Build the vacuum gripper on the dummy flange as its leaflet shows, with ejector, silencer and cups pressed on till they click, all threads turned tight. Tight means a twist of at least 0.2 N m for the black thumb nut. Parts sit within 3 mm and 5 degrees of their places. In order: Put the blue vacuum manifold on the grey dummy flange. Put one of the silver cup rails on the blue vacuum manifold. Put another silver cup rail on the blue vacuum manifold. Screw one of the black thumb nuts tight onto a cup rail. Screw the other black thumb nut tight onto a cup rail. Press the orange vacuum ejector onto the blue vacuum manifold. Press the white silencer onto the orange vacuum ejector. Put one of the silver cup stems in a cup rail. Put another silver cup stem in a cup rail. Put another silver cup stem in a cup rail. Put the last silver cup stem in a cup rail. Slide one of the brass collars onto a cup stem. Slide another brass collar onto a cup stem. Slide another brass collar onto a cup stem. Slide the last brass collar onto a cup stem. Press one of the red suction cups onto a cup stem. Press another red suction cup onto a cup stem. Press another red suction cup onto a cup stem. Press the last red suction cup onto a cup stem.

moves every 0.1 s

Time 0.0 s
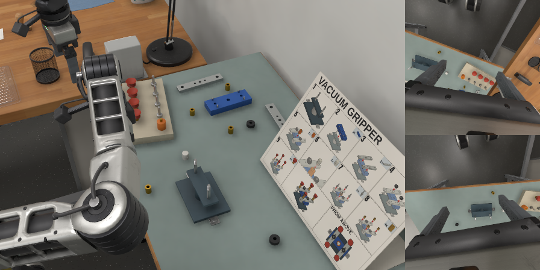C544 R455690428500600500450500587110e467644358 L418681493500600500450500587110e354638524

hold
B504500500
B516500499
B531500498
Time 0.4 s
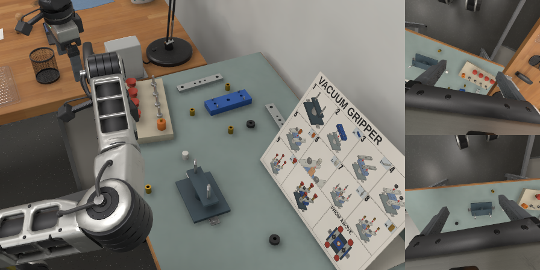C544 R458689430500600500450500587110e469644359 L422680495500600500450500587110e357638526

B544500497
B552500496
B556500496
B555500496
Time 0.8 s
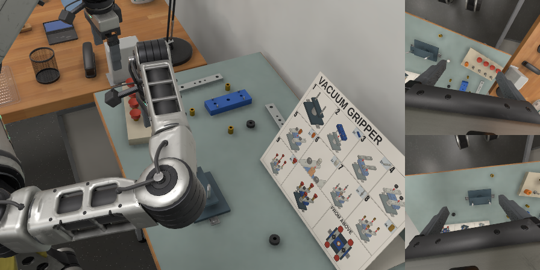C544 R479690441500600500451500587110e488644369 L444681506500600500451500587110e377638536

B549499496
B539499497
B526500498
B511501499
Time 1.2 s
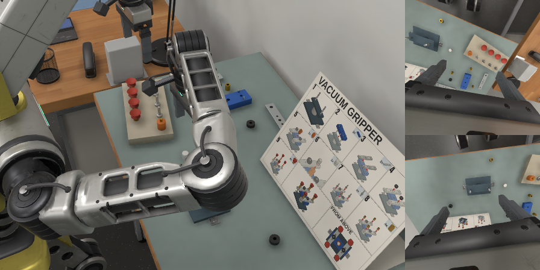C544 R494690448500600500452500588110e503644377 L459681514500600500452500588110e394638545

B503500493
B504500479
B510499462
L503501500 B516499449
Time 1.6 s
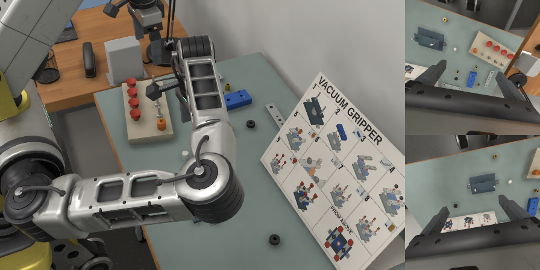C544 R497690441500600500459500591110e502644371 L468681509500600500459500591110e404638546

R501501499 B519499439
L501500499 B520499434
R500500499 B520499432
B520499435
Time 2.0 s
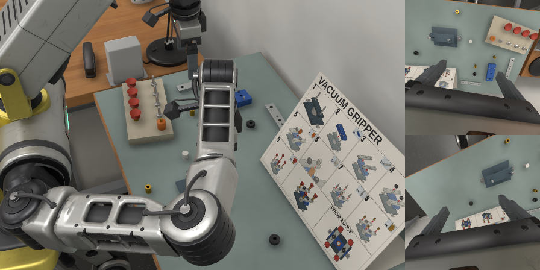C544 R506690425500600500476500597110e498644354 L489681498500600500476500597110e436638545

B518499443
B514500454
B509500467
R499499501 L498500501 B504500483
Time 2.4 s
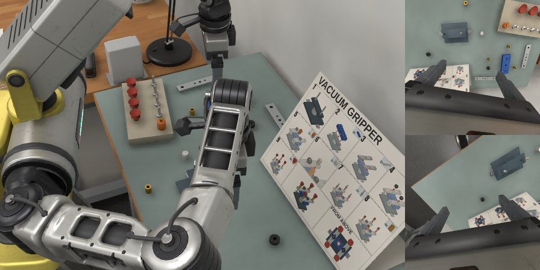C544 R511690411500600500491500600110e492645342 L506681485500600500491500600110e460638540

L498500502
hold
R500500501
hold
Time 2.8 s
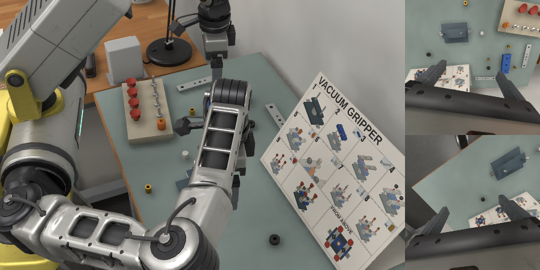C544 R511690411500600500492500600110e492644342 L505681485500600500491500600110e460638540

hold
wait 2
L501500500
L504501499499500498500
L508503497498500496500
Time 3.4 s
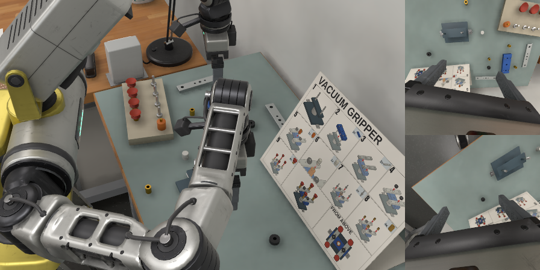C544 R511690411500600500492500600110e492644342 L506681485501600499491501600110e460639540

L513504496497499494500
L517504496497499492500
L521504495496500491500
L524504494495500489500
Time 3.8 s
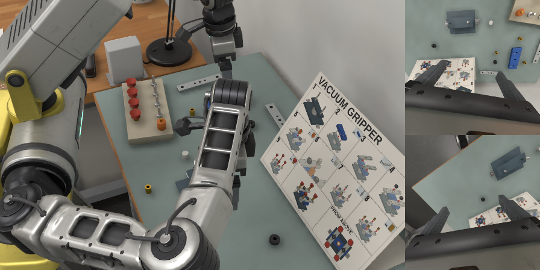C544 R511690411500600500492500600110e492644342 L513683483512599495491507599110e461640541

L528504493494500487500
L531502492494501485500
L534501492494501483500
L536499492493502481500e499506503
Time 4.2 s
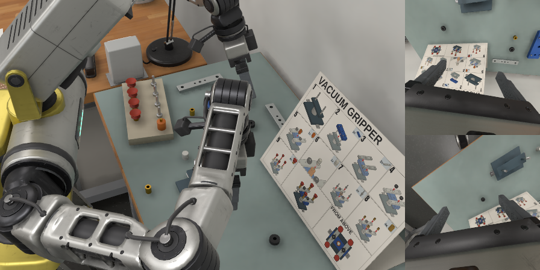C544 R511690411500600500492500600110e492644342 L525684480530594487494516599110e462644542

L538496491493503480500
L538492491493504478500
L537489490493505477500
L535486489493506475500
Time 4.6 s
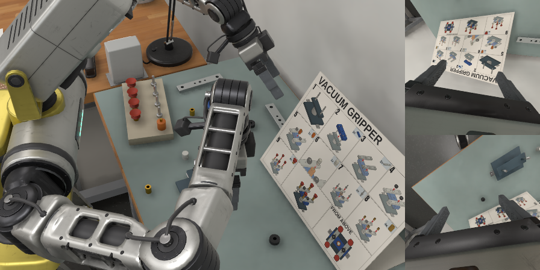C544 R511690411500600500492500600110e492644342 L541682476556579475506526596110e462648543

L532482488494508474500
L527480487495510474500
L521478485495512473500e498511504
L514477484495514472500e497510504
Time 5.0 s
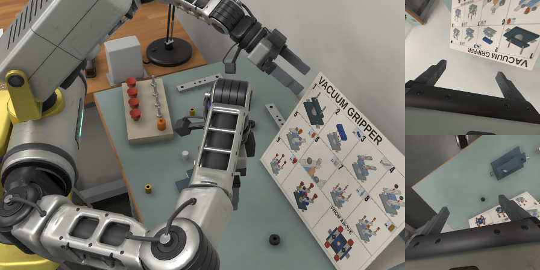C544 R511690411500600500492500600110e492645342 L556673470579545458533528590110e462653544

L507477483497515472500e498513504
L500477483500516472500e498514504
L494478486503518470500e497512504
L490479492508517468500e496509504
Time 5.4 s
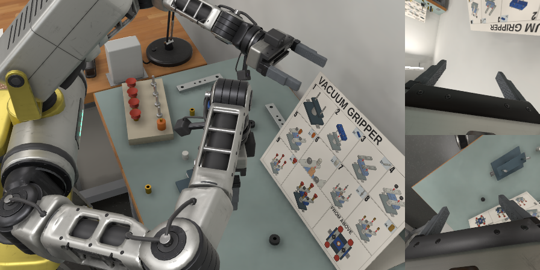C544 R511690411500600500492500600110e492644342 L556663463577510437562506578110e461658546

L488484497514516468500e495506504
L488491502518514469500e494504504
L488500505521513471500e494502504
L486507507524513473500e492500505
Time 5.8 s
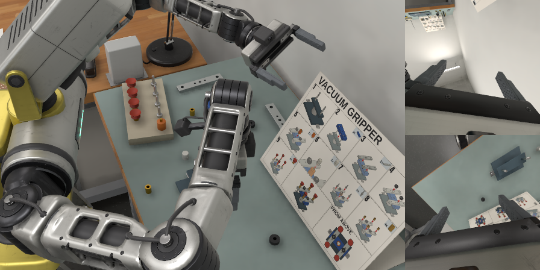C544 R511690411500600500492500600110e492645342 L551659463562496422569456557110e458660548

L485517509527513476500e493499504
L485527512528513479500e493500504
L485535516529513483500e493500504
L486541522530513486500e493500504
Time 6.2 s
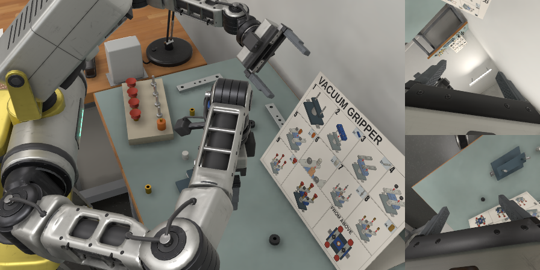C544 R511690411500600500492500600110e492644342 L544670468546514412556419516110e455660550

L487545527531513489500e494499503
L488547533531512493500e494499503
L488547539531511495500e494499503
L487547545530510498500e494500503
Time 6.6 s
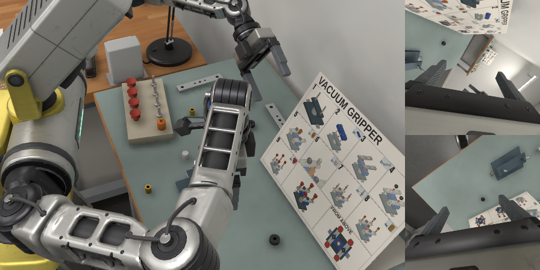C544 R511690411500600500492500600110e492644342 L539687481535545418545415473110e452660552

L487544549529509501500e496500502
L487539552528508502500e496500502
L487534553527507503500e495499502
L486530553526505505500e495499502
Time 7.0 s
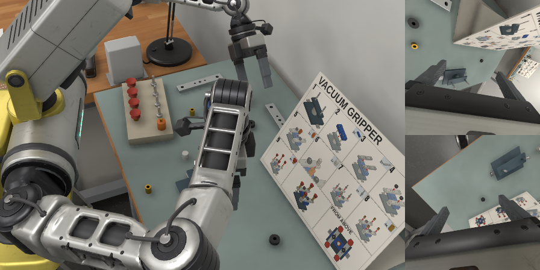C544 R511690411500600500492500600110e492645342 L532708506523580444538440430110e449660553

L485524553524504506500e496501502
L485520551521503507500
L485515547519502507500
L486511542518501506500
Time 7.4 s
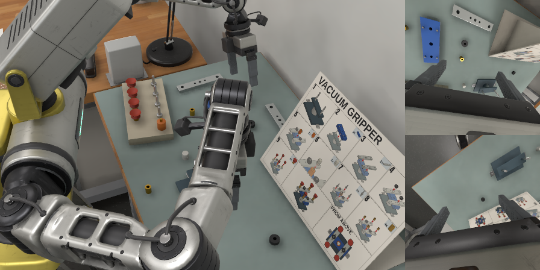C544 R511690411500600500492500600110e492644342 L526717526514594469539466414110e447660554

L486508538516501506500
L488505533513501506500
L489504528511500505500
L491502522509499504500
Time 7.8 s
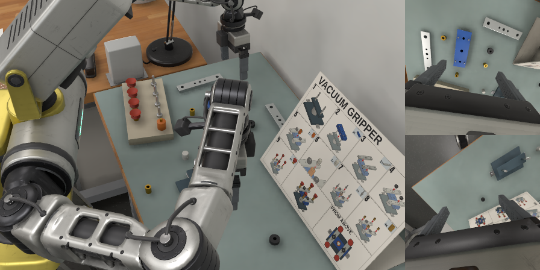C544 R511690411500600500492500600110e492644342 L521720542505600491539490409110e446660554

L493501516506500504500
L496501511504500503500
L498501505
L499500501
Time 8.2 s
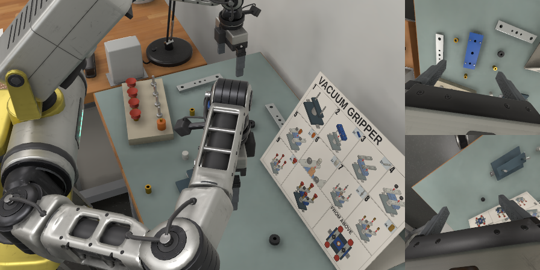C544 R511690411500600500492500600110e492644342 L518720549500600500540500408110e446660554

hold
hold
R508502499 L500515500500500500460
R518505499 L500531500500500500460
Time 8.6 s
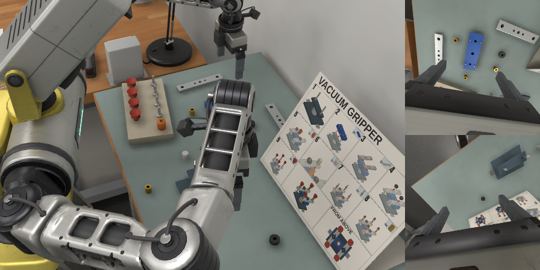C544 R513690411500600500492500600110e492645342 L518725549500600500540500408110e446660554

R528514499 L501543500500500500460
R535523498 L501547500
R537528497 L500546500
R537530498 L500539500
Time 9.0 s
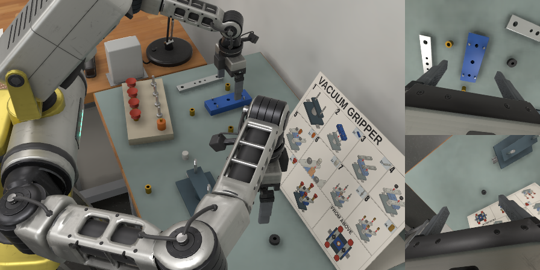C544 R528701410499600500492500600110e495650345 L518745549500600500540500408089e449666553

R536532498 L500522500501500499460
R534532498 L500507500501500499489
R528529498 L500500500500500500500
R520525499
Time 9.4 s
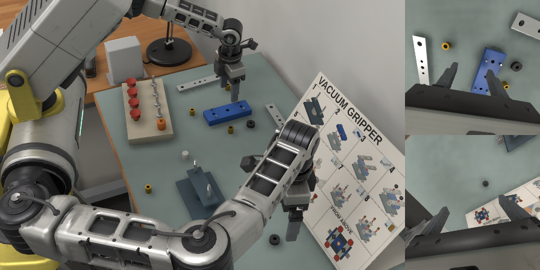C544 R542714409499600500492500600110e499658351 L518748549500600500540500408063e450668553

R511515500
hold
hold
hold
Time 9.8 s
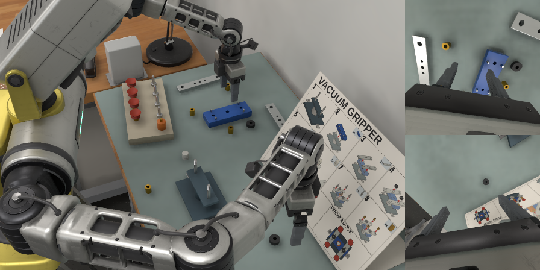C544 R543717409500600500491500600110e499660352 L518748549500600500540500408063e450668553

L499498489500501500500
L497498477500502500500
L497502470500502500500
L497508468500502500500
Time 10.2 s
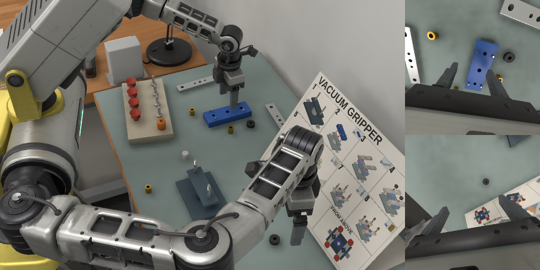C544 R543716409500600500492500600110e499660352 L517749539500600500538500407063e451668553

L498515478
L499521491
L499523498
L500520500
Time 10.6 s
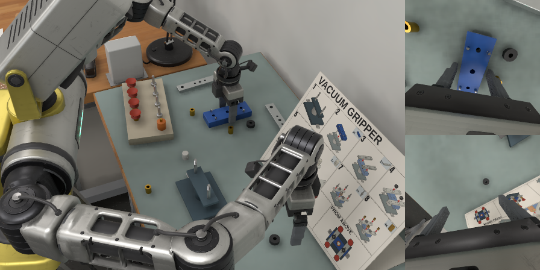C544 R543716409500600500492500600110e499660352 L516758535500600500537500407063e453671551

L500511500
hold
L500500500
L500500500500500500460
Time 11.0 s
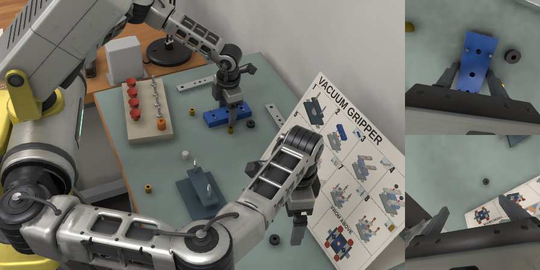C544 R543716409500600500492500600110e499660352 L516759535500600500537500407061e454672551

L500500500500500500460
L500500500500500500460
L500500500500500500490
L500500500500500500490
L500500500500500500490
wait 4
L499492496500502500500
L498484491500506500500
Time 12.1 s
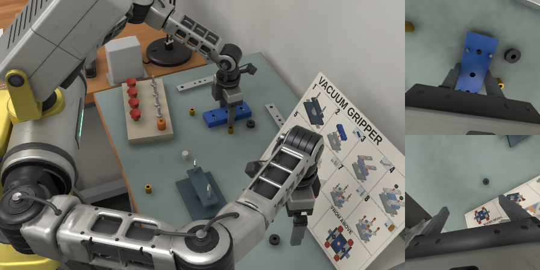C544 R543717409500600500492500600110e499660352 L516759534500600500536500407050e454672551

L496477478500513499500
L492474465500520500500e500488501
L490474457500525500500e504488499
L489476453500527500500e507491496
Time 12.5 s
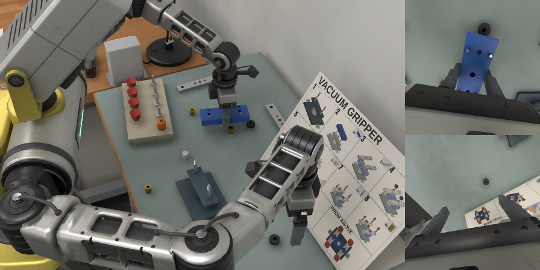C544 R543716409500600500492500600110e499660352 L513748520501600500508500400050e453667551

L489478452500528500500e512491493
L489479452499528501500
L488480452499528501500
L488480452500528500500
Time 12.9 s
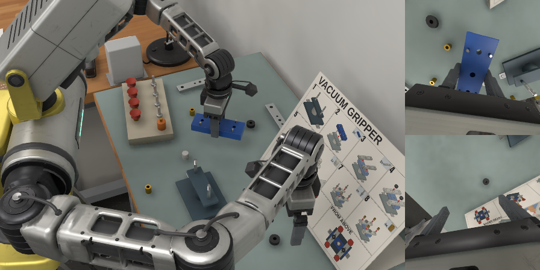C544 R543716409500600500492500600110e499660352 L508739499500600500465500406050e459664548

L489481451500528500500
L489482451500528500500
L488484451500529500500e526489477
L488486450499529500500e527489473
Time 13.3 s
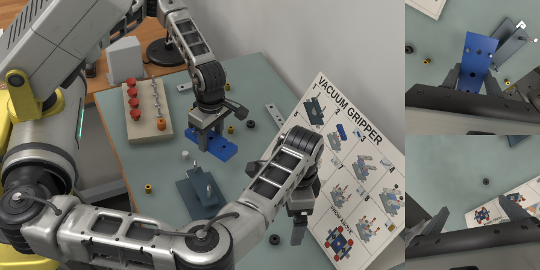C544 R543717409500600500492500600110e499660352 L502732477501600501428501430050e470660539

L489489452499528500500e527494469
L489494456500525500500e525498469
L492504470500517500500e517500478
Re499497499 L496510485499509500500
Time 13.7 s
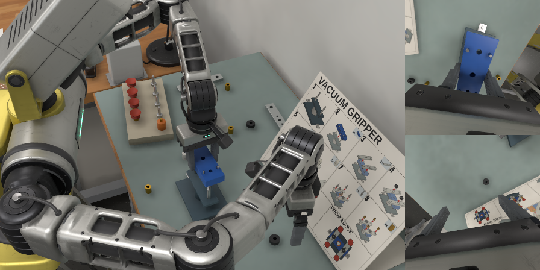C544 R543717409500600500492500600110e499660352 L498730459501600501408501460050e480658527

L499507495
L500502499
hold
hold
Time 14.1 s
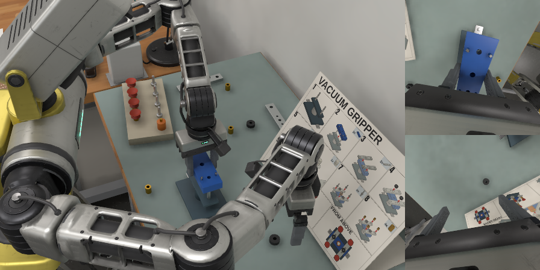C544 R543716409500600500492500600110e499659352 L498732458501600500407500463050e481659526

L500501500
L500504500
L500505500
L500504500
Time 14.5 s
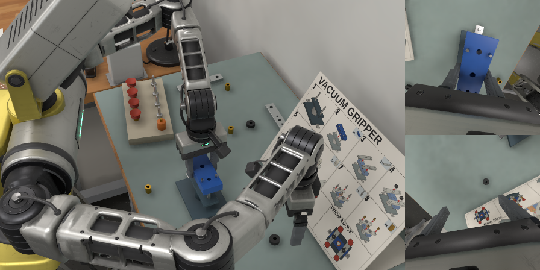C544 R543716409500600500492500600110e499659352 L498734458501600500407500463050e481660526

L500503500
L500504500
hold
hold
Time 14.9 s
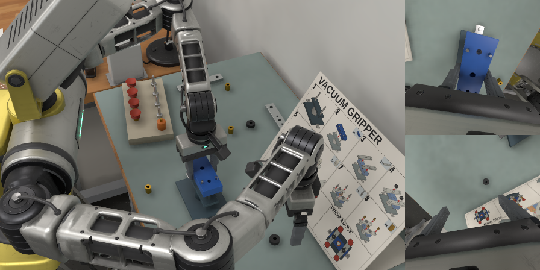C544 R543717409500600500492500600110e499659352 L498736458501600499407500463050e481661525

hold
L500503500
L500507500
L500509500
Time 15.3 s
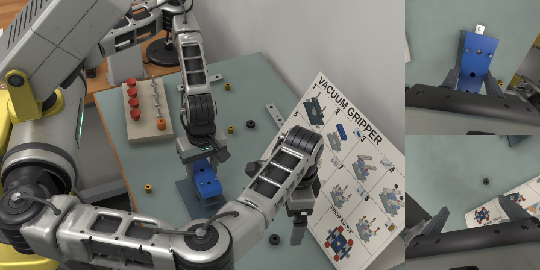C544 R543716409500600500492500600110e499659352 L498738458501600500407500463050e482662525

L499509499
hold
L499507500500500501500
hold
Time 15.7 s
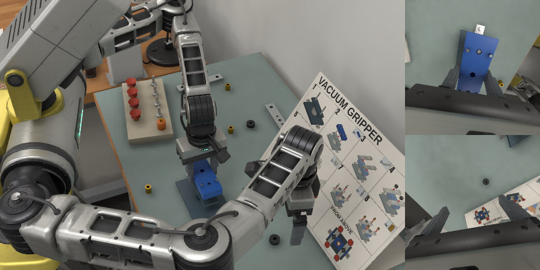C544 R543716409500600500492500600110e499659352 L498738458501600500407501463050e482663525

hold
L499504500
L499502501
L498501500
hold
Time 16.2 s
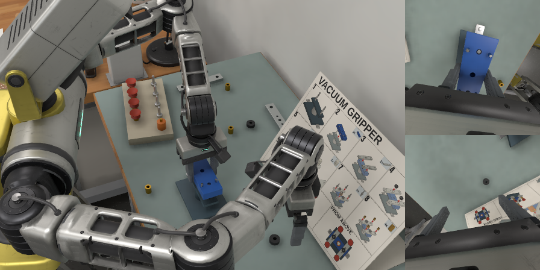C544 R543717409500600500492500600110e499659352 L498738458501600500407500463050e482663525

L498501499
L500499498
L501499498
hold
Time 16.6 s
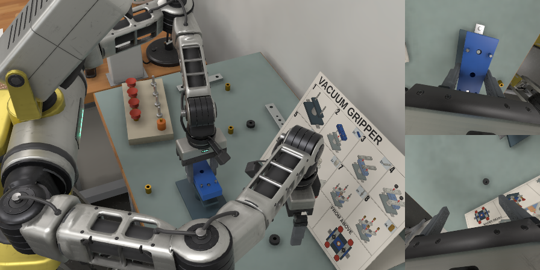C544 R543716409500600500492500600110e499659352 L497739458500600500407500463050e482663525

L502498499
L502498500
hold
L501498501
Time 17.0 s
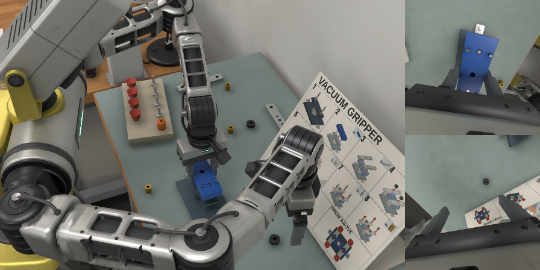C544 R543716409500600500492500600110e499659352 L498739458500600500407500463050e482663525

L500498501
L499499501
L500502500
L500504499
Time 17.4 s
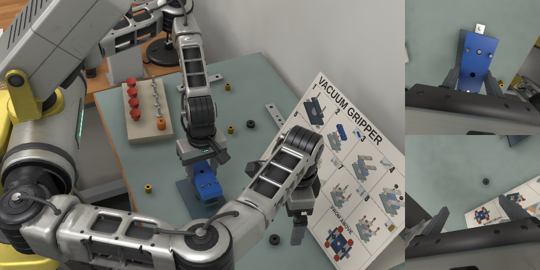C544 R543716409500600500492500600110e499659352 L498740458500600500407500463050e482663525

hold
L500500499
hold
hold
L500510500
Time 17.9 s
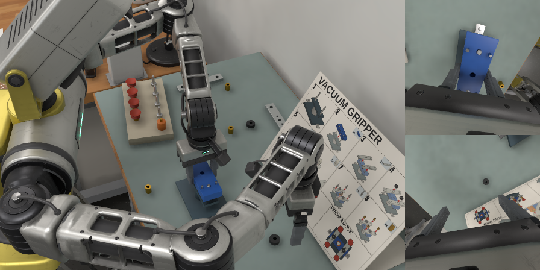C544 R543716409500600500492500600110e499659352 L498740458500600500407500463050e482664525

L500520500
L500517500
L500509499500500500512
hold
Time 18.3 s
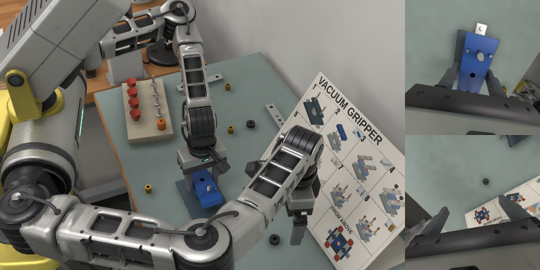C544 R543716409500600500492500600110e499659352 L498747457500600500407500463062e483668524

hold
hold
L499498501
L499488501
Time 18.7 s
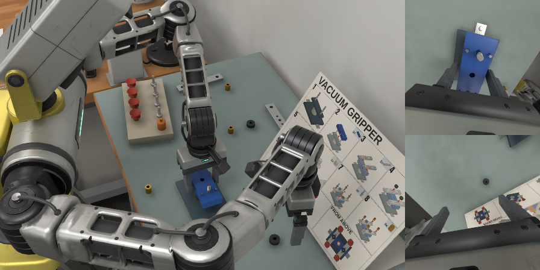C544 R543716409500600500492500600110e499659352 L497746458500600500407500463062e483668524

L501478501500498500500
L506478506500491499500
L511484514501483499500
L518487522500474499500e490490513
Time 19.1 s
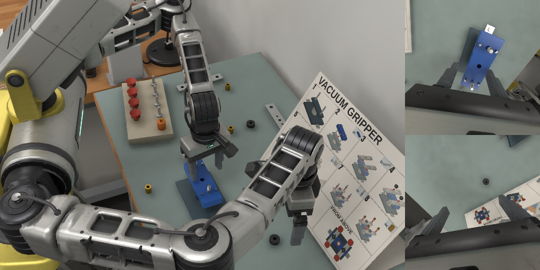C544 R543716409500600500492500600110e499659352 L501738462501600500416501446062e480663527

L523488527500466499500
L524489529500463499500
L524490529500463498500
L524492529500464498500
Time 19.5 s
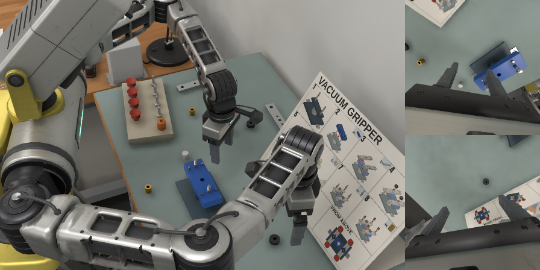C544 R543716409500600500492500600110e499659352 L512733475503600501458502409062e475661534

L524493530500464498500
L524494530499463498500
L524494529499463498500
L524496529499464498500e495496504
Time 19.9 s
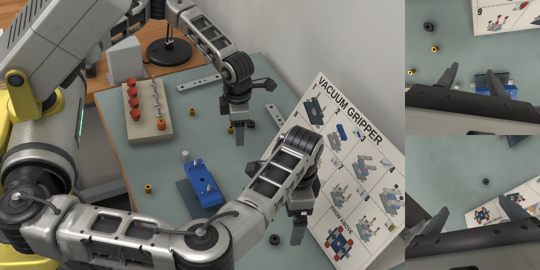C544 R543716409500600500492500600110e499659352 L523730488505600502513501401062e471661538

L524497529499464498500
L524497529499464497500
L523498529499464497500
L524500529498463497500
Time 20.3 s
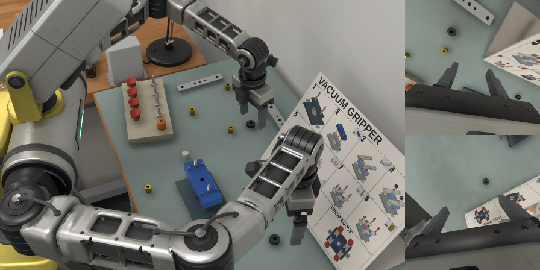C544 R543716409500600500492500600110e499659352 L533729501507600503564497423062e470660539

L524501529498463497500
L524502529498464497500
L524504528497464497500
L524507529497464497500
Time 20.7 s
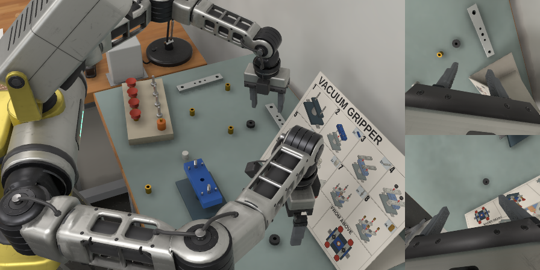C544 R543716409500600500492500600110e499659352 L544731514510599503595492470062e472663537

L524511529497464497500
L524518528497464497500
L523525527497466497500
L517532521498475498500
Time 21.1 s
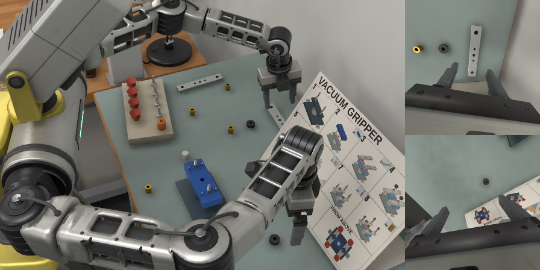C544 R543716409500600500492500600110e499659352 L554740526511599504597488523062e477669532

L510534512499485499500
L505521505500493499500
L501507501
hold
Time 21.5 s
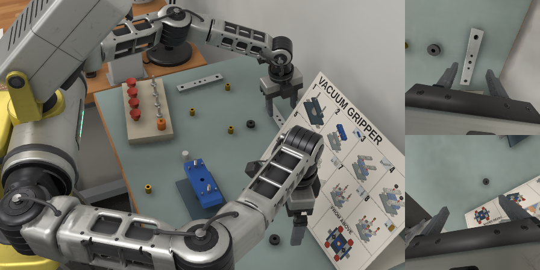C544 R543716409500600500492500600110e499659352 L556747528512599504594488532062e480674528

hold
L500509500500501500478
L499518500
L499521499
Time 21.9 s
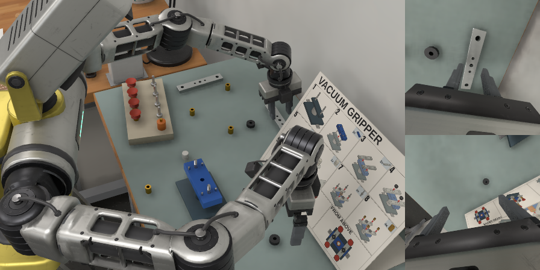C544 R543716409500600500492500600110e499659352 L555753528512599504594488531040e480677527

L499520500
L500515499
L500510500
L500504500
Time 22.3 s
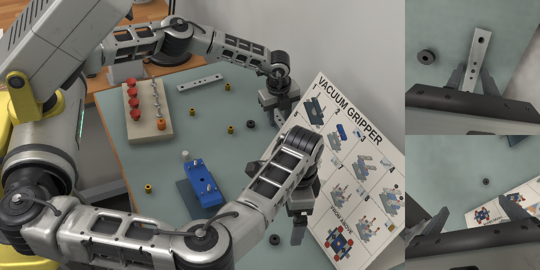C544 R543716409500600500492500600110e499659352 L555759528512599504594488531040e481680525

hold
L500500500500500500460
hold
hold
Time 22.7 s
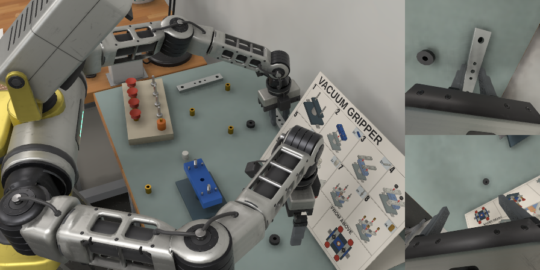C544 R543716409500600500492500600110e499659352 L555758528512599504594488531028e481680525

hold
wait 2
L496492500500501500500e497489507
L490482499500503500500e492481517
L479476496501507500500e481478529
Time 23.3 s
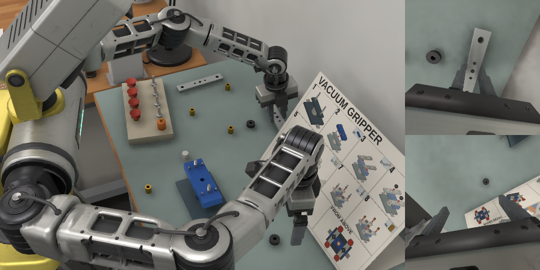C544 R543716409500600500492500600110e499659352 L553755527512599504595487529028e479676529

L466476490501512502500
L462477480501517502500
L464478471501521503500
L468480465501523504500
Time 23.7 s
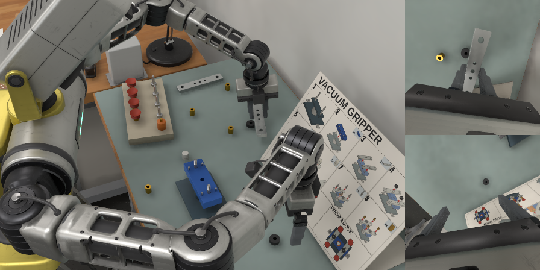C544 R543716409500600500492500600110e499659352 L536744517510599504599490500028e468668541

L473482460501524504500
L478483456501524503500
L482484454501525503500
L484486452501526503500e513491488
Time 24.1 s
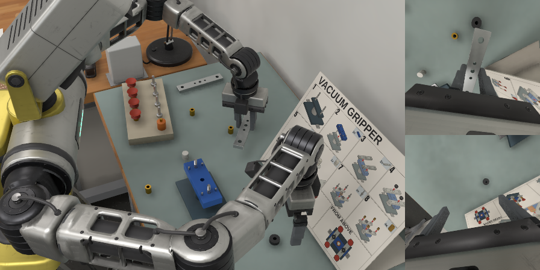C544 R543716409500600500492500600110e499659352 L526737498506600502593495464028e468664541

L485487452501525503500e515489485
L484488452501525502500
L483489453500524502500
L482491453500523503500
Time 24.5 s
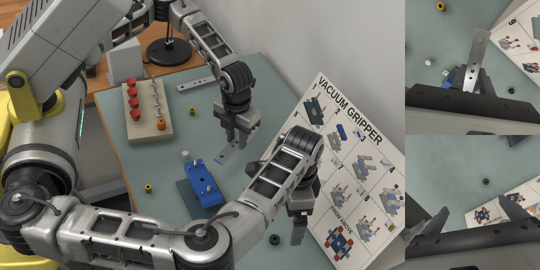C544 R543716409500600500492500600110e499659352 L519732477504600502573498432028e475660534

L480492453500522503500
L477494454500521502500
L475495456499519501500
L475497459499517501500
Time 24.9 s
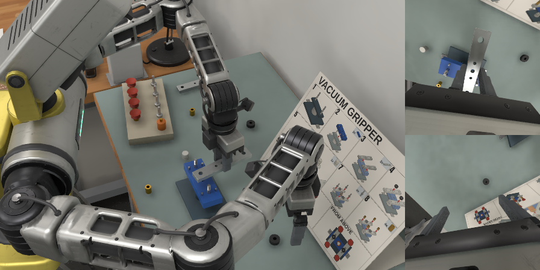C544 R543716409500600500492500600110e499659352 L509730457502600501549500413028e482659524

L476500463499514502500e514498474
L482504474500509501500
L490508486500505500500
L496506494
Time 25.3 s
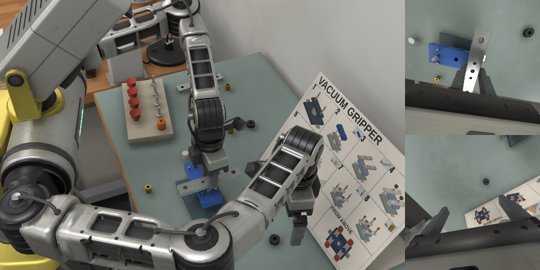C544 R543717409500600500492500600110e499659352 L502732447500600501537500407028e487659515

hold
hold
L500501500
L499502500
L499503500
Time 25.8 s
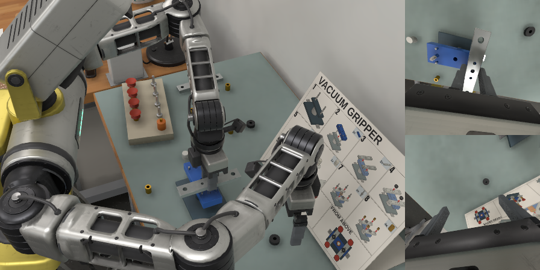C544 R543716409500600500492500600110e499659352 L502732447500600500537500407028e487660515

L500504500
L500505500
L500504500
L500502500
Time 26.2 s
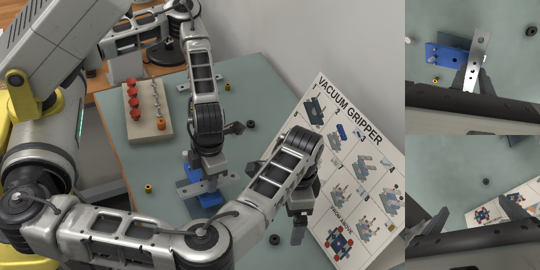C544 R543716409500600500492500600110e499659352 L502734447501600501537500407028e487661515

L500501500
hold
hold
L500504500
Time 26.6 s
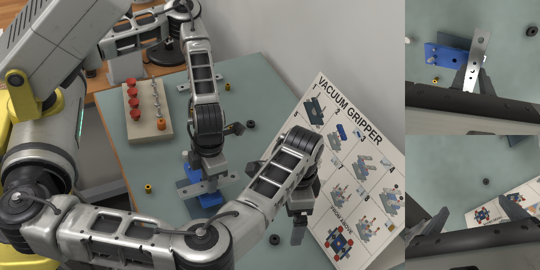C544 R543716409500600500492500600110e499659352 L502735447501600501537500407028e487661515

L500508500
L500510500
L500509499
L500505499
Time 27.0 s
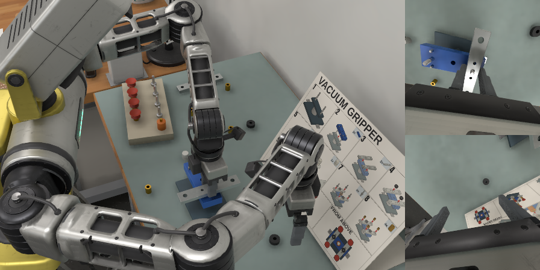C544 R543716409500600500492500600110e499659352 L502739447500600501537500407028e488663514

hold
hold
L500500500
L500501500
L501503500
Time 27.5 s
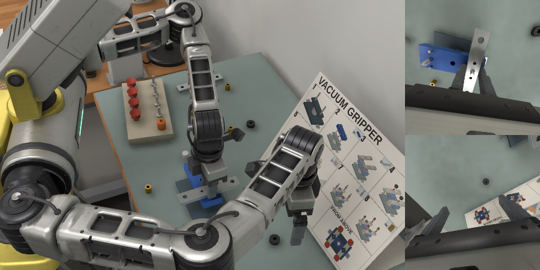C544 R543716409500600500492500600110e499659352 L502740447500600501537500407028e488663514

L501505500500500500512
L500503499
hold
hold
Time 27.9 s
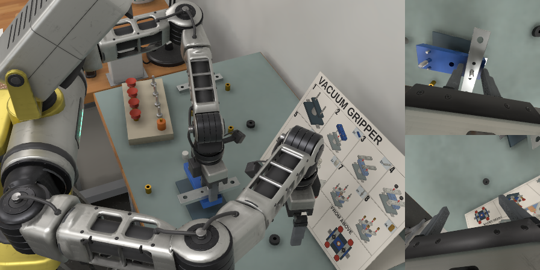C544 R543717409500600500492500600110e499659352 L502741447500600501537500407040e488664514

R500502501500501500460 L500498501
R499510506500503500460 L500487503
R498521511500506500460 L500474507500500500504
R498532516500508500467 L499470521
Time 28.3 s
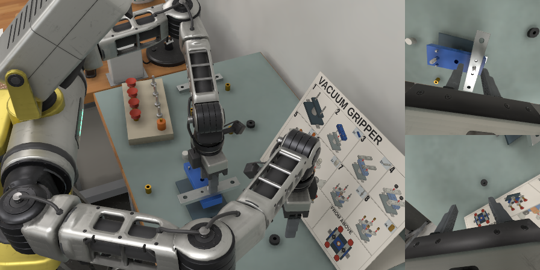C544 R543723412500600500498500600054e500661354 L502733449501600500537500407044e487661516

R497541520500510500500 L498472535500499501500
R497545521500510500500 L497480544
R497544519500510500500 L497489549e469493541
R498538515500508499500 L497495551500500500500e465497540
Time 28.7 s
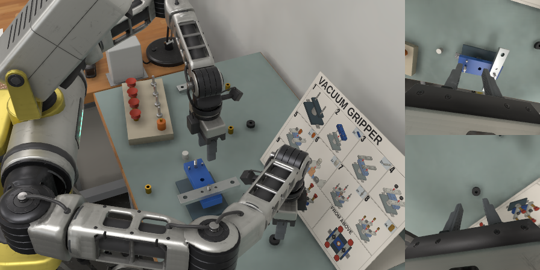C544 R542742421499600500513500599044e502671362 L501726469500600500538500408044e476656533

R498529512500506499500 L498498551500499500500e464501536
R499516506 L497502551
R500505502 L497504551
L497505551
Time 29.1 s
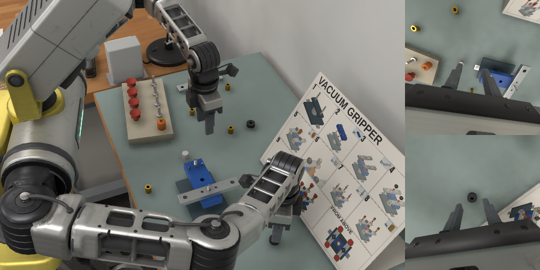C544 R541748423500600500517500599044e502675366 L500726489500600500539500408044e459658548

L498507551
L498508551501499500500
L498508550
L497509550500499500500
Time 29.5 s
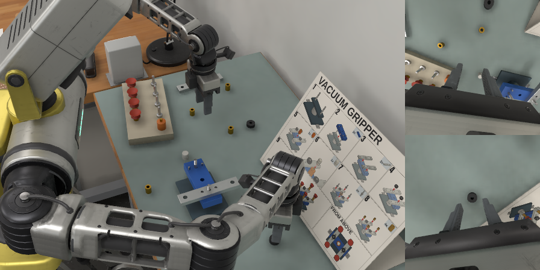C544 R541748423500600500517500599044e502675365 L499730515500600500540500408044e443663556

L497511550
L498511550
L498511550
L497512550501499500500
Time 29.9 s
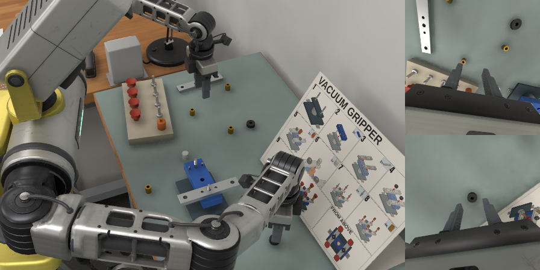C544 R541748423500600500517500599044e502675365 L498734534500600500540500408044e431666559

L498513549
L498514549
L498515549
L497516549500499500500
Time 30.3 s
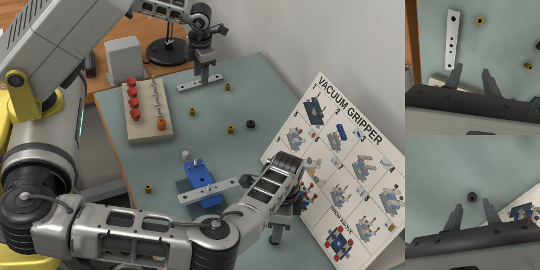C544 R541748423500600500517500599044e502675365 L496742559500600500541500409044e427667559

L498516546e505499500
L499516538e508499500
L499515528e507501500
L499509514e503501500
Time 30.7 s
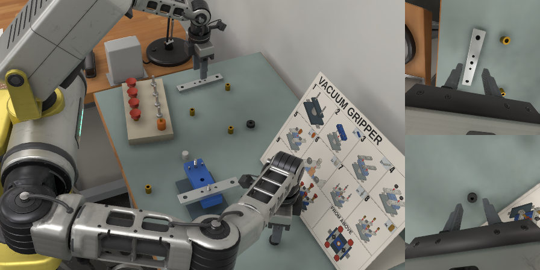C544 R541748423500600500517500599044e502675366 L496748573500600500542500409044e430668559

L500502504
hold
hold
L500509499500500500496
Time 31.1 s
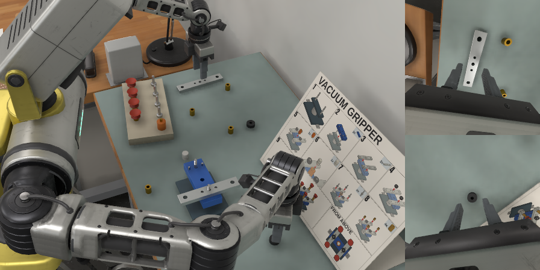C544 R541748423500600500517500599044e502675365 L496749574500600500542500409044e430668559

L500518498500499500500
L500521499
L500520499
L499515499
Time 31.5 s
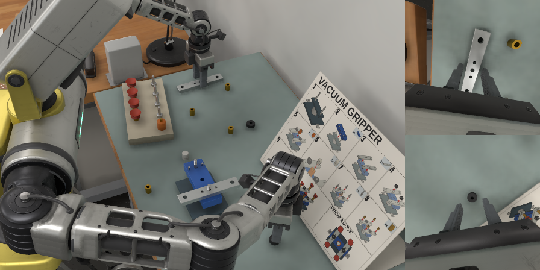C544 R541748423500600500517500599044e502675365 L495758574500600500542500409040e433669558

L500509500
L500504500
L500501500
hold
L500500500500500500460
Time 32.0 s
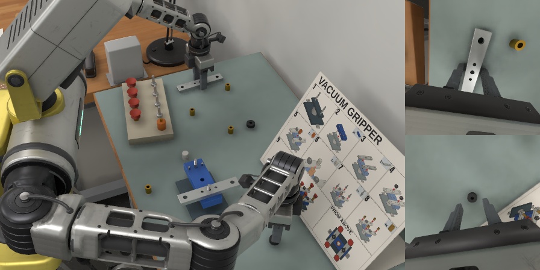C544 R541748423500600500517500599044e502675365 L496759574500600500542500409040e434670558

L500500500
hold
hold
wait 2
L500490496
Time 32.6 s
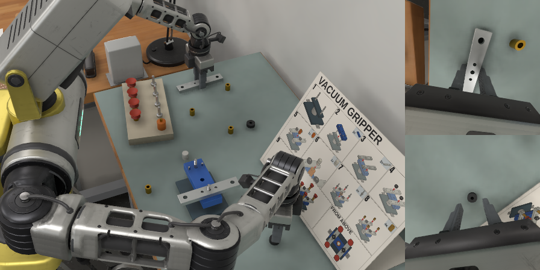C544 R541748423500600500517500599044e502675365 L496759574500600500542500409028e434670558

L500481489
L500477474
L499477460500501500500
L500479453
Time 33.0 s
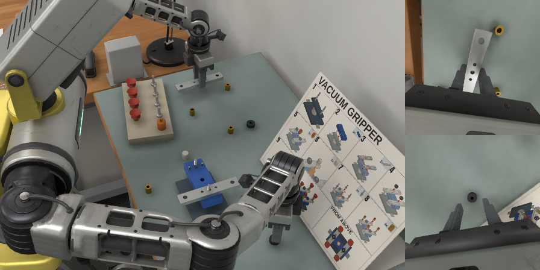C544 R541748423500600500517500599044e502675365 L495750563500600500542500409028e428668559

L499482450
L499485449500501500500
L499486449
Re500500499 L499486449e512494499
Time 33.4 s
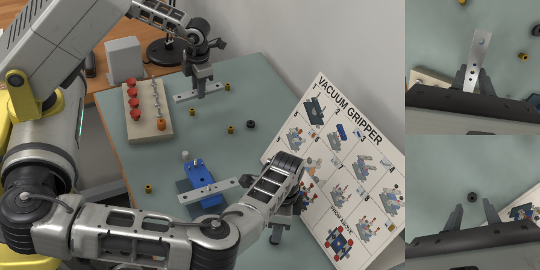C544 R541748423500600500517500599044e502675366 L495743541501600501541501409028e428667559

L499486449499501500500
L500487448
L499489448499501501500
L499489448
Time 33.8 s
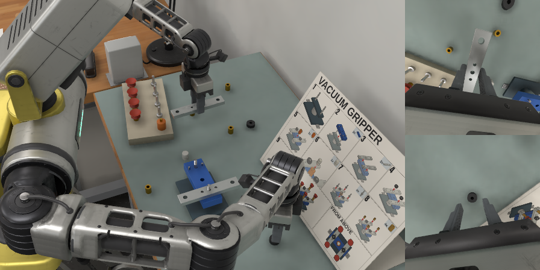C544 R541748423500600500517500599044e502675365 L495737518500600501540500408028e437665557

L499489448500501500500
L499489448
L499490448e540490481
L499491448499501500500e541489477
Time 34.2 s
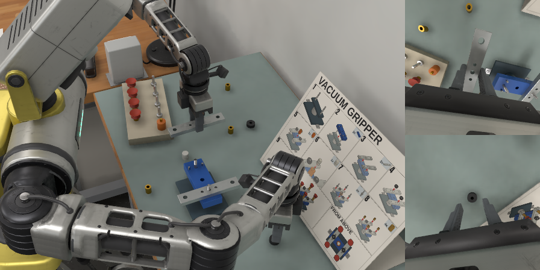C544 R541748423500600500517500599044e502675365 L494733495500600501539501408028e453661551

L500492448
L499494450
L499497454500501500500
L500502468
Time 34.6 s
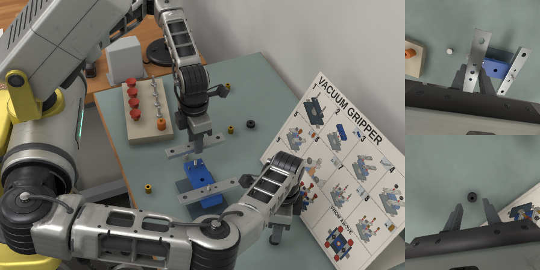C544 R541748423500600500517500599044e502675365 L494730472500600501537501407028e470659538

L500507482
L500506493
hold
hold
hold
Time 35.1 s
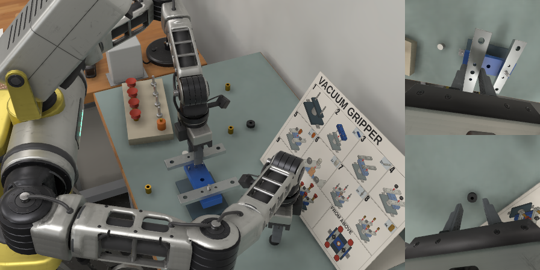C544 R541748423500600500517500599044e502675365 L494732468500600501537500407028e474660535

hold
L500502500
L500504500
L500504500
L500504500
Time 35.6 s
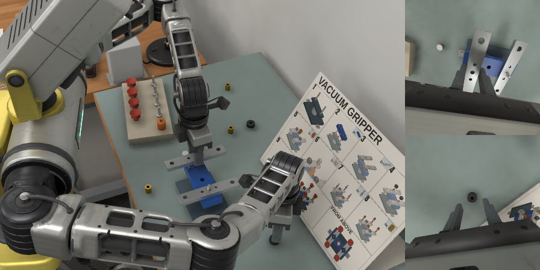C544 R541748423500600500517500599044e502675365 L494734468501600501537500407028e474661535

L500505500
L500505500
hold
L500500500500499500500
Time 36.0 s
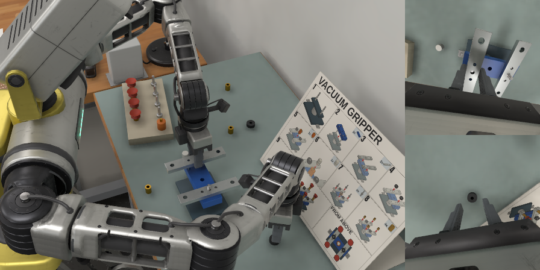C544 R541748423500600500517500599044e502675365 L494736468500600501537500407028e475662535

hold
hold
L500504500
L500508500
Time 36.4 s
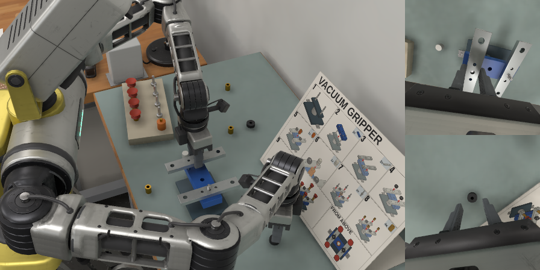C544 R541748423500600500517500599044e502675365 L494736468500600501538500407028e475662535

L500510500e502502498
L500509500
L500505500
hold
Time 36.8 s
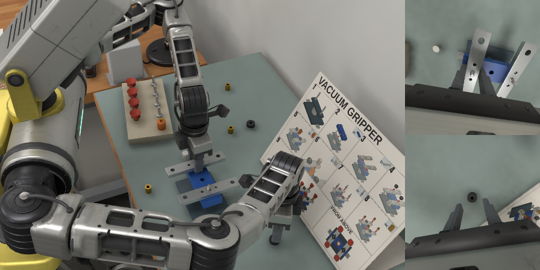C544 R541748423500600500517500599044e502675366 L494740468500600501538500408028e475663534

L500500499
hold
R500501500500500500494
R500509500
R499518500
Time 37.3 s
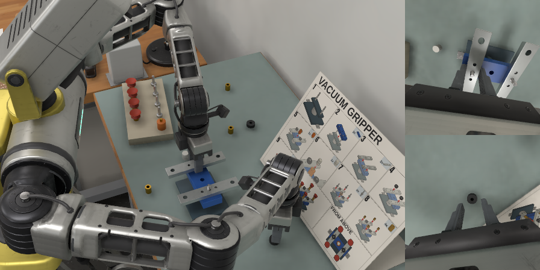C544 R541751423500600500517500599038e502676366 L494740468500600501538501408028e475663534

R499521500
R499520500 L500501500
R500516500 L500503500
R500510500 L500504499
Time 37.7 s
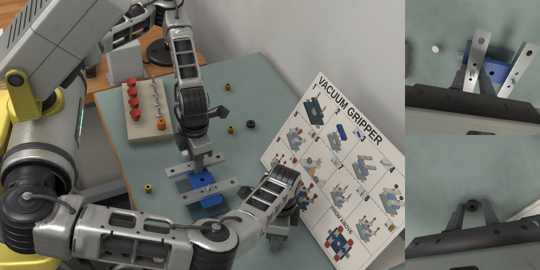C544 R541759423500600500517500599038e502680368 L494741468500600501538501407028e475664534

R500504500
hold
hold
R500500499500501500462 L500501500499500500512
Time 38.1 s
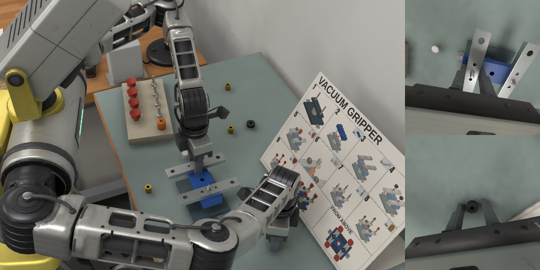C544 R541759423500600500517500599038e502681368 L494741468500600500538500407033e475664534

hold
L500501500
hold
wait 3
R498492502500498500500 L502491503
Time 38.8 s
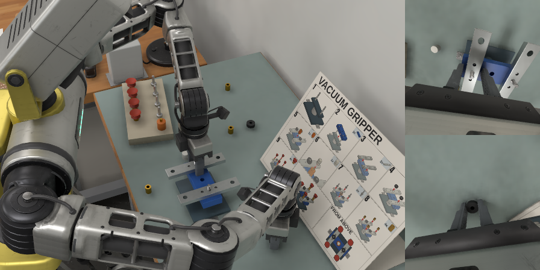C544 R541759423500600500518500598024e502681368 L494742468500600500538500407040e475664534

R495483504500495500500 L506484508500500500504
R485477509500487500500 L513484519500499500500
R476475515500479500500 L521489530501498500500
R470473518500475500500 L526495537500497500500
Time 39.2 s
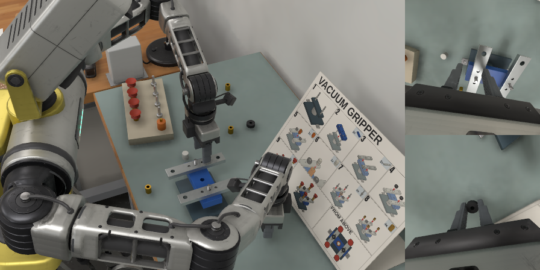C544 R535750427501600500498500600024e502676366 L499736476500600500539500408044e470661539

R466473520500472501500 L528498539500497500500
R464475521500471501500 L528501539500497500500
R464476522500470501500 L527503539500497500500
R464477521500469501500 L527505540501497500500e492500506
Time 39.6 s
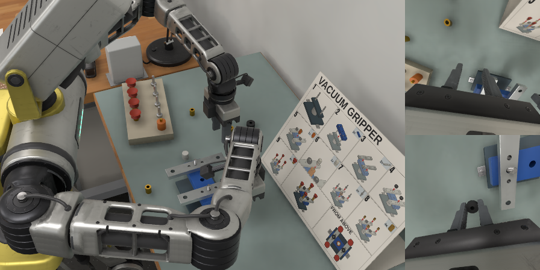C544 R519739436500600500455500590024e503669367 L512736493500600500543500410044e464663544

R464478522500470500500e501485515 L528507539501497500500e496500503
R466482520500472500500 L528508538
R470487518500475500500 L527510538500498499500
R480498512500483501500 L527513538500497499500
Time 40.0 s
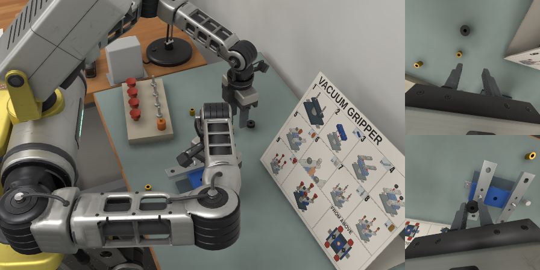C544 R504731445501600500422500562024e503664374 L524739510500600500547500412044e464664545

R490505506500492501500 L526515536500497500500
R496506502500497500500 L521519529501498500500
L515520521501499499500
L508513511
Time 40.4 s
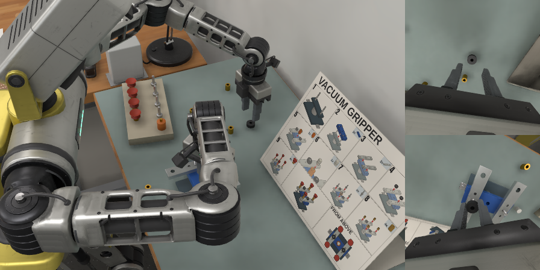C544 R502732447500600500417500556024e503665376 L533747524500600500550500413044e467669542

hold
hold
hold
R501502501
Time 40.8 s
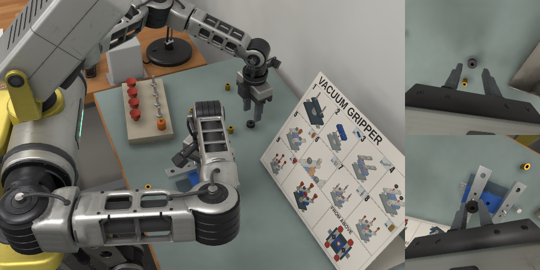C544 R502732447500600500417500556024e503665376 L534748524500600500550500413044e468670541

R501504501
R500505500
R500505500
R500505500
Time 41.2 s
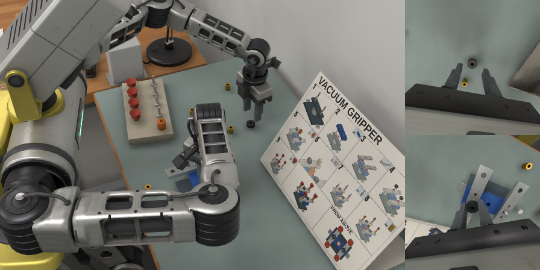C544 R502734447500600500417500556024e503666376 L534748524500600500550500413044e468670541

R500504500
R500503500
hold
hold
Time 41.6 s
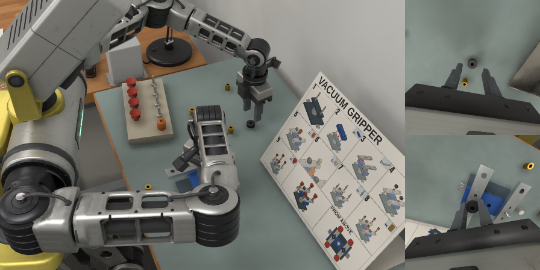C544 R502736447500600500417500556024e503667376 L534748524500600500550500413044e468670541

hold
R500502500
R500504500
R500505500
R500504500500504500500
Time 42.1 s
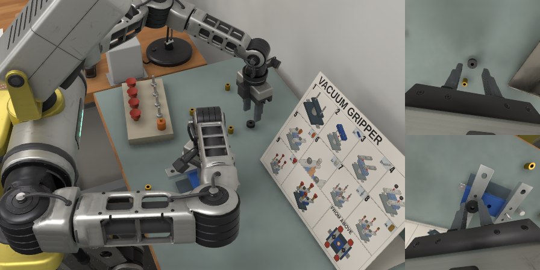C544 R502737447500600500417500556024e503668376 L534748524500600500550500413044e468670541

R500503500500524500500
R500502500500546500500
R500502500500555501500
R500502500500557501500
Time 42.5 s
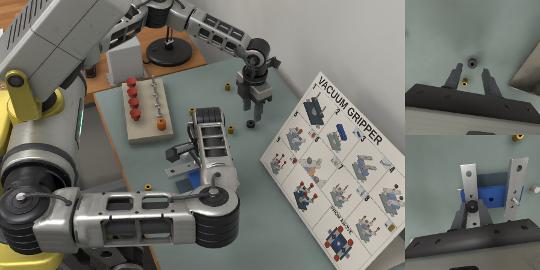C544 R502737447500600500451500587024e503669376 L534748524500600500550500413044e468670541

R500502500500557500500
R500502500500557500500
R500502500500558500500
R500502500500558500500
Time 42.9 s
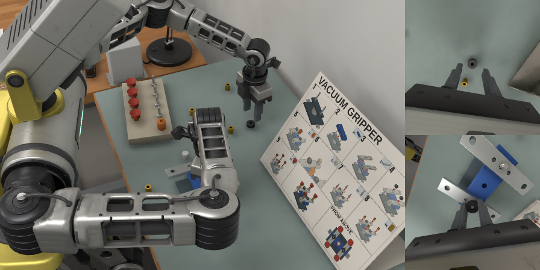C544 R502737447500600500545500589023e503669376 L534748524500600500550500413044e468670541

R500502500500557500500
R500502500500557500500e500499500
R500502500500557500500
R500502501500557500500
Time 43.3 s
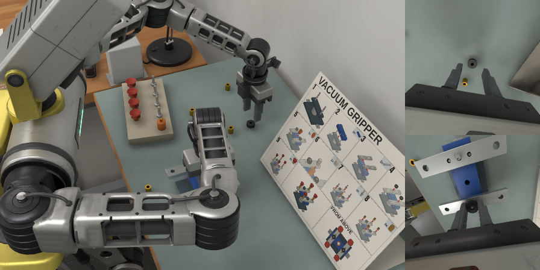C544 R502737447500600500597500524023e503669376 L534748524500600500550500413044e468669541

R500502501501558500500
R501502501501558500500
R501502501500557500500
R501502500500557500500
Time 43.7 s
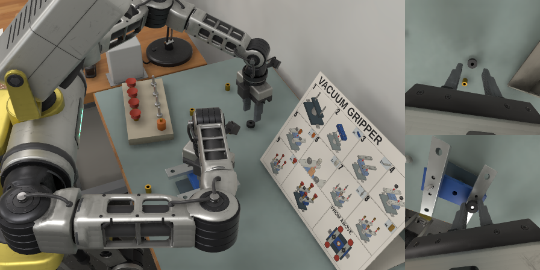C544 R502737447500600500581500442023e503671376 L534748524500600500550500413044e468669541

R501502500500558500500
R501502500500558500500
R501502500500557500500
R501502500500557500500e500501500
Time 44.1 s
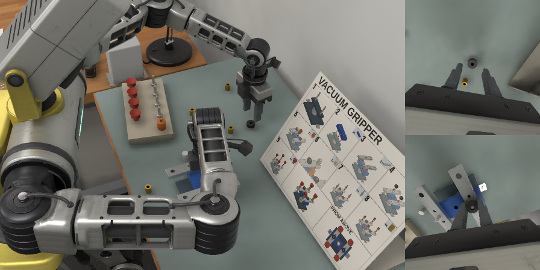C544 R502737447500600500508500400023e503672376 L534748524500600500550500413044e468669541

R501502500500558500500
R501502500500558500500
R501502500500557500500
R501502500500553500500
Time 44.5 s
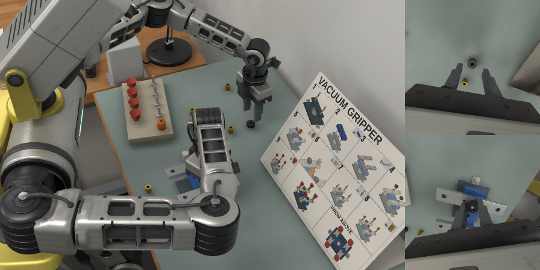C544 R502738447500600500429500429023e503673376 L534748524500600500550500413044e468669541

R501502500500534500500
hold
hold
R501502499500501500500
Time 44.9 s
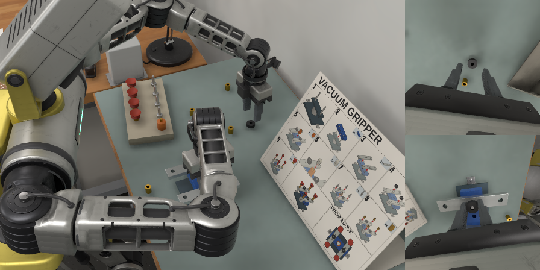C544 R502738447500600500412500453023e503674376 L534748524500600500550500413044e468669541

hold
hold
R501502500500500500510
hold
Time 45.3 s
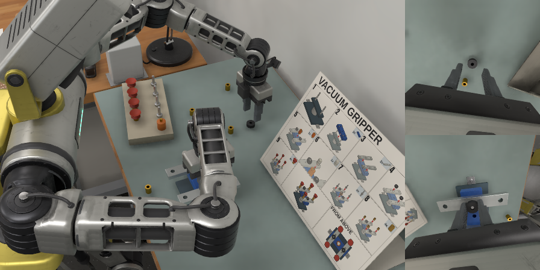C544 R502738447500600500411500454034e503674376 L534748524500600500550500413044e468669541

hold
R500500500
R500499500500496500500
R500500500500475500500
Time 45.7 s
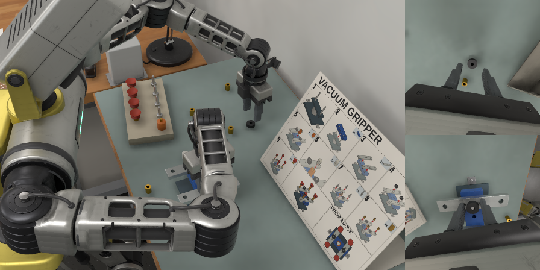C544 R502738447500600500413500451033e503674376 L534748524500600500550500413044e468669541

R500500500500453500500
R500500500500444500500
R500499500500442500500
R500499500500442500500
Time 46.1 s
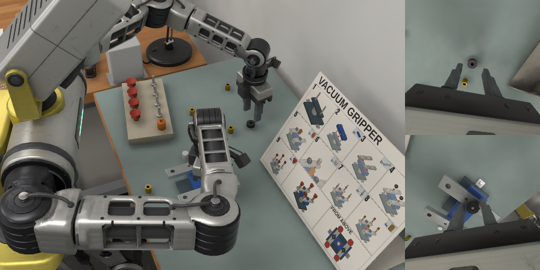C544 R502738447500600500473500404033e503673376 L534748524500600500550500413044e468669541

R500500500500442500500
R500500500500441500500
R500500500500441500500
R500500500500442500500
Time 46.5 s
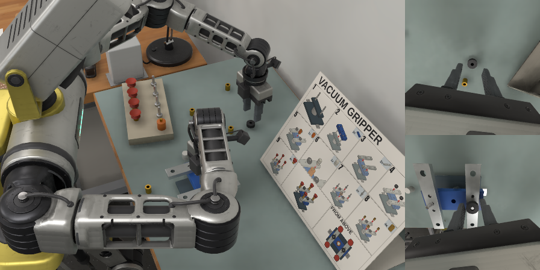C544 R502738447500600500567500426033e503672376 L534748524500600500550500413044e468669541

R500500500501442500500
R500500500501442500500
R500500500500442500500
R500500500500442500500
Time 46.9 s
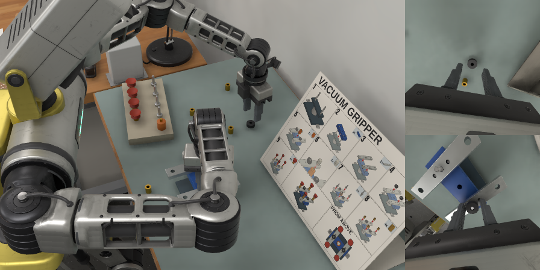C544 R502738447500600500600500505033e503671376 L534748524500600500550500413044e468669541

R500499500500441500500
R500499499500441500500
R500500500500442500500
R500500500500442500500e500496501
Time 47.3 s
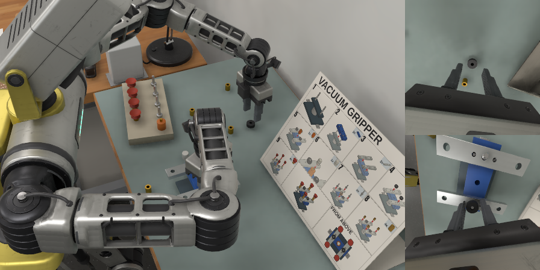C544 R502738447500600500559500581033e503670376 L534748524500600500550500413044e468669541

R500500500500442500500
R500500500500442500500
R500500500500442500500
R500500500500441500500
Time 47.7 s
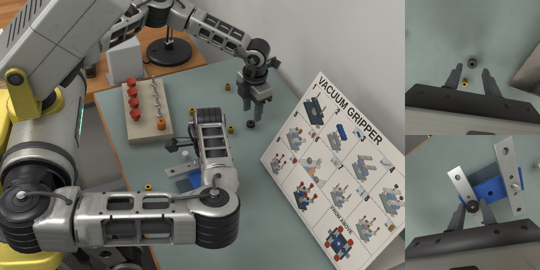C544 R502737447500600500474500597033e503669376 L534748524500600500550500413044e468669541

R500500500500441500500
R500500500500442500500
R500500500500446500467
R500500500500466500500
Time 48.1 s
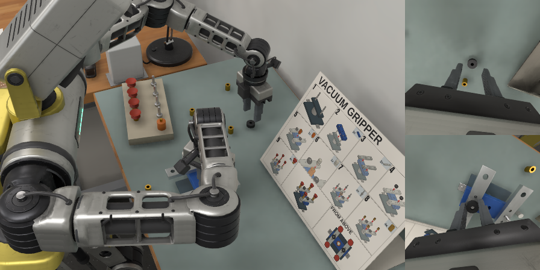C544 R502737447500600500415500552026e503668376 L534748524500600500550500413044e468669541

hold
hold
R501500500500504500500
R501500500500525500500
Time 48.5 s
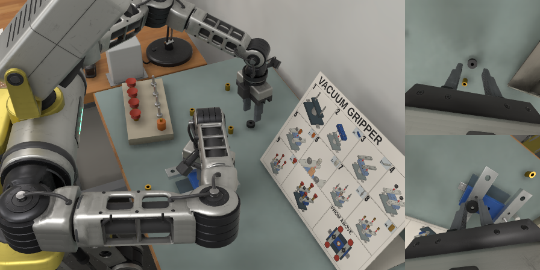C544 R502737447500600500413500550025e503668376 L534748524500600500550500413044e468669541

R501500500500547500500
R500500500500557500500
R500500500500558500500e500499501
R500500500500558500500
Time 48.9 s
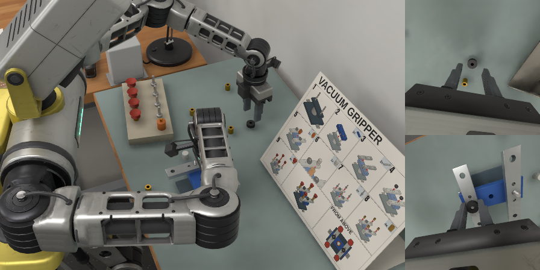C544 R502738447500600500480500598025e503669376 L534748524500600500550500413044e468669541

R500500500500559500500
R500500500500559500500
R500500500500558500500
R500500500500558500500
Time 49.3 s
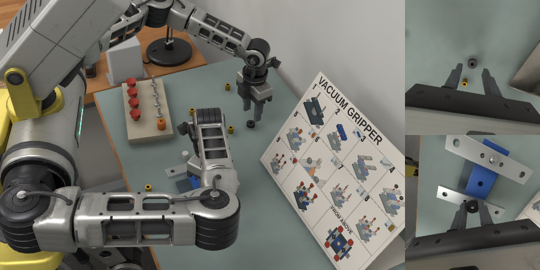C544 R502738447500600500555500583025e503670376 L534748524500600500550500413044e468669541

R500500500500558500500
R500500500500559500500e500499501
R501500500500559500500
R501500500500558500500
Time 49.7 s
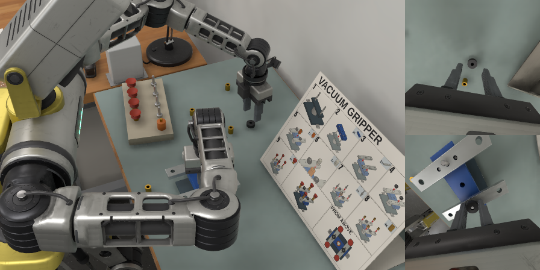C544 R502738447500600500600500498025e503670376 L534748524500600500550500413044e468669541

R501500500500558500500
R501500500500559500500
R501500500500559500500
R501500500500558500500e500501500
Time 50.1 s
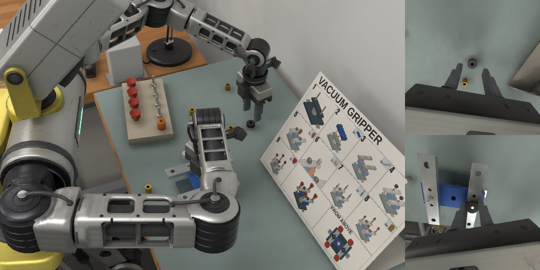C544 R502738447500600500561500421025e503671376 L534748524500600500550500413044e468669541

R501500500500558500500
R501500500500559500500
R501500500500559500500
R501500500500558500500
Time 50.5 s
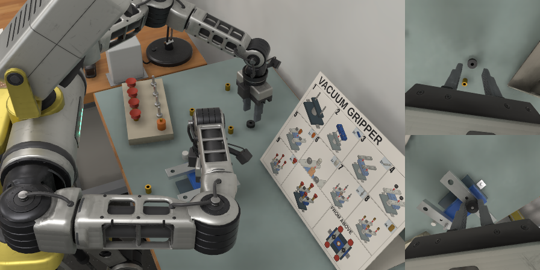C544 R502738447500600500477500403025e503672376 L534748524500600500550500413044e468669541

R501500500500558500500e500501499
R501500500500559500500
R501500500500555500500
R501500500500534500500
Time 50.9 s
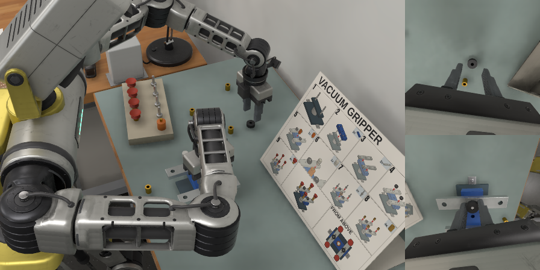C544 R502738447500600500413500450025e503673376 L534748524500600500550500413044e468669541

hold
R501500500500502500500
hold
hold
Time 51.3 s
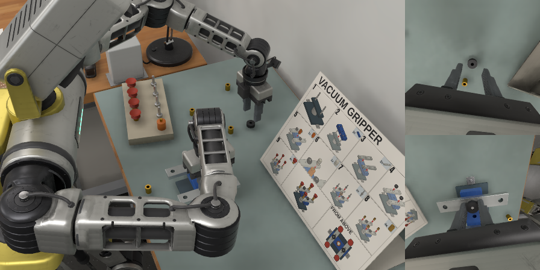C544 R502738447500600500411500455025e503674376 L534748524500600500550500413044e468669541

R501500500500499500510
R501500500500499500508
hold
hold
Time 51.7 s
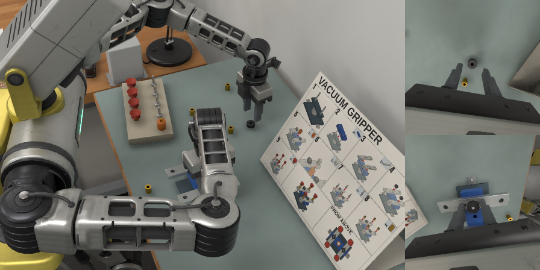C544 R502738447500600500411500454033e503674376 L534748524500600500550500413044e468669541

R499500500500496500500
R500500500500475500500
R500500500500453500500
R500500500500444500500
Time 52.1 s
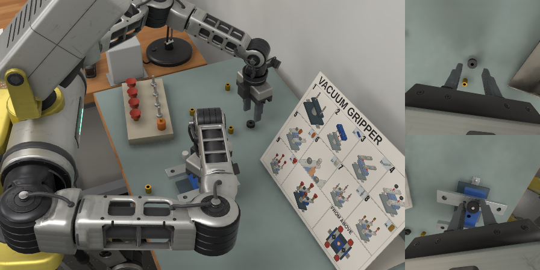C544 R502738447500600500442500418033e503673376 L534748524500600500550500413044e468669541

R499500500500442500500
R500500500500441500500
R500500500500441500500
R500500500500442500500
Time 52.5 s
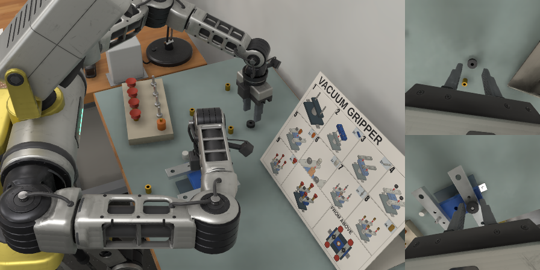C544 R502738447500600500528500404033e503672376 L534748524500600500550500413044e468669541

R500500500501442500500
R500500500501442500500
R500500500500442500500
R500500500500441500500
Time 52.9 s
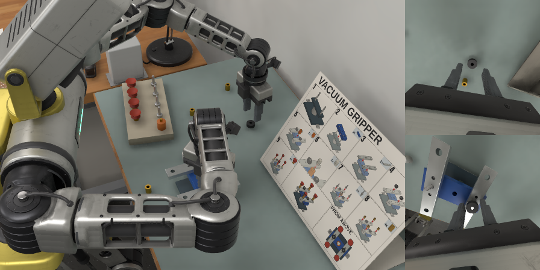C544 R502738447500600500592500461033e503671376 L534748524500600500550500413044e468669541

R500500500500441500500
R500500499500442500500
R500500500500442500500
R500500500500442500500
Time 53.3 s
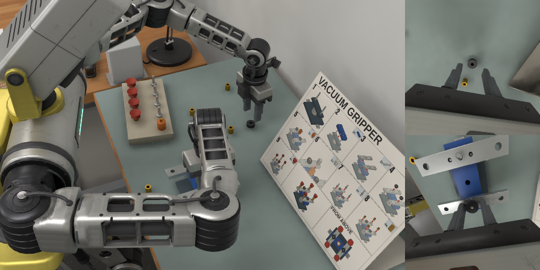C544 R502738447500600500588500548033e503670376 L534748524500600500550500413044e468669541

R500500500500441500500
R500500500500441500500
R500500500500442500500
R500500500500442500500
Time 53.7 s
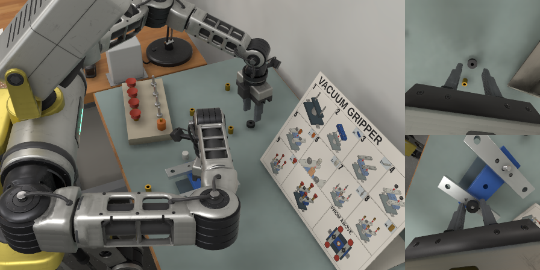C544 R502738447500600500518500598033e503669376 L534748524500600500550500413044e468669541

R500500501500442500500
R500500501500441500500
R500500500500441500500
R500500499500442500500
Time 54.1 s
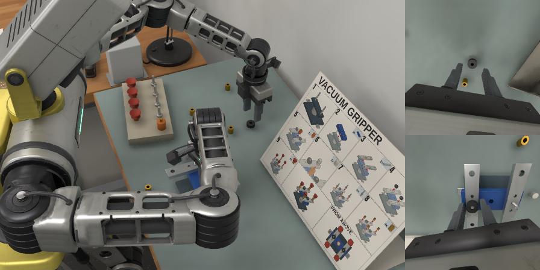C544 R502738447500600500434500575033e503669376 L534748524500600500550500413044e468669541

R500500499500446500467
R500500500500466500500
hold
hold
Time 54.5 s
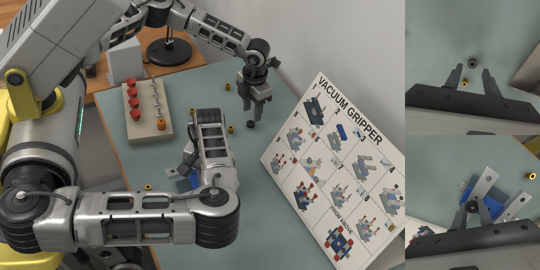C544 R502738447500600500410500543024e503669376 L534748524500600500550500413044e468669541

R501500500500504500500
R501500500500525500500
R501500500500547500500e500499502
R501500500500557500500
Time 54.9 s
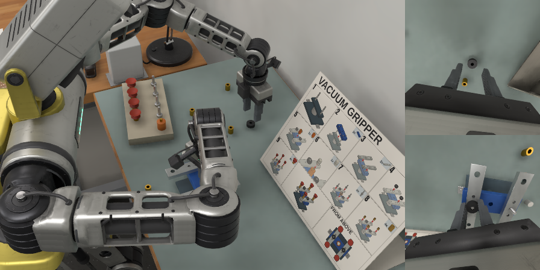C544 R502738447500600500439500580024e503669376 L534748524500600500550500413044e468669541

R500500500500559500500
R500500500500559500500
R500500500500558500500
R501500500500558500500
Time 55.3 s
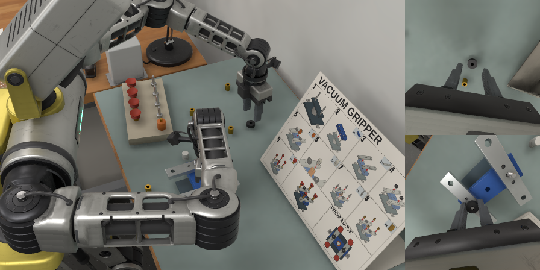C544 R502738447500600500513500599024e503669376 L534748524500600500550500413044e468669541

R501500500500558500500e500500501
R501500500500559500500
R500500500500559500500
R500500500500558500500
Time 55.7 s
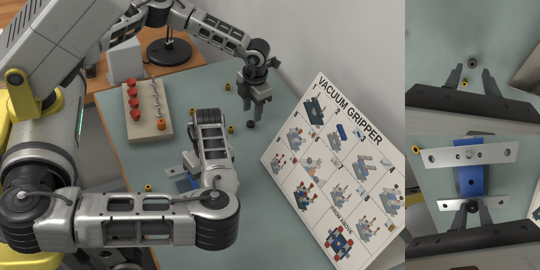C544 R502738447500600500586500551024e503670376 L534748524500600500550500413044e468669541

R501500500500558500500
R501500500500559500500e500500501
R501500500500559500500
R501500500500558500500
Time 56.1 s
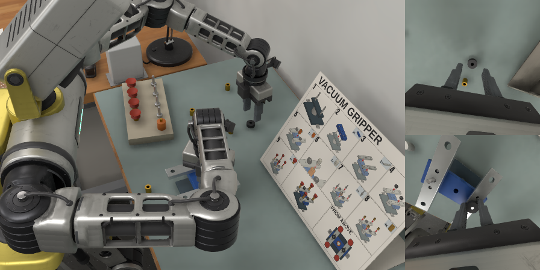C544 R502738447500600500594500466024e503670376 L534748524500600500550500413044e468669541

R501500500500558500500
R501500500500559500500
R501500500500559500500
R501500500500558500500e500501499
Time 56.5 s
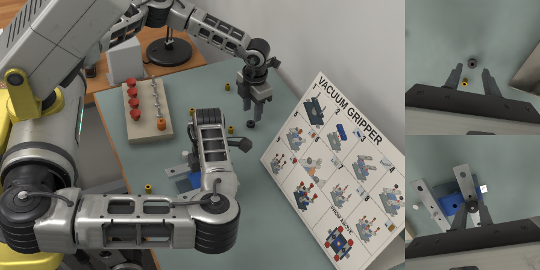C544 R502738447500600500532500405024e503672376 L534748524500600500550500413044e468669541

R501500500500558500500
R501500500500559500500
R501500500500559500500
R501500500500559500500
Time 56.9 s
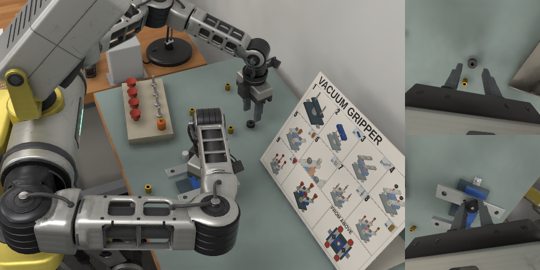C544 R502738447500600500437500422024e503673376 L534748524500600500550500413044e468669541

R501500500500554500500
R501500500500533500500
R501500500500512500500
hold
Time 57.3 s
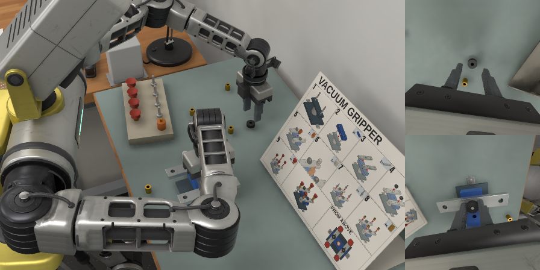C544 R502738447500600500411500454024e503674376 L534748524500600500550500413044e468669541

hold
R501500500500500500510
R501500500500500500509
R500500500500499500500
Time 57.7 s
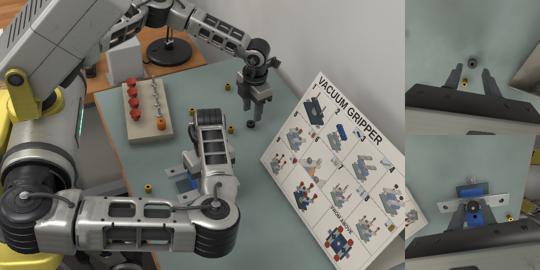C544 R502738447500600500411500455033e503674375 L534748524500600500550500413044e468669541

hold
R500500500500495500500
R500500500500475500500e501493501
R500500500500454500500
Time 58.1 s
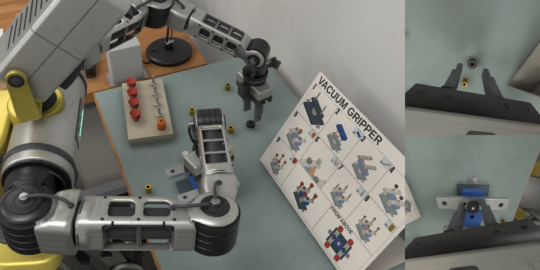C544 R502738447500600500426500433033e503673376 L534748524500600500550500413044e468670541

R500500500500444500500
R500500500500441500500
R500500500500441500500
R500500500500442500500
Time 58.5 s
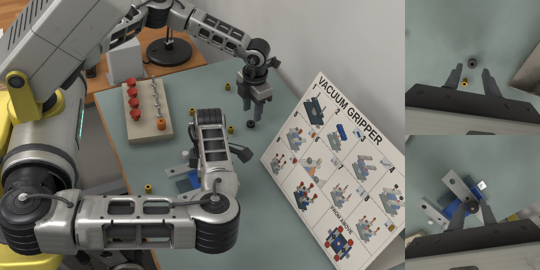C544 R502738447500600500506500400033e503672376 L534748524500600500550500413044e468670542

R500500500500442500500
R499500500500442500500
R500500500500442500500
R500500500500441500500
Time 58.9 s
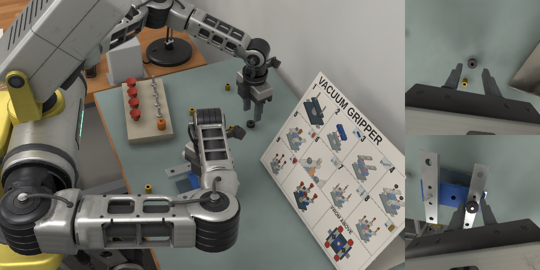C544 R502738447500600500581500442033e503671376 L534748524500600500550500413044e468670542

R500500500500441500500
R500500500500442500500
R500500500500442500500
R500500500500442500500
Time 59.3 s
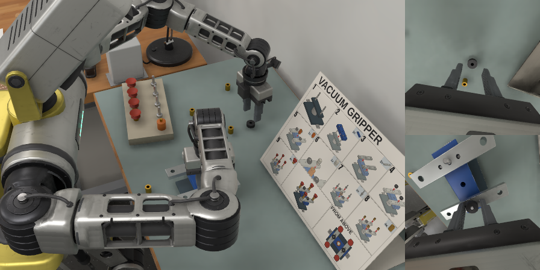C544 R502738447500600500596500527033e503670376 L534748524500600500550500413044e468670542

R500500500500442500500
R500500500500441500500e500496501
R500500500500441500500
R500500500500442500500
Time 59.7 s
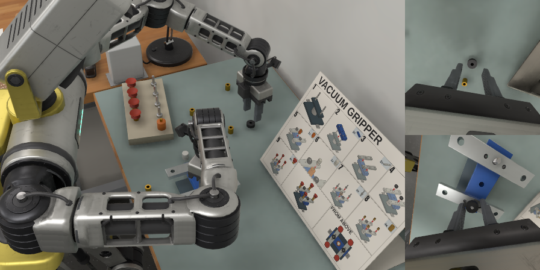C544 R502738447500600500539500592033e503669376 L534748524500600500550500413044e468669541

R500500500500442501500
R500500500500442500500
R500500500500442500500
R500500500500441500500
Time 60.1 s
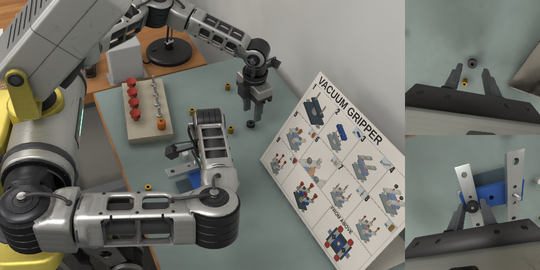C544 R502738447500600500453500588033e503669376 L534748524500600500550500413044e468669541

R500500500500441500500
R500500500500446500467
R500500500500467500500
R500500500500489500500
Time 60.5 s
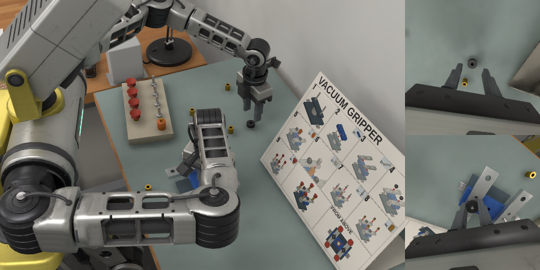C544 R502738447500600500410500544023e503669376 L534748524500600500550500413044e468669541

hold
R500500500500504499500
R500500500500525500500
R500500500500547500500
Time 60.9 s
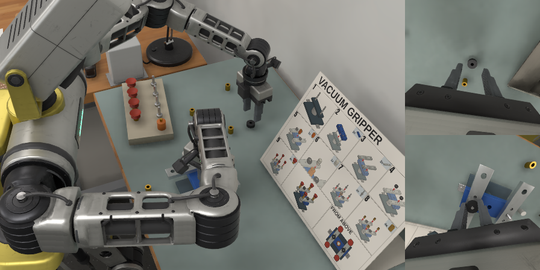C544 R502738447500600500424500565023e503669376 L534748524500600500550500413044e468669541

R500500500500556500500
R500500500500558500500e500499502
R500500500500558500500
R500500500500558500500
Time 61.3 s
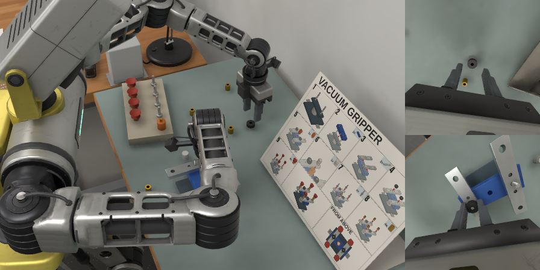C544 R502738447500600500491500600023e503669376 L534748524500600500550500413044e468669541

R500500500500559501500
R500500500500559501500
R500500500500558500500
R500500500500558500500
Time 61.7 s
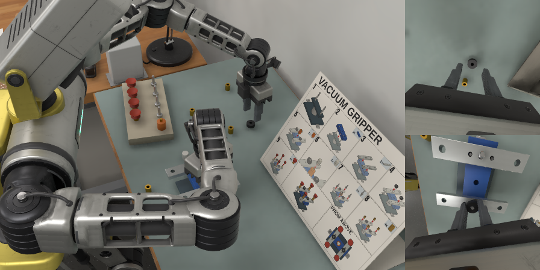C544 R502738447500600500579500561023e503670376 L534748524500600500550500413044e468669541

R500500500500559500500e500500501
R500500500500559500500
R500500500500558500500
R501500500500558500500
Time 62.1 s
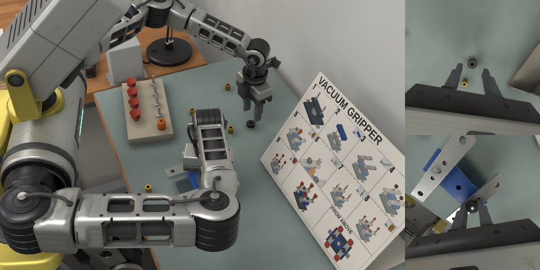C544 R502738447500600500597500476023e503670376 L534748524500600500550500413044e468669541

R501500500500559500500
R501500500500559500500
R501500500500558500500e500501500
R501500500500558500500
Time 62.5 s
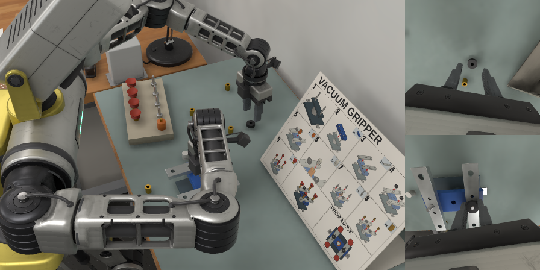C544 R502738447500600500543500410023e503672376 L534748524500600500550500413044e468669541

R501500500500559500500
R501500500500559500500
R501500500500558500500
R501500500500558500500
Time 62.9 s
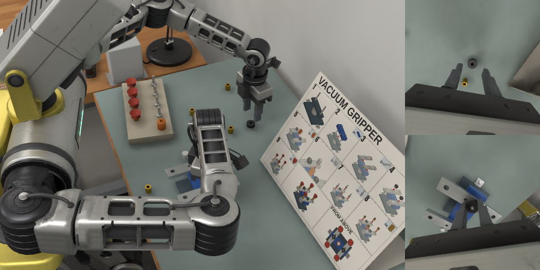C544 R502738447500600500456500410023e503673376 L534748524500600500550500413044e468669541

R501500500500559500500e500500500
R501500500500555500500
R501500500500534500500
hold
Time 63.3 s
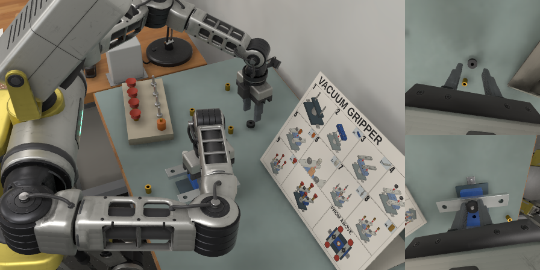C544 R502738447500600500411500454023e503674376 L534748524500600500550500413044e468669541

hold
R501500500500500500500
R501500500500500500510
hold
hold
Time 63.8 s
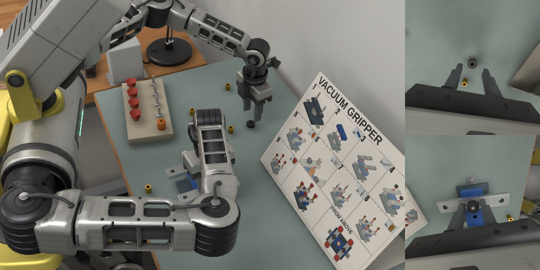C544 R502738447500600500411500454033e503674376 L534748524500600500550500413044e468669541

hold
R499500499500496500500
R500500499500475500500
R500500500500453500500
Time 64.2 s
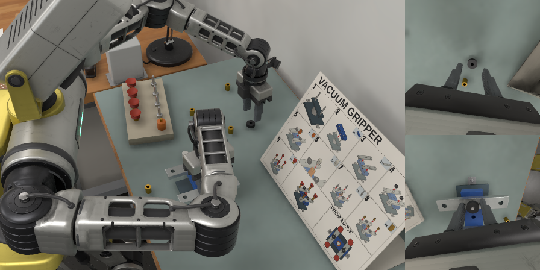C544 R502738447500600500420500440033e503673375 L534748524500600500550500413044e468669541

R500500500500444500500
R500500500500442500500
R500500500500441500500
R500500501500441500500
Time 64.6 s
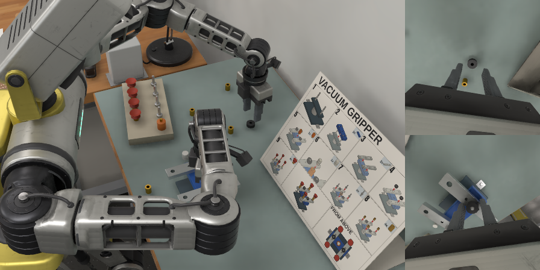C544 R502738447500600500494500400033e503672376 L534748524500600500550500413044e468669541

R500500501501442500500
R500500500501442500500
R500500499500441499500
R500500500500441499500
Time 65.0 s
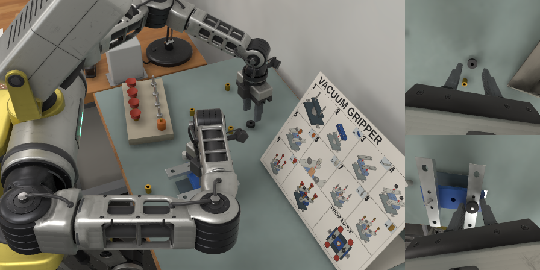C544 R502738447500600500566500425033e503671376 L534748524500600500550500413044e468669541

R500500500500442500500
R500500500500442500500
R500500500500442500500
R500500500500442500500
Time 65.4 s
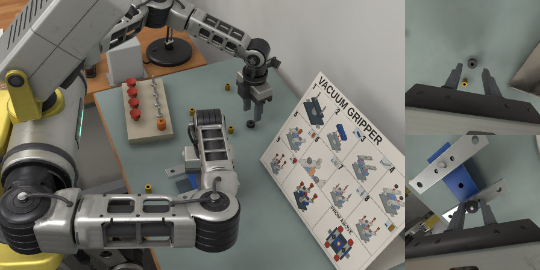C544 R502738447500600500599500516033e503671376 L534748524500600500550500413044e468669541

R500500500500441500500
R500500500500441500500
R500500500500442500500
R500500500500442500500e500496503
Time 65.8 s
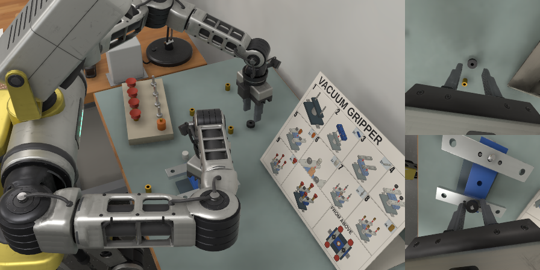C544 R502738447500600500559500581033e503670376 L534748524500600500550500413044e468669541

R500500500500442500500
R500500500500442500500
R500500500500441500500
R500500500500441500500
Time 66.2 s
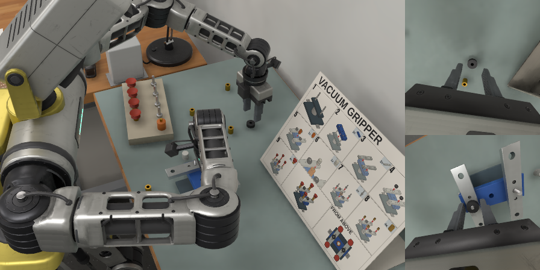C544 R502738447500600500463500593033e503669376 L534748524500600500550500413044e468669541

R500500500500442500500
R500500500500446500467
R500500500500466500500
hold
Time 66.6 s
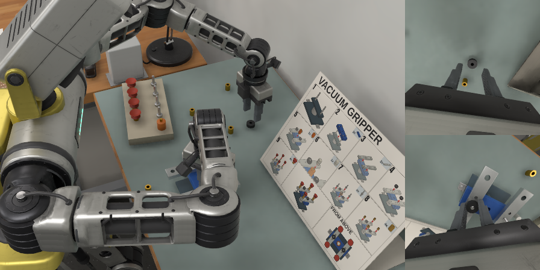C544 R502738447499600500410499544025e503669376 L534748524500600500550500413044e468669541

hold
R500500500500504499500
R500500500500523499500
R500500500500543500500
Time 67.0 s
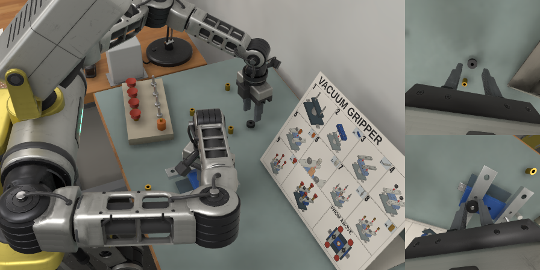C544 R502738447500600500417500556025e503669376 L534748524500600500550500413044e468669541

R500500500500552500500
R500500500499554500500
R500500500500554500500e500499502
R500500500500554500500
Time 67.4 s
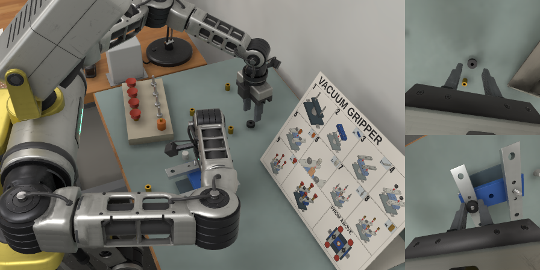C544 R502738447500600500484500599025e503669376 L534748524500600500550500413044e468669541

R500500500500554500500
R500500500500554500500
R500500500500554500500
R500500500500554500500
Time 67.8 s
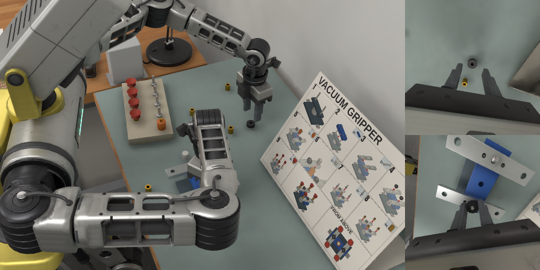C544 R502738447500600500561500579025e503670376 L534748524500600500550500413044e468669541

R500500500500554500500e500500501
R500500500500554500500
R500500500500554500500
R500500500500555500500
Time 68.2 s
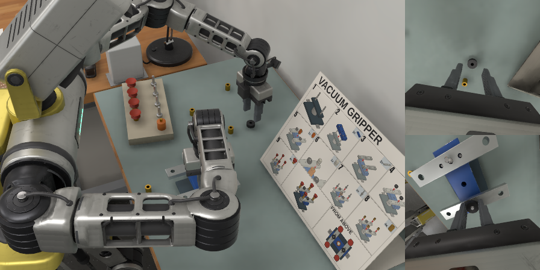C544 R502738447500600500600500508025e503670376 L534748524500600500550500413044e468669541

R501500500500555500500
R501500500500554500500e500501501
R501500500501554500500
R501500500501554500500
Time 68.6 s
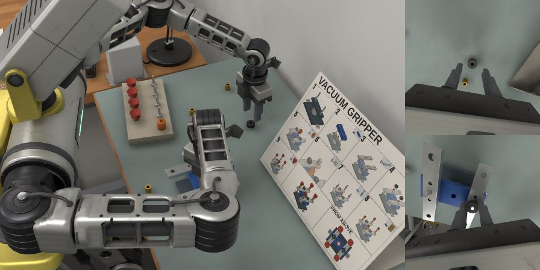C544 R502738447500600500573500432025e503671376 L534748524500600500550500413044e468669541

R501500500500554500500
R501500500500554500500
R501500500500554500500e500500500
R501500500500554500500
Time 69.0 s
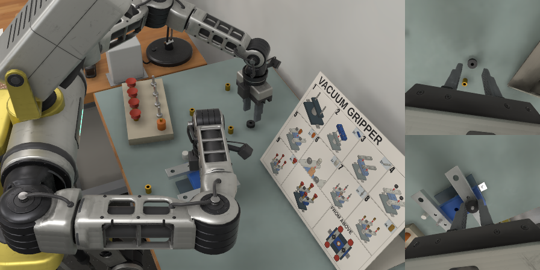C544 R502738447500600500500500400025e503672376 L534748524500600500550500413044e468669541

R501500500500555500500
R501500500501551500500
R501500500501532500500
R500500500500512500500
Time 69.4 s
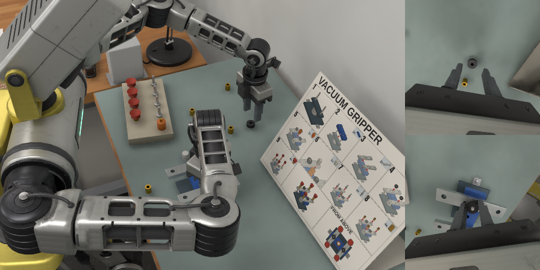C544 R502738447500600500438500422025e503673375 L534748524500600500550500413044e468669541

hold
hold
R500500501500525500500
R500500501500545500500
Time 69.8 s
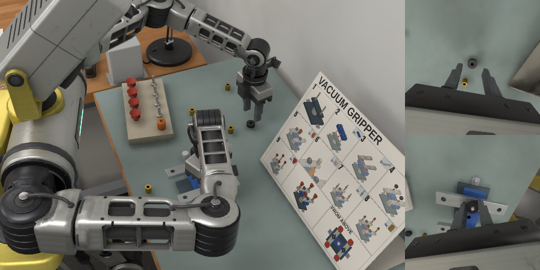C544 R502738447500600500425500434024e503674376 L534748524500600500550500413044e468669541

R500500501500532500500
R500500500500512500500
hold
hold
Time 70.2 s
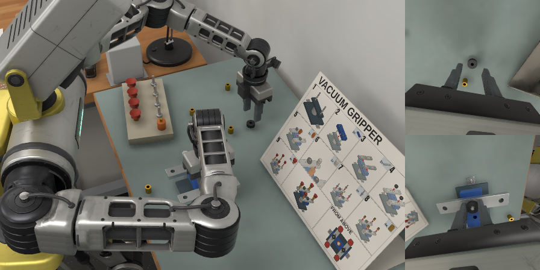C544 R502738447500600500410500456023e503674376 L534748524500600500550500413044e468669541

L499509500500499500494
L499518500
L499522500
L500520500
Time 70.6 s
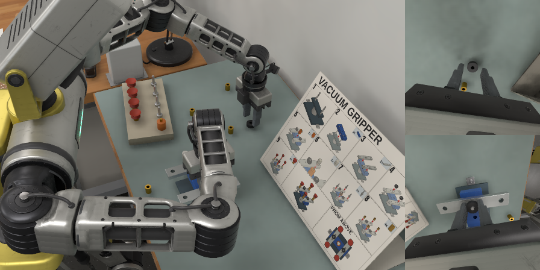C544 R502738447500600500410500457023e503674376 L533755524500600500550500414038e469672540

L500515500
L500510500
hold
hold
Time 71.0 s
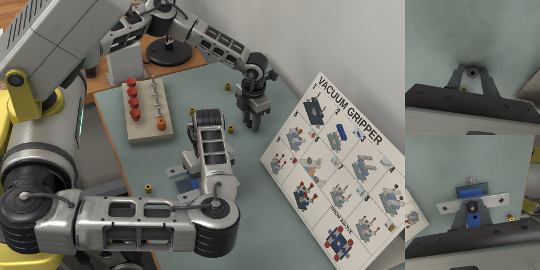C544 R502738447500600500410500457023e503674376 L533759524500600500550500414038e469675539

hold
R501500500500501500513 L500500500500500500462
hold
hold
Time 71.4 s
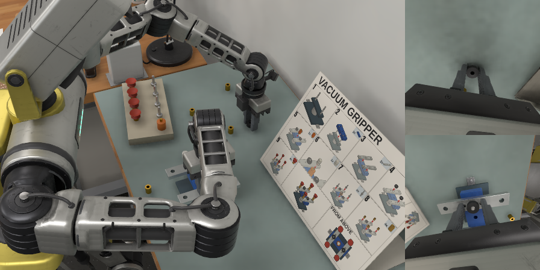C544 R502738447500600500409500458036e503674376 L533759524500600500550500414025e469675539

hold
hold
hold
R500493498 L498492497500499500500
R502484495500500500524 L494483492500497500500
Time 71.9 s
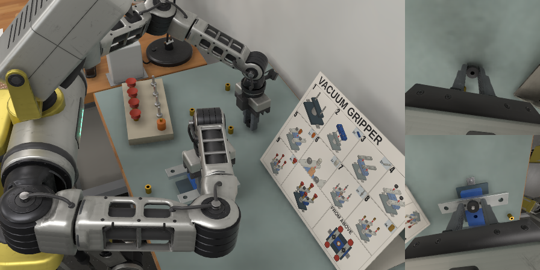C544 R502736446500600500409500458036e503674375 L533757523500600500551500414025e469674540

R506480484 L486478481500493500500
R510479471 L478477469500489500500
R514480463 L475476463500487500500e493483508
R516480460 L473477461500486501500
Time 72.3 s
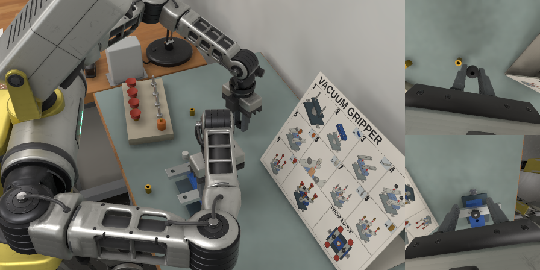C544 R507727433500600500409500458060e502669364 L523747510501600501565500424025e465667544

R517482458 L471479460499485501500
R517483458e489488462 L471480459499484501500
R516484457e487489463 L471481459500484501500
R517485457e485491464 L471481459500485501500
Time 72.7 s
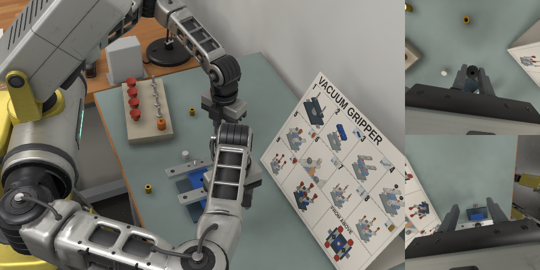C544 R515720414500600500409500458060e498664346 L510738492500600501581500442025e464663544

R517487457 L471482458500485500500
R516490459 L471484458500485500500
R513495467 L472486460499485501500
R510500476 L474490463499486501500e516490484
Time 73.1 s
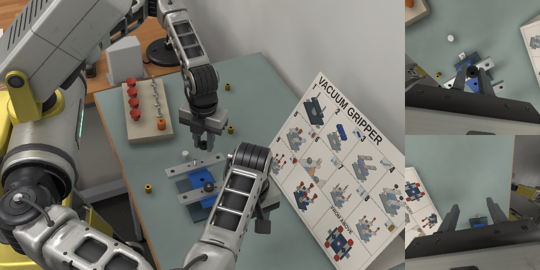C544 R521716398500600500409500458060e491662333 L497731474500600500592500461025e470660539

R505502488 L482498474500490500500e514495486
L490505486500494500500e509502491
L496506495
hold
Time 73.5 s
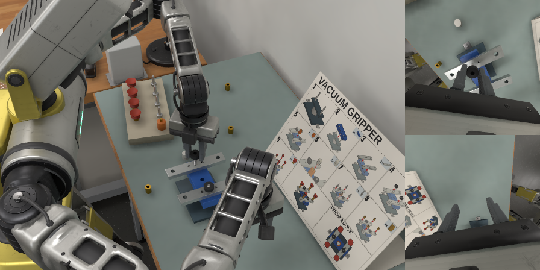C544 R522717396500600500409500458060e490662332 L493732468500600500595500469025e474659535

hold
hold
L501502500
L501504500
L500504500
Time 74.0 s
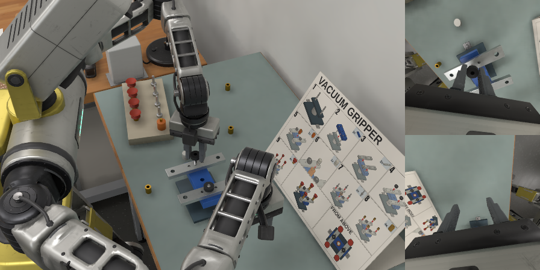C544 R522717396500600500409500458060e490662332 L494733468500600500595500468025e474659535

L500504500
L500505500
L500505500
L500503500
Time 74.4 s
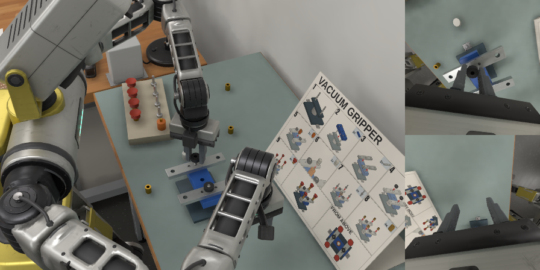C544 R522717396500600500409500458060e490662332 L494735468500600500595500468025e474661535

hold
hold
L500502500
L500504500
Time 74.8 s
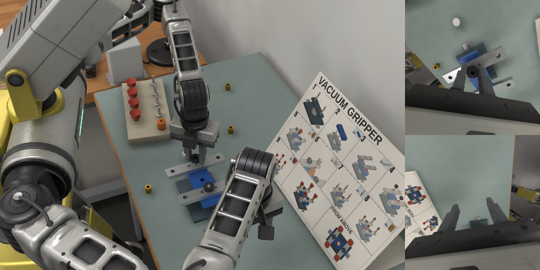C544 R522717396500600500409500458060e490662332 L494736468500600500595500468025e474661535

L500505500
L500504500500504500500
L500503500500525500500
L501502500500547500500e501498498
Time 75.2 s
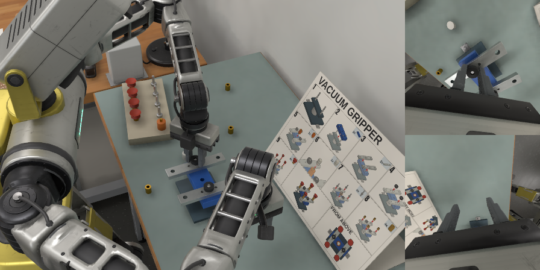C544 R521717396500600500409500458060e490662332 L493737468500600500584500445025e475662534

L501502500500556500500
L501502500500558500500
L501502500500559500500e501497498
L501502500500559500500
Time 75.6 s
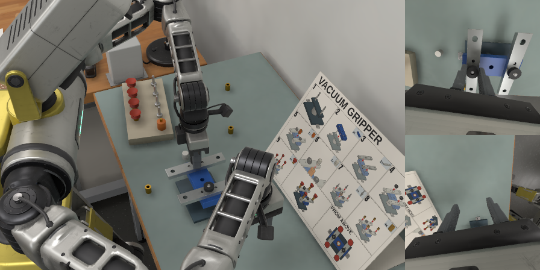C544 R521717396500600500409500458060e490663332 L493737468500600500522500402025e475660534

L501502500500559500500
R501500500 L501502500500559500500e501498498
L501502500500559500500
L501502500500559500500
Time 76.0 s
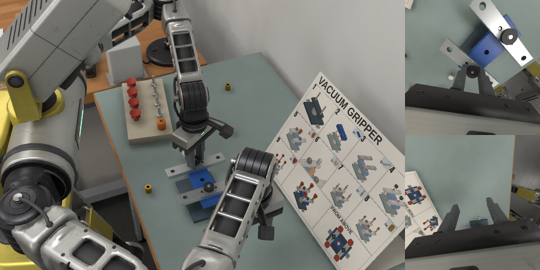C544 R522717396500600500409500458060e490663332 L493737468500600500429500429025e475659534

L501502500500559500500e501497499
L501502500500559500500
L501502500500559500500
L501502500500559500500
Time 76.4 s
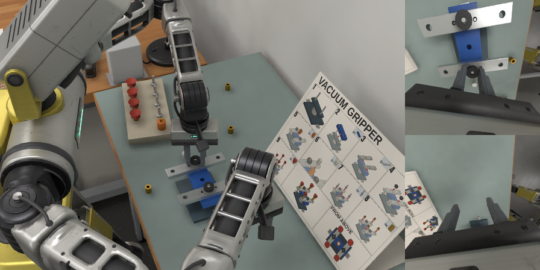C544 R522717396500600500409500458060e490662332 L493737468500600500401500511025e475658534

L501502500500559500500e501498498
L501502500500559500500
L501502500500559500500
L501502500500559500500e501498499
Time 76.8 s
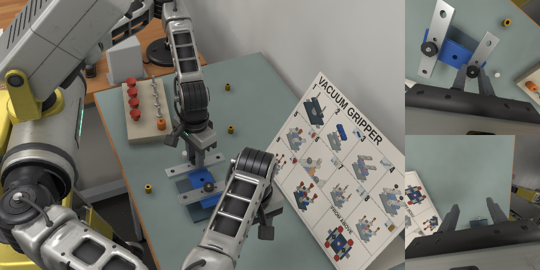C544 R522717396500600500409500458060e490663332 L493737468500600500446500584025e475658534

L501502500500559500500
L501502500500559500500
L501502500500559500500e501498498
L501502500500559500500
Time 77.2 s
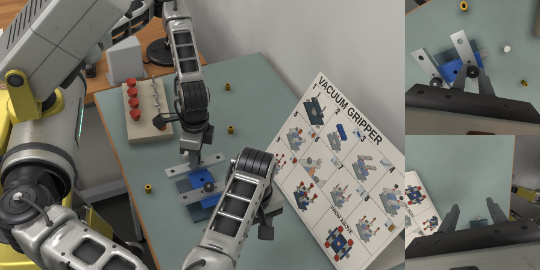C544 R522717396500600500409500458060e490663332 L493737468500600500521500598025e475657533

L501502500500559500500
L501502500500555500500
L501502500500534500500e501498499
L501502500500512500500
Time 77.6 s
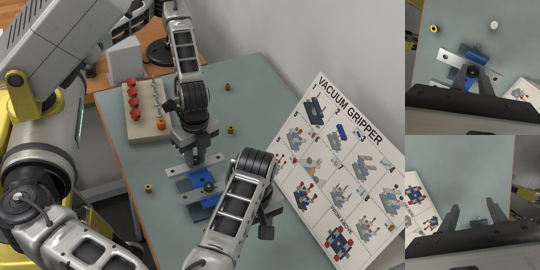C544 R522716396500600500409500458060e490662332 L493737468500600500582500557025e475656533

hold
hold
L501502500500500500510
L501502500500500500508
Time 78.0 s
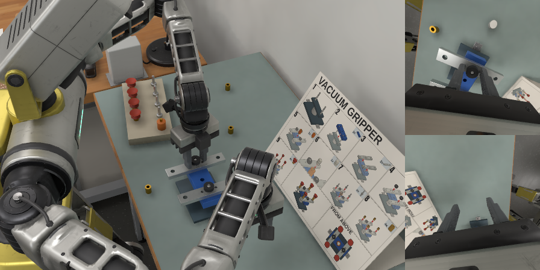C544 R522717396500600500409500458060e490662332 L494737468500600500582500557035e475656533

L500501500500496500500
L500500500500475500500
L500500500500453500500
L500500500500444500500e500500499
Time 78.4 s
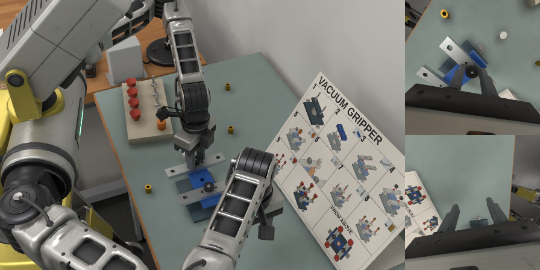C544 R522717396500600500409500458060e490662332 L494738468500600500547500588033e475657533

L500499499500442500500
L500499499500442500500
L500500500500442500500
L500500501500442500500e499500501
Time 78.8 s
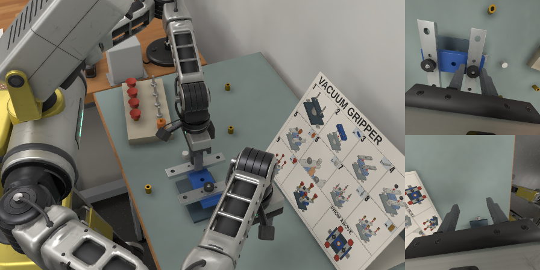C544 R522717396500600500409500458060e490663332 L494738468500600500471500596033e475658533

L500500501500441500500
L500500500500441500500
L500500500500442500500
L500500500500442500500e500500500
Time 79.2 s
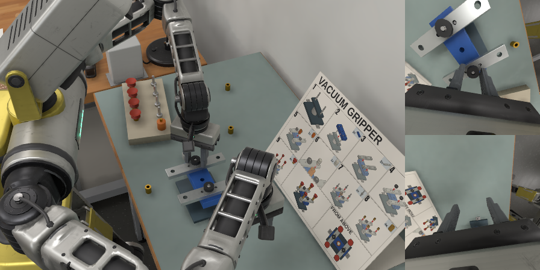C544 R522717396500600500409500458060e490663332 L494738468500600500404500527033e475659534

L500500499500442500500
L500499499500442500500
L500500500501442500500
L500500501501442500500e500500501
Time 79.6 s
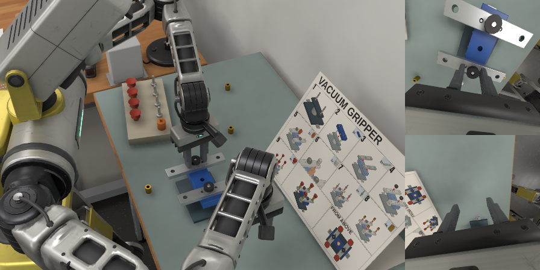C544 R522717396500600500409500458060e490663332 L494737468500600500418500442033e475659534

L500500500500441500500
L500500500500441499500
L500500500500442500500e500501500
L500499500500442500500
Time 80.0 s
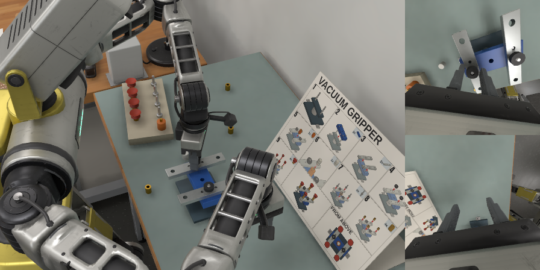C544 R522717396500600500409500458060e490662332 L494737468500600500494500400033e475660534

L500500500500442500500
L500500500500442500500e500501500
L500500500500442500500
L500500500500442500500
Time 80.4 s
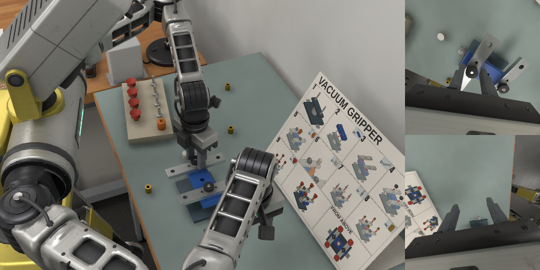C544 R522717396500600500409500458060e490662332 L494737468500600500574500432033e475661534

L499500500500446500467
L500500500500466500500
L500500500500488500500e501496498
hold
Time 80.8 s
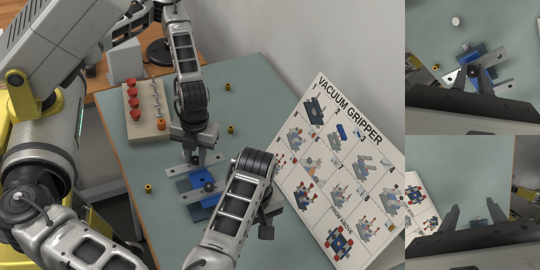C544 R522716396500600500409500458060e490662332 L493737468500600500595500468024e475661534

L501500500500504500500
L501500500500525500500
L501500500500547500500
L501500500500557500500
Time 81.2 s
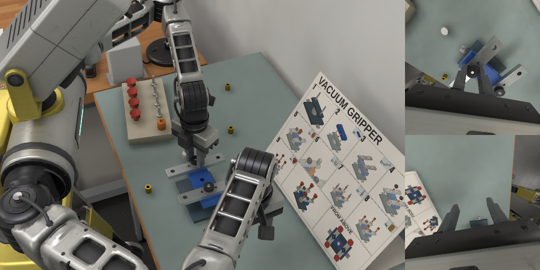C544 R522717396500600500409500458060e490662332 L493737468500600500569500428024e475661534

L501500500500559500500
L501500500500559500500e501496498
L501500500500559500500
L501500500500559500500
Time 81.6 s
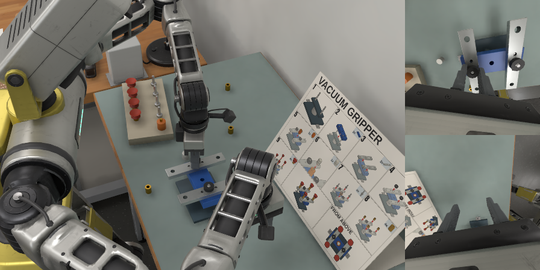C544 R522717396500600500409500458060e490662332 L493737468500600500487500401024e475660534

L501500500500558500500e501497498
L501500500500558499500
L501500500500559499500
R500500500 L501500500500559500500e500497500
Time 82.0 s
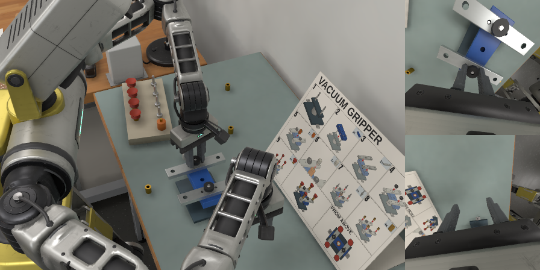C544 R522717396500600500409500458060e490662332 L493737468500600500421500439024e475659534

L501500500500558500500
L501500500500558500500
L501500500500559500500e501497498
L501500500500559500500
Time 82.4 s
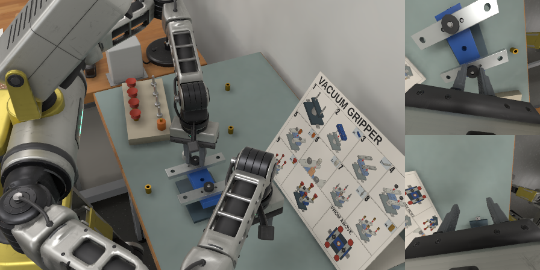C544 R522716396500600500409500458060e490662332 L493737468500600500406500534024e475658533

L501500500500558500500
L501500500500558500500e500497500
L501500500500558500500
L501500500500558500500
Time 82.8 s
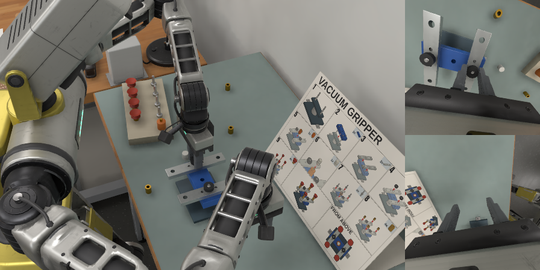C544 R522717396500600500409500458060e490663332 L493737468500600500467500595024e475657533

L501500500500559500500e501497498
L501500500500559500500
L501500500500558500500
L501500500500558500500
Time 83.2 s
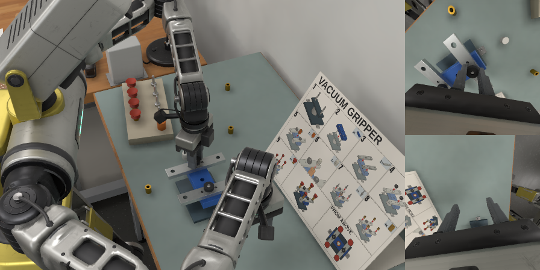C544 R522717396500600500409500458060e490662332 L493737468500600500553500585024e475657533

L501500500500554500500e501497498
L501500500500534500500
L501500500500512500500
hold
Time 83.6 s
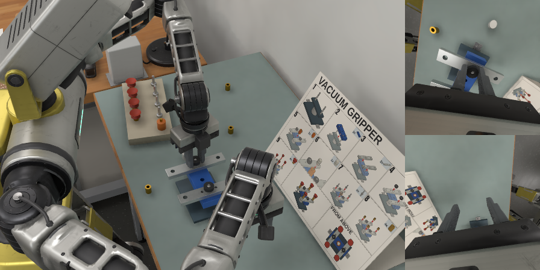C544 R522717396500600500409500458060e490662332 L493737468500600500583500556024e475656533

hold
L501500500500500500510
L501500500500500500509
hold
hold
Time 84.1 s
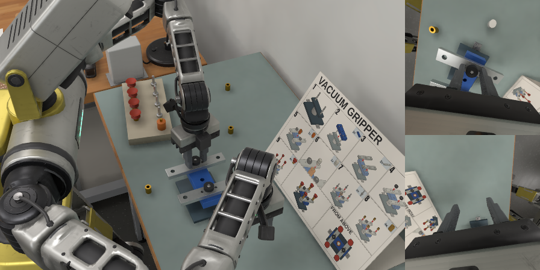C544 R522717396500600500409500458060e490662332 L494737468500600500583500556033e475656533

L499500500500495500500
L499500500500475500500
L500500500500453500500
L500500500500443500500e500500499
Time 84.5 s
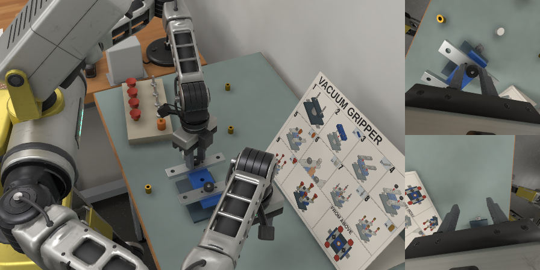C544 R522717396500600500409500458060e490662332 L494737468500600500557500582033e475657533

L500500500500442500500
L500500499500442500500
L500500500500441500500
L500500501500441500500e499500501
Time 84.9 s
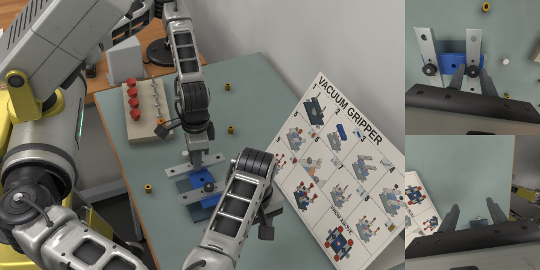C544 R522717396500600500409500458060e490663332 L494737468500600500472500596033e475658533

L500500500500442500500
L500500500500442500500
L500501500500442500500
L500500500500442500500e500500500
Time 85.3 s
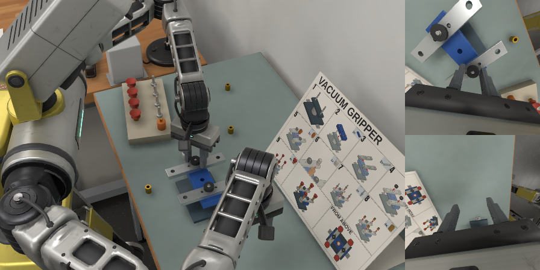C544 R522717396500600500409500458060e490663332 L494738468500600500408500538033e475659534

L500500500500441500500
L500500500500441500500
L500500500500442500500
L500500500500442500500e500500500
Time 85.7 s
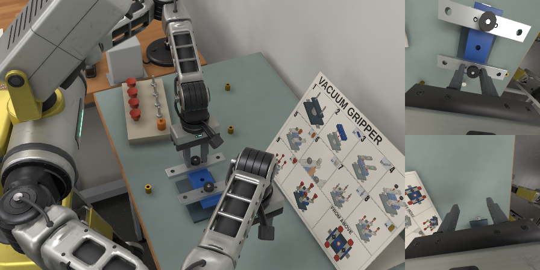C544 R522717396500600500409500458060e490663332 L494737468500600499412500452033e475660534

L500500500501442500500
L500500500501442500500
L500500500500441500500
L500500500500441500500e500500500
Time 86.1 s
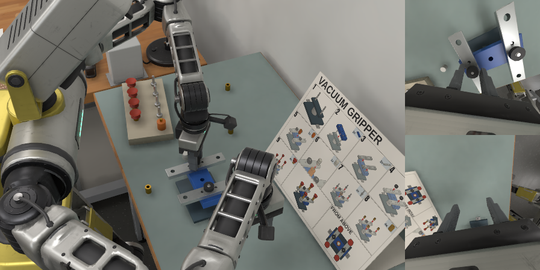C544 R522717396500600500409500458060e490663332 L494737468500600500483500401033e475661534

L500500500500442500500
L500500500500442500500
L500500500500442500500
L500500500501442500500e501502499
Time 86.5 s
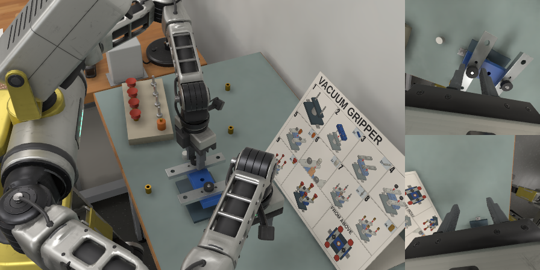C544 R522717396500600500409500458060e490663332 L494737468500600500566500425033e475662534

L500500500501445500467
L500500500500466500500
hold
L501500499500498500500
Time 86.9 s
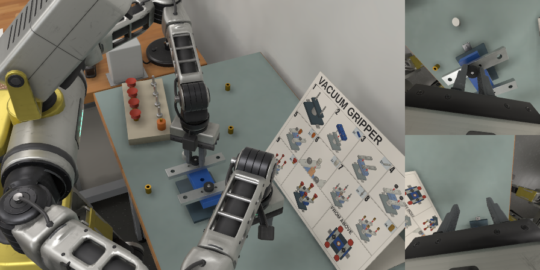C544 R522717396500600500409500458060e490663332 L493737468500600500595501468023e475662534

L501500499500504500500
L501500499500525500500e501497499
L501500500500547500500
L501500500499557500500e500496499
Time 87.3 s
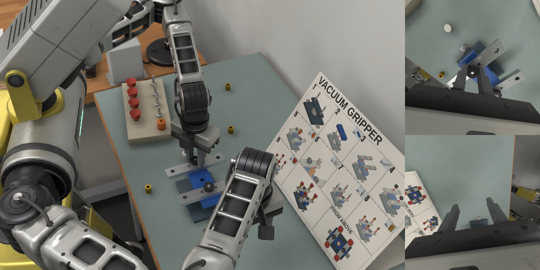C544 R522717396500600500409500458060e490663332 L493737468500600501577501437023e475662534

L501500500499559500500
L501500500500559500500
L501500500500559500500e501497498
L501500500499559500500
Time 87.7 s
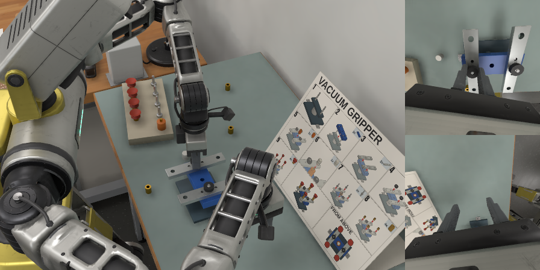C544 R522717396500600500409500458060e490662332 L494738468500600501498501400023e475660534

L501500500499559500500
L501500500500559500500e500497500
L501500500500558500500
L501500500500558500500
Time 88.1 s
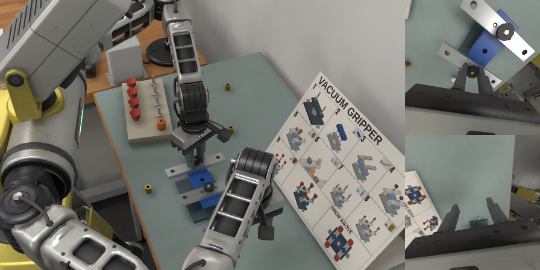C544 R522717396500600500409500458060e490662332 L493738468500600500421501439023e475659534

L501500500500559500500e500496499
L501500500500559500500
L501500500500559501500
L501500500500558501500e501497499
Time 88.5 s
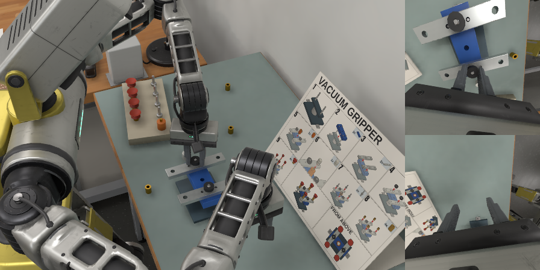C544 R522717396500600500409500458060e490663332 L493738468500600500403500523023e475658533

L501500500500558500500
L501500500500559500500
L501500500500559500500
L501500500500558500500e501497497
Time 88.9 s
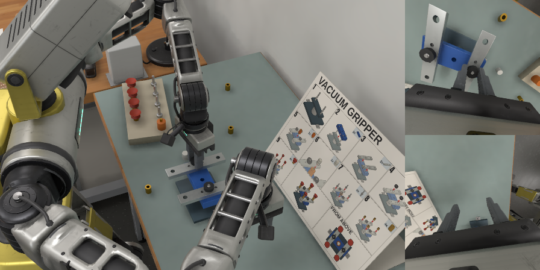C544 R522717396500600500409500458060e490662332 L493738468500600500447500585023e475658533

L501500500500558500500
L501500500500559500500
L501500500500559500500e501497498
L501500500500558500500
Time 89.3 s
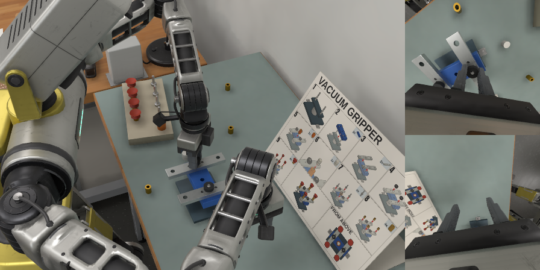C544 R522716396500600500409500458060e490662332 L493738468500600500543500590023e475657533

L501500500500554500500
L501500500500534500500
L501500499500512500500
hold
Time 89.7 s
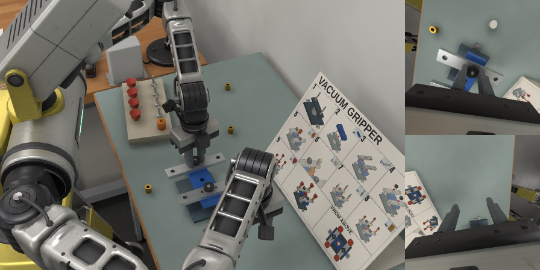C544 R522717396500600500409500458060e490662332 L493738468500600500583500556023e475657533

hold
L501500500500500500510
hold
hold
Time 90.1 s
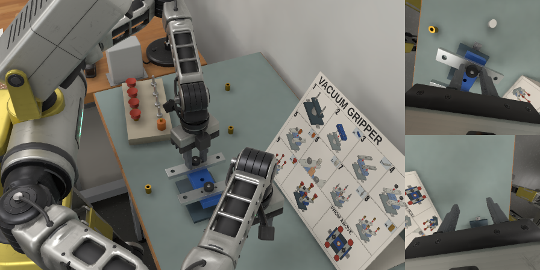C544 R522717396500600500409500458060e490662332 L494738468500600500583500556033e475657533

hold
L500500500500486500500
L500500499500463500500e501499498
L500500500500447500500
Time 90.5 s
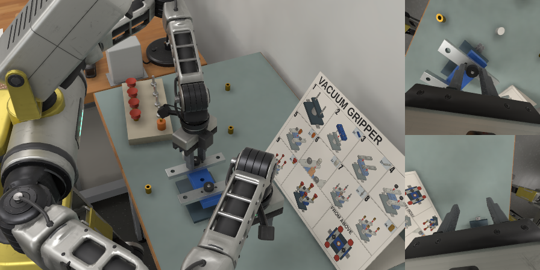C544 R522717396500600500409500458060e490663332 L494738468500600500557500582033e476656533

L500500500500442500500
L500500500500442500500e500501500
L500500500500442500500
L500500500500441500500
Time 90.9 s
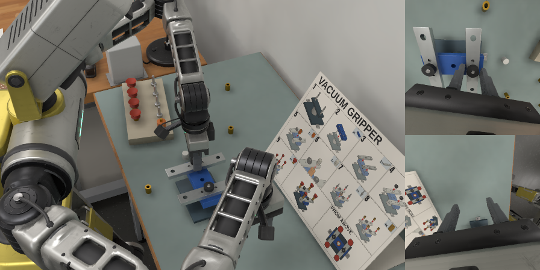C544 R522717396500600500409500458060e490663332 L494738468500600500472500596033e475657533

L500500500499441500500e499501501
L500500500500442500500
L499500500500442500500
L500501500500442500500
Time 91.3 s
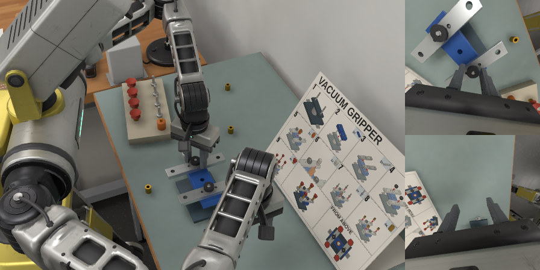C544 R522717396500600500409500458060e490663332 L494738468500600500408500538033e475658533

L500500501500442500500e499501502
L500500500500441500500
L500500499500441500500
L500500500500442500500e500501499
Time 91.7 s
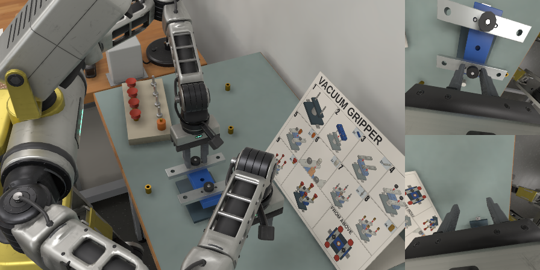C544 R522717396500600500409500458060e490662332 L494738468500600500412500452033e475660534

L500500500500442500500
L500500500500442500500
L500500500501442500500
L500500500501442500500e501499500
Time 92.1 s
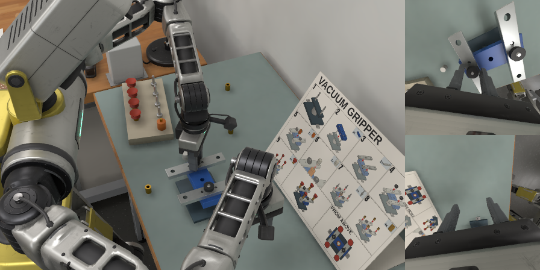C544 R522717396500600500409500458060e490663332 L494738468500600500482500402033e475661534

L500500500500442500500
L500500500500442499500
L500500500500441500500
L500500500500441500500e500500500
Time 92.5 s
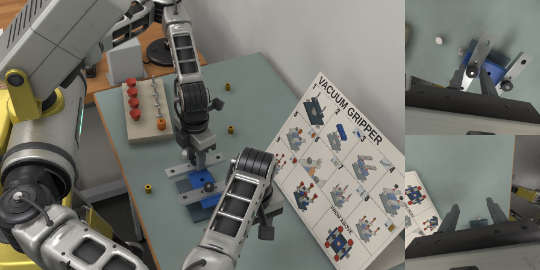C544 R522717396500600500409500458060e490662332 L494738468500600500566500425033e475662534

L500500500500442500500
L500500500500455500467
L500500500500479500500
L501500500500495500500
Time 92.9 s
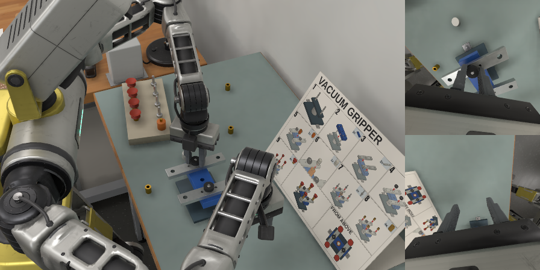C544 R522717396500600500409500458060e490662332 L493738468500600500594500467024e475662534

hold
L501500500500513500500
L501500500500537500500
L501500500500554500500e501496498
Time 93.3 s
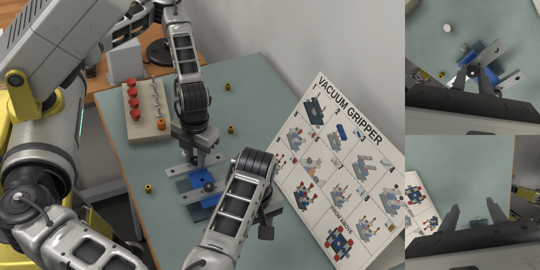C544 R522717396500600500409500458060e490662332 L493738468500600500577500436024e475662534

L501500500500559500500
L501500500500559500500
L501500500500559500500e501496498
L501500500500559500500
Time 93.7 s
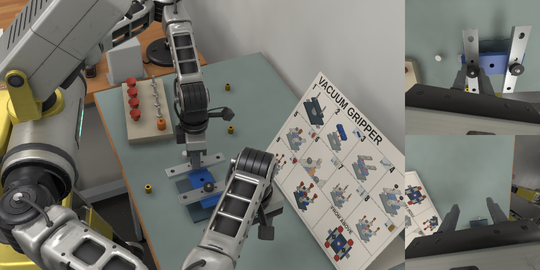C544 R522717396500600500409500458060e490663332 L493738468500600500498500400024e475660534

L501500500500559500500
L501500500500559500500e501497498
L501500500500559500500
L501500500500559500500
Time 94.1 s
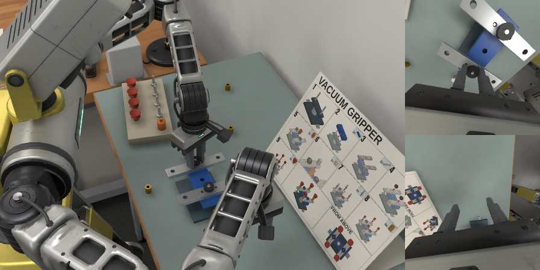C544 R522717396500600500409500458060e490662332 L493738468500600500421500439024e475659534

L501500500500558500500e500497500
L501500500500558500500
L501500500500559500500
L501500500500559500500e500497499
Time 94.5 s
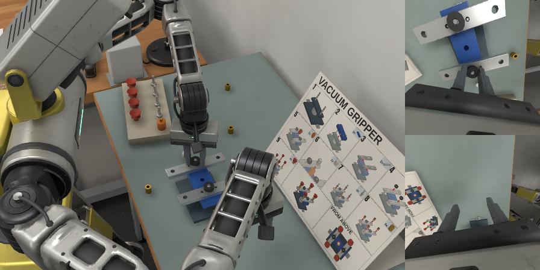C544 R522717396500600500409500458060e490662332 L493738468500600500403500524024e475659534

L501500500500558500500
L501500500500558500500
L501500500500558501500e501497499
L501500500500558501500
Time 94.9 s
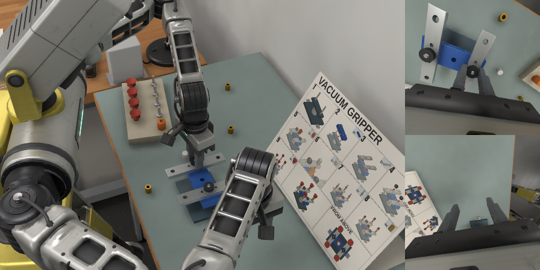C544 R522716396500600500409500458060e490663332 L493738468500600500457500590024e475658533

L501500500500559500500
L501500500500559500500e501497498
L501500500500558500500
L501500500500558500500
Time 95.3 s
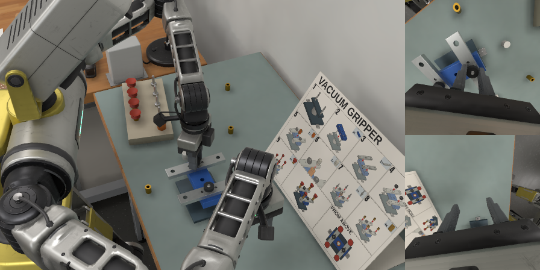C544 R522717396500600500409500458060e490663332 L493738468499600500544500590024e475657533

L501500500500558500500e501497498
L501500500500545500500
L501500500500522500500
hold
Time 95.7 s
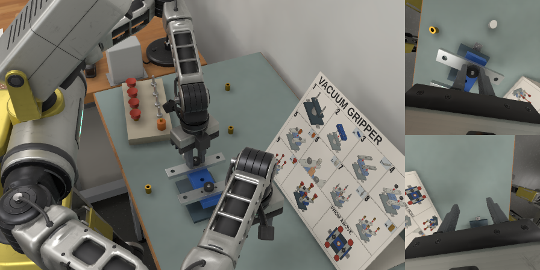C544 R522717396500600500409500458060e490663332 L493738468500600500583500556024e476656532

hold
L501500500500500500510
L501500500500500500509
hold
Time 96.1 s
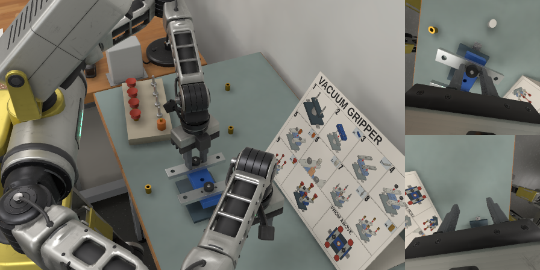C544 R522717396500600500409500458060e490663332 L494738468500600500583500555033e476656532

hold
L499500500500496500500
L500500500500477500500
L500500500500456500500
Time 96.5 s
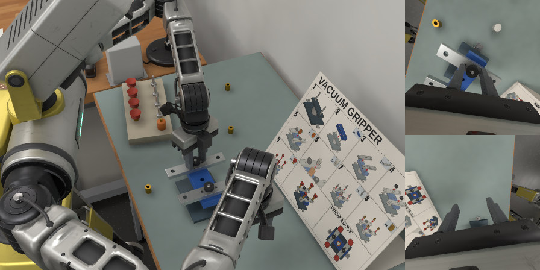C544 R522717396500600500409500458060e490663332 L494738468500600500567500574033e476657532

L500500500500447500500e500500500
L500500500500446500500
L500500500500446500500
L500501500500446500500
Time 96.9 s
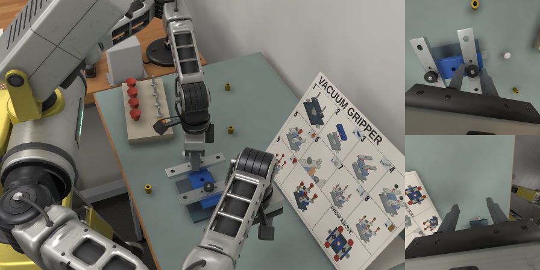C544 R522717396500600500409500458060e490662332 L494738468500600500491500600033e475657533

L500500500500446500500e500500499
L500500500500446500500
L500500499500447499500
L500500500500447499500
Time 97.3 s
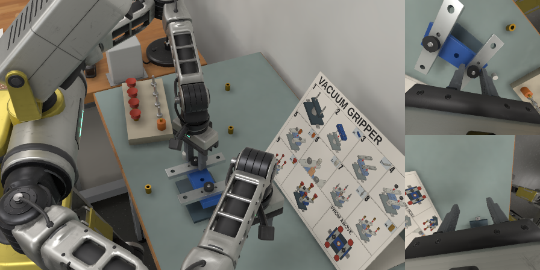C544 R522717396500600500409500458060e490663332 L494738468500600500428500569033e475658533

L500500500500446500500e500500501
L500500500500446500500
L500500500500446500500
L500500501500446500500
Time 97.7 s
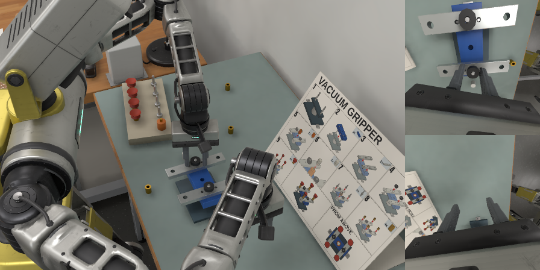C544 R522717396500600500409500458060e490662332 L494738468500600500401500484033e475659533

L500500500500446500500e500500500
L500500500500446500500
L500500500500446500500
L500500500500446500500
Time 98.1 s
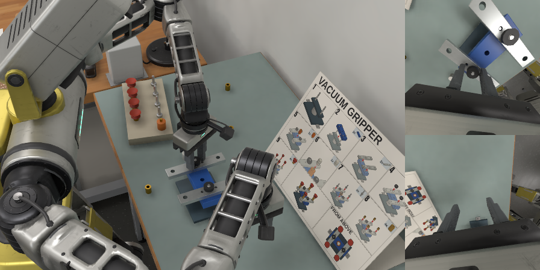C544 R522717396500600500409500458060e490662332 L494738468500600500445500416033e475660534

L500500500500446500500e500499500
L500500500500446500500
L500500500501447500500
L500500500501447500500
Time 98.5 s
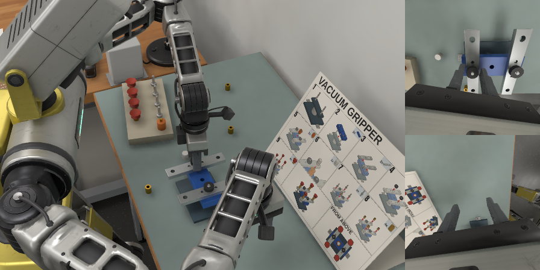C544 R522717396500600500409500458060e490662332 L494738468500600500524501403033e475661534

L500500499500446500500
L499500500500446500500e499500502
L500500500500446500500
L500500500500450500467
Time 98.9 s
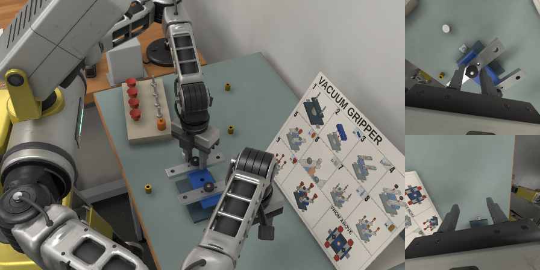C544 R522717396500600500409500458060e490662332 L494738468500600500587500451033e475662534

L500500500500469500500
L500500500500489500500
hold
L501500500500504499500
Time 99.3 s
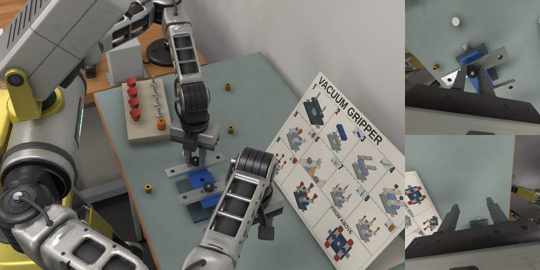C544 R522717396500600500409500458060e490662332 L493738468500600500595500467025e475663535

L501500500500525500500
L501500500500546500500e501496498
L501500500500555500500
L501500500500558500500
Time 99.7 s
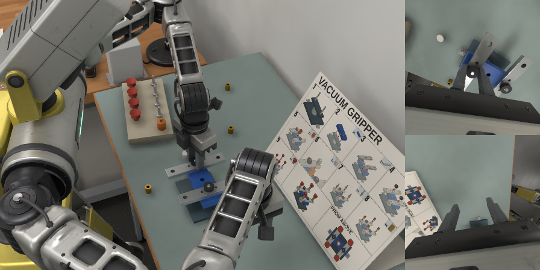C544 R522717396500600500409500458060e490663332 L494738468500600500553500415025e475662534

L501500500500558500500e501494499
L501500500500557500500
L501500500500557500500
L501500500500557500500
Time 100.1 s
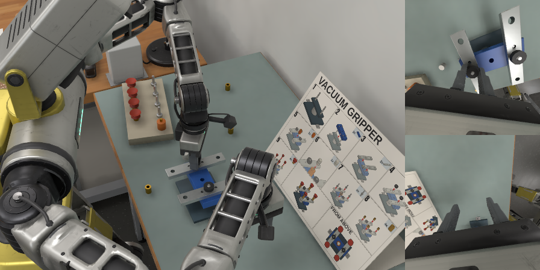C544 R522717396500600500409500458060e490662332 L494738468500600500469500405025e475660534

L501500500500558500500e500497500
L501500500500558500500
L501500500500557500500
L501500500500557500500e500496499
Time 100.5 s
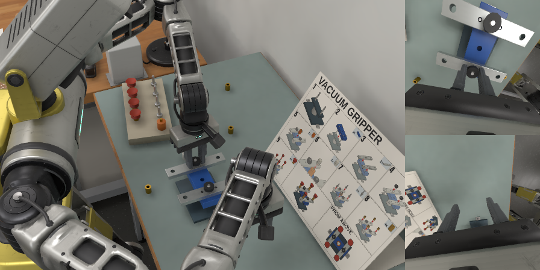C544 R522717396500600500409500458060e490662332 L493738468501600500407501464025e475660534

L501500500500557500500
L501500500500557500500
L501500500500557501500e501497499
L501500500500557501500
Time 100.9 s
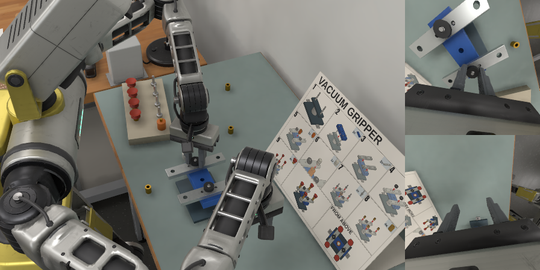C544 R522716396500600500409500458060e490662332 L493738468500600500412500548025e475658533

L501500500500557500500
L501500500500557500500e500497500
L501500500500557500500
L501500500500557500500
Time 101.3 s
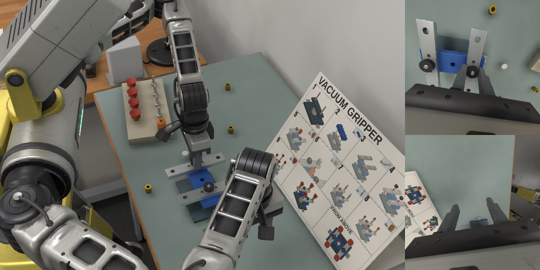C544 R522717396500600500409500458060e490662332 L493738468500600500480500598025e475657533

L501500500500557500500
L501500500500554500500e501496497
L500500500500534500500
L500500500500512500500
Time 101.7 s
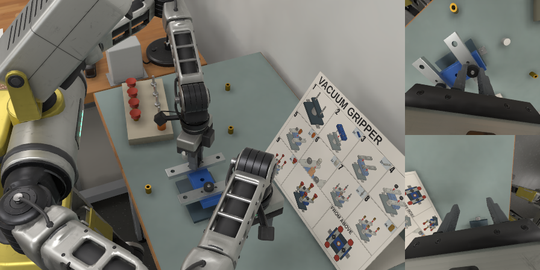C544 R522717396500600500409500458060e490663332 L494738468500600500539500592023e475656533

hold
hold
L500500500500522500500
L500500500500539500500
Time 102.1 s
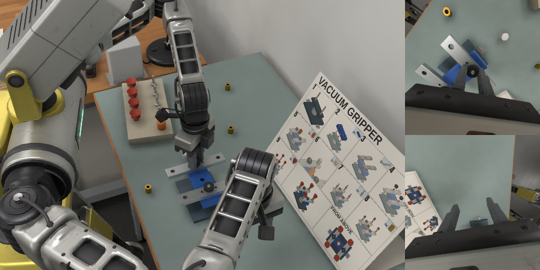C544 R522717396500600500409500458060e490663332 L494738468500600500559500581023e475657533

L500500500500529500500
hold
hold
hold
L500500501500503500513
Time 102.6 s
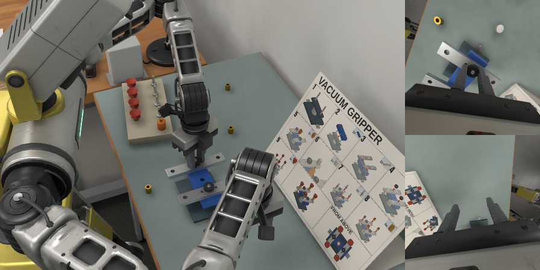C544 R522717396500600500409500458060e490663332 L494738468500600500571500571023e476657533

hold
hold
hold
L499497501500499500500
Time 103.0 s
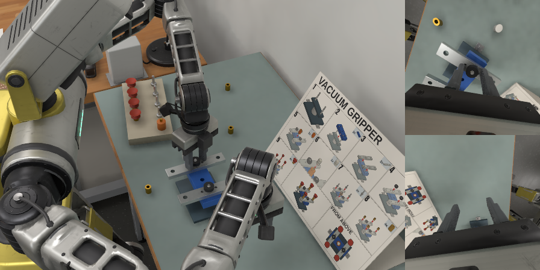C544 R522717396500600500409500458060e490663332 L494738468500600500572500569036e475657533

L498490502500498500500
L495487510500492500508
L489490521500483500500
L483495532500476500500e470497527
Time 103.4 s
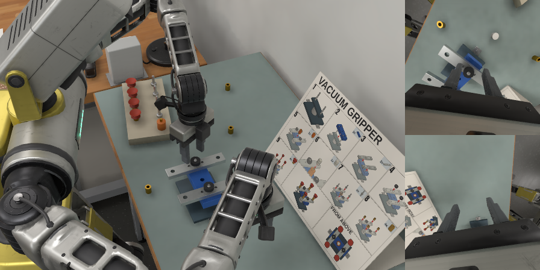C544 R522717396500600500409500458060e490663332 L491734473500600500562500579044e470655538

L480498539500470500500
L479500541500467500500
L478502542500467501500
L478504542501467501500
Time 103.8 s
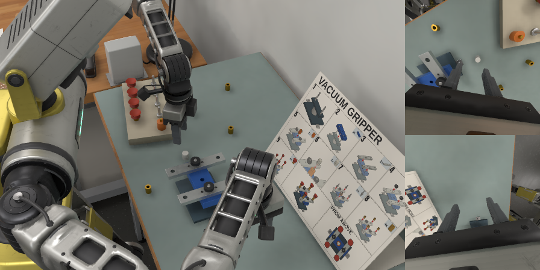C544 R522717396500600500409500458060e490662332 L482734491500600499518501598044e450658552

L478505542501467500500
L478507542500468500500
L478508542500468501500
L481510536501472501500
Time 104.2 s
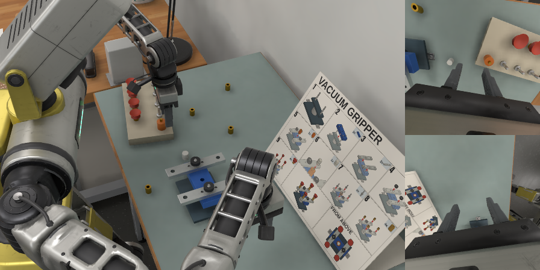C544 R522717396500600500409500458060e490662332 L472737510500600499468501595044e422667559

L486512526501480500500
L492510516501488500500
L497504507
L500501502500499500500
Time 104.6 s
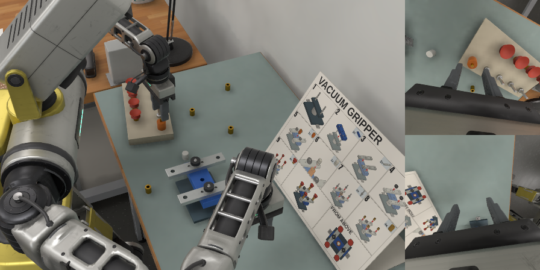C544 R522717396500600500409500458060e490662332 L468740517500600500449500586044e411670559

L500500500
hold
L500504499500500500492
L501513499
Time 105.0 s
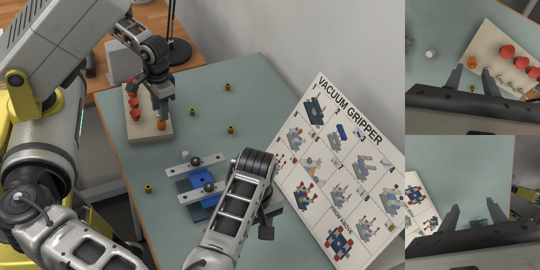C544 R522717396500600500409500458060e490662332 L468741517500600500449500586036e411670559

L501519500
L500521500
L500518499
L500512499
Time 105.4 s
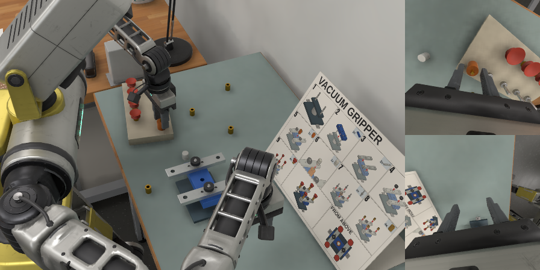C544 R522717396500600500409500458060e490662332 L468750517500600500449500586036e415669559

L500506500
hold
hold
L500500500500500500464
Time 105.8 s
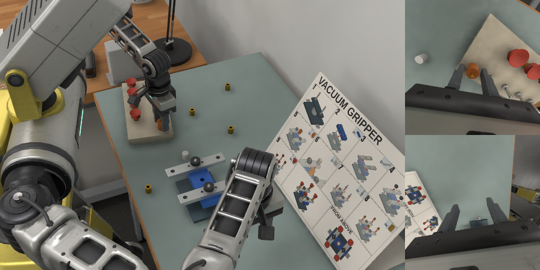C544 R522717396500600500409500458060e490662332 L468751517500600500449500586036e416669559

hold
hold
hold
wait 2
L500490500
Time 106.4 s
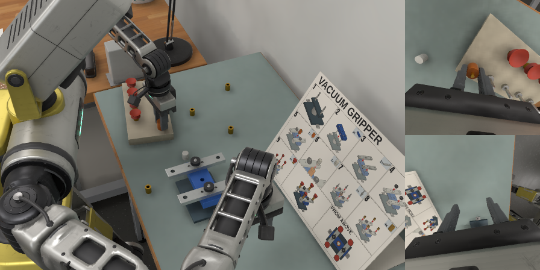C544 R522717396500600500409500458060e490662332 L468751517500600500449500586024e416669559

L501480498
L505477491500497500500
L509479483500494500500
L514478472500491500500
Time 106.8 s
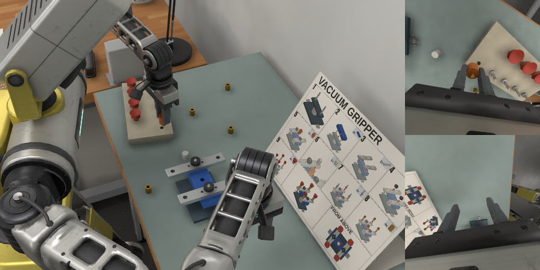C544 R522717396500600500409500458060e490662332 L471741512500600500443501582024e418668560

L517477464500488501500
L520478460500486501500
L521480459500485500500
L521481458500485499500
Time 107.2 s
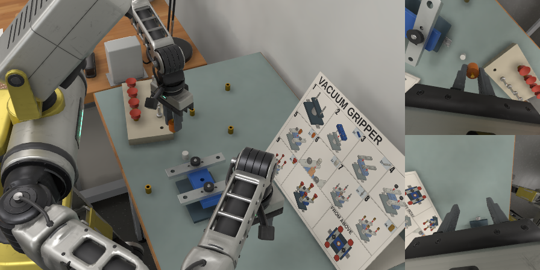C544 R522717396500600500409500458060e490662332 L480731494500600501427499569024e442662556

L520483457499485500500
L521485457499485500500
L522488457499485500500
L522492456499485499500
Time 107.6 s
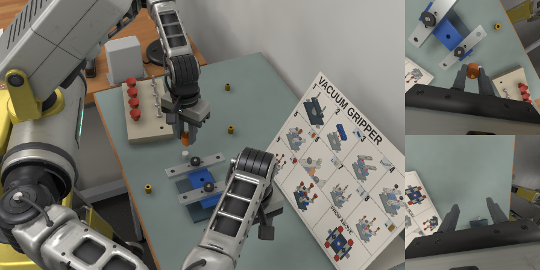C544 R522717396500600500409500458060e490662332 L489725475500600500414500550024e464656543

L521497456500485499500
L520507460500486500500
L517517466499488500500e527505467
L510523479499493499500
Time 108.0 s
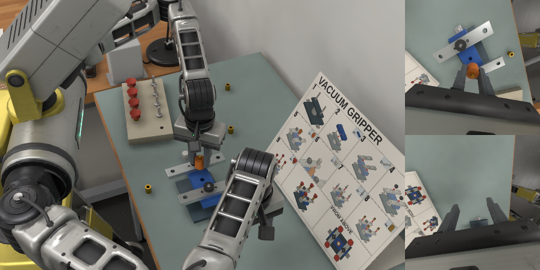C544 R522717396500600500409500458060e490662332 L496728459499600500406499534024e480656527

L504523492500497499500
L501515499
hold
hold
hold
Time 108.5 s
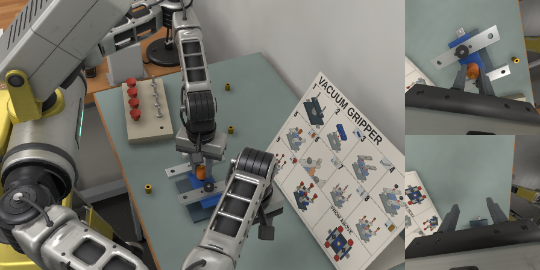C544 R522717396500600500409500458060e490663332 L497735457500600500405500531024e482659524

L501502501
L501504502
L501505502
L500505501
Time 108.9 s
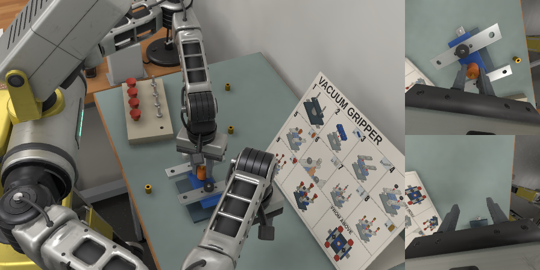C544 R522717396500600500409500458060e490663332 L498736458500600500405500531024e482660525

L500505500
L500504500
L500502500
L500501500
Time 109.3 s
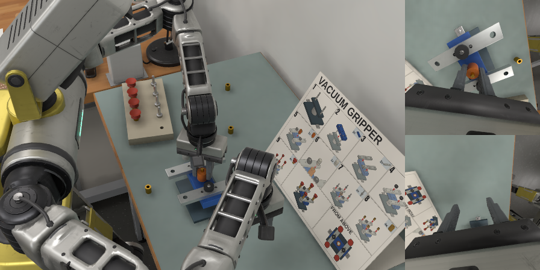C544 R522717396500600500409500458060e490663332 L498738458500600500405500531024e482661525

hold
hold
L500502500
L500505500
L500506500
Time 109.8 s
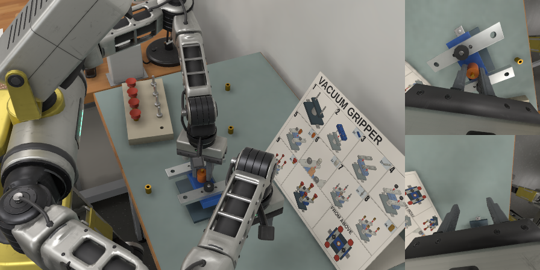C544 R522717396500600500409500458060e490663332 L498739458500600500405500531024e482662524

L500505500
L500508500
L500510500
L500513500
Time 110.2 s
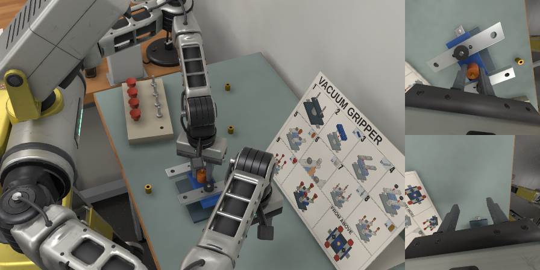C544 R521716396500600500409500458060e490662332 L498739458501600500405501531024e482662524

L500515500
hold
hold
L500508500
L500502500
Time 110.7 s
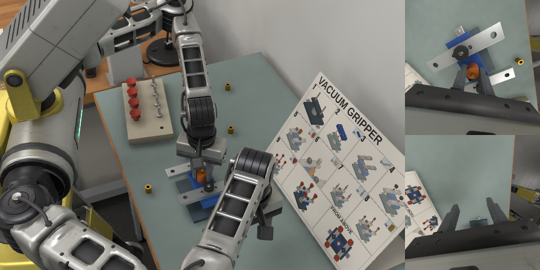C544 R521717396500600500409500458060e490663332 L498739458501600500405500531024e482662524

L500499500
L500497500
hold
hold
L500498500
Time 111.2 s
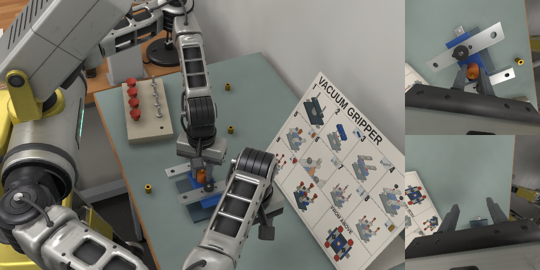C544 R522717396500600500409500458060e490663332 L498739458500600500405500531024e482662524

L500500500500500500512
hold
hold
L500501500
L500499500
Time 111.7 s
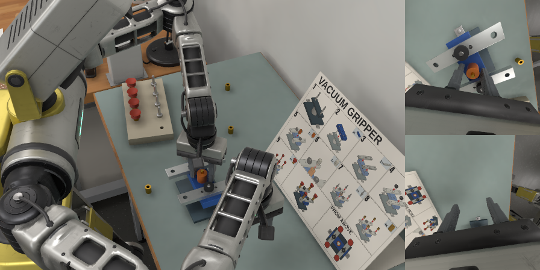C544 R522717396500600500409500458060e490662332 L498739458500600500405500531036e482662524

L500489500
L499478502500500500508
L496477510
L493481521
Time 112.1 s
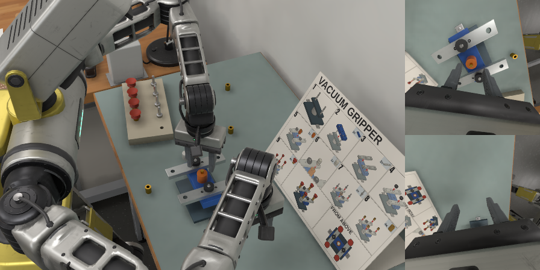C544 R522717396500600500409500458060e490663332 L497731461501600500405501531044e480658527

L489491533500501501500e476493529
L486501541500502501500e469499534
L485509544e464506536
L485516543500501500500e463510532
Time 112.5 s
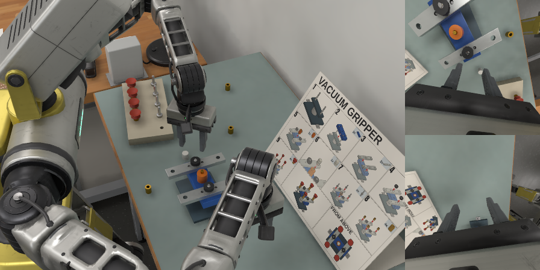C544 R522716396500600500409500458060e490662332 L491732479500600499406500533044e467658542

L486523539
L488529534500501500500
L492531525
L495530515
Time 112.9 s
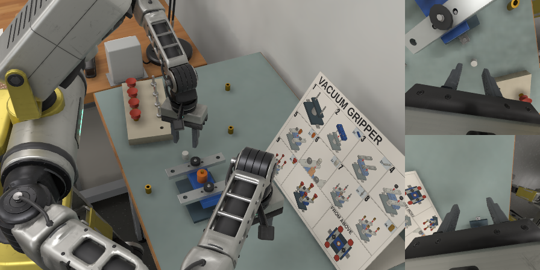C544 R522717396500600500409500458060e490662332 L486745492500600499406501534044e454664551

L497519507
hold
hold
L501500500
L501502500500500500486
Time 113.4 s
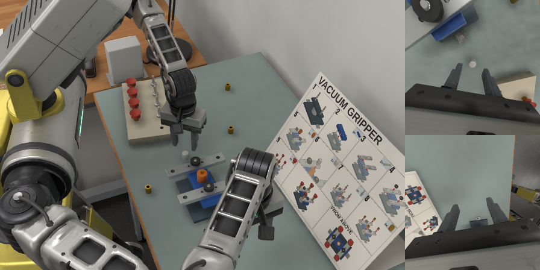C544 R522717396500600500409500458060e490662332 L486748493500600499406500534044e453666552

L500509500
L500517499
L500520499
L500520500
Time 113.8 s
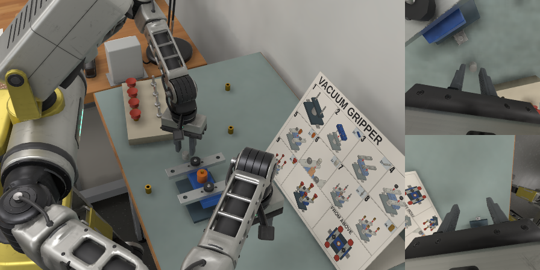C544 R522717396500600500409500458060e490662332 L486754493500600499406500534030e455669550

L500515500e506504496
L500510500
hold
hold
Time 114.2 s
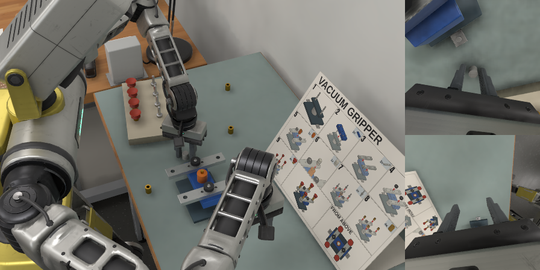C544 R522717396500600500409500458060e490662332 L486759493500600499406500534030e456670549

L500500500500500500470
hold
hold
hold
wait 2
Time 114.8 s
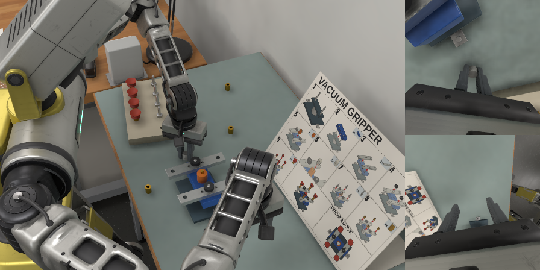C544 R522717396500600500409500458060e490662332 L486759493500600499406500534016e456670549

L500485499
L501469496
L504460489
L507457480
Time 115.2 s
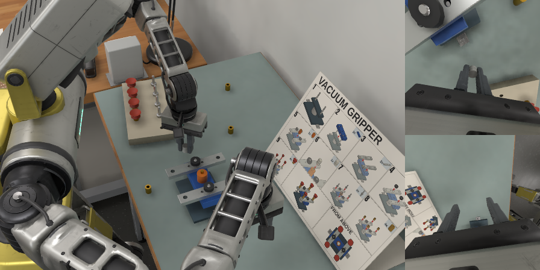C544 R522717396500600500409500458060e490662332 L486750491500600499406501534016e455666550

L510458472501499501500e523480485
L512462466e530479478
L514468461500499500500e532483474
L515475457e534485468
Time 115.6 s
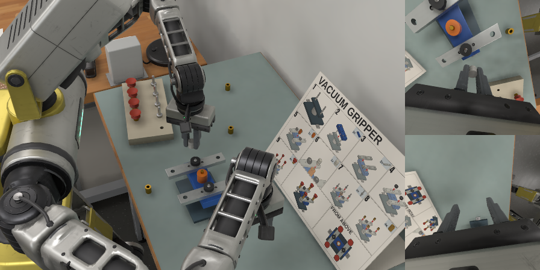C544 R522716396500600500409500458060e490662332 L492731476500600500406500533016e467658541

L515485456499499500500e533489464
L515493458499499500500
L510505471
L504515486
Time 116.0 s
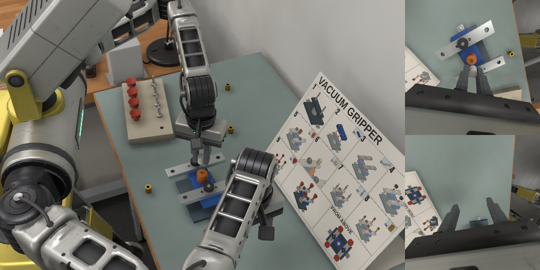C544 R522717396500600500409500458060e490662332 L498728459500600500405500532016e480655527

L502512495
L501504499
L500500500500499500500
hold
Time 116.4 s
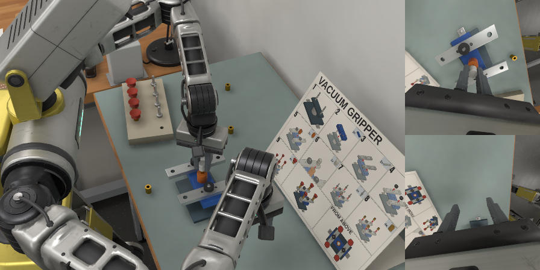C544 R522717396500600500409500458060e490662332 L498731457500600499405500531016e481657525

hold
L499502500
L499504500
L499505501
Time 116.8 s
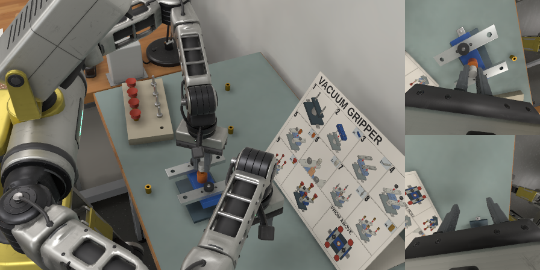C544 R522717396500600500409500458060e490662332 L498731457500600500405500531016e481657525

L500505501
L500505500
L500505500
L500503500
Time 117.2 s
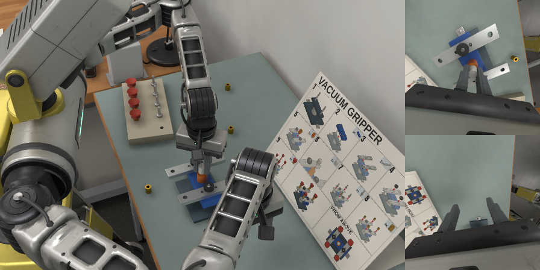C544 R522717396500600500409500458060e490662332 L498734458500600500405500531016e481659525

hold
hold
L500502500
L500504500
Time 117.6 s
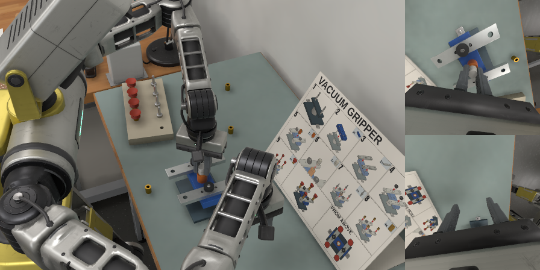C544 R522717396500600500409500458060e490662332 L498734458500600500405500531016e481659525

L500506500
L500508500
L500510500
L500511500
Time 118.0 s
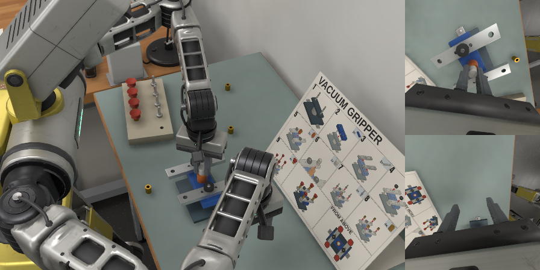C544 R521716396500600500409500458060e490662332 L498735458500600500405500531016e481659525

hold
hold
L499506500
L499502500
L499499500
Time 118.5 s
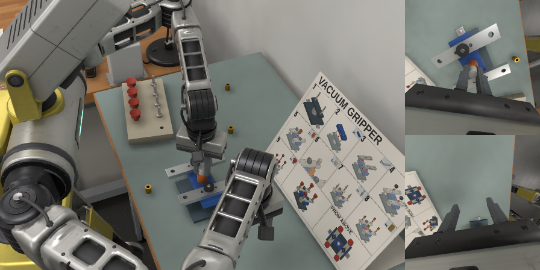C544 R522717396500600500409500458060e490663332 L498735458500600500405500531016e481659525

L500497500
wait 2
L500498500
L500500500500500500512
hold
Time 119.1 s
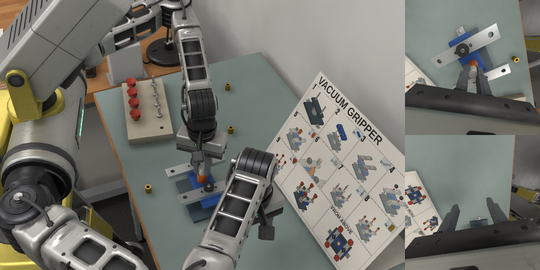C544 R522716396500600500409500458060e490662332 L498735458500600499405500531018e481659525

hold
hold
L499499500
L499491501
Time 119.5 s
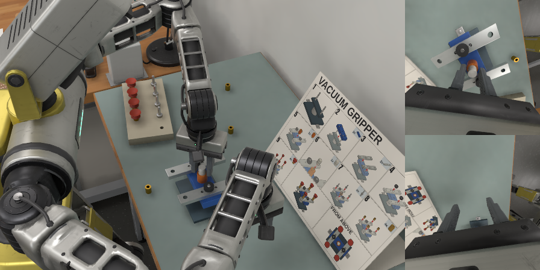C544 R522717396500600500409500458060e490662332 L498734458500600499405500531028e481659525

L498483504500500500516
L493483515
L488488528
L484494538500501500500e470496534
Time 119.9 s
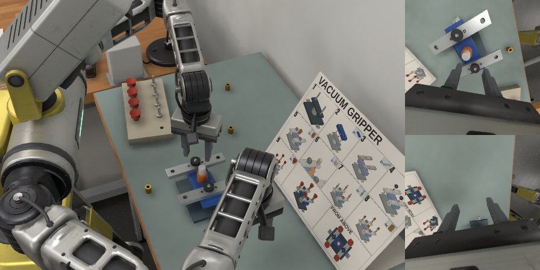C544 R522717396500600500409500458060e490662332 L494727467500600499405500531044e476656532

L481499543e464499535
L480502544e458502536
L480504545
L480505545
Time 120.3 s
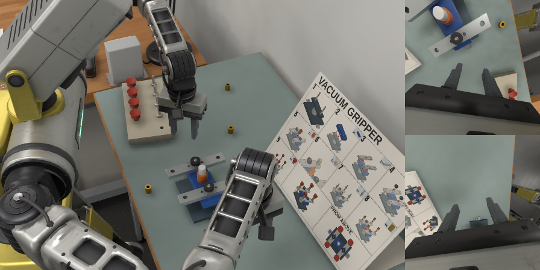C544 R522717396500600500409500458060e490663332 L485728486500600499405501532044e457657549

L480507545
L480508545
L480508544501501500500
L480509544
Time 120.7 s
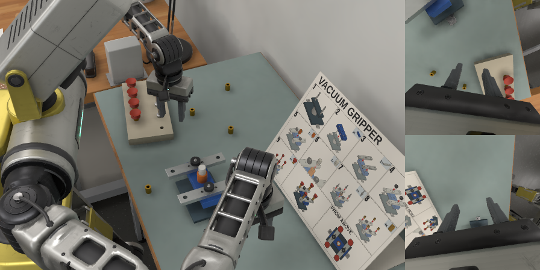C544 R522717396500600500409500458060e490663332 L476732506501600499405501533044e431664559

L480511544
L480512544
L482513542
L485513534
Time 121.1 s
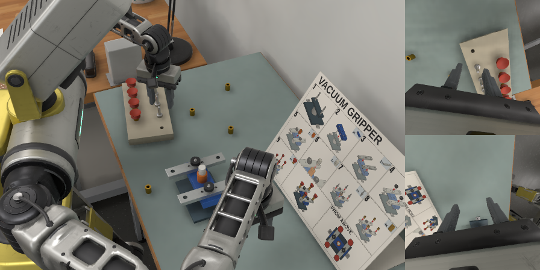C544 R522717396500600500409500458060e490663332 L468737525501600499405501532044e406670558

L489512524e476507494
L495508513
hold
hold
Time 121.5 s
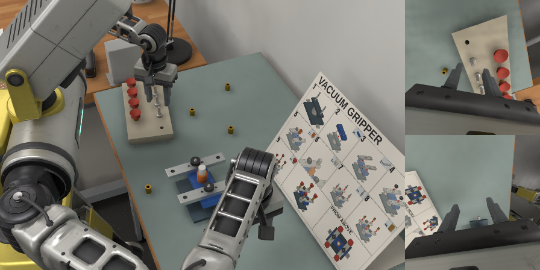C544 R522717396500600500409500458060e490662332 L466740530500600500405500533044e400672557

hold
L500509499500500500478
L500518499
L500521499
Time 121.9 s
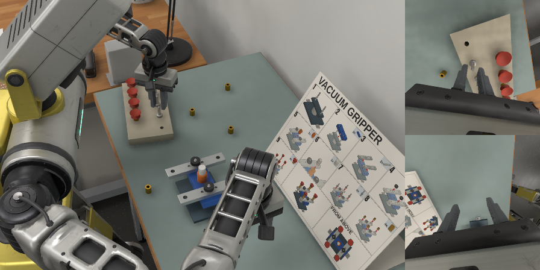C544 R522717396500600500409500458060e490662332 L466745529500600500405500533022e401672557

L500520500
L499515500
L500509500
L500505500
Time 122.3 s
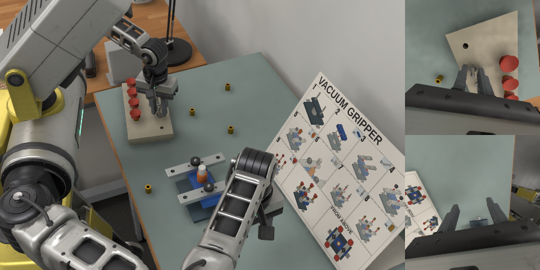C544 R522717396500600500409500458060e490662332 L466751529500600500405500533022e404671558

hold
hold
L500499500500500500478
hold
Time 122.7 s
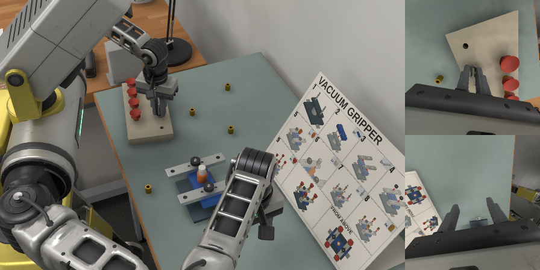C544 R522717396500600500409500458060e490662332 L466751529500600500405500533014e405671558

hold
hold
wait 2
L500489500
L500478499
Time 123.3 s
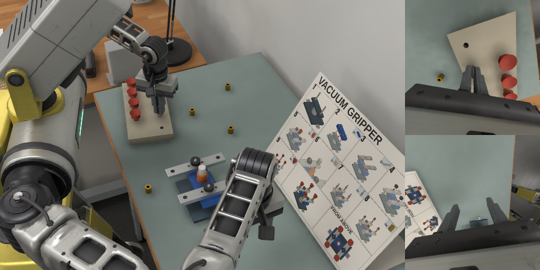C544 R522717396500600500409500458060e490662332 L466748529500600500405500533007e404671558

L502478494
L506482487
L511484476
L515484464
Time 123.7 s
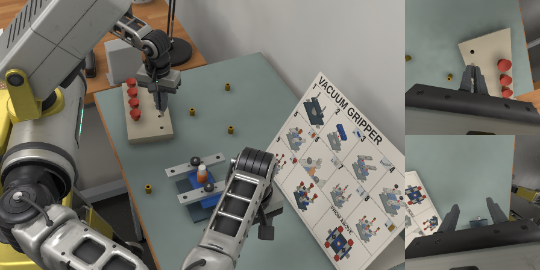C544 R522717396500600500409500458060e490662332 L469739521500600500405500533007e407670559

L515485457
L514485455
L512486453
L512486452
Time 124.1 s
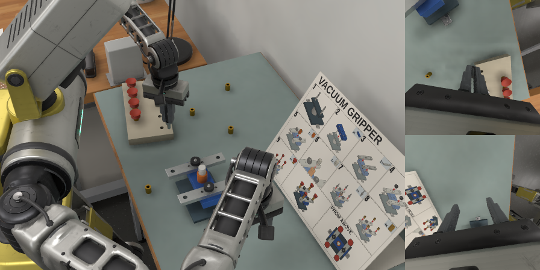C544 R522717396500600500409500458060e490662332 L475733501500600500406500533007e430665559

L511486453499499500500
L510487453e556485479
L510489452
L510489452
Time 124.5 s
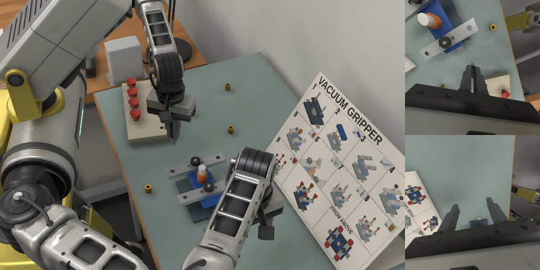C544 R522717396500600500409500458060e490662332 L480727480500600500405500532007e456659549

L509490451
L509492451500499500500
L510494451e541491455
L510497452e534492456
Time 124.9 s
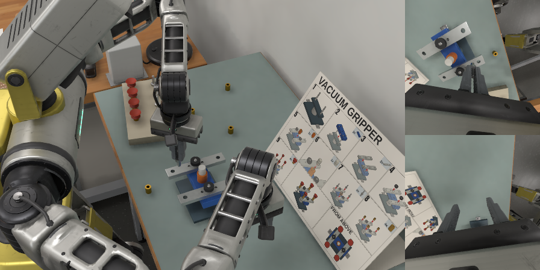C544 R522717396500600500409500458060e490662332 L484724458500600500405500531007e477655531

L510501453
L510506456
L507512470
L503515486
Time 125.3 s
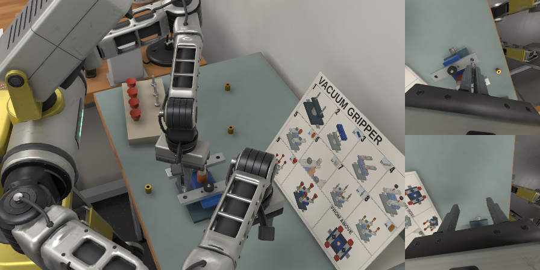C544 R522717396500600500409500458060e490662332 L487728442500600500405500531007e487656513

L501511496
hold
hold
hold
L501502500
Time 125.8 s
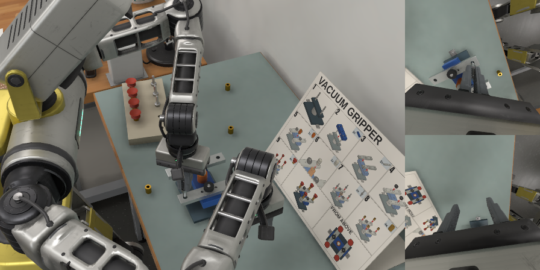C544 R522717396500600500409500458060e490662332 L487730441500600500405500531007e488658512

L501504500
L500505500
L500505500
L500505500500499500500
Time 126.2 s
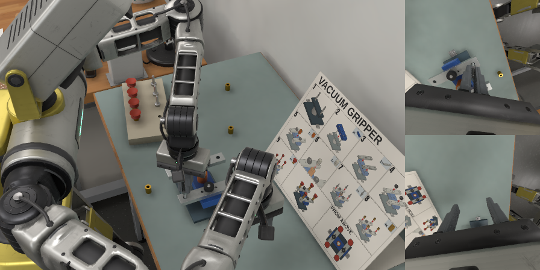C544 R522717396500600500409500458060e490662332 L488731441500600500405500531007e488659511

L500505500
hold
hold
hold
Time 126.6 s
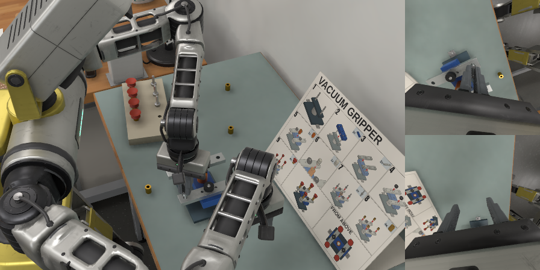C544 R522717396500600500409500458060e490662332 L488733441500600500405500530007e489660511

L500505500
L500509500
L500509500
L500506500500500500512
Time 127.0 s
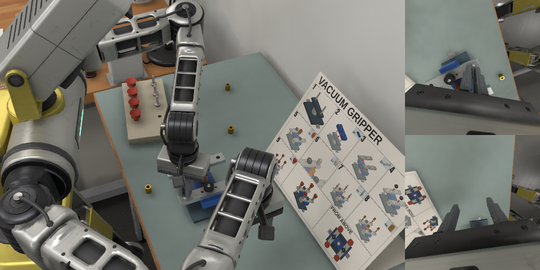C544 R522717396500600500409500458060e490662332 L488736441500600500405500530007e489662511

L500503500
hold
hold
L500498500
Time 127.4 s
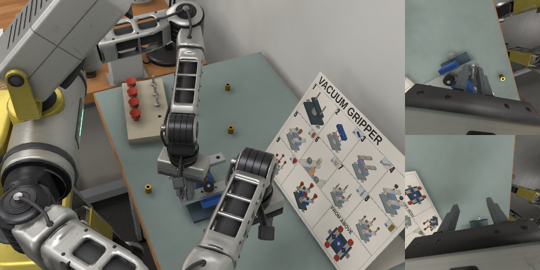C544 R522717396500600500409500458060e490662332 L488737441500600500405500530019e489662511

L500488500
L499479502
L497479511
L496484521500500500525
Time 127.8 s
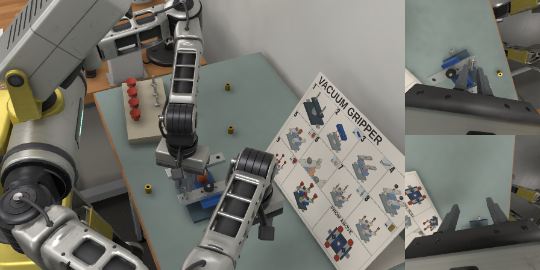C544 R522717396500600500409500458060e490662332 L487730443500600500405500530019e487658514

L493490535e481491535
L490494546500501500500e472493546
L489497550e466498548
L490500551e460502548
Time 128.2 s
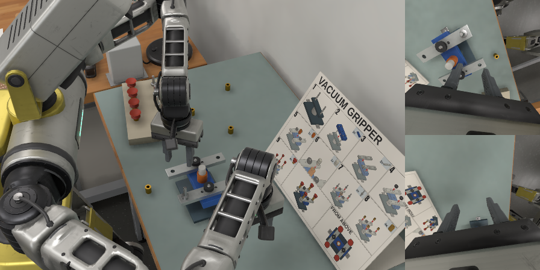C544 R522716396500600500409500458060e490662332 L483726462500600499405501531044e476656532

L490503551e455505544
L490505551
L491506551501501500500
L491507551
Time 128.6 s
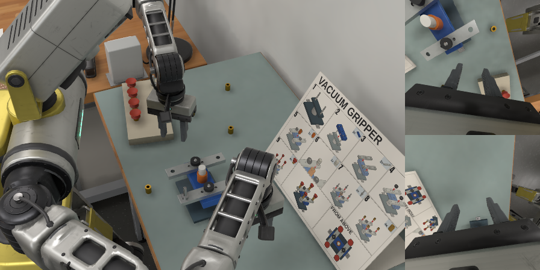C544 R522717396500600500409500458060e490663332 L479728484500600499405501532044e453659551

L491508550
L490509550
L489510550
L488510550500501500500
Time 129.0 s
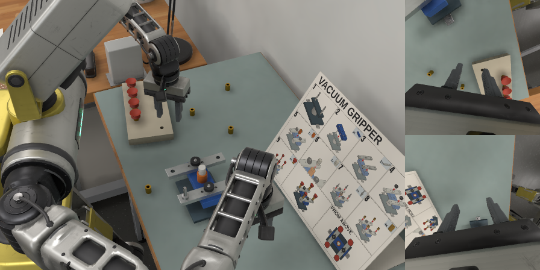C544 R522717396500600500409500458060e490663332 L475732507500600499405501532044e426666559

L486509550
L485509549
L485509548e456509492
L485509547e463511490
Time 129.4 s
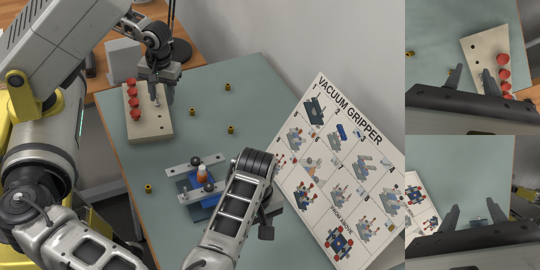C544 R522717396500600500409500458060e490662332 L468736529500600499405501533044e403671558

L486510539
L489510528
L494506515
hold
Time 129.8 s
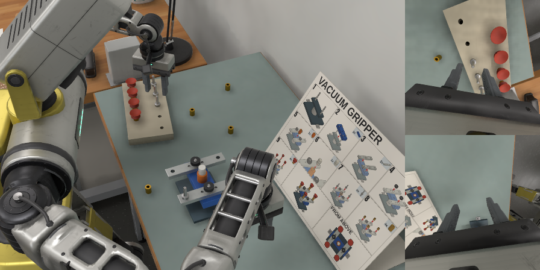C544 R522717396500600500409500458060e490662332 L464740541501600499405501533044e393673555

hold
hold
hold
L500509500500500500478
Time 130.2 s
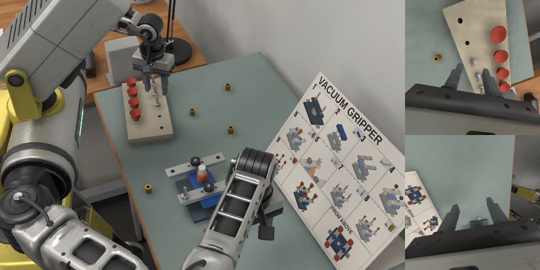C544 R522717396500600500409500458060e490662332 L464740542500600499405501533044e393673555

L500518501
L500521501
L500520500
L500515500
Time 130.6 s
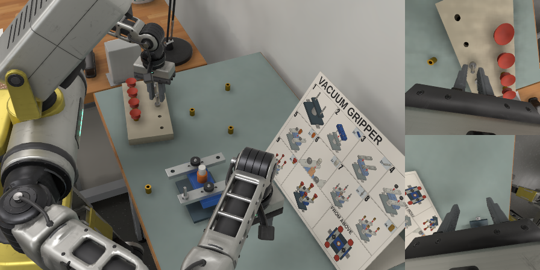C544 R522717396500600500409500458060e490662332 L464748542500600499406501533022e396672556

L500509500
L500505500
hold
hold
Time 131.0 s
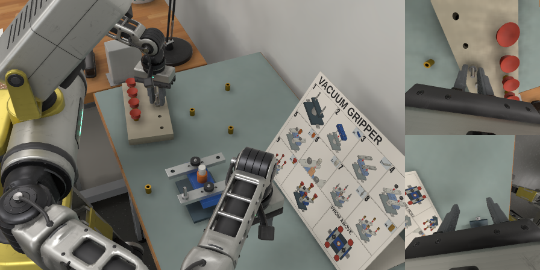C544 R522717396500600500409500458060e490662332 L464751542500600499405501533022e397671556

L500499500500500500478
hold
hold
hold
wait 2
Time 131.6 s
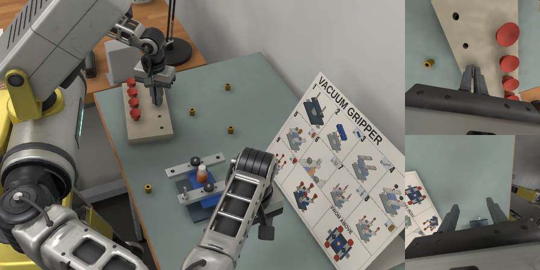C544 R522717396500600500409500458060e490662332 L464751542500600499405501533007e397671556

L500489500
L500478499e493503497
L503478494e497503499
L507483488e506501502
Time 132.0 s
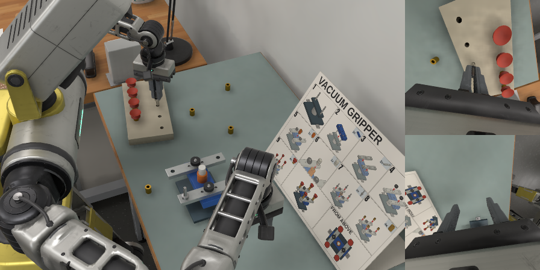C544 R522717396500600500409500458060e490663332 L464744541501600499405501533007e395672555

L515486477e521498506
L521487465e535494509
L524488459e545490510
L525489458500500500500
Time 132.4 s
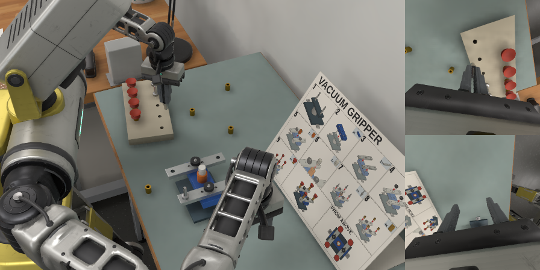C544 R522717396500600500409500458060e490662332 L472738527500600500405500533007e409670559

L526490458
L526490458e557486497
L525491457e557484492
L526492457e556485488
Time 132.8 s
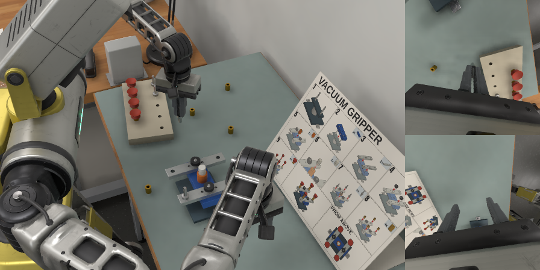C544 R522716396500600500409500458060e490662332 L482734510500600500405500533007e434664558

L526492458e555487482
L526492457
L525493457500499500500
L525493457
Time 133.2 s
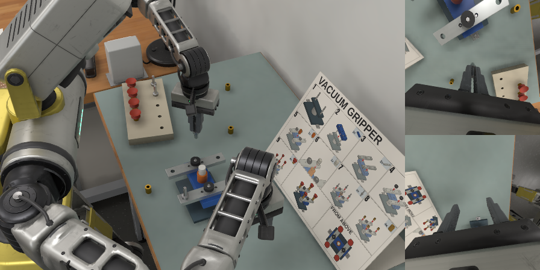C544 R522717396500600500409500458060e490662332 L495730489500600500405500532007e458659548

L526493457
L526494457e537493467
L526495457e534493464
L526495458
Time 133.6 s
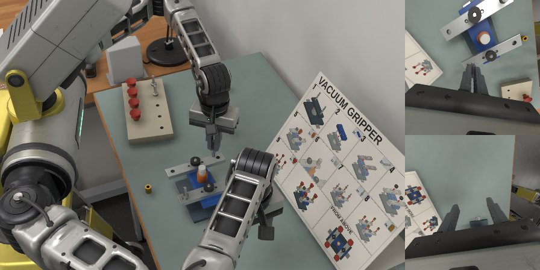C544 R522717396500600500409500458060e490663332 L507728470500600500405500532007e476656532

L525497459
L522500463
L515504475499499499500
L508508487
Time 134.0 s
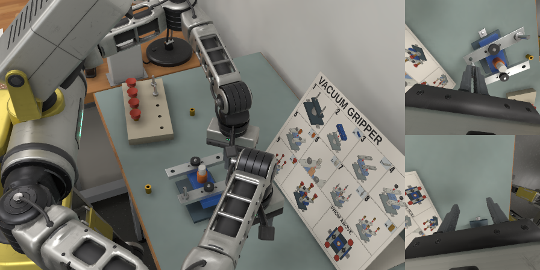C544 R522717396500600500409500458060e490662332 L516728454500600500405500531007e485657518

L503507496
hold
L500500500
hold
hold
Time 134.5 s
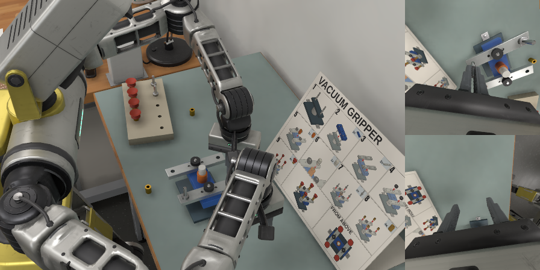C544 R522717396500600500409500458060e490662332 L517729453500600499405501531007e486658517

L500502501
L499504501
L499505501
L499504500
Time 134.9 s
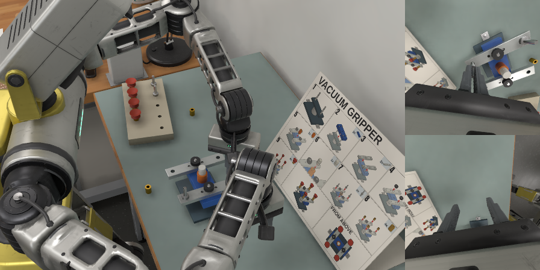C544 R522717396500600500409500458060e490662332 L516731453500600499405500531007e486659517

L500505500
L500505500
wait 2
L500500500
hold
L500501500
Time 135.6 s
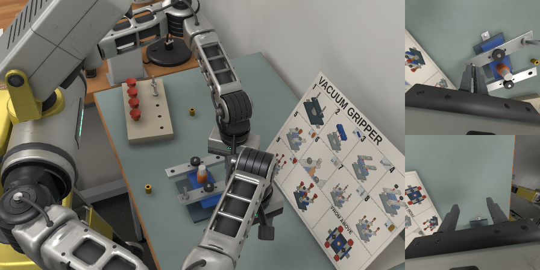C544 R522717396500600500409500458060e490662332 L516733453500600500405500531007e486660517

L500505500
L500508500
L500508500
L500506500500500500512
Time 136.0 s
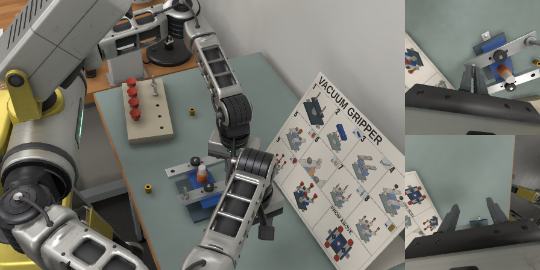C544 R522717396500600500409500458060e490662332 L516735453500600499405500531007e486661516

L500503500
L500501500
hold
hold
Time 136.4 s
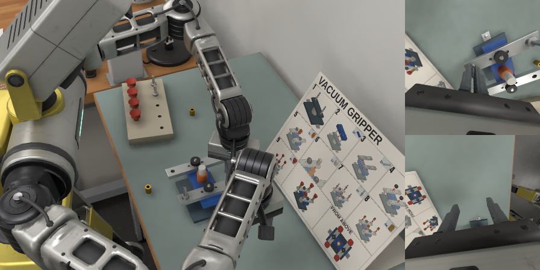C544 R522717396500600500409500458060e490662332 L516736453500600499405500531007e487662516

hold
hold
hold
L500498500
L500487500
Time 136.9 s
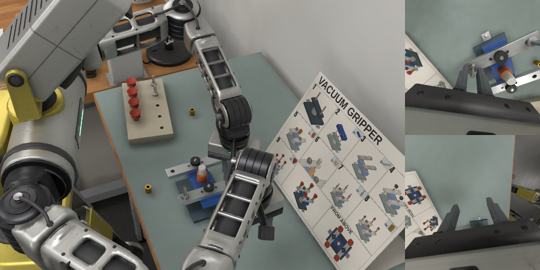C544 R522717396500600500409500458060e490662332 L516736453500600499405500531019e487662516

L499476502
L494475511
L488479523500500500525e486485522
L482485534
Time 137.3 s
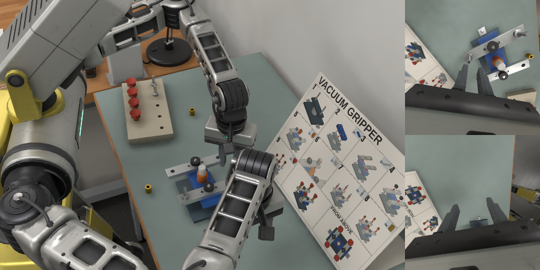C544 R522717396500600500409500458060e490662332 L514726458501600499405501531036e483656522

L477492542
L475498545501501501500
L475500546
L475502545
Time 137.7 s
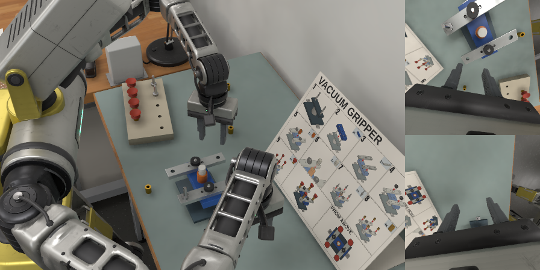C544 R522717396500600500409500458060e490662332 L503724478500600500405500532044e469655540

L475503545
L475505546
L475506546
L475506545
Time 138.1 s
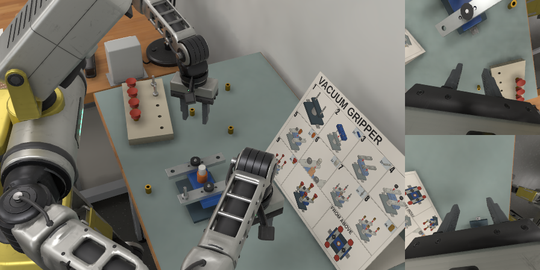C544 R522717396500600500409500458060e490662332 L492726498500600500405501532044e447660554

L476506544
L476507544
L475508545500501500500
L475509545
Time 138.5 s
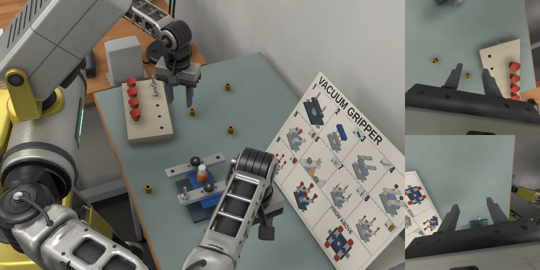C544 R522717396500600500409500458060e490662332 L481729518501600499405501532044e422666559

L476510545e450514496
L476510544e453514494
L476510544e457513491
L476512544e463513489
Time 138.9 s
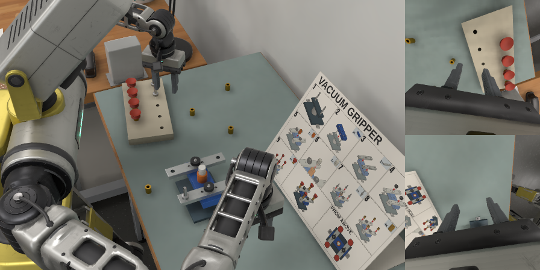C544 R522717396500600500409500458060e490663332 L470733538501600499405501533044e401672557

L477513543
L481513535
L486512525
L493508513
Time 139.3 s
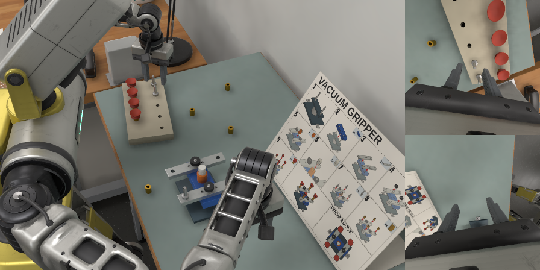C544 R522717396500600500409500458060e490662332 L462739553501600499406501533044e390675553

L498503504
hold
hold
L500509500500500500478
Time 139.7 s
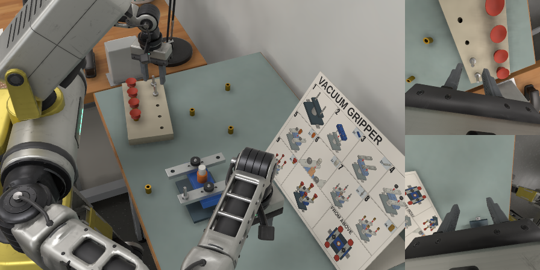C544 R522717396500600500409500458060e490662332 L461740554501600500406501533041e390675553

L500518500
L500521500
L500520500e505501502
L500515500e504503501
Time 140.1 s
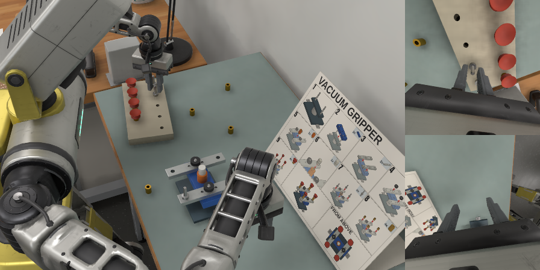C544 R522717396500600500409500458060e490662332 L461749554500600500406500533022e392674554

L500510500
hold
hold
hold
L500500500500500500478
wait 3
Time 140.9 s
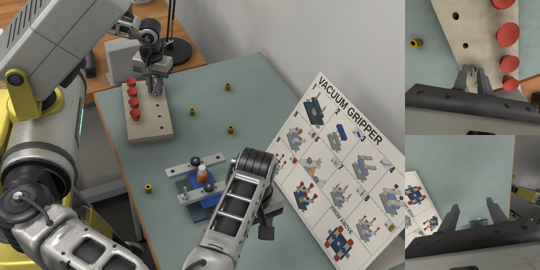C544 R522717396500600500409500458060e490662332 L461751554500600500405501533022e392674554

hold
hold
hold
hold
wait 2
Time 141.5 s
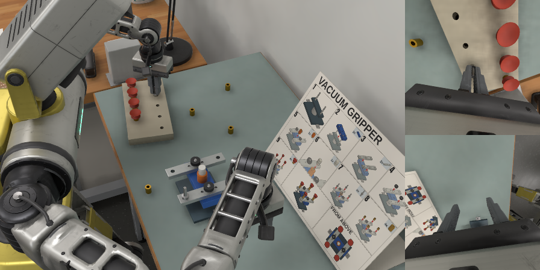C544 R522717396500600500409500458060e490662332 L461751554500600500405501533007e392674554

L500488500
L500477499
L502478493
L505484485
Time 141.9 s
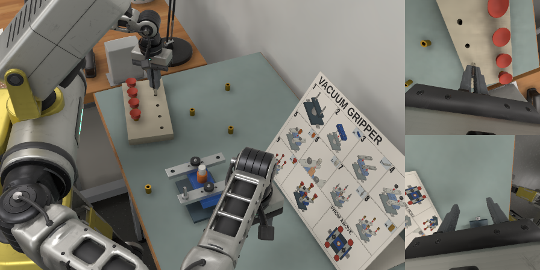C544 R522717396500600500409500458060e490662332 L462743552501600500405501533007e391674553

L509486473
L512487461e516499506
L513488454e523498508
L513488452e529493509
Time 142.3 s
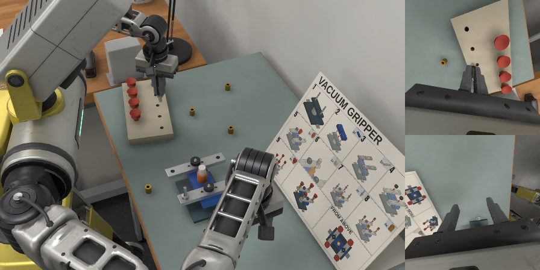C544 R522717396500600500409500458060e490663332 L467737534500600500405500533007e397673556

L513488452e536490509
L514488452e542489508
L513489451499499500500
L513489451
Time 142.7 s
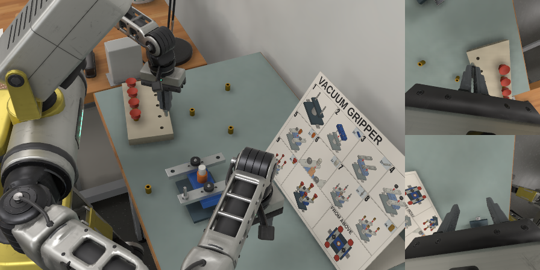C544 R522717396500600500409500458060e490662332 L473732513500600500405500532007e416668559

L513490451e558482496
L513491451e561480491
L511492451e560481485
L509493450e560483477
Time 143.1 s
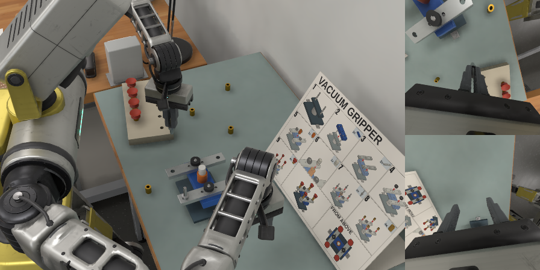C544 R522717396500600500409500458060e490662332 L478728491500600500405500532007e443660555

L508494450500499500500
L506495450
L502498451
L500501455
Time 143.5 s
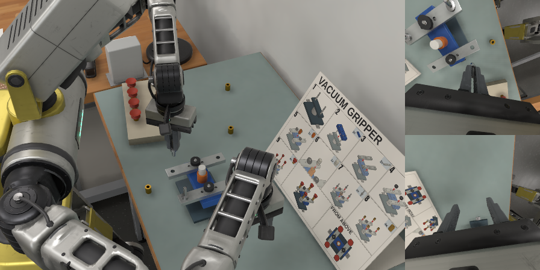C544 R522717396500600500409500458060e490663332 L480727469500600501405500531007e468655540

L499505469e528498471
L499508483
L499506494
hold
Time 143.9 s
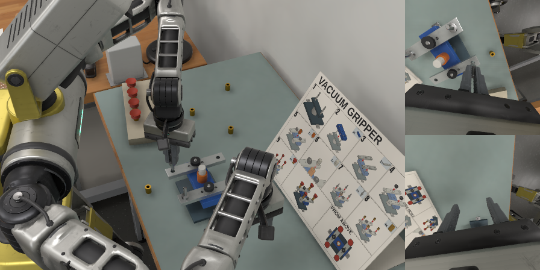C544 R522717396500600500409500458060e490662332 L479729462500600500405500531007e476655532

L500500500
hold
hold
L500502501
L500505501
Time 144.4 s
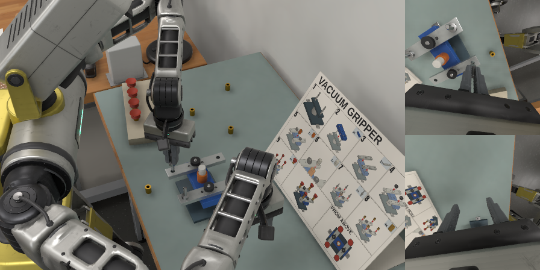C544 R522717396500600500409500458060e490662332 L479730462500600500405500531007e476655532

L500505500
L500505500
L500505500
L500504500
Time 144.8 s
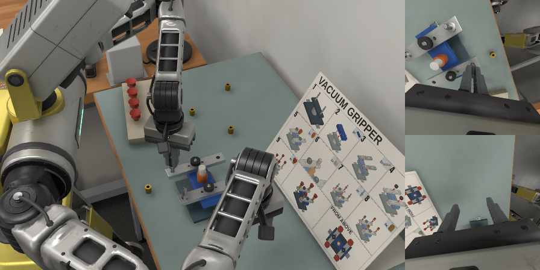C544 R522717396500600500409500458060e490662332 L479732462500600500405500531007e476657531

L500502500
hold
hold
L500505500
L500509500
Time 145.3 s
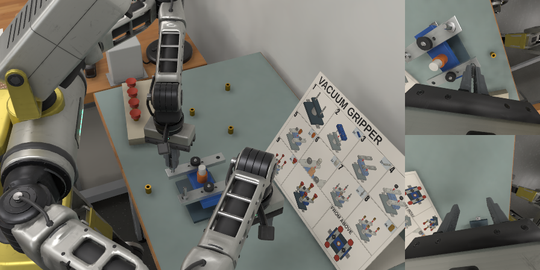C544 R522717396500600500409500458060e490662332 L479733462500600500405500531007e477658531

L500509500
L500506500500500500512
L500503500
hold
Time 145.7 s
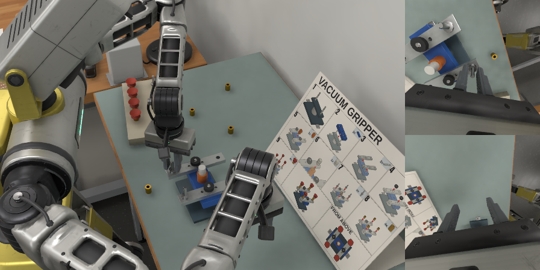C544 R522717396500600500409500458060e490662332 L479736462500600500405500531019e477659531

hold
L500498500
L500488500
L500479502
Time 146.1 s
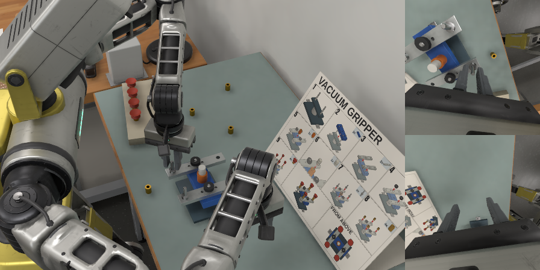C544 R522717396500600500409500458060e490662332 L479733462500600500405500531019e477658531

L501482512500499500500
L501489523500499500525
L500495537500499500500
L498498548500498500500e451502541
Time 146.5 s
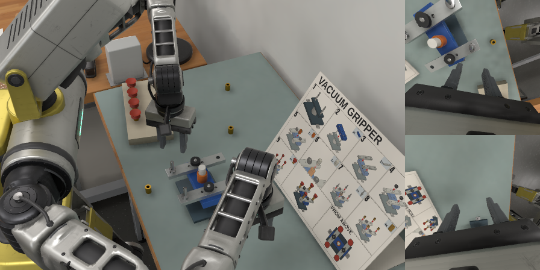C544 R522717396500600500409500458060e490662332 L479728475500600500404500529044e467656541

L495500553500498500500e442505539
L494501553500498500500
L492503553501497500500
L491504553501497500500
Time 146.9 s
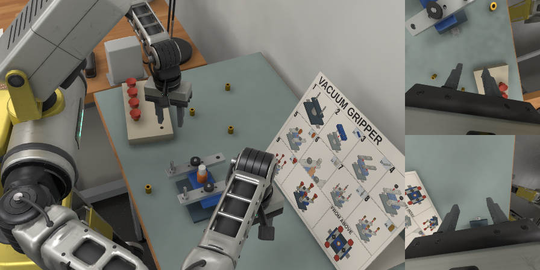C544 R522717396500600500409500458060e490663332 L476729499500600499403501526044e439661556

L490504552501498500500
L489505553501498501500
L488506553501497501500
L488507552501497500500
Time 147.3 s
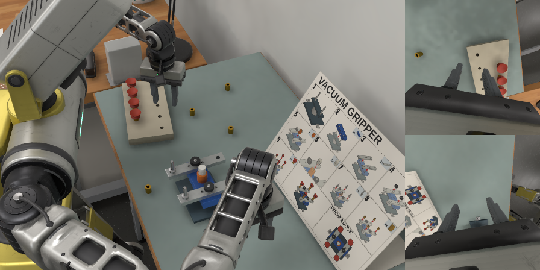C544 R522717396500600500409500458060e490663332 L472731519500600499403500522044e412669559

L487507552501498500500e455514492
L487507552501498500500e463515490
L487508551501497500500
L487508551
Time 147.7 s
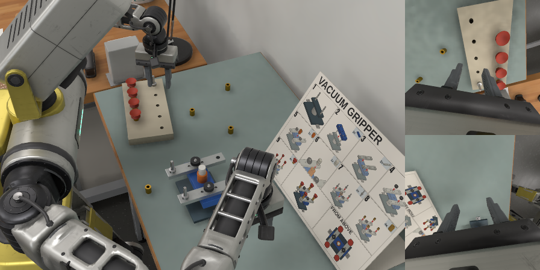C544 R522717396500600500409500458060e490662332 L465735544500600499402500518044e395675555

L486509551500498500500
L486510549e487505494
L488509541501499500500e492504496
L491509530501499500500e496502498
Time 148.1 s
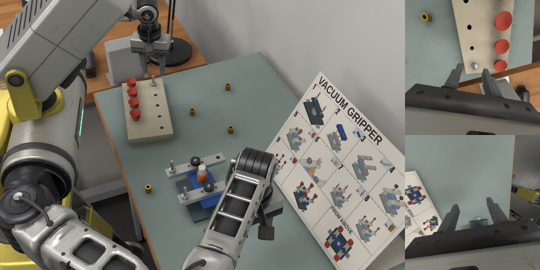C544 R522717396500600500409500458060e490662332 L460739564500600499401501516044e389677552

L495506516
hold
hold
hold
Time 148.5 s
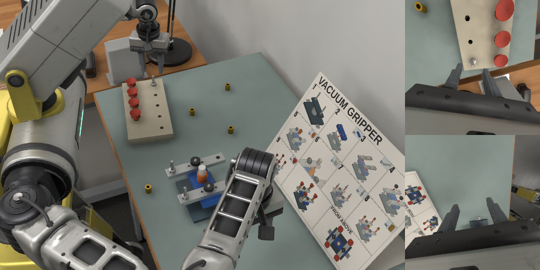C544 R522717396500600500409500458060e490663332 L459740566500600500401500516044e388677552

L500509500500500500478
L500518500
L500521500
L500520500
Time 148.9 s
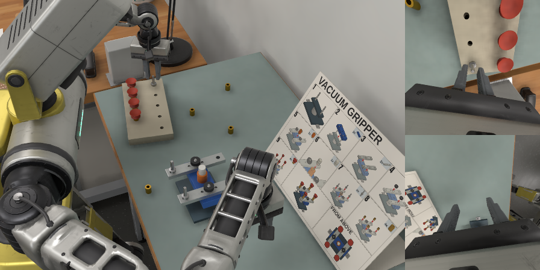C544 R522717396500600500409500458060e490663332 L459747566500600500401500516022e390676553

L500515500
L500510500e501503500
hold
hold
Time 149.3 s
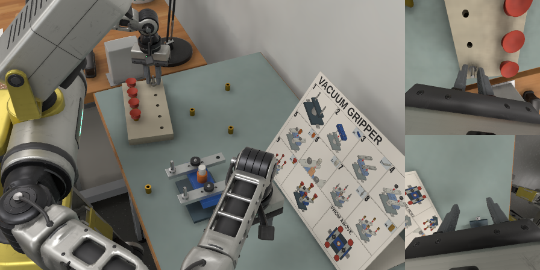C544 R522717396500600500409500458060e490662332 L459751566500600500401500516022e391677553

hold
L500500500500500500478
hold
hold
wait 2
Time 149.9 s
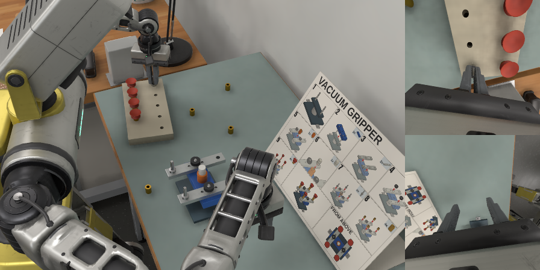C544 R522717396500600500409500458060e490662332 L459751566500600500401500516007e391677553

hold
L500488500
L500478499
L503478494
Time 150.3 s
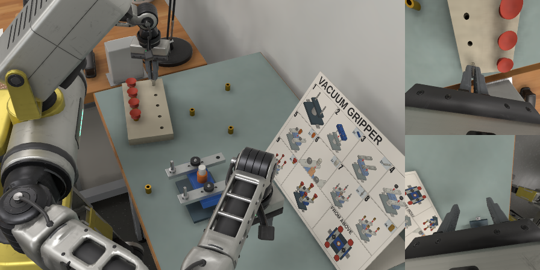C544 R522717396500600500409500458060e490662332 L459745566501600500401501516007e389676553

L507483487
L514486475e508501503
L519487464
L522488458
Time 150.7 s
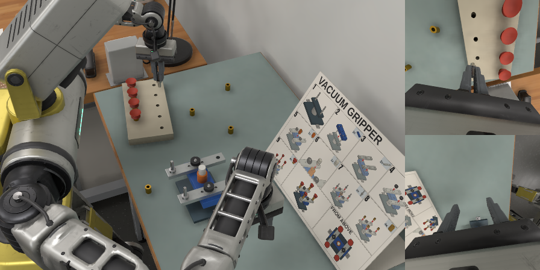C544 R522717396500600500409500458060e490662332 L466739553500600500401500516007e393676554

L523489456500499500500
L524490456
L524491456
L524491455
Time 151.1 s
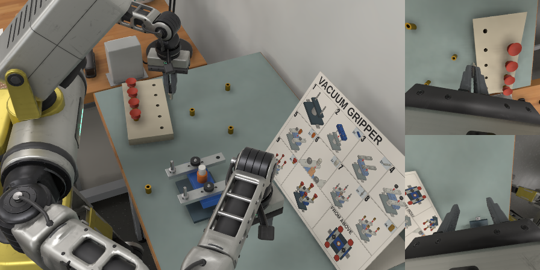C544 R522717396500600500409500458060e490662332 L476734534500600500401500515007e407671558

L524491455
L523492456
L523493456
L524493456499499500500e552481492
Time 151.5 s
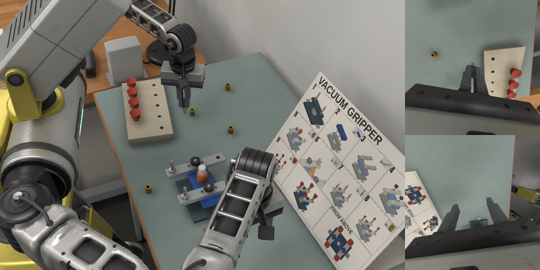C544 R522717396500600500409500458060e490662332 L487731514500600500401500515007e428664559

L524493456
L524492456
L524494455
L524495455
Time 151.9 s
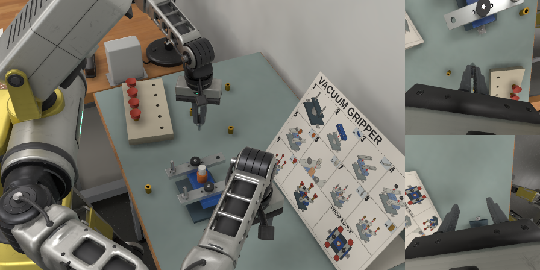C544 R522717396500600500409500458060e490662332 L497728494500600500401500514007e452657551

L524496455
L523497457e540490469
L520499462500499499500
L514504474
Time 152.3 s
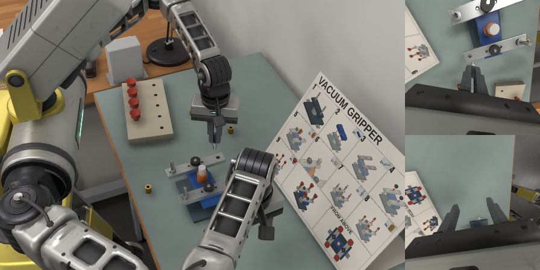C544 R522717396500600500409500458060e490662332 L507727476500600500401500514007e470653537

L507508486
L503506495
hold
hold
hold
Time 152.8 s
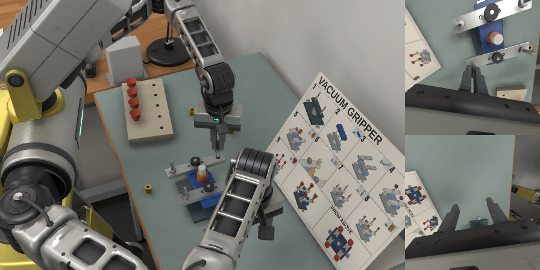C544 R522717396500600500409500458060e490662332 L508730474500600500401500514007e474654534

L500502500
L500504500
L500505500
L500505500
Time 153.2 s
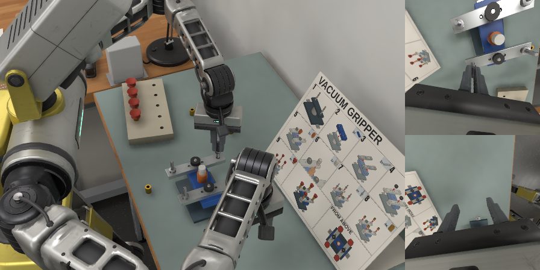C544 R522717396500600500409500458060e490662332 L508731474501600500401501514007e474655534

L500505500
L500505500
hold
L500501500
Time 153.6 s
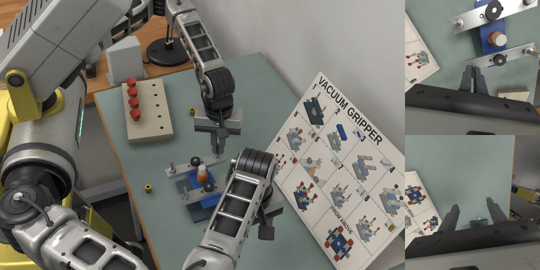C544 R522717396500600500409500458060e490662332 L508733474500600500401501514007e474656534

hold
hold
L500504500
L500509500
L500509500
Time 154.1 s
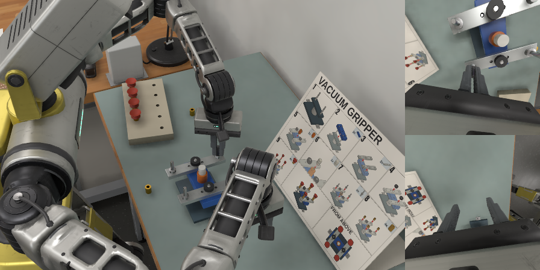C544 R522717396500600500409500458060e490662332 L508735474500600500401500514007e475657534

L500506500500500500512
L500503500
hold
hold
L500498500
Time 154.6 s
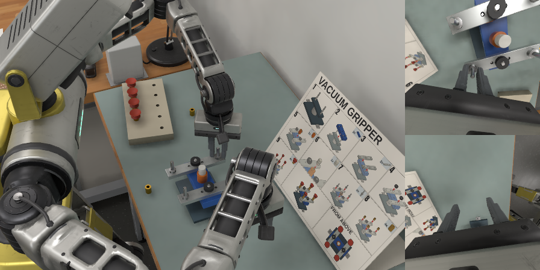C544 R522717396500600500409500458060e490662332 L508737474500600500401500514019e475658534

L500489500
L499479499500500500525
L492477498501499500500
L484479497502499500500
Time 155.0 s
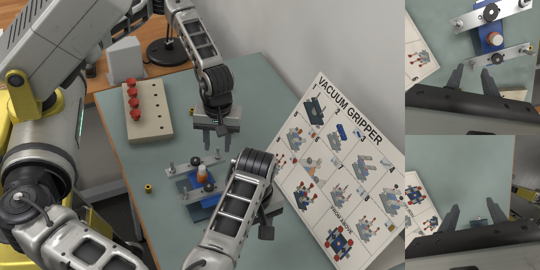C544 R522717396500600500409500458060e490662332 L507730474501600500401501513039e474654534

L472480494504498501500
L462481491506496501500e500481494
L456485489508496500500
L454490489508496500500
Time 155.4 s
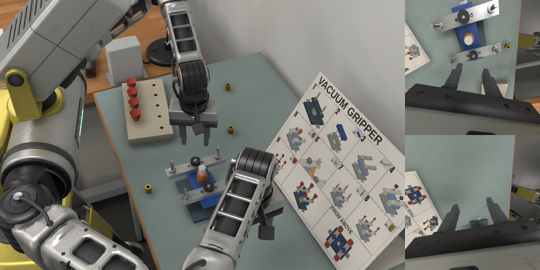C544 R522716396500600500409500458060e490662332 L491721470500600509400500509044e473647532

L454499490507496500500
L454508490507496500500
L458519490507496500500e522500467
L465530492506497500500
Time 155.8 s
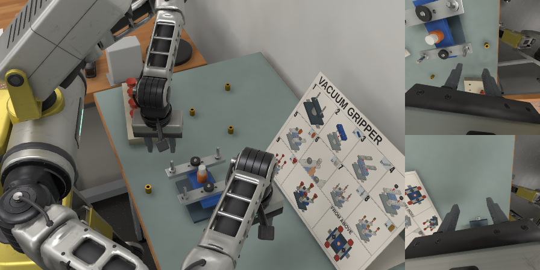C544 R522717396500600500409500458060e490662332 L471724465501598520400500503044e481645521

L474539494504498500500
L483543496502498500500
L490541498
L495535499500500500500
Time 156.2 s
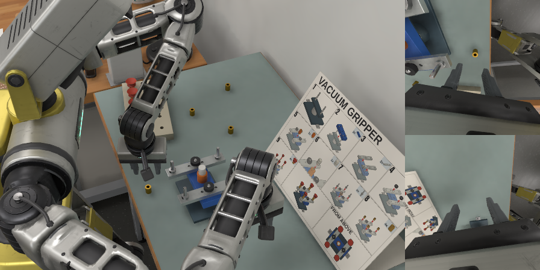C544 R522717396500600500409500458060e490662332 L463740464500597525400500500044e489657509

L499520499
L500506499
hold
hold
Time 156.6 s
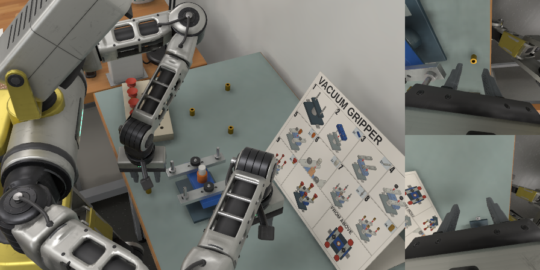C544 R522717396500600500409500458060e490662332 L462748463500597525400500500044e490661507

L500509500500500500484
L500518500e503509494
L500520500e502513493
L500519500e502513496
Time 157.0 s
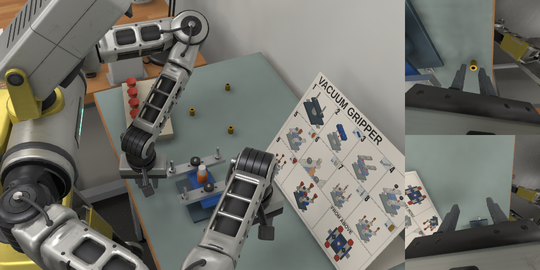C544 R522717396500600500409500458060e490662332 L462755463500597525400500500028e491665506

L499515500
L500509500
L500504500
hold
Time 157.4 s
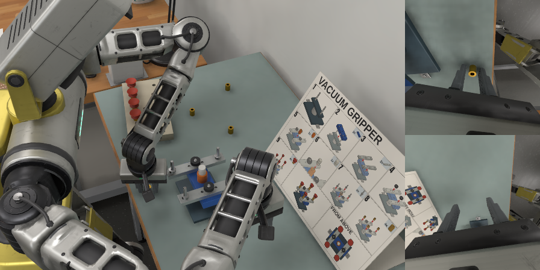C544 R522717396500600500409500458060e490663332 L462758463500597525400500500028e491668505

L500500500
L500500500500500500472
hold
hold
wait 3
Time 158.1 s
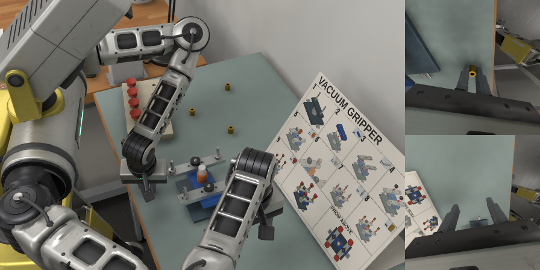C544 R522717396500600500409500458060e490663332 L462758463500597525400500500015e491668505

L501487499
L504473497
L510464492500499500500
L517461486
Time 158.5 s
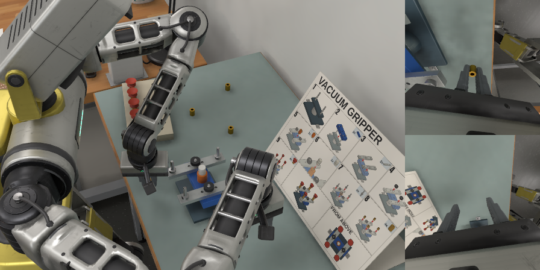C544 R522717396500600500409500458060e490663332 L464748461500597524400500499015e490661506

L523462481
L526464478500499500500
L529467475
L530471474500499500500
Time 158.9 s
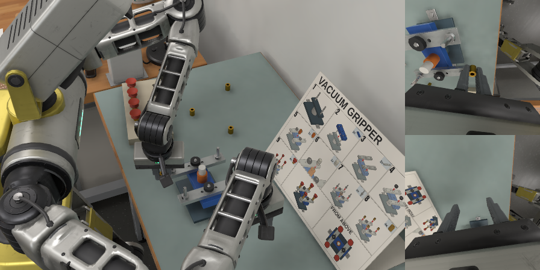C544 R522717396500600500409500458060e490663332 L476732452500597524400500498015e489651504

L530477475500499500500
L527483478500499500500
L519495485500499500500
L510505492
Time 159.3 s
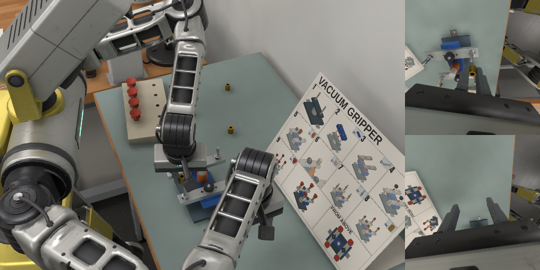C544 R522717396500600500409500458060e490662332 L487725443499597525400500497015e490649497

L504506497
L501502499
hold
hold
L500503500
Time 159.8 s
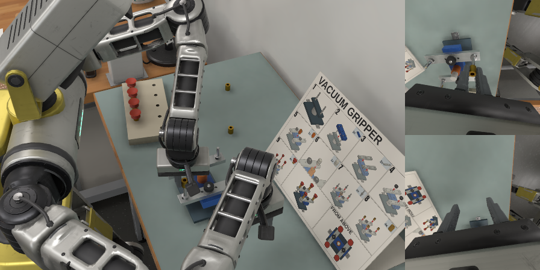C544 R522717396500600500409500458060e490663332 L488726442499597524400500497015e491650496

L499505501
L499506501
L500505500
L500505500
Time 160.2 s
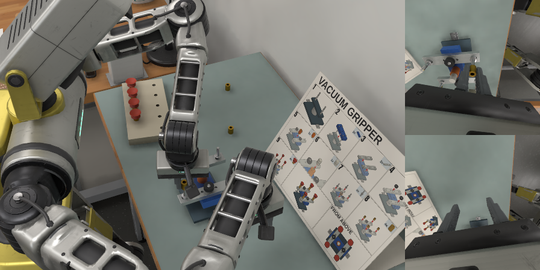C544 R522717396500600500409500458060e490663332 L488729442499597525400500497015e491651496

L500504500
L500503500
hold
hold
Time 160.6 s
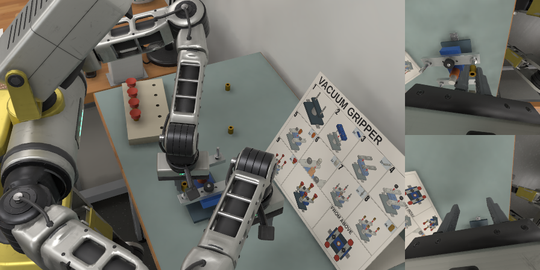C544 R522717396500600500409500458060e490663332 L488730442499597524400500497015e491652496

hold
L500509500
L500517500e502506495
L500514500
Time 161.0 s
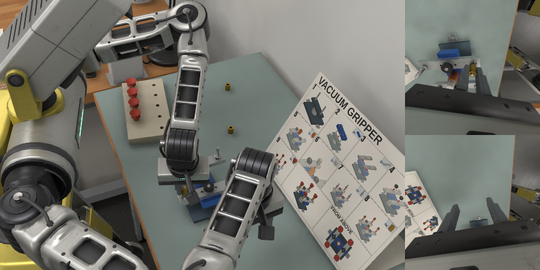C544 R522717396500600500409500458060e490662332 L488735442499597525400500497015e492653495

L500507499500500500512
L500503500
hold
hold
L500498500
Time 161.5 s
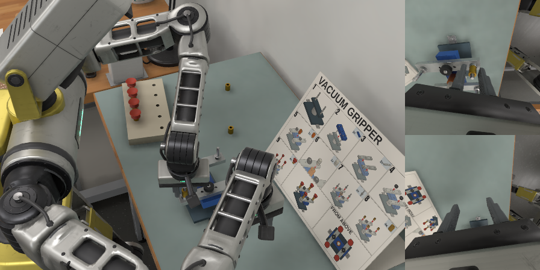C544 R522717396500600500409500458060e490662332 L488736442499597525400500497027e492654494

L500486501
L502474505499500500517
L507472518498500499500
L512476532497500500500
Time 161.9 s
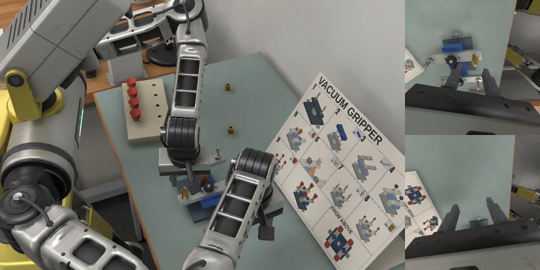C544 R522717396500600500409500458060e490662332 L489727445500597523400501497044e490649501

L517486542496501500500
L519496547496501500500
L519504548496500500500
L519508548496500500500
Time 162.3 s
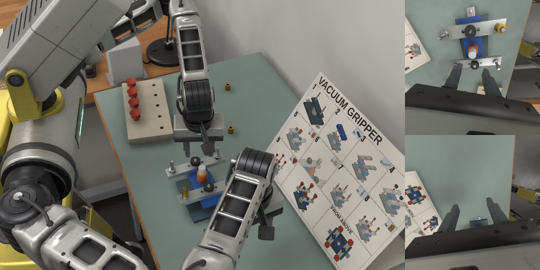C544 R522717396500600500409500458060e490662332 L497724465500599517400500497044e481649523

L520511548496501500500
L520512547496501500500e473509534
L519514547496501500500e474510529
L519516546496501500500e476512525
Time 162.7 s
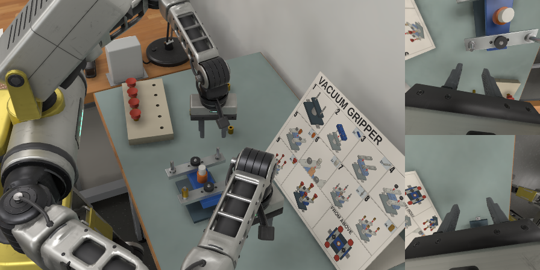C544 R522717396500600500409500458060e490662332 L505728484500599511400500498044e469654539

L518519546496500500500e479513520
L518520545496500499500e481512516
L518522544497501499500
L517524542497501500500
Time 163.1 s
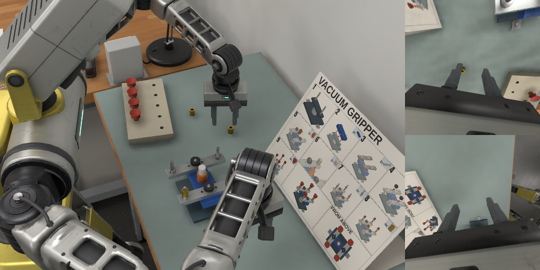C544 R522717396500600500409500458060e490663332 L514738506500600504400500499044e460660547

L515526535497500500500
L511526526498500499500
L506516514
hold
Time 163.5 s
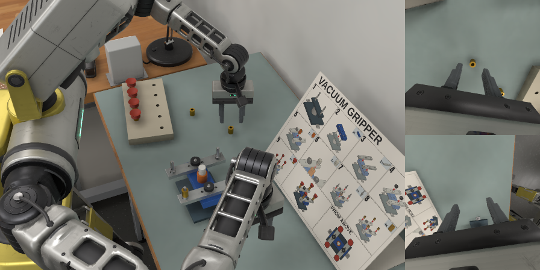C544 R522717396500600500409500458060e490663332 L519748518500600500400500500044e459665548

L500500500500500500500
hold
hold
L499508499500500500484
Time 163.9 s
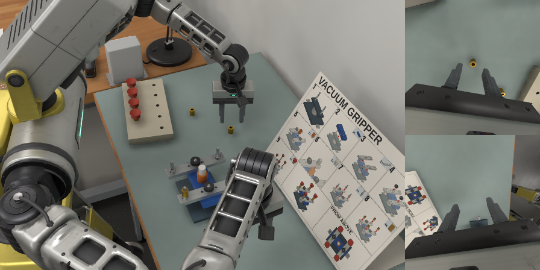C544 R522717396500600500409500458060e490663332 L519749518500600500400500500044e459665548

L499517498
L500521499
L500520500
L500515500
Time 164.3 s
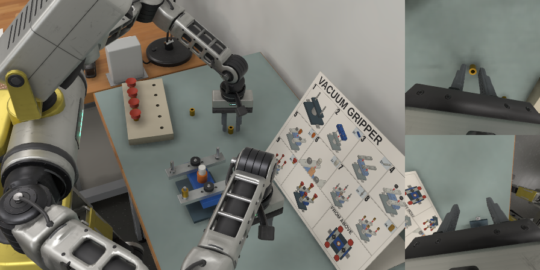C544 R522717396500600500409500458060e490663332 L518758518500600500400500500028e461668546

L499510500
hold
L500501500
L500500500500500500472
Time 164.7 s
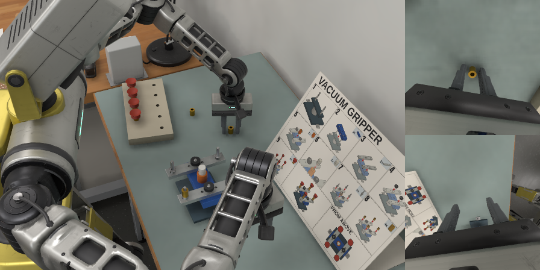C544 R522717396500600500409500458060e490663332 L518759518500600500400500500028e462669546

hold
hold
hold
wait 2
L500492497
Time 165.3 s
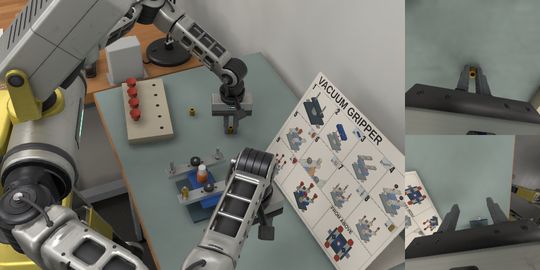C544 R522717396500600500409500458060e490663332 L518759518500600500400500500014e462669546

L500483491
L500476477e504488498
L499474465e509486493
L499474457500499500500e514486489
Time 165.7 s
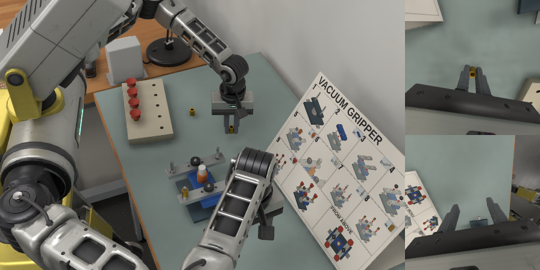C544 R522717396500600500409500458060e490662332 L518749506500600500400500500014e463665545

L499475455
L499474454
L498476453
L498477452500499500500
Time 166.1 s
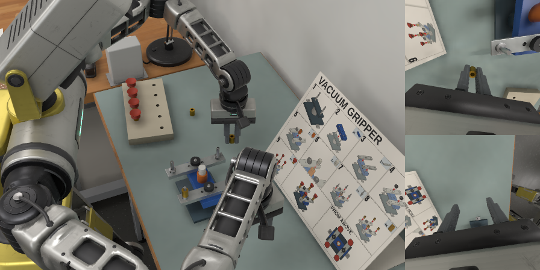C544 R522717396500600500409500458060e490662332 L517737486500600500400500499014e471660538

L499478452
L499479452499499500500e521487472
L499480452
L498482453
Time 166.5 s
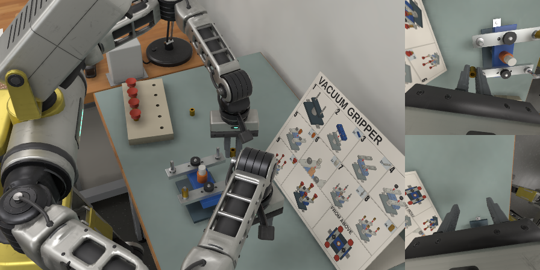C544 R522717396500600500409500458060e490662332 L517728464500600500400500497014e480655526

L498486458500499500500
L499496471
L500504484
L500505493
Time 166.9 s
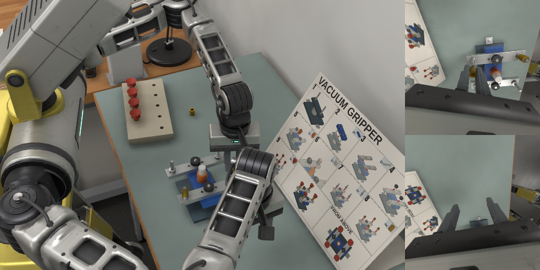C544 R522717396500600500409500458060e490662332 L516727453500600500400500496014e485654516

L500502498
hold
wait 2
L501502500
L501504500
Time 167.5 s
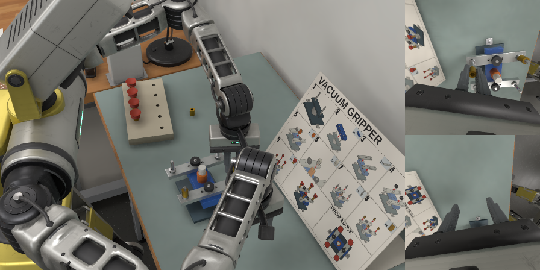C544 R522717396500600500409500458060e490662332 L516728453500600500400500496014e486654516

L500505500
L500505500
L500505500
L500505500
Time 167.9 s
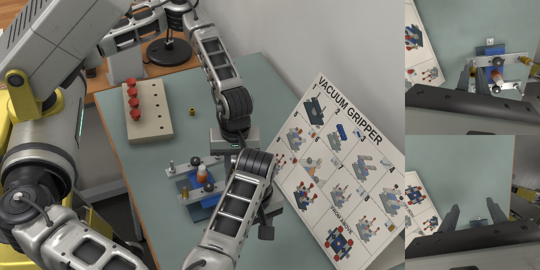C544 R522717396500600500409500458060e490662332 L516730453500600500400500496014e486655516

hold
hold
hold
L500509500
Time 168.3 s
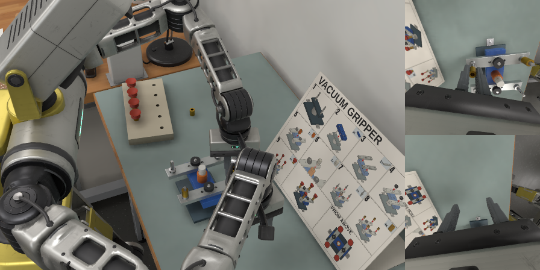C544 R522717396500600500409500458060e490662332 L516731453500600500400500496014e486656515

L500517500
L500515500
L500508500500500500513
L500503500
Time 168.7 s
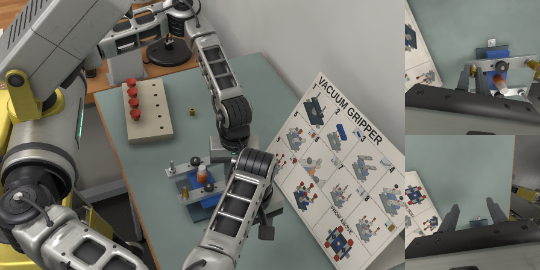C544 R522717396500600500409500458060e490662332 L516736453500600500400500496022e487659515

hold
hold
L500498500
L500489501
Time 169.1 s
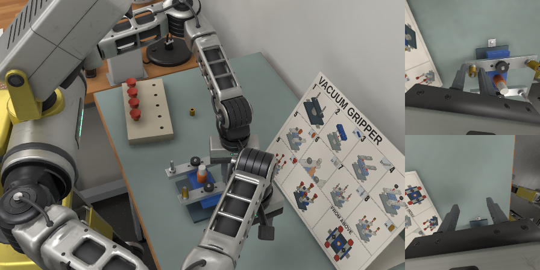C544 R522717396500600500409500458060e490662332 L516736453500600500400500496027e487659515

L499479505500500500517
L495479517
L490484531e483487527
L487492541500501500500
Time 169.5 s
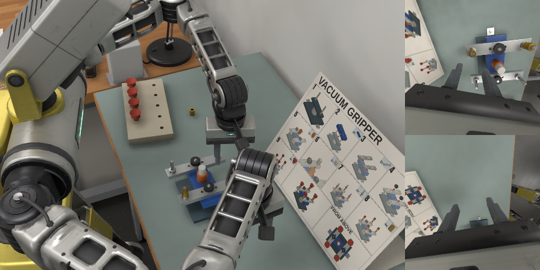C544 R522717396500600500409500458060e490662332 L513727463501600500400501497044e482654522

L485499546
L485504547
L486507547
L486509547
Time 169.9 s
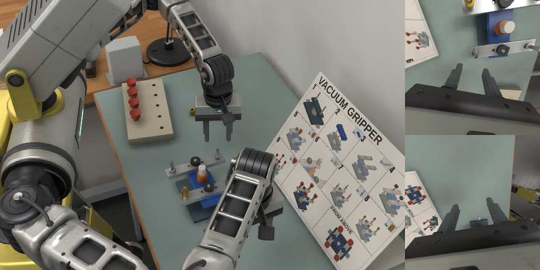C544 R522717396500600500409500458060e490662332 L507730484501600500400501497044e469655539

L485509547500501501500
L485511546e464505525
L485512546
L486512546501500500500
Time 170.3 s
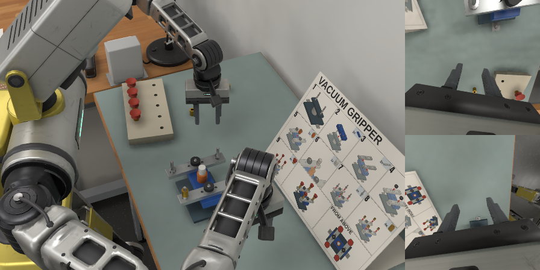C544 R522717396500600500409500458060e490663332 L501734502500600499400500498044e452658551

L486513546501501500500
L486515545
L486516545
L486517545
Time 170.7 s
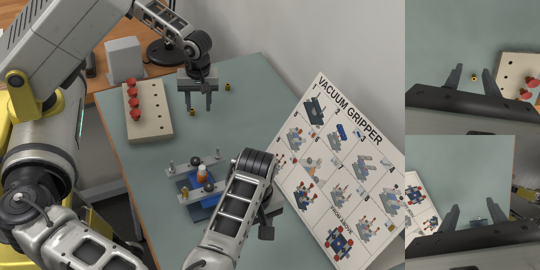C544 R522717396500600500409500458060e490663332 L495740522500600500400500499044e436664558

L487517543
L489517535500501500500
L492515525
L497509513
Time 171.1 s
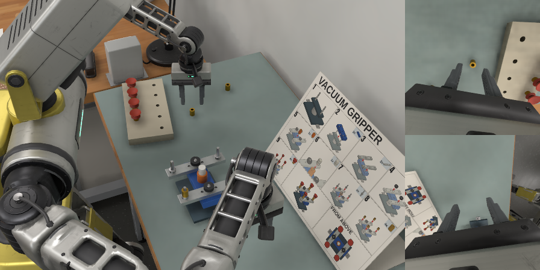C544 R522717396500600500409500458060e490663332 L490748538500600499400500500044e426667559

hold
L500500500
hold
L500501500500500500484
L500508499
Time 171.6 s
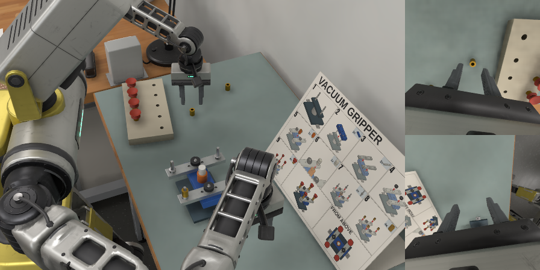C544 R522717396500600500409500458060e490663332 L490748538500600500400500500041e426667559

L500517498
L500521499
L500520500
L500515500
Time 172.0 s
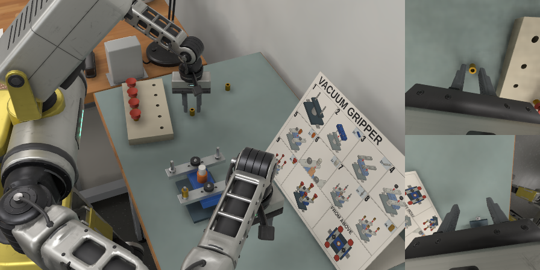C544 R522717396500600500409500458060e490663332 L490757538500600500400500500028e429668559

L500509500
L500504500
hold
hold
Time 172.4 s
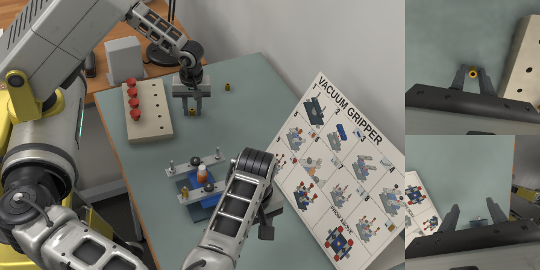C544 R522717396500600500409500458060e490663332 L490759538500600500400500500028e431668559

L500500500500500500472
hold
hold
hold
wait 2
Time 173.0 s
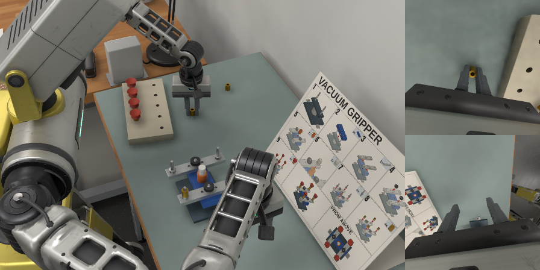C544 R522717396500600500409500458060e490663332 L490759538500600500400500500014e431669559

L499492496
L498484491
L497479478500499500500
L496477465
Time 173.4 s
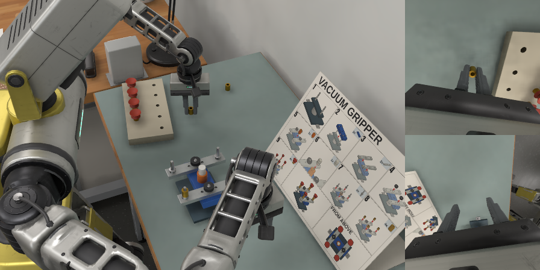C544 R522717396500600500409500458060e490663332 L489752531500600500400500499014e429668559

L494476457
L494477454
L493478454500499500500
L494479453
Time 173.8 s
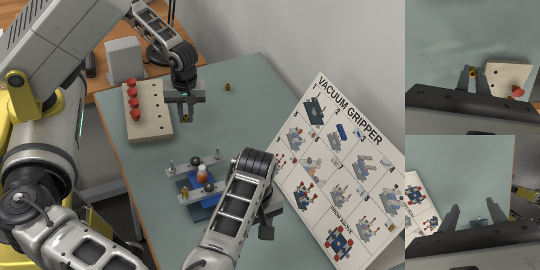C544 R522717396500600500409500458060e490663332 L486743513500600500400500499014e434666558

L494480452
L493480452
L493481453500499500500e539488484
L494482452
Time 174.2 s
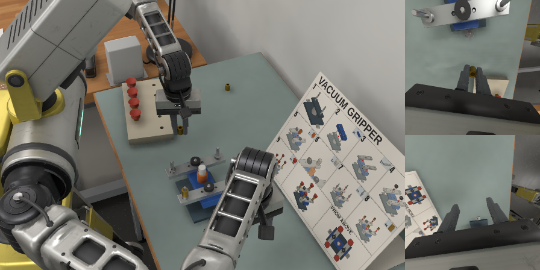C544 R522716396500600500409500458060e490663332 L483733490501600501400501498014e449662553

L493482452
L493483452499499501500
L494486453
L494490457e537489465
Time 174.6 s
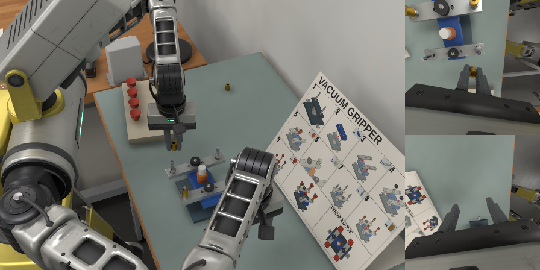C544 R522717396500600500409500458060e490662332 L480726469500600500400500497014e468658540

L496498470
L498504484
L499505494
hold
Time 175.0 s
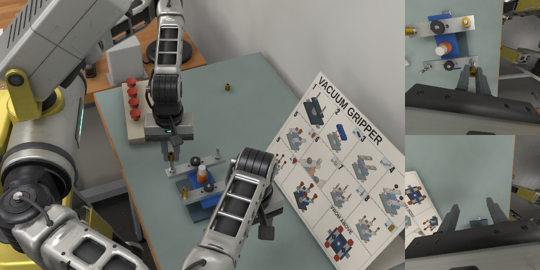C544 R522717396500600500409500458060e490662332 L479727462500600500400500497014e476656532

hold
hold
L501502501
L501504501
L500505500
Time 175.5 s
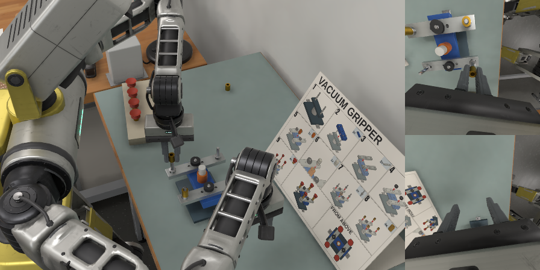C544 R522717396500600500409500458060e490662332 L479728462500600500400500497014e476657533

L500505500
L500505500
L500505500
hold
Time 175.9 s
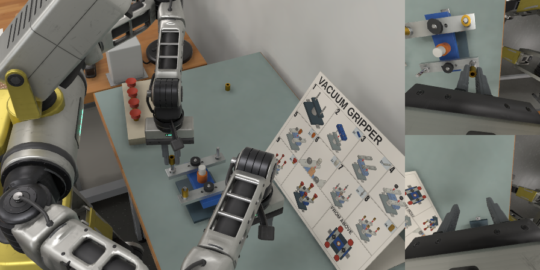C544 R522717396500600500409500458060e490662332 L479731462500600500400500497014e476658532

hold
hold
L500509500
L500517500
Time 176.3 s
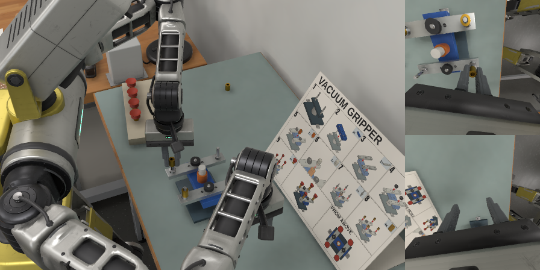C544 R522717396500600500409500458060e490662332 L479733462500600500400500497014e476659532

L500515500
L500508500500500499512
hold
hold
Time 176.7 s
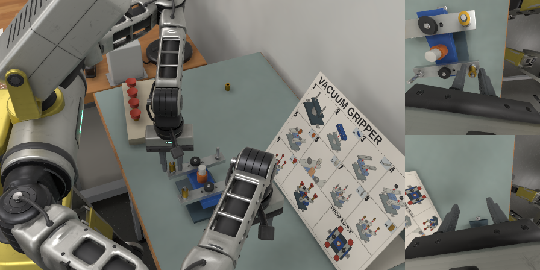C544 R522717396500600500409500458060e490662332 L479736462500600500400500497026e477662532

L500500500
L500499500
L501491502
L502485506500500500518
L507488519
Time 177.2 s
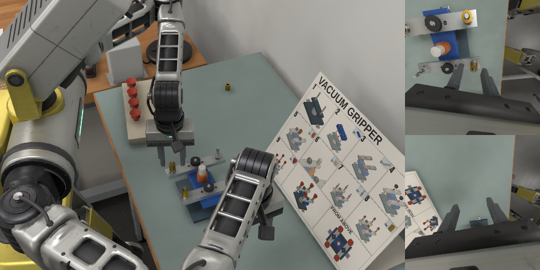C544 R522717396500600500409500458060e490662332 L480733463500600500400500497038e475660533

L512495533
L516501544
L518503549e460501531
L519504551e460501527
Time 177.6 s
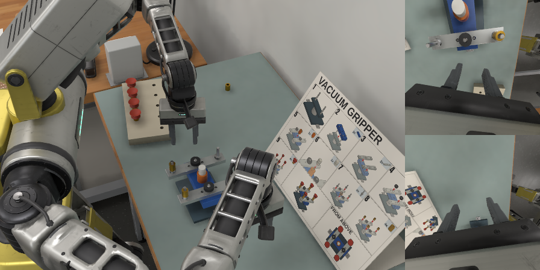C544 R522717396500600500409500458060e490662332 L487733484500600499400500497044e460660547

L519505551500501500500
L518506551
L518507551
L519507551501501500500
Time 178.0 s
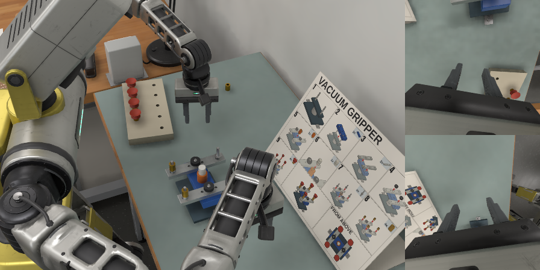C544 R522717396500600500409500458060e490662332 L494735504500600499400500497044e445663555

L519507551
L518507551
L518508550
L519508550e498500500
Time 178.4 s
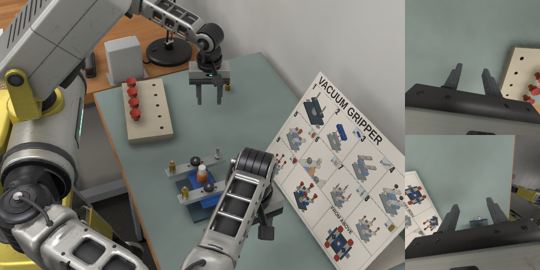C544 R522717396500600500409500458060e490662332 L504739530500600499400500498044e440665557

L519508550e503498499
L519508550501501500500
L518510550
L519512550500501499500
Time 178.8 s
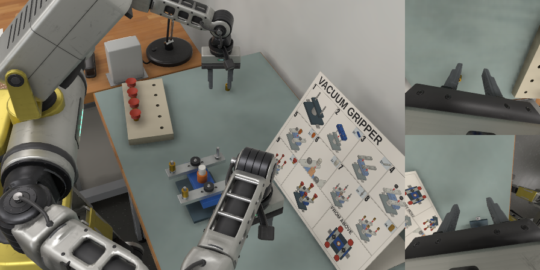C544 R522717396500600500409500458060e490662332 L512743552500600499400500499044e443665556

L518512548
L515512540
L511512529
L506508515
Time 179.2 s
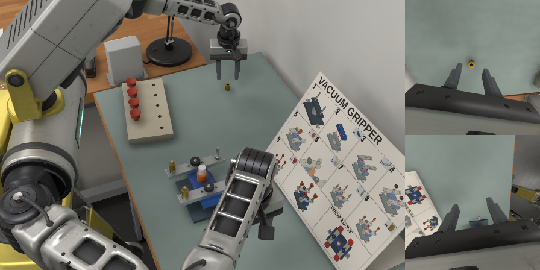C544 R522717396500600500409500458060e490662332 L517748567500600499400500500044e451669552

hold
L501500500
hold
hold
L500509499500500500484
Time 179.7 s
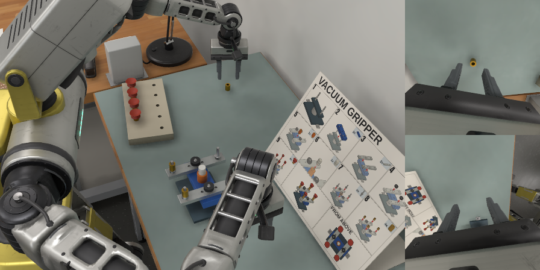C544 R522717396500600500409500458060e490662332 L518748568500600500400500500044e452669552

L500518498
L500521499
L500520499
L500515499
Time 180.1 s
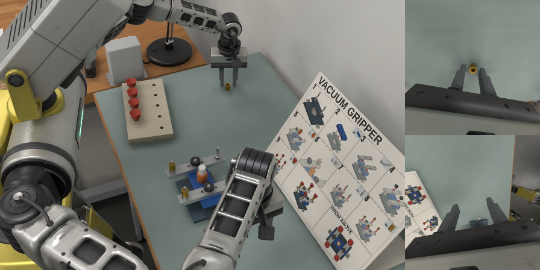C544 R522717396500600500409500458060e490662332 L518757568500600499400500500028e454673551

L500510500
hold
hold
L500500500500500500472
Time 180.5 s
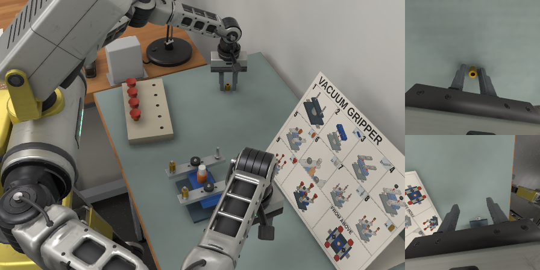C544 R522717396500600500409500458060e490662332 L518759568500600499400500500028e455674550

hold
L500500500
hold
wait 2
L500492496
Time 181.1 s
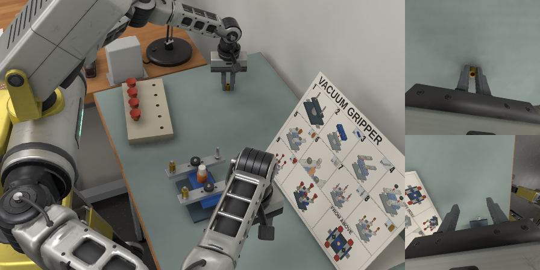C544 R522717396500600500409500458060e490662332 L518759568500600499400500500014e455674550

L499484489
L497479475
L496479462e488484507
L495479454e491484506
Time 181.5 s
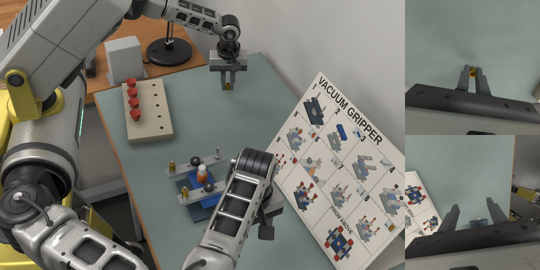C544 R522717396500600500409500458060e490662332 L517751557501600500400501500014e450669553

L494480450500499501500
L494481449
L495481449
L495482449
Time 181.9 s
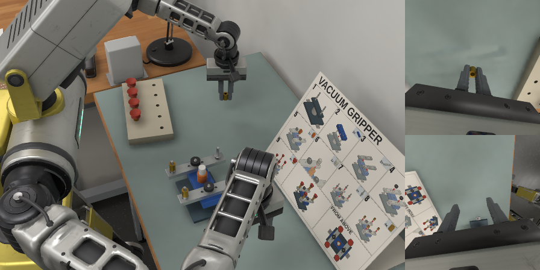C544 R522717396500600500409500458060e490662332 L514742535500600500400500499014e449664553

L495482449
L495483449499499500500
L495484449e516489491
L495484448
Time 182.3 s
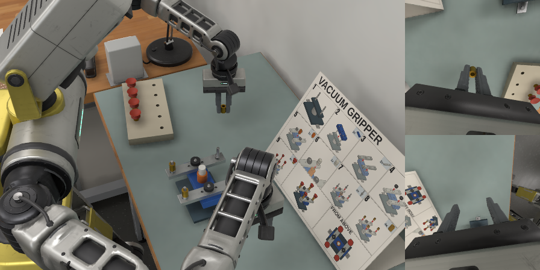C544 R522717396500600500409500458060e490663332 L512735512501600500400501498014e454661551

L495484448
L494485448500499500500
L494486449
L495488449
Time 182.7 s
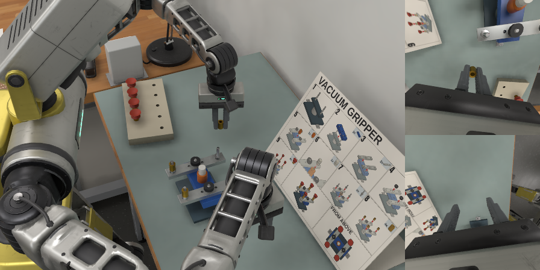C544 R522717396500600500409500458060e490663332 L510728489501600500400501497014e465657543

L495491453e525491477
L496499467e519494481
L499505482
L500506493
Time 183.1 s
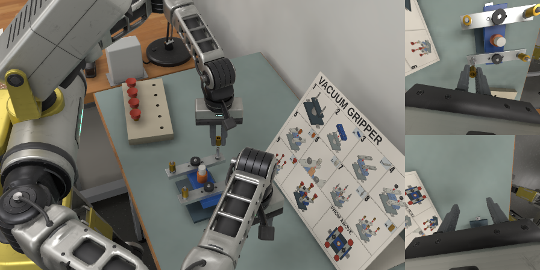C544 R522717396500600500409500458060e490662332 L508727474500600500400500497014e473655535

hold
hold
hold
L499502501
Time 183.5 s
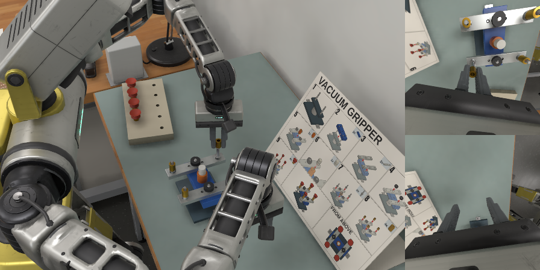C544 R522717396500600500409500458060e490662332 L508728473501600500400501497014e473655535

L499504501
L500504501
L500504500
L500505500
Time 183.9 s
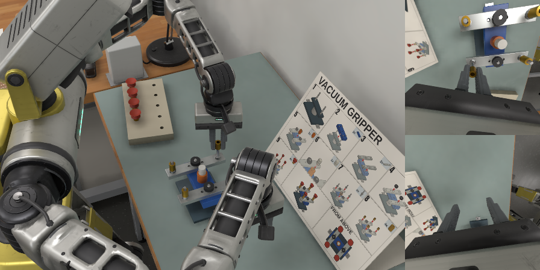C544 R522717396500600500409500458060e490662332 L508730474500600500400500497014e474656535

L500505500
L500503500
hold
hold
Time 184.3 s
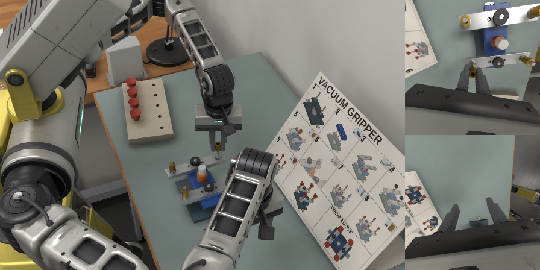C544 R522717396500600500409500458060e490662332 L508731474500600500400500497014e474657535

L500509500
L500517500
L500515500
L500508500500499500513
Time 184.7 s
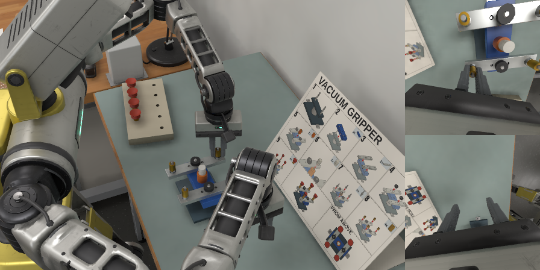C544 R522717396500600500409500458060e490662332 L508736474500600500400500497014e475659534

hold
L500500500500500500500
L500500500
L500499500
L500492501
L499484503500500500518
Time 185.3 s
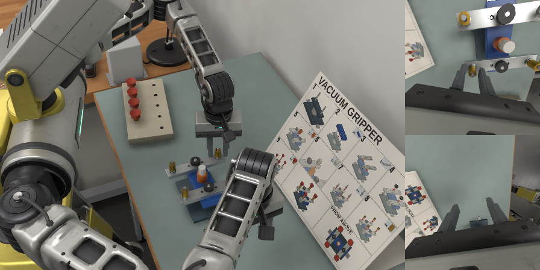C544 R522717396500600500409500458060e490662332 L508735474500600500400500496027e474659534

L494485513
L488491526
L480496535
L473499538
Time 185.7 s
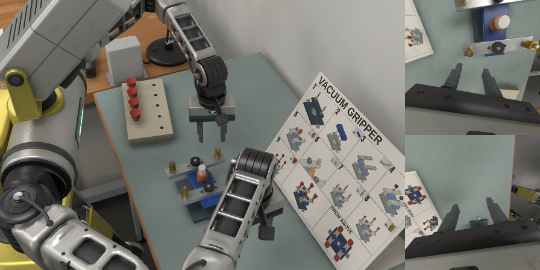C544 R522717396500600500409500458060e490662332 L503730484501600500400501496045e465658543

L469501538e456503529
L467502537500501500500e452504526
L466503536
L465503535
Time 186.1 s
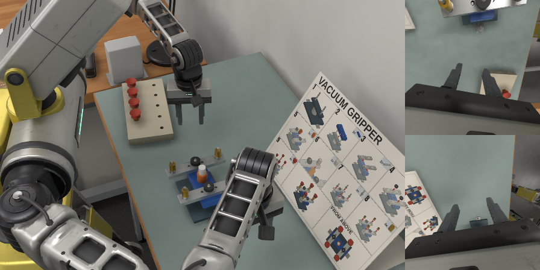C544 R522717396500600500409500458060e490662332 L488731501501600499400501497045e443660555

L465504534
L465505534
L464506534501501501500
L464506534e436521495
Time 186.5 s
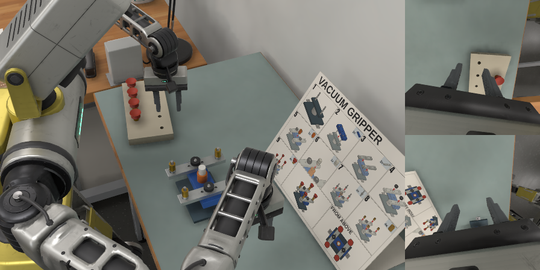C544 R522717396500600500409500458060e490662332 L472733516501600500400501498045e415668559

L464506533e436523488
L464507532e438519482
L463508532
L464508531
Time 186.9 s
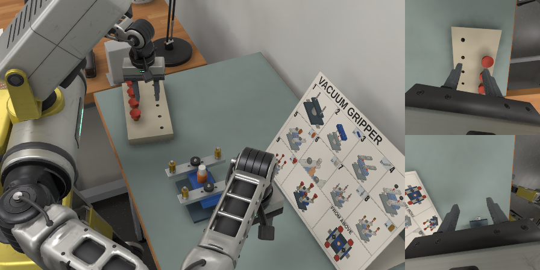C544 R522717396500600500409500458060e490662332 L456736530501600500400501498045e387676552

L470509525
L478509518
L489505510
Le496504497
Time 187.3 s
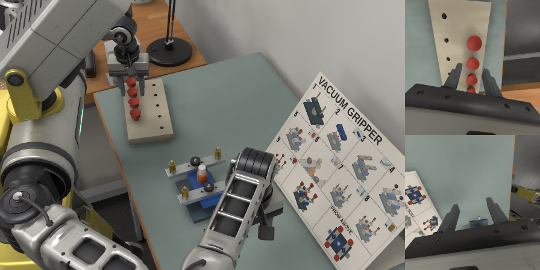C544 R522717396500600500409500458060e490662332 L447740538500600500400500498045e375676544

L500500500
hold
L500502500
L500509499
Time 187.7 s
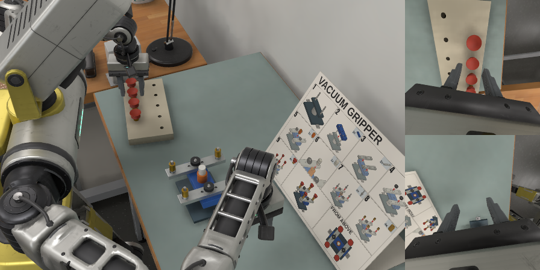C544 R522717396500600500409500458060e490662332 L446740539500600500400500498045e375677544

L500517499
L501521500
L500521500
L500515500e503501502
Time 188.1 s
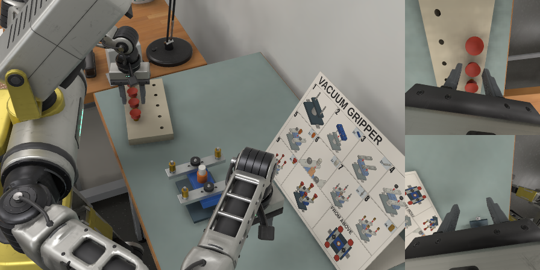C544 R522717396500600500409500458060e490662332 L446748538500600500400500498045e377676545

L500509500e501504500
L500504500
L500501500
hold
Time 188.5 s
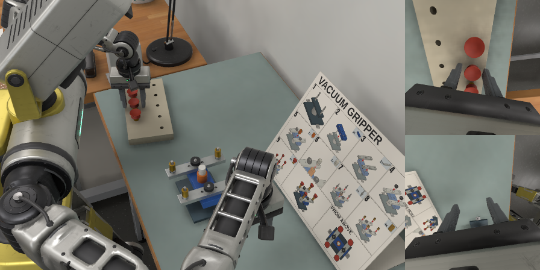C544 R522717396500600500409500458060e490662332 L446751538500600500400500498045e377677546

L500500500500500500460
L500500500500500500460
L500500500500500500467
hold
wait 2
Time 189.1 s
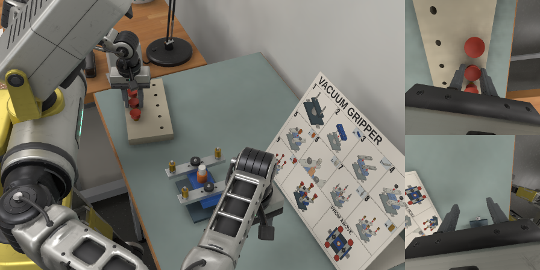C544 R522717396500600500409500458060e490662332 L446751538500600500400500498032e377677546

L501491500
L504483498
L514482491
L525485483
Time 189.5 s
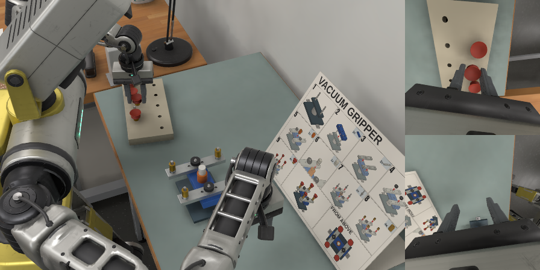C544 R522717396500600500409500458060e490662332 L451744536500600500400500498032e379676547

L533486476e541498523
L535486470e551495523
L535486465e558488521
L534487463
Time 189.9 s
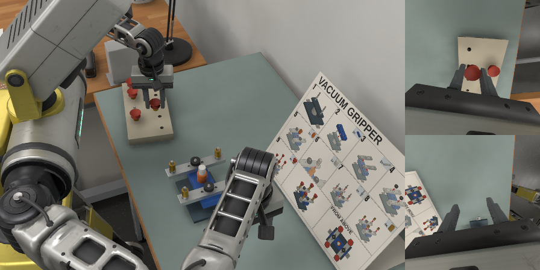C544 R522716396500600500409500458060e490662332 L466738522500600501400500498032e401673557

L532487461
L531487460
L530487460
L529488459499499500500
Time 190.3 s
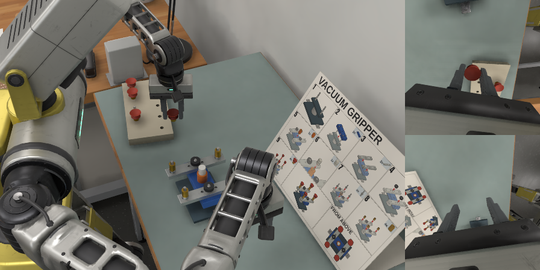C544 R522717396500600500409500458060e490662332 L479733504500600501400500498032e431663559

L529489458e560477483
L528489458e557478476
L528489458
L529489458
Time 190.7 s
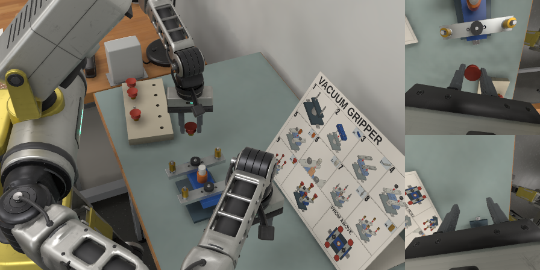C544 R522717396500600500409500458060e490662332 L492728485500600500400500497032e457654548

L529490458
L529491458
L530492459e535492462
L531494460500499499500
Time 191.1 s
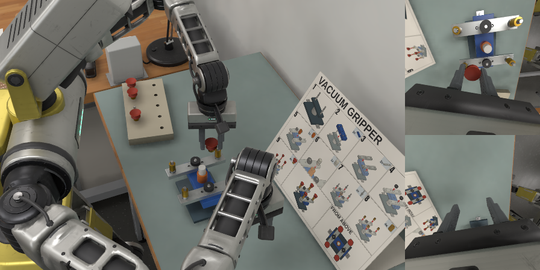C544 R522717396500600500409500458060e490662332 L503724469499600500400499497032e475651532

L531495461
L528498464
L520503476
L511507488
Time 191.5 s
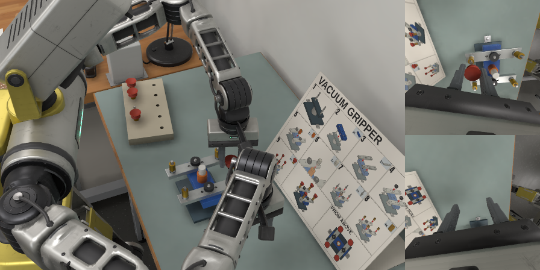C544 R522717396500600500409500458060e490662332 L516724453500600500400500496032e485651517

L505506496
hold
hold
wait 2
L500502500
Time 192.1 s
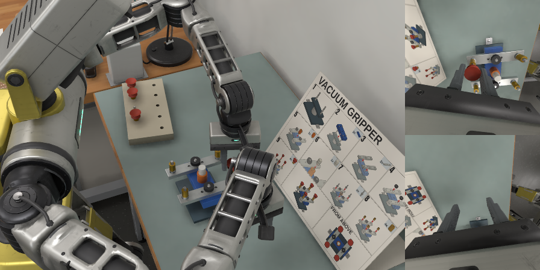C544 R522717396500600500409500458060e490662332 L516725453500600500400500496032e486652516

L500505500
L500506501
L500505501
L500504500
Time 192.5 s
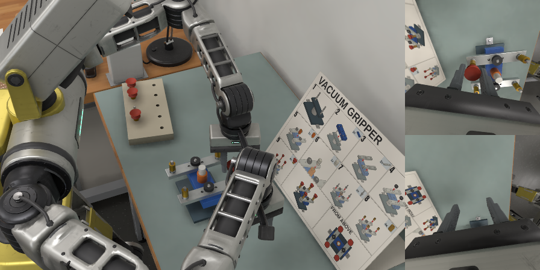C544 R522717396500600500409500458060e490662332 L516727453500600500400500496032e486653516

L500504500
L500503500
hold
hold
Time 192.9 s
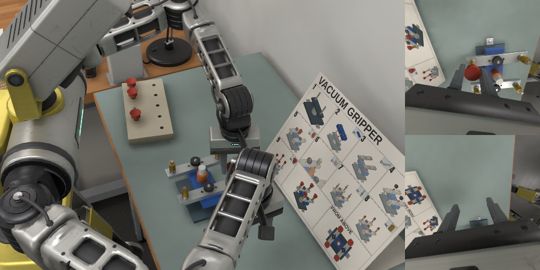C544 R522717396500600500409500458060e490662332 L516729453500600500400500496032e486654515

L500503500
L500505500
L500508500
L500510500
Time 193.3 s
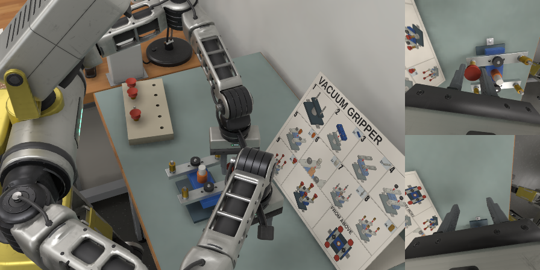C544 R521716396500600500409500458060e490662332 L516729453501600500400501496032e486654515

L500513501
L500516501
hold
L500514501
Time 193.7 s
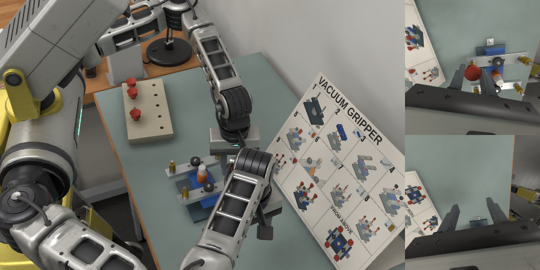C544 R521716396500600500409500458060e490662332 L516729453501600500400501497031e486655515

L499508501
L499502501500500501500
L499499501
L499496501
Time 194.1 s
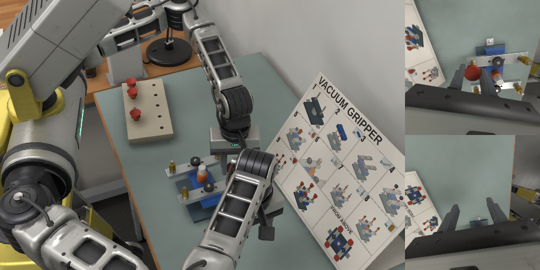C544 R522717396500600500409500458060e490662332 L516729453501600500400501496031e486655516

hold
hold
hold
L500502500
L500504500500500500514
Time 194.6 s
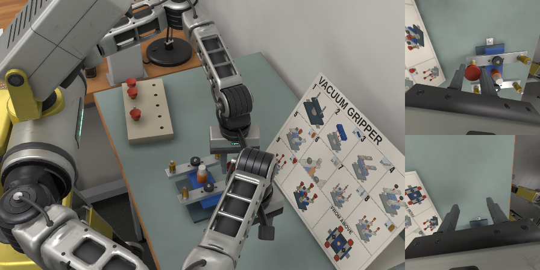C544 R522716396500600500409500458060e490662332 L516728453501600500400501496031e486654516

hold
hold
hold
L500498500
L499489502500499501500e498491500
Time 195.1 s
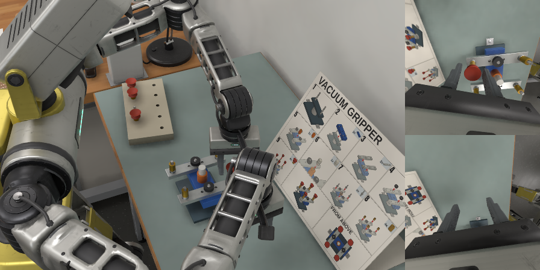C544 R522717396500600500409500458060e490662332 L516729453501600500400501496045e486654516

L495479505500496501500
L485479516500488501500
L474484528499479503500
L467492536499474504500
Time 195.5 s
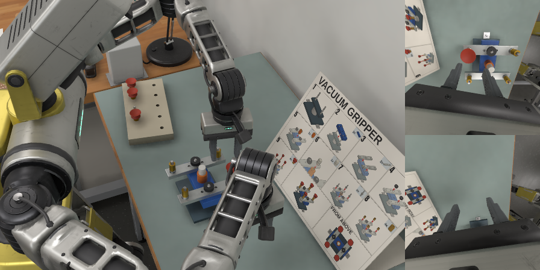C544 R522717396500600500409500458060e490662332 L510721460498600499402498478045e480649524

L464499539500471504500
L462503539501470505500
L462506539501470505500
L463508540501471505500e459505534
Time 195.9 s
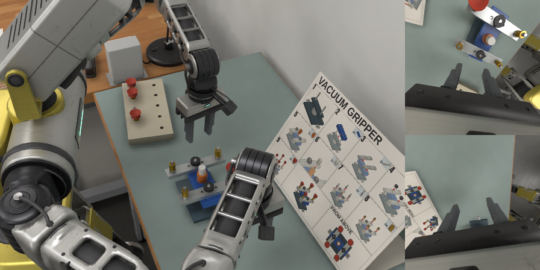C544 R522717396500600500409500458060e490662332 L496721475494600497418493443045e465650541

L463509540502471505500
L463509540502471505500
L463510540502471506500
L463512540503471506500
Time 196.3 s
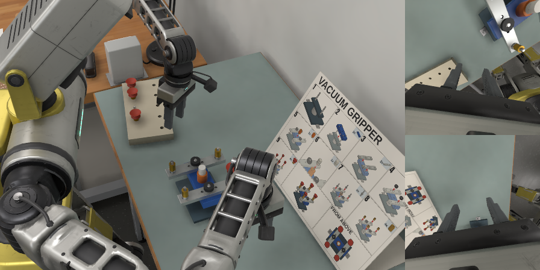C544 R522717396500600500409500458060e490662332 L477725495487599494457489410045e443656555

L463513539504471506500
L464514538504471506500
L464514539504472506500
L464516539505472506500
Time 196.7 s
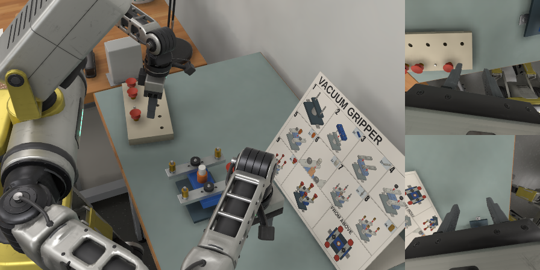C544 R522717396500600500409500458060e490662332 L461731512482598492500492400045e414669559

L465517538505473506500
L471517531505479506500
L479515523504485504500
L489509513502492502500
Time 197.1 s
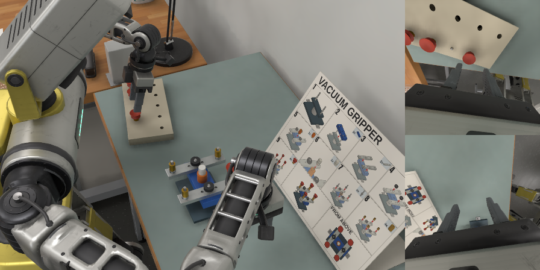C544 R522717396500600500409500458060e490662332 L449738525478597491533499406045e394676554

L497503505501497501500
hold
L500500500
L500501500
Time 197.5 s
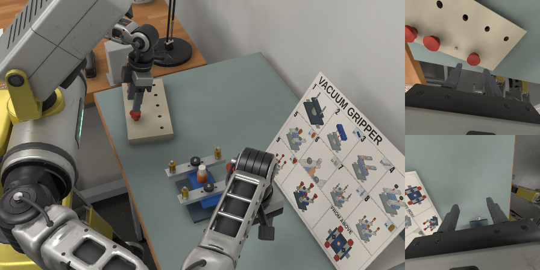C544 R522717396500600500409500458060e490662332 L448739526477597491536500407045e393676554

L500509500
L500518500e507489504
L500521500e509490504
L500520500e509492504
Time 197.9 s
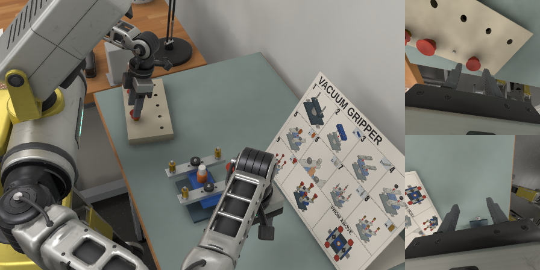C544 R522717396500600500409500458060e490662332 L448745526477597491535500407045e395673555

L501515500
L500510500
hold
L500501500
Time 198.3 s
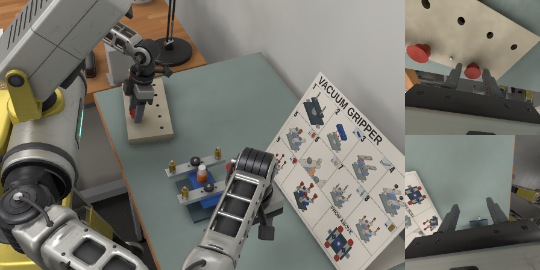C544 R522717396500600500409500458060e490662332 L448750526477597491536500407045e398672556

hold
L500500500500500500460
L500500500500500500460
L500500500500500500460
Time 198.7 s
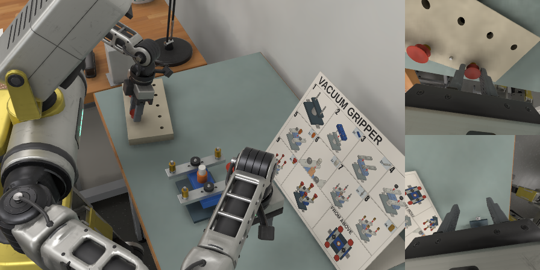C544 R522717396500600500409500458060e490662332 L448750526477597491536500407031e398672556

L500500500500500500490
L500500500500500500490
L500500500500500500490
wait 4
L500490499
L502481496
L508479484
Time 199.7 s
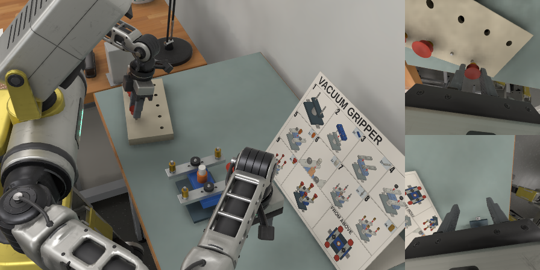C544 R522717396500600500409500458060e490662332 L448746525477597492536500407031e397672556

L514480470
L519481461
L521481456
L521482453
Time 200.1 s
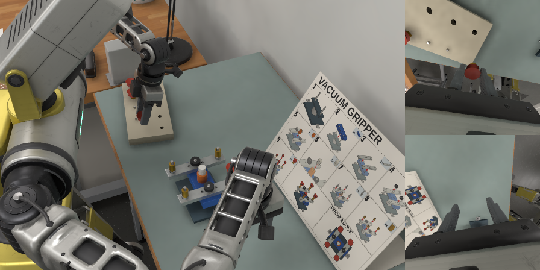C544 R522717396500600500409500458060e490662332 L457736507477597492535501406031e415669559

L521483452
L521484452499499500500e567481489
L522484452
L523485452
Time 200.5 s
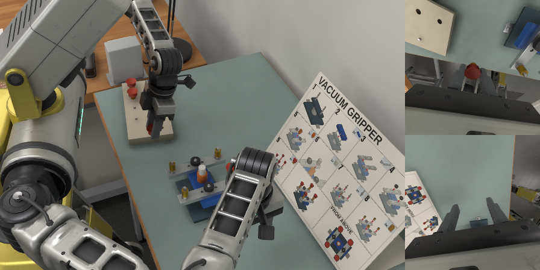C544 R522717396500600500409500458060e490662332 L466729485477597492536501407031e445661555

L523486452
L523487451499499500500
L523488451e548487460
L523489451
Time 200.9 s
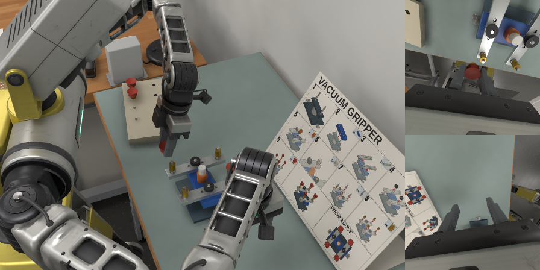C544 R522717396500600500409500458060e490662332 L476723464477597492537501407031e469655539

L523490451
L522493452
L521498456500499499500
L515506470
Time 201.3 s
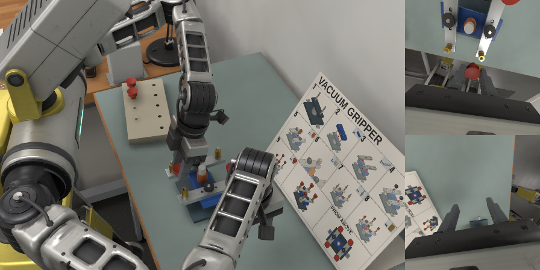C544 R522717396500600500409500458060e490662332 L485721444477597492537501407031e484653520

L508512484
L504510494499500500500
hold
hold
hold
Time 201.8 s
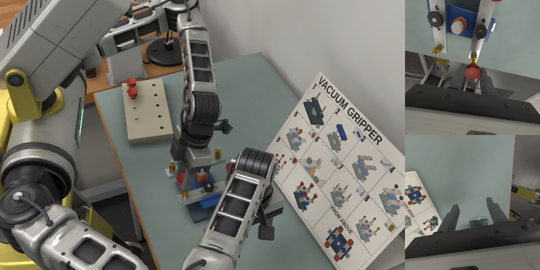C544 R522717396500600500409500458060e490662332 L487724441477597491537500407031e486656515

L501502501
L501505501
L501506500
L500505500
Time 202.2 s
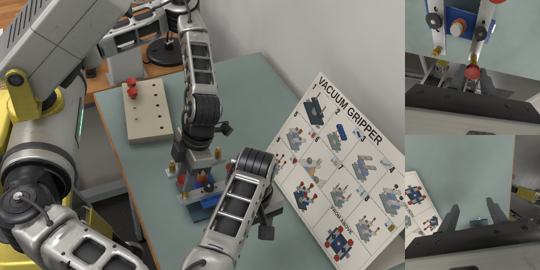C544 R522717396500600500409500458060e490662332 L487726441477597491537500407031e487657515

L500505500
L500504500
L500502500
hold
hold
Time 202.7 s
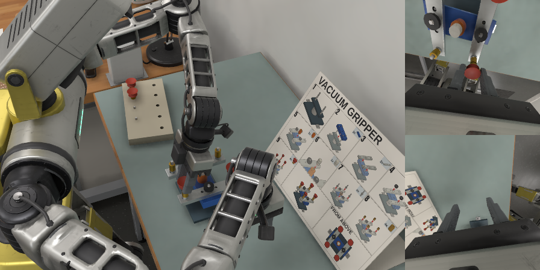C544 R522717396500600500409500458060e490662332 L487728441477597491537500407031e487657515

L500503500
L500505500
L500506500
L500508500
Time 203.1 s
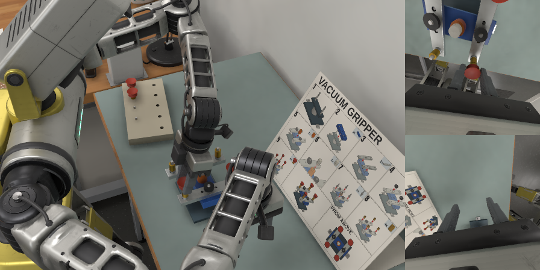C544 R521716396500600500409500458060e490662332 L487728441477597491537500407031e487658515

L500511500
L500513500
hold
hold
L500507500
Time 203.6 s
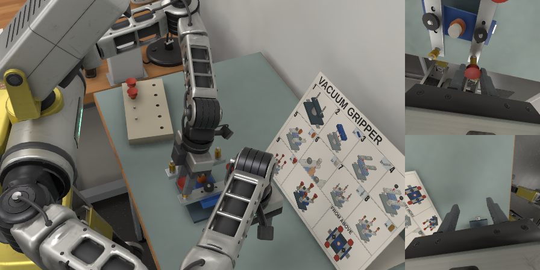C544 R521717396500600500409500458060e490662332 L487729441477597491537500407031e487658515

L500502500
L500499500
L500496500
hold
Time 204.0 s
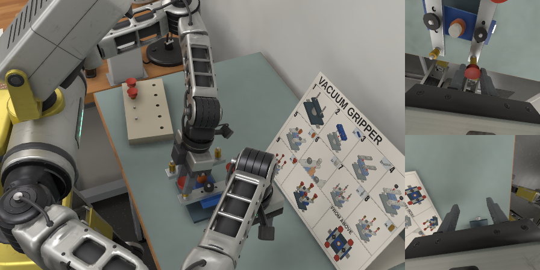C544 R522717396500600500409500458060e490662332 L487728441477597491537500407031e487658515

hold
hold
L500502500
L500504500500500500514
L500503500
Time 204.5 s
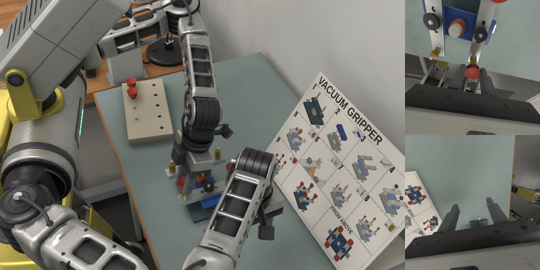C544 R522717396500600500409500458060e490662332 L487728441477597491537500407033e487658515

hold
hold
L500499500
L500490502
L500482506500503499500
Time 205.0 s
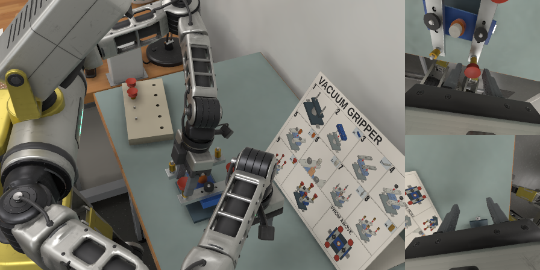C544 R522717396500600500409500458060e490662332 L487727441477597491537500407045e486657515

L499482520498510497500e489489517
L497487535497517496500e481491531
L494494545497522495500
L491499550497523494500
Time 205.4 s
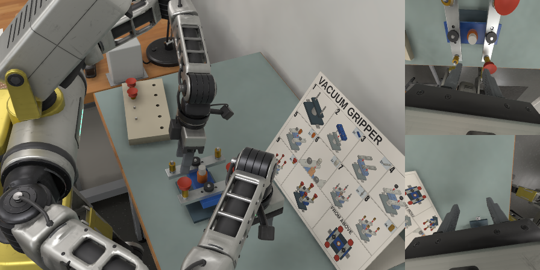C544 R522717396500600500409500458060e490662332 L486721455481598492514495401045e479654528

L488502551498523495500
L486504551499522495500
L486505550499521495500
L485506550499521496500
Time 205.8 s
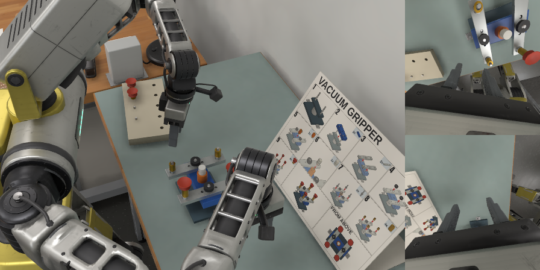C544 R522717396500600500409500458060e490662332 L481722475487599494484492402045e460657547

L484507549499520497500
L483508549500519497500
L482508549500518496500
L482508548500517497500
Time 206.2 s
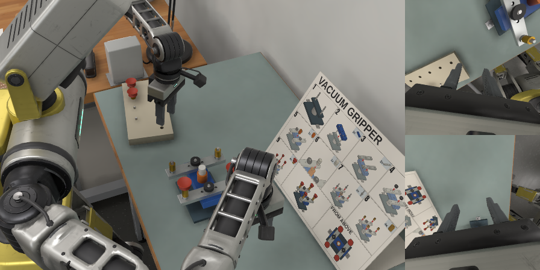C544 R522717396500600500409500458060e490662332 L473726499492600496452493412045e433664558

L482508548501516497500
L482509548501515497500
L481509548501514498500e438516493
L480509548501514498500e442517488
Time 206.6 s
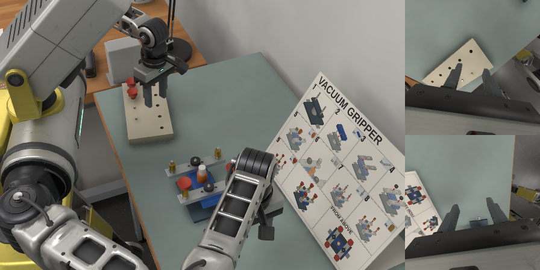C544 R522717396500600500409500458060e490662332 L464729521496600498433495425045e404670558

L479510547500513498500e449512484
L478510547501511498500e455507482
L477510546501510498500e461506481
L477509545501509499500e467506482
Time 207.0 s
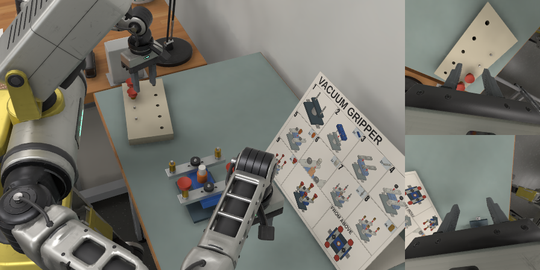C544 R522717396500600500409500458060e490662332 L456733539498600499423498437045e384675550

L475510544501508499500
L475510542501508499500
L478510535501506499500e485500489
L483509526501503499500e491504492
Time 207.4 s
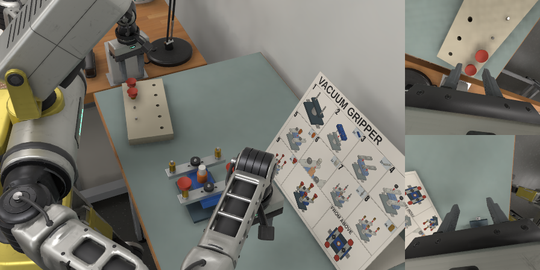C544 R522717396500600500409500458060e490662332 L445738558500600499416500447045e374675544

L491505514e495502496
L497501504
L500500500
hold
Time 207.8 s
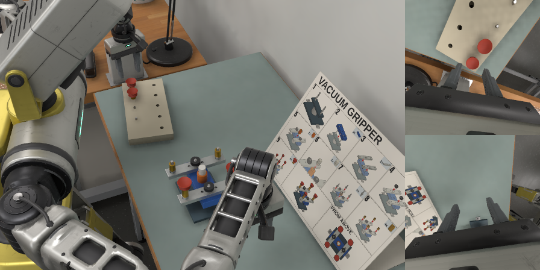C544 R522717396500600500409500458060e490663332 L441740563501600500415501448045e372676542

L501502500
L501509500
L501517499
L500521499
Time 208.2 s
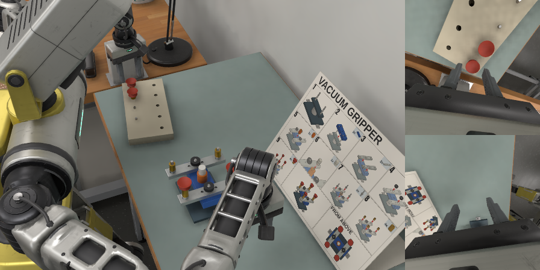C544 R522717396500600500409500458060e490662332 L442745563501600500415500448045e373676543

L500521500500501500500e504504502
L500516500
L500509500500500500500
L500504500
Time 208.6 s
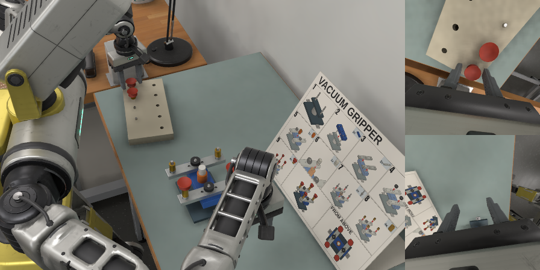C544 R522717396500600500409500458060e490662332 L442751563500600500414500448045e375677544

hold
hold
L500500499500500500460
L500500499500500500460
L500500500500500500460
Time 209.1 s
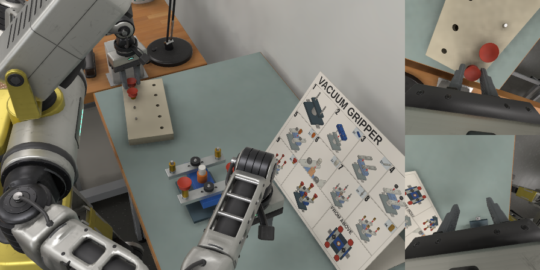C544 R522717396500600500409500458060e490662332 L442751563500600500414500448032e375676544

L500500500500500500490
L500500500500500500490
L500500500500500500490
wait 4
L501490499
L503480497
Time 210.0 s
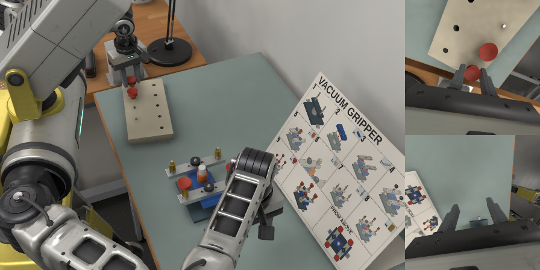C544 R522717396500600500409500458060e490662332 L442748563500600500414500448032e374676544

L510477487e501500501
L518479475e509501506
L525481467e515499511
L528484462e522498515
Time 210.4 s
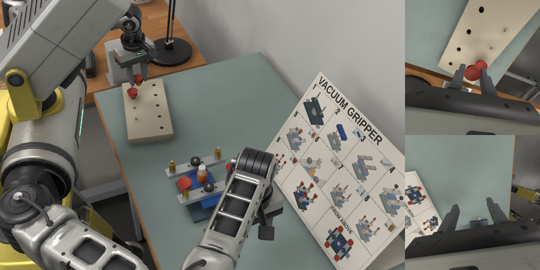C544 R522717396500600500409500458060e490662332 L451739551500600500414500448032e378676546

L529486460e528498517
L529487460e533497518
L530488460
L530489460
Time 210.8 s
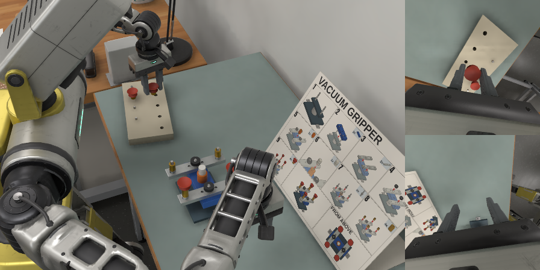C544 R522717396500600500409500458060e490662332 L464733533500600500414500448031e393674554

L530489460500499500500
L530489460
L531490459
L531491459
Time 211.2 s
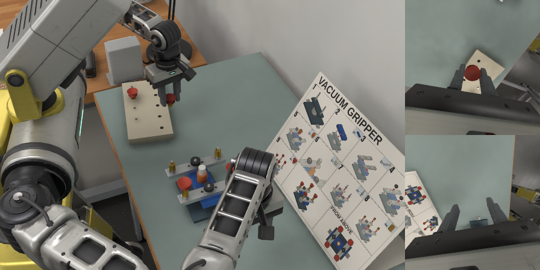C544 R522717396500600500409500458060e490662332 L476729517500600501415500448031e418667560

L530492459
L530492459e559483489
L530492459e556480484
L531492459
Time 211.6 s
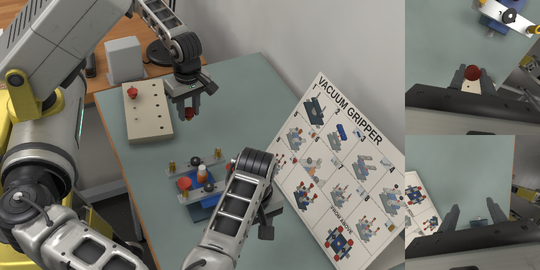C544 R522717396500600500409500458060e490662332 L491725497500600501415500448031e445659555

L531493459
L530495459
L529497461
L526499465499499499500
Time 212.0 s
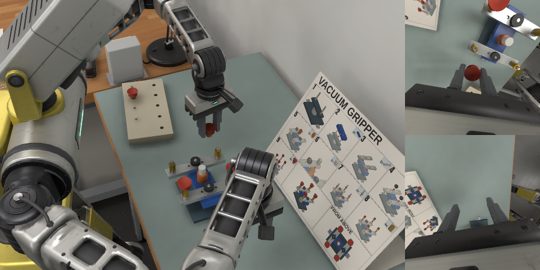C544 R522717396500600500409500458060e490663332 L504723479500600501415500447032e466655542

L518504475
L510507487
L504506495
hold
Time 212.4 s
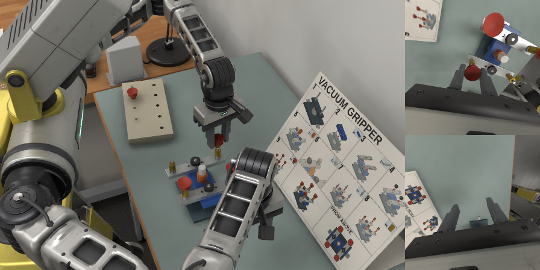C544 R522717396500600500409500458060e490663332 L508725473500600500415500447032e473656535

hold
hold
L500502501
L500504501
L500505500
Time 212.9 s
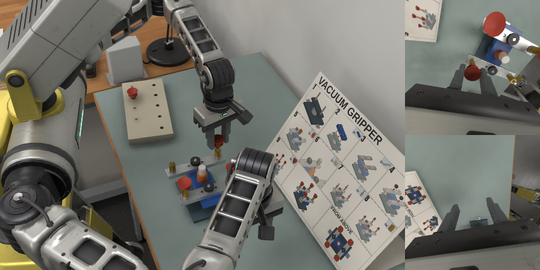C544 R522717396500600500409500458060e490663332 L508726474500600500415500447032e473657535

L500505500
L500505500
L500505500
hold
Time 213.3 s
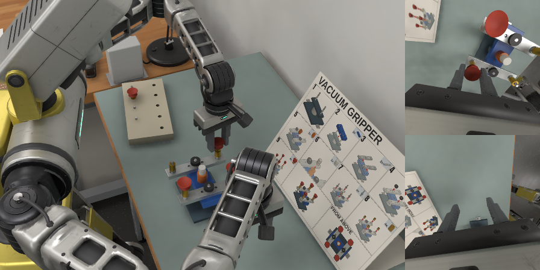C544 R522717396500600500409500458060e490663332 L508728474500600500415500447032e473658535

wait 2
L500502500
L500505500
L500507500
L500510500
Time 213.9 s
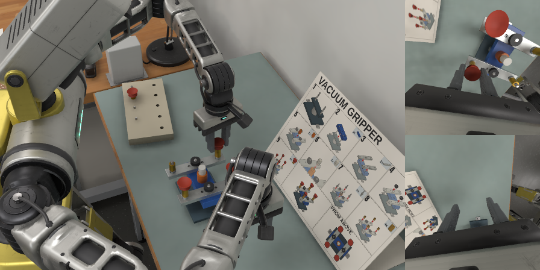C544 R521716396500600500409500458060e490662332 L508729474501600500415501447032e473658535

L500513501
L500515501
Le502502498
hold
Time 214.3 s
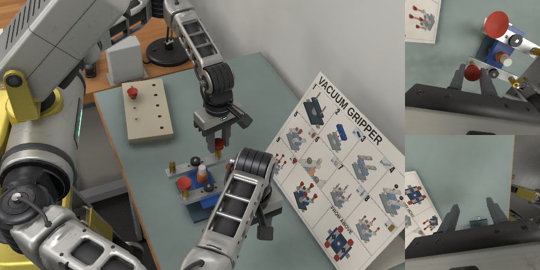C544 R521716396500600500409500458060e490662332 L508729473501600499415501447031e474658535

L499508501
L499502502
L499499501
L499497501
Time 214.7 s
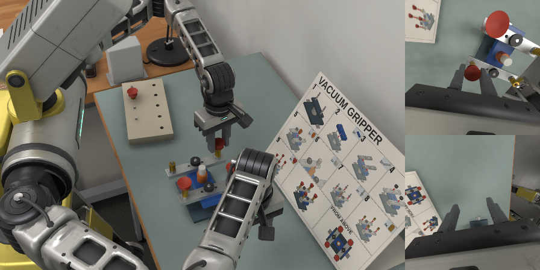C544 R522717396500600500409500458060e490663332 L508729474501600499415500447031e473657535

hold
L500498500
hold
hold
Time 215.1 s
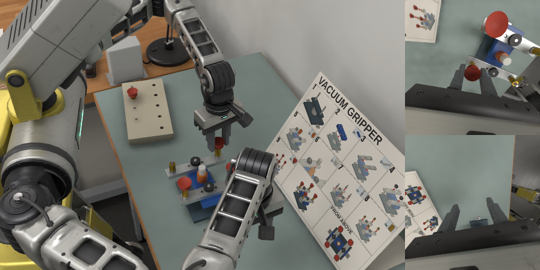C544 R522717396500600500409500458060e490662332 L508728474500600500415500447031e473657535

L499502500
L499504500500500500514
hold
L500501501
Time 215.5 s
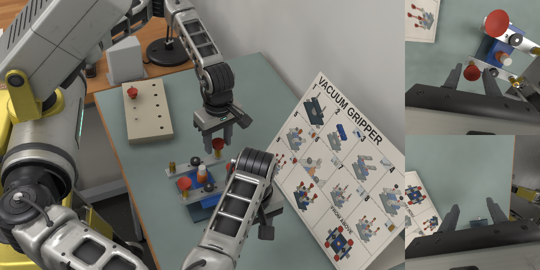C544 R522717396500600500409500458060e490662332 L508729474501600500415500447045e473657535

hold
L500499500
L499492501
L497485504
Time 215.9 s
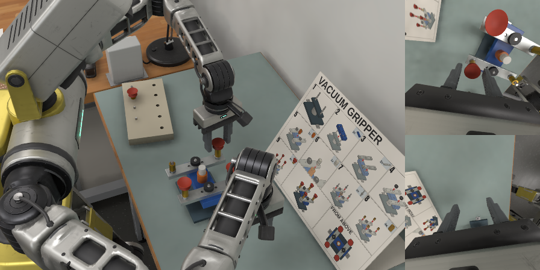C544 R522717396500600500409500458060e490663332 L507727474501600500415500447045e473657536

L487488516
L477495528
L470501536
L466504540500501501500
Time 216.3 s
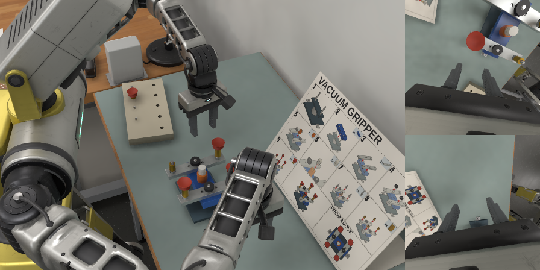C544 R522717396500600500409500458060e490663332 L497725487501600500415500447045e461657546

L465504542
L466505542
L466506541
L465507541
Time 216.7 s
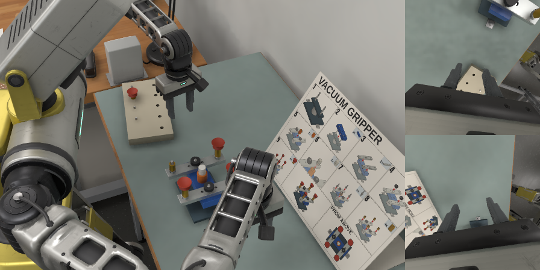C544 R522717396500600500409500458060e490663332 L481727506500600499415500448045e436663557

L465507541
L466508541501501500500
L466508541
L466508541e436519486
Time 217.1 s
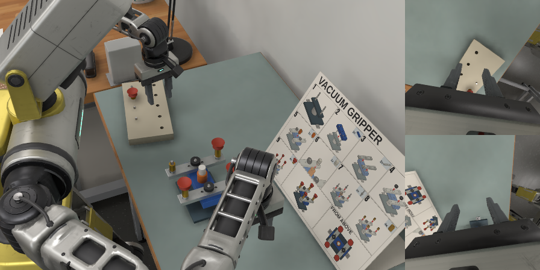C544 R522717396500600500409500458060e490663332 L468730522501600500414501449045e405670558

L466509541e439517481
L466510541e446512477
L466511542e454510475
L468512540
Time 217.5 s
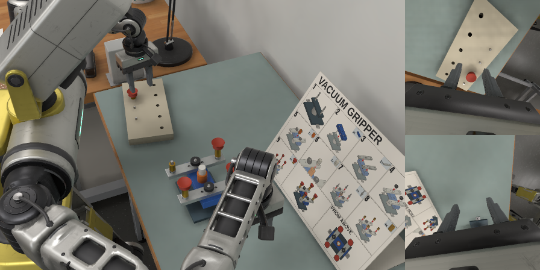C544 R522716396500600500409500458060e490662332 L451735542501600500414500448045e381677548

L473513532
L480512523
L490507513
L497503504
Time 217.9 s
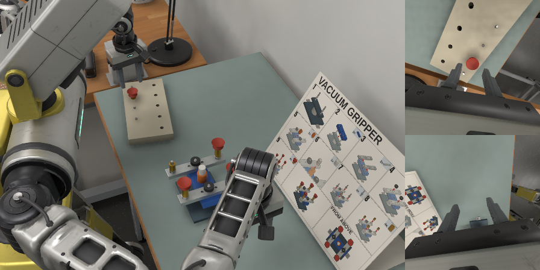C544 R522717396500600500409500458060e490662332 L444740551501600500414500448045e372676542

hold
hold
L501509500e503504501
L501518500e504504502
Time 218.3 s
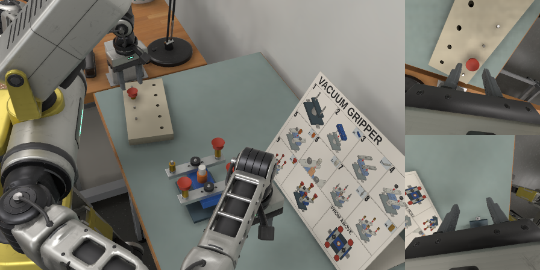C544 R522717396500600500409500458060e490662332 L444742551500600500414500448045e373677542

L501521500e503503502
L500520500500501500500
L500515500
L499510499
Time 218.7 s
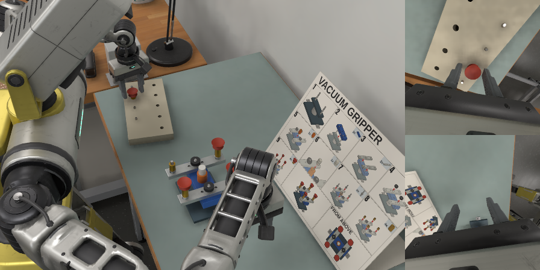C544 R522717396500600500409500458060e490662332 L444750551500600500414500449045e374678544

L500505500
hold
L500500500
L500500500500500500460
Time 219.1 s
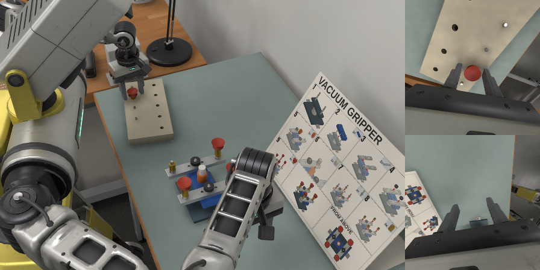C544 R522717396500600500409500458060e490662332 L444751551500600500414500449043e374678544

L500500500500500500460
L500500500500500500468
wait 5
L501491499
L503482497
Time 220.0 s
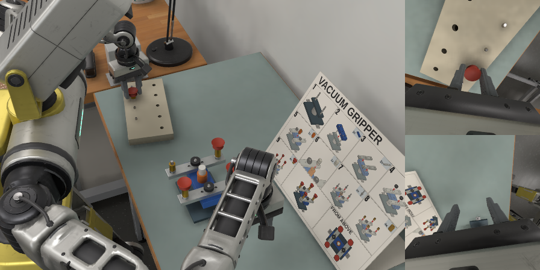C544 R522717396500600500409500458060e490662332 L444749551500600500414500449031e374677544

L511483488e507500505
L521486478e518502512
L529487470e528501518
L531487465
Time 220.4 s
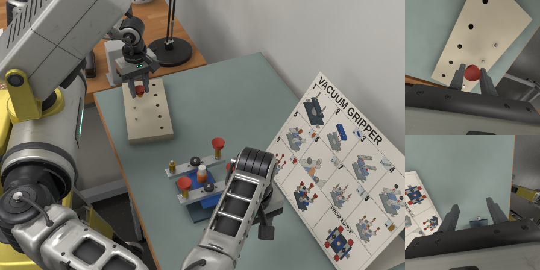C544 R522717396500600500409500458060e490662332 L453742542500600500414500449031e381677548

L530486461
L529486459499499500500
L527486458
L525485457
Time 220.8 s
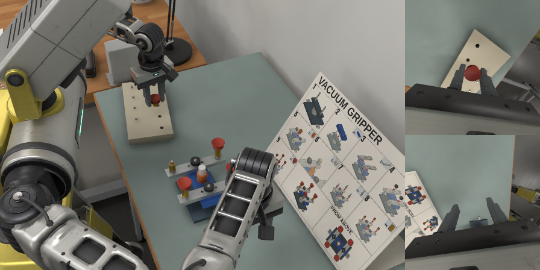C544 R522717396500600500409500458060e490662332 L465736524500600500414500448031e402672557

L523484456
L521484456
L518484455
L517485454500499500500e561475491
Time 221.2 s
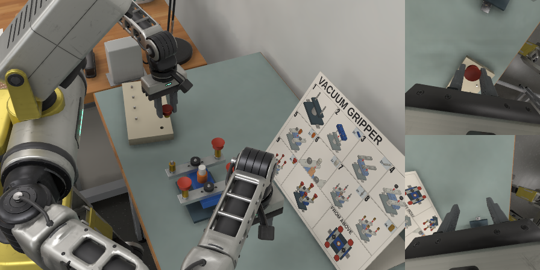C544 R522717396500600500409500458060e490662332 L474730507500600500414500449031e429664559

L514487452e563474482
L512488451e560476476
L509490450e556480471
L506492450499499499500e551484467
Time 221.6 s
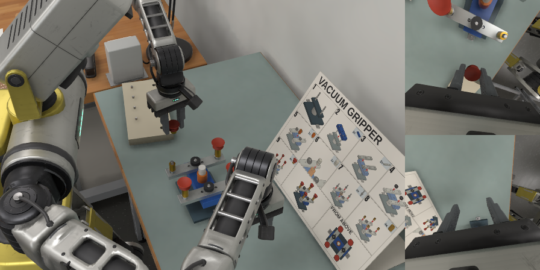C544 R522716396500600500409500458060e490662332 L480724483500600501415500448031e456653548

L501495451e546488463
L498499455e540491463
L497505469
L498508483
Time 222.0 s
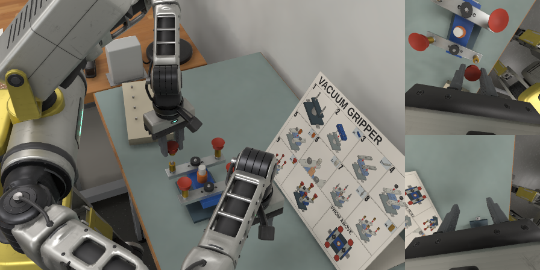C544 R522717396500600500409500458060e490662332 L479723464501600501415501447031e473649533

L499506494
L500502499
hold
hold
L500503500
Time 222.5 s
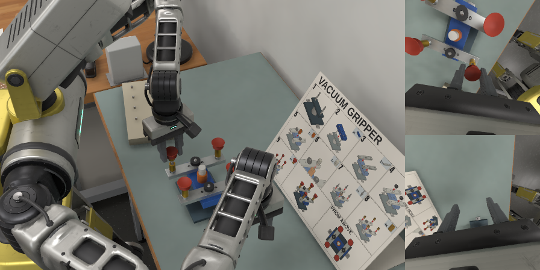C544 R522717396500600500409500458060e490662332 L479725462501600500415500447031e475650531

L500506500
L500506500
L500505500
L500504500
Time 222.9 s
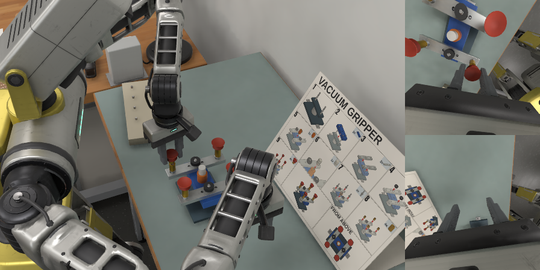C544 R522717396500600500409500458060e490662332 L479727462501600500415500447031e476651531

L500504500
L500503500
hold
hold
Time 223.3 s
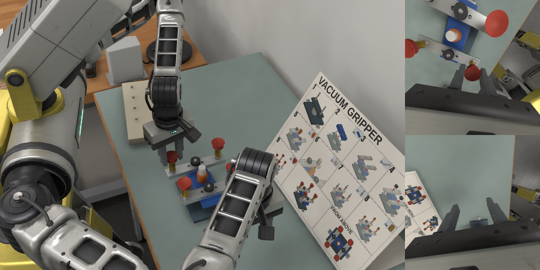C544 R522717396500600500409500458060e490662332 L479729462501600500415500447031e476652531

L500502500
L500504500
L500505500
L500507500
L500509500
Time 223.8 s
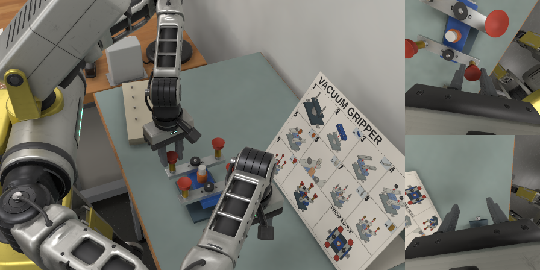C544 R521716396500600500409500458060e490662332 L479729462501600500415501447031e476652531

L500511500
hold
hold
L500506501
L500501501
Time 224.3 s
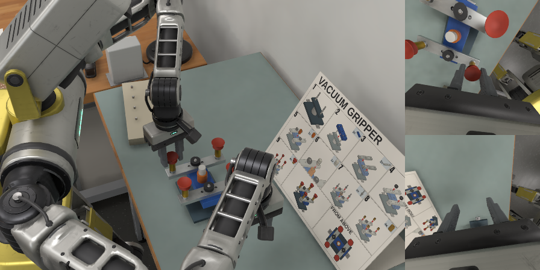C544 R521717396500600500409500458060e490662332 L479729462501600500415501447031e476653531

L499498501
L499496501
hold
L500498500
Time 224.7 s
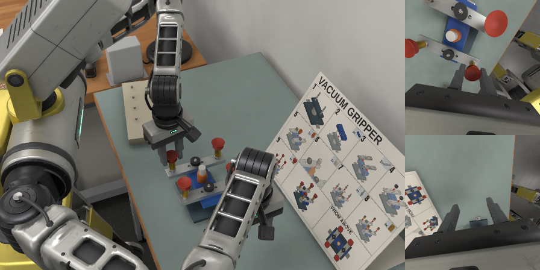C544 R522717396500600500409500458060e490662332 L479728462501600500415500447031e476652531

hold
hold
L500502500
L500504500500500500514
L500504500
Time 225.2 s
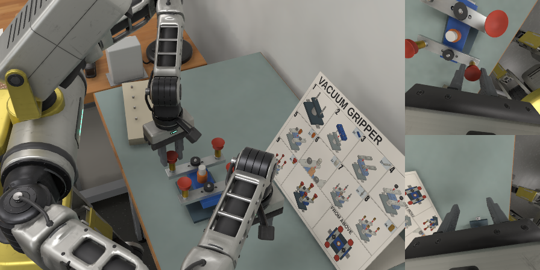C544 R522717396500600500409500458060e490662332 L479729462501600500415500447033e476653531

hold
hold
L500498500
L500492500
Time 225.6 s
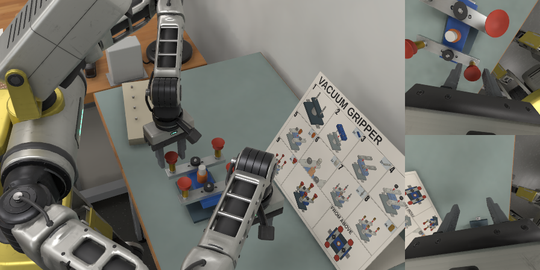C544 R522717396500600500409500458060e490662332 L479729462501600500415500447045e476653531

L499484499500502500535
L495478494500507500500e498483497
L491474489500512500500
L487470484500517500500
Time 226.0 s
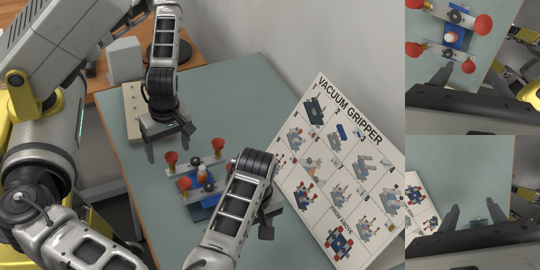C544 R522717396500600500409500458060e490662332 L477720460501600500410500456080e475647530

L485468482500521501500
L487474484501519501500
L490482488500515500500
L494491493500508500500
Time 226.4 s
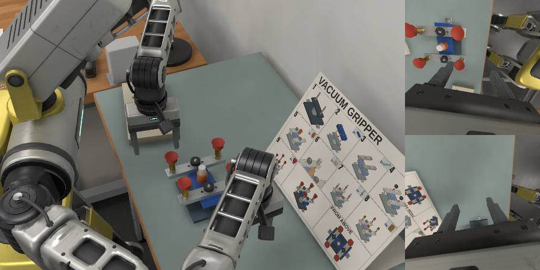C544 R522717396500600500409500458060e490662332 L471708453500600500402500482080e477640524

hold
hold
hold
hold
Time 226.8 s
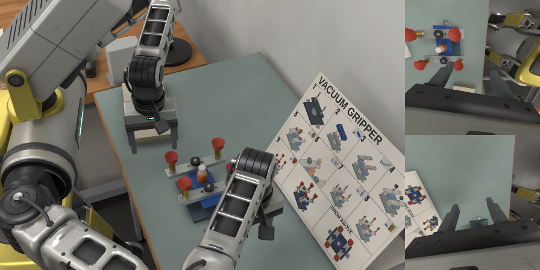C544 R522717396500600500409500458060e490662332 L471708452500600500401500484080e477640523

hold
hold
hold
hold
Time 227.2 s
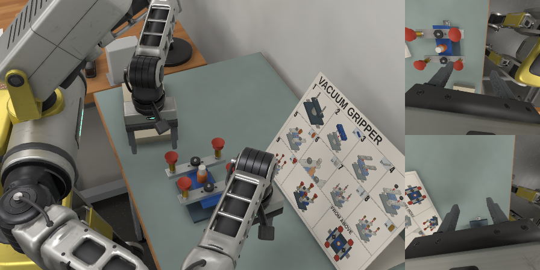C544 R522717396500600500409500458060e490662332 L471708452500600500401500484080e477640523

hold
hold
hold
hold
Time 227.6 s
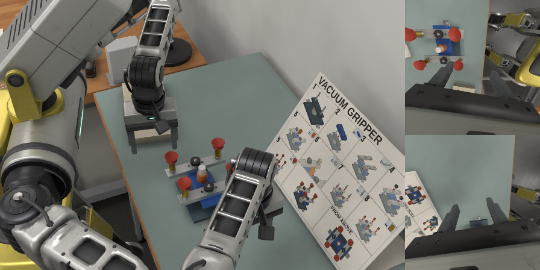C544 R522717396500600500409500458060e490662332 L471708452500600500401500484080e477640523

done
